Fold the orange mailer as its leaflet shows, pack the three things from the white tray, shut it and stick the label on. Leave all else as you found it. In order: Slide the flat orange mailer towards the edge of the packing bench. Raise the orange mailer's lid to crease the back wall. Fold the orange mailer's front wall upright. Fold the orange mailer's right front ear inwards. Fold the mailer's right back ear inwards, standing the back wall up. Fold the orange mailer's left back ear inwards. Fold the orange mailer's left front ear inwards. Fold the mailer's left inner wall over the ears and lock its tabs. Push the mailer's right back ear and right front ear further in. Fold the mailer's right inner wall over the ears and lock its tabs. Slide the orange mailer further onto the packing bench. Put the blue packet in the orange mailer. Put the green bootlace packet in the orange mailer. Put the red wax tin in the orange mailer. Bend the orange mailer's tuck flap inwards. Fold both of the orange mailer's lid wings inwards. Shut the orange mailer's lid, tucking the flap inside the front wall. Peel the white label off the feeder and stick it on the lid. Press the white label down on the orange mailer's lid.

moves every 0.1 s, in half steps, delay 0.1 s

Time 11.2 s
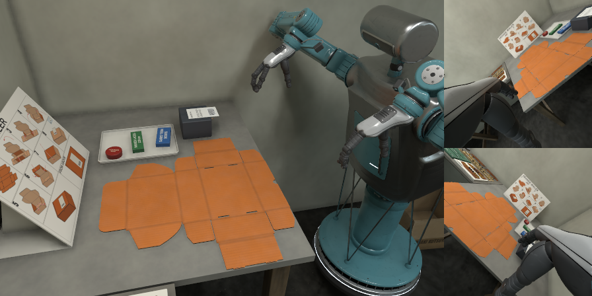C534 R543614511500600500404500472096t515488623i521606624m504606625e560587588 L586617415500600500596500528096t515512623i521394624m504394625e648602368

hold
R500496500 L500496500
R503486501e496502495 L502486499e496494499
R504474501e496496493 L503474501e494488502
R504464501e500486494 L503464501e495478504
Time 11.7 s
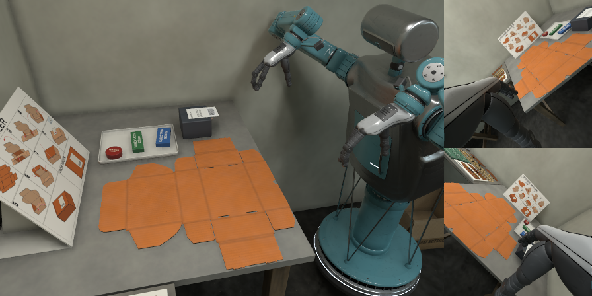C534 R543612511500600500404500472096t515488623i521606624m504606625e560587587 L587615415500600500596500528096t515512623i521394624m504394625e647601368

R503454501501500502500e501480491 L503456501499500503500e494472506
R500450500e503476490 L503450501e494468508
R500456500e504474494 L500456500500500500500e498468505
R500458500e507472496 L500458500e500466506
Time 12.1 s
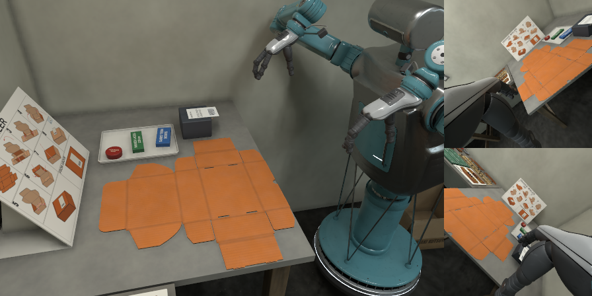C534 R543601511499600500404499472096t515488623i521606624m504606625e561581585 L587604415499600500596501528096t515512623i521394624m504394625e646594370

R500462500e510470499 L500462500e504466507
R500462500e510470499 L500460500e504464507
R500462500e510470499 L500462500e504466507
R499456498e509466497 L500456500e503464508
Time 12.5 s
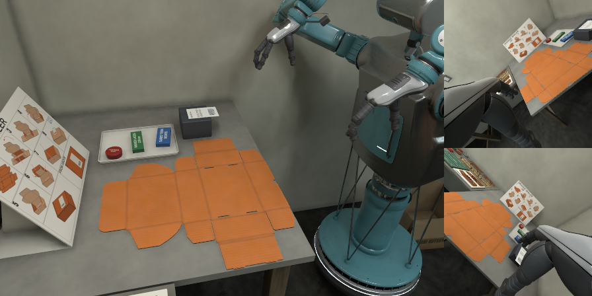C534 R543593511499600500404499472096t515488623i521606624m504606625e562575584 L587596415500600500596500528096t515512623i521394624m504394625e647586371

R500454500e509464497 L500454500e503460508
R500454500e509466497 L500454500e503460508
R500456500e509466497 L500456500e503462508
R497454499e509464497 L500454500e503460508
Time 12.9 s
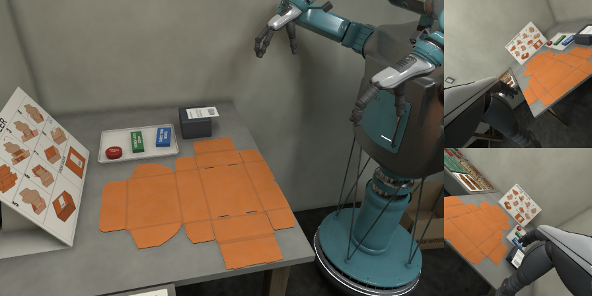C534 R543583511499600500404499472096t515488623i521606624m504606625e564567583 L587586415500600500596500528096t515512623i521394624m504394625e647578373

R500456500e509466497 L500456500e504460507
R500456500e509466495 L498454501e503460508
R497458499e509466495 L498456501e503462508
R497456499e509466495 L497456499e501462508
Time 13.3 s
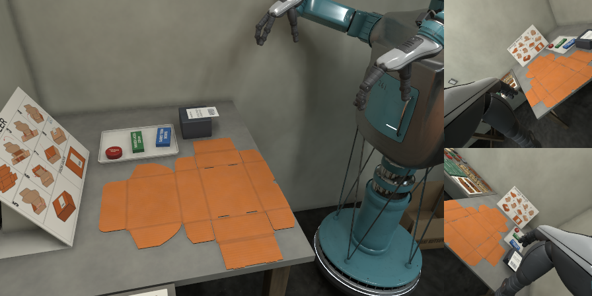C534 R543574511499600500404499472096t515488623i521606624m504606625e566560582 L587576415500600500596500528096t515512623i521394624m504394625e647569374

R497456499e506468494 L497458499e501462508
R500462500e506472494 L497462499e502466506
R498472501499500498500e504482494 L498472501e502474506
R497484499e501496496 L498482501
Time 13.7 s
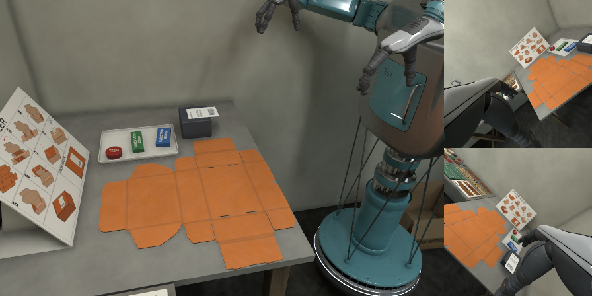C534 R543566511499600500404499472096t515488623i521606624m504606625e567555581 L587569415500600500596500528096t515512623i521394624m504394625e648564375

R497494499e498506494 L497492499500500500500
L499500498e494506502
hold
hold
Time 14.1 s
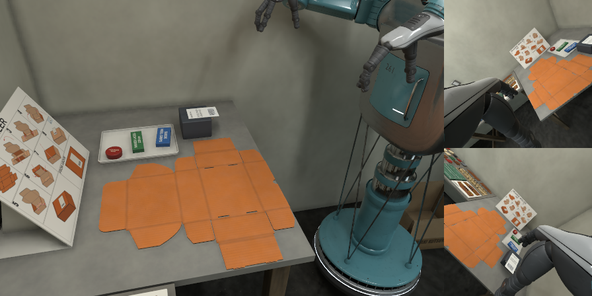C534 R542565510500600500404500472096t515488623i521606624m504606625e567555580 L586568415500600500596500528096t515512623i521394624m504394625e647563376

hold
hold
B503504499
B510513497
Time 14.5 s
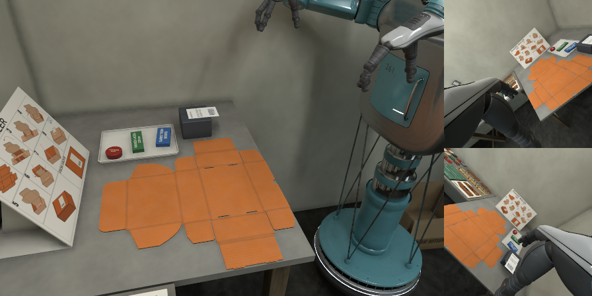C534 R543565511500600500404500472096t515488623i521606624m504606625e567555580 L586568415500600500596500528096t515512623i521394624m504394625e647563376

B519525494
B527535491
B532542489
B534545488
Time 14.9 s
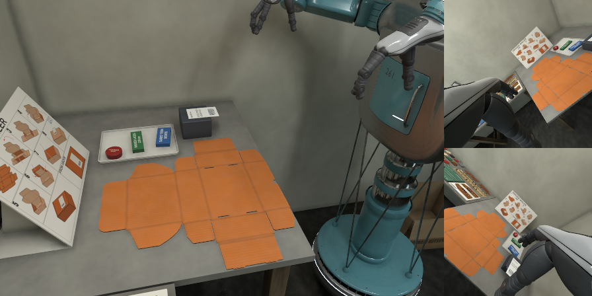C534 R536565497500600500403500475096t515488623i521606624m504606625e562555566 L577568400500600500597500525096t515512623i521394624m504394625e637563360

B532543489
B528537491
B521528493
B513516495
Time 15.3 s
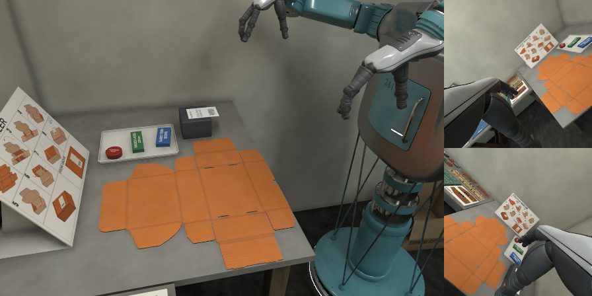C534 R528565481500600500403500478096t515488623i521606624m504606625e557555550 L566568383500600500597500522096t515512623i521394624m504394625e625563341

hold
hold
hold
hold
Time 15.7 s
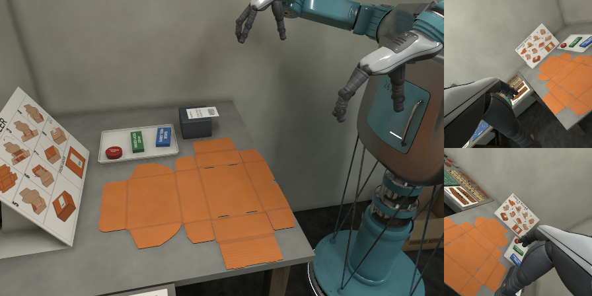C534 R528565481500600500402500478096t515488623i521606624m504606625e556555549 L566568383500600500598500522096t515512623i521394624m504394625e624563340

hold
hold
hold
hold
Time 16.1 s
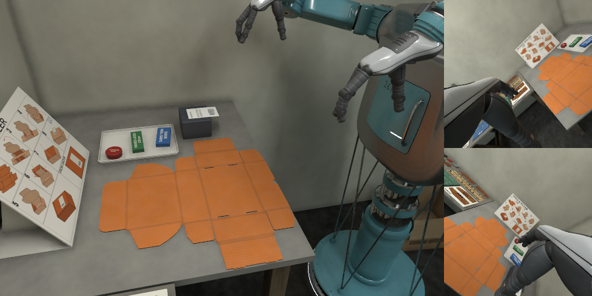C534 R528565481500600500402500478096t515488623i521606624m504606625e556555549 L566568383500600500598500522096t515512623i521394624m504394625e624563340

hold
R470542504497500503500t500504501i500496501m500496500e507512527 L463540502501500504500t500496501i500504501m500504500e509508495
R440584510494500508500t500510501i500490501m500490500e511538543 L424582507503500509500t500490501i500510501m500510500e503528497
R424606513492502509500t500511501i500488501m500488500e509560539 L406602509504498511500t500489501i500512501m500512500
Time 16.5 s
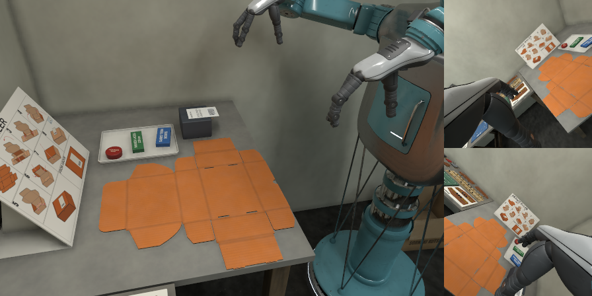C534 R522573481497600498402497478094t515492624i521601625m504602625e557558553 L558576383497600501597503522094t515508624i521399625m504398625e624565340

R425606511491502510500t500513500i500488500m500488500e509570531 L406602509505498513500t500487500i500512500m500512500
R428604512491500510500t500512500i500489500m500488500e511574526 L408600508503500514500t500488500i500511500m500512500e475564515
R428606512491500510500t500504500i500498500m500499500e512570521 L408602508503500514500t500496500i500502500m500501500
R426604513491502511500t500514500i500491500m500494500 L406602509505500513500t500486500i500509500m500506500
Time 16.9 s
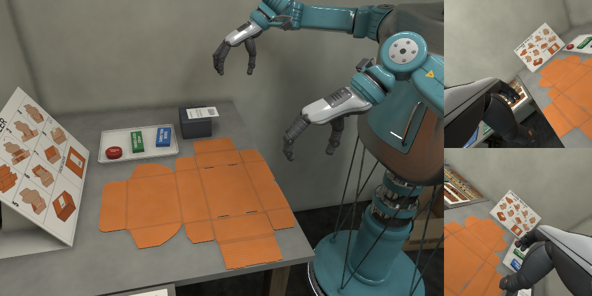C534 R506595483491599492403490479067t515506624i521587626m504589625e559572558 L538597385489599503597510523067t515494624i521413626m504411625e619577343

R428604512491502511500t500503500i500497500 L406602509505500513500t500497500i500503500
R428604512491502511500t500508500i500496500m500496500 L407602507503498514500t500491500i500505500m500504500
R425604511491500510500t500497500i500501500m500498500 L407604507503498514500t500503500i500499500m500502500
R425606511491500510500 L406604509503500514500
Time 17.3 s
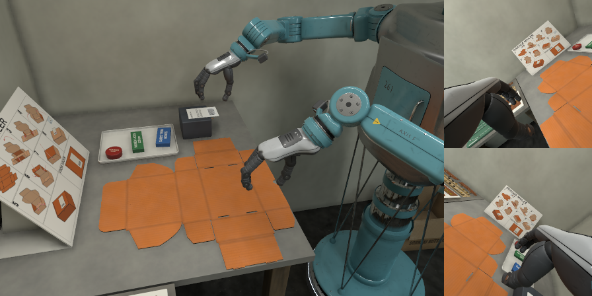C534 R490617485484598486404482481057t515513625i521584626m504585625e561584558 L519618387480598506595518524056t515487625i521417626m504415625e612588350

R425606511491502511500e503544478 L406604509503500514500
R427606510491502511500 L406602509503498516500
R428604512491502511500 L408602508505498515500
R434602510492500509500 L416600508505498513500
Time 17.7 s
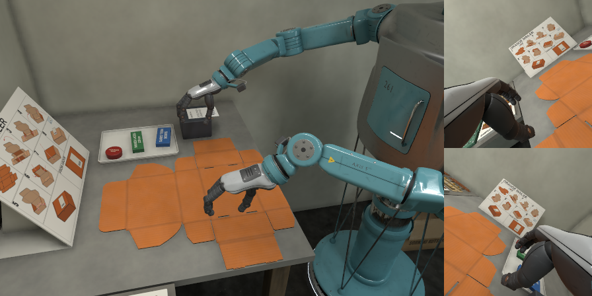C534 R475639488478595480405474483060t515510625i521584626m504585625e561593552 L499639388471595509593526525060t515490625i521416626m504415625e604599363

R441596508492500509500 L426596506501500510500e455524579
R463586504 L453588504501500508500e466518567
R484572501 L479570501
R496540499499502503500 L496544499
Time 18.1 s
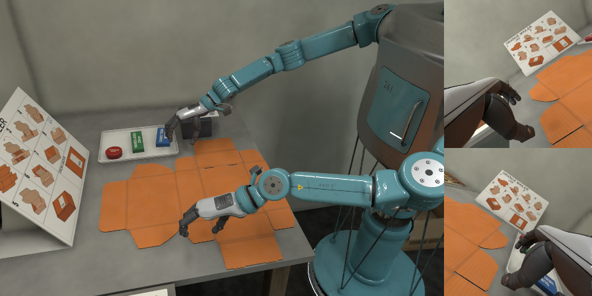C534 R467655489474594477406470483060t515509625i521584626m504585625e561599543 L488655389467594510592530526060t515491625i521416626m504415625e597602374

hold
R498500501
hold
hold
hold
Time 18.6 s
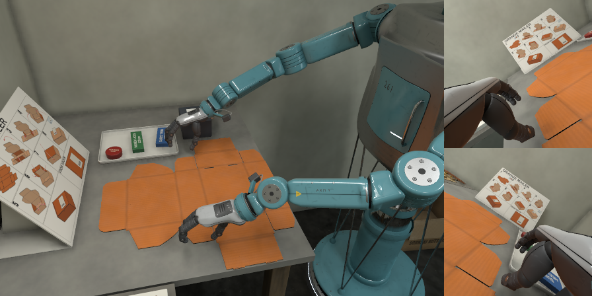C534 R466659489473594477406469484060t515509625i521584626m504585625e561601540 L488659389466594510592530526060t515491625i521416626m504415625e596604378

R497510499 L500510500
R497520499 L498520501
R497526499 L496526501
R499522496 L498522505
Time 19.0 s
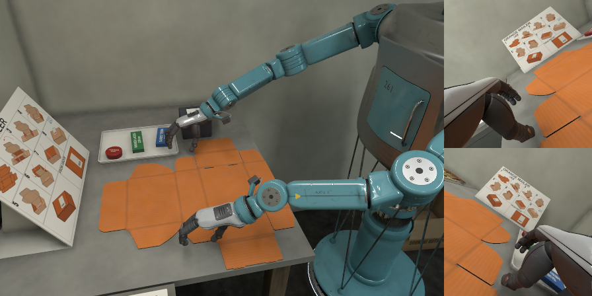C534 R466662488473594477406469484060t515509625i521584626m504585625e561602537 L488662389466594510592530526060t515491625i521416626m504415625e595605380

R502514495 L502514506
R508506491 L503506509
R510504492 L504502511
R512502492 L506500513
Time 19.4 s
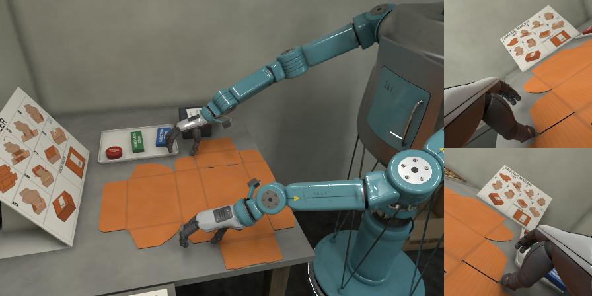C534 R467664487473594477406469484060t515510625i521584626m504585625e562603536 L488664391466594509592530526060t515491625i521416626m504415625e595605381

R521502495 L520500508
R535502497 L532502502
R548502498 L546502499
R555502500t500498500e526518550 L554502498
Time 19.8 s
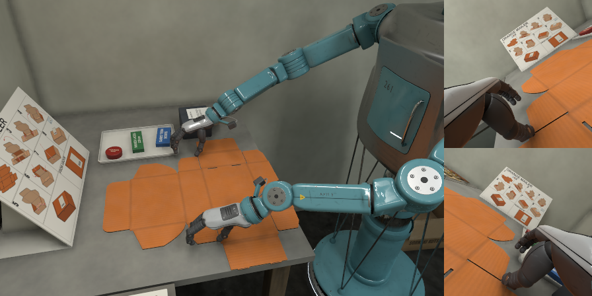C534 R472664486473594477406469484059t515511625i521584626m504585625e564606540 L493664392466594509592531526059t515490625i521416626m504415625e599608378

R563502499t500497500 L563500498
R568502500 L567500498
R570502499t500496500 L570502499t499502500
R570502499 L568502500e553508458
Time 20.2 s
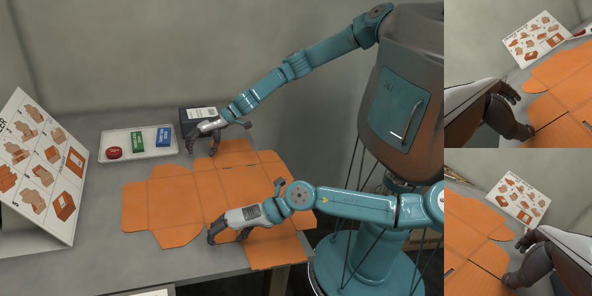C534 R487664486473594477406469485059t515511625i521584626m504585625e572611553 L508664392466594509591531526059t516489625i521416626m504415625e614614366

R567502498 L565502499
R561504498t500496500 L559502499
R551504500 L551504500t499503500
R542504498 L540504499
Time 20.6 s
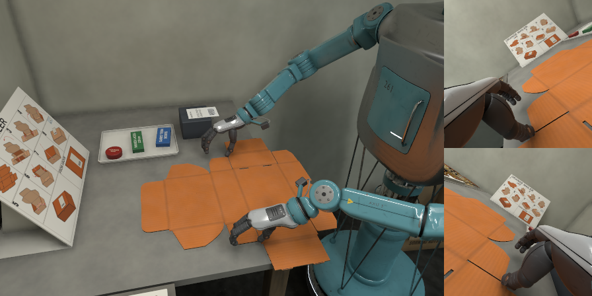C534 R499664486473593477406469485060t515510625i521584626m504585625e578614559 L520664392466594509591531526059t515489625i521416626m504415625e623615360

R525504500t500496499 L523502500t499503499
hold
Lt499503500
L498502501t499503500
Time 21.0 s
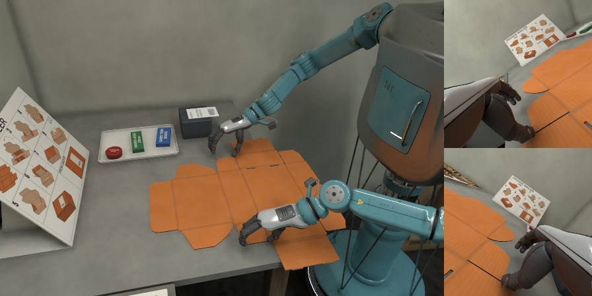C534 R503664486473594477406469485060t515509624i521584626m504585625e580615561 L524664392466594509592531526060t515491624i521416626m504415625e626615359

hold
R496500499t500505501i500496500m500495500 L494494496t499508500i500494500m500495500
R490496501t500506501 L488480489t500514500i500490500m500490500
R485490501t500501501i500495500m500495500 L489460487508494497500
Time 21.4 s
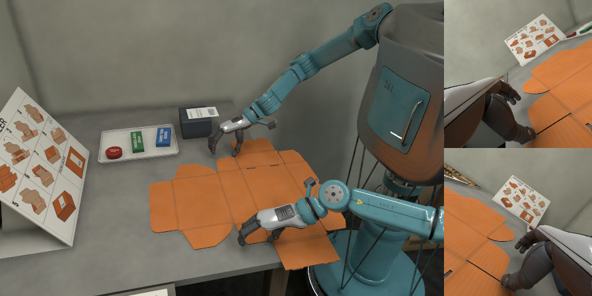C534 R502664486474594477406470485057t515510624i521582626m504582625e580615560 L523663391466594510592530526067t514495624i521413626m504413625e626615358

R487484500t500499500i500495500m500495500 L499448492519486493500t501504500
R496476499500498500500i500495500m500495500e490482508 L507450496532480489500t500498500
R506462500i500495500m500495500 L509462497542474486500t500497500
R523464492501494502500i500494500m500495500 L509474497546472486500t500498500e502488489
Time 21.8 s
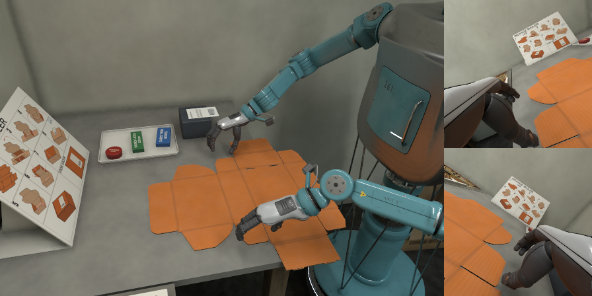C534 R501658486473594477406469484050t515511624i521576626m504575625e578611562 L523653390470592525589517543080t515502624i521406626m504406625e625610355

R541482484499488503500i500494500m500495500 L511480496546470486500
R554496479499484503500i500494500m500495500 L511480494547470484500
R558502478499484503500i500494500m500495500 L512480498547470484500
R559504475499482503500i500494500m500495500 L512480498547470484500
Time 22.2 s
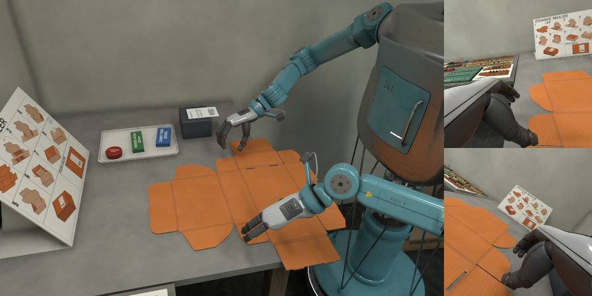C534 R511656482474593474409467475043t515511624i521568626m504569625e581612565 L526648390472582549577489563080t515501624i521406626m504406625e626609354

R559504475498482501500i500494500m500495500 L512480498545470484500
R559502475496482501500i500494500m500495500 L511482496545470484500
R559504475497484503500i500494500m500495500e515502512 L509486497547470484500
R559504475499484503500i500493500m500495500e512502511 L506488498548470486500
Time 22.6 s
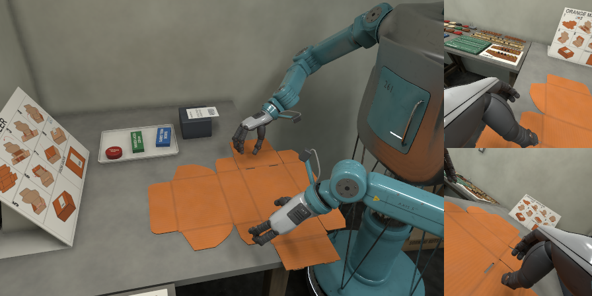C534 R524657477476592469413465464037t515511624i521561626m504563626e584613568 L528644391467566568559458569080t515501624i521406626m504406625e628610353

R559504475499482503500i500493500m500495500 L501492497546470486500
R559502475499482503500i500493500m500495500 L497498497545470484500
R559504475499482503500i500493499m500494500 L492500496547470484500
R559504475499484503500m500494500 L488504496548472486500e497510510
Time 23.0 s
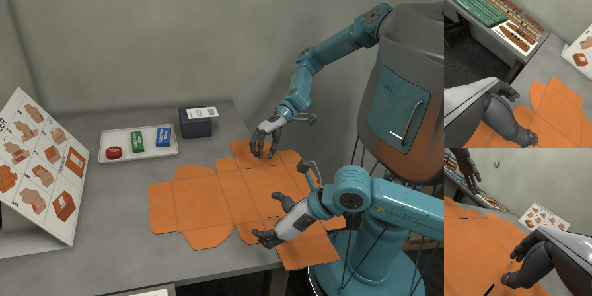C534 R536657472478591465419463454029t515511624i521553626m504557626e587614570 L527642390456544578538430561080t515501624i521406626m504406625e629612355

R559504475499484503500m500494500 L482508496546470486500
R559502475496482501500t500509500i500497499m500499499 L477514493545470484500
R559504475496482501500t500519498i499492497m500497498 L473518495547470484500
R557504476499482503500t500509500i500501500m500498500 L470520493548470486500
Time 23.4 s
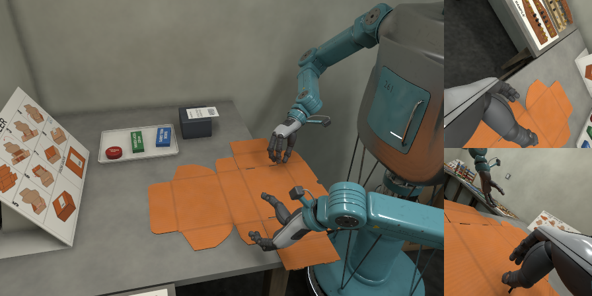C534 R549658467481590461426461445017t515518624i521548624m504552625e591616570 L522643389443522579518410539080t515501624i521406626m504406625e627616358

R559502475499482503500t500508500i500503501 L469522496546470486500
R559502475499484503500t500505501e508506497 L469524496545470484500
R559504475499484503500t500507500e507508496 L466522495545470484500
R546502480499486503500t500508500 L473516496536476488500
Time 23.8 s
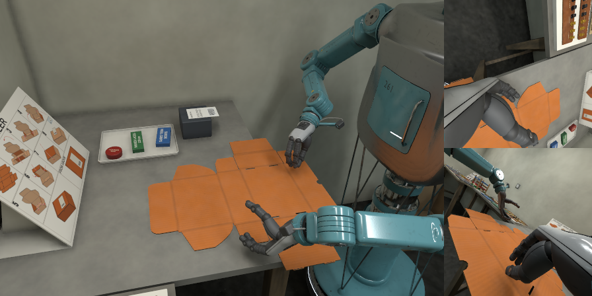C534 R562658461484590458434459437008t516528624i521550625m504550626e593618569 L515647388428503569503400508080t515501624i521406626m504406625e623619365

R524502490t500507500 L487508498519488493500
R506500498t500506500
Rt500506500
Rt499506500
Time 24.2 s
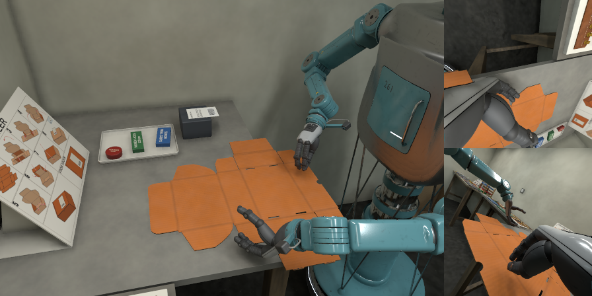C534 R565659460485589458437458435001t516535624i521550625m504550625e593619569 L513648387424499565500400499080t515501624i521406626m504406625e621620367

R498502501t499505500
R500516500t500505500 L501502497498498501500
R499530498500498500500t501507498i500495499m500498499 L502504495
R499536498t502518493i499487495m500494497 L504504494500498500500
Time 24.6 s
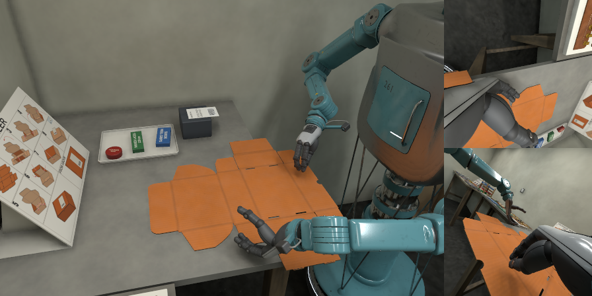C534 R565662460485589458437458434000t515540625i521551626m504550625e594620569 L513648387424500565500400500080t515501624i521406626m504406625e622620366

R497534499500498500500t502521491i499485493m500493496
R498532501t501512495i499491496m500497498 L502502499
R498530501t501502499i498499499m500501500
R500528500t501499500i496502501
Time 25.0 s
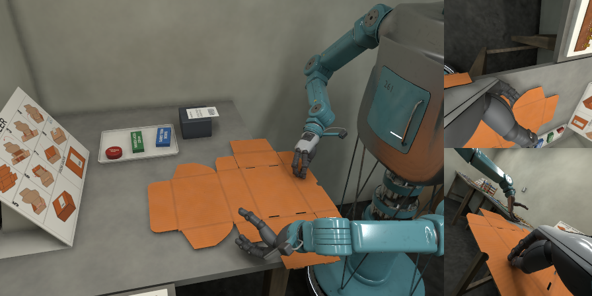C534 R564668460486589457438458434000t514544623i524547624m504548624e596622568 L513649386423500564500400500080t515501624i521406626m504406625e622620366

R499524498i498500500 L497502503
R500516500 L477514519
Ri500498499 L455524536
R498502501t501501499 L449518543
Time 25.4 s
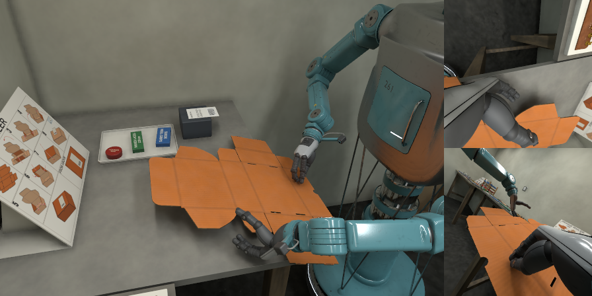C534 R564672460485589457438458434000t513541624i521548625m504549624e598623567 L509651390423499564500400500080t515501624i521406626m504406625e618620370

Ri501501500 L456508538
L460502533
L464500531
Ri500502500 L477498520
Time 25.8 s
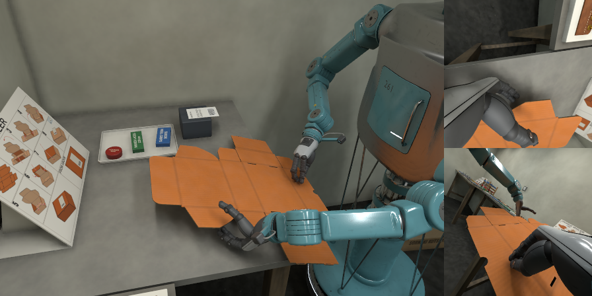C534 R564672460485589458438458434000t513540623i522548625m504549624e598623567 L501652397423499564501400500080t515501624i521406626m504406625e611618375

Rt501501499
hold
Ri501502500
hold
R492480496498502501500i501503501
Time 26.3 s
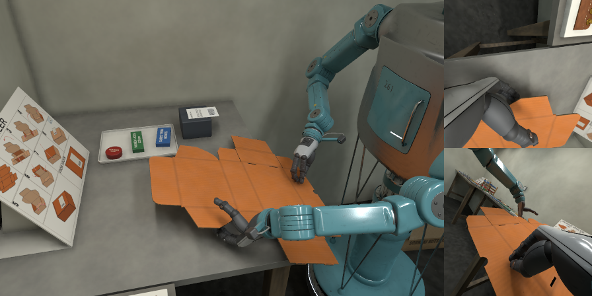C534 R564672460485589458438458434000t513540623i522547625m504549624e598623567 L499652398423500564500400500080t515501624i521406626m504406625e608617378

R482446489495506504500
R457434474492514507500e479502482
R430454456486522513500e490526453 L498500501
R412474446483528518500i500502500e508546430 Lm500501500
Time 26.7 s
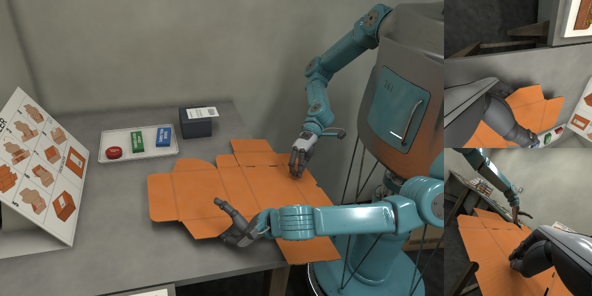C534 R557662456479587455435453440000t513540623i522548625m504549624e595625562 L499652398423500564500400500080t515501624i521406626m504405625e608617378

R410484446483530518500e518550418
R429494459486524515500e520540428
R461512478492514509500e520526455
R487526492e517516477
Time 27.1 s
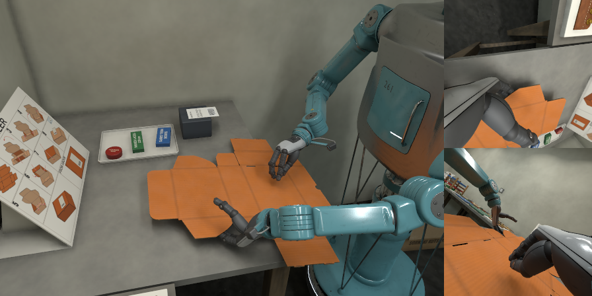C534 R541659447462579451432441457000t513540623i522548625m504549624e597632551 L499652398423500564500400500080t515501624i521406626m504405625e608617378

R495532498e516510486
R497534499e515510488
R497532499e515510488
R498526501t500501500e512508492
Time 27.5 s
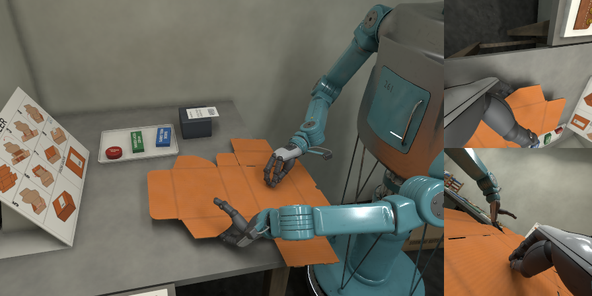C534 R539665445460578451432439459000t513540622i522548625m504549624e601634547 L499652398423500564500400500080t515501624i521406626m504405625e608617378

R498520501t501506498i500497498m500496499e506504494
Rt501502500i500499499m500496499e503502497 Lm500503500
hold
Rt501502500i499499499 Lm499504500
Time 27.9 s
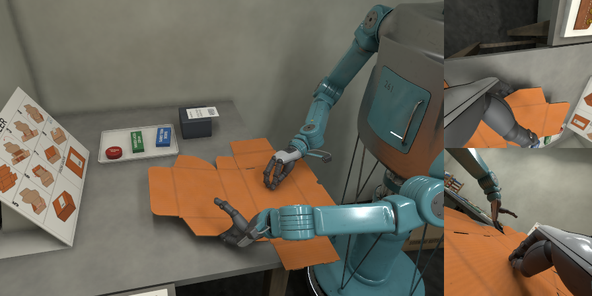C534 R539666445460577451432439459000t513543622i522548625m504549625e602635546 L499652398423500564500400500081t515501624i521406626m504403625e608617378

Rt502503500 L502500499499500503500t500497500i500502500m500501500
Ri499498499 L513500502487508513500t500491500i500507500
Rt502502500 L525498504477516527500t500488500i500511500m500501500
Rt502503500m501497499 L530488509481526536500t500488500i500498500m499500500
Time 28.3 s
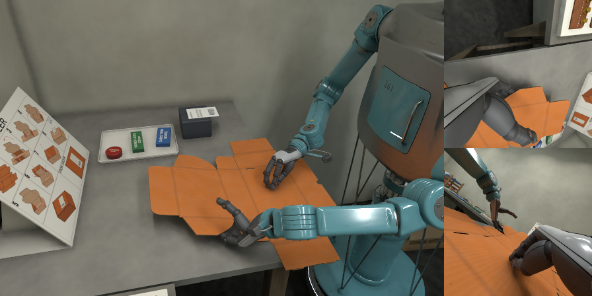C534 R539666445460577451432439459000t513543622i522548625m503549625e602635546 L502652399427498568510401508071t515494624i522410626m504404625e612620376

Ri500498499 L530476515488532540500t500489500
Ri499497499 L532472519490532539500t500499500i499502500m500501500
L533474522488530538500t500493499i499513500m500506500
L536480524482526540500t501483497i499521500m500511500
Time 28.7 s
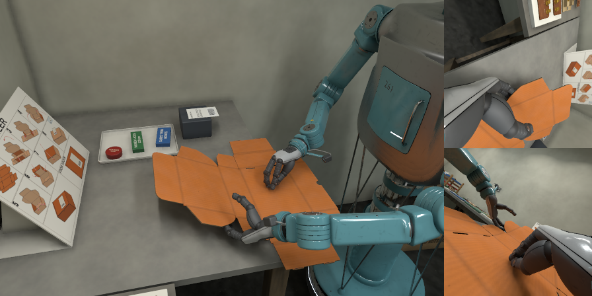C534 R539666445460577451432439459000t514544623i522549625m504549625e602635546 L508647402443488581536408512066t515486624i522406625m504402625e617623375

L536486524478524541500t502473495i499524499m500513500
L538490525476520542500m500509500
L538490525474520543500t502480493i499522495m500514498
L540494524475518545500t501488496i499518496m500513498
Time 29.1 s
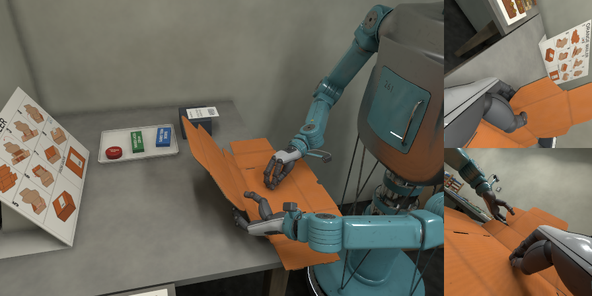C534 R539666445460577451432439459000t514544623i522550625m504549625e602635546 L517644407460489591564425519024t517461620i521427625m504416625e623627375

L540498524478516546500t498522505i500495501m500508500
L543502526478514546500i500487503
L543506526478514546500t498525506i500485503
L546510524480514547500t499510502i500493501m500501501
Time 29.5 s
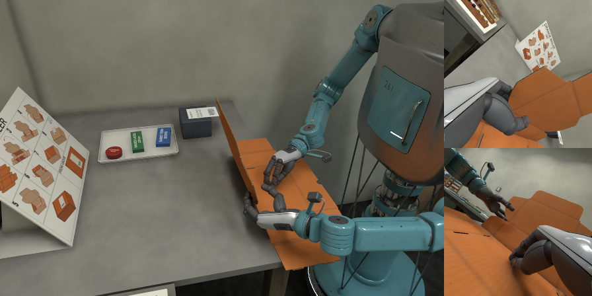C534 R539666445460577451432439459000t514544623i522550625m504549625e602635546 L527643413475496597588458521039t515478624i521424626m504424625e633633379

L551514520485516548500i501500500
L556520517486518545500i500503499m500503500
L558526514487520542500m500504500
L558530510485520535500m499505499
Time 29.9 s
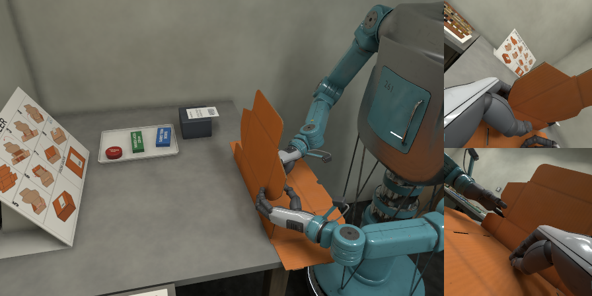C534 R539666445460577451432439460000t514544623i522550625m504549625e602635546 L537646416485500599598488515042t515481625i521424625m505423626e638636384

L549530507483516525500i500501500m499505499
L511510496492502509500
L471484484507490496500m499504499
L451472475509482484500e486492484
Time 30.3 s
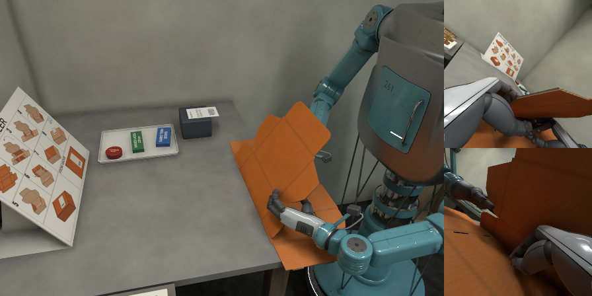C534 R539666445460577451432439460000t514544623i522550625m504549625e602635546 L543649416490506599599503510040t515481625i521426625m504426626e641637386

L447474468502480476500m500503499
L450478460497480472500
L452482453492480471500
L462492445488484477500m501501499
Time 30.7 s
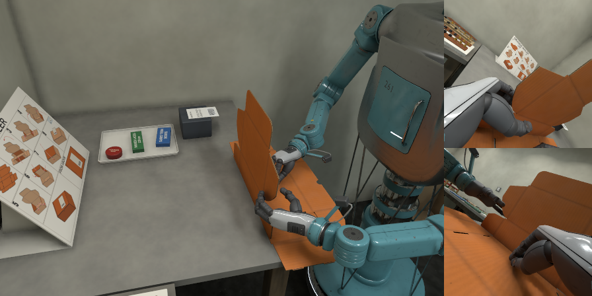C534 R539666445460577451432439460000t514544623i522550625m504549625e602635546 L531643408476509597596484525039t515481625i521426625m504428625e637633378

L472496438485488482500
L479502433485490486500
L482502430485490488500m500498501
L483504432485492488500
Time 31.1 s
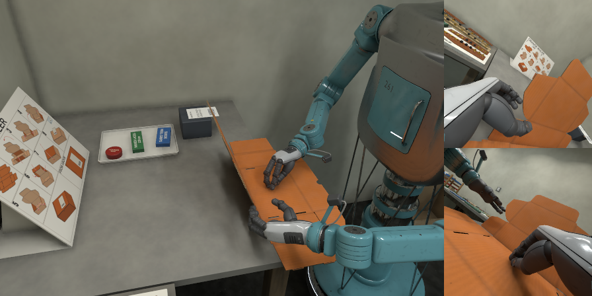C534 R539666445460577451432439460000t514544623i522550625m504549625e602635546 L527643396471520594592478533039t515481625i521425625m504428624e635629371

L484504436486492490500m500498501
L490504459491496492500
L495502485497498497500
hold
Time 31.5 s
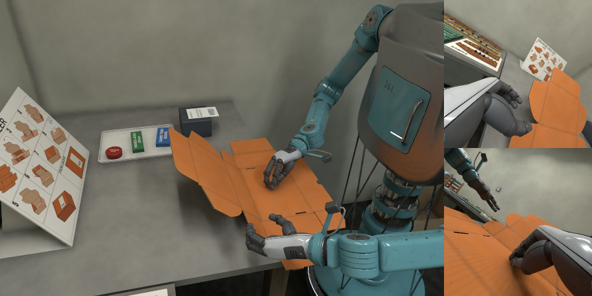C534 R539666445460577451432439460000t514544623i522550625m504549625e602635546 L524644385469529590589475539040t515481625i521425625m504426625e632624366

hold
hold
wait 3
L497504499
hold
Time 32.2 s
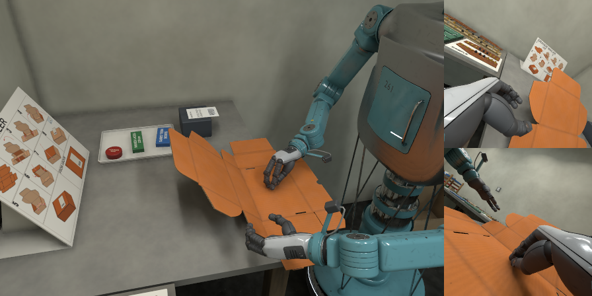C534 R539666445460577451432439460000t514544623i522550625m504549625e602635546 L524644385468529590589475539040t515481625i521425625m504426625e632624366

hold
L498500501
hold
R498496501503498497500t502499500i499499499m500501500 L516500499495502510500t500505499i500495500m500494500
R496466501504494494500t501486503i501513502m500509501 L552498497488506532500
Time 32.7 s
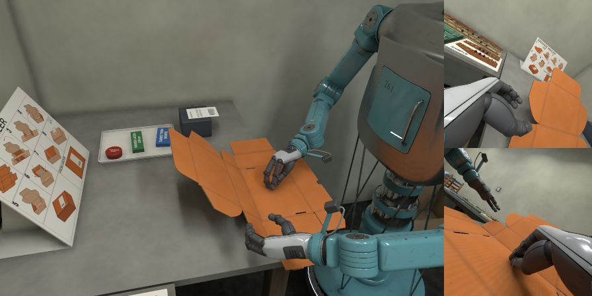C534 R539666445460577451432439459000t514544623i521550625m504549625e601635547 L525644385468529590589476539040t515481625i521425625m504426625e634625366

R495450504512484492500t501471503i501529502m499527502 L578496501480508547500t500504500m500496500
R492466509521472487500t502473502i500533500m500530501 L590494503478508552500
R486490515528466484500t501478499i499524498m500521499 L591496511478510554500
R482500517530464481500i499512497m501513498 L594502523480510553500
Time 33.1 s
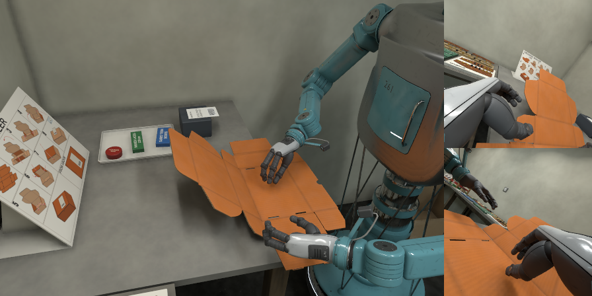C534 R539660446470583454434447447036t515521626i522572628m503572627e588626552 L538643385464531588593506536050t515486624i521421625m504421625e647630369

R484500514530464481500i500505499 L598506538480510553500
R486498513529464479500 L602510552480510553500
R486500513527466480500m500501500e413372475 L600512559480510551500
R487500513526468483500 L594514557481510549500
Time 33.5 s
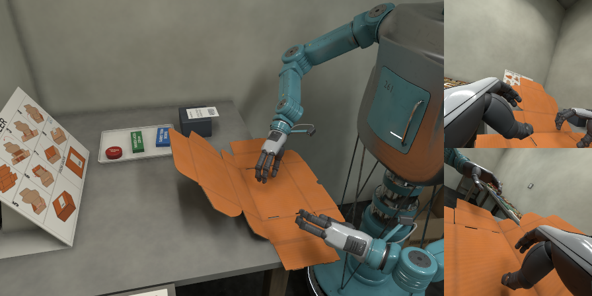C534 R536660450494595470448471420059t515510624i521584625m504584625e563598552 L560644394457530585583549525050t515486625i521421625m504421625e666638388

R491500510524470483500 L588512554482510546500e551502550
R488502508521476487500 L581512550483510544500e549496532
R480502509518484492500e475432447 L576512548486508539500e544490519
R486506509516486492500e496498482 L567520553486508539500e535490509
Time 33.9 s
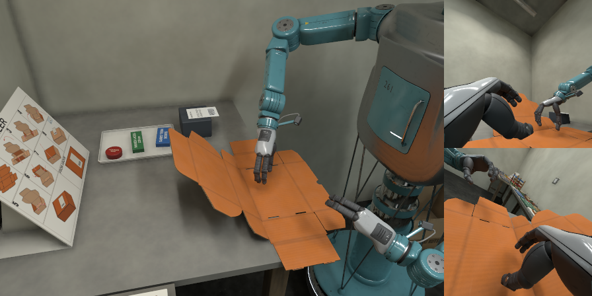C534 R534661452506598484462488408060t515509624i521584625m504584625e554578542 L576647404453527584567573513050t515486625i521421625m504421625e674638396

R498512507511486490500e502528495 L556538565485510541500e519494506
R501518504508488491500e502526495 L537560576485510541500e491504505
R500520500 L512582585483508537500e458516519
R502522499 L489582578487506530500e436522524
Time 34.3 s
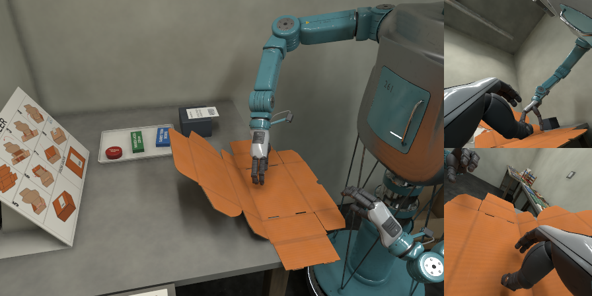C534 R533663454513599494470498405060t515509624i521584625m504584625e554581538 L588656419450522584540592500050t515486625i521421625m504421625e676638399

R500524500 L470556559492504520500
R500524500 L458528538495502510500
R501526502 L453510523
R501530504 L458504512
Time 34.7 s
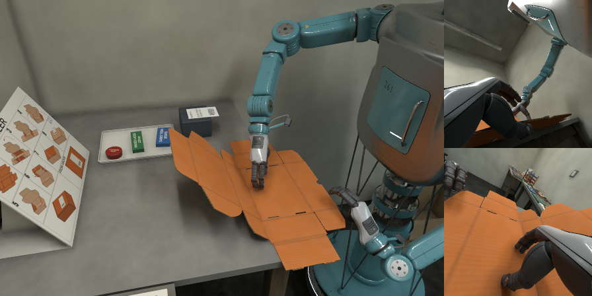C534 R532666454513599493470498405060t515509624i521584625m505583625e554583538 L583666430449520584528596494050t515486625i521421625m504421625e665641402

R504532505m499503501 L474502505
Rt499502501
Rt499503501m498505502
Rt499504501m498506502
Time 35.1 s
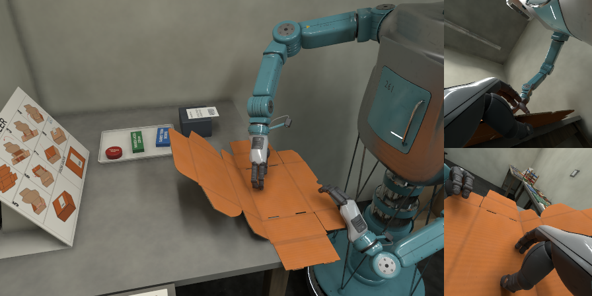C534 R532666453513599494470498405061t516507624i521584625m505581624e554583537 L577666431449520584528596494050t515486625i521421625m504421625e660642403

hold
Rt499504501m498507503
Rt499505501m498508503
L495500498
R503532508m498509502
Rt499505500m498509502
Rm498510502
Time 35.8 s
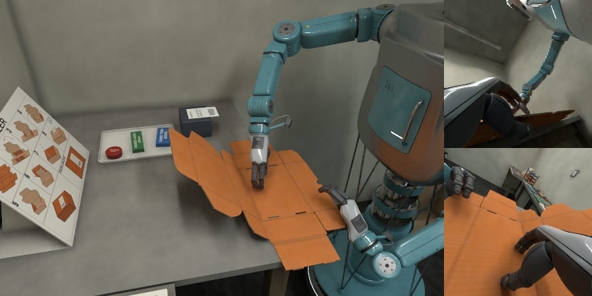C534 R532666453512599494471498404060t515508625i521584625m504582625e554583537 L577666431449520584528596494050t515486625i521421625m504421625e660642403

Rt499503500i500498500m499504501
Rt499506500i500496500m500499501 L496498499497500499500t500501500i500499500m500498500
Rt499508500i500495500m500497500 L491478503491504492500t501508499i500493500m500493500e523494475
L485452512482508485500t501515499i500487500m500487500e538488455
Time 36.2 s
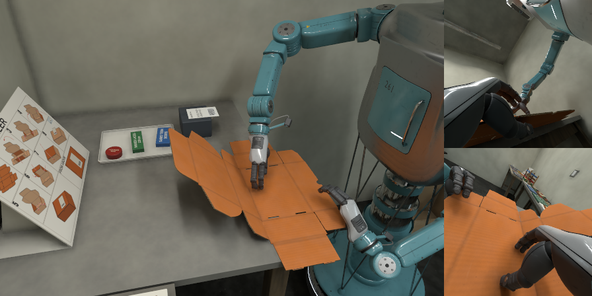C534 R532666453512599494470498405061t516507625i521582625m504584625e554583537 L577666431449521584528596493050t515486625i521421625m504421625e661642403

Rt499508500 L476438517476510479500t500521499i500484500m500485500
Rt499506500i500501500m500498501 L468436517472508474500t500518499i500489500m500489500
Rt499505500i500502500m500499501 L457442517471506470500t500511499
Rt499504500i500503500 L448450520467502467500t500502500
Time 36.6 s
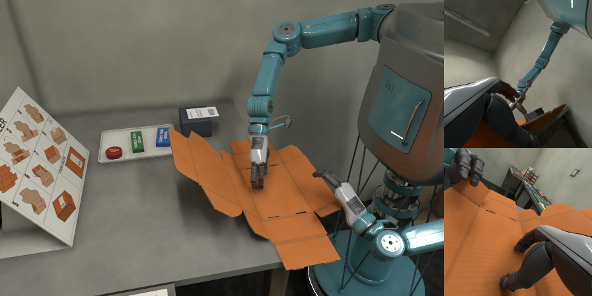C534 R532666453513599495470499405061t516506624i521580625m505583624e554583536 L573655434461545580543586473093t515513622i521404625m504404626e667638389

L441462518465498466500t500495501
L436470516463494466500t501490503
L434480512464490468500t501488503
Rt500507500 L437490507465486472500t500490502
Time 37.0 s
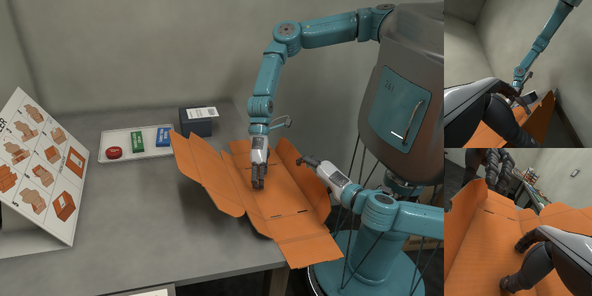C534 R532666453512599494471498404063t515505624i521582625m505582624e554583537 L562648437474571565562564455093t516512623i521403625m504403625e653633373

L439500502468482475500t499490502
L443508501471480476500t498491501
L468522505470476474500t497490501
Rt499505500 L492538507466472474500t495488502
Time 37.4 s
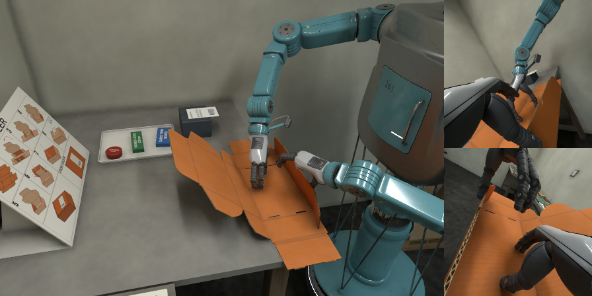C534 R532666453512599494470498405063t516505624i521582625m505583624e555583537 L552649437482588544578540452091t519509623i521403625m504403625e641632374

L505550509466472474500t495488502
Rt499504501i500501500 L508554506466474474500t494489502
L508554504471478476500t494490501
Rm499501501 L510554503476482481500t494493500
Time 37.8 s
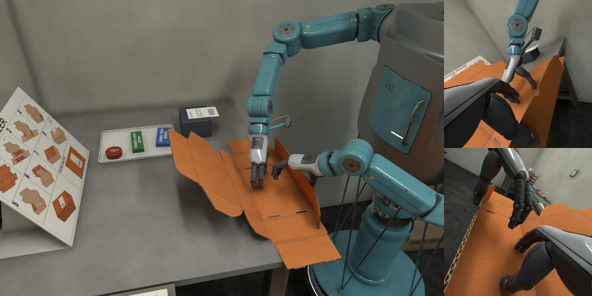C534 R532666453512599494470498405063t516505624i521582625m505583624e554583537 L554658438493598520591514462082t516501625i521403625m504403625e637636384

L510554503482486485500
Rt500507500i500498500m500500501 L507552502485488488500t497497500
Rt500509500i500497500m500499501 L503546501491494492500t499500500
L502536499t500502500
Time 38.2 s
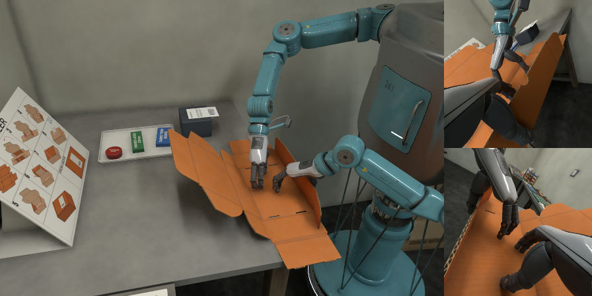C534 R532666453512599495470498405062t516506624i521582625m505583624e554583536 L555667438500600508596502471078t512497625i521403625m504404625e637637389

Rt500508500 L507538496t501503500
Rt500506500i500501500m500499501 L513540494t502503500
Rt500505500i500502500 L514540493t502504500m499498502
Rt500504500m500500501 L514540493t502504500m499499503
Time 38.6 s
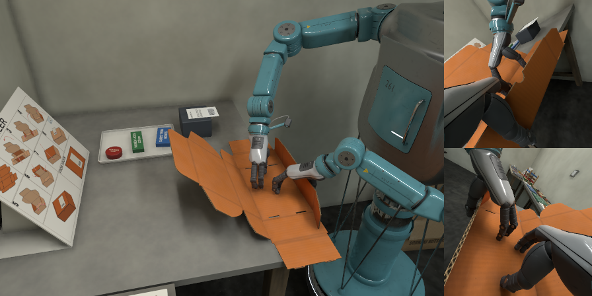C534 R532666454512599494470498405061t516506624i521581625m505584624e555583537 L556668438496600507596506471082t513500625i521403625m504402623e640638388

Ri500502500 L513540494
Lt501502500m500502504
Rt500503501 Lm500504504
Ri500501500
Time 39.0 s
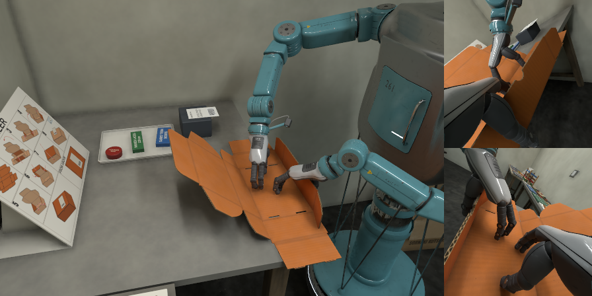C534 R532666453512599494470498405062t516506624i521583625m505584624e555583537 L557668438494600508595508471087t515504625i521403625m504399623e641638388

Lt500498500i500502500m500504502
R506514506i500501500m500501501 Lt500494501i500505501m500505502
R506478506t499500500i500504500m500504501 Lt500491501i500506501m500506502
R505456502t500496500i500507500m500506501 Lt500494501i500504501
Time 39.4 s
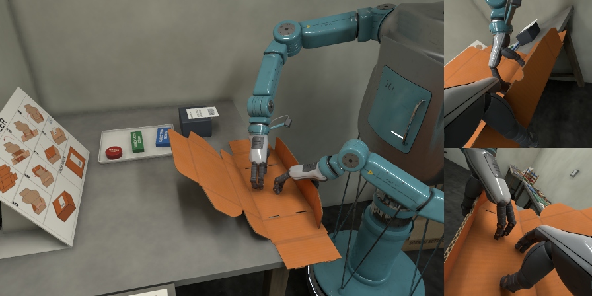C534 R532666454512599495470499404062t515508624i521584625m504585625e554582538 L557668438494600508595508471083t515501625i521405626m504400623e641638388

R499462498t500494500i500508500m500506500 Lt500498500m500505502
R498488501i500505500 Lt500502500i500502500
Lt500503499i500501500
Lt500503499m500504502
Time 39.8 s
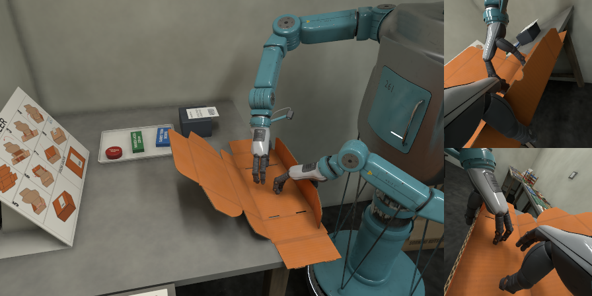C534 R533660454513599494470498405074t515502624i521592625m504591625e554579540 L556668438494599508595508471080t516498626i521406626m504401623e641638388

Lt500503499
hold
R496504499 Li499500500
R495506498 Lt499501500m500504502
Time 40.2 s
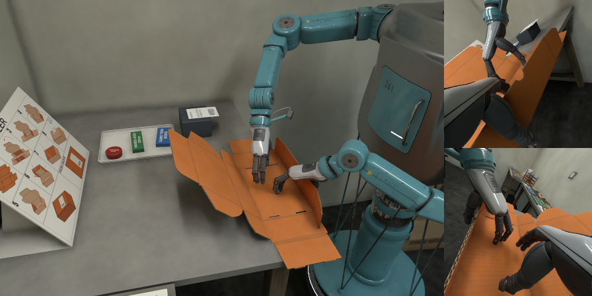C534 R533660454513599494470498404075t515502624i521592626m504592625e554579540 L556668438494600508595508471083t516501624i521405626m504400623e641638388

R495504498
Lt500501500
Lt500501500
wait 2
Re504514507
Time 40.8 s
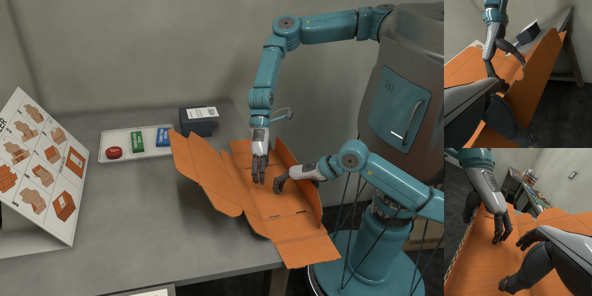C534 R533660454513599494470498405075t515502624i521592626m504592625e554579539 L557668438494600508595508471085t515503624i521405626m504400623e641638388

Re510538516
Re515554520
Re521560518
R497502499e524560513
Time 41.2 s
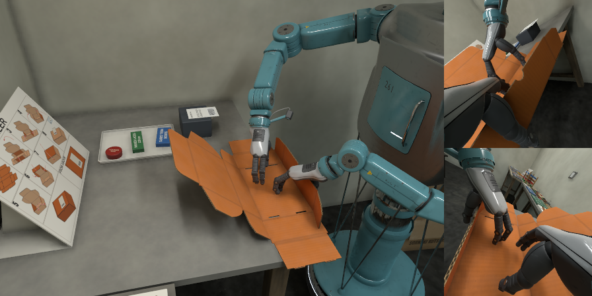C534 R533660454513599494470498404075t515502624i521592626m504592625e556586542 L557668438494600508595508471085t515503624i521405626m504400623e641638388

Re526560508
Re527562504
Re529560498
Re532560493
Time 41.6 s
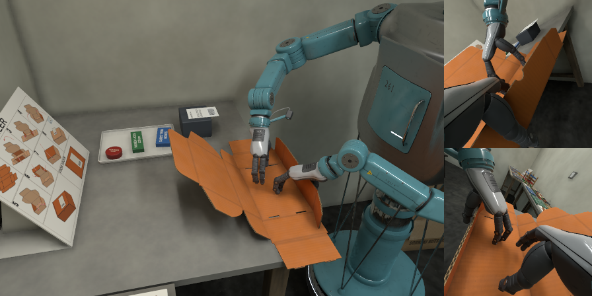C534 R533660454513599494470498404075t515502624i521592626m504592625e563602544 L557668438494600508595508471085t515503624i521405626m504400623e641638388

Re532558489
Re535558484
Re536556477
Re539554472
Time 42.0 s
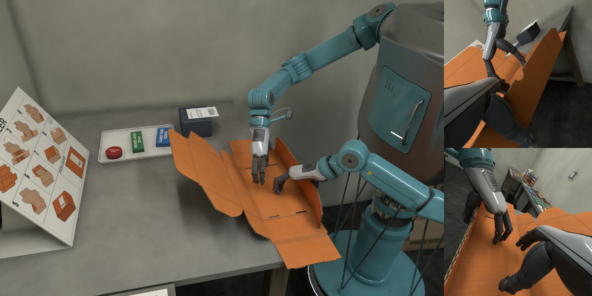C534 R533660454513599494470498404075t515502624i521592626m504592625e570614541 L557668438494600508595508471085t515503624i521405626m504400623e641638388

Re539552465
Re539548461
Re541544454
Re541540448
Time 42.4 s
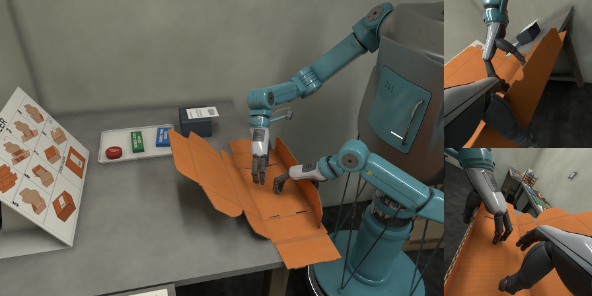C534 R533660454513599494470498405075t515502624i521592626m504592625e576621535 L557668438494600508595508471085t515503624i521405626m504400623e641638388

Re540536444
Re539528442
Re526516457
hold
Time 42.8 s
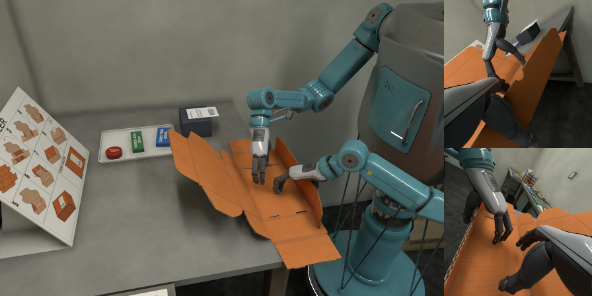C534 R533660454514599494470498405075t515502624i521592626m504592625e586630522 L557668438494600508595508471085t515503624i521405626m504400623e641638388

R496502499
hold
hold
R494492515495512498500t500503500i500497500m500496500e505506521 L511538494
R493482530490526495500t500509500i500491500m500491500e511508543
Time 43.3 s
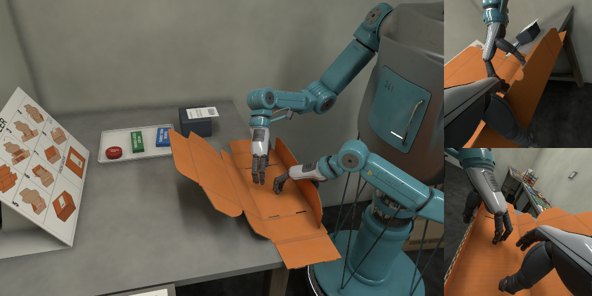C534 R533660454513599494470498405075t515502624i521592626m504592625e586630522 L557668438494600508595508471085t515503624i521405626m504400623e641638388

R494478538487532494500t500512500i500488500m500488500e514508554 L513538495
R495478535487530492500t500511500i500489500m500488500e516506552 L515538495
R495478534487530492500t500511500i500488500m500488500e519510542 L516538497
R493478534487530492500t500510500i500488500m500488500e525512529 L516536497
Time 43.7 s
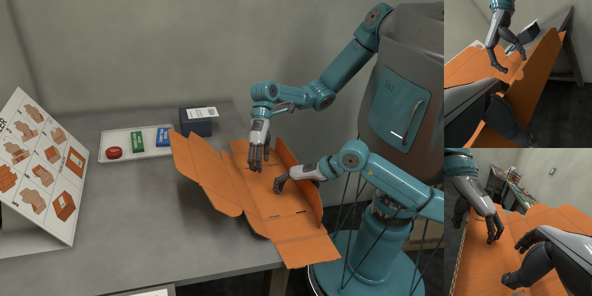C534 R532655461515597483452492413053t515513625i521580626m504580625e589631531 L557668438494600508595508471087t515503624i521403625m504398623e642638388

R495478535487530492500t500509500i500488500m500488500
R495478535487530492500t500510500i500487500m500488500 Lt500499500
R495478535487530494500t500510500i500494500m500495500 Lt500498501i500504501
R495478535489530493500t500510500i500495500m500495500
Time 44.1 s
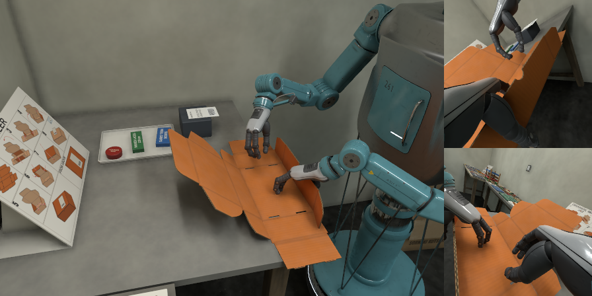C534 R531650468515594470433487427027t515524625i521566626m504565625e594634537 L558668438494600508595508471088t515503624i521402625m503397623e642638388

R498480539489530493500t500507498i499494498m500497499
R506484542487530494500t500501500i500498500m500498500 Lt500496500i500506501m501509503
R524496557486532496500t500502499i500498499 Lt500492501i500509501m501511503
R545510575484530497500t500509497i500495498m500498499 Lt500490501i500511501m501512503
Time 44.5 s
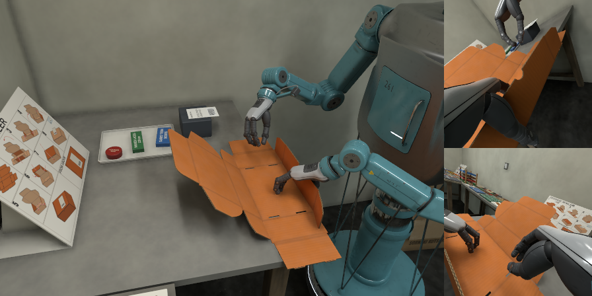C534 R532645477510590457417484447012t516533624i521559625m504560625e606637542 L558668438494600508595508471085t516500625i521402625m503397623e642638388

R565522590483530500500t499500500i499500500m499500500e635514542 Lt500494500i500509501m501511502
R577530596484530501500t500504499i500498499m500498499e657502539 Lt500499500i500507501m501510502
R582534590484528503500t501507498i500496499m500497499e660486529 Lt499503499i500505500m501509502
R577536571486524503500t500497501i500502501m500501501e647476515 Lt499504499
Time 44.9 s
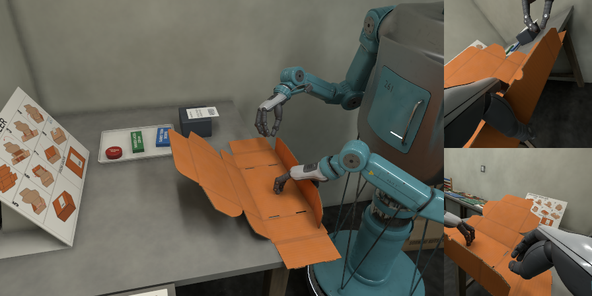C534 R546649496499584446407479469006t515537623i521557624m504559624e637638551 L557668438494599508595508471077t516493626i521404625m504398623e642638388

R565538518492514501500t500500501i500501500m500500501e606478495 Lt499505499i500504500m501508502
R543536466t499493502i500505501m500502501e556486489 Lt500504500i500503501
R494524447501500496500t500496501i500503501e487508481 Lt500504500
R448510452502500493500e428524489 Li500503501
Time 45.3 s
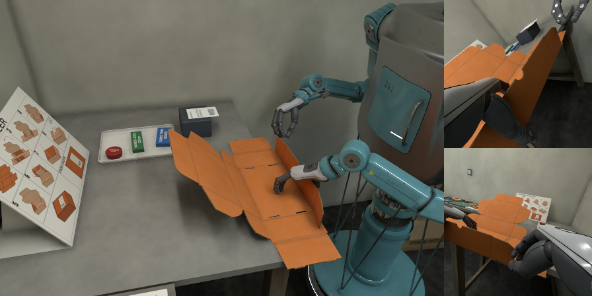C534 R557655498493581442405476479007t515537623i521557624m504559625e651635550 L557668438494600508595508471083t515498625i521404625m504397623e642638388

R419502454503500490500m500501500e395528490
R419500448504500486500e389524473
R436498431504500486500e403516464
R461498416504500488500e422508463
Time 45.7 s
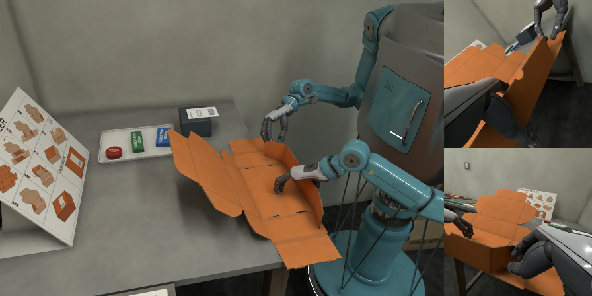C534 R544656488499582443404483478011t515533624i521559625m504560625e633640546 L558668438494600508595508471085t515501625i521404625m504397623e642638388

R490500408502500489500i501502500e443502475
R509496416502500489500e458500487
R505480465501500496500e470496510
R491460516499500504500
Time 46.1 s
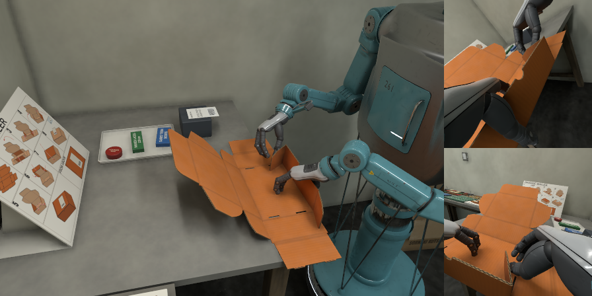C534 R541655469506583445403493478012t514533624i522560625m504560625e618640541 L558668438494600508595508471085t515501625i521404625m504396623e642638388

R485446537
R488442532499500504500
R493460517t501500501
hold
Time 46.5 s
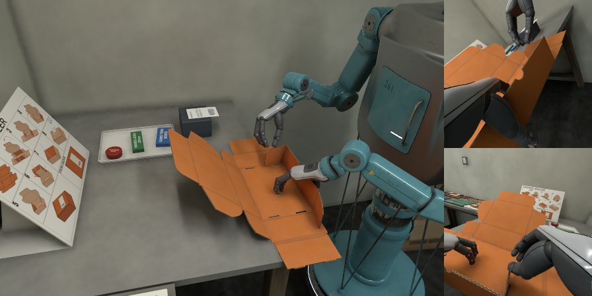C534 R539644476503583445403489478012t515533624i522561625m504560625e614639546 L558668438494600508595508471086t515501625i521404625m504396623e642638388

hold
hold
hold
Rt500500499
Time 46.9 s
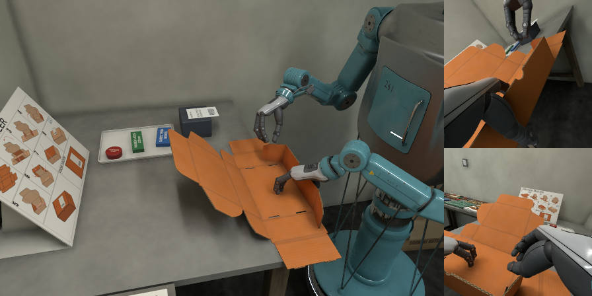C534 R539643476503583445403489478012t516533625i522561625m504560625e614639546 L558668438494600508595508471086t515501625i521404625m504396623e642638388

R482504504501500496500
R436514516502500487500
R391522527505500477500 L514536497t500499500
R371526532506500475500
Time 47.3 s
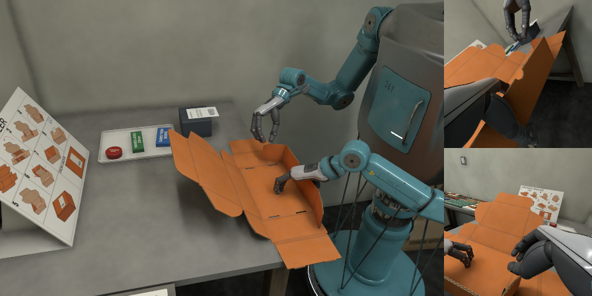C534 R531645478508583445403495478012t516534624i522561625m504560625e603636545 L558668438494600508595508471086t515501625i521403625m504396623e643638388

R369524532506500475500
R374524533506500475500
R381528528507500477500 L514536497
R396536517506502481500 Lt500501500
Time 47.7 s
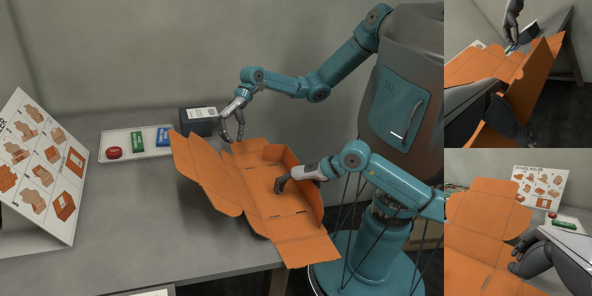C534 R505650485525582449404515477012t516533624i522561625m504560625e579623540 L558668438494600508595508471085t516500625i521403625m504396623e643638388

R414542502506502485500
R445554481
R472562463 Lt500499500
R507546466500500513500 Lt500498500i500505501
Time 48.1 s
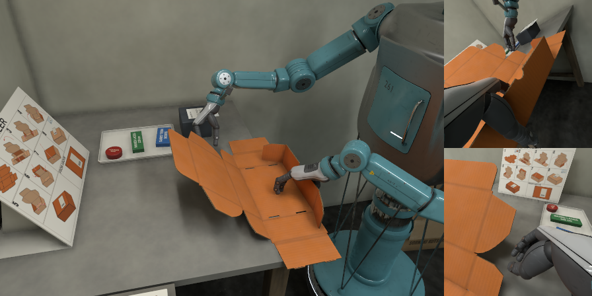C534 R490659484532581451405524478012t516533624i522561625m504560625e567612529 L558668438494600508595508471086t516501625i521403625m504396623e643638388

R533516480496500527500
R554498498491502537500
R563488510488502546500 Lt499500500
R574492506487498549500 Lt499501500i500504501
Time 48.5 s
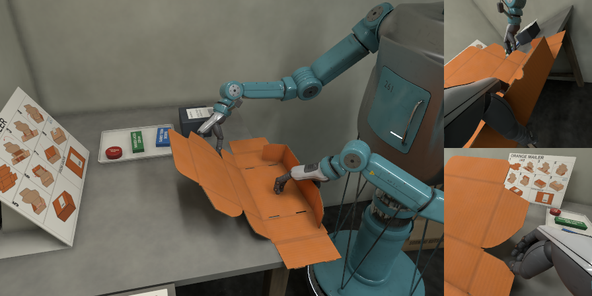C534 R496660481514584447402503479006t516540622i522561625m504560625e584627537 L558668438494600508595508471084t516499625i521403625m504396623e643638388

R582498497488498551500t498489503 Lt499502500
R586504481489498548500t497484505 Li500503500
R588508466490498544500t498480505 Lt500501500
R573508441491498530500t501478506 Lt500497500i501505500
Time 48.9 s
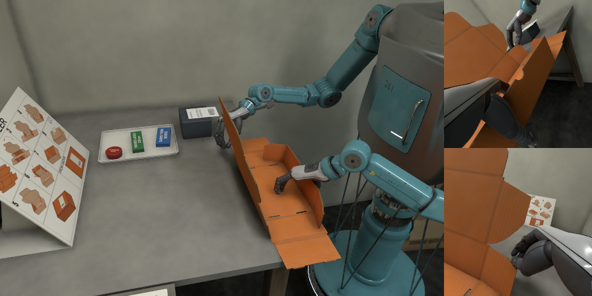C534 R508654483487580441407469480000t513546620i522561625m504560625e602636544 L558668438494600508595508471086t515501625i520403625m503396623e643638388

R544488430494502519500t502484503 L512536498
R518484422498500505500e509510452 Lt500498500i500504501
R495494406501498496500t502496500e467498454 Lt500501500
R484490442505498484500t501505499i500500501e447488487
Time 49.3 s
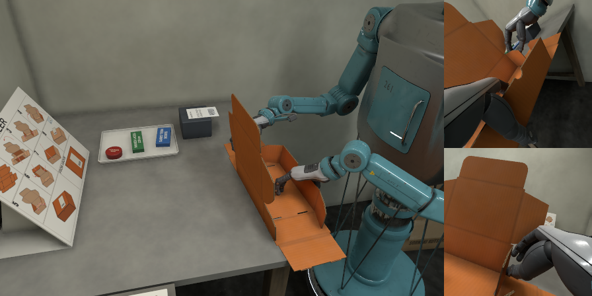C534 R518653467477574437412456481022t515523626i521560625m504560625e611640535 L558668437494600507596508472084t515499625i521403625m502396623e643638388

R487468506506500475500t500509499e450484519
R491442548507500472500t500509498 Lt500501500
R491428548507500477500t500506499 Li501503501
R491442530505500484500
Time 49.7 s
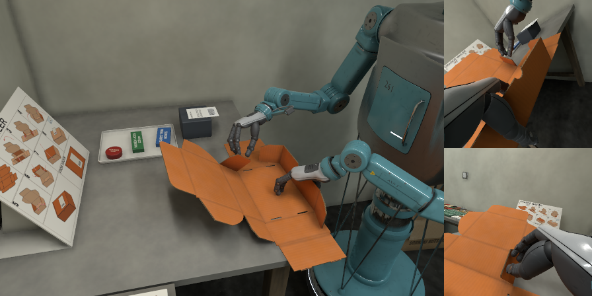C534 R517645468489580441406472479014t515531625i521560626m504560625e601636540 L558668437494600507596508472086t515501625i520403625m502396623e643638388

R494474515
hold
hold
Lt500499500i501504501
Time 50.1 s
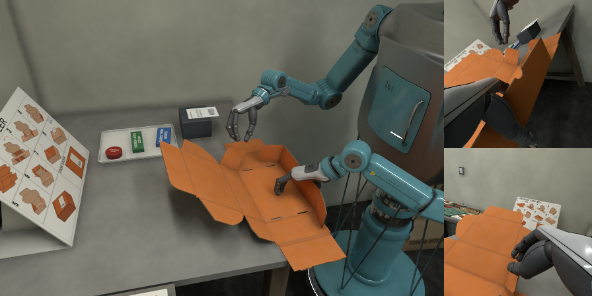C534 R516640471494581442405477479012t515533624i521560626m504560625e598635541 L558668437494600508596508472086t515501625i521403625m502396623e643638388

hold
R495502498496502495500t500497500i500503499m500503500
R487500492488510479500t500491500i500509499m500509500
R479498488480516460500t500486500i500514500m500514500
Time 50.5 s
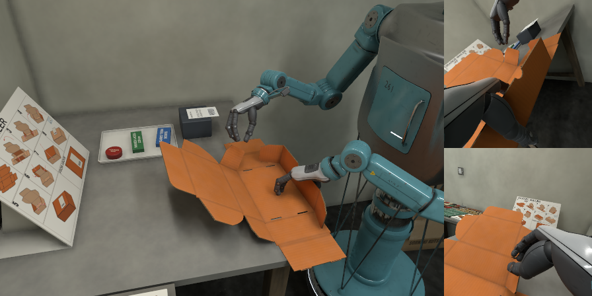C534 R515639470497579439403482482018t515530624i521563625m504563625e597635539 L558668437494600508596508472085t516500625i521403625m502396623e643638388

R478500484476518453500t500486500i500514500m500514500
R478500484475520452500e463482483 Lt500501500
R478500484477520451500e461480492
R476500487477520451500e461478498 Li500503500
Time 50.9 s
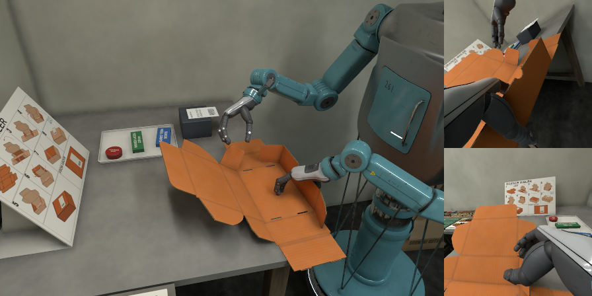C534 R512638467513566426401515496045t515517624i521577625m504577625e590632534 L558668437494600508596508472086t516501625i521403625m502396623e643638388

R478502484475522452500e468482488
R478500486475522452500e470480491 Lt500498500i500504500
R480500484475520452500e471480491 Lt500499500
R480502484475520452500e471480495
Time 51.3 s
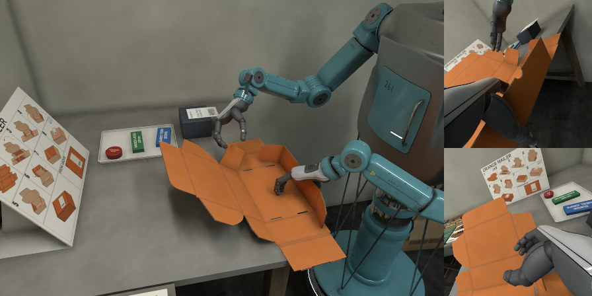C534 R508637463521545413413549504046t515516624i521577625m504577625e583628532 L558668437494600507596508472085t516500625i521403625m502397623e643638388

R484506484478518455500e477484495
R487514487481516462500e487490492 Lt499501500i501503501
R497526491488510477500e498498501
R509534495e509506514
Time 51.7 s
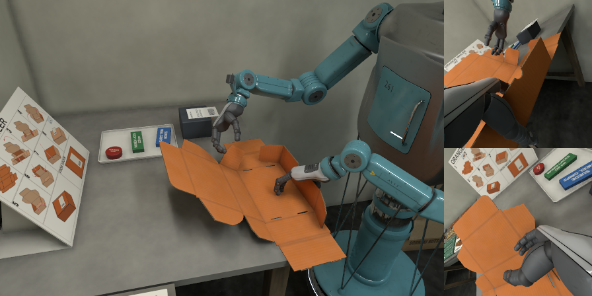C534 R506639460521526406430571505046t515516624i521577625m504577625e580625531 L558668437494600507596508472086t515501625i521403625m502397623e643638388

R516530503e517512519
R521520505499500504500e525518519
R529510509494500519500e544528523
R536504511490500531500
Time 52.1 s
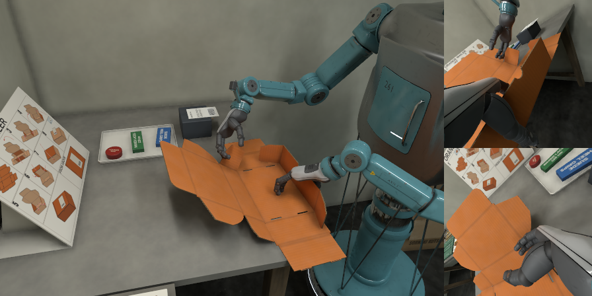C534 R510643460519526405428569504046t515516624i521577625m505577625e583627534 L558668437494600508596508472086t515502625i521403625m502396623e643638388

R541504515487500536500
R541508515485498537500
R541512514483496537500
R541514514483496536500m498500500
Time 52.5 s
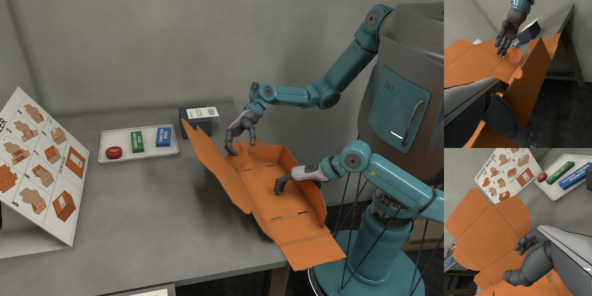C534 R518643463514521403412548498046t515516624i521577625m505577625e596634540 L558668437494600507596508472086t515502625i521403625m502396623e643638388

R541518514483496536500
R540522512483496536500 L513536502499502479500
R537526510485496535500 L513534502500502475500
R536530511484496533500m498500501 L511534502500504475500
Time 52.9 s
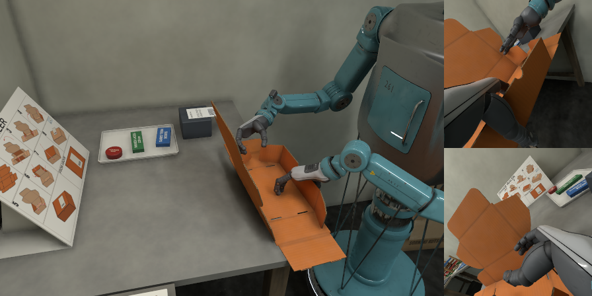C534 R526645466512512402403521491046t515516624i521577625m505577625e609638543 L558668437495600508596507473087t515502625i521403625m502396623e643638388

R532530512487496530500 L511534501500504475500
R529528509489498525500 Lm502509503
R521528505492498520500e520506485
R512528504494498515500e506502494 L513536502499504479500
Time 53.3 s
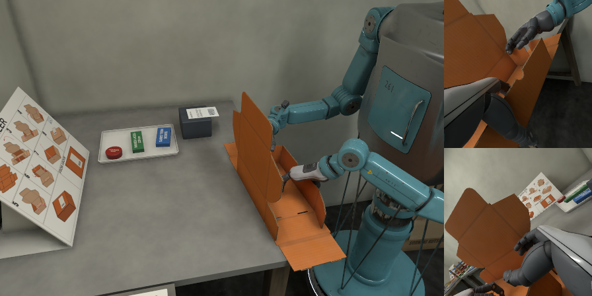C534 R533649468512506401401496488046t515516624i521577625m504577626e619641539 L558668437498600509596505472087t515502625i521403625m502396622e641638388

R505532502m498500499e499500498
R503534501m497499499e497500499
R501532502501500496500m496498499e498500501
Rt496499500m496498500
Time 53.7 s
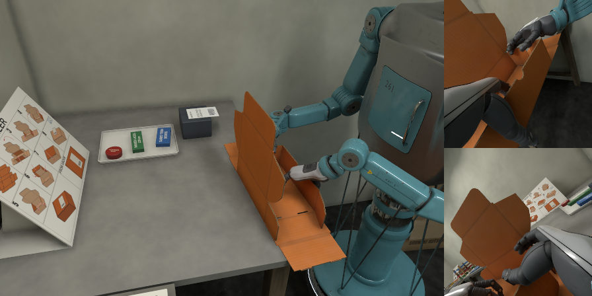C534 R534650468512505401401491487046t519517625i521577625m506579625e619641539 L558668437498600509596504472087t515502625i521404625m502396622e641638388

Rm496497500
Rt494499499
Rt493499499m495497499 Lt500501500i500500501m502507503
Rt492498499 L518504502
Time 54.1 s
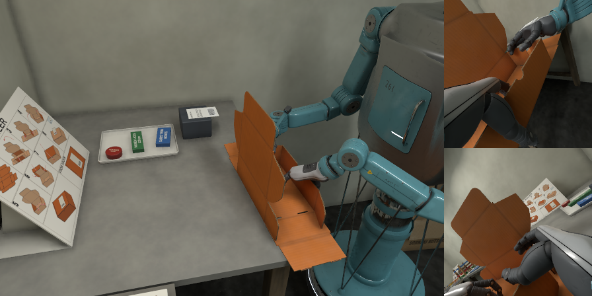C534 R534650468512506401401490487045t519518624i521577625m506578625e618641540 L558668437498600509596504472087t515502625i521404625m502396622e641638388

L524456502t500503500i500498500m502506503
R503528501t491497500 L516408497t500504500i500498500m502506502
Rm494499500 L504380486i500497500
Rt491497499 L502408487i500498500
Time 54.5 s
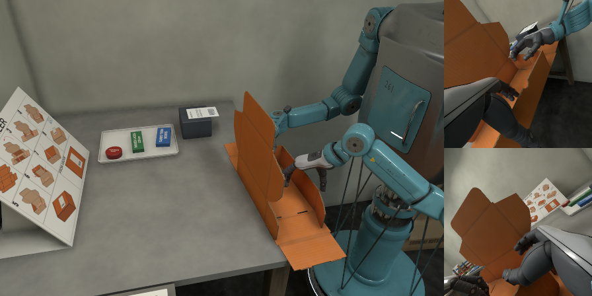C534 R533650468512506401401490487045t517517624i521577625m506577625e618641540 L562655437505600508596498471089t515505625i521401626m504401625e637637387

Rm494499500 L499456492m500499500
Rm494499500
Rt492497499m494499500
Rm494499500
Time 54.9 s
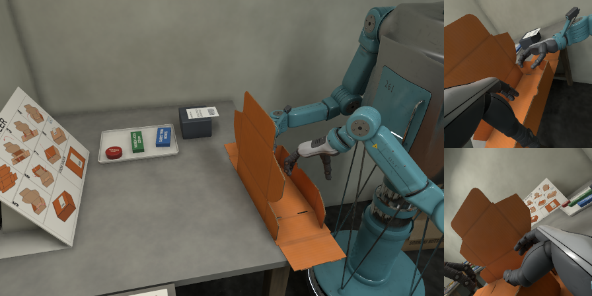C534 R533650468512506401401490487045t515517624i521577625m505577625e618640540 L562646435507599508596496471091t515506625i521400626m504400625e631635387

Rt492497500m494499500 L497502499t500498500i500502500m500503500
Rm494499500 L494500489504494501500t500492500i500508500m500509500
L492498477510490503500t500490500i500511500m500512500
L493498473510488503500t500490499i500510499m500512500
Rm494499500 L494498470510488503500t500491499i500510499m500512500
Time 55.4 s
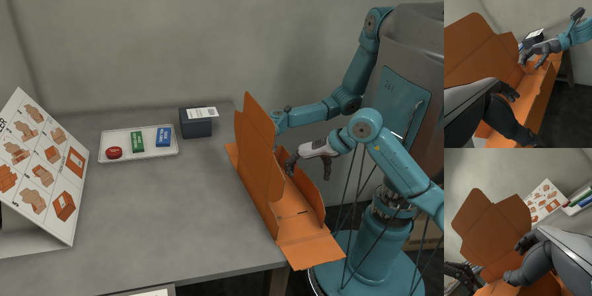C534 R533650468512506401401490487047t514516625i521577625m504577625e618640540 L561645433505599512597498474076t515499625i521408626m504408625e632635386

L493498473511488502500t500490500i500511500m500512500
Rt494499499 L493498473511488502500t500489500i500513500m500512500
L493498473510486503500t500489500i500512500m500512500
L493498473510486503500t500490500i500512500m500512500
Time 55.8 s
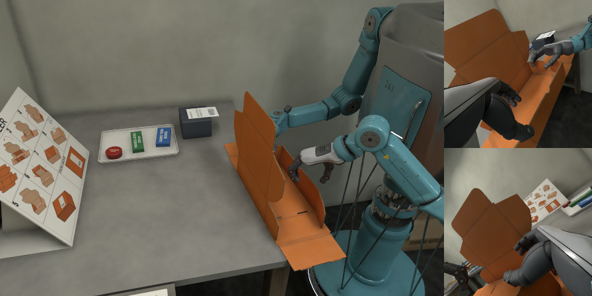C534 R533650468512506401401489487046t514516624i521577625m504577626e618641540 L561644427501598520599502484046t515486624i521424625m504425625e638636383

L493498473510488503500t500490500i500512500m500512500
L492498471510488505500t500490500i500511500m500505500
Rt495498499 L494498470510488505500t500490500i500505500m500505500
Rm495499499 L495498472511488502500t500498499i500502499m500502499e522504501
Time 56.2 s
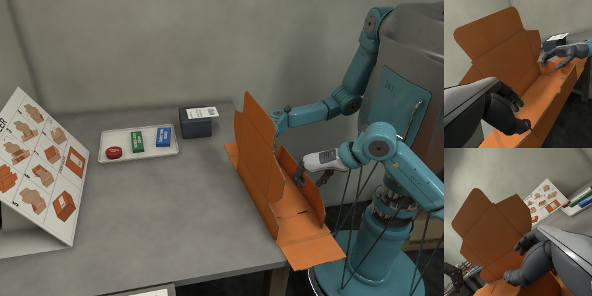C534 R533650468512506401401489487046t514517624i521577625m504577626e618641540 L559643421495596527600507494022t515474625i521438625m504436625e643636381

L493498473511488502500t501489497i500509497m500507498
Rt495497500 L492498475510488503500t500496500i500501500m500502500
Rm495500500 L493500473510488503500t500498501
L493498473510488503500t500503501
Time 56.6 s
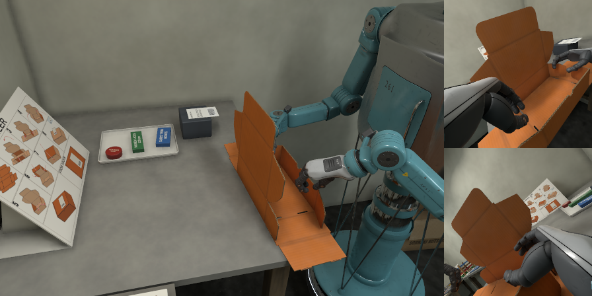C534 R533650468512506401401489487045t515517624i521577625m504577625e618641540 L559642416490593534600509503009t515466623i521442624m504441625e647637381

Rt495497500 L493498473510488503500t501492497i500506498m500503499
L493498473510488503500t500499500i500500501m500499500
L492500471510486503500i500499501m500499500
Rm495500500 L485504467511486502500
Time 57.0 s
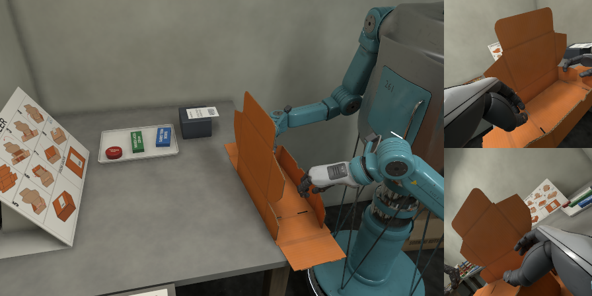C534 R533650468512506401401489487047t515516625i521577625m504577625e618641540 L558641410485590540599511512007t516464623i521442625m504441625e651637381

L464512455512488504500
Rt495499499 L441522440510488505500
L421532424510488505500
L408538417510488505500
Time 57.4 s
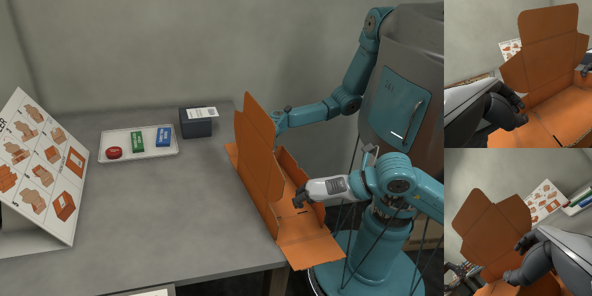C534 R533650468512506401401489487047t515516625i521577625m504578625e618641540 L551643402479587545597513521011t515466624i521440626m504440625e650636381

L404542423508488506500
Rt495498500 L408544447506488504500
L427542502
L456536545
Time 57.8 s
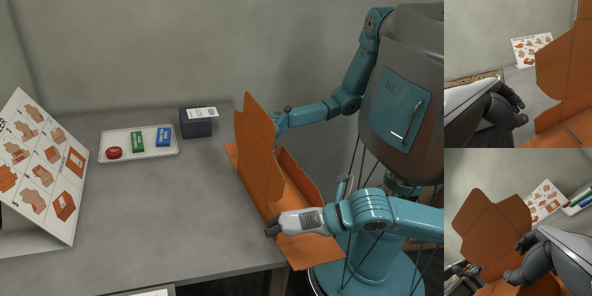C534 R533650468512506401401489487046t515516624i521577625m504578625e618641540 L531652386472583549594514531011t515466624i521440626m504440625e635634380

L511524556500500500500
L559512548
L579506551
L568504557
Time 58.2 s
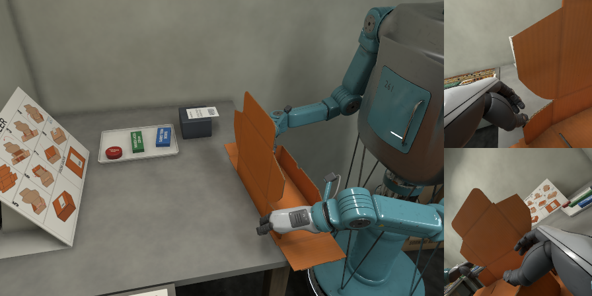C534 R533650468512506401401489487046t515516625i521577625m504578625e618641540 L535656397471583549594514531011t515466624i521440626m504440625e644638386

L539504539
Rt495498499 Lt500502500
Rm495499500 Lt500502501
hold
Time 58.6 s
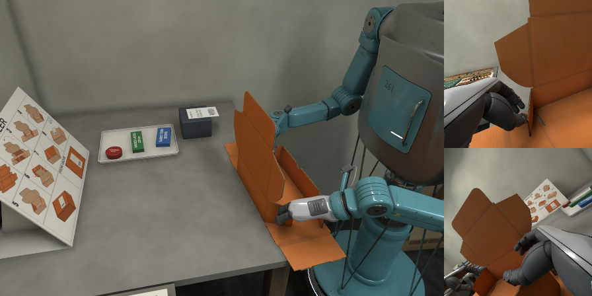C534 R533650468512506401401489487046t515517624i521577625m504578625e618641540 L543656403471582549594514531011t515466624i521440626m504440625e649639389

Lt500502501
hold
Rt495497500 Lt500502500
L496504501
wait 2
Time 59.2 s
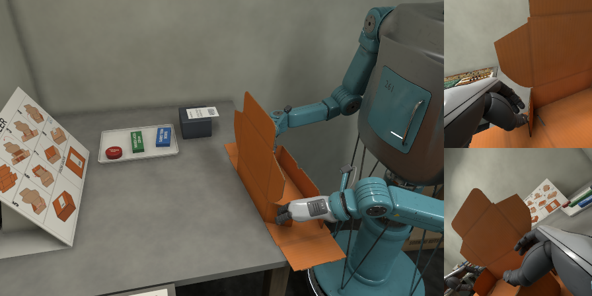C534 R533650468512506401401489487046t515516625i521577625m504577626e618641540 L543656403472583549594514531012t515467624i521440626m504440625e649639389

L499502509
Rt495498499 L505502540497500510500
Rm495499499 L509504575493498523500e541512541
L495504589489498536500t501501500e539508533
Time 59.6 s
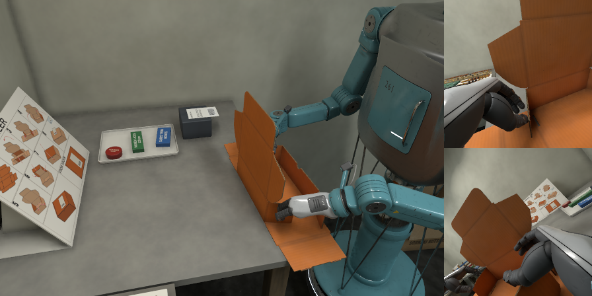C534 R533650468512506401401489487046t515516624i521577625m504577625e618641540 L544656409468582547593519531012t514467624i521440626m504440625e651640391

L474506589490500539500e514504523
R503532501498500494500 L456504570491502530500t500499500e484502516
R503530501496500499500e501502491 L461496539t500499500e470500504
R503530501495500504500m495500500e499502492 L497462491502500493500e486494471
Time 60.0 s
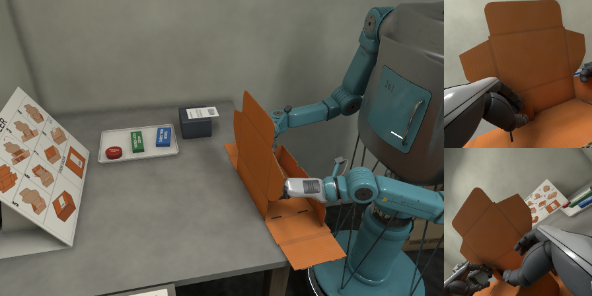C534 R533650468512505401402487487046t517516624i521577625m504577625e618641540 L537656424449575541586542529011t515467624i521440626m504441625e652641397

R504528499496500506500t493498500e499502490 L544436451506500481500
R506526498496500506500e500502487 L580446432507500478500m500498501
R506526500496500506500t490496500e500502487 L599478432506502481500
R504526501t489495499 L611506436504502486500
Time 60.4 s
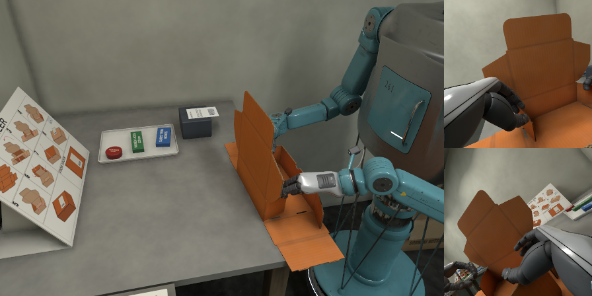C534 R533650468512504401403481487044t520519625i521577625m501577625e617640540 L551647413459579545590530530012t515467624i521440626m504439625e661637383

Rt487495499m498501501 L621520439503500490500
Rt486494499 L622526443501500491500
Rt485494499m499500501 L612528457502502493500m500501500
Rt485494498 L580534498
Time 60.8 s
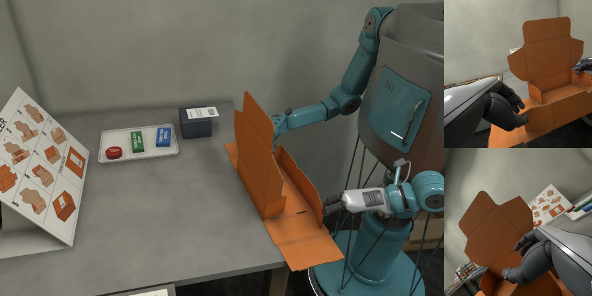C534 R533649468512504401403481487045t519517625i521577625m501577626e617640540 L576651402463581546592525530012t515467624i521440626m504439626e687624373

Rt485494498m501500500 L538538538501500496500
R504528501498500494500 L483528542
R503530501500500487500 L438514523502500493500
R502532499502500482500t486493498m501501499 L409504506502500489500
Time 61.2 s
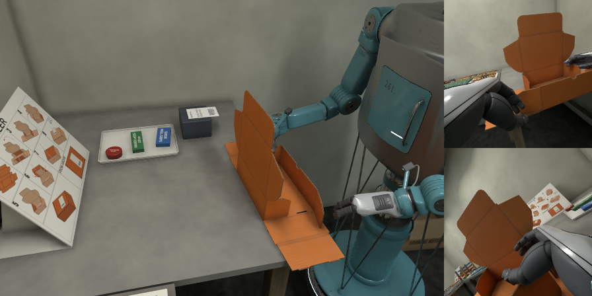C534 R533650468512505401402485487045t517517624i521577625m503577626e617640541 L576656409465581547593522531012t515467624i521440626m504440626e686628379

R504532499503500484500 L400498505504500486500
R504532501501500489500 L405498526504500486500m500499500
L419498553504500488500
Rm496501501 L444498576502500489500i500498500
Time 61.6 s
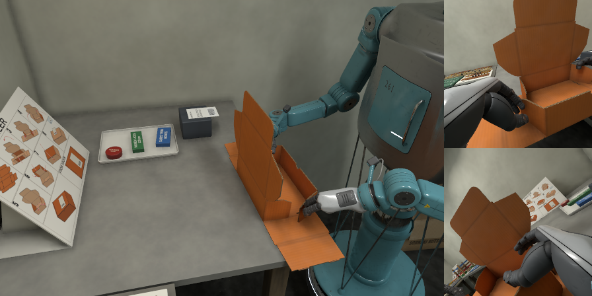C534 R533650468512506401401492487047t515515624i521577625m507577625e616639544 L559656412472583549594513531011t515467624i521441625m504440625e668635380

Rt490495499 L467500588502500489500
Rt490496499m495501501 L489502580
L501498559503500497500
Rt491497499m495500500 L502482512t502501500
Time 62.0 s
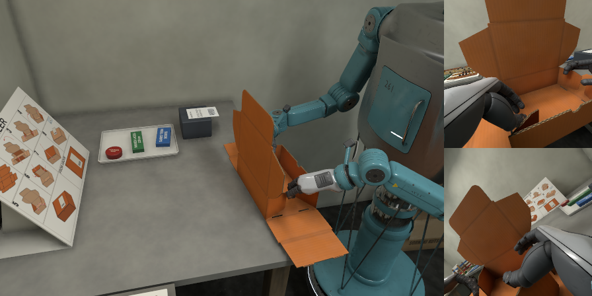C534 R533650468512506401401491487049t515514624i521577625m506578626e616639544 L554655430478583551595507531011t514466624i521440625m504440625e655640394

Rt491498499 L493462467498500501500
L492446446497500503500
Rm495500499 L498442450498500505500
R506532500498500494500t492498499 L500462470
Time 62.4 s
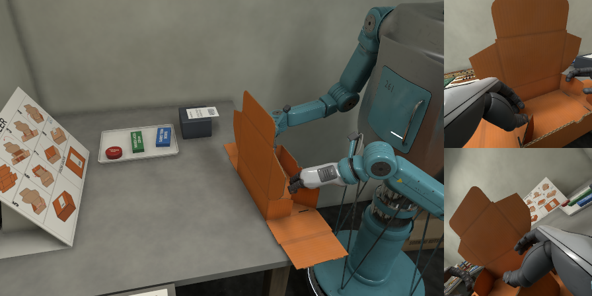C534 R533650468513506401401491487047t515515624i521577625m506577625e616639544 L554645422476583550595509531012t516467624i521440625m504439625e652639387

Rt492498499m494500499 L498486488
Rt492498499m494500500 Lt499500500
hold
Rt493498499m494500500
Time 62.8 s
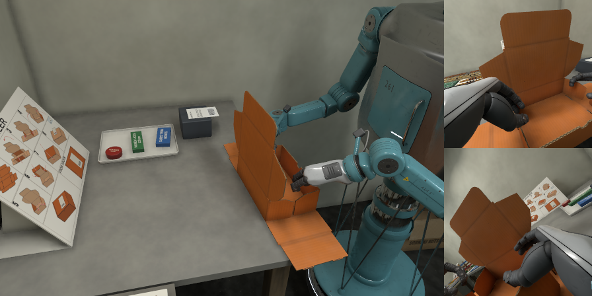C534 R533650468513506401401491486047t515515624i521577625m505577625e616639544 L554643420476583550595509531012t515467624i521440625m504439625e652638386

Rm493500500
hold
hold
Rt493498500 Le497492472
Rt494498500m494500500 Le492476439
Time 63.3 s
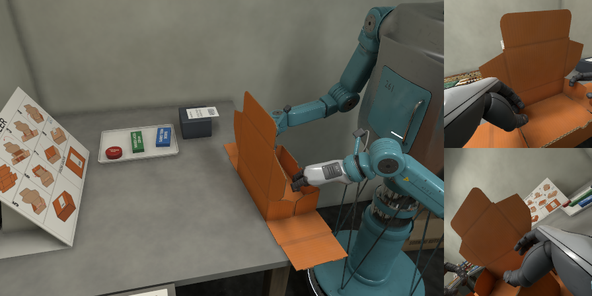C534 R533650468513506401401490486046t515516624i521577625m504577625e616639544 L554643420476583550595509531012t515467624i521440625m504439625e652638386

L496502499e488464422
Le483458421
Le481456426
Le478454431
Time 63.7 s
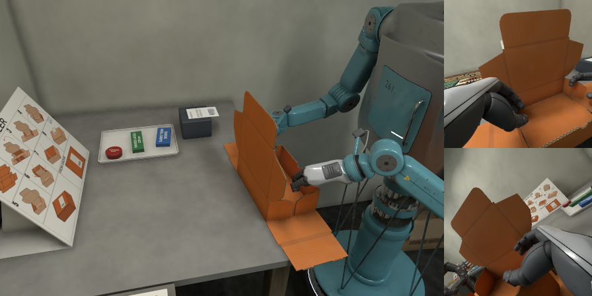C534 R533650468513506401401490487047t515516625i521577625m504578625e617639544 L554643420475583549595509531012t515467624i521440625m504439625e649632372

Rm494499500 Le477452438
Rt494498499 Le483464457
hold
hold
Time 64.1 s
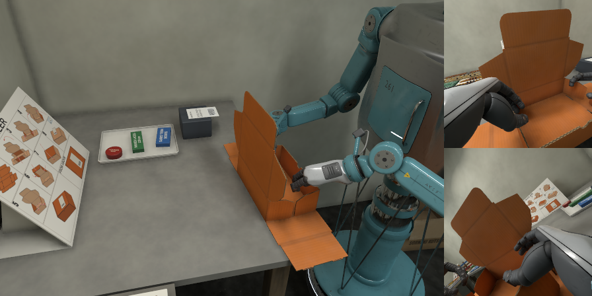C534 R533650468513506401401489487046t515516624i521577625m504578625e617640544 L554643420475583549595510531012t515467624i521440625m504439625e645623360

Rt495498499
hold
hold
L531506481495484516500t500505500i500495500m500495500
Rt495497500 L567508460488468532500t500511500i500489500m500489500
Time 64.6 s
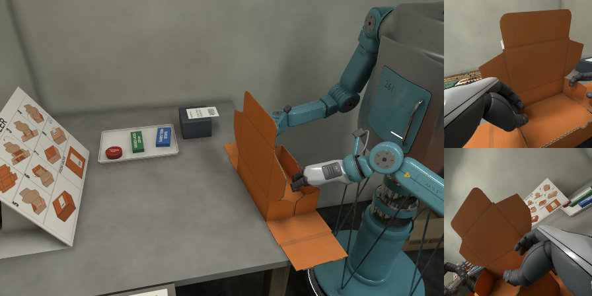C534 R533650468513506401401489487045t515517624i521577625m504577625e617640544 L556644419470583547593514535014t515468624i521439625m504438625e649624360

Rm493499500 L587506451484460539500t500516500i500484500m500486500
L582506451485458541500t500517500i500483500m500485500
L574514451485460541500m500488500e658502585
Rt495498500 L566520452482460540500e646498617
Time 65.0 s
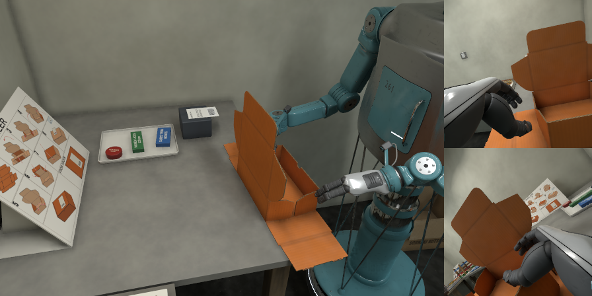C534 R533650468513506401402489487047t516516624i521577625m504578626e617640544 L570644409440575528575539554046t515484624i521422625m504423626e674626367

L550532455483462536500e616502640
Rm494498499 L536548458483464531500e566504613
L524564458485466530500e511510549
L512574454485464535500e468526517
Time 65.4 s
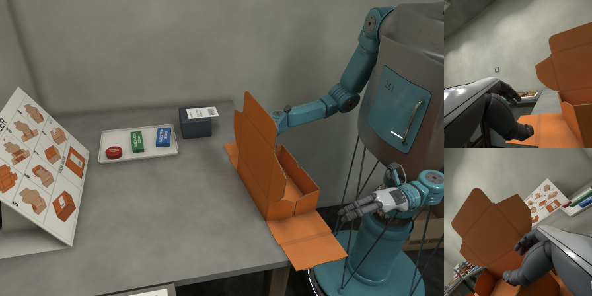C534 R534650468513506401402489487047t516516625i521577625m504577625e617640543 L580653397418557498543564564055t515488624i521418625m504418625e697626392

L501574455483464537500
L489566462486470534500
L474550469491480522500
Rm495499499 L459528474497490510500
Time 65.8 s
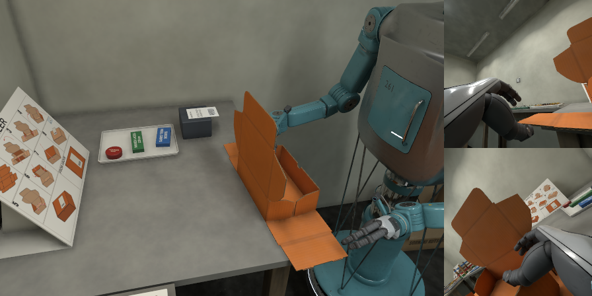C534 R533650468513506401402489487047t516515625i521577625m504577625e617640543 L579665388410535475512577563055t515488624i521418625m504418625e684635396

L456504481503494501500
Rt496499500m495499500 L466480486511494501500
L478460493522494501500
Rt496499499 L489448498534492501500
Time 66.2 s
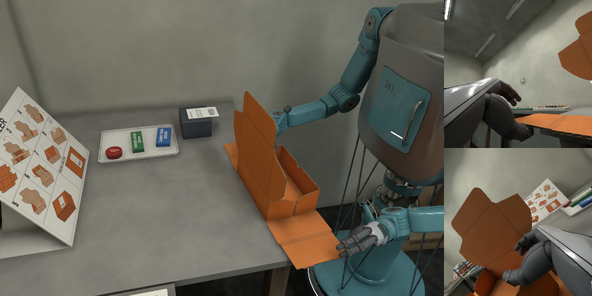C534 R533650468513506401401489487047t516516625i521577625m504577625e617640543 L572663385410534473508574567055t515488624i521418625m504418625e679637397

R503532501 L487444506539492495500t501500500
Rt496499499 L480446515532500489500e515498526
L473452526518512483500e505500509
L466458535502524480500
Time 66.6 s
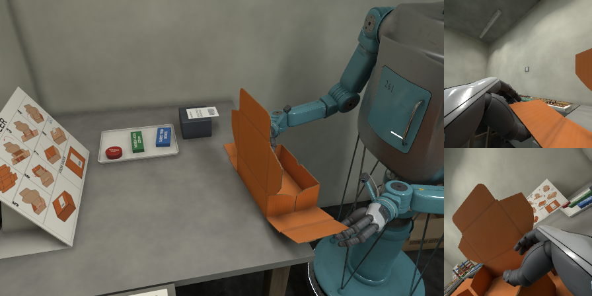C534 R533650469512506401401489487047t516516624i521577625m504579625e617640544 L569651388413546483512555583055t514488624i521418625m504418625e684636402

Rm495496500 L462464543487532479500t502500501
L463474547475538481500
L465484546469542483500
L463486547467542484500t502500500
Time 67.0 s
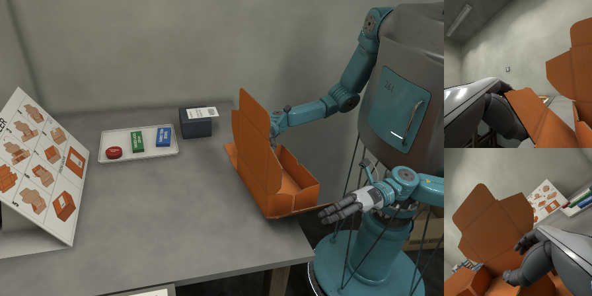C534 R533650468512506401401489487047t516516624i521577625m504578626e617640544 L562645398417556498540562567055t515488625i521418625m504418625e681636395

Rm495496499 L465490546465542485500
Rm495496499 L468492543462544488500e455486418
Rt496499500 L472498541461544490500e452478415
L475500538461542492500e452474421
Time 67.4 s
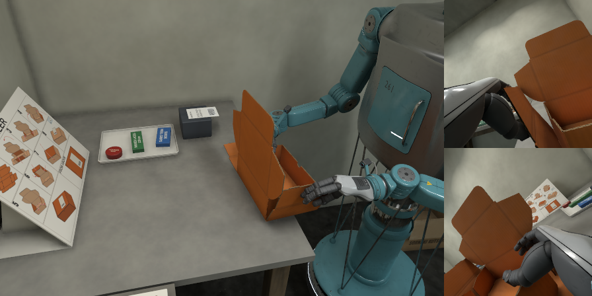C534 R533650468512506401401489487046t516516624i521577625m504577625e617640543 L556644408424564506562571532055t516488625i521418625m504418625e673633379

L478504535460542495500t499500500e449472426
L480506534461542497500e446468428
L481508532459542497500
Rm495498500 L485508530456540496500i501501500
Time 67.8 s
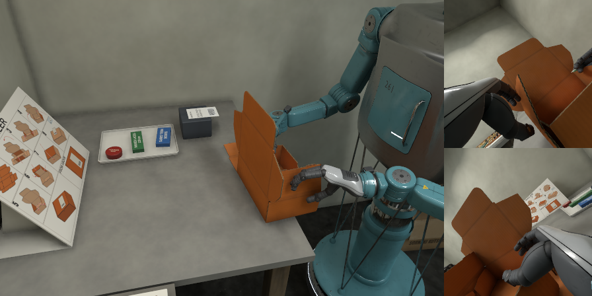C534 R533650468513506401401489487046t516516624i521577625m504576625e617640543 L553644415428568509568573491056t515488625i520417625m504418625e662627364

L490510527456538496500
L492512526454538497500i502503501
Rm495498500 L493516523454536495500
L492520520453534493500
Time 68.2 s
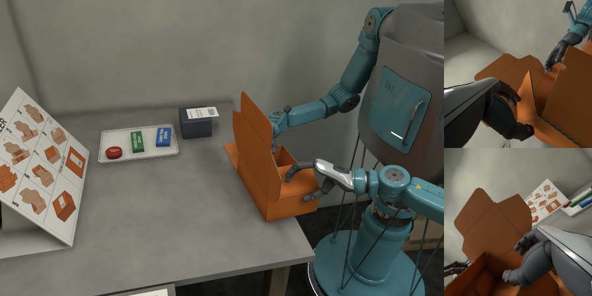C534 R533650468513506401401489487046t516516624i521577625m504577625e617640543 L552646420431572504562562451055t515488625i520418626m504418625e649617354

L489524517452532489500i502502500
Rt496500500m495498499 L488528515451532487500
L489532512452534483500
L489536510455534480500
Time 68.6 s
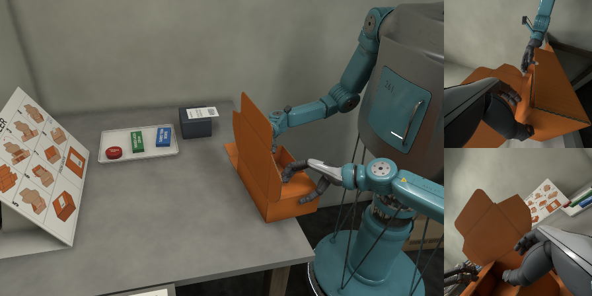C534 R533650468513506401402489487046t516516625i521577625m504577625e617640543 L550651422437577493550534421055t515488625i522419626m504418625e633606348

L488538508456534477500i501500499
Rm495498500 L487538506459534474500
Rt496499500 L489530504467530478500e420434515
L494516502483516487500i500499500e455460511
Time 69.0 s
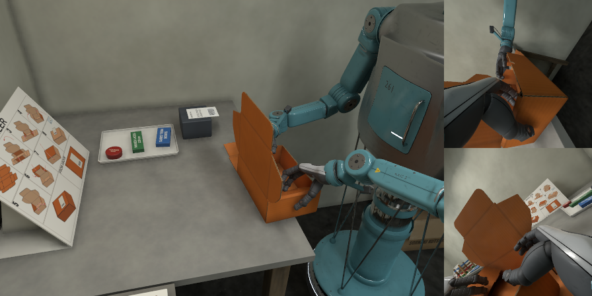C534 R533650468513506401402489487046t516516625i521577625m504578625e617640543 L549658423447583484533503406055t515489625i522419625m504418625e616593350

L498508501t500499499
Lt500498499
hold
Li500500501
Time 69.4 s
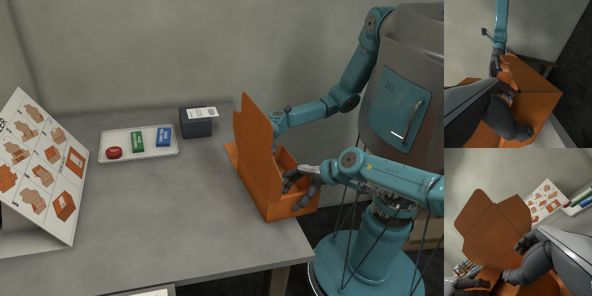C534 R533650468513506401402489487047t516516625i521577625m504578625e617640543 L549659423448584483531500405055t515489624i522418625m504418625e614592350

L496506499501500496500m500505500
Rt496500499m495497499 L494512496501500489500t500499501m500511500
L492516494502500487500t501490500i499507499m500503499
L491518492501500485500t501492500i499505499m500498499
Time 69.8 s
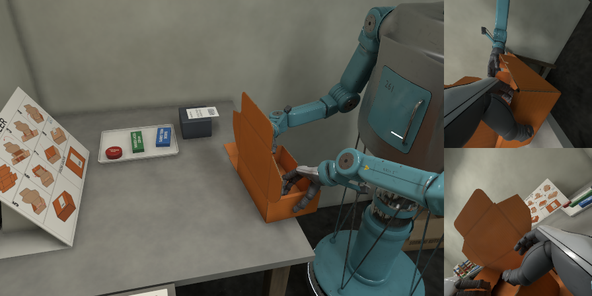C534 R533650468513506401402489487046t516517624i521577625m504577625e617640543 L548660423453587484531499405050t515487624i521419626m504425625e612590351

Rm495497500 L493516492500500487500t501491499i500506499m500498499
L494514494499500492500t501492499i500505500m500501500
L496514495498500494500t500492499i500506500
Rt496498500 L496516495496500495500t500492499i500506500m500503500
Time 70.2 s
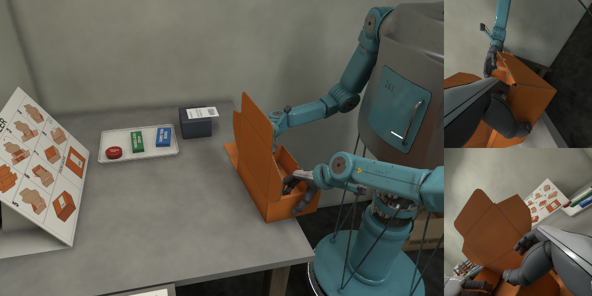C534 R533650468513506401402489487046t516517624i521577625m504578625e617640543 L548663421459590484531497405041t515480624i521425625m504424625e610587352

L497514497495500498500t500491499i500506499m500504500
Lt501490499i500506499m500504500
Lt501489498i500506499m500504499
L496504501t502489498i500506499m500504499
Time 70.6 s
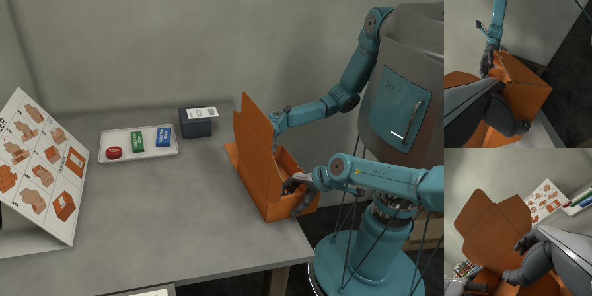C534 R533650468513506401402489487046t516516624i521577625m504577625e617640543 L548664420460590482531494405032t514476623i521430624m504428624e609587352

Lt502487497i500507499m500504499
Lt502486498i500507499m500503500
L496502501t502485497i500507499m500503500
L498502501503500501500t502484497i499506499m500503500
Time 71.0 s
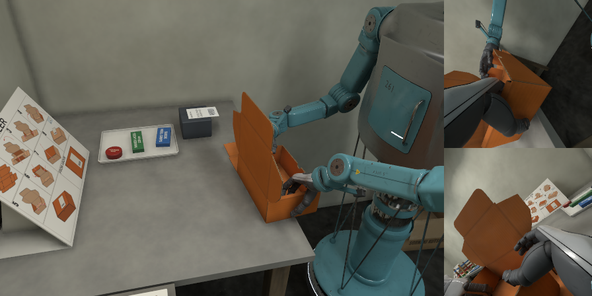C534 R533650468513506401402489487046t516516624i521577625m504577625e617640543 L549664420460590481531494405026t515474623i521434624m504432624e609587352

L498502501t502483496i499507499m500504500
L497502499504500501500t502483495i499508498m500504499
L498500501504502501500t502482495i500509498m500504499
L498500501507502502500t502482495i500508498m500504499
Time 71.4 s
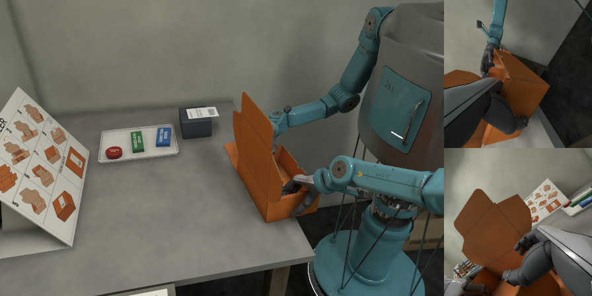C534 R533650468513506401402489487046t516516624i521577625m504577625e617640543 L549664418459590483531496405016t514468622i521438624m504437623e611587351

L498498501507502502500t502482494i500509497
L496498501509500501500t503481494i500511497m500504500
L497498503509500501500t503481494i500513496m500505499
L497498503508502504500t503481493m500506498
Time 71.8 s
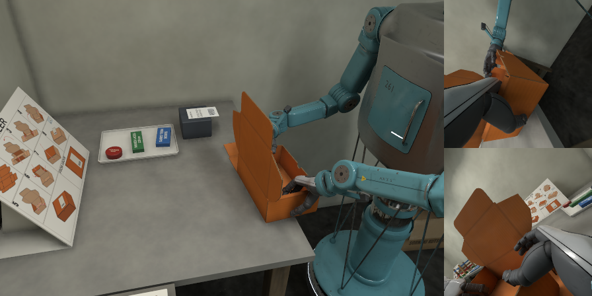C534 R533650468513506401402489487046t516516624i521577625m504577625e617640543 L549664418459590487531500405011t514465622i521439624m504439623e612587350

L499498503508502504500t503479492i499514495m500507498
L498496501508500504500t503478492i498515495
L498498501507500502500t504478491i498515494m501508497
L497498503t504477490i499516493m501509496
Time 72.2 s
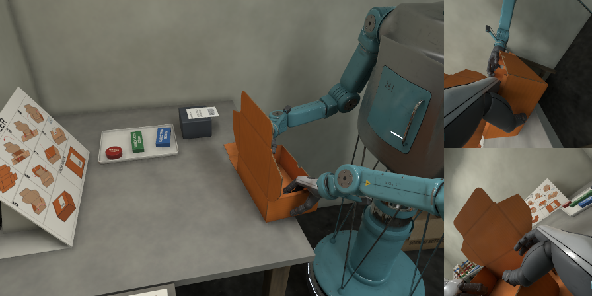C534 R533650468513506401401489487046t516516624i521577625m504577625e617640543 L549664417457590491531505405008t514463622i521440625m504440624e615588348

Rm494497499 Li500517493
Lt505477491m500510496
hold
R503530501501500491500t496497500i500503500m494500500 Lt504479492i498514494m500509496
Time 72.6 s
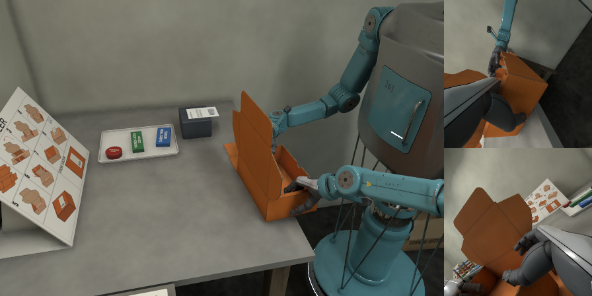C534 R533650468513506401402489487046t516516624i521577625m504577625e617640543 L549663417457590492531506405006t514462622i523441625m505441624e615588348

R501508502519500493500t496496500m494501500 Lt504482493i497513495m500508496
R501484502537498498500m494502500 Lt504484494i498511495m500507496
R502472493541498503500t498497500 L497500503502502499500t504485495i499510496
R505470484538498506500t501500500e439446582 L499498503501504502500t504486495
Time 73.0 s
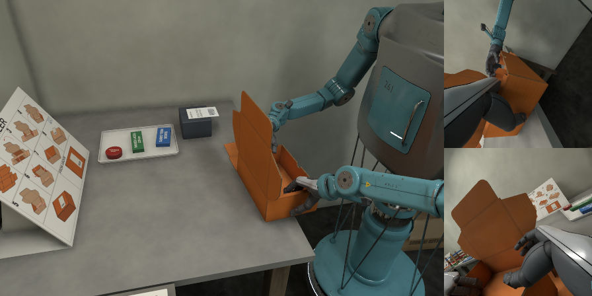C534 R533648468513528405402490484052t513512624i521580625m499579625e611634557 L549664418457590492531506405007t514462622i521441625m504440624e615587348

R507472477537496510500t502501500m504501500e448462545 L500498500501504502500t503489497i499509497m500507497
R507474472542496511500m505501500e470492498 L500500500500504500500t503494499i499506498m500505498
R504474469546498512500m505501500e479510465 L500502500500504500500
R503474467549498515500t501501500 L500500500500506500500
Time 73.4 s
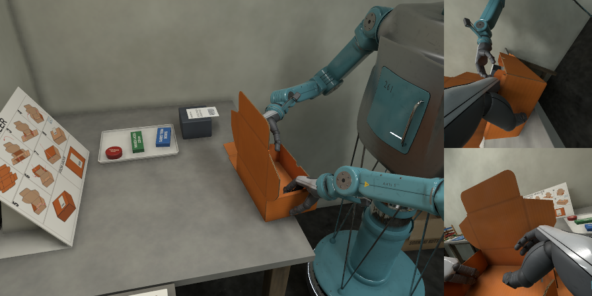C534 R535643463512556418403488478052t514513624i521580625m503580625e603631559 L549663418456590493528506404008t515464623i521440625m504440624e614586348

R507474466548494517500 L500500500502506499500t502491498m501506498
R513474464547490520500 L499500498502504499500
R517472463545488520500 L500502500500504500500
R522472461544484523500
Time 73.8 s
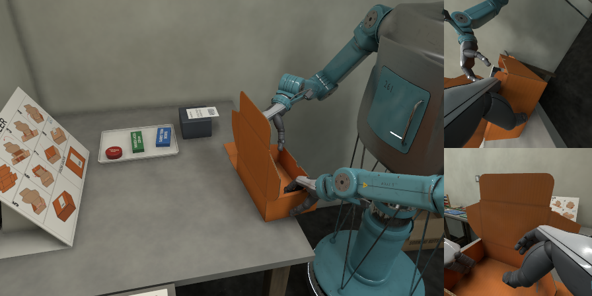C534 R537638456506581442407484467051t515514624i521580625m504580625e594631549 L549663417456590495524507403008t515464624i521440625m505441625e613583349

R524472460542482524500 L500500500
R526472459542480524500
R524474464534482520500
R512486481519490512500
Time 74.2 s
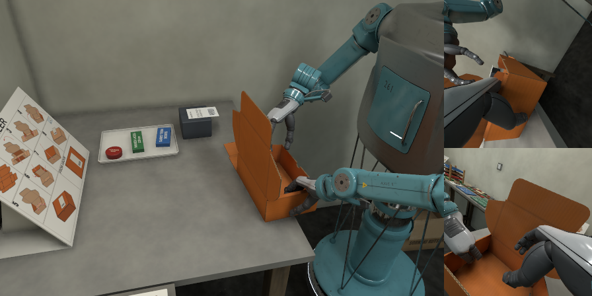C534 R542633449497595468415480450051t515514624i521580625m504580625e583627539 L549663417456590495524506403008t515464624i521440625m505441625e612583349

hold
R500502500
hold
hold
R500500500
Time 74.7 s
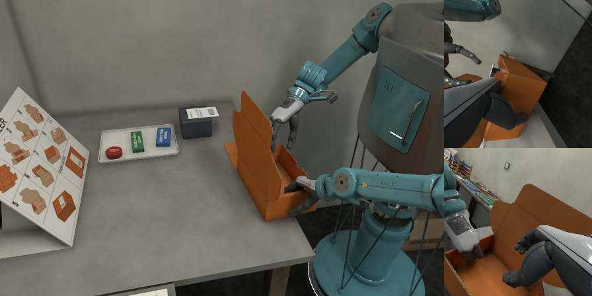C534 R543632448495595470417480449051t515514624i521580625m504580625e583626537 L549663417456590495524506403008t515464624i521440625m505441625e612583349

hold
R502498499 L503498501
R504498499
hold
L502500499t501492498m500506497
hold
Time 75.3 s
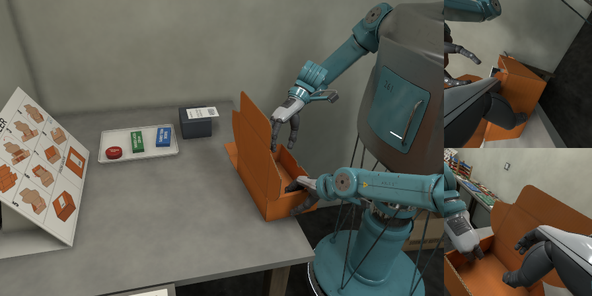C534 R543632448495595470416480449051t515514624i521580625m504580625e583626537 L549663418456590495524506403008t515464624i521440625m505441625e613583348

L500500500
Rt508504501i500506500m500502501
Rt535522496i502525497m500515502
Rt552545482i503545487m500539499
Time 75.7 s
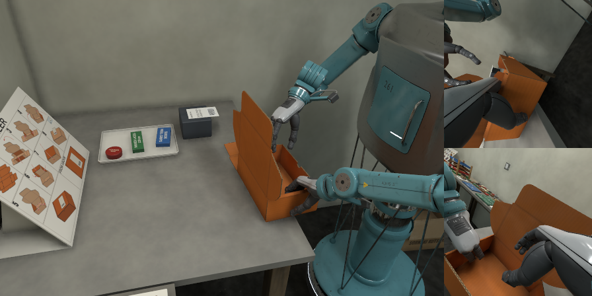C534 R543632448495595470416480449052t520516625i521583625m504581626e583626537 L549663418456590495524506403008t515464624i521440625m505441625e613583348

Rt545563465i505552476m500558486
Rt510569454i504538476m501555477
Rt488552463m501534479
Rt493523481
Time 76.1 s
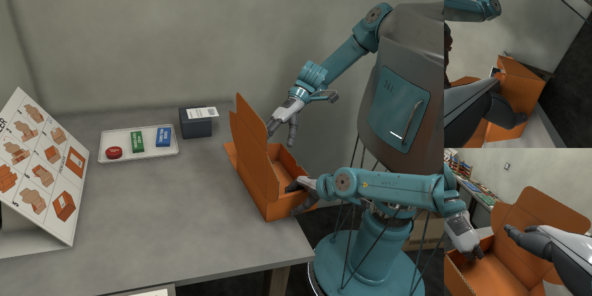C534 R543632448495595470416480449040t570586587i526639602m504644612e583626537 L549663418456590495524507403007t515463624i521440625m505441624e613583348

Rt495505497i498496504m500501499
Rt499489509i492471522m499474516
Rt490477513i490438529m499421514
Rt479464510i494418519m501400476 Lt500493497i500506498
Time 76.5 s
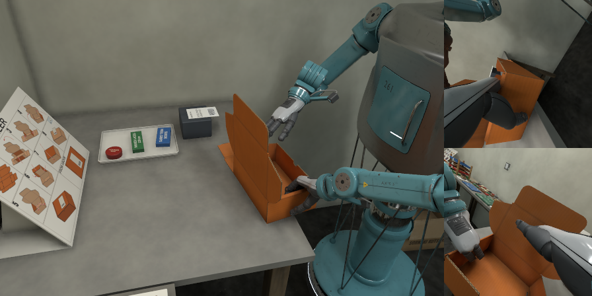C534 R543632448495595470416480449010t558591585i519614620m504618624e583626537 L549663418456590495524506403007t516463624i521440625m505442624e613583348

Rt467457498i499433505m502425456
Rt472466495i501464497m502470459
Rt483479494i500487497
Rm501498493
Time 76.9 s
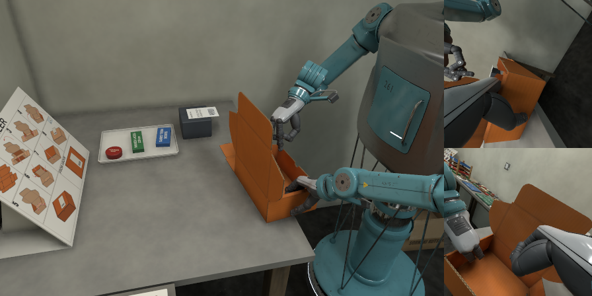C534 R543632448495595470416480449000t526548584i517552626m506544579e583626537 L549663418456590495524506403007t516464623i521440625m505442624e613583348

Rt497497498i500498499m500500495
R495508466500498500500t498498499i500498500
R487518420500496500500t497498498
R483524388502496499500t498499498
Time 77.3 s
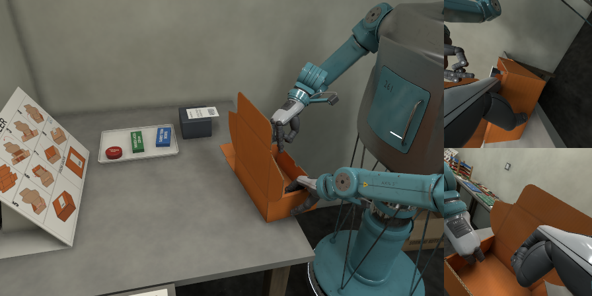C534 R542634441496595470417480448000t522544582i517549625m506544574e582626531 L549663418456590495524506403007t516464623i521440625m505442624e613583348

R480524380500496500500
R486534393500496500500
R494550413
R498550446
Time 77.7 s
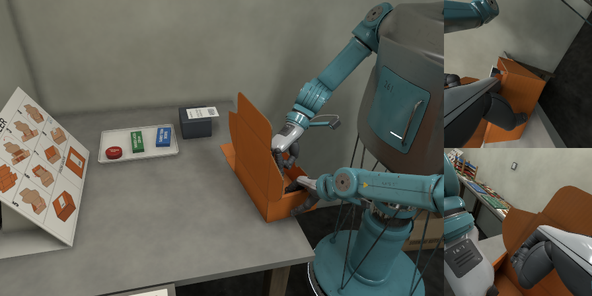C534 R539641419497596471418481445000t521544580i517547624m506544574e581624512 L549663418456590495524506403007t516464623i521440625m505442624e613583348

R500540477 Lt499492498
R501528496
R501522502e501504508
R501518502
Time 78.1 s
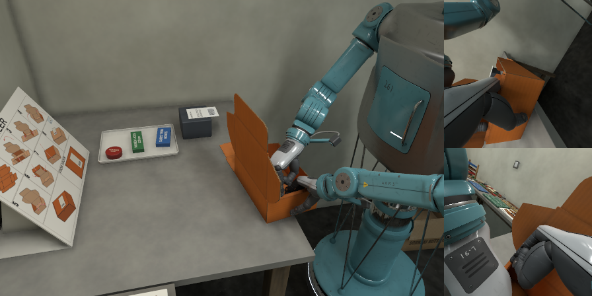C534 R539646415497595470418480446000t521544580i517546624m506543574e583625510 L549663418456590495524506403007t515464624i521441625m505442624e613583348

Rm501500500
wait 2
R499518503
R499524503m500501501
R499530503i499504501
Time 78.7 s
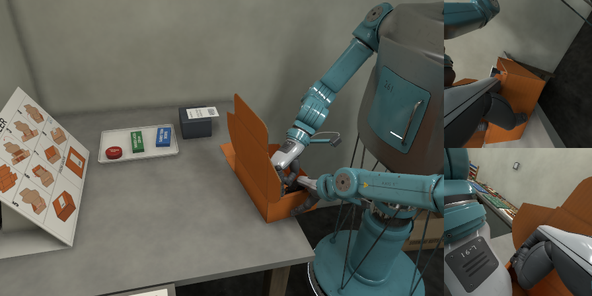C534 R539646415496595469419479446000t521544580i518545624m507543574e582625511 L549663418456590495524506403007t515464624i521441625m505442624e613583348

R499534503
R499538503503500497500 Lt500491497i500504499m500504498
R499538503i498509503
R499540504i498511504
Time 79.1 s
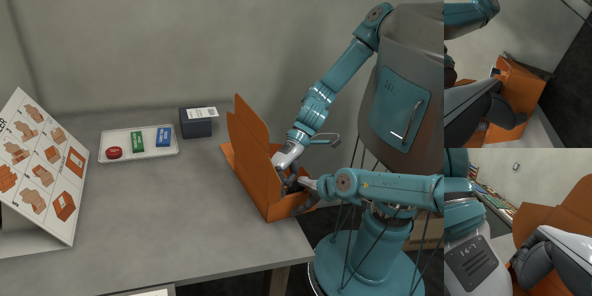C534 R539647415496595468419478445000t521543581i518542622m507544575e583626511 L550663418456590495524506403005t515464624i521443624m505444623e613583348

R499542504 Lt499489497i499505499m500505498
R499544504i498509503 Lt500487495i499506498m500505497
Ri498510503 Lt500486495
hold
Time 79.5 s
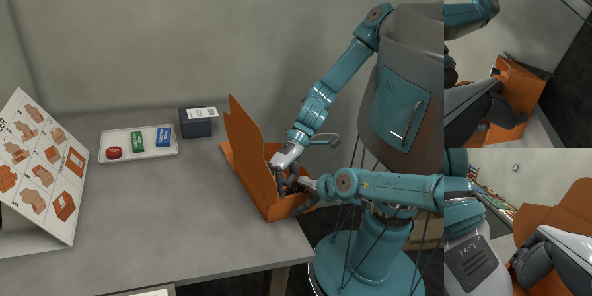C534 R539647415496594467419477446000t521544580i518542622m507544575e583626511 L550663418456590495524506403005t515464624i521443625m505444623e613583348

Ri498512504 Lt500485495i500507498m500506497
hold
Ri498513505
Li499506498
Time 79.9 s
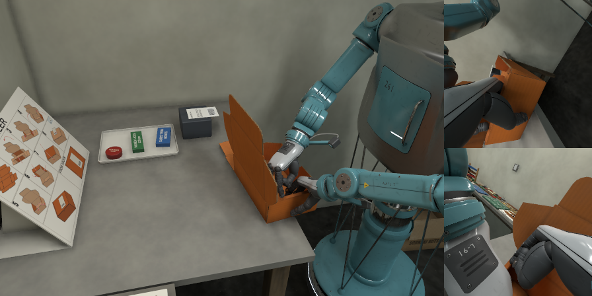C534 R539647415496594467419478446000t521544580i518543622m507544575e583626511 L550663418456590495524506403004t515464624i521443625m504445623e613583348

R501546504
Ri497515504
R500548506i497516505
Ri497518505
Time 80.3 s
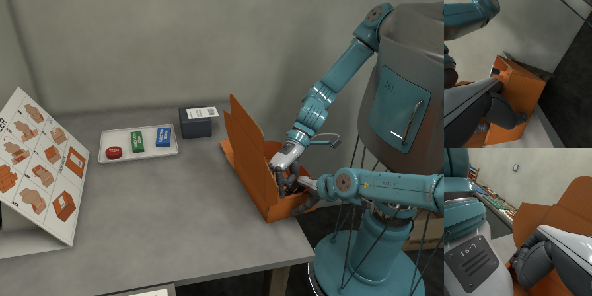C534 R539647415496594467419477445000t521544580i518543623m507544575e583626511 L550663418456590495524506403004t515464624i521444625m504445623e613583348

Ri497516504
Ri497518505
Ri497520505
Ri497519505
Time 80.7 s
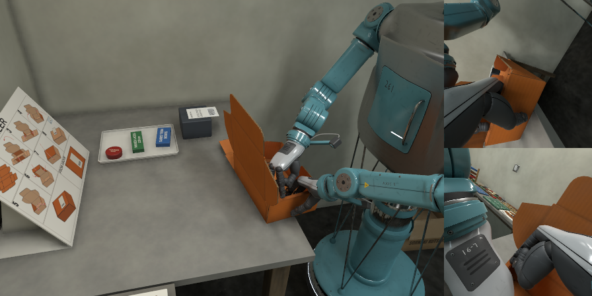C534 R540647415496594467419477445000t521544580i518544623m507544575e583626511 L550663418456590495524506403004t515464624i521443625m504445623e613583348

Ri496521505
R496548506
Ri497520505 Lt499484494i500506498
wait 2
R491536510511502494500
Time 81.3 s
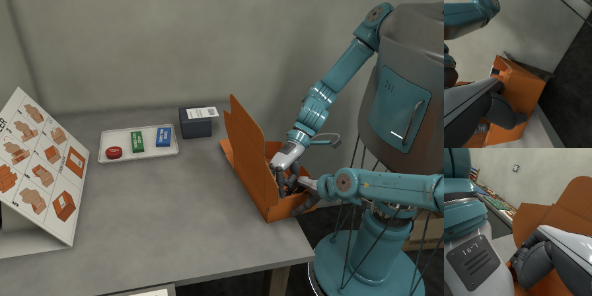C534 R540647415496594467419477445000t521544580i518544623m507544575e583626511 L550663418456590495524506403004t515464624i521443625m504445623e613583348

R486526513514504493500i496521505
R485534512 Lt499488496i500505498m500505498
R490544508 Lt499490497i500504498m500504498
R496552508i497519504
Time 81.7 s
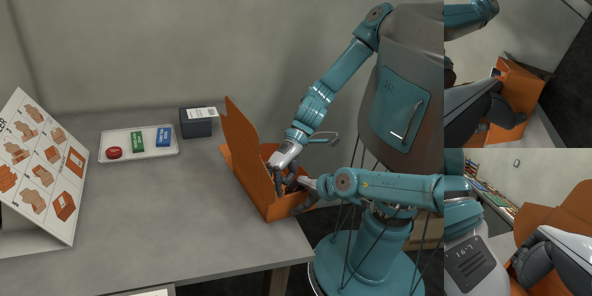C534 R538647416497596471418481445000t521544580i517547624m507544575e582625511 L549663418456590495524507403005t515463624i521443625m504444623e613583348

R498558507i497519503
R498558505i497519503 Li499505499
Lt500487496m500505498
Ri497513502 Lt500486495i499507498m500506497
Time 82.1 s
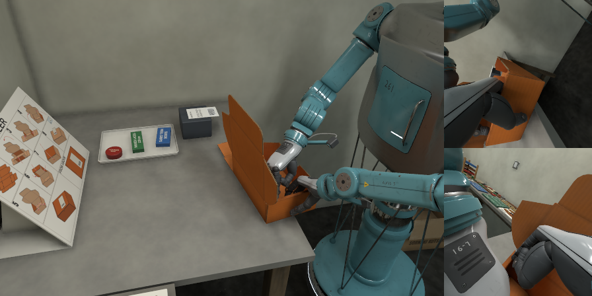C534 R538648416496595469419479446000t521544580i516555626m507544575e582625511 L550663418456590495524506403005t514464624i521443625m504444623e613583348

Lt501484494i500508497
Lm501506497
Ri498508501 Lt501483494m501507497
R498554507i499507501
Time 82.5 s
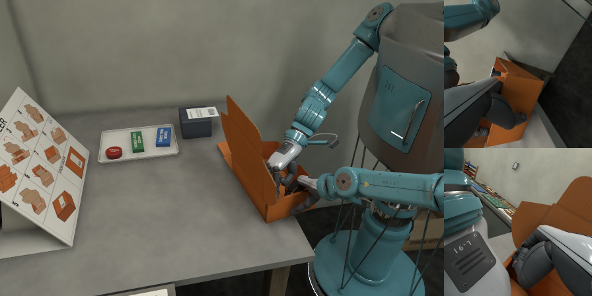C534 R538647416495595469419478446000t521544580i516556627m507544575e582625511 L549663418456589495524507403004t514464624i522443625m504445623e613583348

R498552507i499505501
R498550507
R498548507i499506501 Lt500486496i499506498m500506497
Lt500489497i499505499m500505498
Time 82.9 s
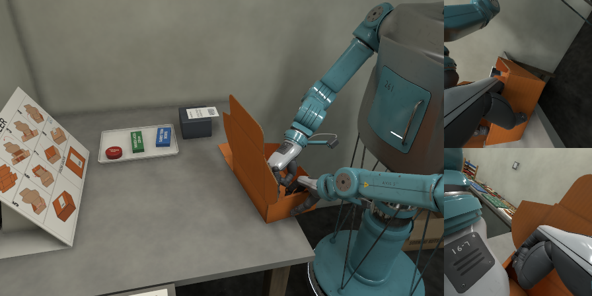C534 R538648416495595469419478446000t521544580i516553626m507544575e582625511 L550663418456590495524506403004t514463624i522443625m504445624e613584348

Ri498508501
Ri499506501m500499500 Li499505498
Ri499504501
Ri499503501m499499499
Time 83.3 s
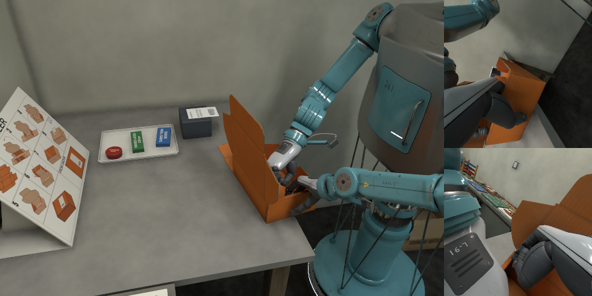C534 R537648416495595469419479446000t521544580i516553625m507543575e582625511 L550663418456590495524507403005t514464625i521443625m504444624e613583348

Ri499502501
Ri499501501
Ri500499500m500501500
R503542509i500498500
R501510523508502491500i500498499
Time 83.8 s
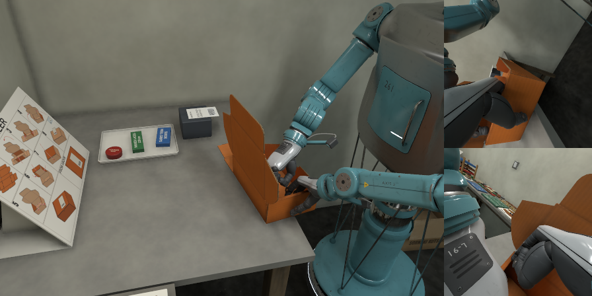C534 R537648416496595470418479446000t521544580i516552626m506544574e582625511 L550663418456590495524507403005t514464625i521443625m504444624e613583348

R500476542505502490500i500496499 Lt500488496i500506498m501506497
R496464580497506491500i501493497 Lt500486495i500507497m501506496
R495468614489508491500i501496499 Lt500489496i500505498m501505497
R496486635487510487500i500499500
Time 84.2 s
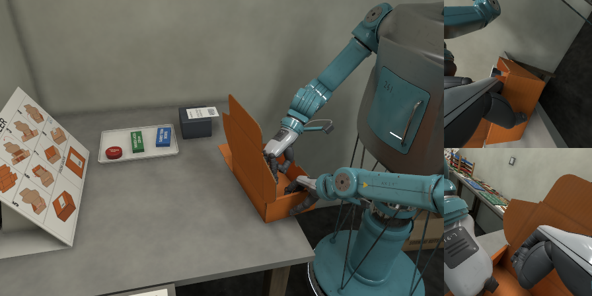C534 R537642431501595468415483450000t521544580i517547624m506544574e582627523 L549663418456590495524507403005t514463624i521443625m504444624e613583348

R494488637487510487500e522506626
R494488635487510487500e526496626
R496490635485510488500e535486626
R496490635485510486500e542478623
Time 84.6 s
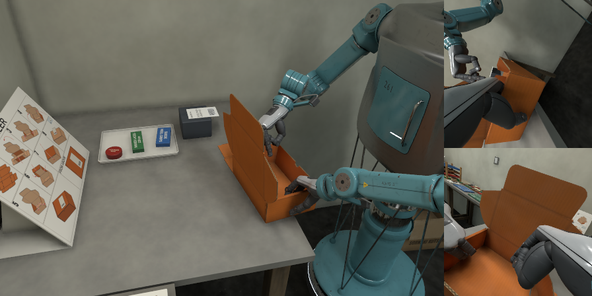C534 R536640459506591458411486458000t521544580i517548624m506544574e588627549 L549663418456590495524507403005t514463624i521443625m504444624e613583348

R495490627487508487500
R496494580493506492500
R500498530
hold
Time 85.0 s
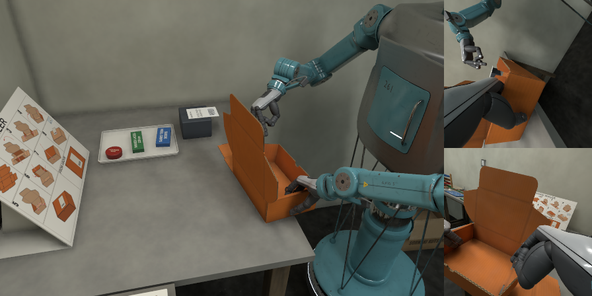C534 R535638476509587452408489462000t521544580i517548624m506544574e594623565 L549663418456590495524507403005t514463624i521443625m504444624e613583348

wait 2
Lt501489496
hold
R498502501
hold
R500502500
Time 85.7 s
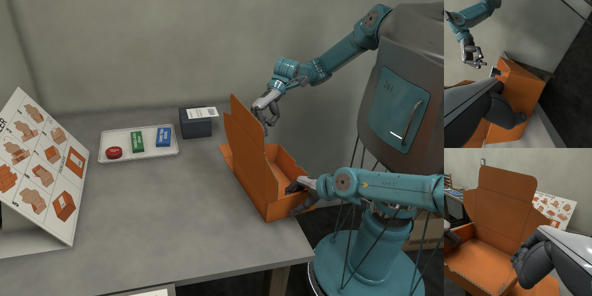C534 R535638476509587452408489462000t521544580i517548624m506544574e594623565 L549663418456590495524507403005t514463624i521443625m505444624e613583348

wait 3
Rt500500502i500503501m500500501
Rt499499515i499517504m500500512
Rt497483537i500532505m499514535
Rt495455541i502548500m498537547
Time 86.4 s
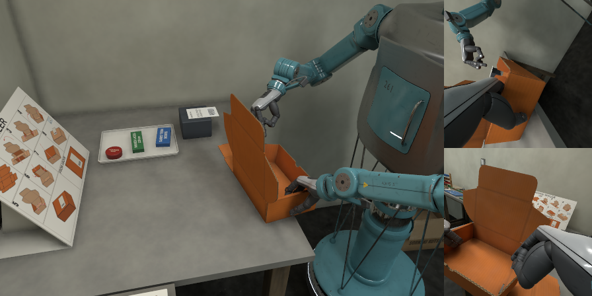C534 R535638476509587452408489462000t521544589i517557627m506543581e594623565 L549663418456590495524507403005t514463624i521443625m505444624e613583348

Rt495449527i504537498m499557537
Rt497461508m499550517
Rt499480499i503513497m500527503
Rm500511499
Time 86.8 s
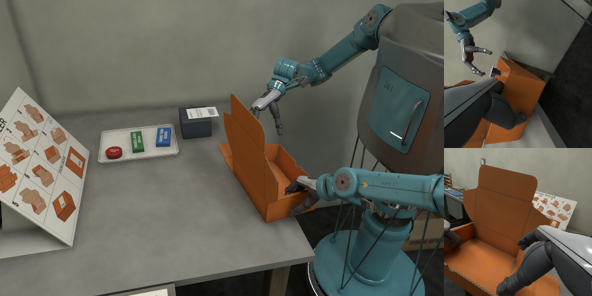C534 R535638476509587452408489462095t515491624i520600626m504602626e594623565 L549663418456590495524507403005t514463624i521443625m505444624e613583348

Rm500504499
Rt500506501i500499500m500499499 Lt501492498i500504499m500504498
R499500498498500501500t500511501i500492500m500492500 Lt500497499i500501499m500501499
Rt500512501i500490500m500488500 Lt500501500i500499500m500499500
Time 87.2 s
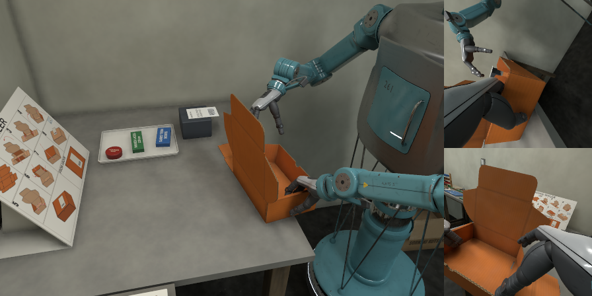C534 R535638476509587452408489462092t516494624i521600626m504602625e594623565 L549663418456590495524507403006t514464624i521442625m504444624e613583348

R499500498t500512500i500492499m500488500 Lt500501500i500499500m500499500
R499500496497502499500t499511500i500491499m500488500 L503490501t500502500i500498500m500498500
Rt499511500i500488500m500488500 L510444503t500502500i500497500m500498500
R499500498498502501500t500512500i500487500m500488500 L513400508501498497500t500506500i500494500m500494500
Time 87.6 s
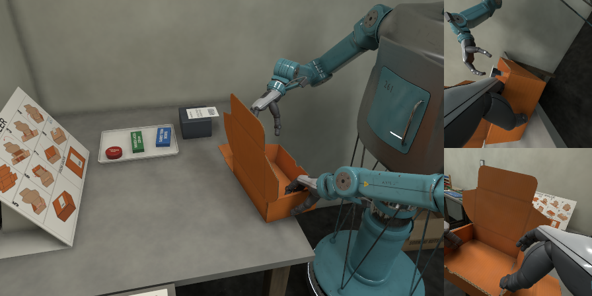C534 R535638475509587451408489463063t515508625i521586625m504587625e594623564 L550659418456590495524507403010t514466624i521440625m504441624e613581347

R501500497496502501500t500511500i500488500m500488500 L503404522506486487500t500511500i500489500m500488501
R501500496t500510500i500488500m500488500 L489438536513474476500t501515500i500485500m500485501
R499502496t500509500i500488500m500488500 L473464543517466469500t501518500i500483500m500481501e459484527
R499502496497500499500t500510500i500488500m500488500 L466476548518462466500t501515500i500486500m500485500
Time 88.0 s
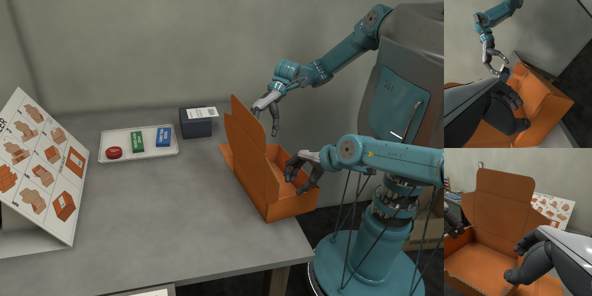C534 R535638475508586449407488464036t515521625i521571625m504572625e595624564 L549644424470595497540510409041t515481624i521424625m504425625e610573348

Rt500510500i500489500m500489500 L464482550519462464500t500510500
R499500498498502501500t500510500i500495500m500495500 L466488548519462464500m500496500
R499500496498502501500t500505500i500496500m500496500 L469506540518464466500
R499500496497502499500t500500499m500499500 L477536531516468471500
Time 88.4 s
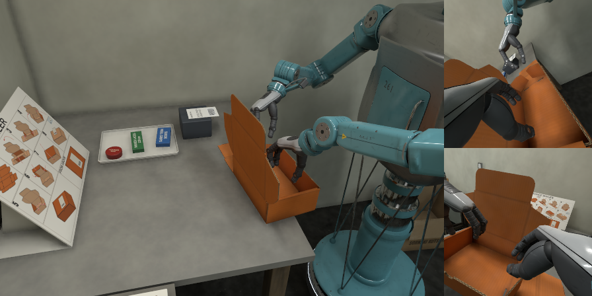C534 R535638474508585448407487465015t515532625i521561626m504562626e595624563 L543642434495600505566507425059t515491624i522416625m504416625e600574357

R499500498t500504498i500496499m500497499 L486580515512474479500
R499500498498502501500t500502500i500499500m500499500 L493610504509480484500e490562527
R501500496i500501500 L498596501506488492500
R501500496497500499500 L500560500503496497500
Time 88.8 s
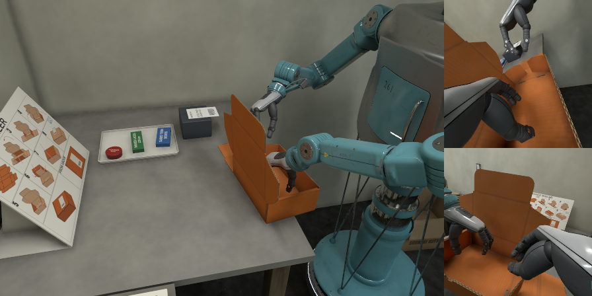C534 R534639473508584446407487467012t515533624i521559625m504560625e595625563 L541660437507599512577503436060t515491624i522416625m504416625e597585363

R499500496496500499500i500501500 L499536498
R499500496 L499530498
R499500498498502501500 L500528500
R499500498 L500526500
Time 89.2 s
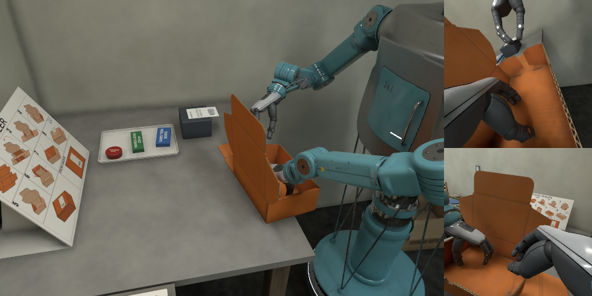C534 R534638473508583445406487467012t515533625i521560625m504560626e596626562 L541666437507599513577503436060t515492624i522416625m504416625e597588364

L503526497t500498500
hold
Lt500496500
hold
Lt500495501
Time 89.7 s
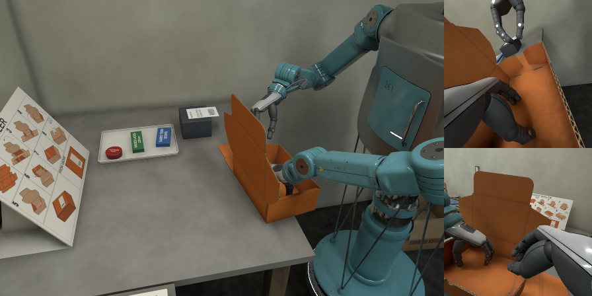C534 R535638473507583444406486468012t515533625i521560625m504560626e596626562 L541666437507599513577502436062t515493624i522416625m505416625e597588365

L505524496
R497500499 Lt499494501m499499501
hold
Lt499493500
R497500499 Lm499499501
Lt500492500
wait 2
R505524471505498484500 L503524497t500491500
R514546449509498471500 L503522497m499500501
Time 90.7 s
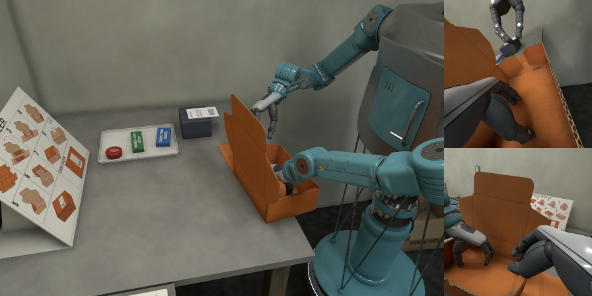C534 R535639472508583445406487468012t515533625i521560625m504560626e595626560 L541666437507599512577502436062t515493624i522416625m504415625e597588365

R514560459507498478500 L502516499
R511562488 L502512499t500490500m500500502
R512558504 L501506502
R515550506 L501504504
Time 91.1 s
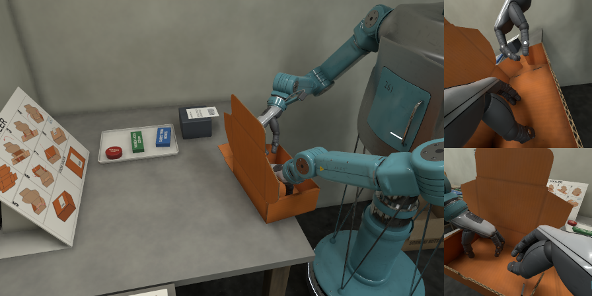C534 R538649465519583448406501466012t515534625i521560625m504560626e594629555 L541666437507599513577503436059t515491624i522416625m504416625e597588365

R523532505500504500500 L503504503500504500500t500498500
R530512507500510500500 L506504500500510500500t500505500
R537500504500518500500 L509504501500518500500t500507500m500498500
R538500500500522500500 L509504501499524498500m500498500
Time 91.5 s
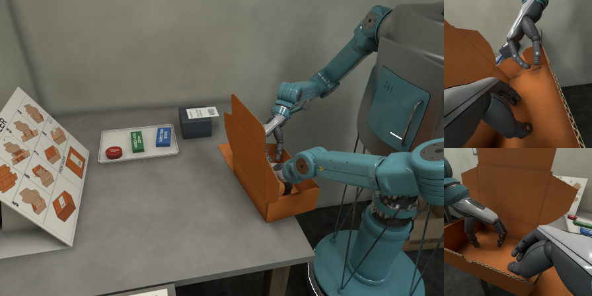C534 R543656467517583447404500471012t515534625i521560625m504560626e603632556 L541666438507599513574504433054t515486624i522416625m504417626e596588365

R525500500500516500500t500499500 L506504500499518498500t500505500
R509502501500508500500 Lm500497500
R500502500 Lt500503500
hold
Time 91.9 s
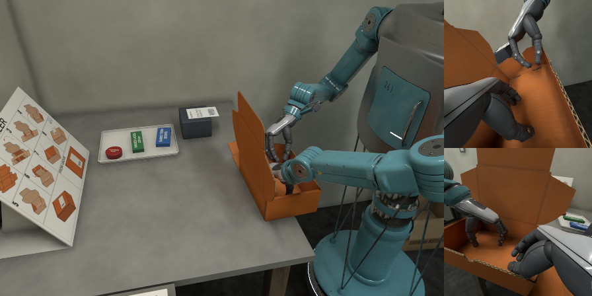C534 R547656467511583446402501480011t515534624i521560625m504560626e608634555 L542666438508599512567504426058t515490624i522416625m504416626e596587366

Rt500498500 Lt500503500
hold
Lt499503500m500499499
hold
R503502501 Lt499503500
Lm500501500
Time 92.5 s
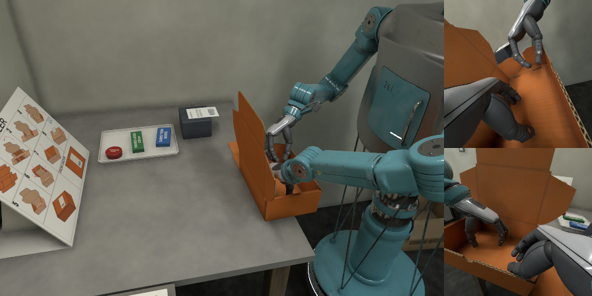C534 R547656467511583446402501480013t515533624i521560625m504560626e608634555 L542666438509599512567503426060t515491624i522416625m504414625e596587366

R500500500
hold
Rt499500500 Lm500502500
R491484505499500503500 L501508496m500501500
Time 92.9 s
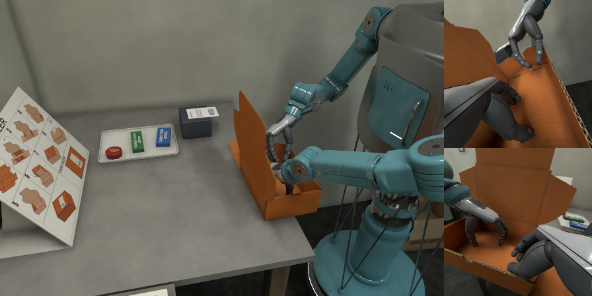C534 R548656467511583446402501480013t515533624i521560625m504560626e608634555 L542666438509599512567503426060t515491624i522416625m504415625e596587366

R474456515499500509500 L503520490497500499500e501500502
R462436532497500516500 L504526486
R464430544496500518500 L504528486
R473444539497500516500t500501500 L506530487
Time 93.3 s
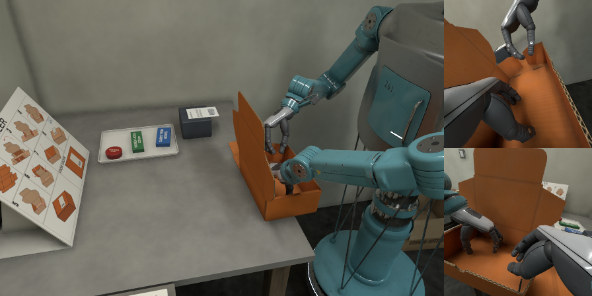C534 R542646472505583445402493480013t515533624i521560625m504560626e605631560 L542666438509599511567502426059t517491624i522416625m505416625e595586366

R486472520499500509500 Lt496503500
R495494504 L507530489m499500501
Lt495503500
Lt494503500
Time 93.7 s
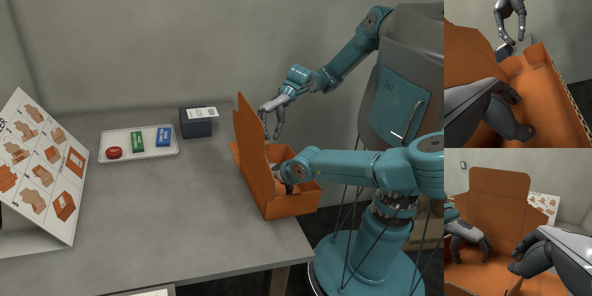C534 R540641476500583444403487480012t515534624i521560625m504560626e605629563 L542666437509599511567502426059t518490624i522416625m505415624e595586366

hold
Lt493503500
R495502498 Lm499500501
Lt492503500m499500502
R495502498
hold
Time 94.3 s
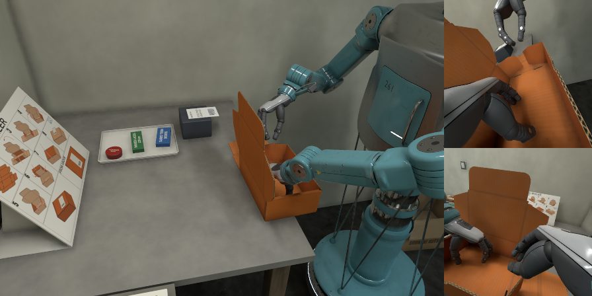C534 R539641476500583444403487480012t515534624i521560625m504560626e605629563 L542666438508599511567503426059t517491624i522416625m504416625e595586366

Lt491503500
hold
R490502501 Lt490503500
R453510524500496500500 L507530489m499499501
R415520548500494500500 L508532491t490503500
R413534547 L508532493
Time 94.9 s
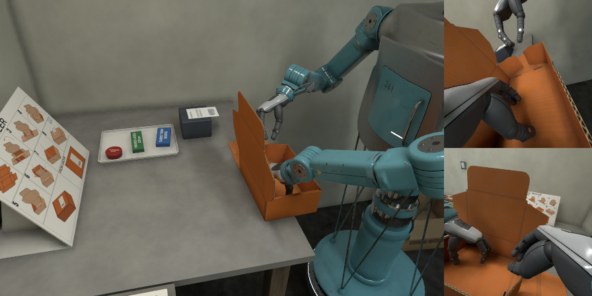C534 R534642479501583444403487479012t515534624i521560625m504560626e601626566 L542666438508599511568503426059t517490625i522416625m504416625e595586366

R437548526500498500500 L510532492t490503499m499499501
R475560494501498502500 L512532492t490502499
R503558467498500507500 Lt497500499i500502500m501500500
R526540440496500518500 L510532492t499495500i499504500m501502500
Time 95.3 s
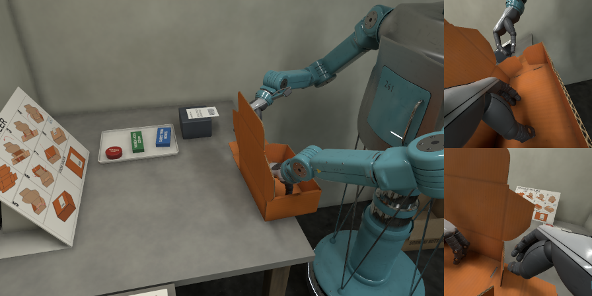C534 R524652482501583444404486477012t515534624i521560625m504560626e600627563 L542666438508599511568503426060t515491625i522416625m503416625e595586366

R533516425493500530500 Lt500496500i499503500m501501500
R523504418491500535500 L511530494t499497500i500501500
R506504420491500535500 Lt499498500i500499500
R489504432493500523500 Li500498500
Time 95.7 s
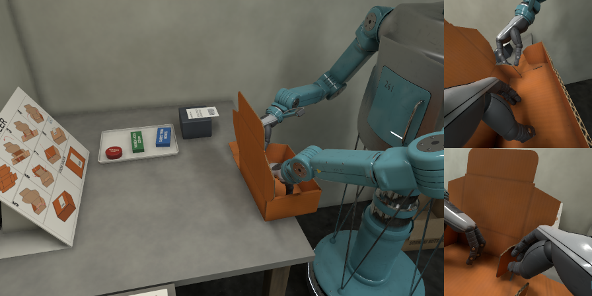C534 R528655469487579440408468478012t515534624i521560625m504560626e608634555 L542666438508599511567502426058t516490624i521419625m504415625e595586366

R483496455 Lt499499500
R493464511502500493500 Lm500501500
R514434565504500482500 Li500499500
R531438602507500472500m500503500 Lt498500501m500501501
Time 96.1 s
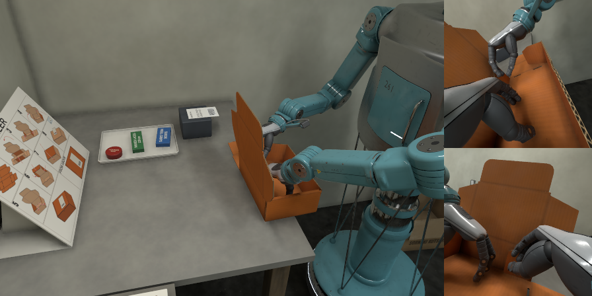C534 R527650463482576438410461479011t515534624i521560625m504559625e608635552 L542666438508599511567502426059t517490624i521418625m504415624e595586366

R541464613509500470500m500501500
R547492611507500470500
R548516598506498475500 Li500499500
R534548550505498484500
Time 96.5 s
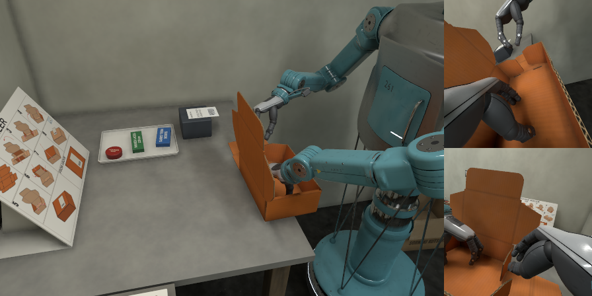C534 R535644483495581442405478478012t515534624i521560625m504561625e609627568 L542666438508599511567502426059t516491624i521417625m503416625e595586366

R514568493
R501554442502500493500
R499524416504500492500
R510506406503500490500
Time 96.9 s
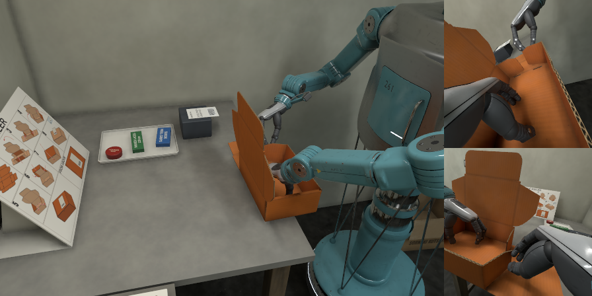C534 R540655482503582444404487477012t515534624i521560625m504561625e612630565 L542666438508599510567502426059t516491624i521416625m503416625e595586366

R523502407502500489500
R532502428
R531498454t502499500
R506482492
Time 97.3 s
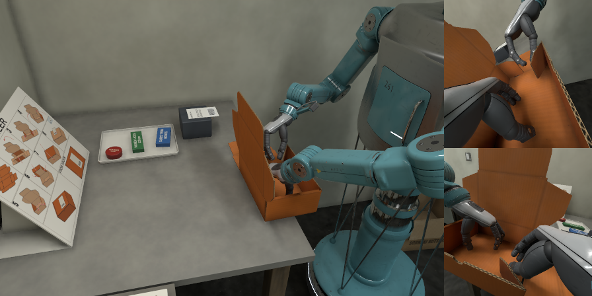C534 R545655467507583445403493476011t514534624i521560625m504561625e611635554 L542666438508599510567502426059t516491624i521416625m503416625e595586366

R474458524
R464442542501500502500
R472440541499500504500
R484462527
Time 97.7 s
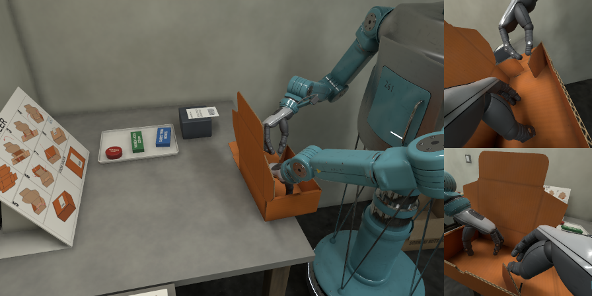C534 R542646471506583445403492476012t516533624i521560625m504561625e606633557 L542666438508599510567502426059t516491624i521416625m503416625e595586366

hold
Rt499500500
hold
hold
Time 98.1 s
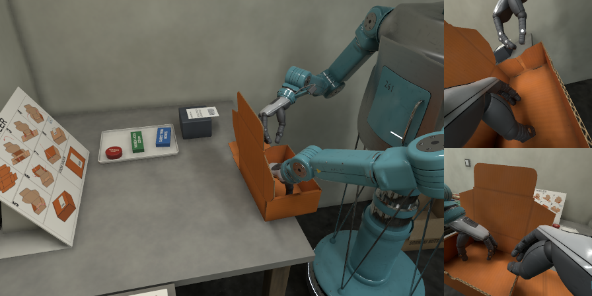C534 R541643473505583445403491477012t515533624i521560625m504561625e605632558 L542666438508599511567502426059t516491624i521416625m503416625e595586366

hold
hold
hold
R497500499e486484522
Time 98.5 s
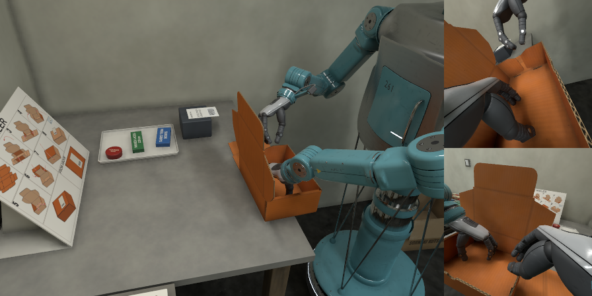C534 R541643473505583445403491477012t515533624i521560625m504561625e605632558 L542666438508599510567502426059t516491624i521416625m503416625e595586366

Re468464543
Re457452553
R497502499500500500500e456448549
Re455446543
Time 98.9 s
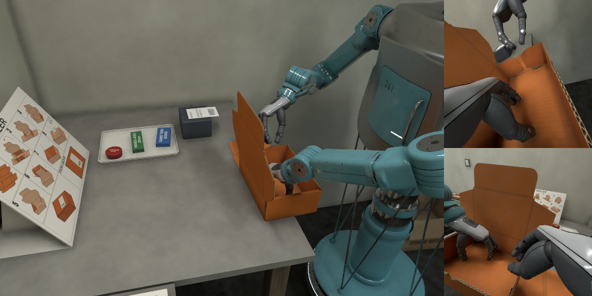C534 R541643473505583445403490477012t515533624i521560625m504561625e597623567 L542666438508599510567502426059t516491624i521416625m503416625e595586366

Re458446538
R498502501e460446531
Re466452524
hold
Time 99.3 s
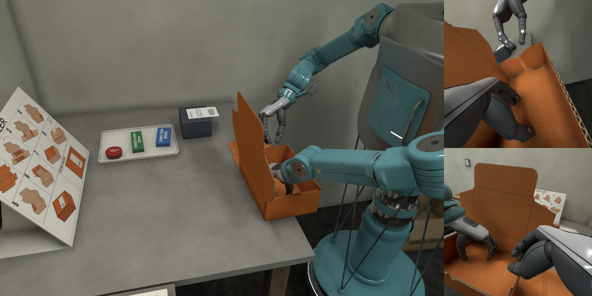C534 R541643473505583445403490477012t515533624i521560625m504561625e591615572 L542666438508599510567502426059t516491624i521416625m503416625e595586366

hold
hold
R516506535497516516500t500495500i500505500m500505500
R534508569495532534500t500490500i500511500m500510500
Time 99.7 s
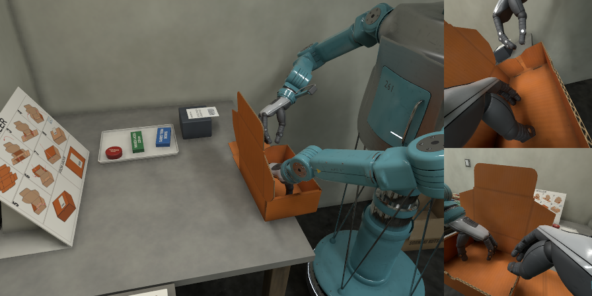C534 R541643475500583444403486481014t515532624i521561625m504562625e592612576 L542666438509599511567502426059t517491624i521416625m504416625e595586366

R544508586493540542500t500485500i500515500m500514500e626516552
R542510585494542544500t500483500i500517500m500515500
R536516581494542544500m500512500
R531524578494542544500e636524496
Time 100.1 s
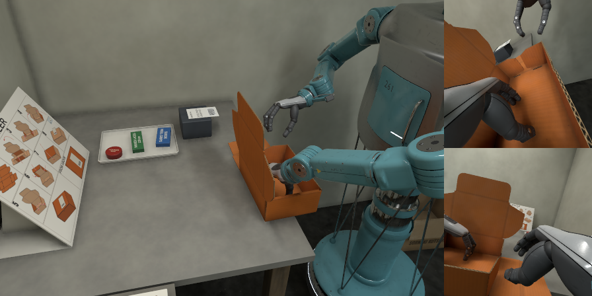C534 R549645493459573446410457510049t515515624i521580625m504579625e619616584 L542666438508599511567502426059t516491624i521416625m503416625e595586366

R518540570496542544500e619532472
R504556562496542544500e594544449
R492574556496542544500e561554432
R483580548495540542500
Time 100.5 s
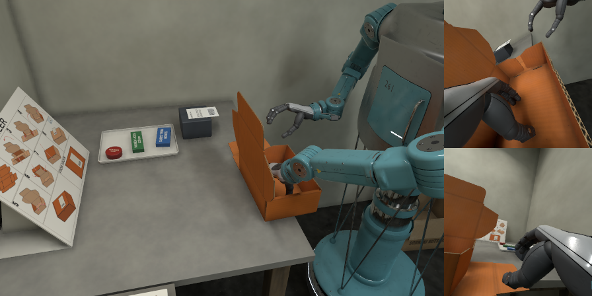C534 R550652506428556459431436532055t515512624i521582625m504582625e636621579 L542666438508599511567502426059t516491624i521416625m503416625e595586367

R474572536496534537500
R468560524495526529500
R456538507497514516500
R449516494499506504500
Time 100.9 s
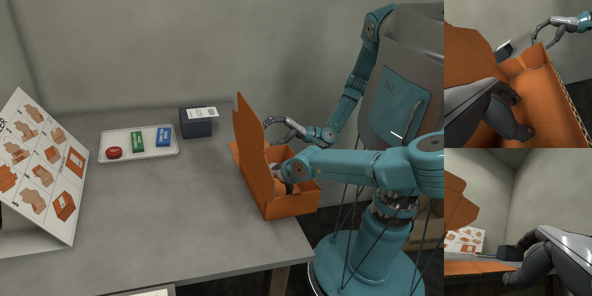C534 R542666513409534475458423548055t515512624i521582625m504582625e635634561 L542666438508599510567502426059t516491624i521416625m503416625e595586366

R459490493493504498500
R473468496485506493500
R484452497474508486500
R490444495469506479500t501500500
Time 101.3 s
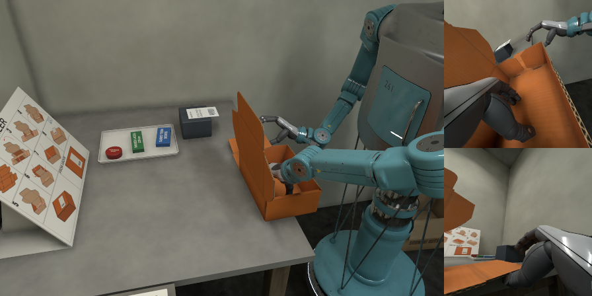C534 R536660512410535475457431558055t514512624i521582625m504582625e634635559 L542666438508599510567502426059t516491624i521416625m503416625e595586366

R492444484474500475500
R490446470485490475500
R491454455502478480500
R490460446518470485500
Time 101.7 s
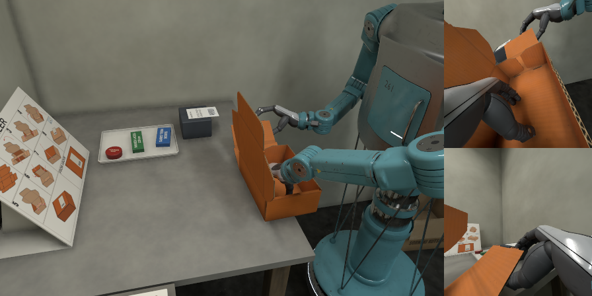C534 R535650506419547466442445561056t514511624i521582625m504582625e636634561 L542666438508599510567502426059t516491624i521416625m503416625e595586366

R491470444529464492500t502501501
R493478443534460499500
R495486442535458505500e443480537
R495490442538456506500
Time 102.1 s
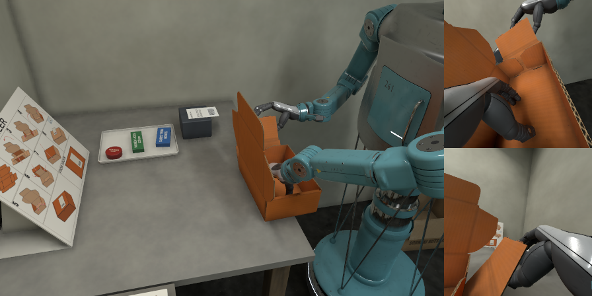C534 R535645494431557457429436529055t515512625i521582625m504582625e627631567 L542666438508599510567502426059t516491624i521416625m503416625e595586366

R496492444539456508500
R497494448537456510500
R499498454536458513500t501500499
R500502458535458515500t500500499
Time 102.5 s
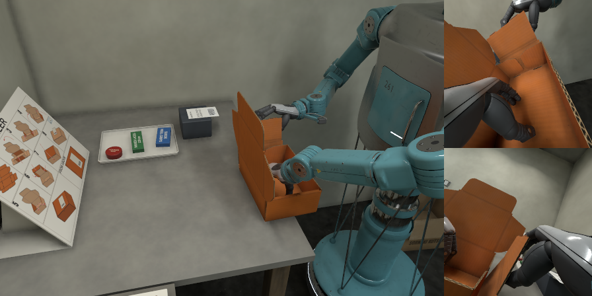C534 R535643483440565453432428487055t516512625i521582625m504582625e614625573 L542666438508599510567502426059t516491624i521416625m503416625e595586366

R502504461536458517500
R502506463536458519500t499499500
R503506467538458519500
R505508471538460519500
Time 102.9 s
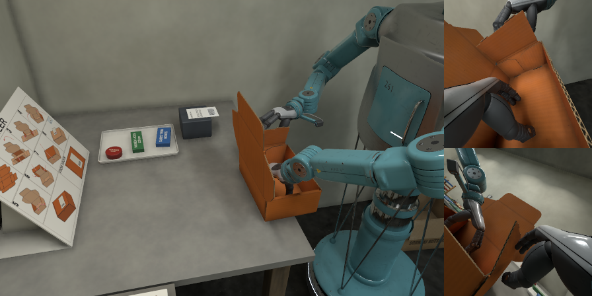C534 R536644477444569454449427455055t516512624i520582625m504582625e606620575 L542666438508599510567502426059t516491624i521416625m503416625e595586366

R506510475539462521500
R507512477541464522500i502499500
R503516478543466521500
R502520480544468519500
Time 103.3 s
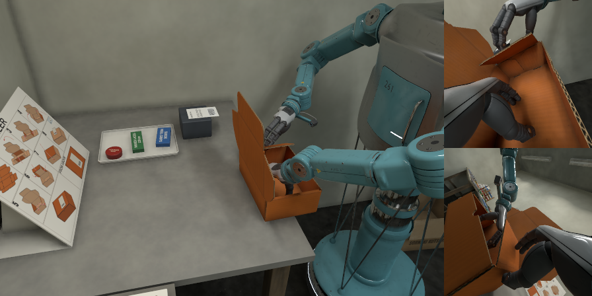C534 R537646471444573461479442422056t515511624i521582625m504582625e589608577 L542666438508599510567502426059t516491624i521416625m503416625e595586366

R500526483547468513500
R499530484548468511500i501500501e411420467
R497534484549466508500
R495536487551466506500t501501500
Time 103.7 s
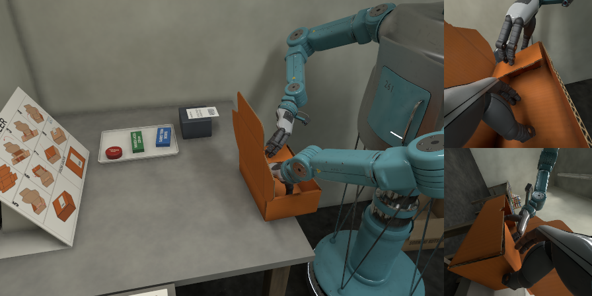C534 R538652468444578473504470405057t514510624i522582626m504582625e572593570 L542666438508599510567502426059t516491624i521416625m503416625e595586366

R494538487549464502500t501502500
R492534490544466500500
R494522496529480498500t501503500i500499499
hold
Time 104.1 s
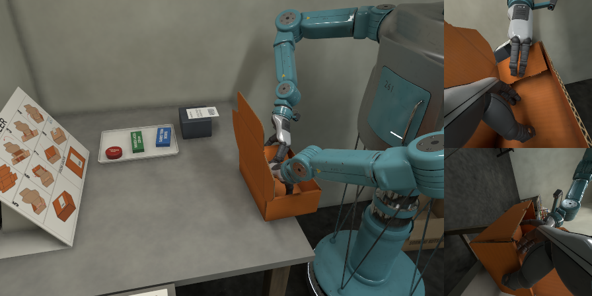C534 R537658467447583485525499403057t515510624i522581626m504582625e559576556 L542666438508599511567502426059t516491624i521416625m503416625e595586366

R497506499t500504500
hold
Ri500499500
R499506496501498497500t500501500m500497500
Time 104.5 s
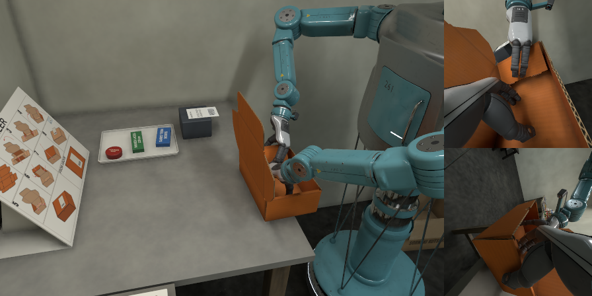C534 R537658468447584486525500403056t515511624i521582625m504582625e558575556 L542666438508599510567502426059t516491624i521416625m503416625e595586366

R497512499504498492500m500491500
R494516500504500488500t500505500i500497500m500499500
R492518501506502485500t500510499i500494500m500500499
R490518501506500487500t500507499i500496500
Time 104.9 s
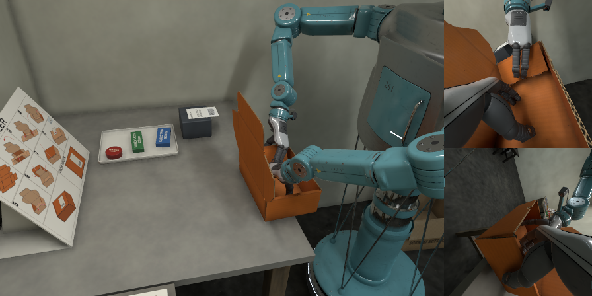C534 R536661468453587488526501403050t515514624i521579625m504578625e556572552 L542666438508599510567502426059t516491624i521416625m503416625e595586366

R492516503506500492500t501508500i500495500m500498500
R494514502506500494500t501508500i500495500m500497500
R494514502t501508500i500494500m500497500
R496514501504500501500t501509499i500493500m500496500
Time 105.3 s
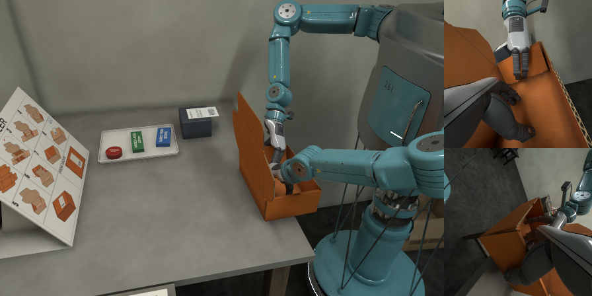C534 R535663469457590492526504404041t515520624i521574625m504576625e555569548 L542666438508599510567502426059t516491624i521416625m503416625e595586366

R498512501t501510498i500493499m500495499
Rt501511498i500493499m500495499
Rt501512498i500494499m500495500
Rt502512498i500494499m500496500
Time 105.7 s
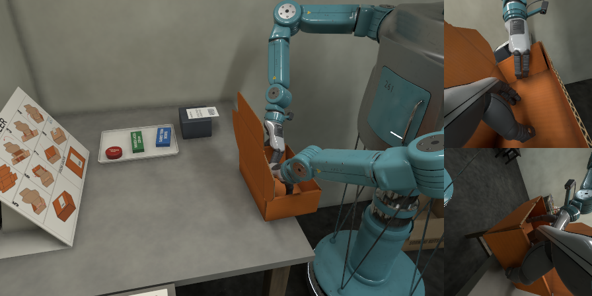C534 R535664470456590493526505404032t515523624i521569625m504571624e555569547 L542666438508599510567502426059t516491624i521416625m503416625e595586366

Rt502514498i500493499m500496500
Rt502515496i499492498m500497499
R501502496t502517496i499492498m500496499
R499502498497500499500t503518496i499491498
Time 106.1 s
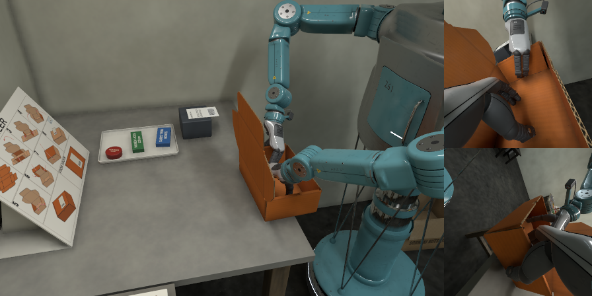C534 R535664470456590494526506403026t514526623i521567624m504566624e555569548 L542666438508599510567502426059t516491624i521416625m503416625e595586366

R498502501t503518496i500490498m500497500
R499502503497500499500t503519495i500488497m500497500
R498502501495498498500t503520494i500486496m500495499
R498500501493498498500t503520494i499485496m500494498
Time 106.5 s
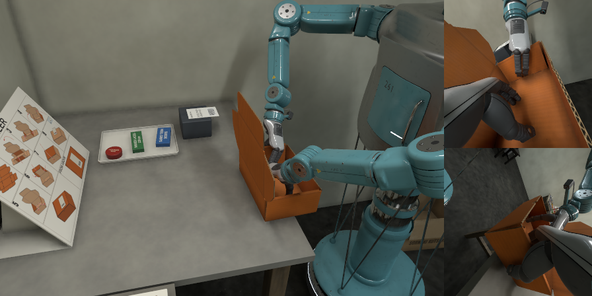C534 R535664471457590492526503403023t515529624i521567625m504565624e555570549 L542666438508599510567502426059t516491624i521416625m503416625e595586366

R497500503493500498500t503521493i499484495m500494498
R499498503493500498500t503520494
R498498501492500496500t503518495i500487496
R498496501492500496500t504518494i500487496m500494498
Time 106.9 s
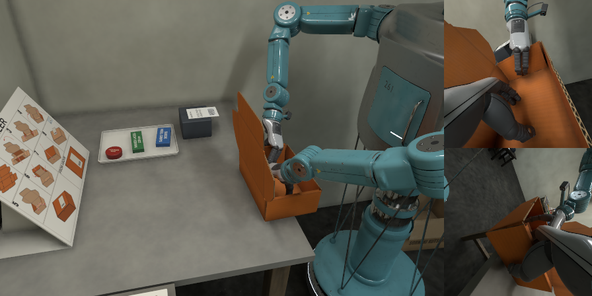C534 R534664472458590488526499403016t514532623i520563624m504563624e556571552 L542666438508599510567502426059t516491624i521416625m503416625e595586366

R498496501491500499500t504521493i500486495m500494498
R498496501491500499500t504522491i499485494m500493497
Rt503519493i499488496m501495498
Rt503520492i499488495m501495498
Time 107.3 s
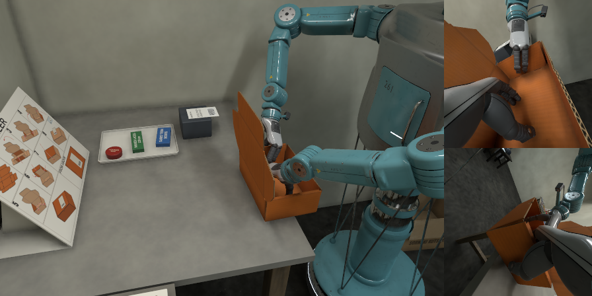C534 R534664473459590483526493404007t516536622i521558623m504559623e558574556 L542666438508599510567502426060t516491624i521416625m504416625e595586366

Rt503520492i500489496m500496498
Rt503523491i500487496m500493498
Rt503523491i499488496
Rt503524490i499488495m500493498
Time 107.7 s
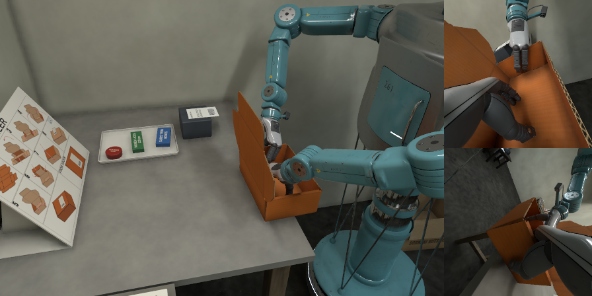C534 R534664473459590483525493404004t516537622i522556623m504557622e558574556 L542666438508599510567502426060t516491624i521416625m504416625e595586366

Rt503521492i499490496m500495498 L511500494t499500500m501499501
Rt502519493i500491497 L511448494t499501500i500499500
R499496496500498500500t502517494i499492497m500496498 L506400500503498501500t499502500i500498500m501498500e509440470
R501498502500496500500t501509497i499495498m500497499 L503382503503492503500i500497500m500498500e506430475
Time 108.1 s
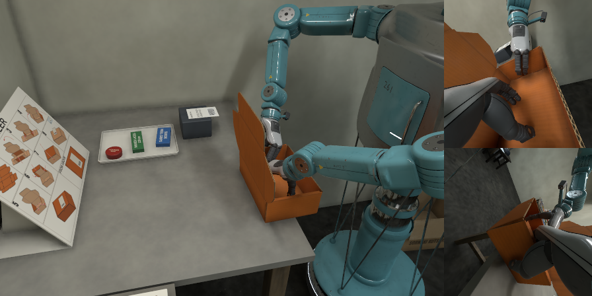C534 R534663472460590483526493404004t516538623i521556624m504557623e558574556 L543659437509599511567502426061t515491624i521416625m504415625e596584364

R501500502500494500500t501508497i499496498 L506408506505480502500e512448475
R500502500500494500500t501507497 L507440508508464504500t500501500e517482477
R500502500500494500500t501508498i500494499m501496499 L510464511508452506500
R500500500500494500500 L509470514511446507500
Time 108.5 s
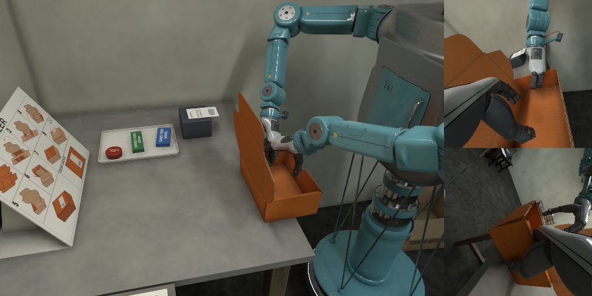C534 R534663472460590481531493405005t516537623i521557624m504557623e557572555 L544641439502599516582507444064t515493625i521413625m504413625e599575358

Rt500508498i500495499 L509472514511444509500
R498502501500498500500t500509498i500494498 L507472514512444511500
L507472514511444509500
L507472514511446509500
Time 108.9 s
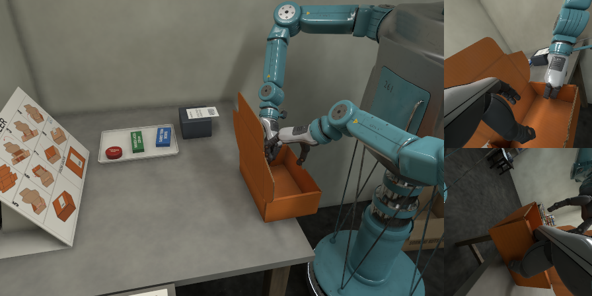C534 R534663472461590480532493406005t516537624i521557625m505557624e557571554 L546635442488597522597516482064t515493625i521413625m504413625e601585358

Rt500510497m500495498 L506478511509458508500e484522527
R502500499 L504490505504478505500
hold
hold
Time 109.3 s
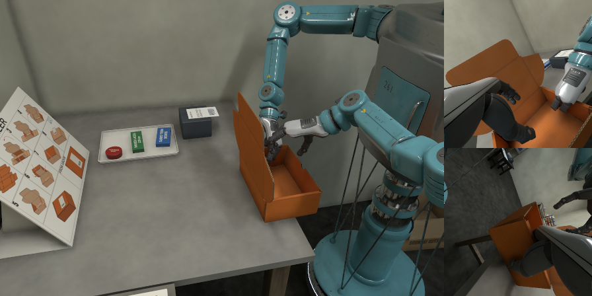C534 R534663472461590480532493406005t516537624i521557625m505557624e557571554 L546632443480595523598520502064t515493625i521413625m504413625e599588362

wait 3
R503500501
hold
hold
R501500502
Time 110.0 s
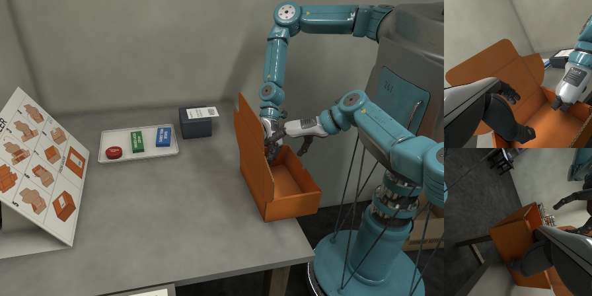C534 R534663473461590480532493406005t516537624i521557625m505557624e557571554 L546632444480595523598520501064t515493625i521413625m504413625e599588362

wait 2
Lt505498501i500497500m500499500
Lt531481499i501484498m500490501
Lt552456486i503463488m500467498
Lt550434468i505453477m500446486
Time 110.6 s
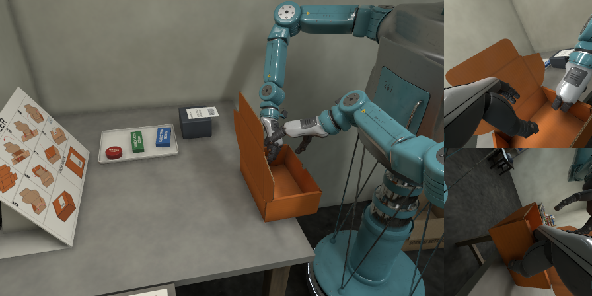C534 R534663473461590480532493406005t516537624i521557625m505557624e557571555 L546632444480595523598520501063t545477624i522396623m504401627e599588362

Lt519426455i504464478m500451481
Lt489441461i503482486m500471483
Lt480467478i501492492
Lt489490495i499500500m500498498
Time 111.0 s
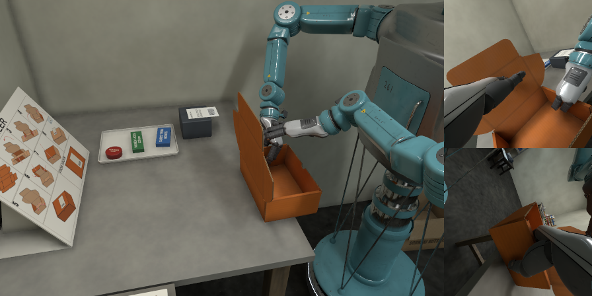C534 R534663473461590480532493406005t516537624i521557625m505557624e557571555 L546632444480595523598520501031t566404578i526361602m504353609e599588362

Lt497505505i494521517m500522513
Lt495520512i491555529m500568515
Lt484533511i492580522m501596483
Lt472543502i497571507m502577455
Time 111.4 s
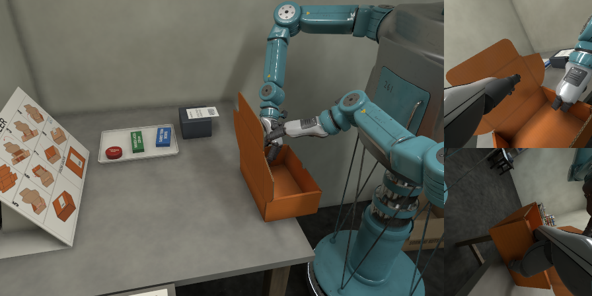C534 R534663473461590480532493406005t516537624i521557625m505557624e557571554 L546632444480595523598520501000t552415588i517409628m504420622e599588362

Lt471539496i501542497m502537454
Rt499509497m500495498 Lt478527493i501515497
Lt490511495i500504499m500501492
Lt495504496i500503499m500500497
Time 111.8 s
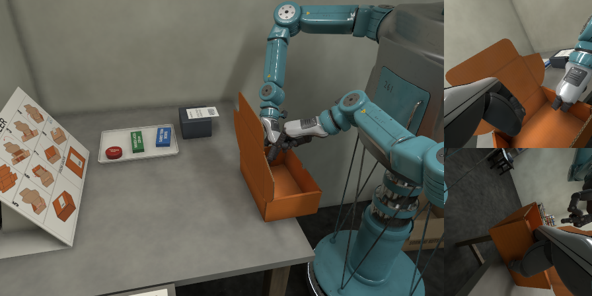C534 R534663473461590480532493406005t516537624i521557625m504557624e557571554 L546632444480595523598520501000t524453583i517449626m506456576e599588362

L484506520t498502498i500502499
L453516554i500502499
L431524581500502500500
L422524588e450510593
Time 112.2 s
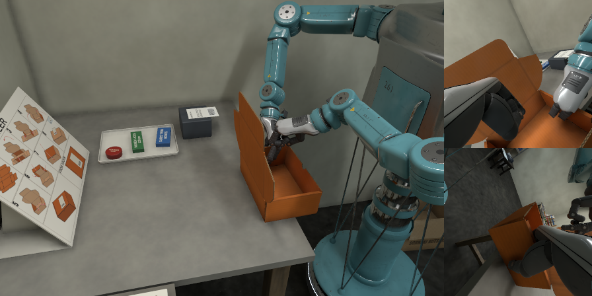C534 R534663473461590480532493406005t516537624i521557625m504556624e557571554 L538635453481595523598520501000t521455580i517452624m506456574e593590372

L431532583500502500500e459510590
L446546569e475520581
L468552547e490526558
L486542522
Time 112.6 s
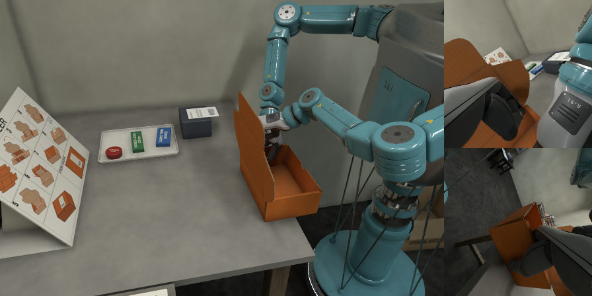C534 R534663473461590480532493406005t516537624i521557625m504556624e557571554 L526644467481596523598519500000t521456580i517452624m506456574e587594388

L498530505
L500522500
L500516500
Li499497501
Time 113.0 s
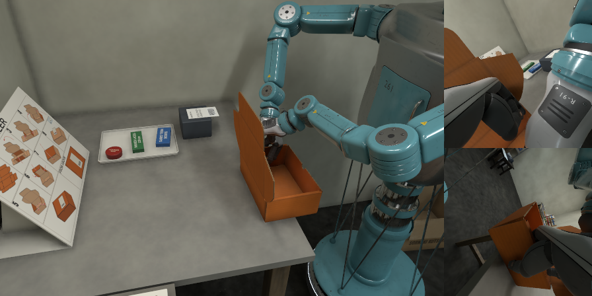C534 R535663473461590480532493406005t516537624i521557625m504557624e557572554 L525647468480595523598520500000t521456580i517454624m506456574e587596389

Rt499509497m500494497
Li499496502
hold
hold
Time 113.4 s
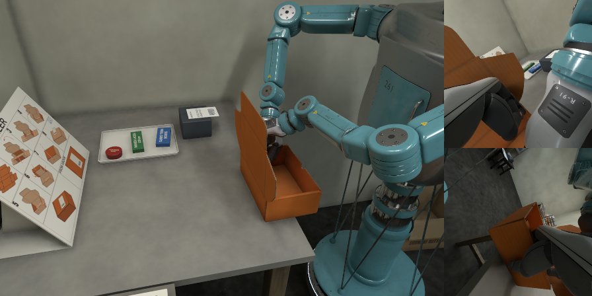C534 R535663473461590480532493406005t516537624i521557625m504556624e557572554 L526647468480595523598520500000t521456580i517453624m506456574e587596389

L500514500i500498501
L500520500
L502526499
L502532499i499496501
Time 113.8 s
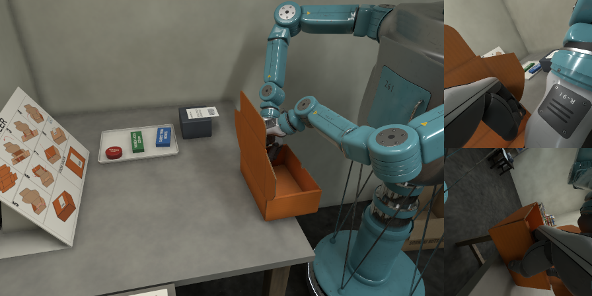C534 R535663473461590480532493406005t516536624i521557625m504556624e557572554 L525648468479595524598521500000t521456580i518454624m506456574e588597390

L501536497
L503538497
L502538495
L503540497
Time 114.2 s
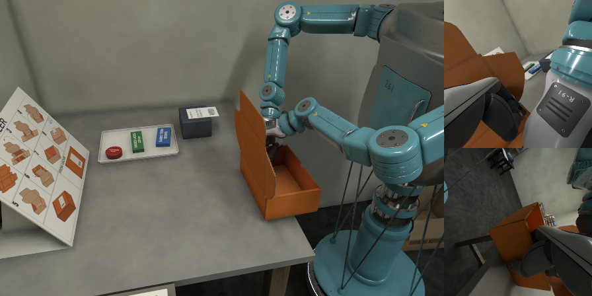C534 R535663473461590480532493406005t515536624i521557625m504556624e557572554 L525648468479595524598522500000t521456580i518455623m506456574e588597389

hold
Rt499511496 L503540497i499494502
Rt499513496i499493498m501494497
Rt499515495i499492497m501494496
R497498499t500516494m500493496 Li499493502
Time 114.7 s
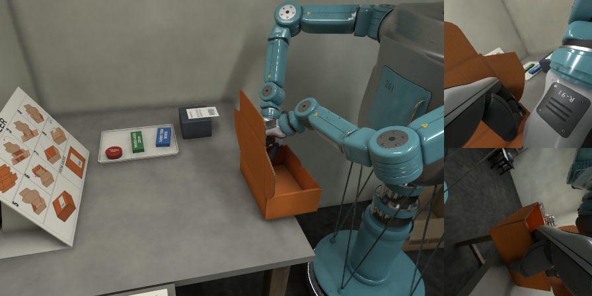C534 R535663473461590480532493406005t515536624i521556625m505555624e557572554 L525648468478595524597522500000t521456580i518455623m506456574e588598390

Rt500512496i500494498m500495497 L504536494
Rt500504499i500498500m500499500 L508514487i498492502
Rt500499500i500501500m500501500 L513490476i498492503
Rt500498500i500501500m500501500 L521476463i498491502
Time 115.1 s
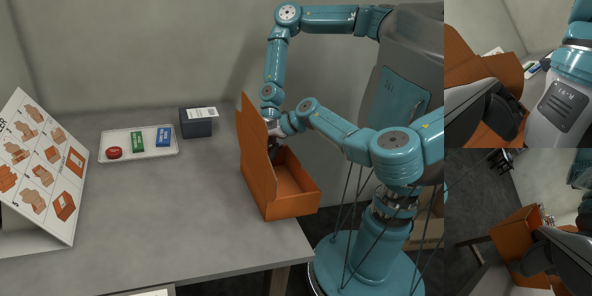C534 R534663472461590480533493406007t515535624i521557625m504557624e557572554 L527648466481595523598520500000t521456580i517451625m506456574e588597387

R502494499500504500500t500498500i500502500m500502500 L529470454i499497501e512480447
R507470496494520506500t500498500i500503500m500502500 L536482445i500503499e519484438
R510442492487536513500t500495500i500506500m500506500 L537492441i501506499e527490436
R509432497480544509500t500489500i500511500m500512501 L539494440e533492436
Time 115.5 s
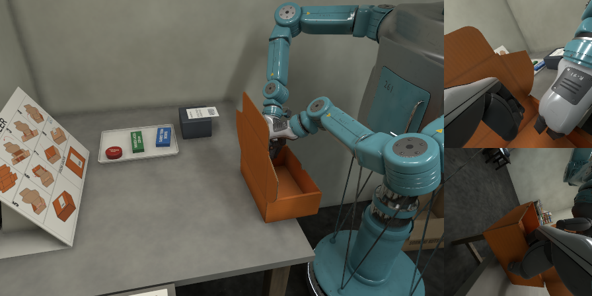C534 R535657471455587482520490403013t515532624i521560625m504560624e561576562 L534644455481595523598520500000t521456580i517450625m506456574e592594375

R508436499471542502500t500489500i500511500m500512501 L541494440e535490437
R509446501466540495500i500508500 L540496438
R511452502466540493500t500497500i500504500m500504500e550554540 L538496438
R515460499469542490500e538548523 L538494438
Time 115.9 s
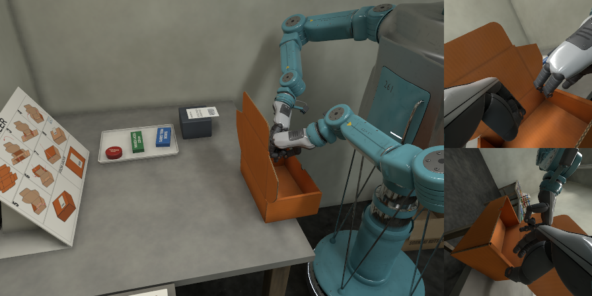C534 R537645471451584478494472404034t515522624i521571625m504571625e569585571 L541642444481595523598520500000t521456580i517453624m506456574e598593365

R518470492472544486500e525546504 L538494438
R521484482481544481500 L534496438
R525494474488546479500 L531496436498498501500
R528502471493546475500 L526496434498496501500
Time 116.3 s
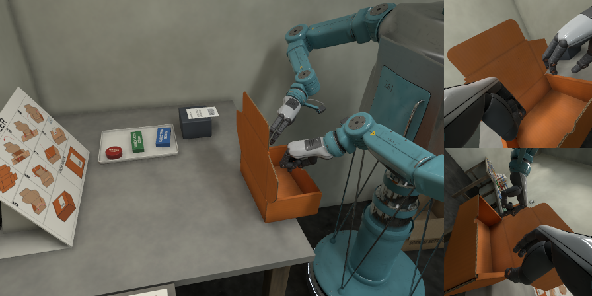C534 R541640469453586479461459418036t515521624i521572625m504572625e575595573 L549641431480595523598520500000t521456580i517454624m506456574e609590354

R530504471493548475500 L521494431498494501500
R531504473495548474500 L516492431496494501500e550474462
R531506473496548476500 L514490430496492501500
R531506468496546476500e489546406 L512490430496490501500
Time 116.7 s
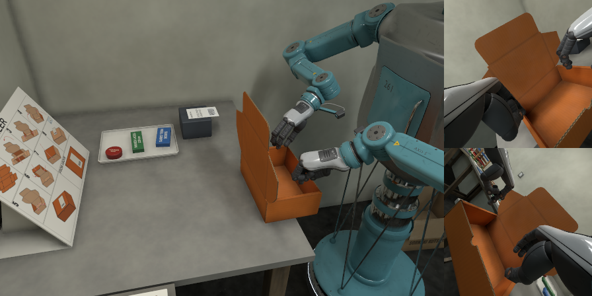C534 R549641463467594490425467442036t515521624i521572625m504572625e571609555 L554639415478596519598521504000t521456580i517454624m506456574e623585343

R539510459495546474500e498546395 L512492430494490502500
R554516441495548474500e511552373 L510492431494492502500
R564522429496544476500e527554364 L509492434496492501500
R546514450499528485500 L507496458
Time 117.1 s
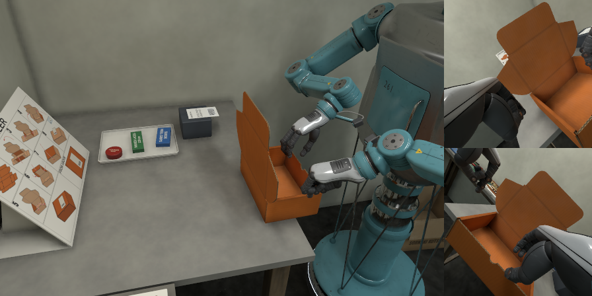C534 R560644451482598495406482472036t515521624i521572625m504572625e573619530 L556637400476596515597523510000t521456580i517454624m506456574e634580338

L503498484
R500500500500502500500
L499500503
hold
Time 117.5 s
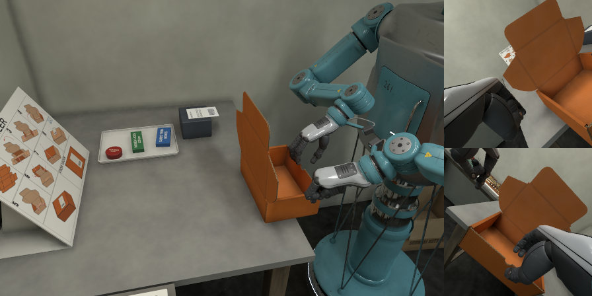C534 R562645449485599496404484477036t515521624i521572625m504572625e575621525 L556637398476596514597523511000t521456580i517454624m506456574e636580337

hold
hold
Lt499500508i499490503m500500504
Lt498507528i498475505m499495523
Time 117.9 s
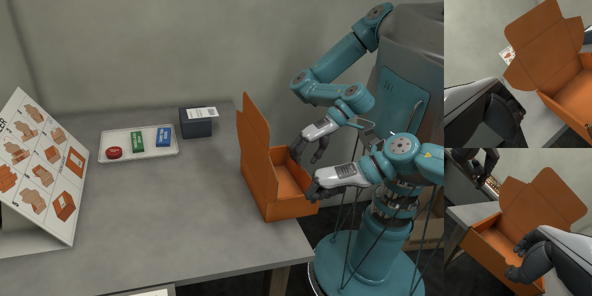C534 R562645449484599496404484476036t515521624i521572625m504572625e575621525 L556637398476596514597523511000t521456582i517452625m506456575e636580337

Lt496531542i500455503m498472544
Lt495553534i503457499m498449544
Lt496549516i502467496m499449527
Lt498529502i504481496m500466508
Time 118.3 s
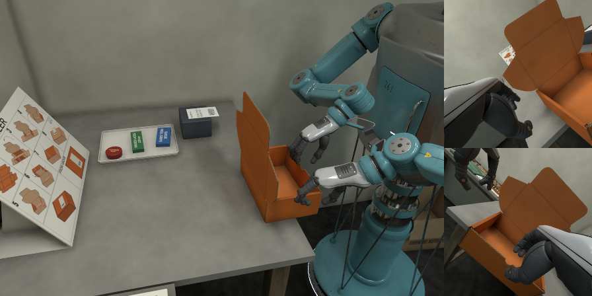C534 R562645449484599496404484476036t515521624i521572625m504572625e575621525 L556637398476596514597523511062t516493625i518409628m504421623e636580337

Lt499511498m500481500
hold
hold
R497528497t500507500i500495500m500495500
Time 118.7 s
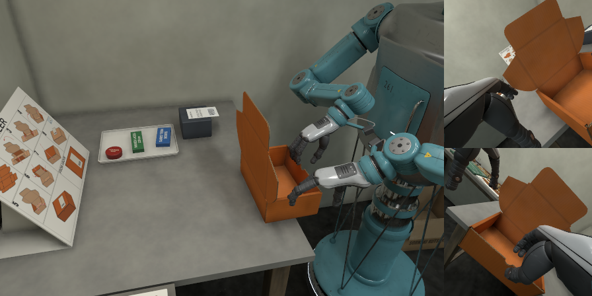C534 R562645449484599496404484476036t515521624i521572625m504572625e575621525 L556637398476596514597523511096t515512623i521395624m504394625e636580337

R492554494
R492558496t500506500
R495544498t500504500i500495500m500495500
R497524499t500502499i500499500m500499500
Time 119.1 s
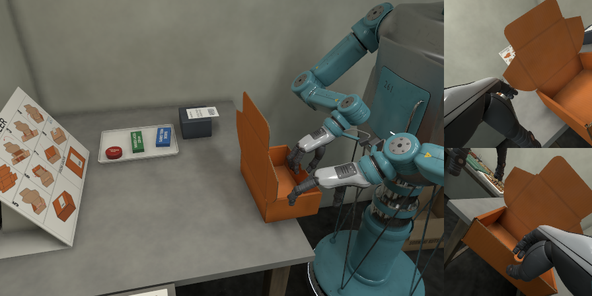C534 R561655448484599496404484476023t515528625i521566625m504567625e578623527 L556637398476596514597523511096t515512623i521395624m504394625e636580337

R500510500t501511497i500494498m500497499
Rt500501500i500499500m499500500
R500500500t500507498i500495499m500497499
Rt501511497i500492498m500495499
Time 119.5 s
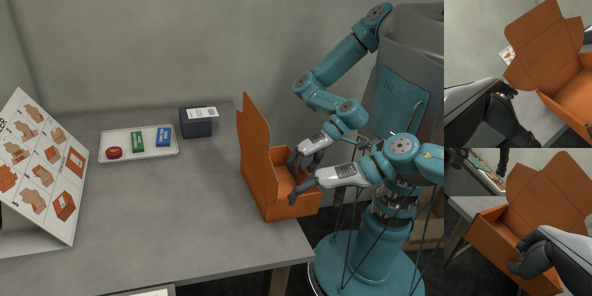C534 R561656448484599496404484476015t515534623i521563625m504565625e578624528 L556637398476596514597523511096t515512623i521395624m504394625e636580337

Rt500498500i500501500m500501500
Rt500501500i500499500m500499500
R499498498t499490503i500505502m500502501
Rt499494502m500500501
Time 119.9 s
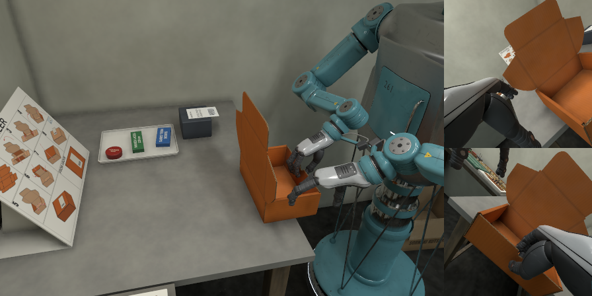C534 R561656448484599496404484476011t516536623i521560624m504563624e578624527 L556637398476596514597523511096t515512623i521395624m504394625e636580337

hold
hold
Rt500503500i500498500m500498500
Rt500506500i500495500m500495500
Rm500495500
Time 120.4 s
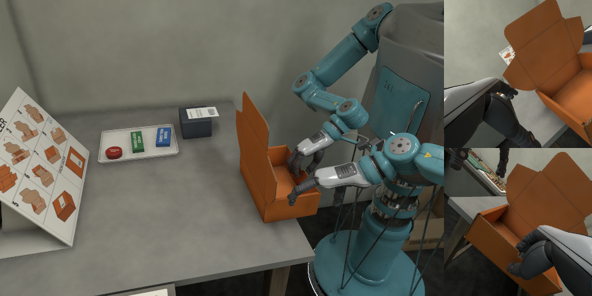C534 R561656448484599496404484476013t515533624i521561625m504562625e578624527 L556637398476596514597523511096t515512623i521395624m504394625e636580337

Rt500505500i500495500m500495500
Rt500504500i500495500m500495500
Rt500504500i500495500m500495500
Rt500504500i500494500m500495500
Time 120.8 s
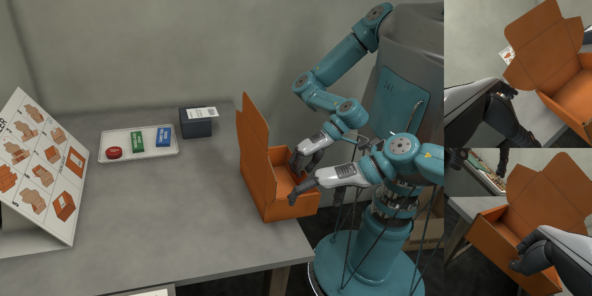C534 R561656448484599496404484476002t515539625i521555626m504555626e578624527 L556637398476596514597523511096t515512623i521395624m504394625e636580337

Rt500502500i500499500m500499500
Rt501510496i500494497m500497498
Rt502520491i499488494m500495496
Rt503525488i499483492m501492495
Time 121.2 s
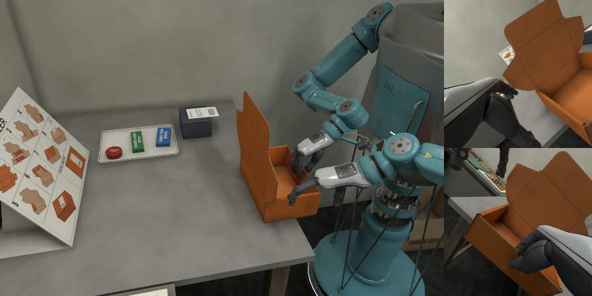C534 R561656448484599496404484476000t515541624i521554625m504554625e578624527 L556637398476596514597523511096t515512623i521395624m504394625e636580337

hold
Rm501492496
hold
hold
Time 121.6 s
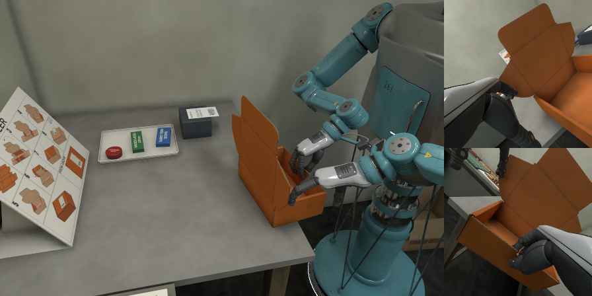C534 R561656448484599496404484476000t517540624i528551625m505554625e578624527 L556637398476596514597523511096t515512623i521395624m504394625e636580337

hold
R496500501
R484500501e489490506
R466500501500498500500
R452500502t502525489i492485493
R444498502
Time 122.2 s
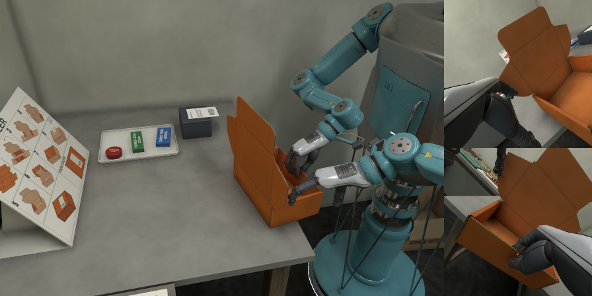C534 R556656448485599496404484475000t517540624i527551625m505554625e576622528 L556637398476596514597523511096t515512623i521395624m504394625e636580337

R436500503
R431500503t505524489i499485493m500490496
R427500502e478476510
R423500503500498500500
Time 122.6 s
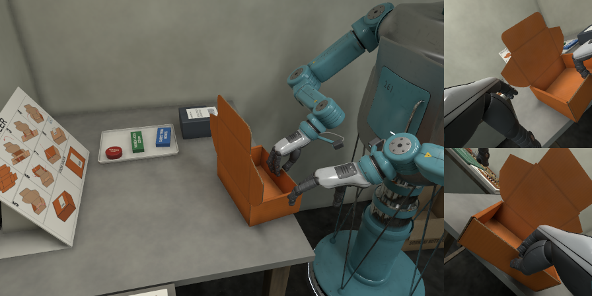C534 R541656449485599496404484475000t513541624i517552625m505554625e572618530 L556637398476596514597523511096t515512623i521395624m504394625e636580337

R417500503i502486494m500491495
R417498503
R418500503
R420500502498498501500e481476494
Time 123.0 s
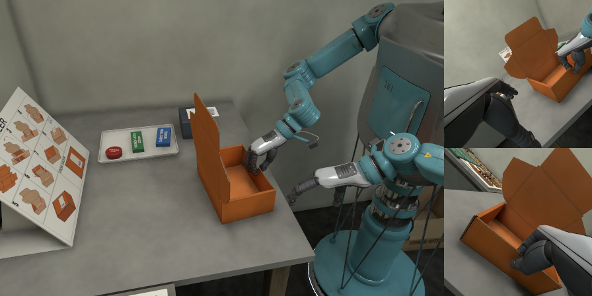C534 R525656449485599496405485474000t513541624i517552625m504554625e569614530 L556637398476596514597523511096t515512623i521395624m504394625e636580337

R425500503
R427500504
R435498501
R441500501
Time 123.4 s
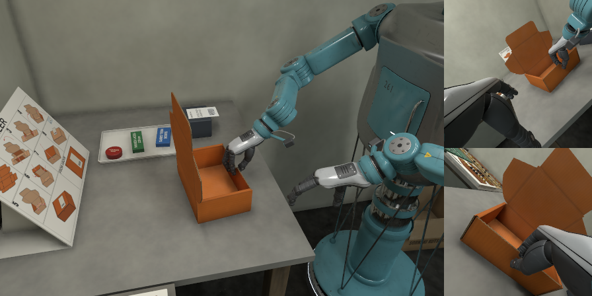C534 R510656449485599496405485474000t513541624i517552625m504554625e565610528 L556637398476596514597523511096t515512623i521395624m504394625e636580337

R449500500
R458500502
R475500502
hold
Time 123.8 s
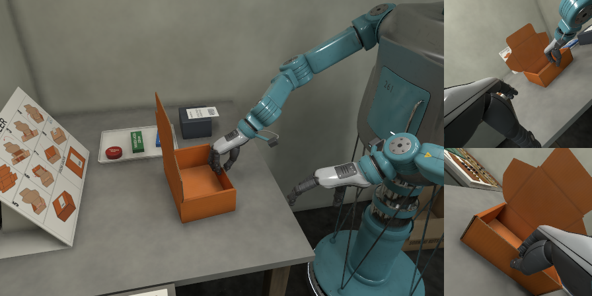C534 R500656450485599496405485474000t513541624i517552625m504554625e563607524 L556637398476596514597523511096t515512623i521395624m504394625e636580337

hold
hold
R500500500i503485493
R500500500500498500500t505519493i503487495m500494497
Rt501506498i500496498m500498499
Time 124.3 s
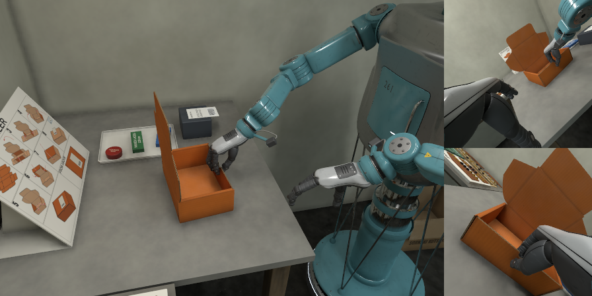C534 R499656450485599496405484474000t514541624i522552625m504554625e563607524 L556637398476596514597523511096t515512623i521395624m504394625e636580337

Rt498500500i494501500m500501500
Rt498499500i496501500m500501500
R500500500t499498500i498501500m500502500
Rt500498500i499502500m500502500
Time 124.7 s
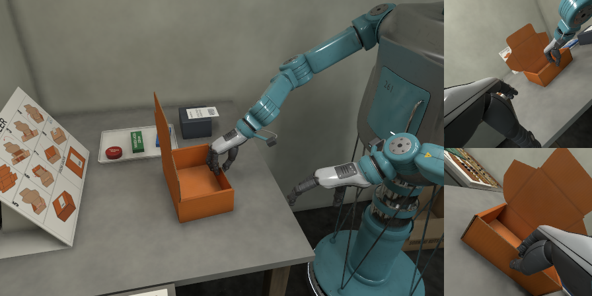C534 R499656450485599495405484473001t513539624i518554626m504556625e563607524 L556637398476596514597523511096t515512623i521395624m504394625e636580337

Rt500494500i499507500m500505500
Rt501489500i500513499m500510500
Rt502488500i502513500m500511500
Ri503509500
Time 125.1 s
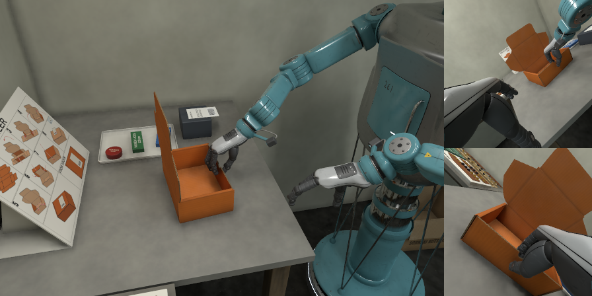C534 R499656450485599495405484473017t513531624i517563625m504563625e563607524 L556637398476596514597523511096t515512623i521395624m504394625e636580337

Rt501495500i503504500
Ri502501500m500502500
hold
hold
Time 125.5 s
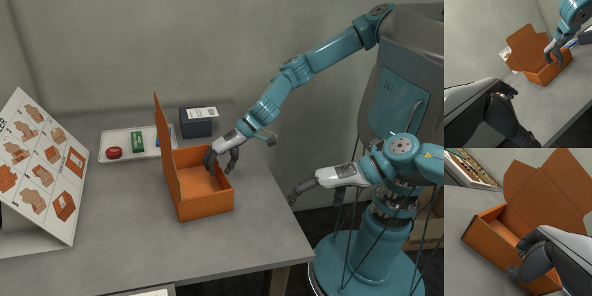C534 R499656450485599495405484473030t515524624i521570625m504570625e563607524 L556637398476596514597523511096t515512623i521395624m504394625e636580337

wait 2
R500490500
R500442500e484474508
R500398500e475456513
R500418500
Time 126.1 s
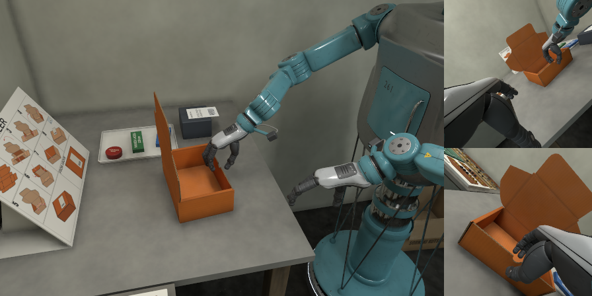C534 R499645450485599495405484473030t515524624i521570625m504570625e561602526 L556637398476596515597523511096t515512623i521395624m504394625e636580337

R500468500
hold
hold
hold
R503500501
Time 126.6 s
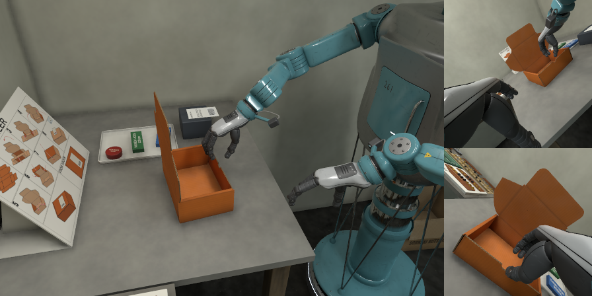C534 R499641450485599495405484473030t515524624i521570625m504570625e560600526 L556637398476596514597523511096t515512623i521395624m504394625e636580337

R505502502499502498500
R511504509496502495500e509516508
R520504514495502491500e516528516
R526504525492504490500e523538524
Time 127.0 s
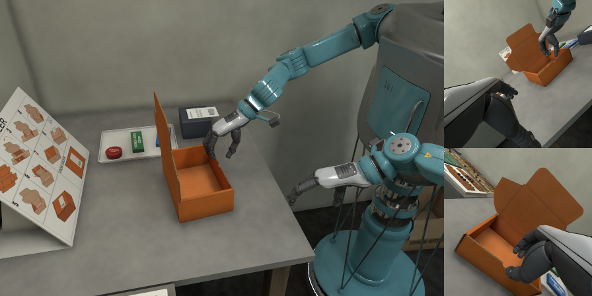C534 R501641451487599494404486474030t515524624i521570625m504570625e562603528 L556637398476596515597523511096t515512623i521395624m504394625e636580337

R530504538492506488500e529546530
R532502555489508487500e536552538
R530500570489510487500e545554544
R527498590492512488500e552554548
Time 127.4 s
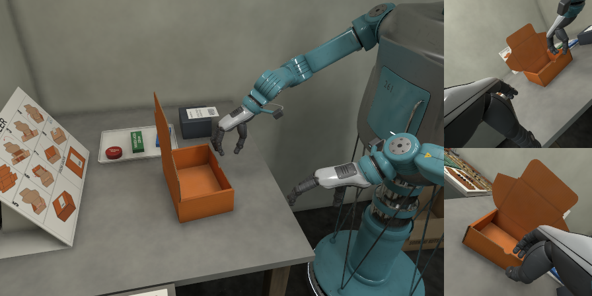C534 R508642460496599487402493479030t515524624i521570625m504570625e569614536 L556637398476596515597523511096t515512623i521395624m504394625e636580337

R529496609494516489500e559552549
R530496625499518492500e567550553
R533494639502520493500e569542554
R537494646506522494500e571534554
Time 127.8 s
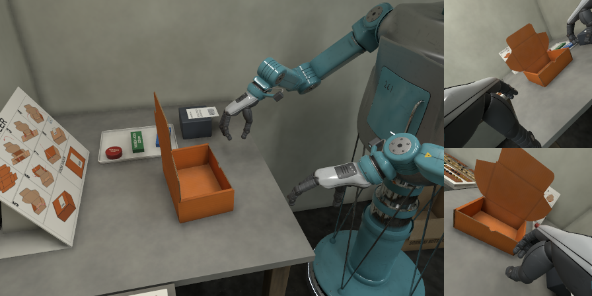C534 R513641480500599484401498489030t515524624i521570625m504570625e579622544 L556637398476596515597523511096t515512623i521395624m504394625e636580337

R543492644509522497500e571528552
R547490638512520498500e568520551
R548488627515518499500e560512545
R546486609516514499500e551506537
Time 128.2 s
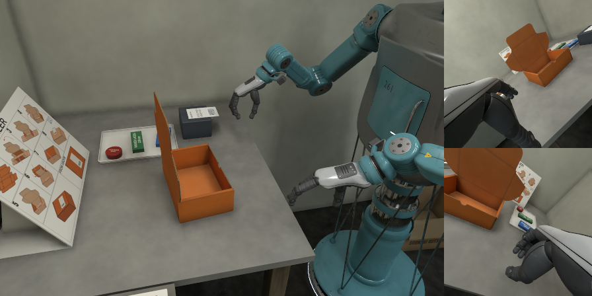C534 R523639513500599490400501506030t515524624i521570625m504570625e597628558 L556637398476596515597523511096t515512623i521395624m504394625e636580337

R541486588515512499500e542502530
R533488565512510498500e531500523
R523492543508506499500e520498516
R512496521
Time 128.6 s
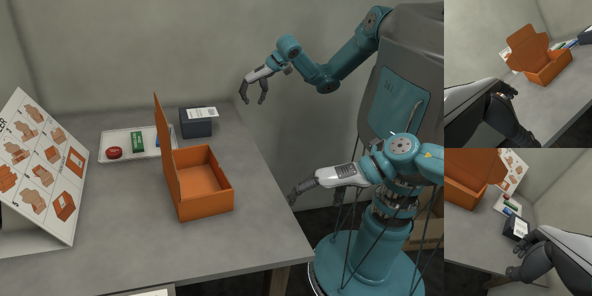C534 R531636531500600499401500514030t515524624i521570625m504570625e605629563 L556637398476596515597523511096t515512623i521395624m504394625e636580337

R504498507502502499500
hold
R499500498
hold
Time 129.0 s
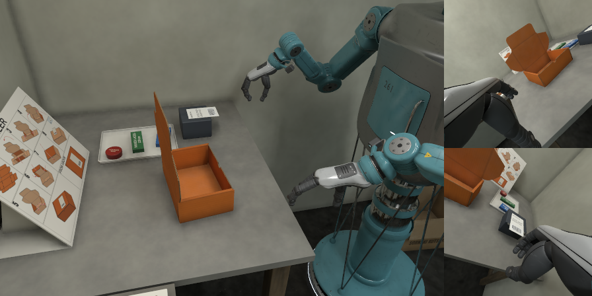C534 R532635533500600500401500515030t515524624i521570625m504570625e605629564 L556637398476596514597523511096t515512623i521395624m504394625e636580337

hold
L499500503498500501500
L497496510498502501500
L494492519496506501500e489510504
L490488527495508504500e486524509
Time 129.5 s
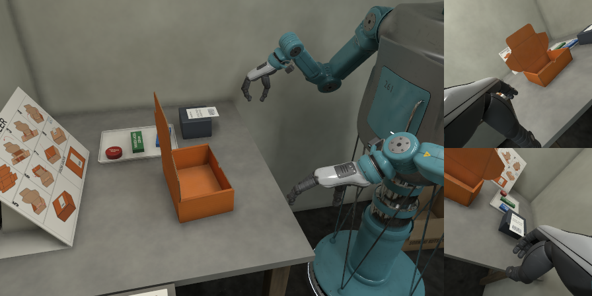C534 R532635533500600500401500515030t515524624i521570625m504570625e605629564 L556637399475596514597523510096t515512623i521395624m504394625e635580337

L488486534494510506500e485534512
L486482541494512506500e481540517
L484476546494512506500e479548520
L485474543494512506500e481556525
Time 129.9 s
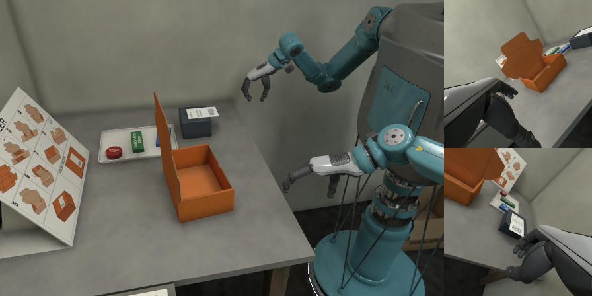C534 R532635533500600500401500515030t515524624i521570625m504570625e605629564 L553633407473596511596527501096t515512623i521395624m504394625e630589341

L488474538496510508500e489562529
L490474531498506507500e495568534
L492474520498504505500e502572537
L494478508499500503500e509572539
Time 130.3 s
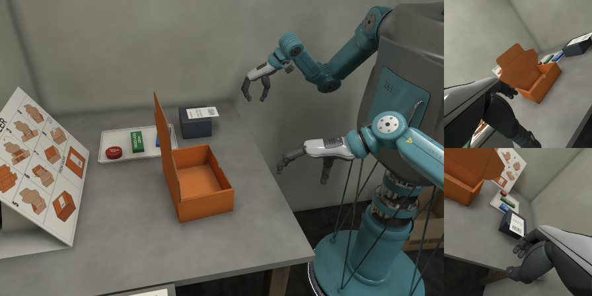C534 R532635533500600500401500515030t515524624i521570625m504570625e605629564 L550627414469595511595531494096t515512623i521395624m504394625e629603348

L498484494500496500500e516568541
L503490484499494498500e523564541
L506498475501494497500e528558539
L509504470501492496500e529552536
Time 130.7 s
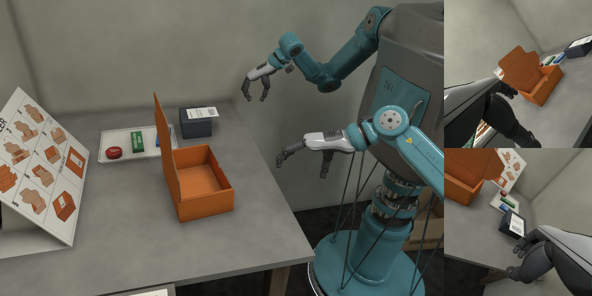C534 R532635533500600500401500515030t515524624i521570625m504570625e605629564 L550625413470595510595531496096t515512623i521395624m504394625e632613354

L510508467500492494500e526544533
L511508471500492494500e524534528
L511510477499494496500e520524521
L507506485499496496500e513514514
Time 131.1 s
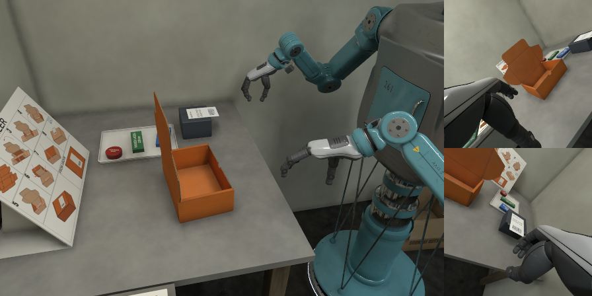C534 R532635533500600500401500515030t515524624i521570625m504570625e605629564 L553626406473596509596527501096t515512623i521395624m504394625e639623362

L504504492e504506507
hold
hold
hold
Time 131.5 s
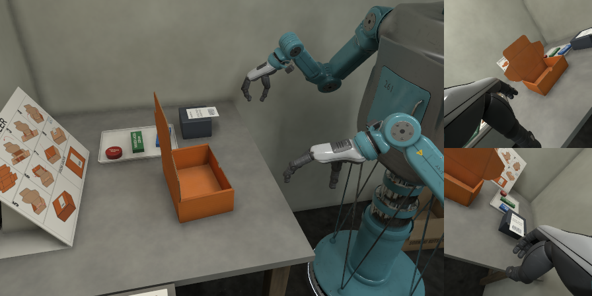C534 R532636533500600500401500515030t515524624i521570625m504570625e605629564 L554627405474596508597525502096t515512623i521395624m504394625e639624363

B501499501
B506495504
B516489511
B527482519
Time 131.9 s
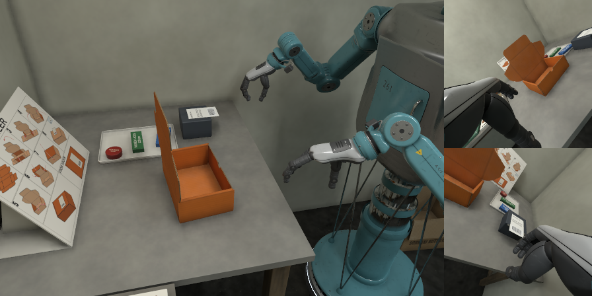C534 R528635532499600500401499514030t515524624i521570625m504570625e600629564 L552627405474596508597526504096t515512623i521395624m504394625e637624364

L494502500 B537475525
B544470530
B549468533
B551466535
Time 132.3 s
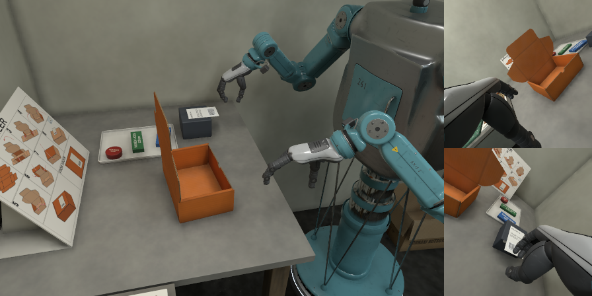C534 R506635529500600500400500506030t515524624i521570625m504570625e580629566 L539627404474596506596526511096t515512623i521395624m504394625e630624369

B552466536
B549468534
B544471530
B537475526
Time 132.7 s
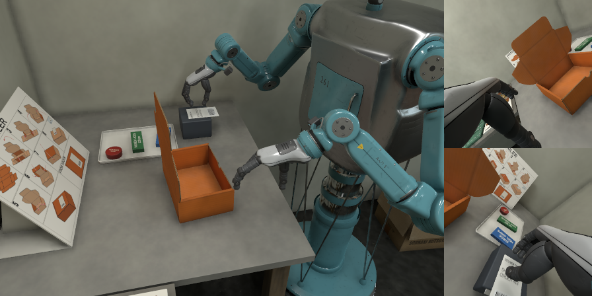C534 R475636522500600500400500496030t515524624i521570625m504570625e545629567 L521627400473596503594525521096t515512623i521395624m504394625e616624375

B529481520
B518488513
B508495505
hold
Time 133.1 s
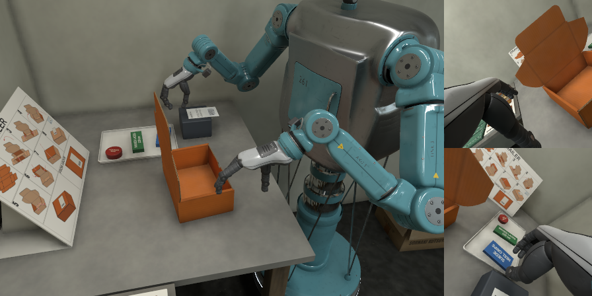C534 R460636517500600500400500490030t515524624i521570625m504570625e524629565 L513627398473596502593525526096t515512623i521395624m504394625e607624378

hold
hold
hold
hold
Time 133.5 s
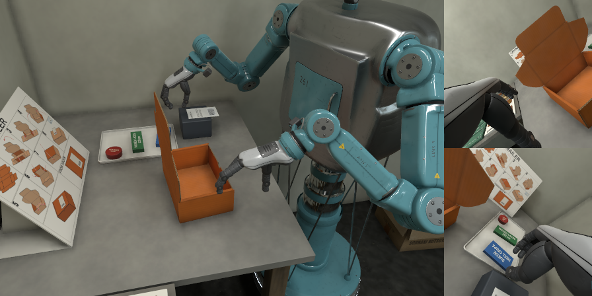C534 R461636517500600500400500491030t515524624i521570625m504570625e524629565 L513627398473596502593526526096t515512623i521395624m504394625e607624378

hold
R464524481t500495500i500505500m500505500 L500502500
R430546463t500489500i500510500m500510500 L498504501
R424554458t500484500i500515500m500515500 L496506501
R438550468t500485500i500514500m500514500 L497504503
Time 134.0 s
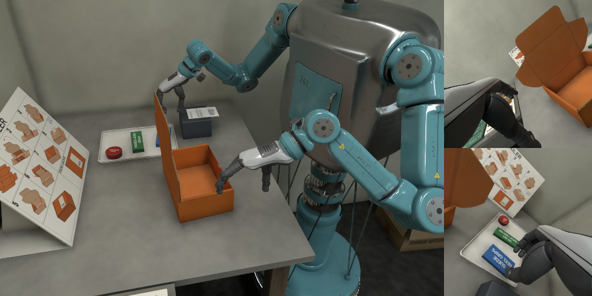C534 R454640513500600500400500491039t515520624i521574625m504574625e521629561 L513627398473596502593526526096t515512623i521395624m504394625e607624379

R464540483 L499504503
R487532494 L499504503
R499530498 L499506503
R500530500 L499504503500502500500
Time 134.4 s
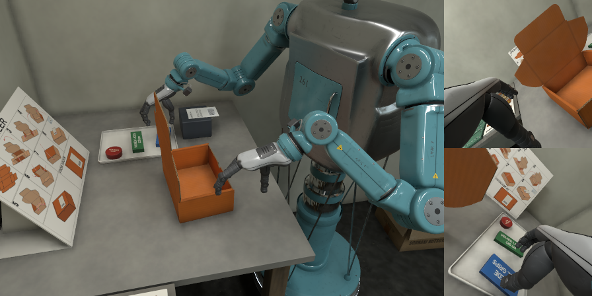C534 R446650508500600500400500490067t515506624i521588625m504588625e520630557 L512628399473596502593526526096t515512623i521395624m504394625e606625379

R500528500500502500500 L498504501
R500526500 L498504501
R500518500
hold
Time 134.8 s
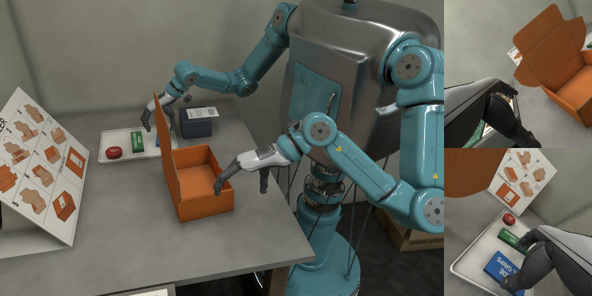C534 R446655508500600500400500491068t515505624i521588625m504588625e521631556 L512629399473596502593525525096t515512623i521395624m504394625e607625379

R500500500
hold
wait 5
R500520500500504500500
R500542500500506500500
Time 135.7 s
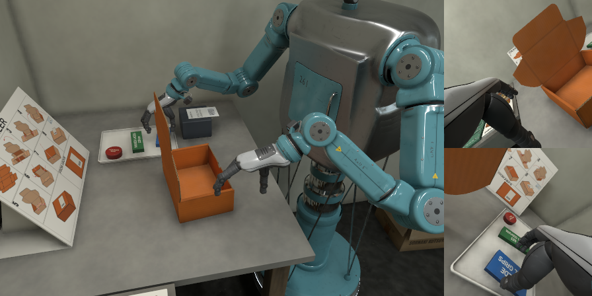C534 R446656508500600500400500491068t515505624i521588625m504588625e522631556 L512629399473596502593525525096t515512623i521395624m504394625e607625379

R501550502
R500542500500502500500
R502526499
hold
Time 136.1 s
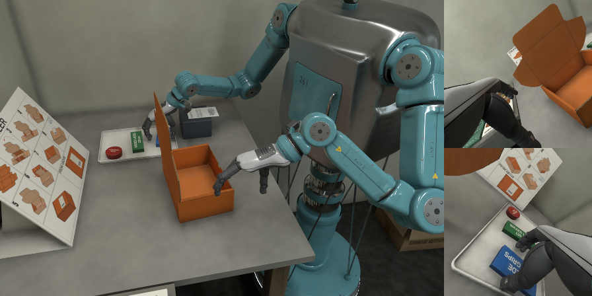C534 R446665509501600500400501494068t515505624i521588625m504588625e525633555 L512629399473596502593525525096t515512623i521395624m504394625e607625379

hold
R500500500t501500500
hold
Rt500506500i500495500m500495500
hold
Ri500495500m500495500
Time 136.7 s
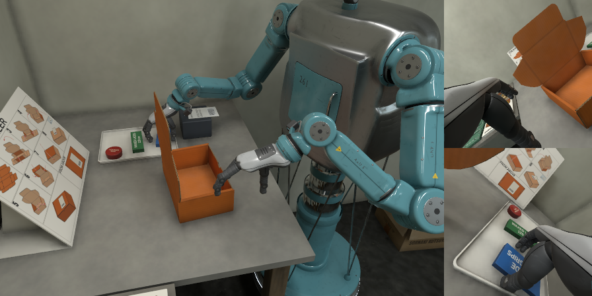C534 R446666508500600500400500494060t515509624i521584625m504584625e525633555 L512629399473596502593526525096t515512623i521395624m504394625e607625379

Rt500505500i500495500m500495500
Rt500504500i500495500m500495500
Rt500504500i500495500m500495500
Rt500504500i500495500m500495500
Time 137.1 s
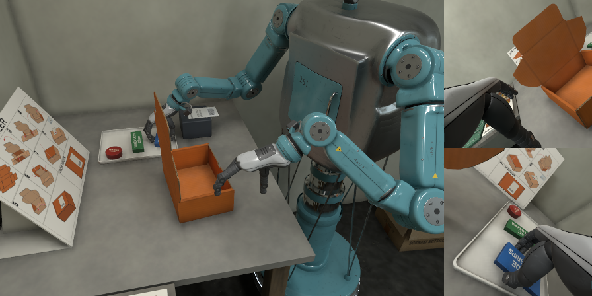C534 R446666508500600500400500494050t515514624i521579625m504579626e525633555 L512629399473596502593526525096t515512623i521395624m504394625e607625379

Rt500504500i500495500m500495500
Rt501500500i500499500m500499500
Rt500505499i500498499m500499499
Rt501511499i500495499m500498499
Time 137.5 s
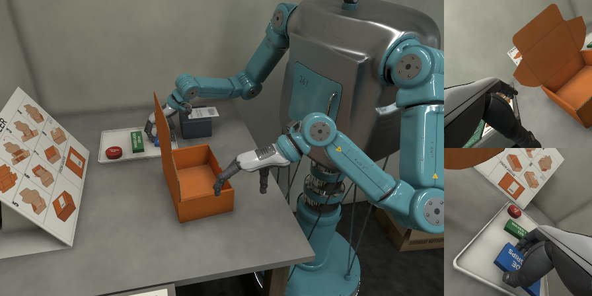C534 R446666508500600500400500494048t515514624i521577625m504577626e525633555 L512629399473596502593526525096t515512623i521395624m504394625e607625379

Rt500514498i500492499m500496499
hold
Rt500513498i500491499m501494499
hold
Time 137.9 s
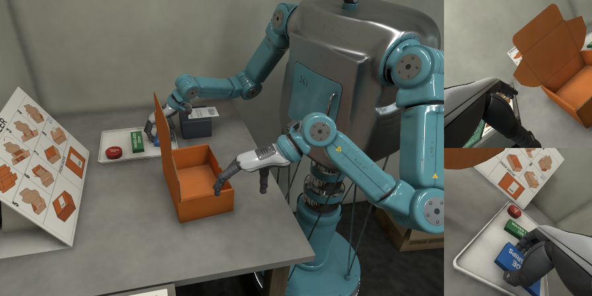C534 R446666508500600500400500494045t515517624i521576625m504577625e525633555 L512629399473596502593525525096t515512623i521395624m504394625e607625379

hold
R500464500t501513498
R502430499
R511416496500496500500
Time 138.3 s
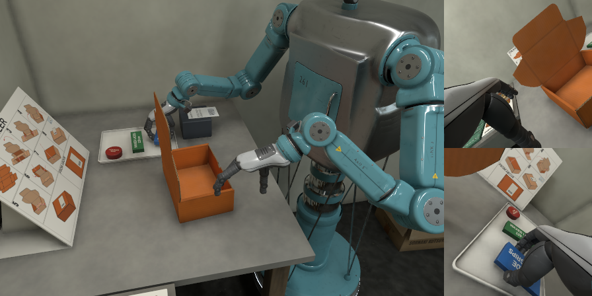C534 R446658508500600500400500494045t515516624i521576625m504576625e523632555 L512629399473596502593525525096t515512623i521395624m504394625e607625379

R530424488500492500500
R560438471500484500500
R586452456500478500500
R592464437500478500500
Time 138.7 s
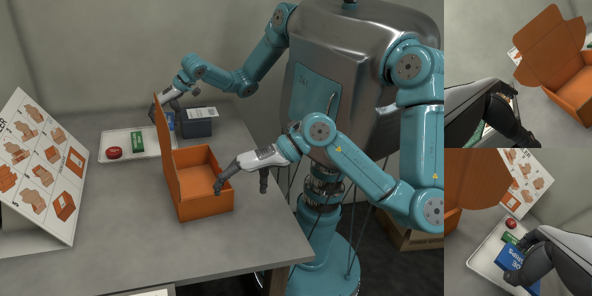C534 R457645503499600500401499484045t515516624i521576625m504576625e523632556 L512629399473596502593525525096t515512623i521395624m504394625e607625379

R582474419499480498500e499510466
R563486400499486498500
R545494385499490498500
R538498377499492498500
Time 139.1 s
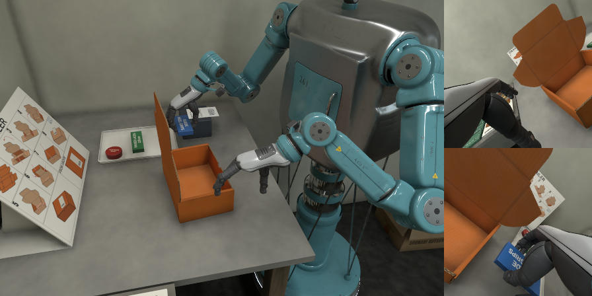C534 R471641483500600500404500473045t515516624i521576625m504576625e522634544 L512629399473596502593525525096t515512623i521395624m504394625e607625379

R537498373500494500500e483498402
R537498373500494500500e465480417
R534500376500494500500e449464431
R526516398e461468448
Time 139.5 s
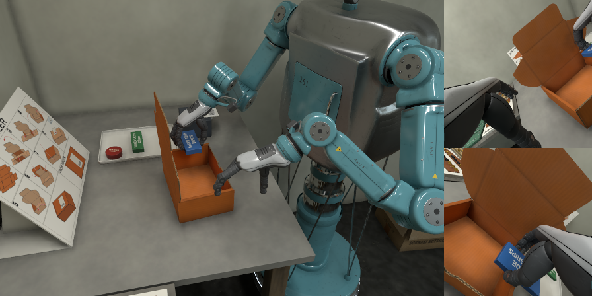C534 R479641457500600501405500469045t515516624i521576625m504576625e515630526 L512629399473596502593526525096t515512623i521395624m504394625e607625379

R518538424497496499500e490486463
R507564458e511506490
R497582484
R493584498 L500500500
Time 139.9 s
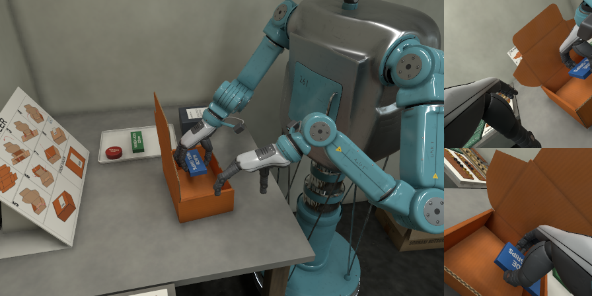C534 R481650446500600500405500468045t515516624i521576625m504576625e514629521 L512629399473596502593525525096t515512623i521395624m504394625e607625379

R494574500
R496556499
R498538501
R499518503t502513498m499495499
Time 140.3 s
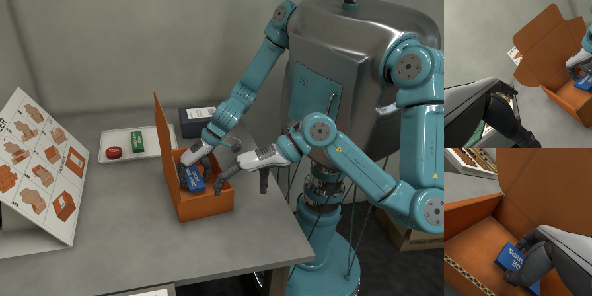C534 R480664446500600500405500468045t515516624i521576625m504576625e518632524 L512629399473596502593526525096t515512623i521395624m504394625e607625379

R501506502
hold
hold
Rt501510499i500493499m500496499
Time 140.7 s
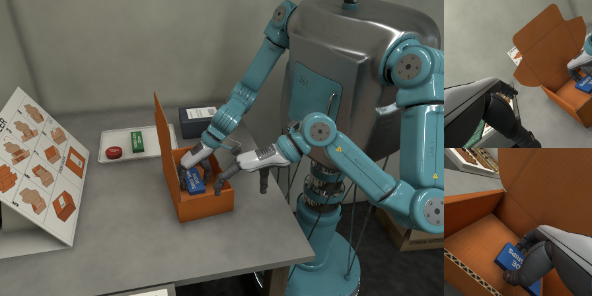C534 R480666446500600500405500468046t516515624i521576625m503576625e519632525 L512629399473596502593525525096t515512623i521395624m504394625e607625379

Rt500503500i500498500m500499500
Rt500499500i500501500m500501500
Rt500499500m500502500
Rt500499500i500502500m500502500
Rt500498500i500502500m500503500
Rt500495500i500506500m500506500
hold
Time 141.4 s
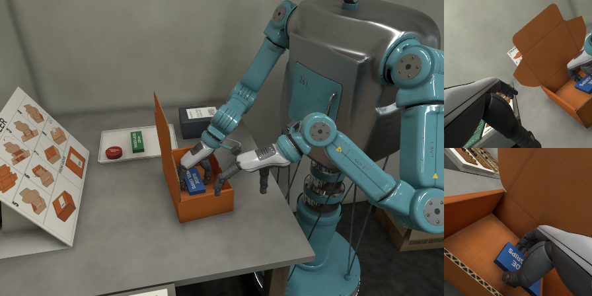C534 R480666446500600500405500468053t516513624i521580625m503580625e519632525 L512629399473596502593525525096t515512623i521395624m504394625e607625379

Rt499497500
Rm501501500
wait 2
R504448501t500502500i500499500
R508396504t500501500m500499500e473482484
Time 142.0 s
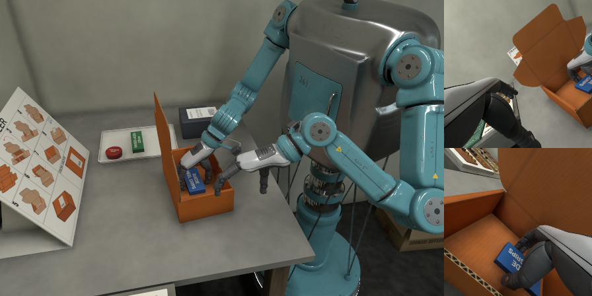C534 R480666446500600500405500468059t515509624i521584625m504584625e519632525 L512629399473596502593526525096t515512623i521395624m504394625e607625379

R505382515t500501500e466476486
R498402537e456472509
R483442574502502499500e458478555
R471478607e474488596
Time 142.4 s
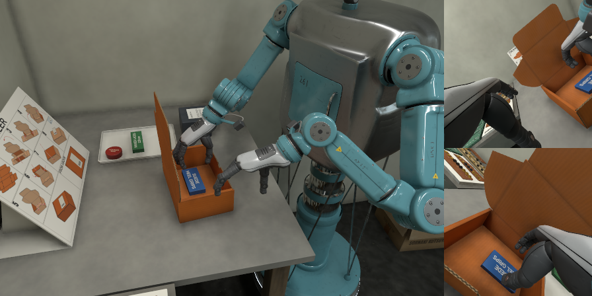C534 R481645450500600499405500467058t515510624i521583625m504583625e513628524 L512629399473596502593526525096t515512623i521395624m504394625e607625379

R464496624
R465498626
R464498624
R461498621
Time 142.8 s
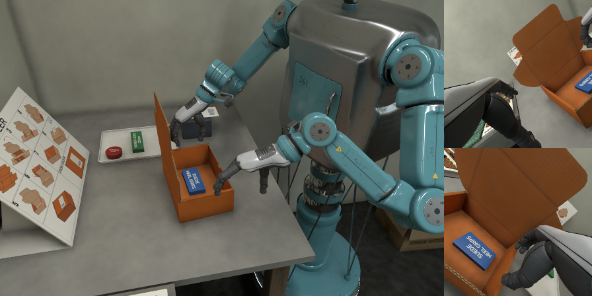C534 R473642477500600500405500468058t515510624i521583625m504583625e511625553 L512629399473596502593526525096t515512623i521395624m504394625e607625379

R451500610500502500500
R436502592
R412506564502504499500
R391510540
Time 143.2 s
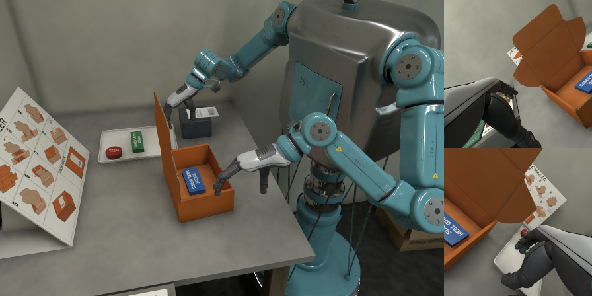C534 R461642498500600500405500469058t515510624i521583625m504583625e512618569 L512629399473596502593526525096t515512623i521395624m504394625e607625379

R378512525501504502500
R376514520
R381518516501502502500
R394526511500502500500
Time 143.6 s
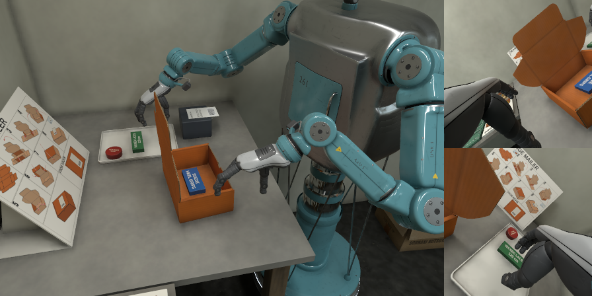C534 R436645504500600500404500471058t515510624i521583625m504583625e504615563 L512629399473596502593526525096t515512623i521395624m504394625e607625379

R432548506
R471564502
R494550500
hold
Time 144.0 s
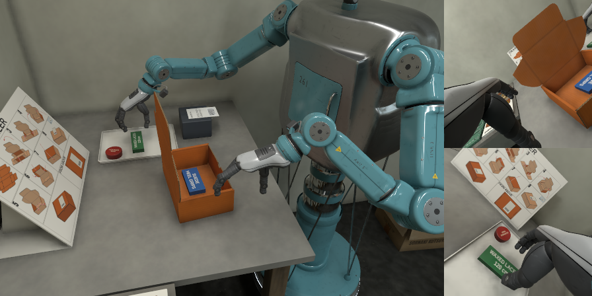C534 R424655505501600500404501472058t515510624i521583625m504583625e503616559 L512629399473596502593526525096t515512623i521395624m504394625e607625379

hold
hold
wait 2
R502502499
hold
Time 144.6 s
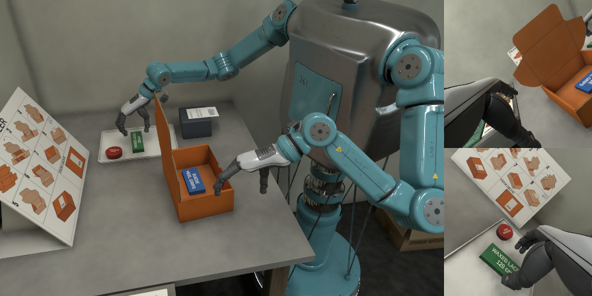C534 R424655505500600500404500472058t515510624i521583625m504583625e503616559 L512629399473596502593526525096t515512623i521395624m504394625e607625379

hold
hold
R500520500500502500500
R502540499
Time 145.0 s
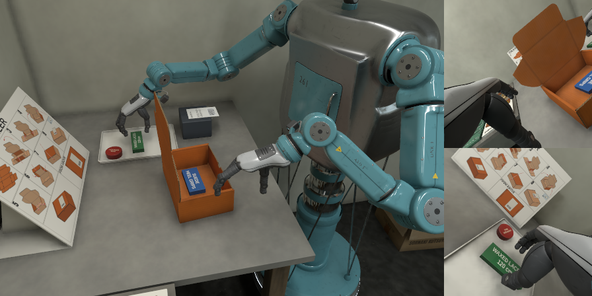C534 R424657505500600500404500473058t515510624i521583625m504583625e503616558 L512629399473596502593526525096t515512623i521395624m504394625e607625379

R502550499
R499544498
R499526498
hold
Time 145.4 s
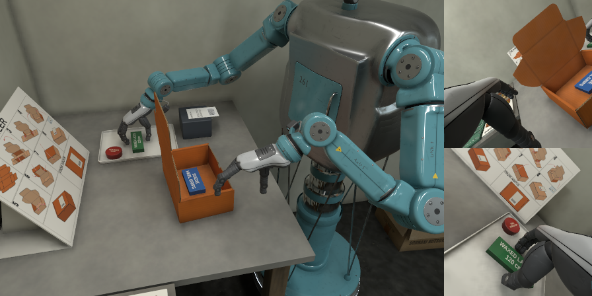C534 R424666505500600500404500473058t515510624i521583625m504583625e505619557 L512629399473596502593525525096t515512623i521395624m504394625e607625379

hold
Rt500503500i500497500m500497500
Rt500505500i500495500m500495500
Ri500495500m500495500
Rt500504500i500495500m500495500
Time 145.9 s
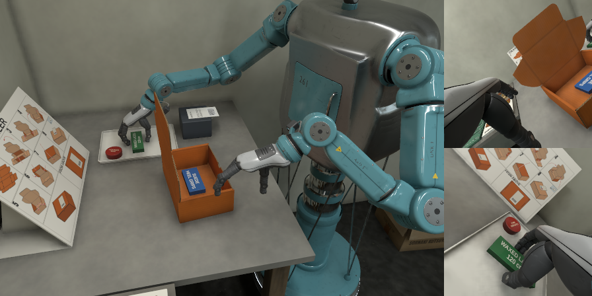C534 R424666505500600500404500473051t515513624i521579625m504579626e505619557 L512629399473596502593526525096t515512623i521395624m504394625e607625379

Rt500504500i500495500m500495500
Rt500504500i500495500m500495500
Rt500504500i500495500m500495500
Rt500504500i500495500m500495500
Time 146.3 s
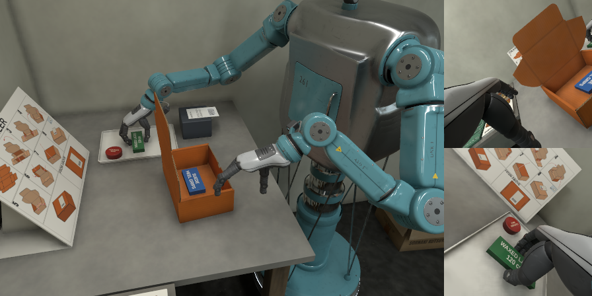C534 R424666505500600500404500473040t515518624i521573625m504573626e505619557 L512629399473596502593525525096t515512623i521395624m504394625e607625379

Rt500504500i500495500m500495500
Rt500502500i500499500m500499500
Rt500507499i500497499m500499499
Rt500513497i500494498m500497498
Rt501514497i500492498m500496498
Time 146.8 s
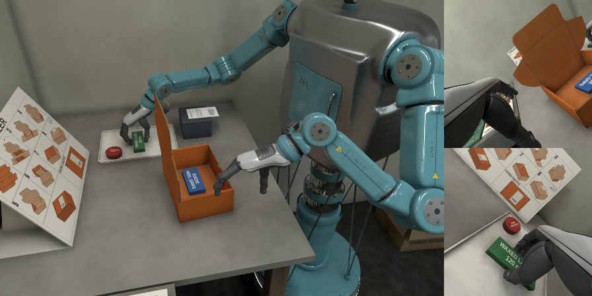C534 R424666505500600500404500473037t515519625i521571625m504571626e505619557 L512629399473596502593525525096t515512623i521395624m504394625e607625379

Rt501514497i500491498m500494498
Rt501513498m500494499
hold
hold
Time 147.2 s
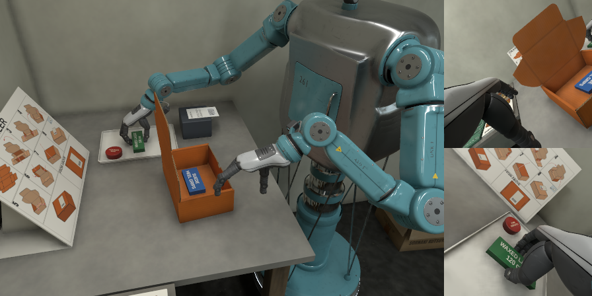C534 R424666505500600500404500473035t515521624i521570625m504571625e505619557 L512629399473596502593525525096t515512623i521395624m504394625e607625379

hold
R500464500
R504428501
R518414498
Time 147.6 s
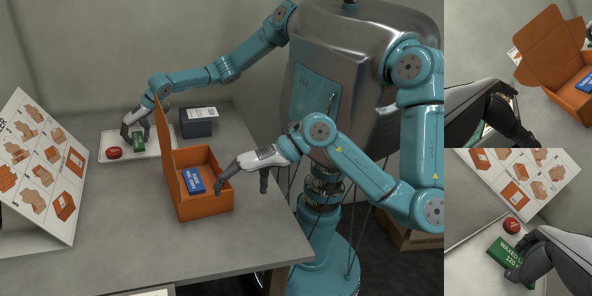C534 R424661505500600500404500473035t515520624i521570625m504570625e504617558 L512629399473596502593525525096t515512623i521395624m504394625e607625379

R540426495
R579448490500498500500
R613464484
R631474482500496500500
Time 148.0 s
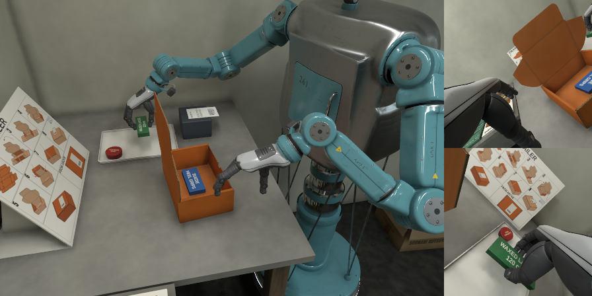C534 R436647503500600500404500472035t515520624i521570625m504570625e508617565 L512629399473596502593525525096t515512623i521395624m504394625e607625379

R634476477
R620480463501496497500
R603484441
R577492410
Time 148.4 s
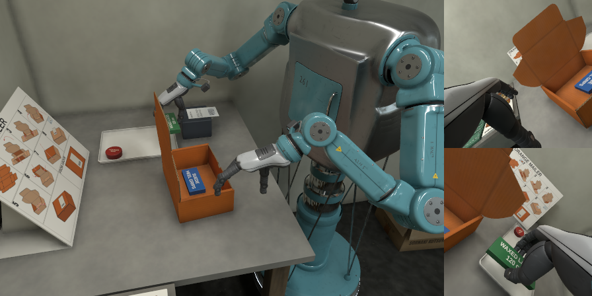C534 R460643499499600500405499470035t515520624i521570625m504570625e513620568 L512629399473596502593525525096t515512623i521395624m504394625e607625379

R556496386499498498500
R542498371
R537498369
R537498367500498500500e489504375
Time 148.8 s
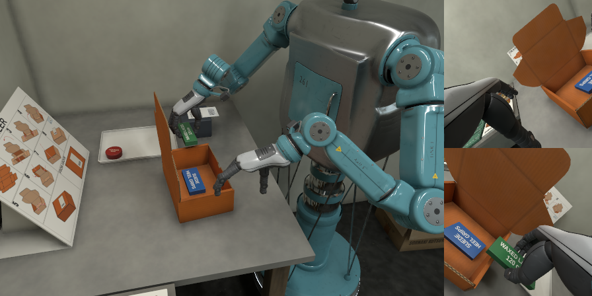C534 R473641477500600500405500469035t515520624i521570625m504570625e511627549 L512629399473596502593525525096t515512623i521395624m504394625e607625379

R534506376e496498389
R519534413
R504568456
R495582485
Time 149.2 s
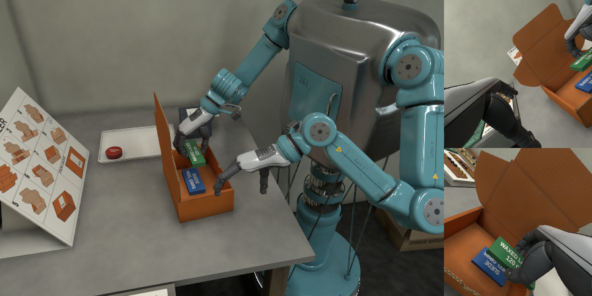C534 R480646452500600501405500468035t515520624i521570625m504570625e512628526 L512629399473596502593525525096t515512623i521395624m504394625e607625379

R495580498
R496562501
R498540501
R498520501
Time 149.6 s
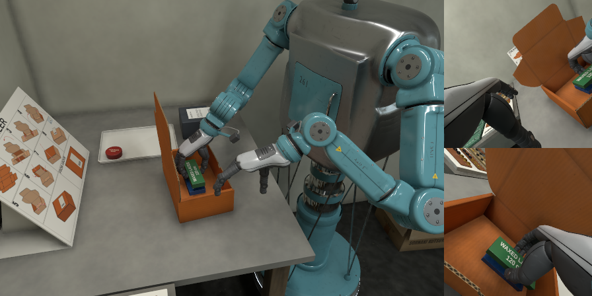C534 R479659451500600500405500468035t515520624i521570625m504570625e515631528 L512629399473596502593526525096t515512623i521395624m504394625e607625379

hold
hold
R501500502
hold
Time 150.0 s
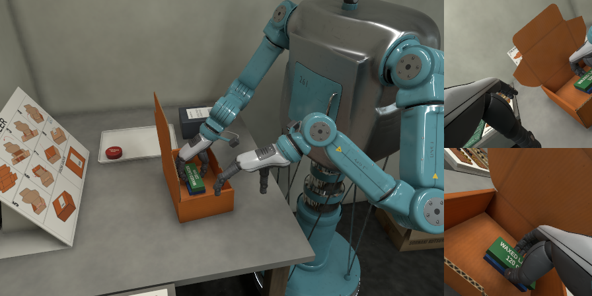C534 R479662451500600500405500468035t515520624i521570625m504570625e516631529 L512629399473596502593526525096t515512623i521395624m504394625e607625379

Rt501507499i499496499m500497499
Rt500499500i500499500m500499500
Ri500501500m500501500
Rt500499500i500502500m500502500
Rt500499500i500503500m500503500
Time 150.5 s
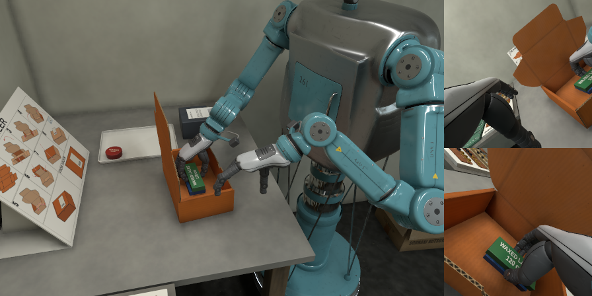C534 R479662451500600500405500468039t515518625i521572625m504572626e516631529 L512629399473596502593525525096t515512623i521395624m504394625e607625379

Rt500498500i500503500m500503500
Rt500495500i500505500m500506500
Rt500497500i500505500
Rt500499500
hold
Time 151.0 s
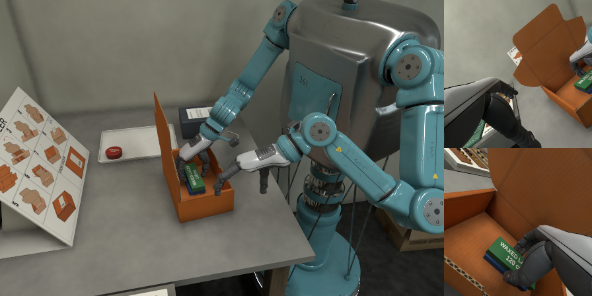C534 R479662451500600500405500468047t515515625i521577625m504577626e516631529 L512629399473596502593525525096t515512623i521395624m504394625e607625379

hold
hold
R504444501t500495500i500505500m500505500e483488493
R509396508500498500500t500490500i500511500m500511500e470478487
R500396536500496500500t500489500i500511500
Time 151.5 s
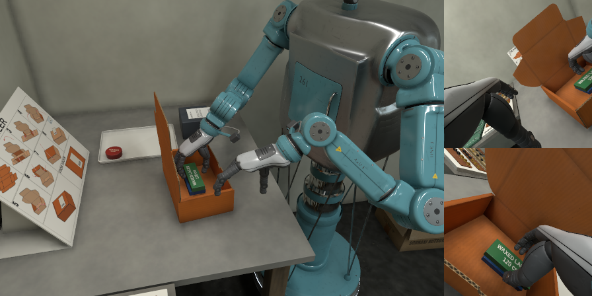C534 R479654451500600500405500468053t515513625i521581625m504581626e515630529 L512629399473596502593526525096t515512623i521395624m504394625e607625379

R487432572500494500500
R474466604500492500500
R468488623502490499500
R465496631502488499500
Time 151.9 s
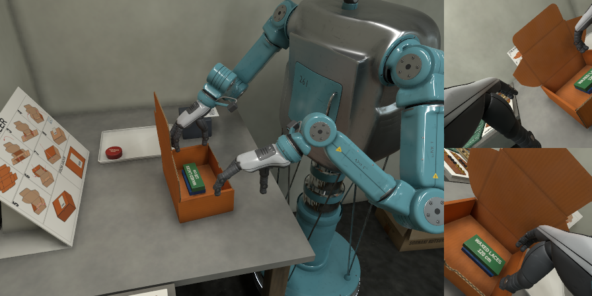C534 R475642471500600500407500462071t515504625i521590625m504589626e510627545 L512629399473596502593525525096t515512623i521395624m504394625e607625379

R461498627500488500500e510462640
R452498612500486500500e509452624
R438500589500484500500
R411504550502482499500
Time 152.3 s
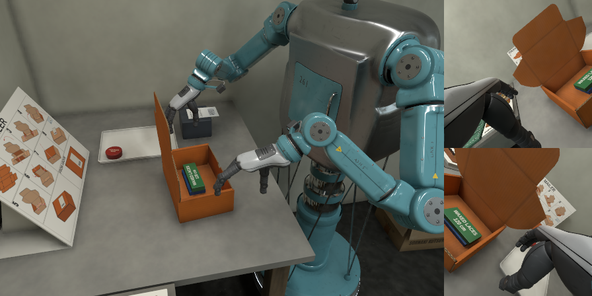C534 R465642494500600500412500453071t515503625i521590625m504589626e512618570 L512629399473596502593526525096t515512623i521395624m504394625e607625379

R391506514500480500500
R376508490500480500500
R368508478500478500500
R366508472500476500500
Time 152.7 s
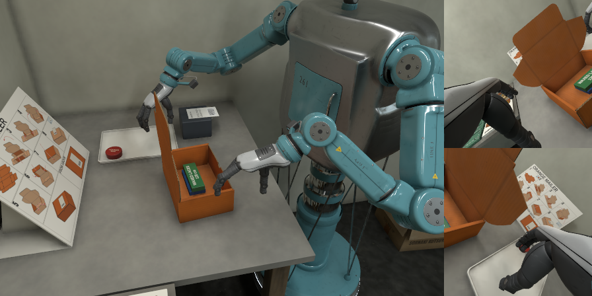C534 R440643494501600500420501440071t515503625i521590625m504589626e503613564 L512629399473596502593526525096t515512623i521395624m504394625e607625379

R369510471501476502500
R385512474501480502500
R399514478501484502500
R424528482501486502500
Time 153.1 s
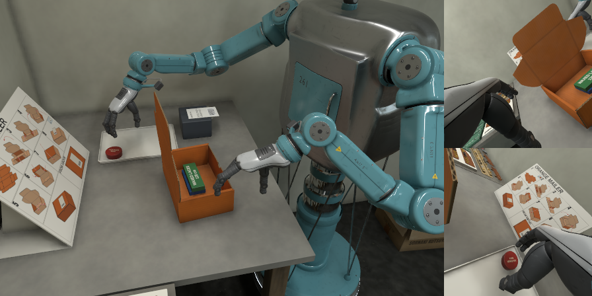C534 R415645490501600500430501429071t515503625i521590625m504589626e491605545 L512629399473596502593526525096t515512623i521395624m504394625e607625379

R456554488
R483562493501496502500
R497540497
hold
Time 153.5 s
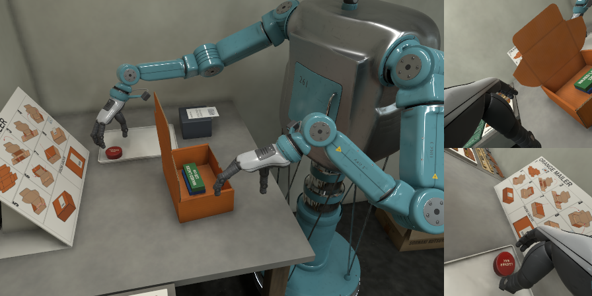C534 R409655488501600500433500426071t515503625i521590625m504589626e489603536 L512629399473596502593525525096t515512623i521395624m504394625e607625379

hold
hold
R502522499
R502542499
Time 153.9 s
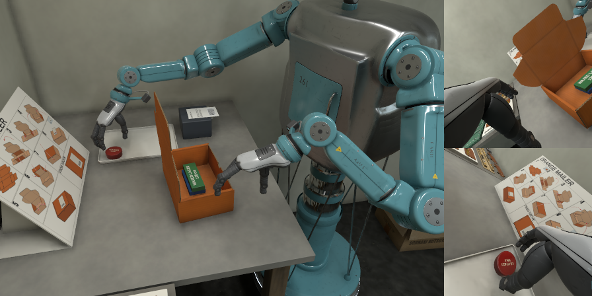C534 R409656488500600500433500426071t515503625i521590625m504589626e489603536 L512629399473596502593526525096t515512623i521395624m504394625e607625379

R502550499
R500542500
R500526500
hold
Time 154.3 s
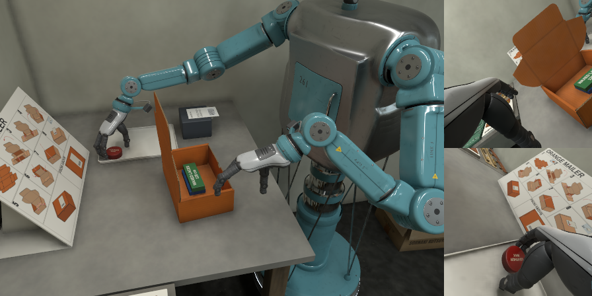C534 R409665488500600500433500426071t515503625i521590625m504589626e489604532 L512629399473596502593525525096t515512623i521395624m504394625e607625379

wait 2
Rt500504500i500495500m500495500
hold
Rt500504500i500495500m500495500
Rt500504500i500495500m500495500
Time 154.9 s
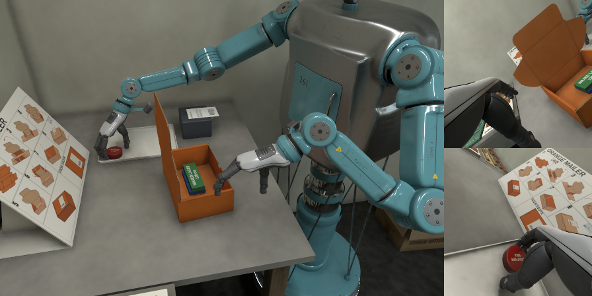C534 R409665488500600500433500426064t515506625i521586625m504585626e489604532 L512629399473596502593526525096t515512623i521395624m504394625e607625379

Rt500504500i500495500m500495500
Rt500504500i500495500m500495500
Rt500504500i500495500m500494500
Rt500504500i500495500m500494500
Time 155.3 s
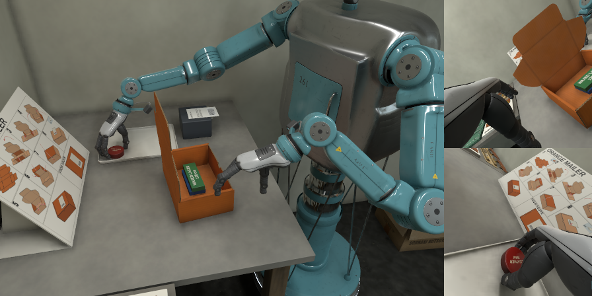C534 R409665488500600500433500426054t515511625i521580625m504580626e489604532 L512629399473596502593525525096t515512623i521395624m504394625e607625379

Rt500499500i500495500m500498500
Rt500503500i500499500m500499499
Rt500509500i500497500m500498499
Rt501515499i500494499m500496499
hold
Rt501514498i499491499m500494499
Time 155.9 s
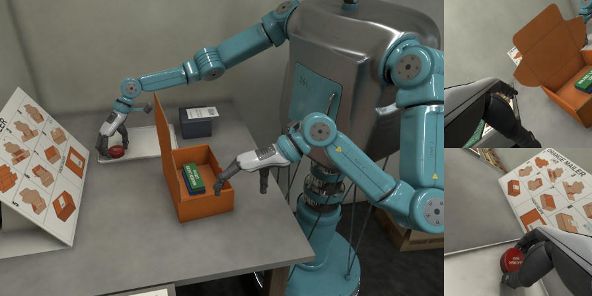C534 R409665488500600500433500426050t515512625i522577625m504577625e489604532 L512629399473596502593526525096t515512623i521395624m504394625e607625379

hold
Rt500514498
hold
R500494500
R499462498
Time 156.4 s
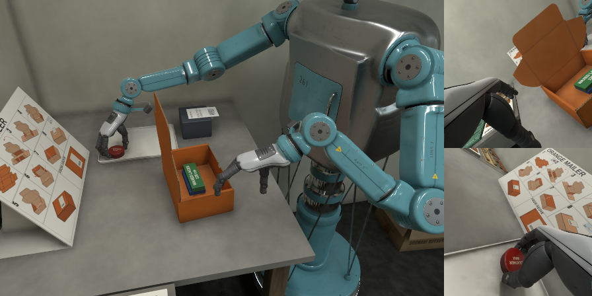C534 R409665488500600500433500426050t515512624i521577626m504577626e489604532 L512629399473596502593525525096t515512623i521395624m504394625e607625379

R500428500
R516418505500504500500
R541430509500508500500
R573454515500512500500
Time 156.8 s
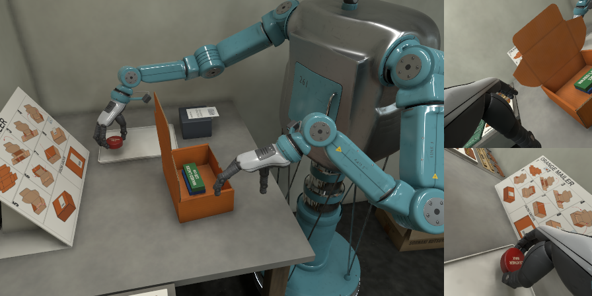C534 R412652488500600500431500427050t515512624i521577626m504577626e491606542 L512629399473596502593526525096t515512623i521395624m504394625e607625379

R595474518500516500500
R613484520499518498500
R626484522499522498500
R634482526499524498500
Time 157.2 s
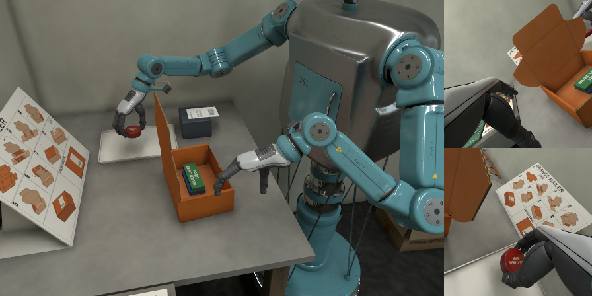C534 R429646492500600500424500435050t515512624i521577626m504577626e498612557 L512629399473596502593525525096t515512623i521395624m504394625e607625379

R637482525499524498500
R628484511499522498500
R614486488499520498500
R592490454501516497500
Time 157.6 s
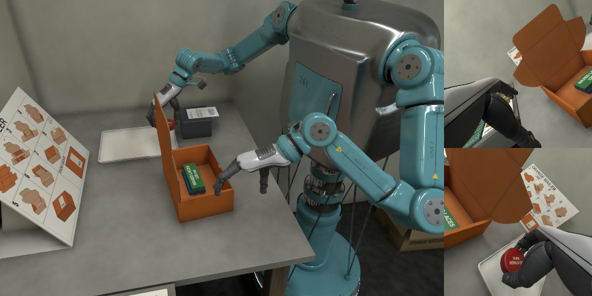C534 R459642496499600500413499450050t515512624i521577626m504577626e512617571 L512629399473596502593526525096t515512623i521395624m504394625e607625379

R569496413501512497500
R551498383500510500500
R542498369500508500500
R540498366500506500500
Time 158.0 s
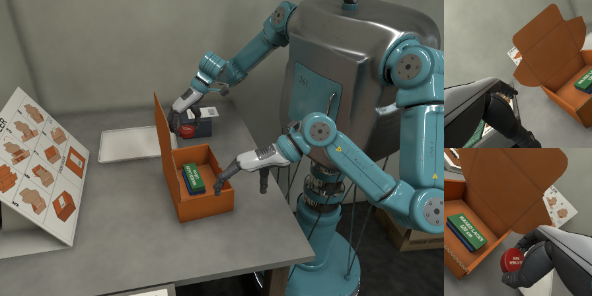C534 R473641478500600500409500459050t515512624i521577626m504577626e510625549 L512629399473596502593525525096t515512623i521395624m504394625e607625379

R540498366500506500500e493508363
R540498366500508500500e495492368
R540498366500508500500e491476376
R537504373500508500500e503474385
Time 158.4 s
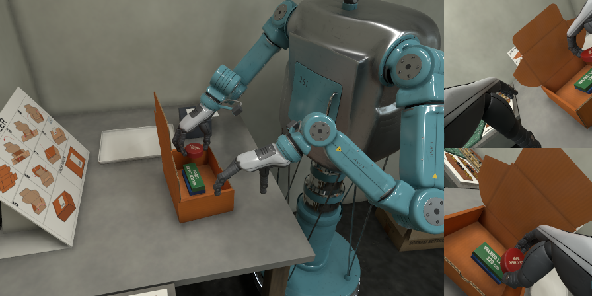C534 R482641450500600500407500464050t515512624i521577626m504577626e508624521 L512629399473596502593525525096t515512623i521395624m504394625e607625379

R532510383498506501500e517478397
R523534412497504499500e525492430
R508570455e524510479
R494592489e521522512
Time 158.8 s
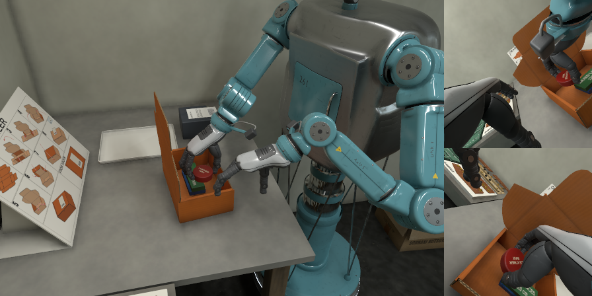C534 R488646428500600501405500468050t515512624i521577626m504577626e513622506 L512629399473596502593525525096t515512623i521395624m504394625e607625379

R490590501e517522519
R494574502e513516514
R498554501
R499532503
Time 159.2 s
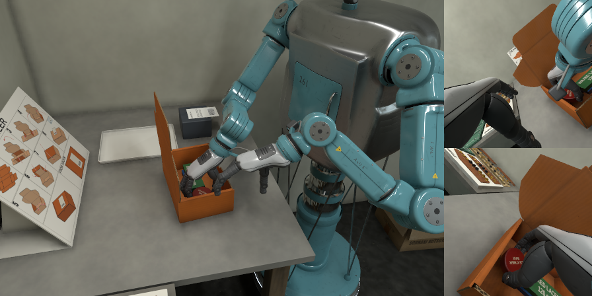C534 R487663427500600500405500468050t515512624i521577626m504577626e516625509 L512629399473596502593525525096t515512623i521395624m504394625e607625379

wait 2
R500500500
hold
Rt500511499i500493499m500496499
Rt500504500i500498500m500498500
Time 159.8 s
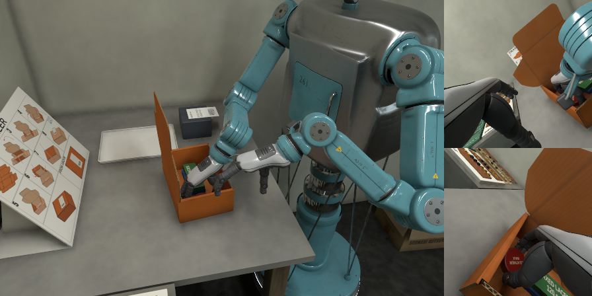C534 R487665428500600500405500467050t515512624i521577626m504577626e516626509 L512629399473596502593525525096t515512623i521395624m504394625e607625379

Rt500499500i500501500m500501500
Rt500499500i500502500
Rt500498500i500502500m500502500
Rt500498500i500502500m500503500
Rt500495500i500506500m500507500
Rt500497500
Rt500499500
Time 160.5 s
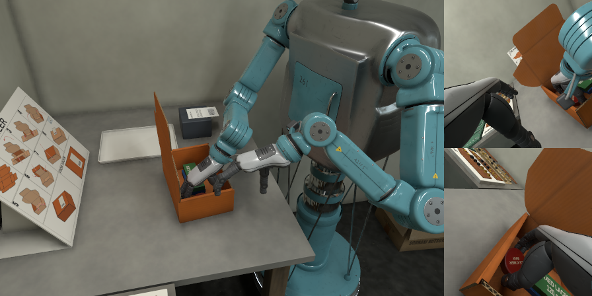C534 R487665428500600500405500467062t515507625i521584626m504584626e516626509 L512629399473596502593525525096t515512623i521395624m504394625e607625379

Rt500501500
hold
Rt500501500
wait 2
R504456501
R507410502
R509388501
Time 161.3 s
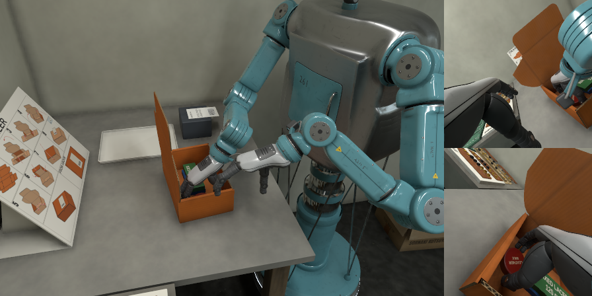C534 R487659428500600500405500468062t515508625i521585626m504586626e515624508 L512629399473596502593525525096t515512623i521395624m504394625e607625379

R510398503
R505436502e484480484
R503476501e489488493
hold
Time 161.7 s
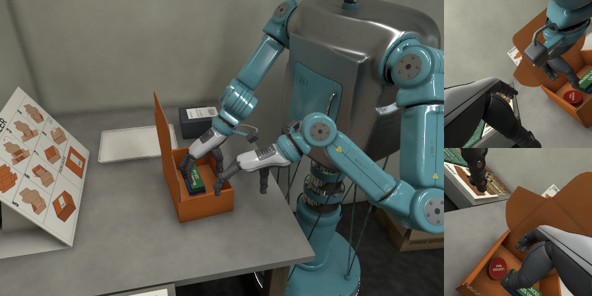C534 R489642428500600500405500467062t515508625i521585626m504586626e512621505 L512629399473596502593526525096t515512623i521395624m504394625e607625379

hold
hold
B496502495
B486506481
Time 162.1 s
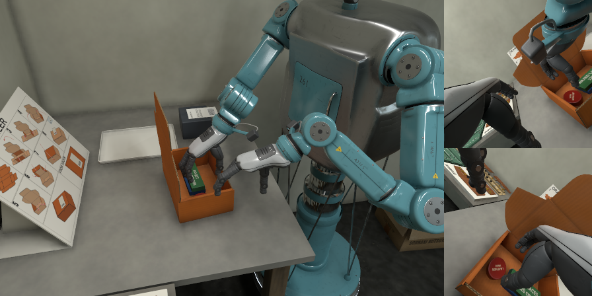C534 R489643429501600500405500468062t515508625i521585626m504586626e512621505 L512629399473596502594525525096t515512623i521395624m504394625e607625379

B473512463
B463516450
B460518447
B465515454
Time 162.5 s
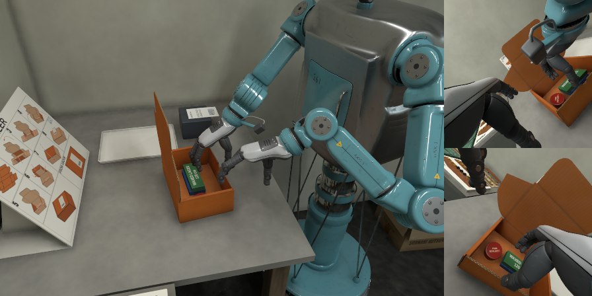C534 R498642444500600500402500481062t515508625i521585626m504586626e531621517 L517629412474596506596526512096t515512623i521395624m504394625e608625379

R497502499 B477510468
B491504487
hold
hold
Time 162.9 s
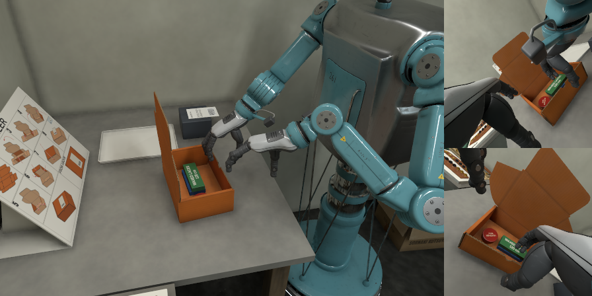C534 R502642450500600500401500487062t515508625i521585626m504586626e539621521 L519629417474596507596526506096t515512623i521395624m504394625e608625379

hold
hold
hold
R497494499m500499500 L496502499t500497501m500501500
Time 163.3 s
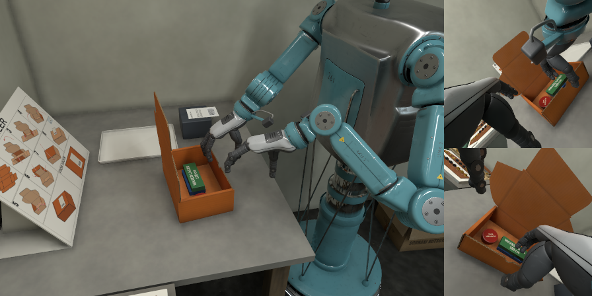C534 R501642450500600500401500486062t515508625i521585626m504586626e539621521 L519629417474596507596526507096t515512623i521395624m504394625e608625379

R486456490496498508500t500506500i500494500m500494500 L484508501508500497500t500490501i500505501m500506500
R474414479490496514500t500511500i500489500m500488500e471466484 L471514502514498497500t500485501i500511501m500512500
R466392474487494517500t500511500i500489500m500488500e453444487 L462516500518498496500t500487500i500513500m500512500
R464390474489494517500t500511500i500489500m500488500e454440488 L462518500518498496500t500489500i500511500m500512500
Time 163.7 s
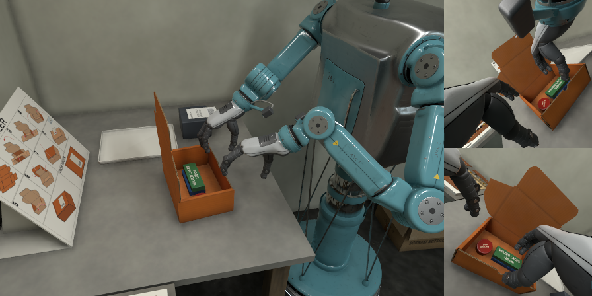C534 R497628446492600494402491484044t515517625i521576626m504575626e533614519 L514632417476596515597523509078t515498624i521406625m504404625e605626381

R460394482489496517500t500509500i500494500m500494500e463446490 L462516500518498496500t500488500i500511500m500512500
R457398492488496519500t500503500i500495500m500496500e469454496 L462518500518498496500t500486500i500513500m500512500
R449402505486494520500i500498500 L460518501518500496500t500488500i500512500m500512500
R438406517486494520500t500503499i500496499m500498499 L460518501516500497500t500497500i500506500m500510500
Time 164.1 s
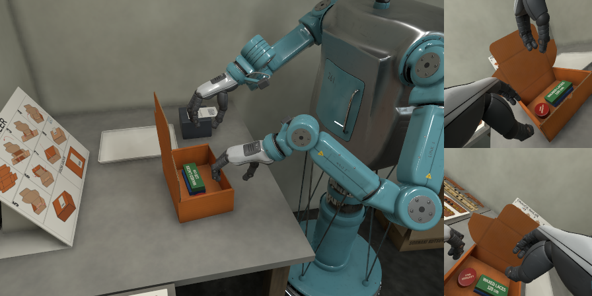C534 R487606444480597485404477482031t515523625i521569626m504569626e526604518 L506635418479594527597518513049t515484624i521420625m504419625e601626384

R432412523486494520500t500502500i500499500m500500499 L461518503516498497500t500498500i500505500m500505500
R427422523486494522500e464456544 L463518502518498496500i500502500m500501500
R417456510491496516500i500501500e470456536 L462518500517498494500t501490498i500508499m500502499
R411488493494498508500i500501500 L464516500515498495500t500501500i500501500m500501500
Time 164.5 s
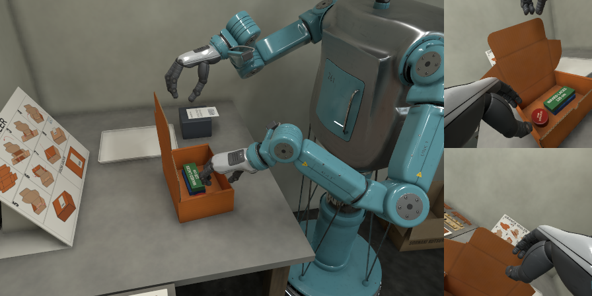C534 R471590447468591475409463481028t515525625i521568626m504568625e520595525 L498639418482591538598513516041t515481624i521426625m504424625e596626386

R441504489 L477510501510498499500t500493499i500506499m500504499
R478504493 L494504500504500501500t500503501i500498501m500501501
L500500500i500498500
hold
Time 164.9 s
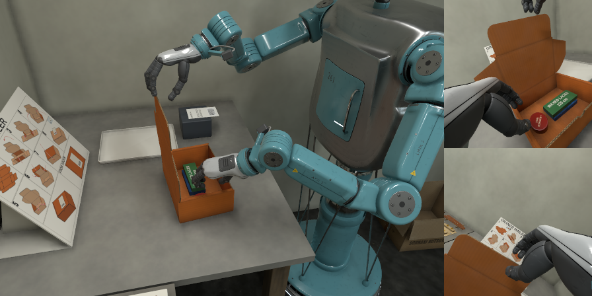C534 R463591446467591474410462481028t515525625i521568625m504569625e519593524 L495640419483589542598511517036t515478624i521428625m504426625e594626388

hold
hold
R494518496 L500518500
R488534489 L500536500
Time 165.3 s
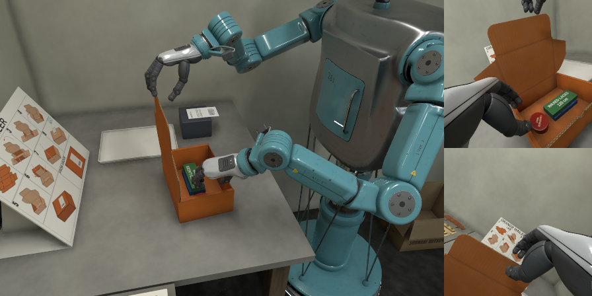C534 R463592445467591474410462481028t515525625i521568625m504569625e519594524 L495642419482589542598512517039t515480625i521426625m504426626e594626388

R488534489 L499536498
R491522492 L501524497
R492518496 L502516499
R494518496 L501520502
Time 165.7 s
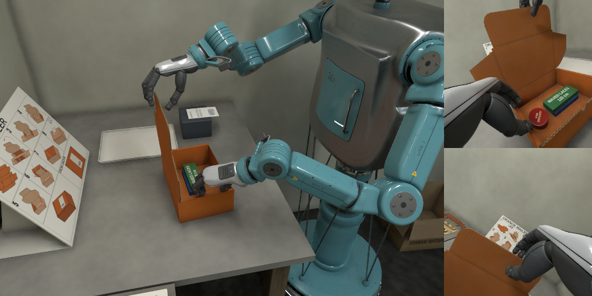C534 R461597444467591474410462481028t515525625i521568625m504569625e520596523 L495646418482589542598512517039t517480624i521426625m504426626e596628388

R494512496 Lt498501500
Lt497501500
Lt496502500
R498500501 Lt495502500
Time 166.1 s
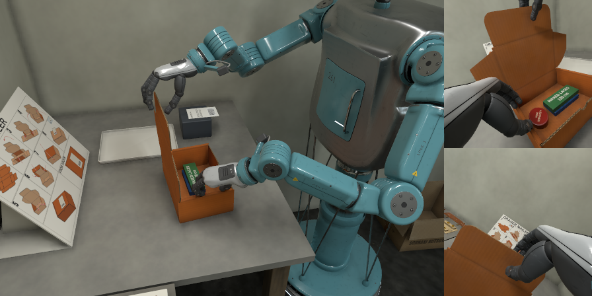C534 R460599443467591474410462481028t515525625i521568625m504569625e521597523 L495646418482589543598511516039t518480624i521426625m504426626e596627388

hold
Rt500506500i500495500m500496501 Lt494502500
L501518502
Rt500506500i500494500m500495500 Lt494502501
Rt500505500i500494500m500494500 Lt494502501
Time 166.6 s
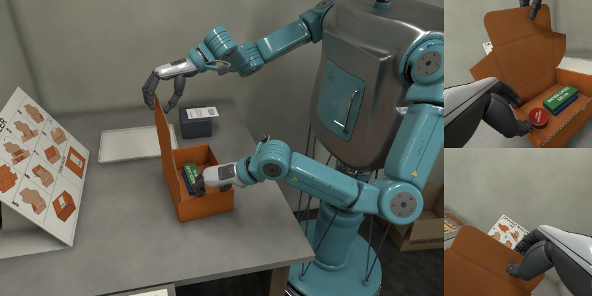C534 R460599443467591474410462481019t515531625i521563626m504565626e521597523 L495646418482589543598511516039t517480624i521426625m504426626e595627388

Rt500505500i500494500m500494500 Lt493502501
Rt500505500i500494500m500495500
Rt500505500i500494500m500494500
Rt500505500i500494500m500494500 Lt492503500
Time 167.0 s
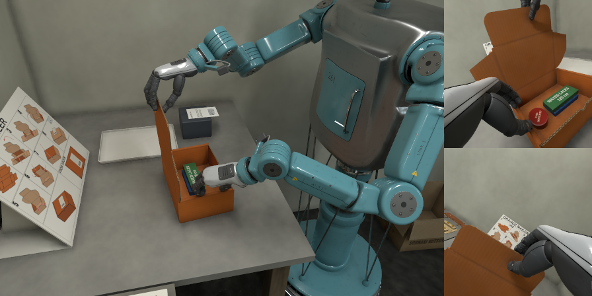C534 R461599443467591474410462481006t515536625i521556626m504558626e521597523 L495646418482589543598511517039t517480625i521426625m504426626e595627388

Rt500505500i500494500m500494500
Rt500502499i500497499m500499499
Rt500509497i499494497m500498498 Lt492503500
Rt501516494i499489495m501496497
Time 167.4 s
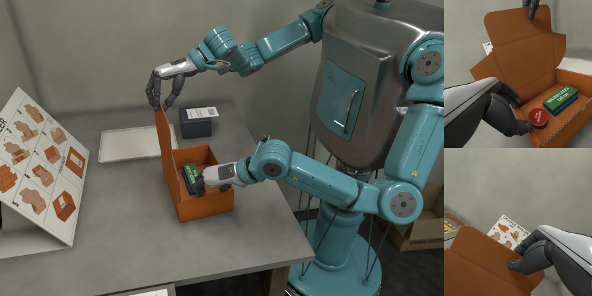C534 R461599443467591474410462481003t515535625i521553626m504554625e521597523 L495646418482589543598511517039t516480625i521426625m504426626e595627388

Rt502523491i499489494m501495497 Lt492504499
Rt503523491m500496498 Lt491504499
Rt503521492
Rt502519493i499491496
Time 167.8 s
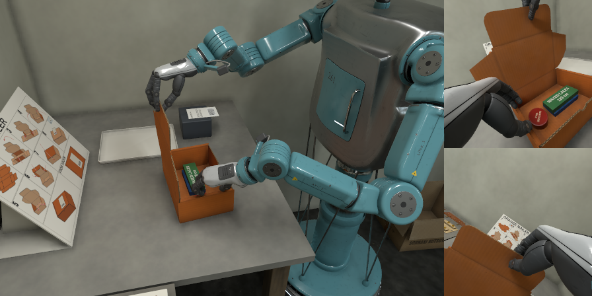C534 R461599443467591474409462481000t515539624i521552625m504554624e521597523 L495646418482589543598511517040t516481624i521426625m504426626e595627389

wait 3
Lt491503501
R494498500
Rt503517493m501494497
hold
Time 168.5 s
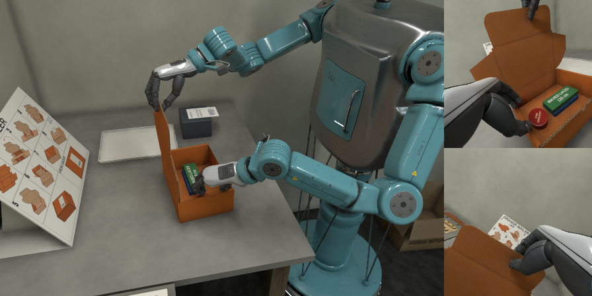C534 R460599443467591474410462481000t515539624i521552625m504554625e521597523 L495646418482589543598511517039t515480625i521426625m504426626e595627389

Lt491504500
hold
Lt492504499
R500500500497502510500
R510504503491506529500
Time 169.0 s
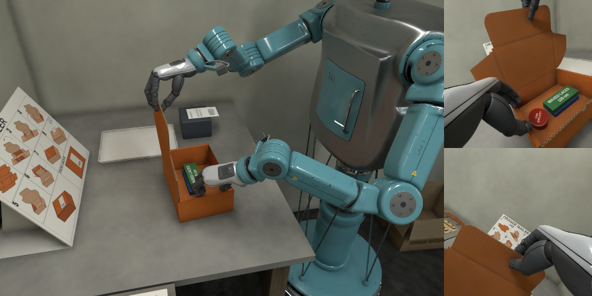C534 R460599443467591474410461481000t515539624i521552625m504554624e521597523 L495646418482589543598511517040t515481625i521426625m504426626e595627389

R517512507487510547500
R522520507485510554500e527562535
R521528505485510556500e531560529
R518538504485510554500e537558521
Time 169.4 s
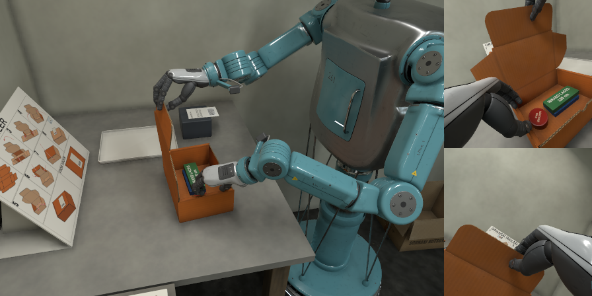C534 R463600444438572469426433492000t515539624i521554626m504554625e525606528 L495646419482589543598511517039t515480624i521426625m504426626e595627389

R514550504485512554500e539554510 Lt492505500
R507562502486512551500t502516494i499488495m500491496
R502572499489510548500
R497576497491508541500
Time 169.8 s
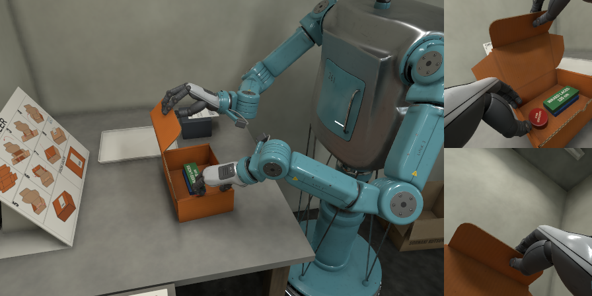C534 R466607445412535469461408506000t515541623i520553625m504556625e533618530 L495646419482589543598512517039t515480624i521426625m504426626e595628389

R490576497491506535500
R484572495492506526500
R485554494495504516500 Lt492506500
R500516500499502498500
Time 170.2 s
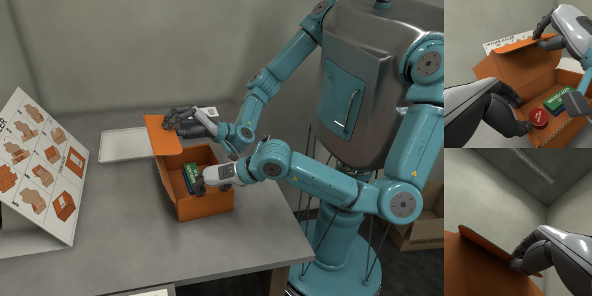C534 R464617444405512470483402513000t515539624i520552625m504557626e537620522 L495646419482589543598512517039t515480624i521426625m504426626e595628389

R515486507504498482500
R522470509507496472500i500490496m501488494 Lt492506501
R522464509509496470500
R522462509510496467500e493500536
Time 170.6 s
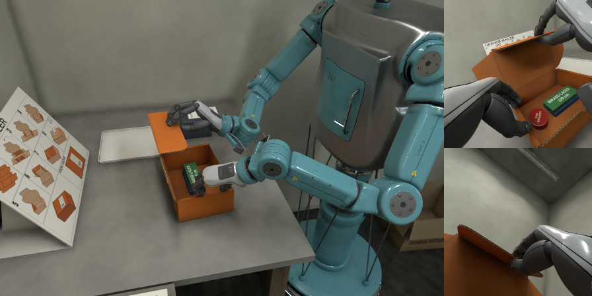C534 R469612446409527469469405509000t515539624i521551625m504555625e537622530 L495646418482589543598512517040t515481625i521426625m504426626e595628389

R520466508509494470500
R510480503
hold
R497502499 Lt492506499
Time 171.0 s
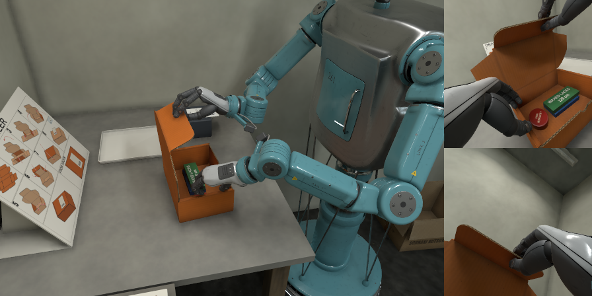C534 R472607447414540468457410504000t515539624i521551625m504554624e536621534 L495646418482589543598511517040t515481625i521426625m504426626e595628389

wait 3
R497504499
Rt503516494i499492497
R499506498
hold
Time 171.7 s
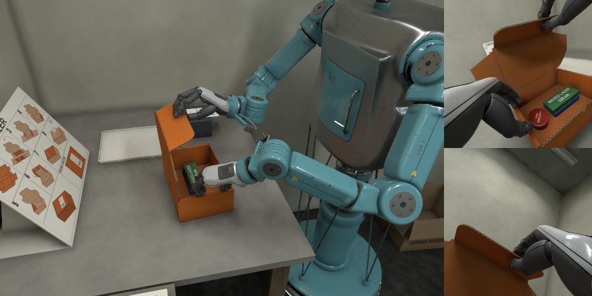C534 R472608447414540468457410504000t515539624i521551625m504554624e536621534 L495646419482589543598512517040t515481624i521426625m504426626e595628389

R497504497
R497502497
hold
Rt502511497i499495498m500493497 L502514499
Rt501503499i500499499m500498499 L502490499
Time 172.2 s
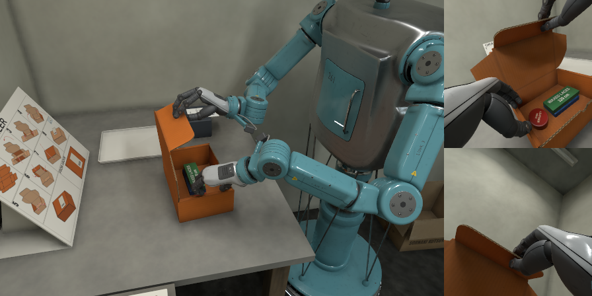C534 R472608447414540468457410504000t515539624i521551625m504554624e536621533 L495646419482589543598511517040t515481624i521426625m504426626e595628389

Rt500499500i500501500m500501500 L502464499
Rt500499500i500501500m500501500 L501442496499498503500t500500501
R510498509499500498500t500498500i500502500m500502500 L501440489498494501500t506496500
R540488535501500496500t500498500i500502500m500502500 L497442480496488501500t507495500
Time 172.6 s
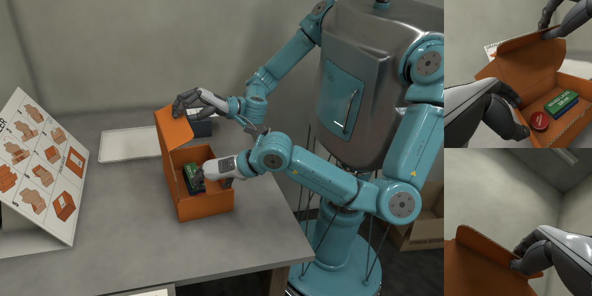C534 R472608447414540468457410504002t515537624i521553625m504556625e536622534 L495638418482589542598511518044t509485625i521426625m504426626e593625387

R555480561502498487500t500493500i500509500m500507500 L495446474494482502500
R535484577501496472500t500488500i500514500m500512500e503504571 L494446470492478503500
R503494582502494457500t500484500i500518500m500516500e491486573 L495448468492478503500
R485500579504492450500m500511500e484476571 L493450467492478503500
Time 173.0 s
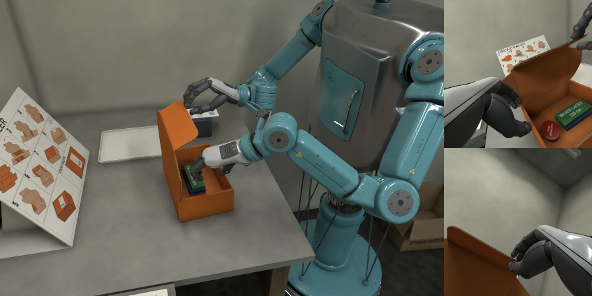C534 R480605460422552466444417502021t515529624i521564625m504565625e537622548 L494627412475590535594514530040t515481624i521426625m504426626e589623385

R479502575503490448500m500506500e480468566 L493452467492476503500
R470506565503490448500e475462557 L493452467492478503500
R458512557503492448500e471456546 L487456468492480503500
R448516545503492448500 L478466472494484502500
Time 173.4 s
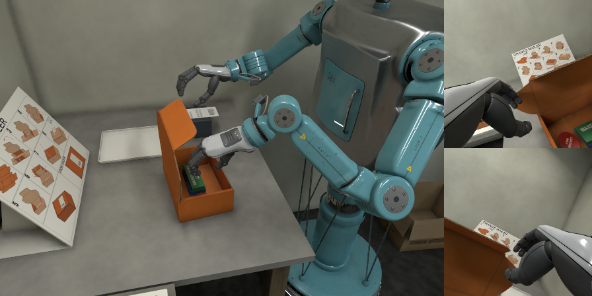C534 R475607475448578464418443496040t515519624i521574625m504574625e532615560 L492616405469591526588518544040t515481624i521426625m504426626e585619384

R439518538501492449500 L468476475496488501500
R430516524501492453500 L457488479498492501500
R420516508500494464500 L449496480
R404514486499496479500 L443502482
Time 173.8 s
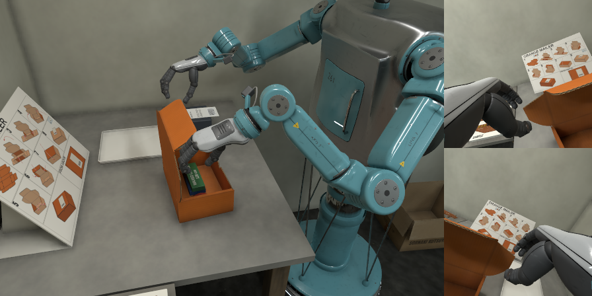C534 R463611482480591463404474490040t515519624i521574625m504574625e525606559 L485612399466592521584519550040t515481624i521426625m504426626e578615386

R406510473499498492500 L448504484498500501500
R443506477 L470504491
hold
hold
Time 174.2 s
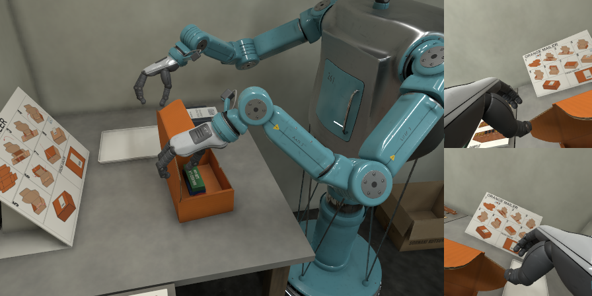C534 R448613478487592463402481489040t515519624i521574625m504574625e521602552 L476613396467592520584519550040t515481624i521426625m504426626e574612387

hold
hold
hold
R500500500 L500500500
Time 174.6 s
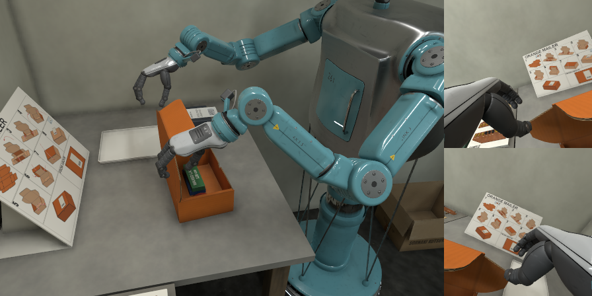C534 R448613478486592463403481489040t515519624i521574625m504574625e521602551 L476612397466592520584520550040t515481624i521426625m504426626e574612387

L497500499
R500500500
hold
hold
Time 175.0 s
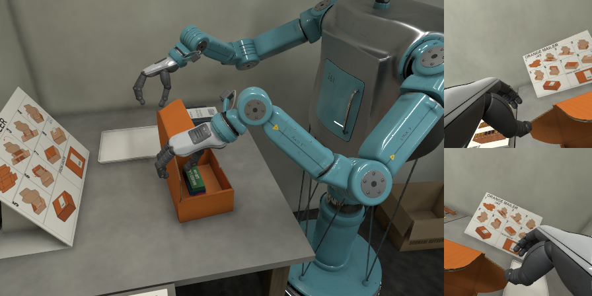C534 R448613478486592463403480489040t515519624i521574625m504574625e521602551 L476612396466592520584520550040t515481624i521426625m504426626e574612387

R511526496t500502500m500499500 L501526510m500502499
R518550492t500506500i500496500m500495500 L502550518t500496500i500504500m500506499
R516558490 L500558517m500505500
R508544491i500496500m500496500e511516502 L498546511t500496500i500504500
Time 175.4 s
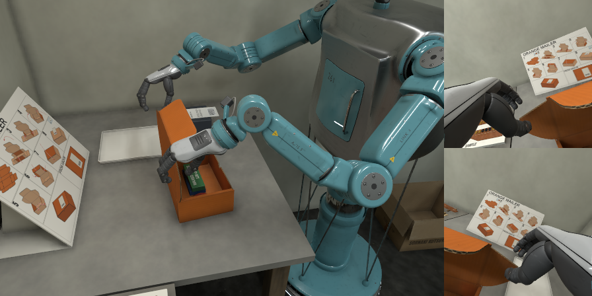C534 R450619477486592463403481489034t515522624i521572625m504571625e523605552 L476619399466592520584520550036t515479624i521427625m504429625e575615388

R502526495t501503500i500499500m500499500 L498528505t501500500i500499500m500499500
Rt501508498i500495499m500498499 Lt501494499i500503499m500502499
R500502500t500501500i500499500m500499500 Lt500499500i500501500m500501500
Rt500505499i500497500m500498500 Lt500496499i500502500
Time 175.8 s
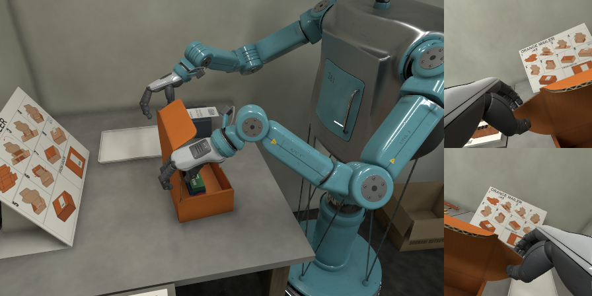C534 R451624476486592463403480489025t516529624i521568625m504568625e524607552 L476624400466592520584520550029t515475624i521430625m504431625e577617390

Rt500496501i500501501m500500501 Lt501490498i500506499m500504499
Rt500502500i500496500m500496500 Lt500497500i500503500m500505500
Ri500496500m500496500 Li500503501
Rt500503500i500495500m500495500 Lt499501502i500501501m500503501
Rt500503500i500496500m500496500 Lt499499501i500503500m500504500
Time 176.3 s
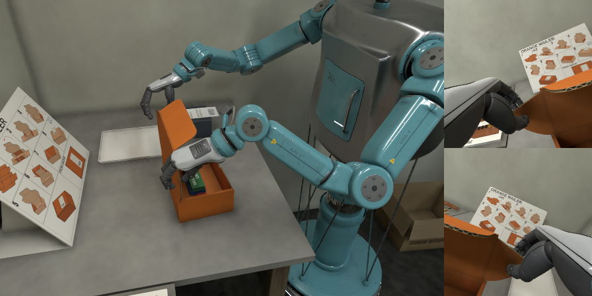C534 R451624476486592463403481489020t515530624i521564625m504564625e525607552 L476624400466592520584520550020t516471624i521434625m504436625e577617390

Ri500495500m500495500 Lt500497500i500505500m500505500
Rt500503500i500495500m500495500 Lt500495500m500505500
Rt500503500i500495500m500495500 Lt500495500i500504500m500505500
Rt500503500i500495500m500495500 Lt500496500i500505500m500505500
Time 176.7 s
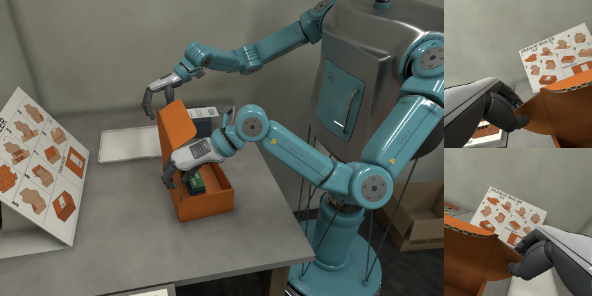C534 R451624476486592463403481489012t516532624i521559625m504560625e524607552 L476624400466592520584520550014t515468624i521438625m504441625e577617390

Rt499503500i500495500m500495500 Lt500495500i500505500m500505500
Rt499503500i500495500m500495500 Lt500495500i500505500m500505500
Rt500503500i500495500m500495500 Lt500499500i500505500m500504500
Rt500504501m500499500 Lt500501500i500505500m500500499
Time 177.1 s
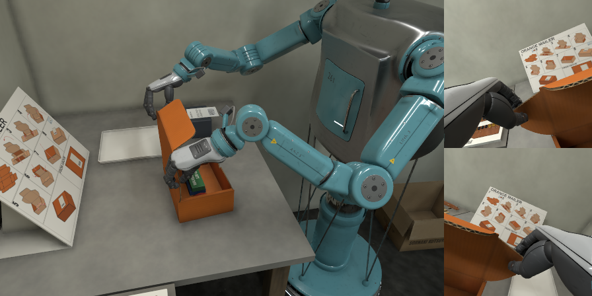C534 R451624476486592463403480489003t515536624i521554626m504554625e524607552 L476624400466592520584520550004t515464625i521444626m504446626e577617390

Rt500503499i500497499m500499499 Lt500494498i500502499m500503498
Rt501510497i499494497m500497498 Lt501486496i500505497m500504498
Rt502516493i499490495m500494497 Lt502480493i499508495m501507497
Rt502517493i499489495m500494497 L500500500t502481493i499509496m501508497
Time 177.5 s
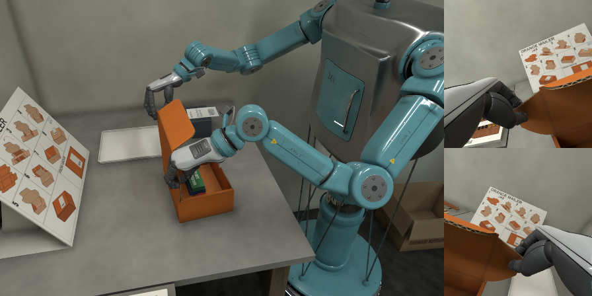C534 R451624476486592463403481489000t515537624i521551626m504553625e524607552 L476624400466592520584520550000t515463624i521448625m504446626e577617390

Rt502517494i499488495m501492497 Lm501508496
Ri498488495
hold
hold
R520502504487516505500 L521504512510486511500
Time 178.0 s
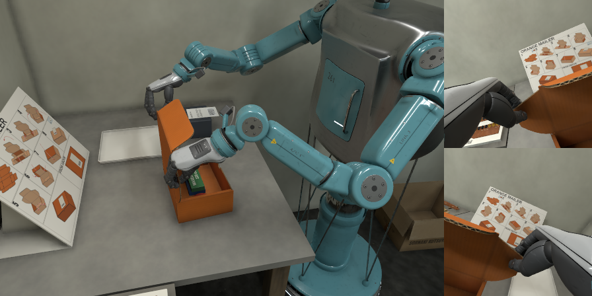C534 R451624476486592463403481489000t515538624i521551625m505552626e524607552 L476624400466592520584520550000t515461624i520448624m505447626e577617390

R540506505471530508500 L541506522519470525500
R554508503463536510500 L549508532525464529500
R553510494462536511500 L540510537526464531500
R551512482461534509500 L532510544526466531500
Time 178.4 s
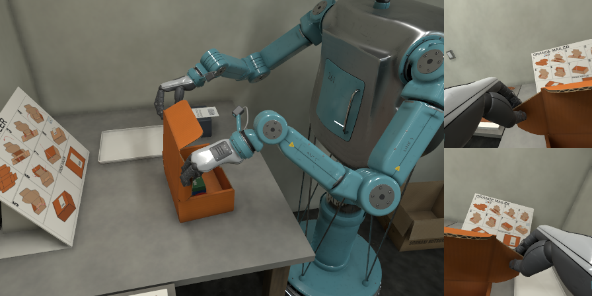C534 R459625477469580449405474517000t514539624i521551626m505552626e535619555 L483625404444580522565525571000t514460624i520447625m505447625e589629398

R550512472459534510500 L526512550526466531500e544544567
R548514467462536511500 L518514553526464531500t504485494i500513494e536532555
R545516464462536511500m499496498e567552443 L514516552526464531500t502485494m500504499e528522550
R541516460463534510500e553534450 L509516556523466530500i500513494m500502499e518516547
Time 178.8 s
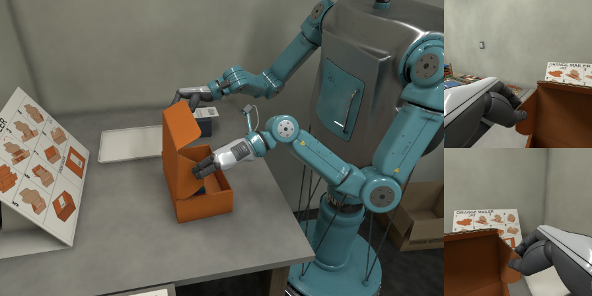C534 R467626472449562440415477548000t517539624i521554626m505548624e549632546 L487626413423562517538523589000t518460624i520445625m505451624e597637410

R537518460463530510500t499516493m500499499e536520462 L506518555523470530500t499484494i500512495e511510538
R539528472467520514500e532516487 L515526544519480530500e524510519
R542538488469510515500e543520508 L526538533517490530500e540512501
R542546498471504514500t495515494i499482493m500496498e550522517 L532546525514496527500t496485494e547510488
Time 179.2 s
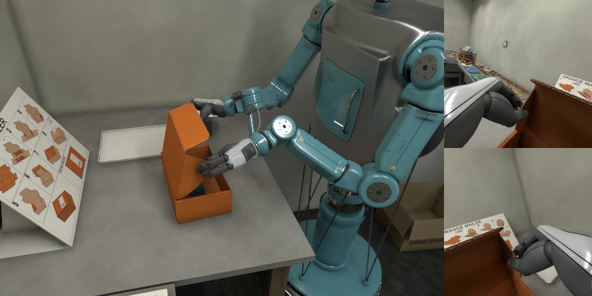C534 R474630469433542439428483567000t519539624i521556627m504551625e557636543 L491630419410542508516517597001t519460624i521442626m505448625e602639414

R537552502475502513500 L530552519513498525500e546508493
R531556504477500512500 L528554514512502523500
R527556505480496511500 L525554511509504520500m500507497
R519540500489494506500 L513538508505504513500
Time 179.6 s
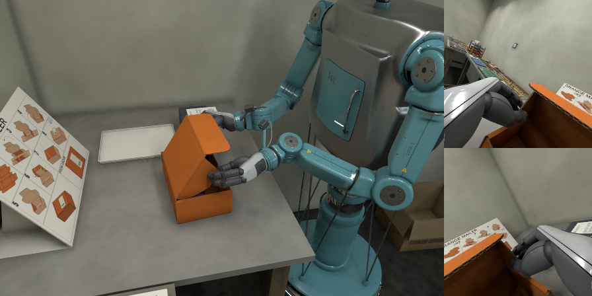C534 R480639472427524436432487572000t516539624i523555627m504552625e566639547 L497639421403524507511512599001t516460624i522443626m505446626e611641414

R509520497496496501500
R504510494 L498506507
hold
hold
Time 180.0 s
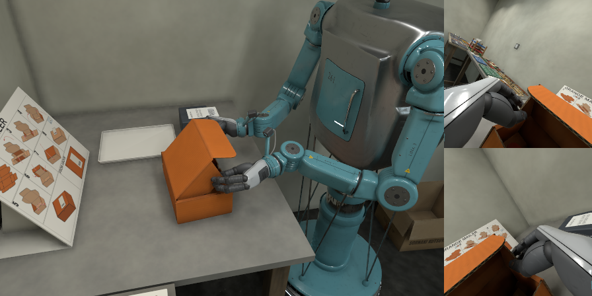C534 R480640472427521435432488573000t515539624i523555627m504552625e568639547 L498641421403521508510512599001t516460624i522443626m504446626e613641414

Lt500493498i499507498m500504499
Lt501500500i500501500m500501500
Lt500501500i500499500m500499500
Lt500501500i500499500m500498500
Lt499501499i500498499m500497499
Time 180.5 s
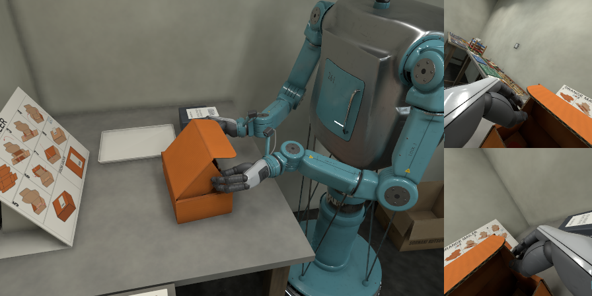C534 R481641472427521435432488573000t515539624i523555627m504552625e568639547 L498641421403522508511512599004t516462624i522441626m504445626e613641414

Lt499502500i500498500m500497500
Lt499509500i500492499m500490499
Lt500515500i500486499m500487499
Lt500518500i499480498m500484499
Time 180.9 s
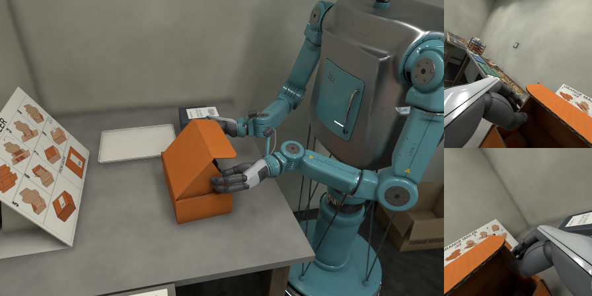C534 R481641472427521435432488573000t515539624i523555627m504552625e568639547 L498641422403522509512512599015t515467624i522436625m504438625e613641414

Lt500519500i499476498m500481500
Lt500519501i499482500m500482501
Ri497483492 Lt500513500i499492501m500486500
Li500500501
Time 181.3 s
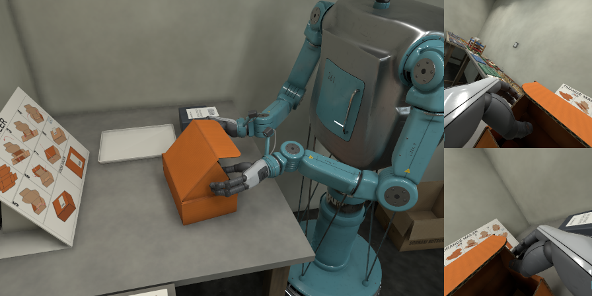C534 R481641472427521435432488572000t515538624i522554626m504551625e568639547 L498641422403522509512512599057t515487625i521412624m504419625e613641414

hold
hold
Lt500501500
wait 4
L513500500
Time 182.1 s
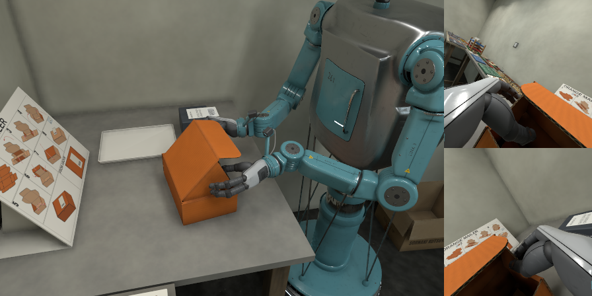C534 R481641472427521435432488572000t514538624i518553625m504551625e568639547 L498641422403522509512512599068t515495624i521411625m504411625e613641414

L534500501
L545496489496504495500
L540488467488512485500e541488440
L526476447483522476500e527476406
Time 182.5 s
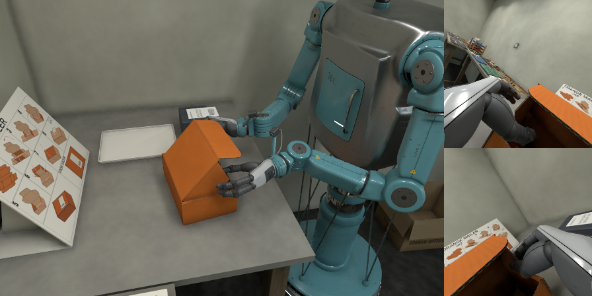C534 R481641472428521434432488572000t514538624i518552625m504551625e568639547 L505641420404525511515513598068t515495624i521411625m504411625e620640408

L511466435479528471500e513460385
L499458448478528472500e492452391
L488454470481524475500e472454412
L481454488484520478500
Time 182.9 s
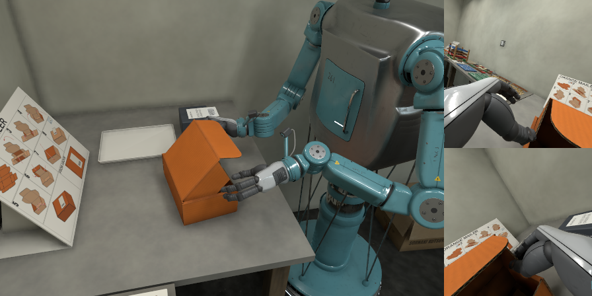C534 R481641471427521435432488572000t514538624i518552625m504551625e568639547 L507634409414546523536522591068t515495624i521411625m504411625e619631387

L478452493484520478500
L477452495484520478500
L478452497484520478500
Rt499516494i501484494 L478452497485520480500
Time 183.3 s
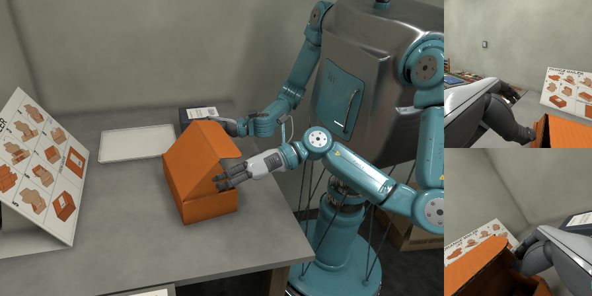C534 R481641471428521435432488572000t514538624i518552625m504551625e568639547 L503626408424559528550525583068t515495624i521411625m504411625e612625379

L477452495485520480500
L477454501484520478500e441446470
L477458512481522477500
L476462527480526473500
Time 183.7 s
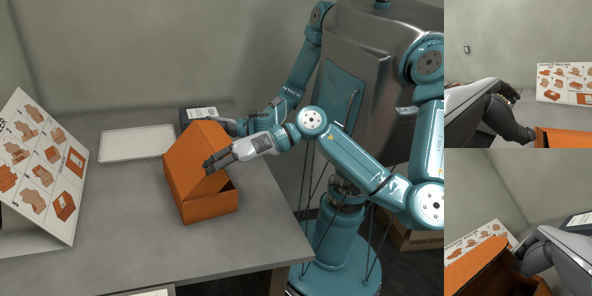C534 R481641472427521435432488572000t514538624i516552626m504551625e568639547 L499615408441575530567525570068t515495624i521411625m504411625e597612370

L475470545477528470500
L474476560476532466500
L474480572473534465500
Rt498517494i503483493m501497499 L474484579476530468500
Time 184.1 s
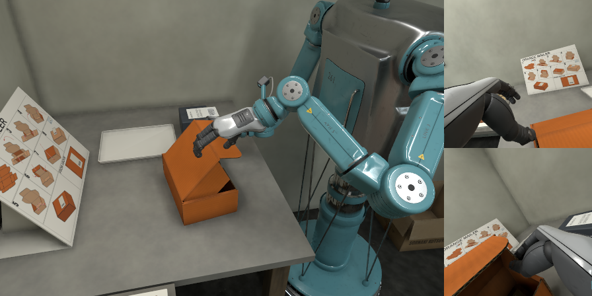C534 R481641472427521435432488572000t514538624i517552626m504551625e568639547 L495610416462589527583519553068t515495624i521411625m504411625e583605373

L474490583480524473500
L472498586487516481500
Ri502485493 L472506586493508492500
L472510586e456492562
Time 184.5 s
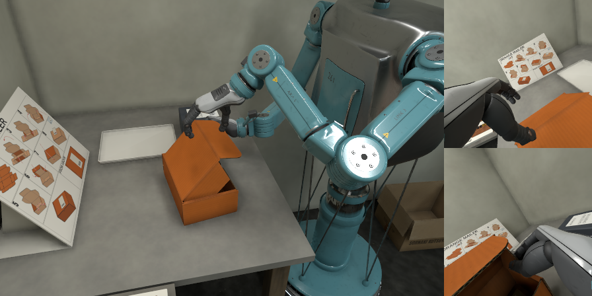C534 R481641472427521435432488572000t514537624i518552626m504551625e568639547 L489609435486598517594507534068t515495624i521411625m504411625e562597389

L470512586e462492562
Ri499487494 L477510567
L488504534
hold
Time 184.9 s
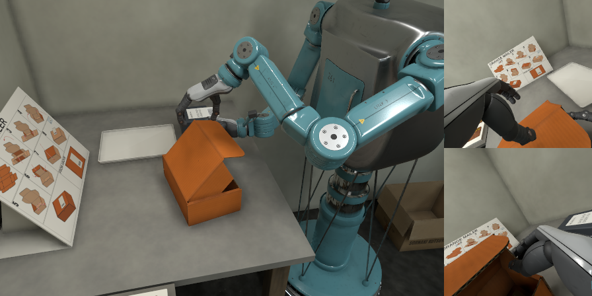C534 R481641471428522434431488572000t515537624i522552626m505551625e568639547 L484611450486598517594507534068t515495624i521411625m504411625e556596398

hold
hold
L511516501500496500500
L523532500500490500500
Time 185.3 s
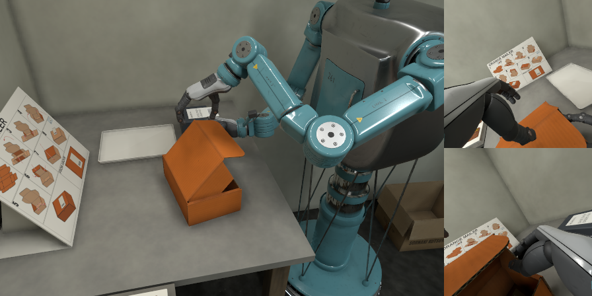C534 R481641471428522434431488572000t515538624i522552626m505551625e568639547 L484611451486598517594508534068t515495624i521411625m504411625e556597398

L530540500500488500500
L528538501500488500500
L519534500
L509530501501496497500
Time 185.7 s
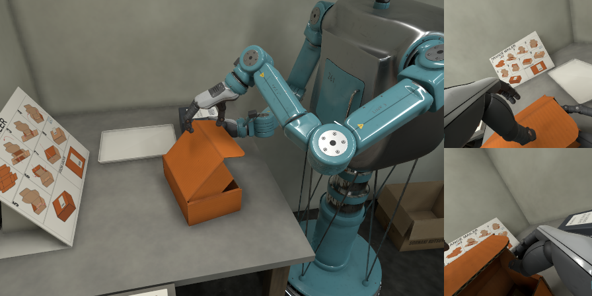C534 R481641471428522434431488572000t515538624i522552626m505551625e568639547 L490619451485598516591508542068t515495624i521411625m504411625e560603398

L500526500
L496524499501500497500
L494524500
L496526499501502497500
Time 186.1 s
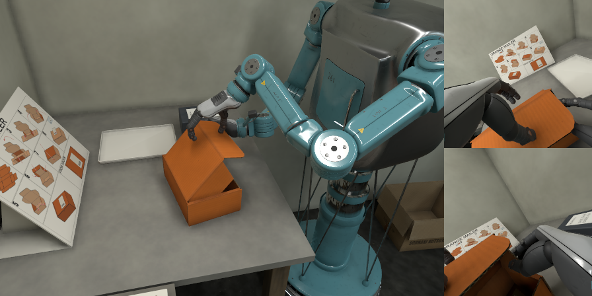C534 R481641471428522434431488572000t515538624i522552626m505551625e568639547 L490623451486598516590506542068t515495624i521411625m504411625e561604398

L496526501
L496524499
L496516501
hold
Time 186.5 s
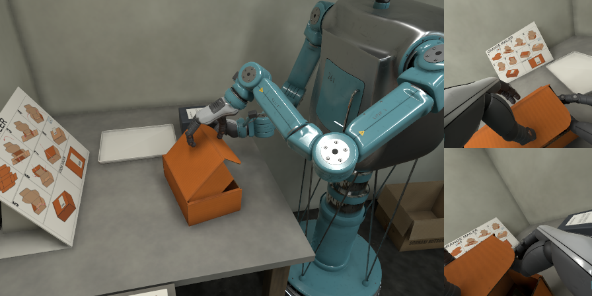C534 R481641471428522434431488572000t515538624i522552626m505551625e568639547 L489628451487598517591505542068t515495624i521411625m504411625e562606398

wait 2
Rt498509497i499493498m500499500
Rt501500500i500499500m500499500
Rt500499500i500501500m500501500
Rt499499500i500501500m500502500
Rt499499500i500503500m500503500
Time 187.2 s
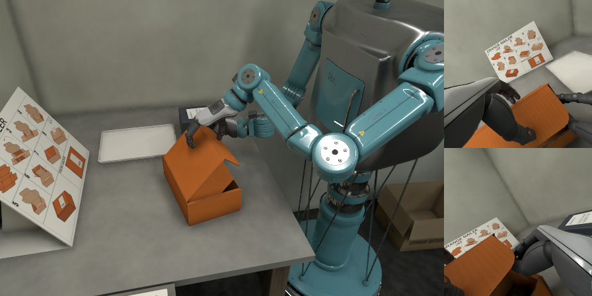C534 R481641471428522434431488572002t516536625i522554626m505551625e568639547 L489629451487598517591505542068t515495624i521411625m504411625e562606399

Rt499498500m500503500
Rt500491499i500511499m500511499
Rt500490500i500514500m500512500
Rt500493500i499510499m500511500
hold
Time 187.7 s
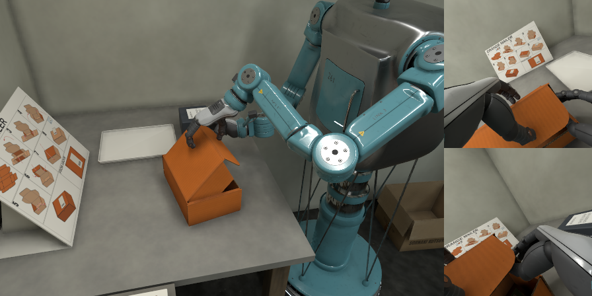C534 R481641471428522434431488571022t515527624i522566626m504563625e568639547 L489629451487598517591505542068t515495624i521411625m504411625e562606399

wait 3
Lt500500501
hold
hold
R510500505
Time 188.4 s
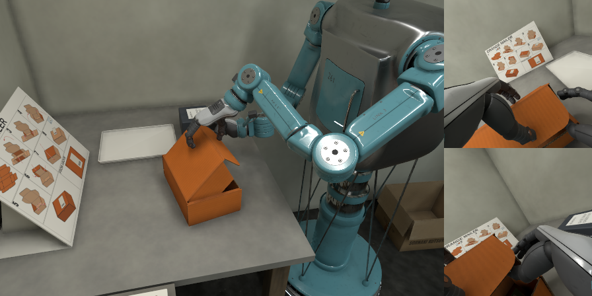C534 R481641471428522434431488571026t515526624i521567625m504567625e568639547 L489629451487598517591505542069t515495625i521411625m504411625e562606399

R528500514
R536498524502498499500
R530496532507498502500
R502492554516494505500e497488565 Lt500499499
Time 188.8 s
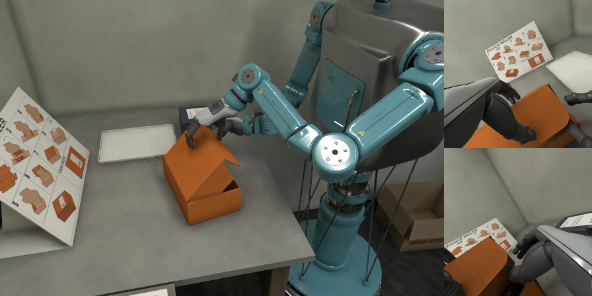C534 R486641475429523434430487571026t515526624i521567625m504567625e571640551 L489629451487598517591505542068t515495625i521411625m504411625e562606399

R465486582530490507500e469470593
R453484578530490507500
R472490541516494505500
hold
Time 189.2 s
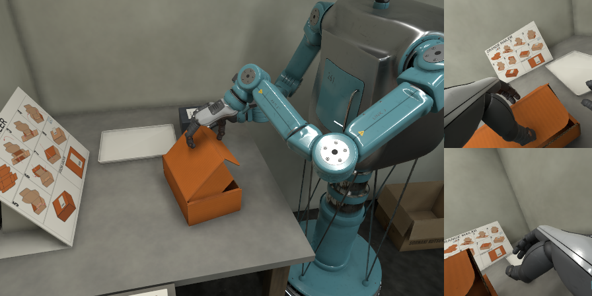C534 R481639489431532435427472563026t515526624i521567625m504567625e567635566 L489629451487598517591505542069t515495624i521411625m504411625e562607399

hold
hold
R490498497513496502500 L500504500496502508500t500498500i500504500m500503500
R483496493525494504500 L500508500493502517500i500507500m500508500
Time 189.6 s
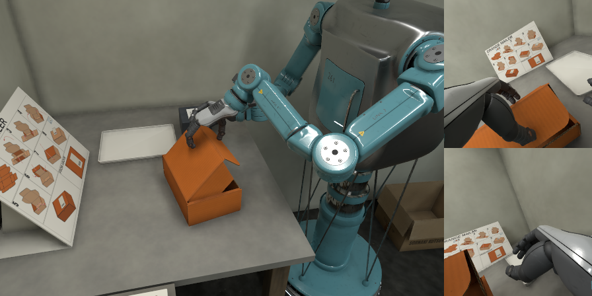C534 R481639489432532435427471562026t515526624i521567625m504567625e567634568 L489629451487598517591505542069t515495624i521412625m504411625e562607399

R478494493532492506500 L500512500490500520500t500499500m500510500
R478496493532490506500 L500512500491500522500i500506500m500505500e511510490
R479494495532490506500 L500512500489500523500t500493500m500501500e513510489
R478494493529492505500 L502514499489500525500t500490500i500503500m500499500e514514493
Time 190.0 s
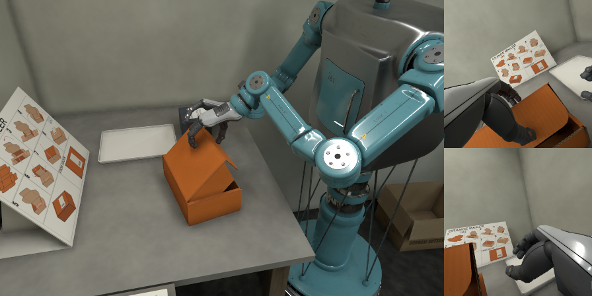C534 R476638488434543439425455549026t515526624i521567625m504567625e561632569 L489631451473596511589521540060t515495624i521419625m504419625e564609397

R478494493529492505500 L502516499489500525500t500490500i500503500m500501500
R480496492532490506500 L502518499488500525500t500492500i500504500m500503500
R478494493532490506500e464478506 L504522501488500527500i500505500m500504500
R478494491529492505500e463476504 L510528503489500529500t499495500i500506500m500504500
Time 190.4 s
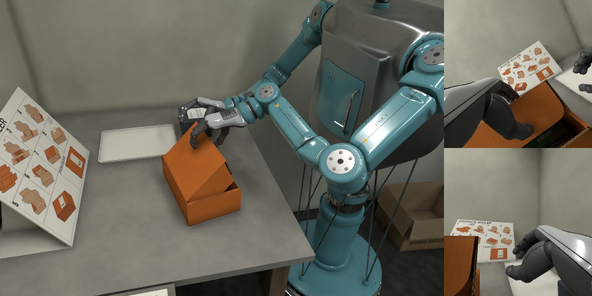C534 R471637486436555446425441531026t515526624i521567625m504567625e553628570 L489634451454589502583542537049t516486624i521423625m504420625e568613396

R478494491529492505500 L513534506486500528500t499495500
R480496492532490506500 L515538506486498528500t500494500i500505500m500503500
R480496492532490506500 L515540506488500527500
R480496492527492505500 L513538506491500524500
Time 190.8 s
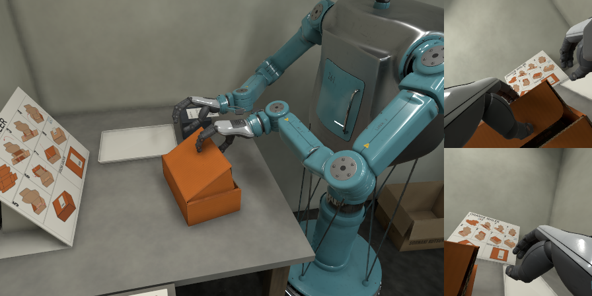C534 R467636485436563456426433512026t515526624i521567625m504567625e546623570 L491640452437577494572561533046t516485624i521425625m504422625e573618397

R487496494518494502500 L508526504494500515500
Li499503499
R498500501500500500500 Lt500496500i499502500
Lt500498500m500501500
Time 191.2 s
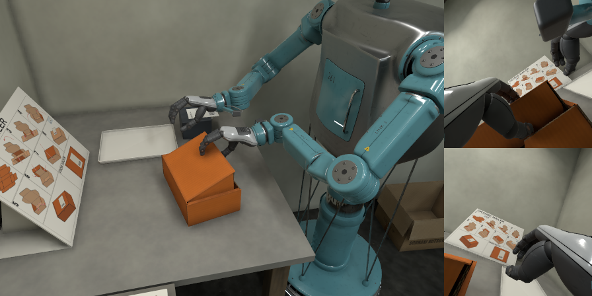C534 R466636484436565459427432505026t515526624i521567625m504567625e544622570 L492642453432573492568567531047t515485624i521424625m504422626e575620398

R500500500 Li500501500
L499502498504500488500t500499500e492490496
L499498498512500468500t500499500i500500499m500501500
L500494500519500456500t500499500i500499500m500499500
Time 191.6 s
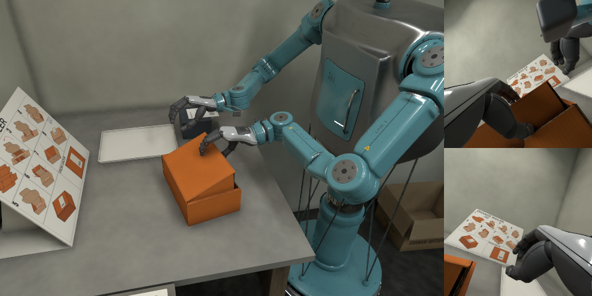C534 R466636484436565459427432505026t515526624i521567625m504567625e544622570 L493643453436577494572562532049t515487625i521424625m504422626e574620398

L504500501521500450500t500499500i500499500m500499500
L508506504520500453500t500501500i500498500m500499500e483484500
L513516506519500457500t500501500
L515522507515500465500
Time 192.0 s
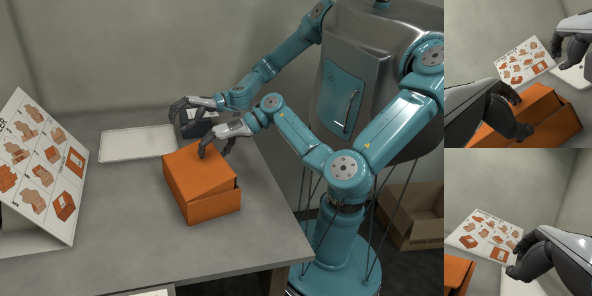C534 R466636484436565459427432505026t515526624i521567625m504567625e544622570 L495643453465593507587530539052t515487625i521422625m504417626e571616397

L513526508511500477500
L510526505506500485500m500504499
L505524502504500492500
L502518499502500495500m500504500
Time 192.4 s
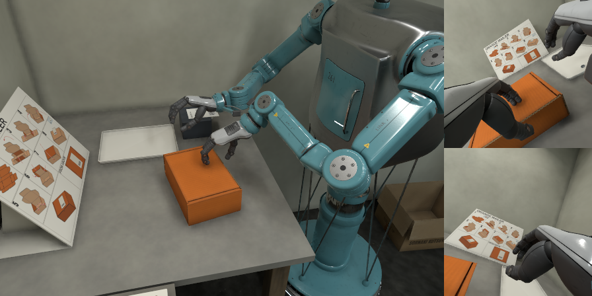C534 R466636484436565459427432505026t515526624i521567625m504567625e544622570 L498648455479597513590514541052t515487625i521422625m504418625e571617398

hold
L503486497m499504501
L503442490501502497500e482476485
L504416463501508502500i500498500m499502500e491464455
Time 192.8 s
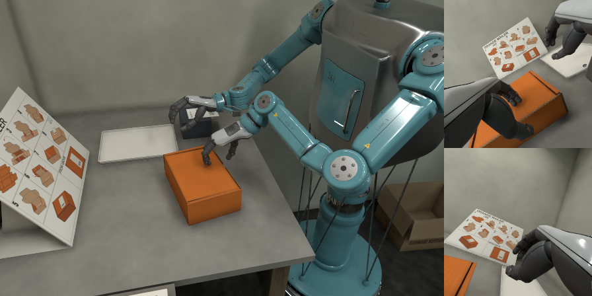C534 R466636484436565459427432505026t515526624i521567625m504567625e544622570 L498646455481597514591512540051t515487625i521422625m504421626e571617398

L511434422497518503500m500499500e522462416
L515462391497524503500m500498500
L517472378497528503500t500499500
L518476375497528503500
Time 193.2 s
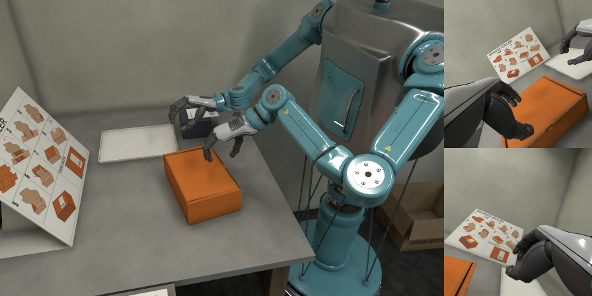C534 R466636484436565459427432505026t515526624i521567625m504567625e544622570 L501633434481597515596515525052t515487625i521420625m504420626e579607377

L518476375497528503500
L516480404496522501500
L508488451e533468466
hold
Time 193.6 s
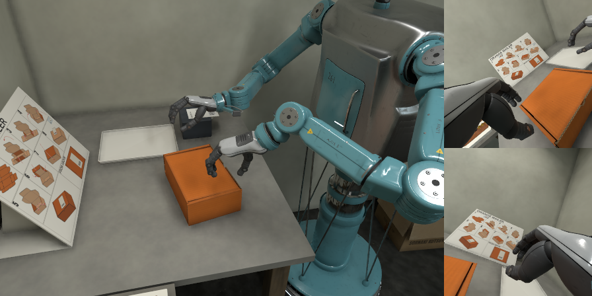C534 R466636484436565459427432505026t515526624i521567625m504567625e544622570 L505629415482597516598517510052t515487625i521420625m504420626e593598363

hold
hold
hold
Re516516490
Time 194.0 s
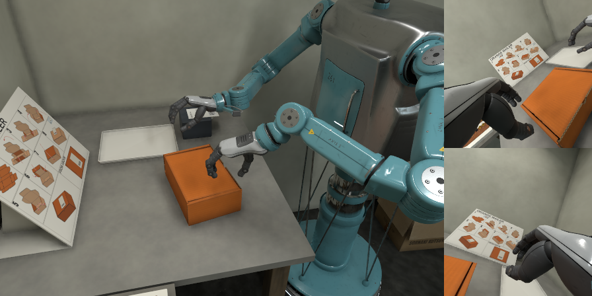C534 R466636484436565459427432505026t515526624i521567625m504567625e544622570 L505629415482597516598517510052t515487625i521420625m504420626e593598363

Re535534479
Re547544471
R500500500e550544466
Re550540460
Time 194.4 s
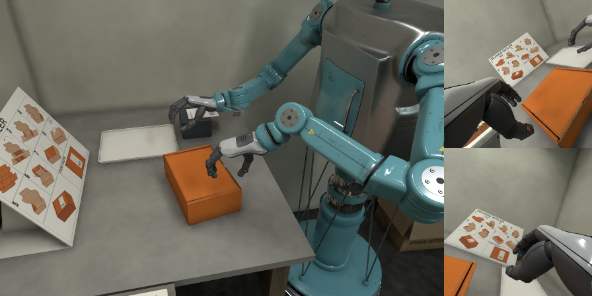C534 R466636484436565459427432505026t515526624i521567625m504567625e553630565 L505629415482597516598517510052t515487625i521420625m504420626e593598363

Re550536455
Re545530457
hold
hold
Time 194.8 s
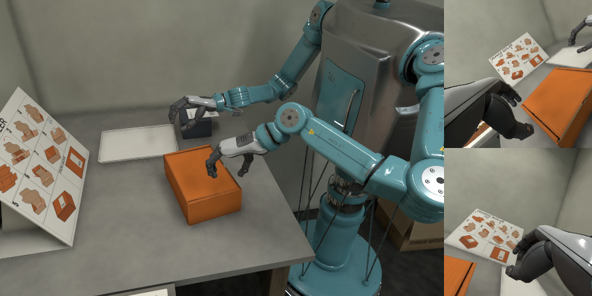C534 R466636484436565459427432505026t515526624i521567625m504567625e561636557 L505629415482597516598517510052t515487625i521420625m504420626e593598363

hold
hold
R534506537506506506500t500501500
R570514573512510511500t500504499i500499500m500499500
R586516591515512514500t500508498i500497499m500498499
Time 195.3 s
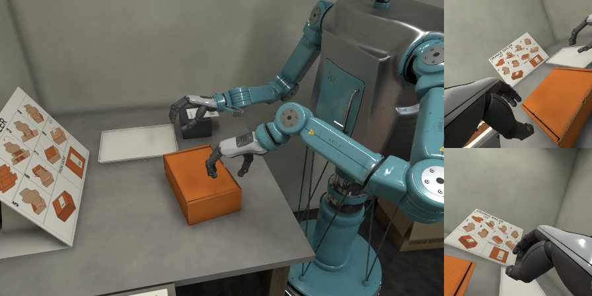C534 R470637489434565463429430505026t515526624i521567625m504567625e569637562 L504630415482597516598517510052t515487625i521420625m504420626e593598363

R586516589513514514500t500502500i500501500m499500500
R584518590515514514500t500498501i500500501
R586518589515514514500m500501501e619480544
R586516591516514516500e615468541
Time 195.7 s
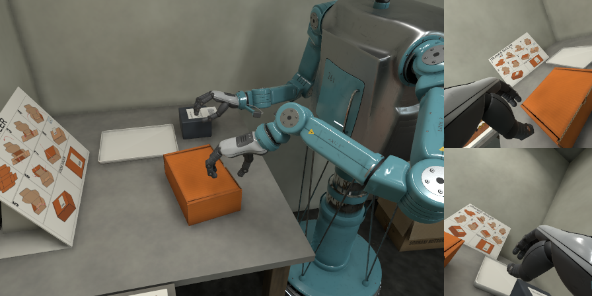C534 R487640509425561476436423503023t515529624i521567625m504566625e594635573 L505629415482597516598517510052t515487625i521420625m504420626e593598363

R584516590516514516500t500499500e611458540
R584518590515514514500e598448545
R581520588513512513500
R559520573511510513500
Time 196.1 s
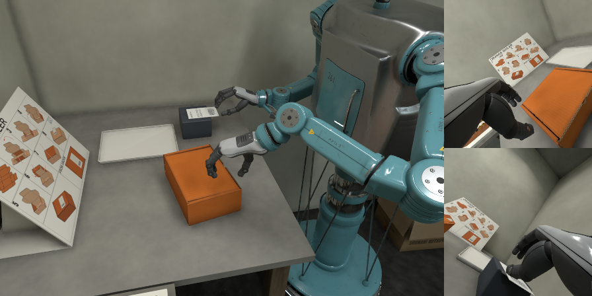C534 R504644528417555490445417500024t515527624i521566626m504567626e614625582 L505629415482597516598517510052t515487625i521420625m504420626e593598363

R531524553510508511500
R487532524506506506500
R456536500
R460524495
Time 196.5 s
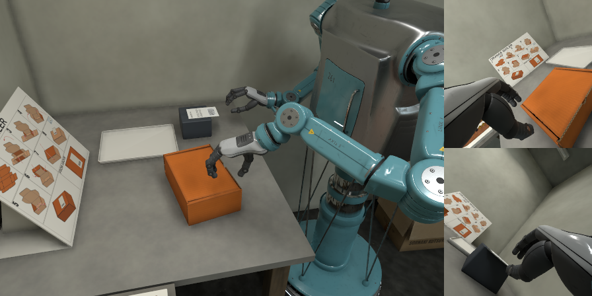C534 R507649537413550496450413498024t515527624i521566626m504567626e612624584 L505629415482597516598517510052t515487625i521420625m504420626e593598363

R484510497
hold
hold
hold
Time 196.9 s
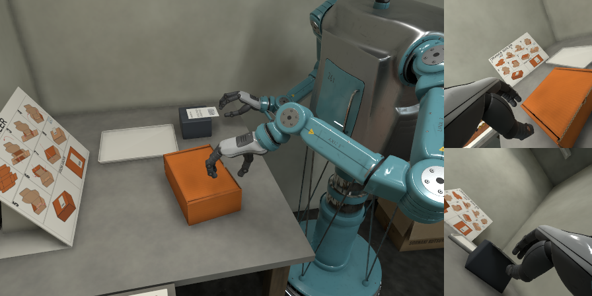C534 R503651537413550497450413498024t515527624i521566626m504567626e610626583 L505629415482597516598517510052t515487625i521420625m504420626e593598363

Lt504498500i500496500m500499500
Lt530482498i501484499m500488501
Lt550459486i503463492m500465500
Lt549439468i505446476m500444489
Lt520431455i504455474m501443477
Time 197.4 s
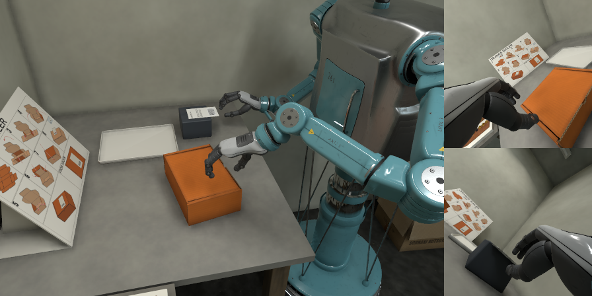C534 R503651537413550497450413498024t515527624i521566626m504567626e610626583 L505629415482597516598517510052t555462619i523393622m504396628e593598363

Lt490443460i503476482m501462477
Lt484469478i501491491
Lt491492496i499501501m500496496
Lt497507507i493522518m499522515
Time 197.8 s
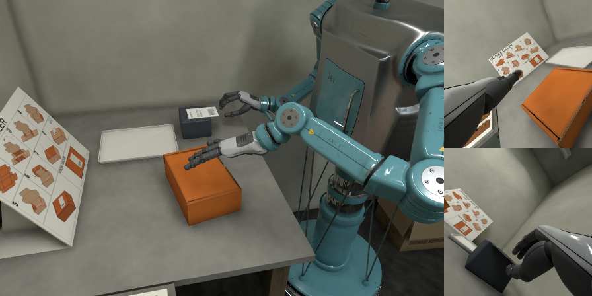C534 R504651537413550497450413498024t515527624i521566626m504567626e610626583 L505629415482597516598517510030t560398575i526358599m504348604e593598363

Lt494521513i490554529m499570520
Lt483534512i493581523m501600488
Lt470543502i498574507m503581458
Lt471537494i500545497m502539456
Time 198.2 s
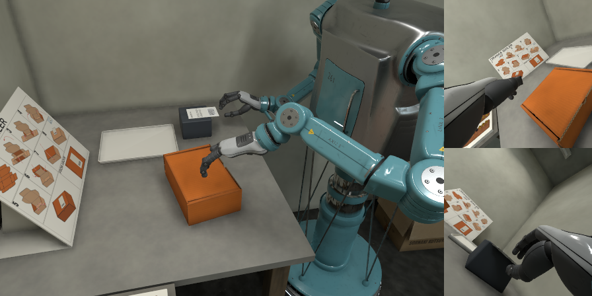C534 R503651537413550497450413498024t515527624i521566626m504567626e610626583 L505629415482597516598517510000t548423589i516422629m504436613e593598363

Lt480525495i501516497
Li500503499m500502493
Lt493505496m500501494
R493500498 Lt496502497
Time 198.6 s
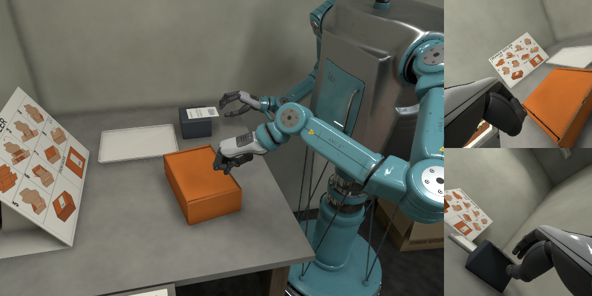C534 R503651537413550497450413498024t515527624i521566626m504567626e610626583 L505629415482597516598517510000t525454585i517450625m506456579e593598363

R482500496 Lt499501497i500502500
R473500495 Lt499501498i500501500
R468500494
R468500494
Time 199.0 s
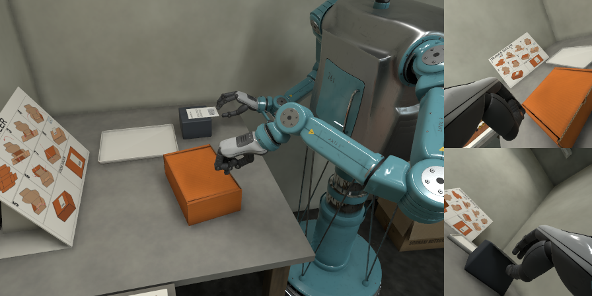C534 R500651536413550497450413498024t515527624i521566626m504567626e608627582 L505629415482597516598517510000t522456581i517452625m506457574e593598363

R471500495500498500500
R477500495
hold
R497500499
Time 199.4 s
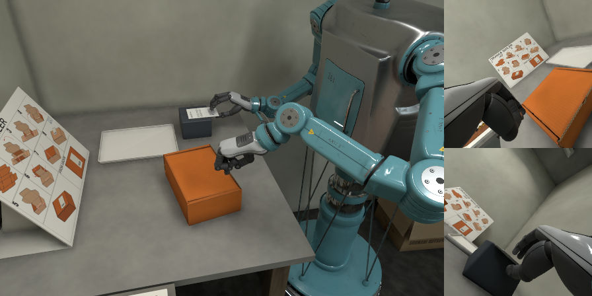C534 R494651535413550496450413498024t515527624i521566626m504567626e603630580 L505629415482597516598517510000t521456580i517452624m506457574e593598363

hold
hold
Rt500505500i500494500m500494500
hold
Rt500505500i500493500m500494500
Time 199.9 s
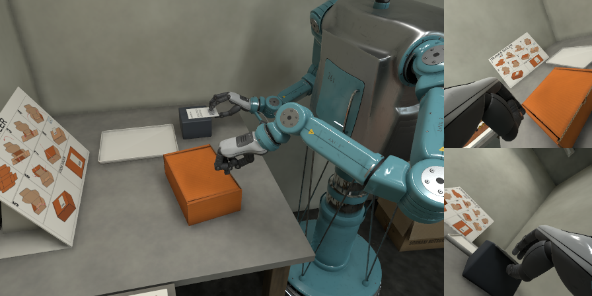C534 R494651535413550496450413498017t515531625i521562626m504563626e603630580 L505629415482597516598517510000t521456580i517452624m506457574e593598363

Rt500505500i500493500m500494500
Rt500505500i500493500m500494500
Rt500505500i500493500m500494500
Rt500505500i500495499m500494499
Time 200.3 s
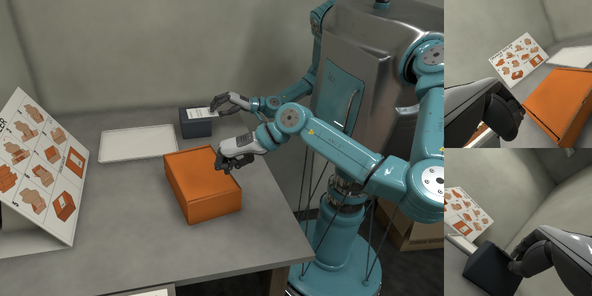C534 R494651535413550496450413498006t515535625i521556626m504557626e603630580 L505629415482597516598517510000t521456580i517452624m506457574e593598363

Rt500505500i500498499m500494499
Rt500506500m500499499
Rt500506498i500493498m500497498
Rt501511496i499489497m500495497
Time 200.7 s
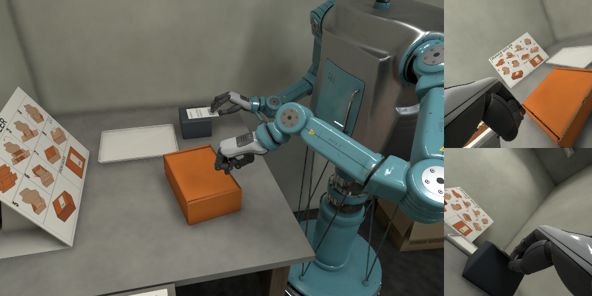C534 R494651535413550496450413498002t515538625i521555626m504556626e604630580 L505629415482597516598517510000t521456580i517452624m506457574e593598363

Rt502515493i499485494m500492496
hold
R501504502 L498500501
R510498503i498487495m501493497 L492502503501506502500
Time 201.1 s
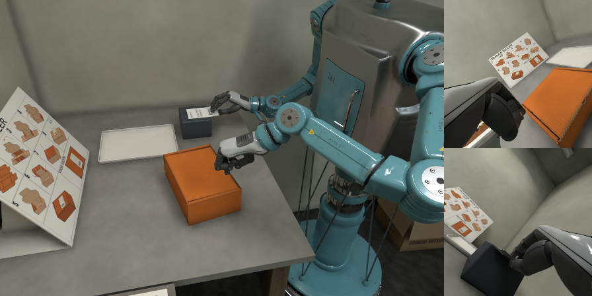C534 R494650535413549496451413498000t516540624i522553626m504554625e603630580 L505629415482597516598517510000t521456580i517452624m506457574e593598363

R520490504 L487504506503510501500
R529482505 L488506508503512501500
R530470507t501512496 L488504508501514502500
R523448507 L486504509501514502500
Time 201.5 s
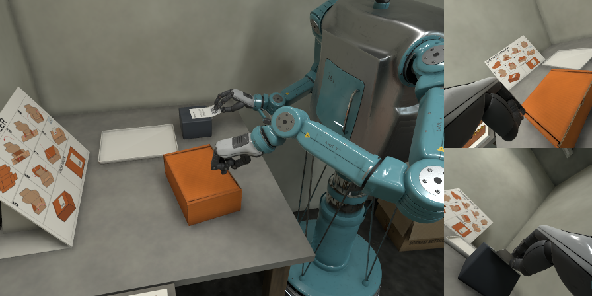C534 R499647536413550496450413498000t515541623i521551626m504552625e608627582 L502630417482597518598518502000t521456580i517452624m506457574e592598363

R520428502 L484504510502514499500
R515424488500498500500 L486506509502512499500
R506432468500496500500 L488506508502512499500
R491456431500492500500 L486508507503514501500
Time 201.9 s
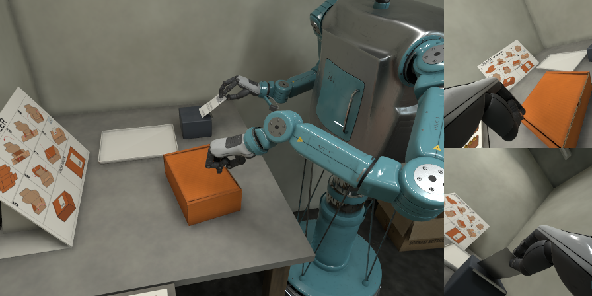C534 R502634534414550495450414497000t515540624i521550625m504552625e612625583 L499631418484597521598517494000t521456580i517452624m506457574e590598364

R477478396499486498500 L486506507503514501500
R468490376501484497500e429552442 L486506509501514502500
R467494372501484497500e423548436 L486504509501512502500
R468496371501484497500e424542427 L486506509502512499500
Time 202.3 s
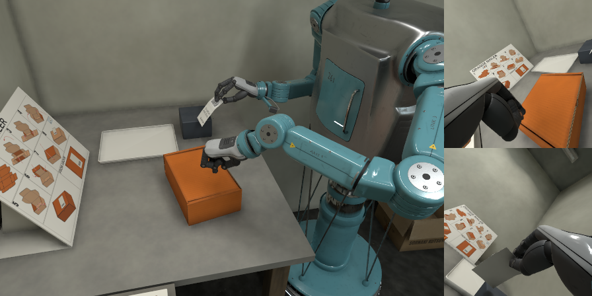C534 R496629509415552487449414492000t515540624i521550625m504552625e600636570 L496633420486596523597519484000t521456580i517452624m506457574e587597365

R472496368501484497500e430534420 L486506509502514499500
R475498367499486498500e432526418 L486504507502514499500
R482502367499490498500e416514427 L486504507503512501500
R488508367499494498500e400504437 L486506507503512501500
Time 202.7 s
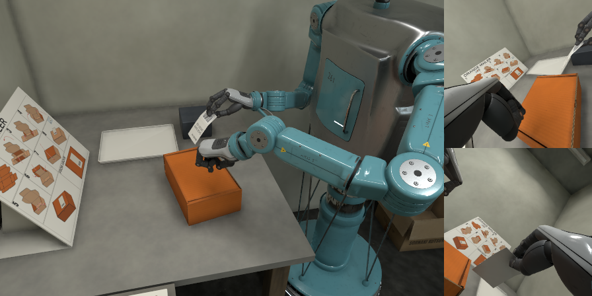C534 R491628481418553479449415487000t515540624i521550625m504552625e584641553 L493634422488596526595519475000t521456580i517452624m506457574e584597367

R490510366e400494431 L486506509501514502500
R492512367500498500500e428490408 L486506509500514500500
R495510375e461488399 L488504508502512499500
R500506420 L491502505
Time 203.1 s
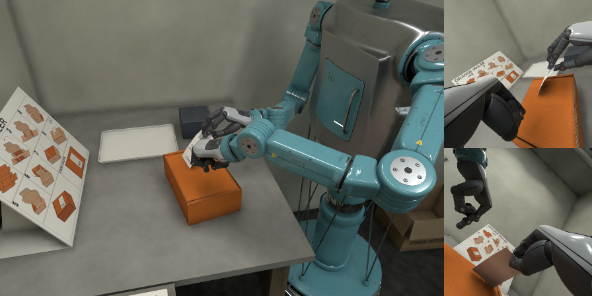C534 R490630457418553479449415487000t515540624i521550625m504552625e570640540 L491635424490596528592519467000t521456580i517452624m506457574e582597368

R500500470 L496500501501502502500
hold
hold
hold
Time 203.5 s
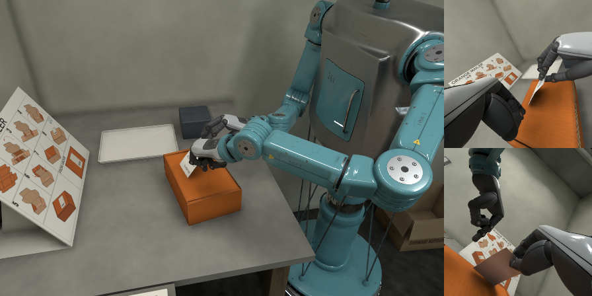C534 R490630450418553478449415487000t515540624i521550625m504552625e569639531 L490635424490595528591520465000t521456580i517452624m506457574e581597369

hold
hold
R499502503
hold
hold
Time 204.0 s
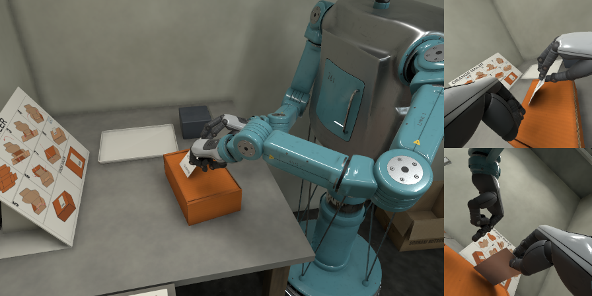C534 R490631450418553478449415487000t515540624i521550625m504552625e569639531 L490635424490595528592520465000t521456580i517452624m506457574e581597369

hold
R501516502
R501532504
R506538504
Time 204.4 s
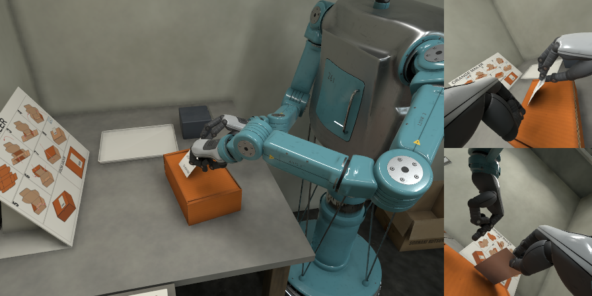C534 R490633450418553478449415486000t515540624i521550625m504552625e569639532 L490635424490595528592520465000t521456580i517452624m506457574e581597369

R508534504 L501502502
R510528503 L498502507
R508524506 L494504515
R508520504 L492508520
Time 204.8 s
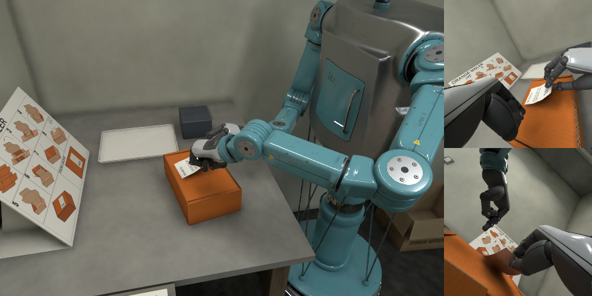C534 R491639451418553478449415486000t515540624i521550625m504552625e570640533 L490635425490595528592520465000t521456580i517452624m506457574e580597369

R505516502 L490510527
R505516502 L489510529
R505516502 L489510529
R505514502 L488510527
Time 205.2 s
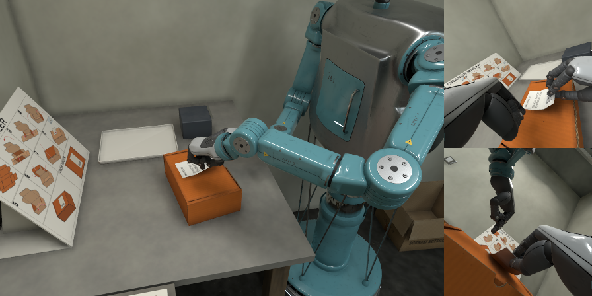C534 R493643452418553478449415486000t515540624i521550625m504552625e571640534 L488637430490595528592520465000t521456580i517452624m506457574e577599372

R504514501 L487510530
R503510501 L483516537
L479522543
L479524543
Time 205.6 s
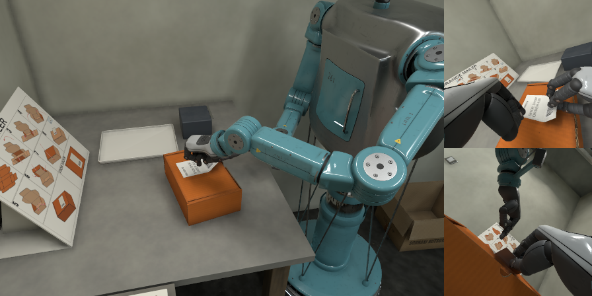C534 R494646452418553478449415487000t515540624i521550625m504552625e572640535 L485639436490595528592520465000t521456580i517452624m506457574e574601377

L481524536e478506529
L488528521
L496530508
L500526500
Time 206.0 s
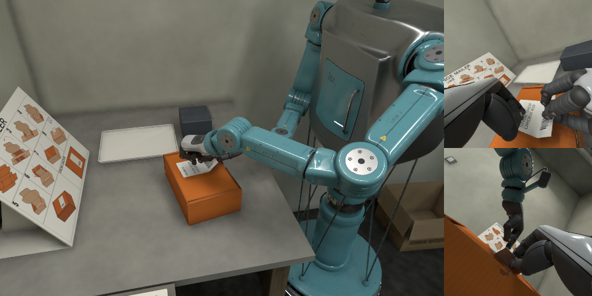C534 R493646452418553478449415487000t515540624i521550625m504552625e572640535 L481646444490595528592520465000t521456580i517452624m506457574e569604384

L500520500
L500512500
hold
hold
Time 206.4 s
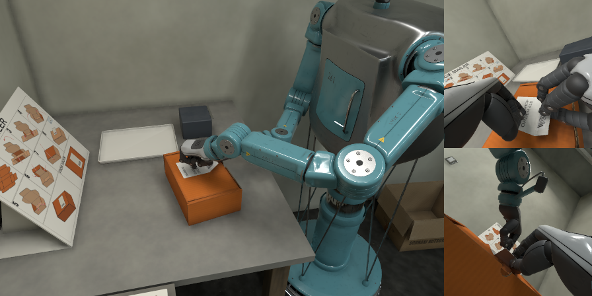C534 R494646452418553478449415486000t515540624i521550625m504552625e572640535 L481648444489595529591521465000t521456580i517454624m506457574e569604384

R500498500t501507498i500495498m500498499 L502516499i500498501
R500496500t500499500i500501500m500499500 L502520499
Rm500501500 L502526499i499497501
R500494500t500499500i500502500m500502500 L504528499i499496501
Rt500499500i500503500m500503500 L504532499
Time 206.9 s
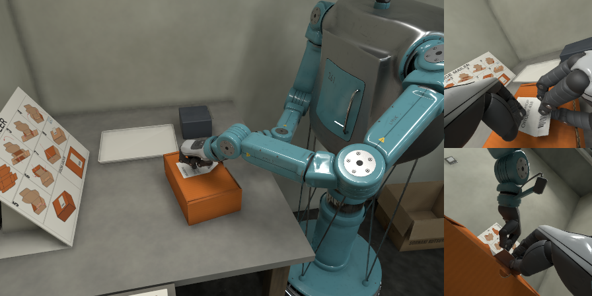C534 R494645452418553478449415486000t515537624i521551625m504553625e572640535 L480648444488595529591522465000t521456580i518456623m506457574e569605384

R500496500t500499499i500503500m500504500 L504536499
Rt500492499i500511500m500509500 L506536498i499495502
R500498500t500491499i500511500m500509500 L506538498i499494502
Rt499491499
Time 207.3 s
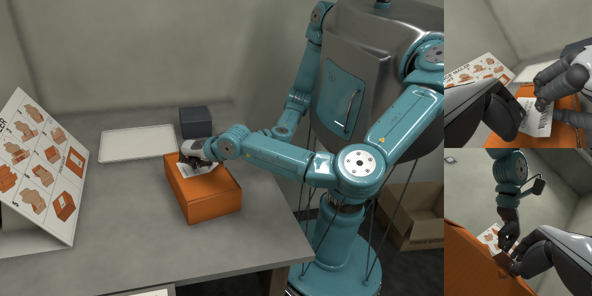C534 R494644452418553478449415487013t515531624i521558625m504559625e572640535 L480648444488595529591522465000t521457581i518456623m506457574e570605384

Li499493502
R507498502
R512498504 Li498492503
R517500507 Li498490503
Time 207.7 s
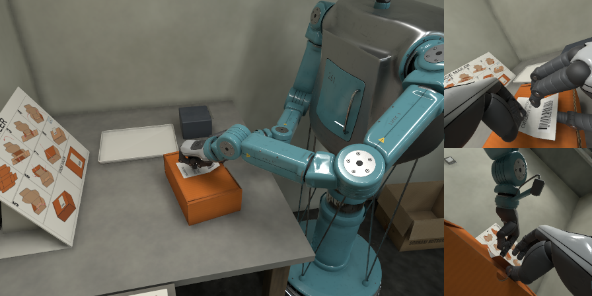C534 R494644452418553478449415487024t516525624i521564625m504564625e572640535 L480648444488595530591522465000t521457581i518457623m506457574e569605384

R522498507t499500500
Rt498500500
Rt497501499 Li498488504
R511498501 Li498487504
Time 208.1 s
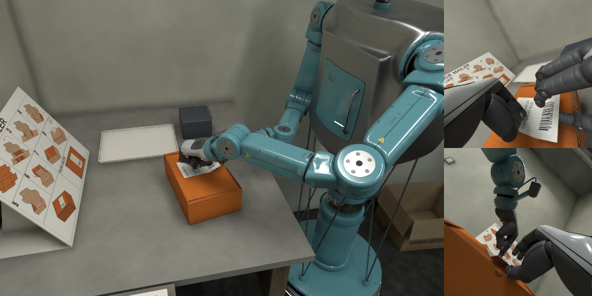C534 R495644453418552478449415487025t517524625i521564625m504564625e573641536 L480648444488595530591522465000t521457581i518457623m506457574e569605384

Rt498502499
Rt500503500 Li497486504
Rt501503501 L503540497
Rt501503501 Li497485504
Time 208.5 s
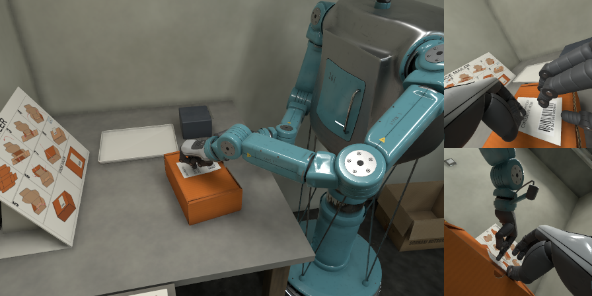C534 R497643453418553478449415487021t514528624i521564625m504564625e574641537 L480648444488595530591522465000t521456580i518456623m506457574e570605384

R493504498 Li497484504
R490506497 Li497484504
Li497483504
hold
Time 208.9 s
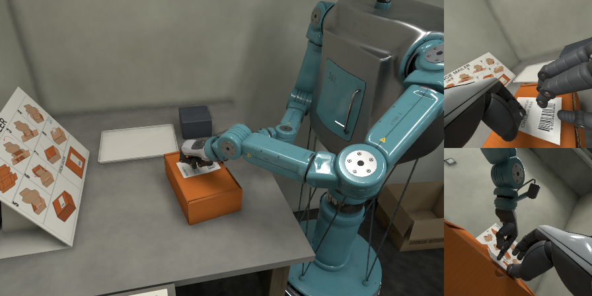C534 R497644453418553478449415487020t515529624i521564625m504564625e574641536 L481648444488595529591522465000t521456580i518455624m506457574e570605384

hold
R503498520t500494500i500506500m500506500 L478508486i497483504
R507492546499498498500t500489500i500512500m500512500 L459484478
R487486579499494490500t500486500i500514500m500514500e502498580 L459488480i497484504
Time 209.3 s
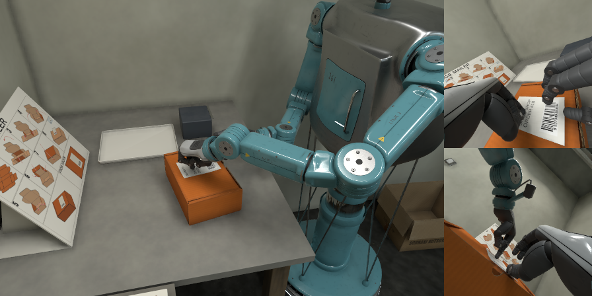C534 R497643458418553477448415486030t515525625i521569625m504569625e575641541 L477647442490595528592520465000t521456580i516445627m506457574e567603386

R463474602497492484500e482488601 L480502492i500499500
R445468616495488480500t500493500i500505500e466474617 L495518498i501505499
R442468613495488479500t500497500e458460618 L497520499i501510498
R461478572495492487500t500499500e468468579 L500520500
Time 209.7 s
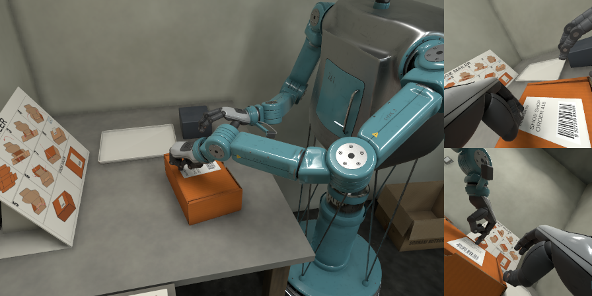C534 R488637480428563470439423484050t515514625i521579625m504579625e569636564 L474648441489595529591521465000t521456580i516444627m506457574e566602387

R486492526e487486530 L504524499
Re501500502 L506528498i501506498
L510526499i501507498
L529506509i501508498
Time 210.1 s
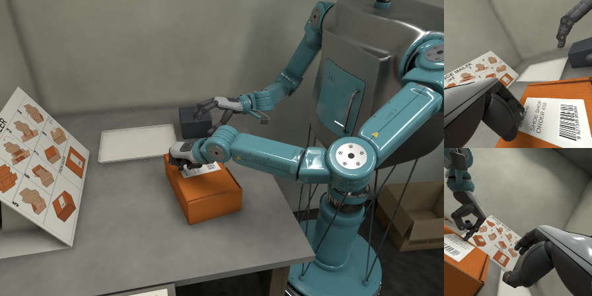C534 R486636483430564468438424484050t515514624i521579625m504579625e567635568 L474648441488595529591522465000t521456580i516445626m506457574e566603388

L556484521
L584480535i502510497
L595488541i500503499
L565508530i500499500
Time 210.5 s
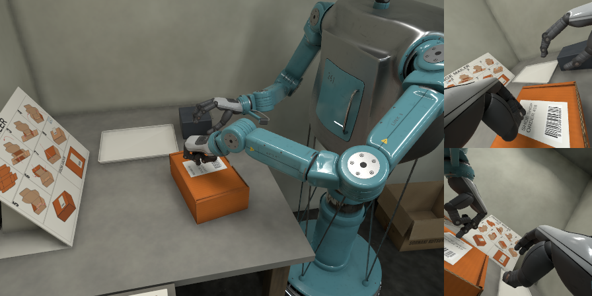C534 R486636483430564468437424484050t515514624i521579625m504579625e567635567 L486645446490595528591520465000t521456580i518455624m506457574e571604382

L525518512
L503522503
L500520500
L500516500i499496501
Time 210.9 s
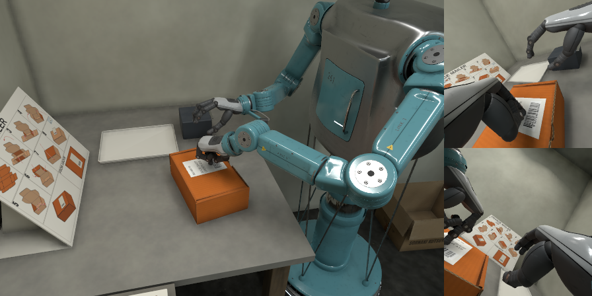C534 R486636483430564469437424484050t515514624i521579625m504579625e567635567 L492648449490595528591520465000t521457580i518456623m506457574e575608381

L502520499i499495502
L502524499i499494502
L502522499
L502502499i499496501
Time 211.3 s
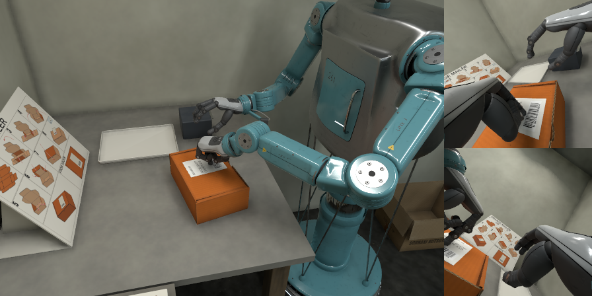C534 R486636483430564468438424484050t515514624i521579625m504579625e567635567 L492648449489595529591521465000t521457581i518456623m506457574e576608381

L502480499e493484492
L500476500i499496502
L500484500i500497501
hold
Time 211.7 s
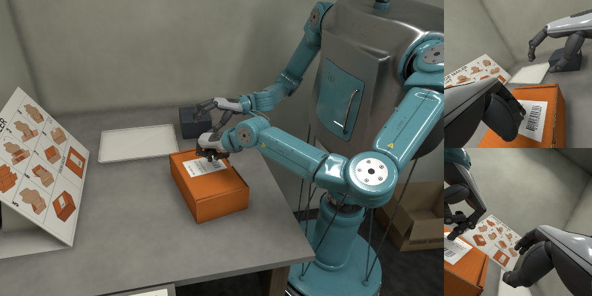C534 R486636483430564469437424484050t515514624i521579625m504579625e567635567 L492645449490595528592520465000t521456580i517452624m506457574e575606380

hold
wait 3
R503498501
R504498501
R504498501
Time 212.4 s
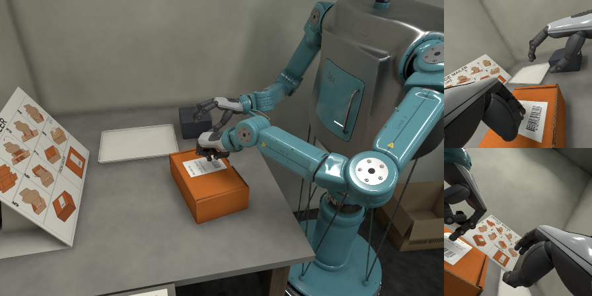C534 R487636483430564469437424484050t515514624i521579625m504579625e568635568 L492645449490595528592520465000t521456580i518452625m506457574e575606380

hold
hold
L519472475
L541446448
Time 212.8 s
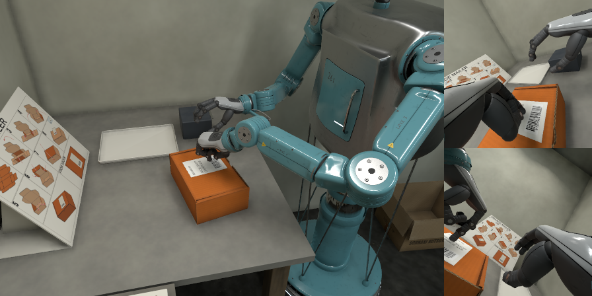C534 R487636483430564468437424484050t515514624i521579625m504579625e568635568 L493643448490595528592520465000t521456580i518452625m506457574e576605378

L561442424500502500500
L570456415
L575462411
L576464408501504497500
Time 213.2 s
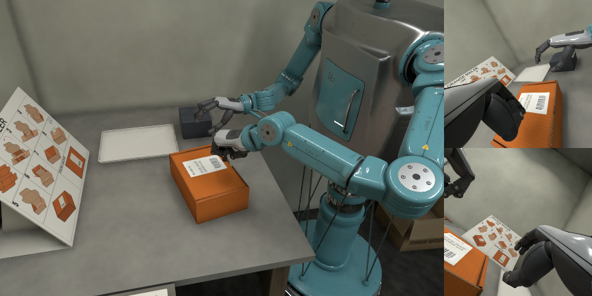C534 R487636483430564468437424484050t515514624i521579625m504579625e568635568 L505634433490595528591520464000t521456580i518452625m506457574e586599367

L576462408
L572464414
L547478446500502500500
L516492480
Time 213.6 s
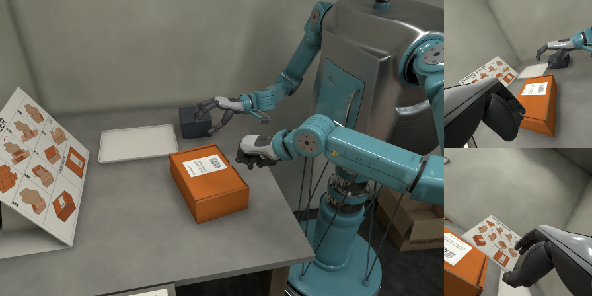C534 R487636483430564468437424484050t515514624i521579625m504579625e568635568 L520626415491595529591520463000t521456580i518452625m506457574e606588355

hold
L498500501
R500500500
L478508516
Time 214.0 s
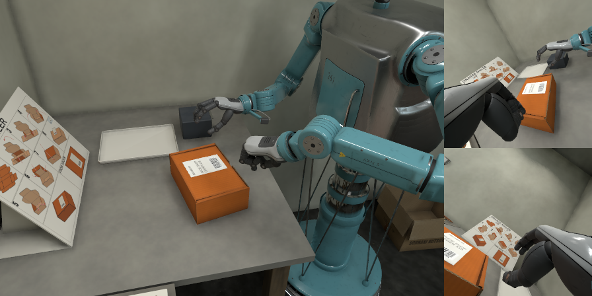C534 R487636483430564468437424484050t515514624i521579625m504579625e568635568 L521626414491595529591520463000t521456580i518452625m506457574e609586354

L433522546500498500500e423534529
L401532568
L389534576500496500500
L391536578
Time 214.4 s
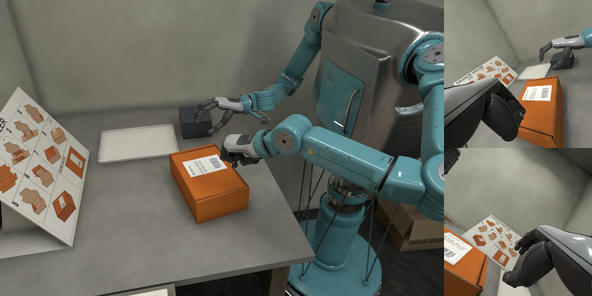C534 R487636483430564469437424484050t515514624i521579625m504579625e568635568 L504631426491595529591520464000t521456580i518452625m506457574e590595362

L391536578498496501500
L398542571498494501500
L413558562
L440560542
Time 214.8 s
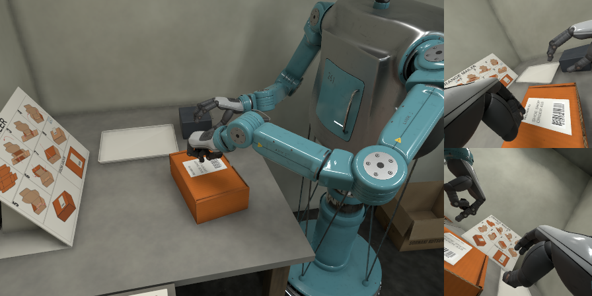C534 R487636483430564469437424484050t515514624i521579625m504579625e568635568 L485639439491596528592519466000t521456580i518452625m506457574e574600376

L473548520
L493534504
L499526498501498502500
L499520498
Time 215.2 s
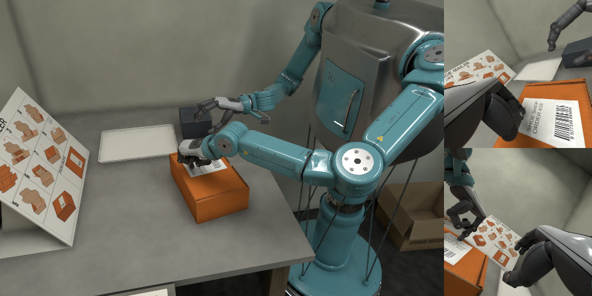C534 R487636483430564469437424484050t515514624i521579625m504579625e568635568 L479648443490595528592519466000t521456580i518452624m506457574e569604385

L501526497
L503530497
L503534497i499498501
L505536496
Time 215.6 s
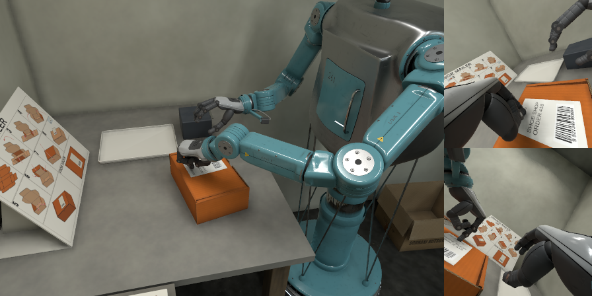C534 R487636483430564469438424484050t515514624i521579625m504579625e568635568 L479648443488595529592522467000t521456580i518455624m506457574e569605385

hold
Li499496501
Li499495502
hold
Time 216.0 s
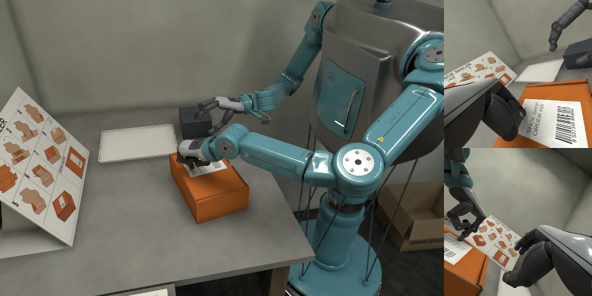C534 R487636483430564469438424484050t515514624i521579625m504579625e568635568 L479648444488595529592522467000t521456580i518456623m506457574e569605385

Li499496501
L507540496
L505542496i499496502
L507542496i498494502
Li498493503
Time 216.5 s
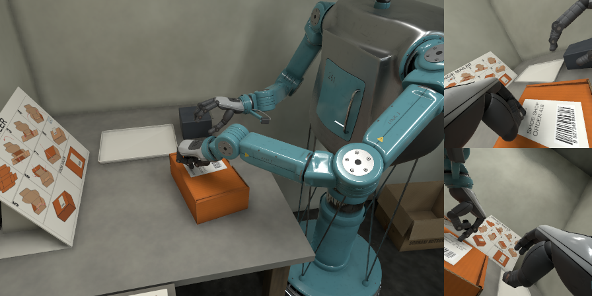C534 R487636483430564468438423484050t515514624i521579625m504579625e568635568 L478648444487595530592523467000t521456580i518456623m506457574e569605386

Li498494502
hold
Li498493502
L519526500
L540498512i498493502e516498480
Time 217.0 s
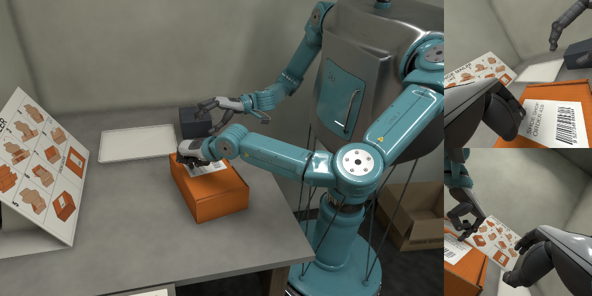C534 R487636483430564468438424484050t515514624i521579625m504579625e568635568 L479648444487595529592522467000t521456580i518455623m506457574e569605385

L569486529i499495501
L596486545i499500500
L588498542i500502500
L548514522
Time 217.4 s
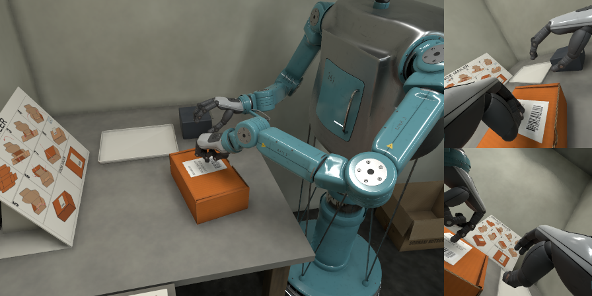C534 R487636483430564468438424484050t515514624i521579625m504579625e568635568 L496646451489595528592520467000t521456580i517448625m506457574e577608380

L513522506
L501524502i500503499
L500522500
L502526499i500502500
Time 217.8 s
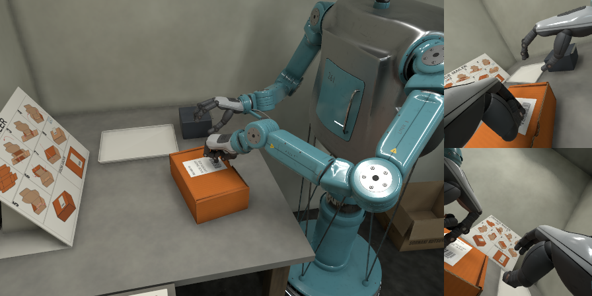C534 R487636483430564469438424484050t515514624i521579625m504579625e568635568 L497648452488595529592521467000t521456580i517452624m506457574e578610380

L504532499
L504536501
L506536500i500498501
L506536500i500498501
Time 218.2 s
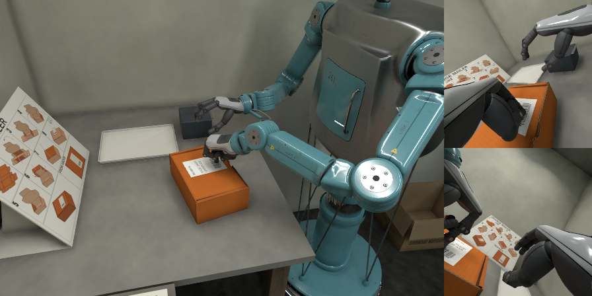C534 R487636483430564469438424484050t515514624i521579625m504579625e568635568 L497648452487595529592523467000t521456580i518454624m506457574e578610380

hold
Li499497501
hold
L506530500i499496501
L509494497
L513454489i499496501
L527432463
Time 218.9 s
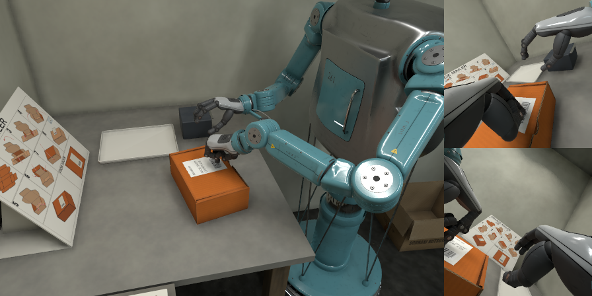C534 R487636483430564469437424484050t515514624i521579625m504579625e568635568 L498645451490595528592520467000t521456580i517453624m506457574e578609379

L552440436500502500500i500498501e544456432
L565458418
L566462416500504500500i500499500
L566464416
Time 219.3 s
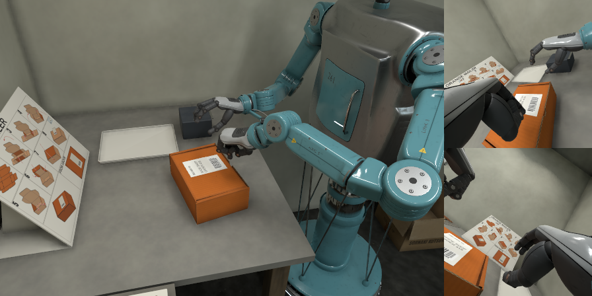C534 R487636483430564468437424484050t515514624i521579625m504579625e568635568 L509635438489595528592520466000t521456580i517452625m506457574e587602368

L568462413
L568464413501502497500i500501500
L563466419499504498500i500502500
L539478448i500501500
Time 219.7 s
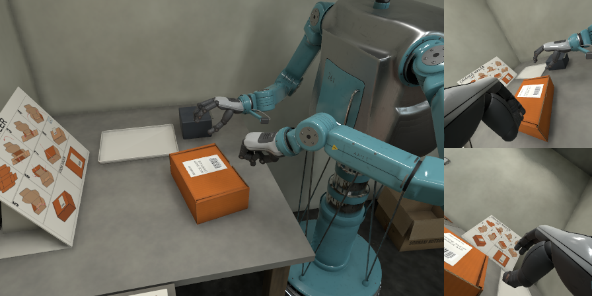C534 R487636483430564468437424484050t515514624i521579625m504579625e568635568 L524627418490595528591520464000t521456580i517453624m506457574e610587354

Li500499500
hold
hold
Li500498501
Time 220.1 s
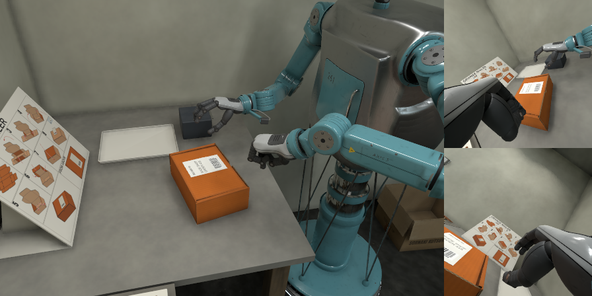C534 R487636483430564469437424484050t515514624i521579625m504579625e568635568 L526626416490595528591520464000t521456580i518454624m506457574e613585353

Lt500499502i499495502m500500501
Lt499501515i498482504m500499511
Lt497517537i498462504m499489532
Lt495545541i503450500m498460547
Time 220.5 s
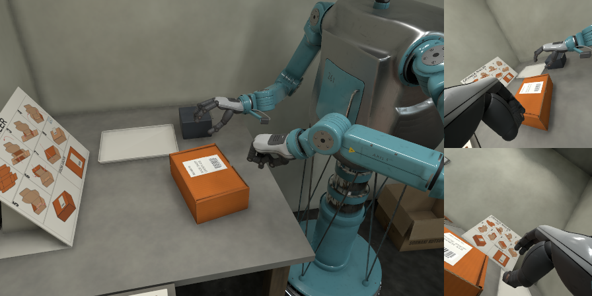C534 R487636483430564469437424484050t515514624i521579625m504579625e568635568 L526626416491595528591520464000t520458597i516439628m506456587e613585353

Lt495551527i503461498m498441538
Lt497539508i504474496m499448518
Lt499520498i503485496m500473503
Lm501490499
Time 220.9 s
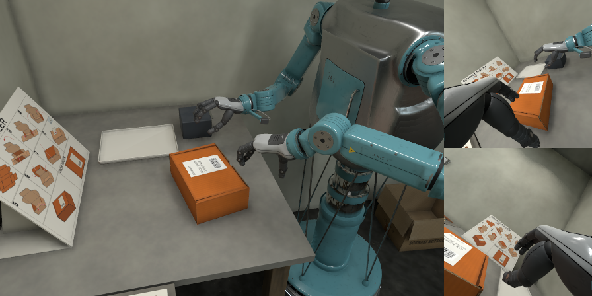C534 R487636483430564469437424484050t515514624i521579625m504579625e568635568 L526626416491595528591520464095t515509624i520400626m504397626e613585353

hold
Lm500498500
hold
hold
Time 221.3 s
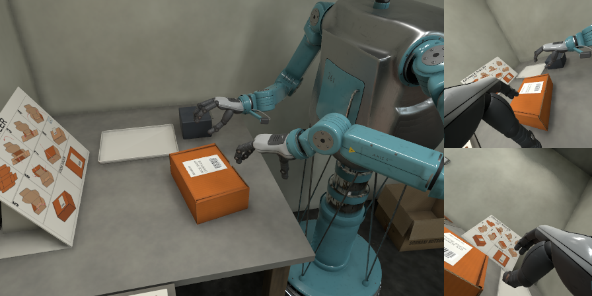C534 R487636483430564469437424484050t515514624i521579625m504579625e568635568 L526626416491595528591520464096t515512623i521399626m504394625e613585353

hold
hold
hold
hold
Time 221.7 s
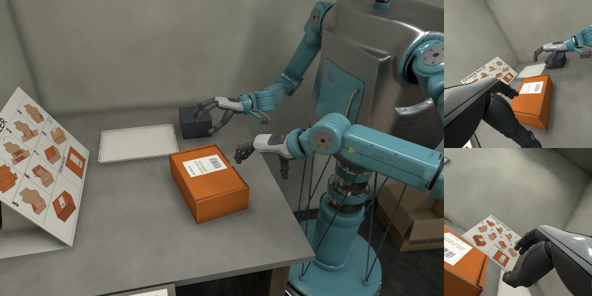C534 R487636483430564469437424484050t515514624i521579625m504579625e568635568 L526626416491595528591520464096t515512623i521399626m504394625e613585353

done
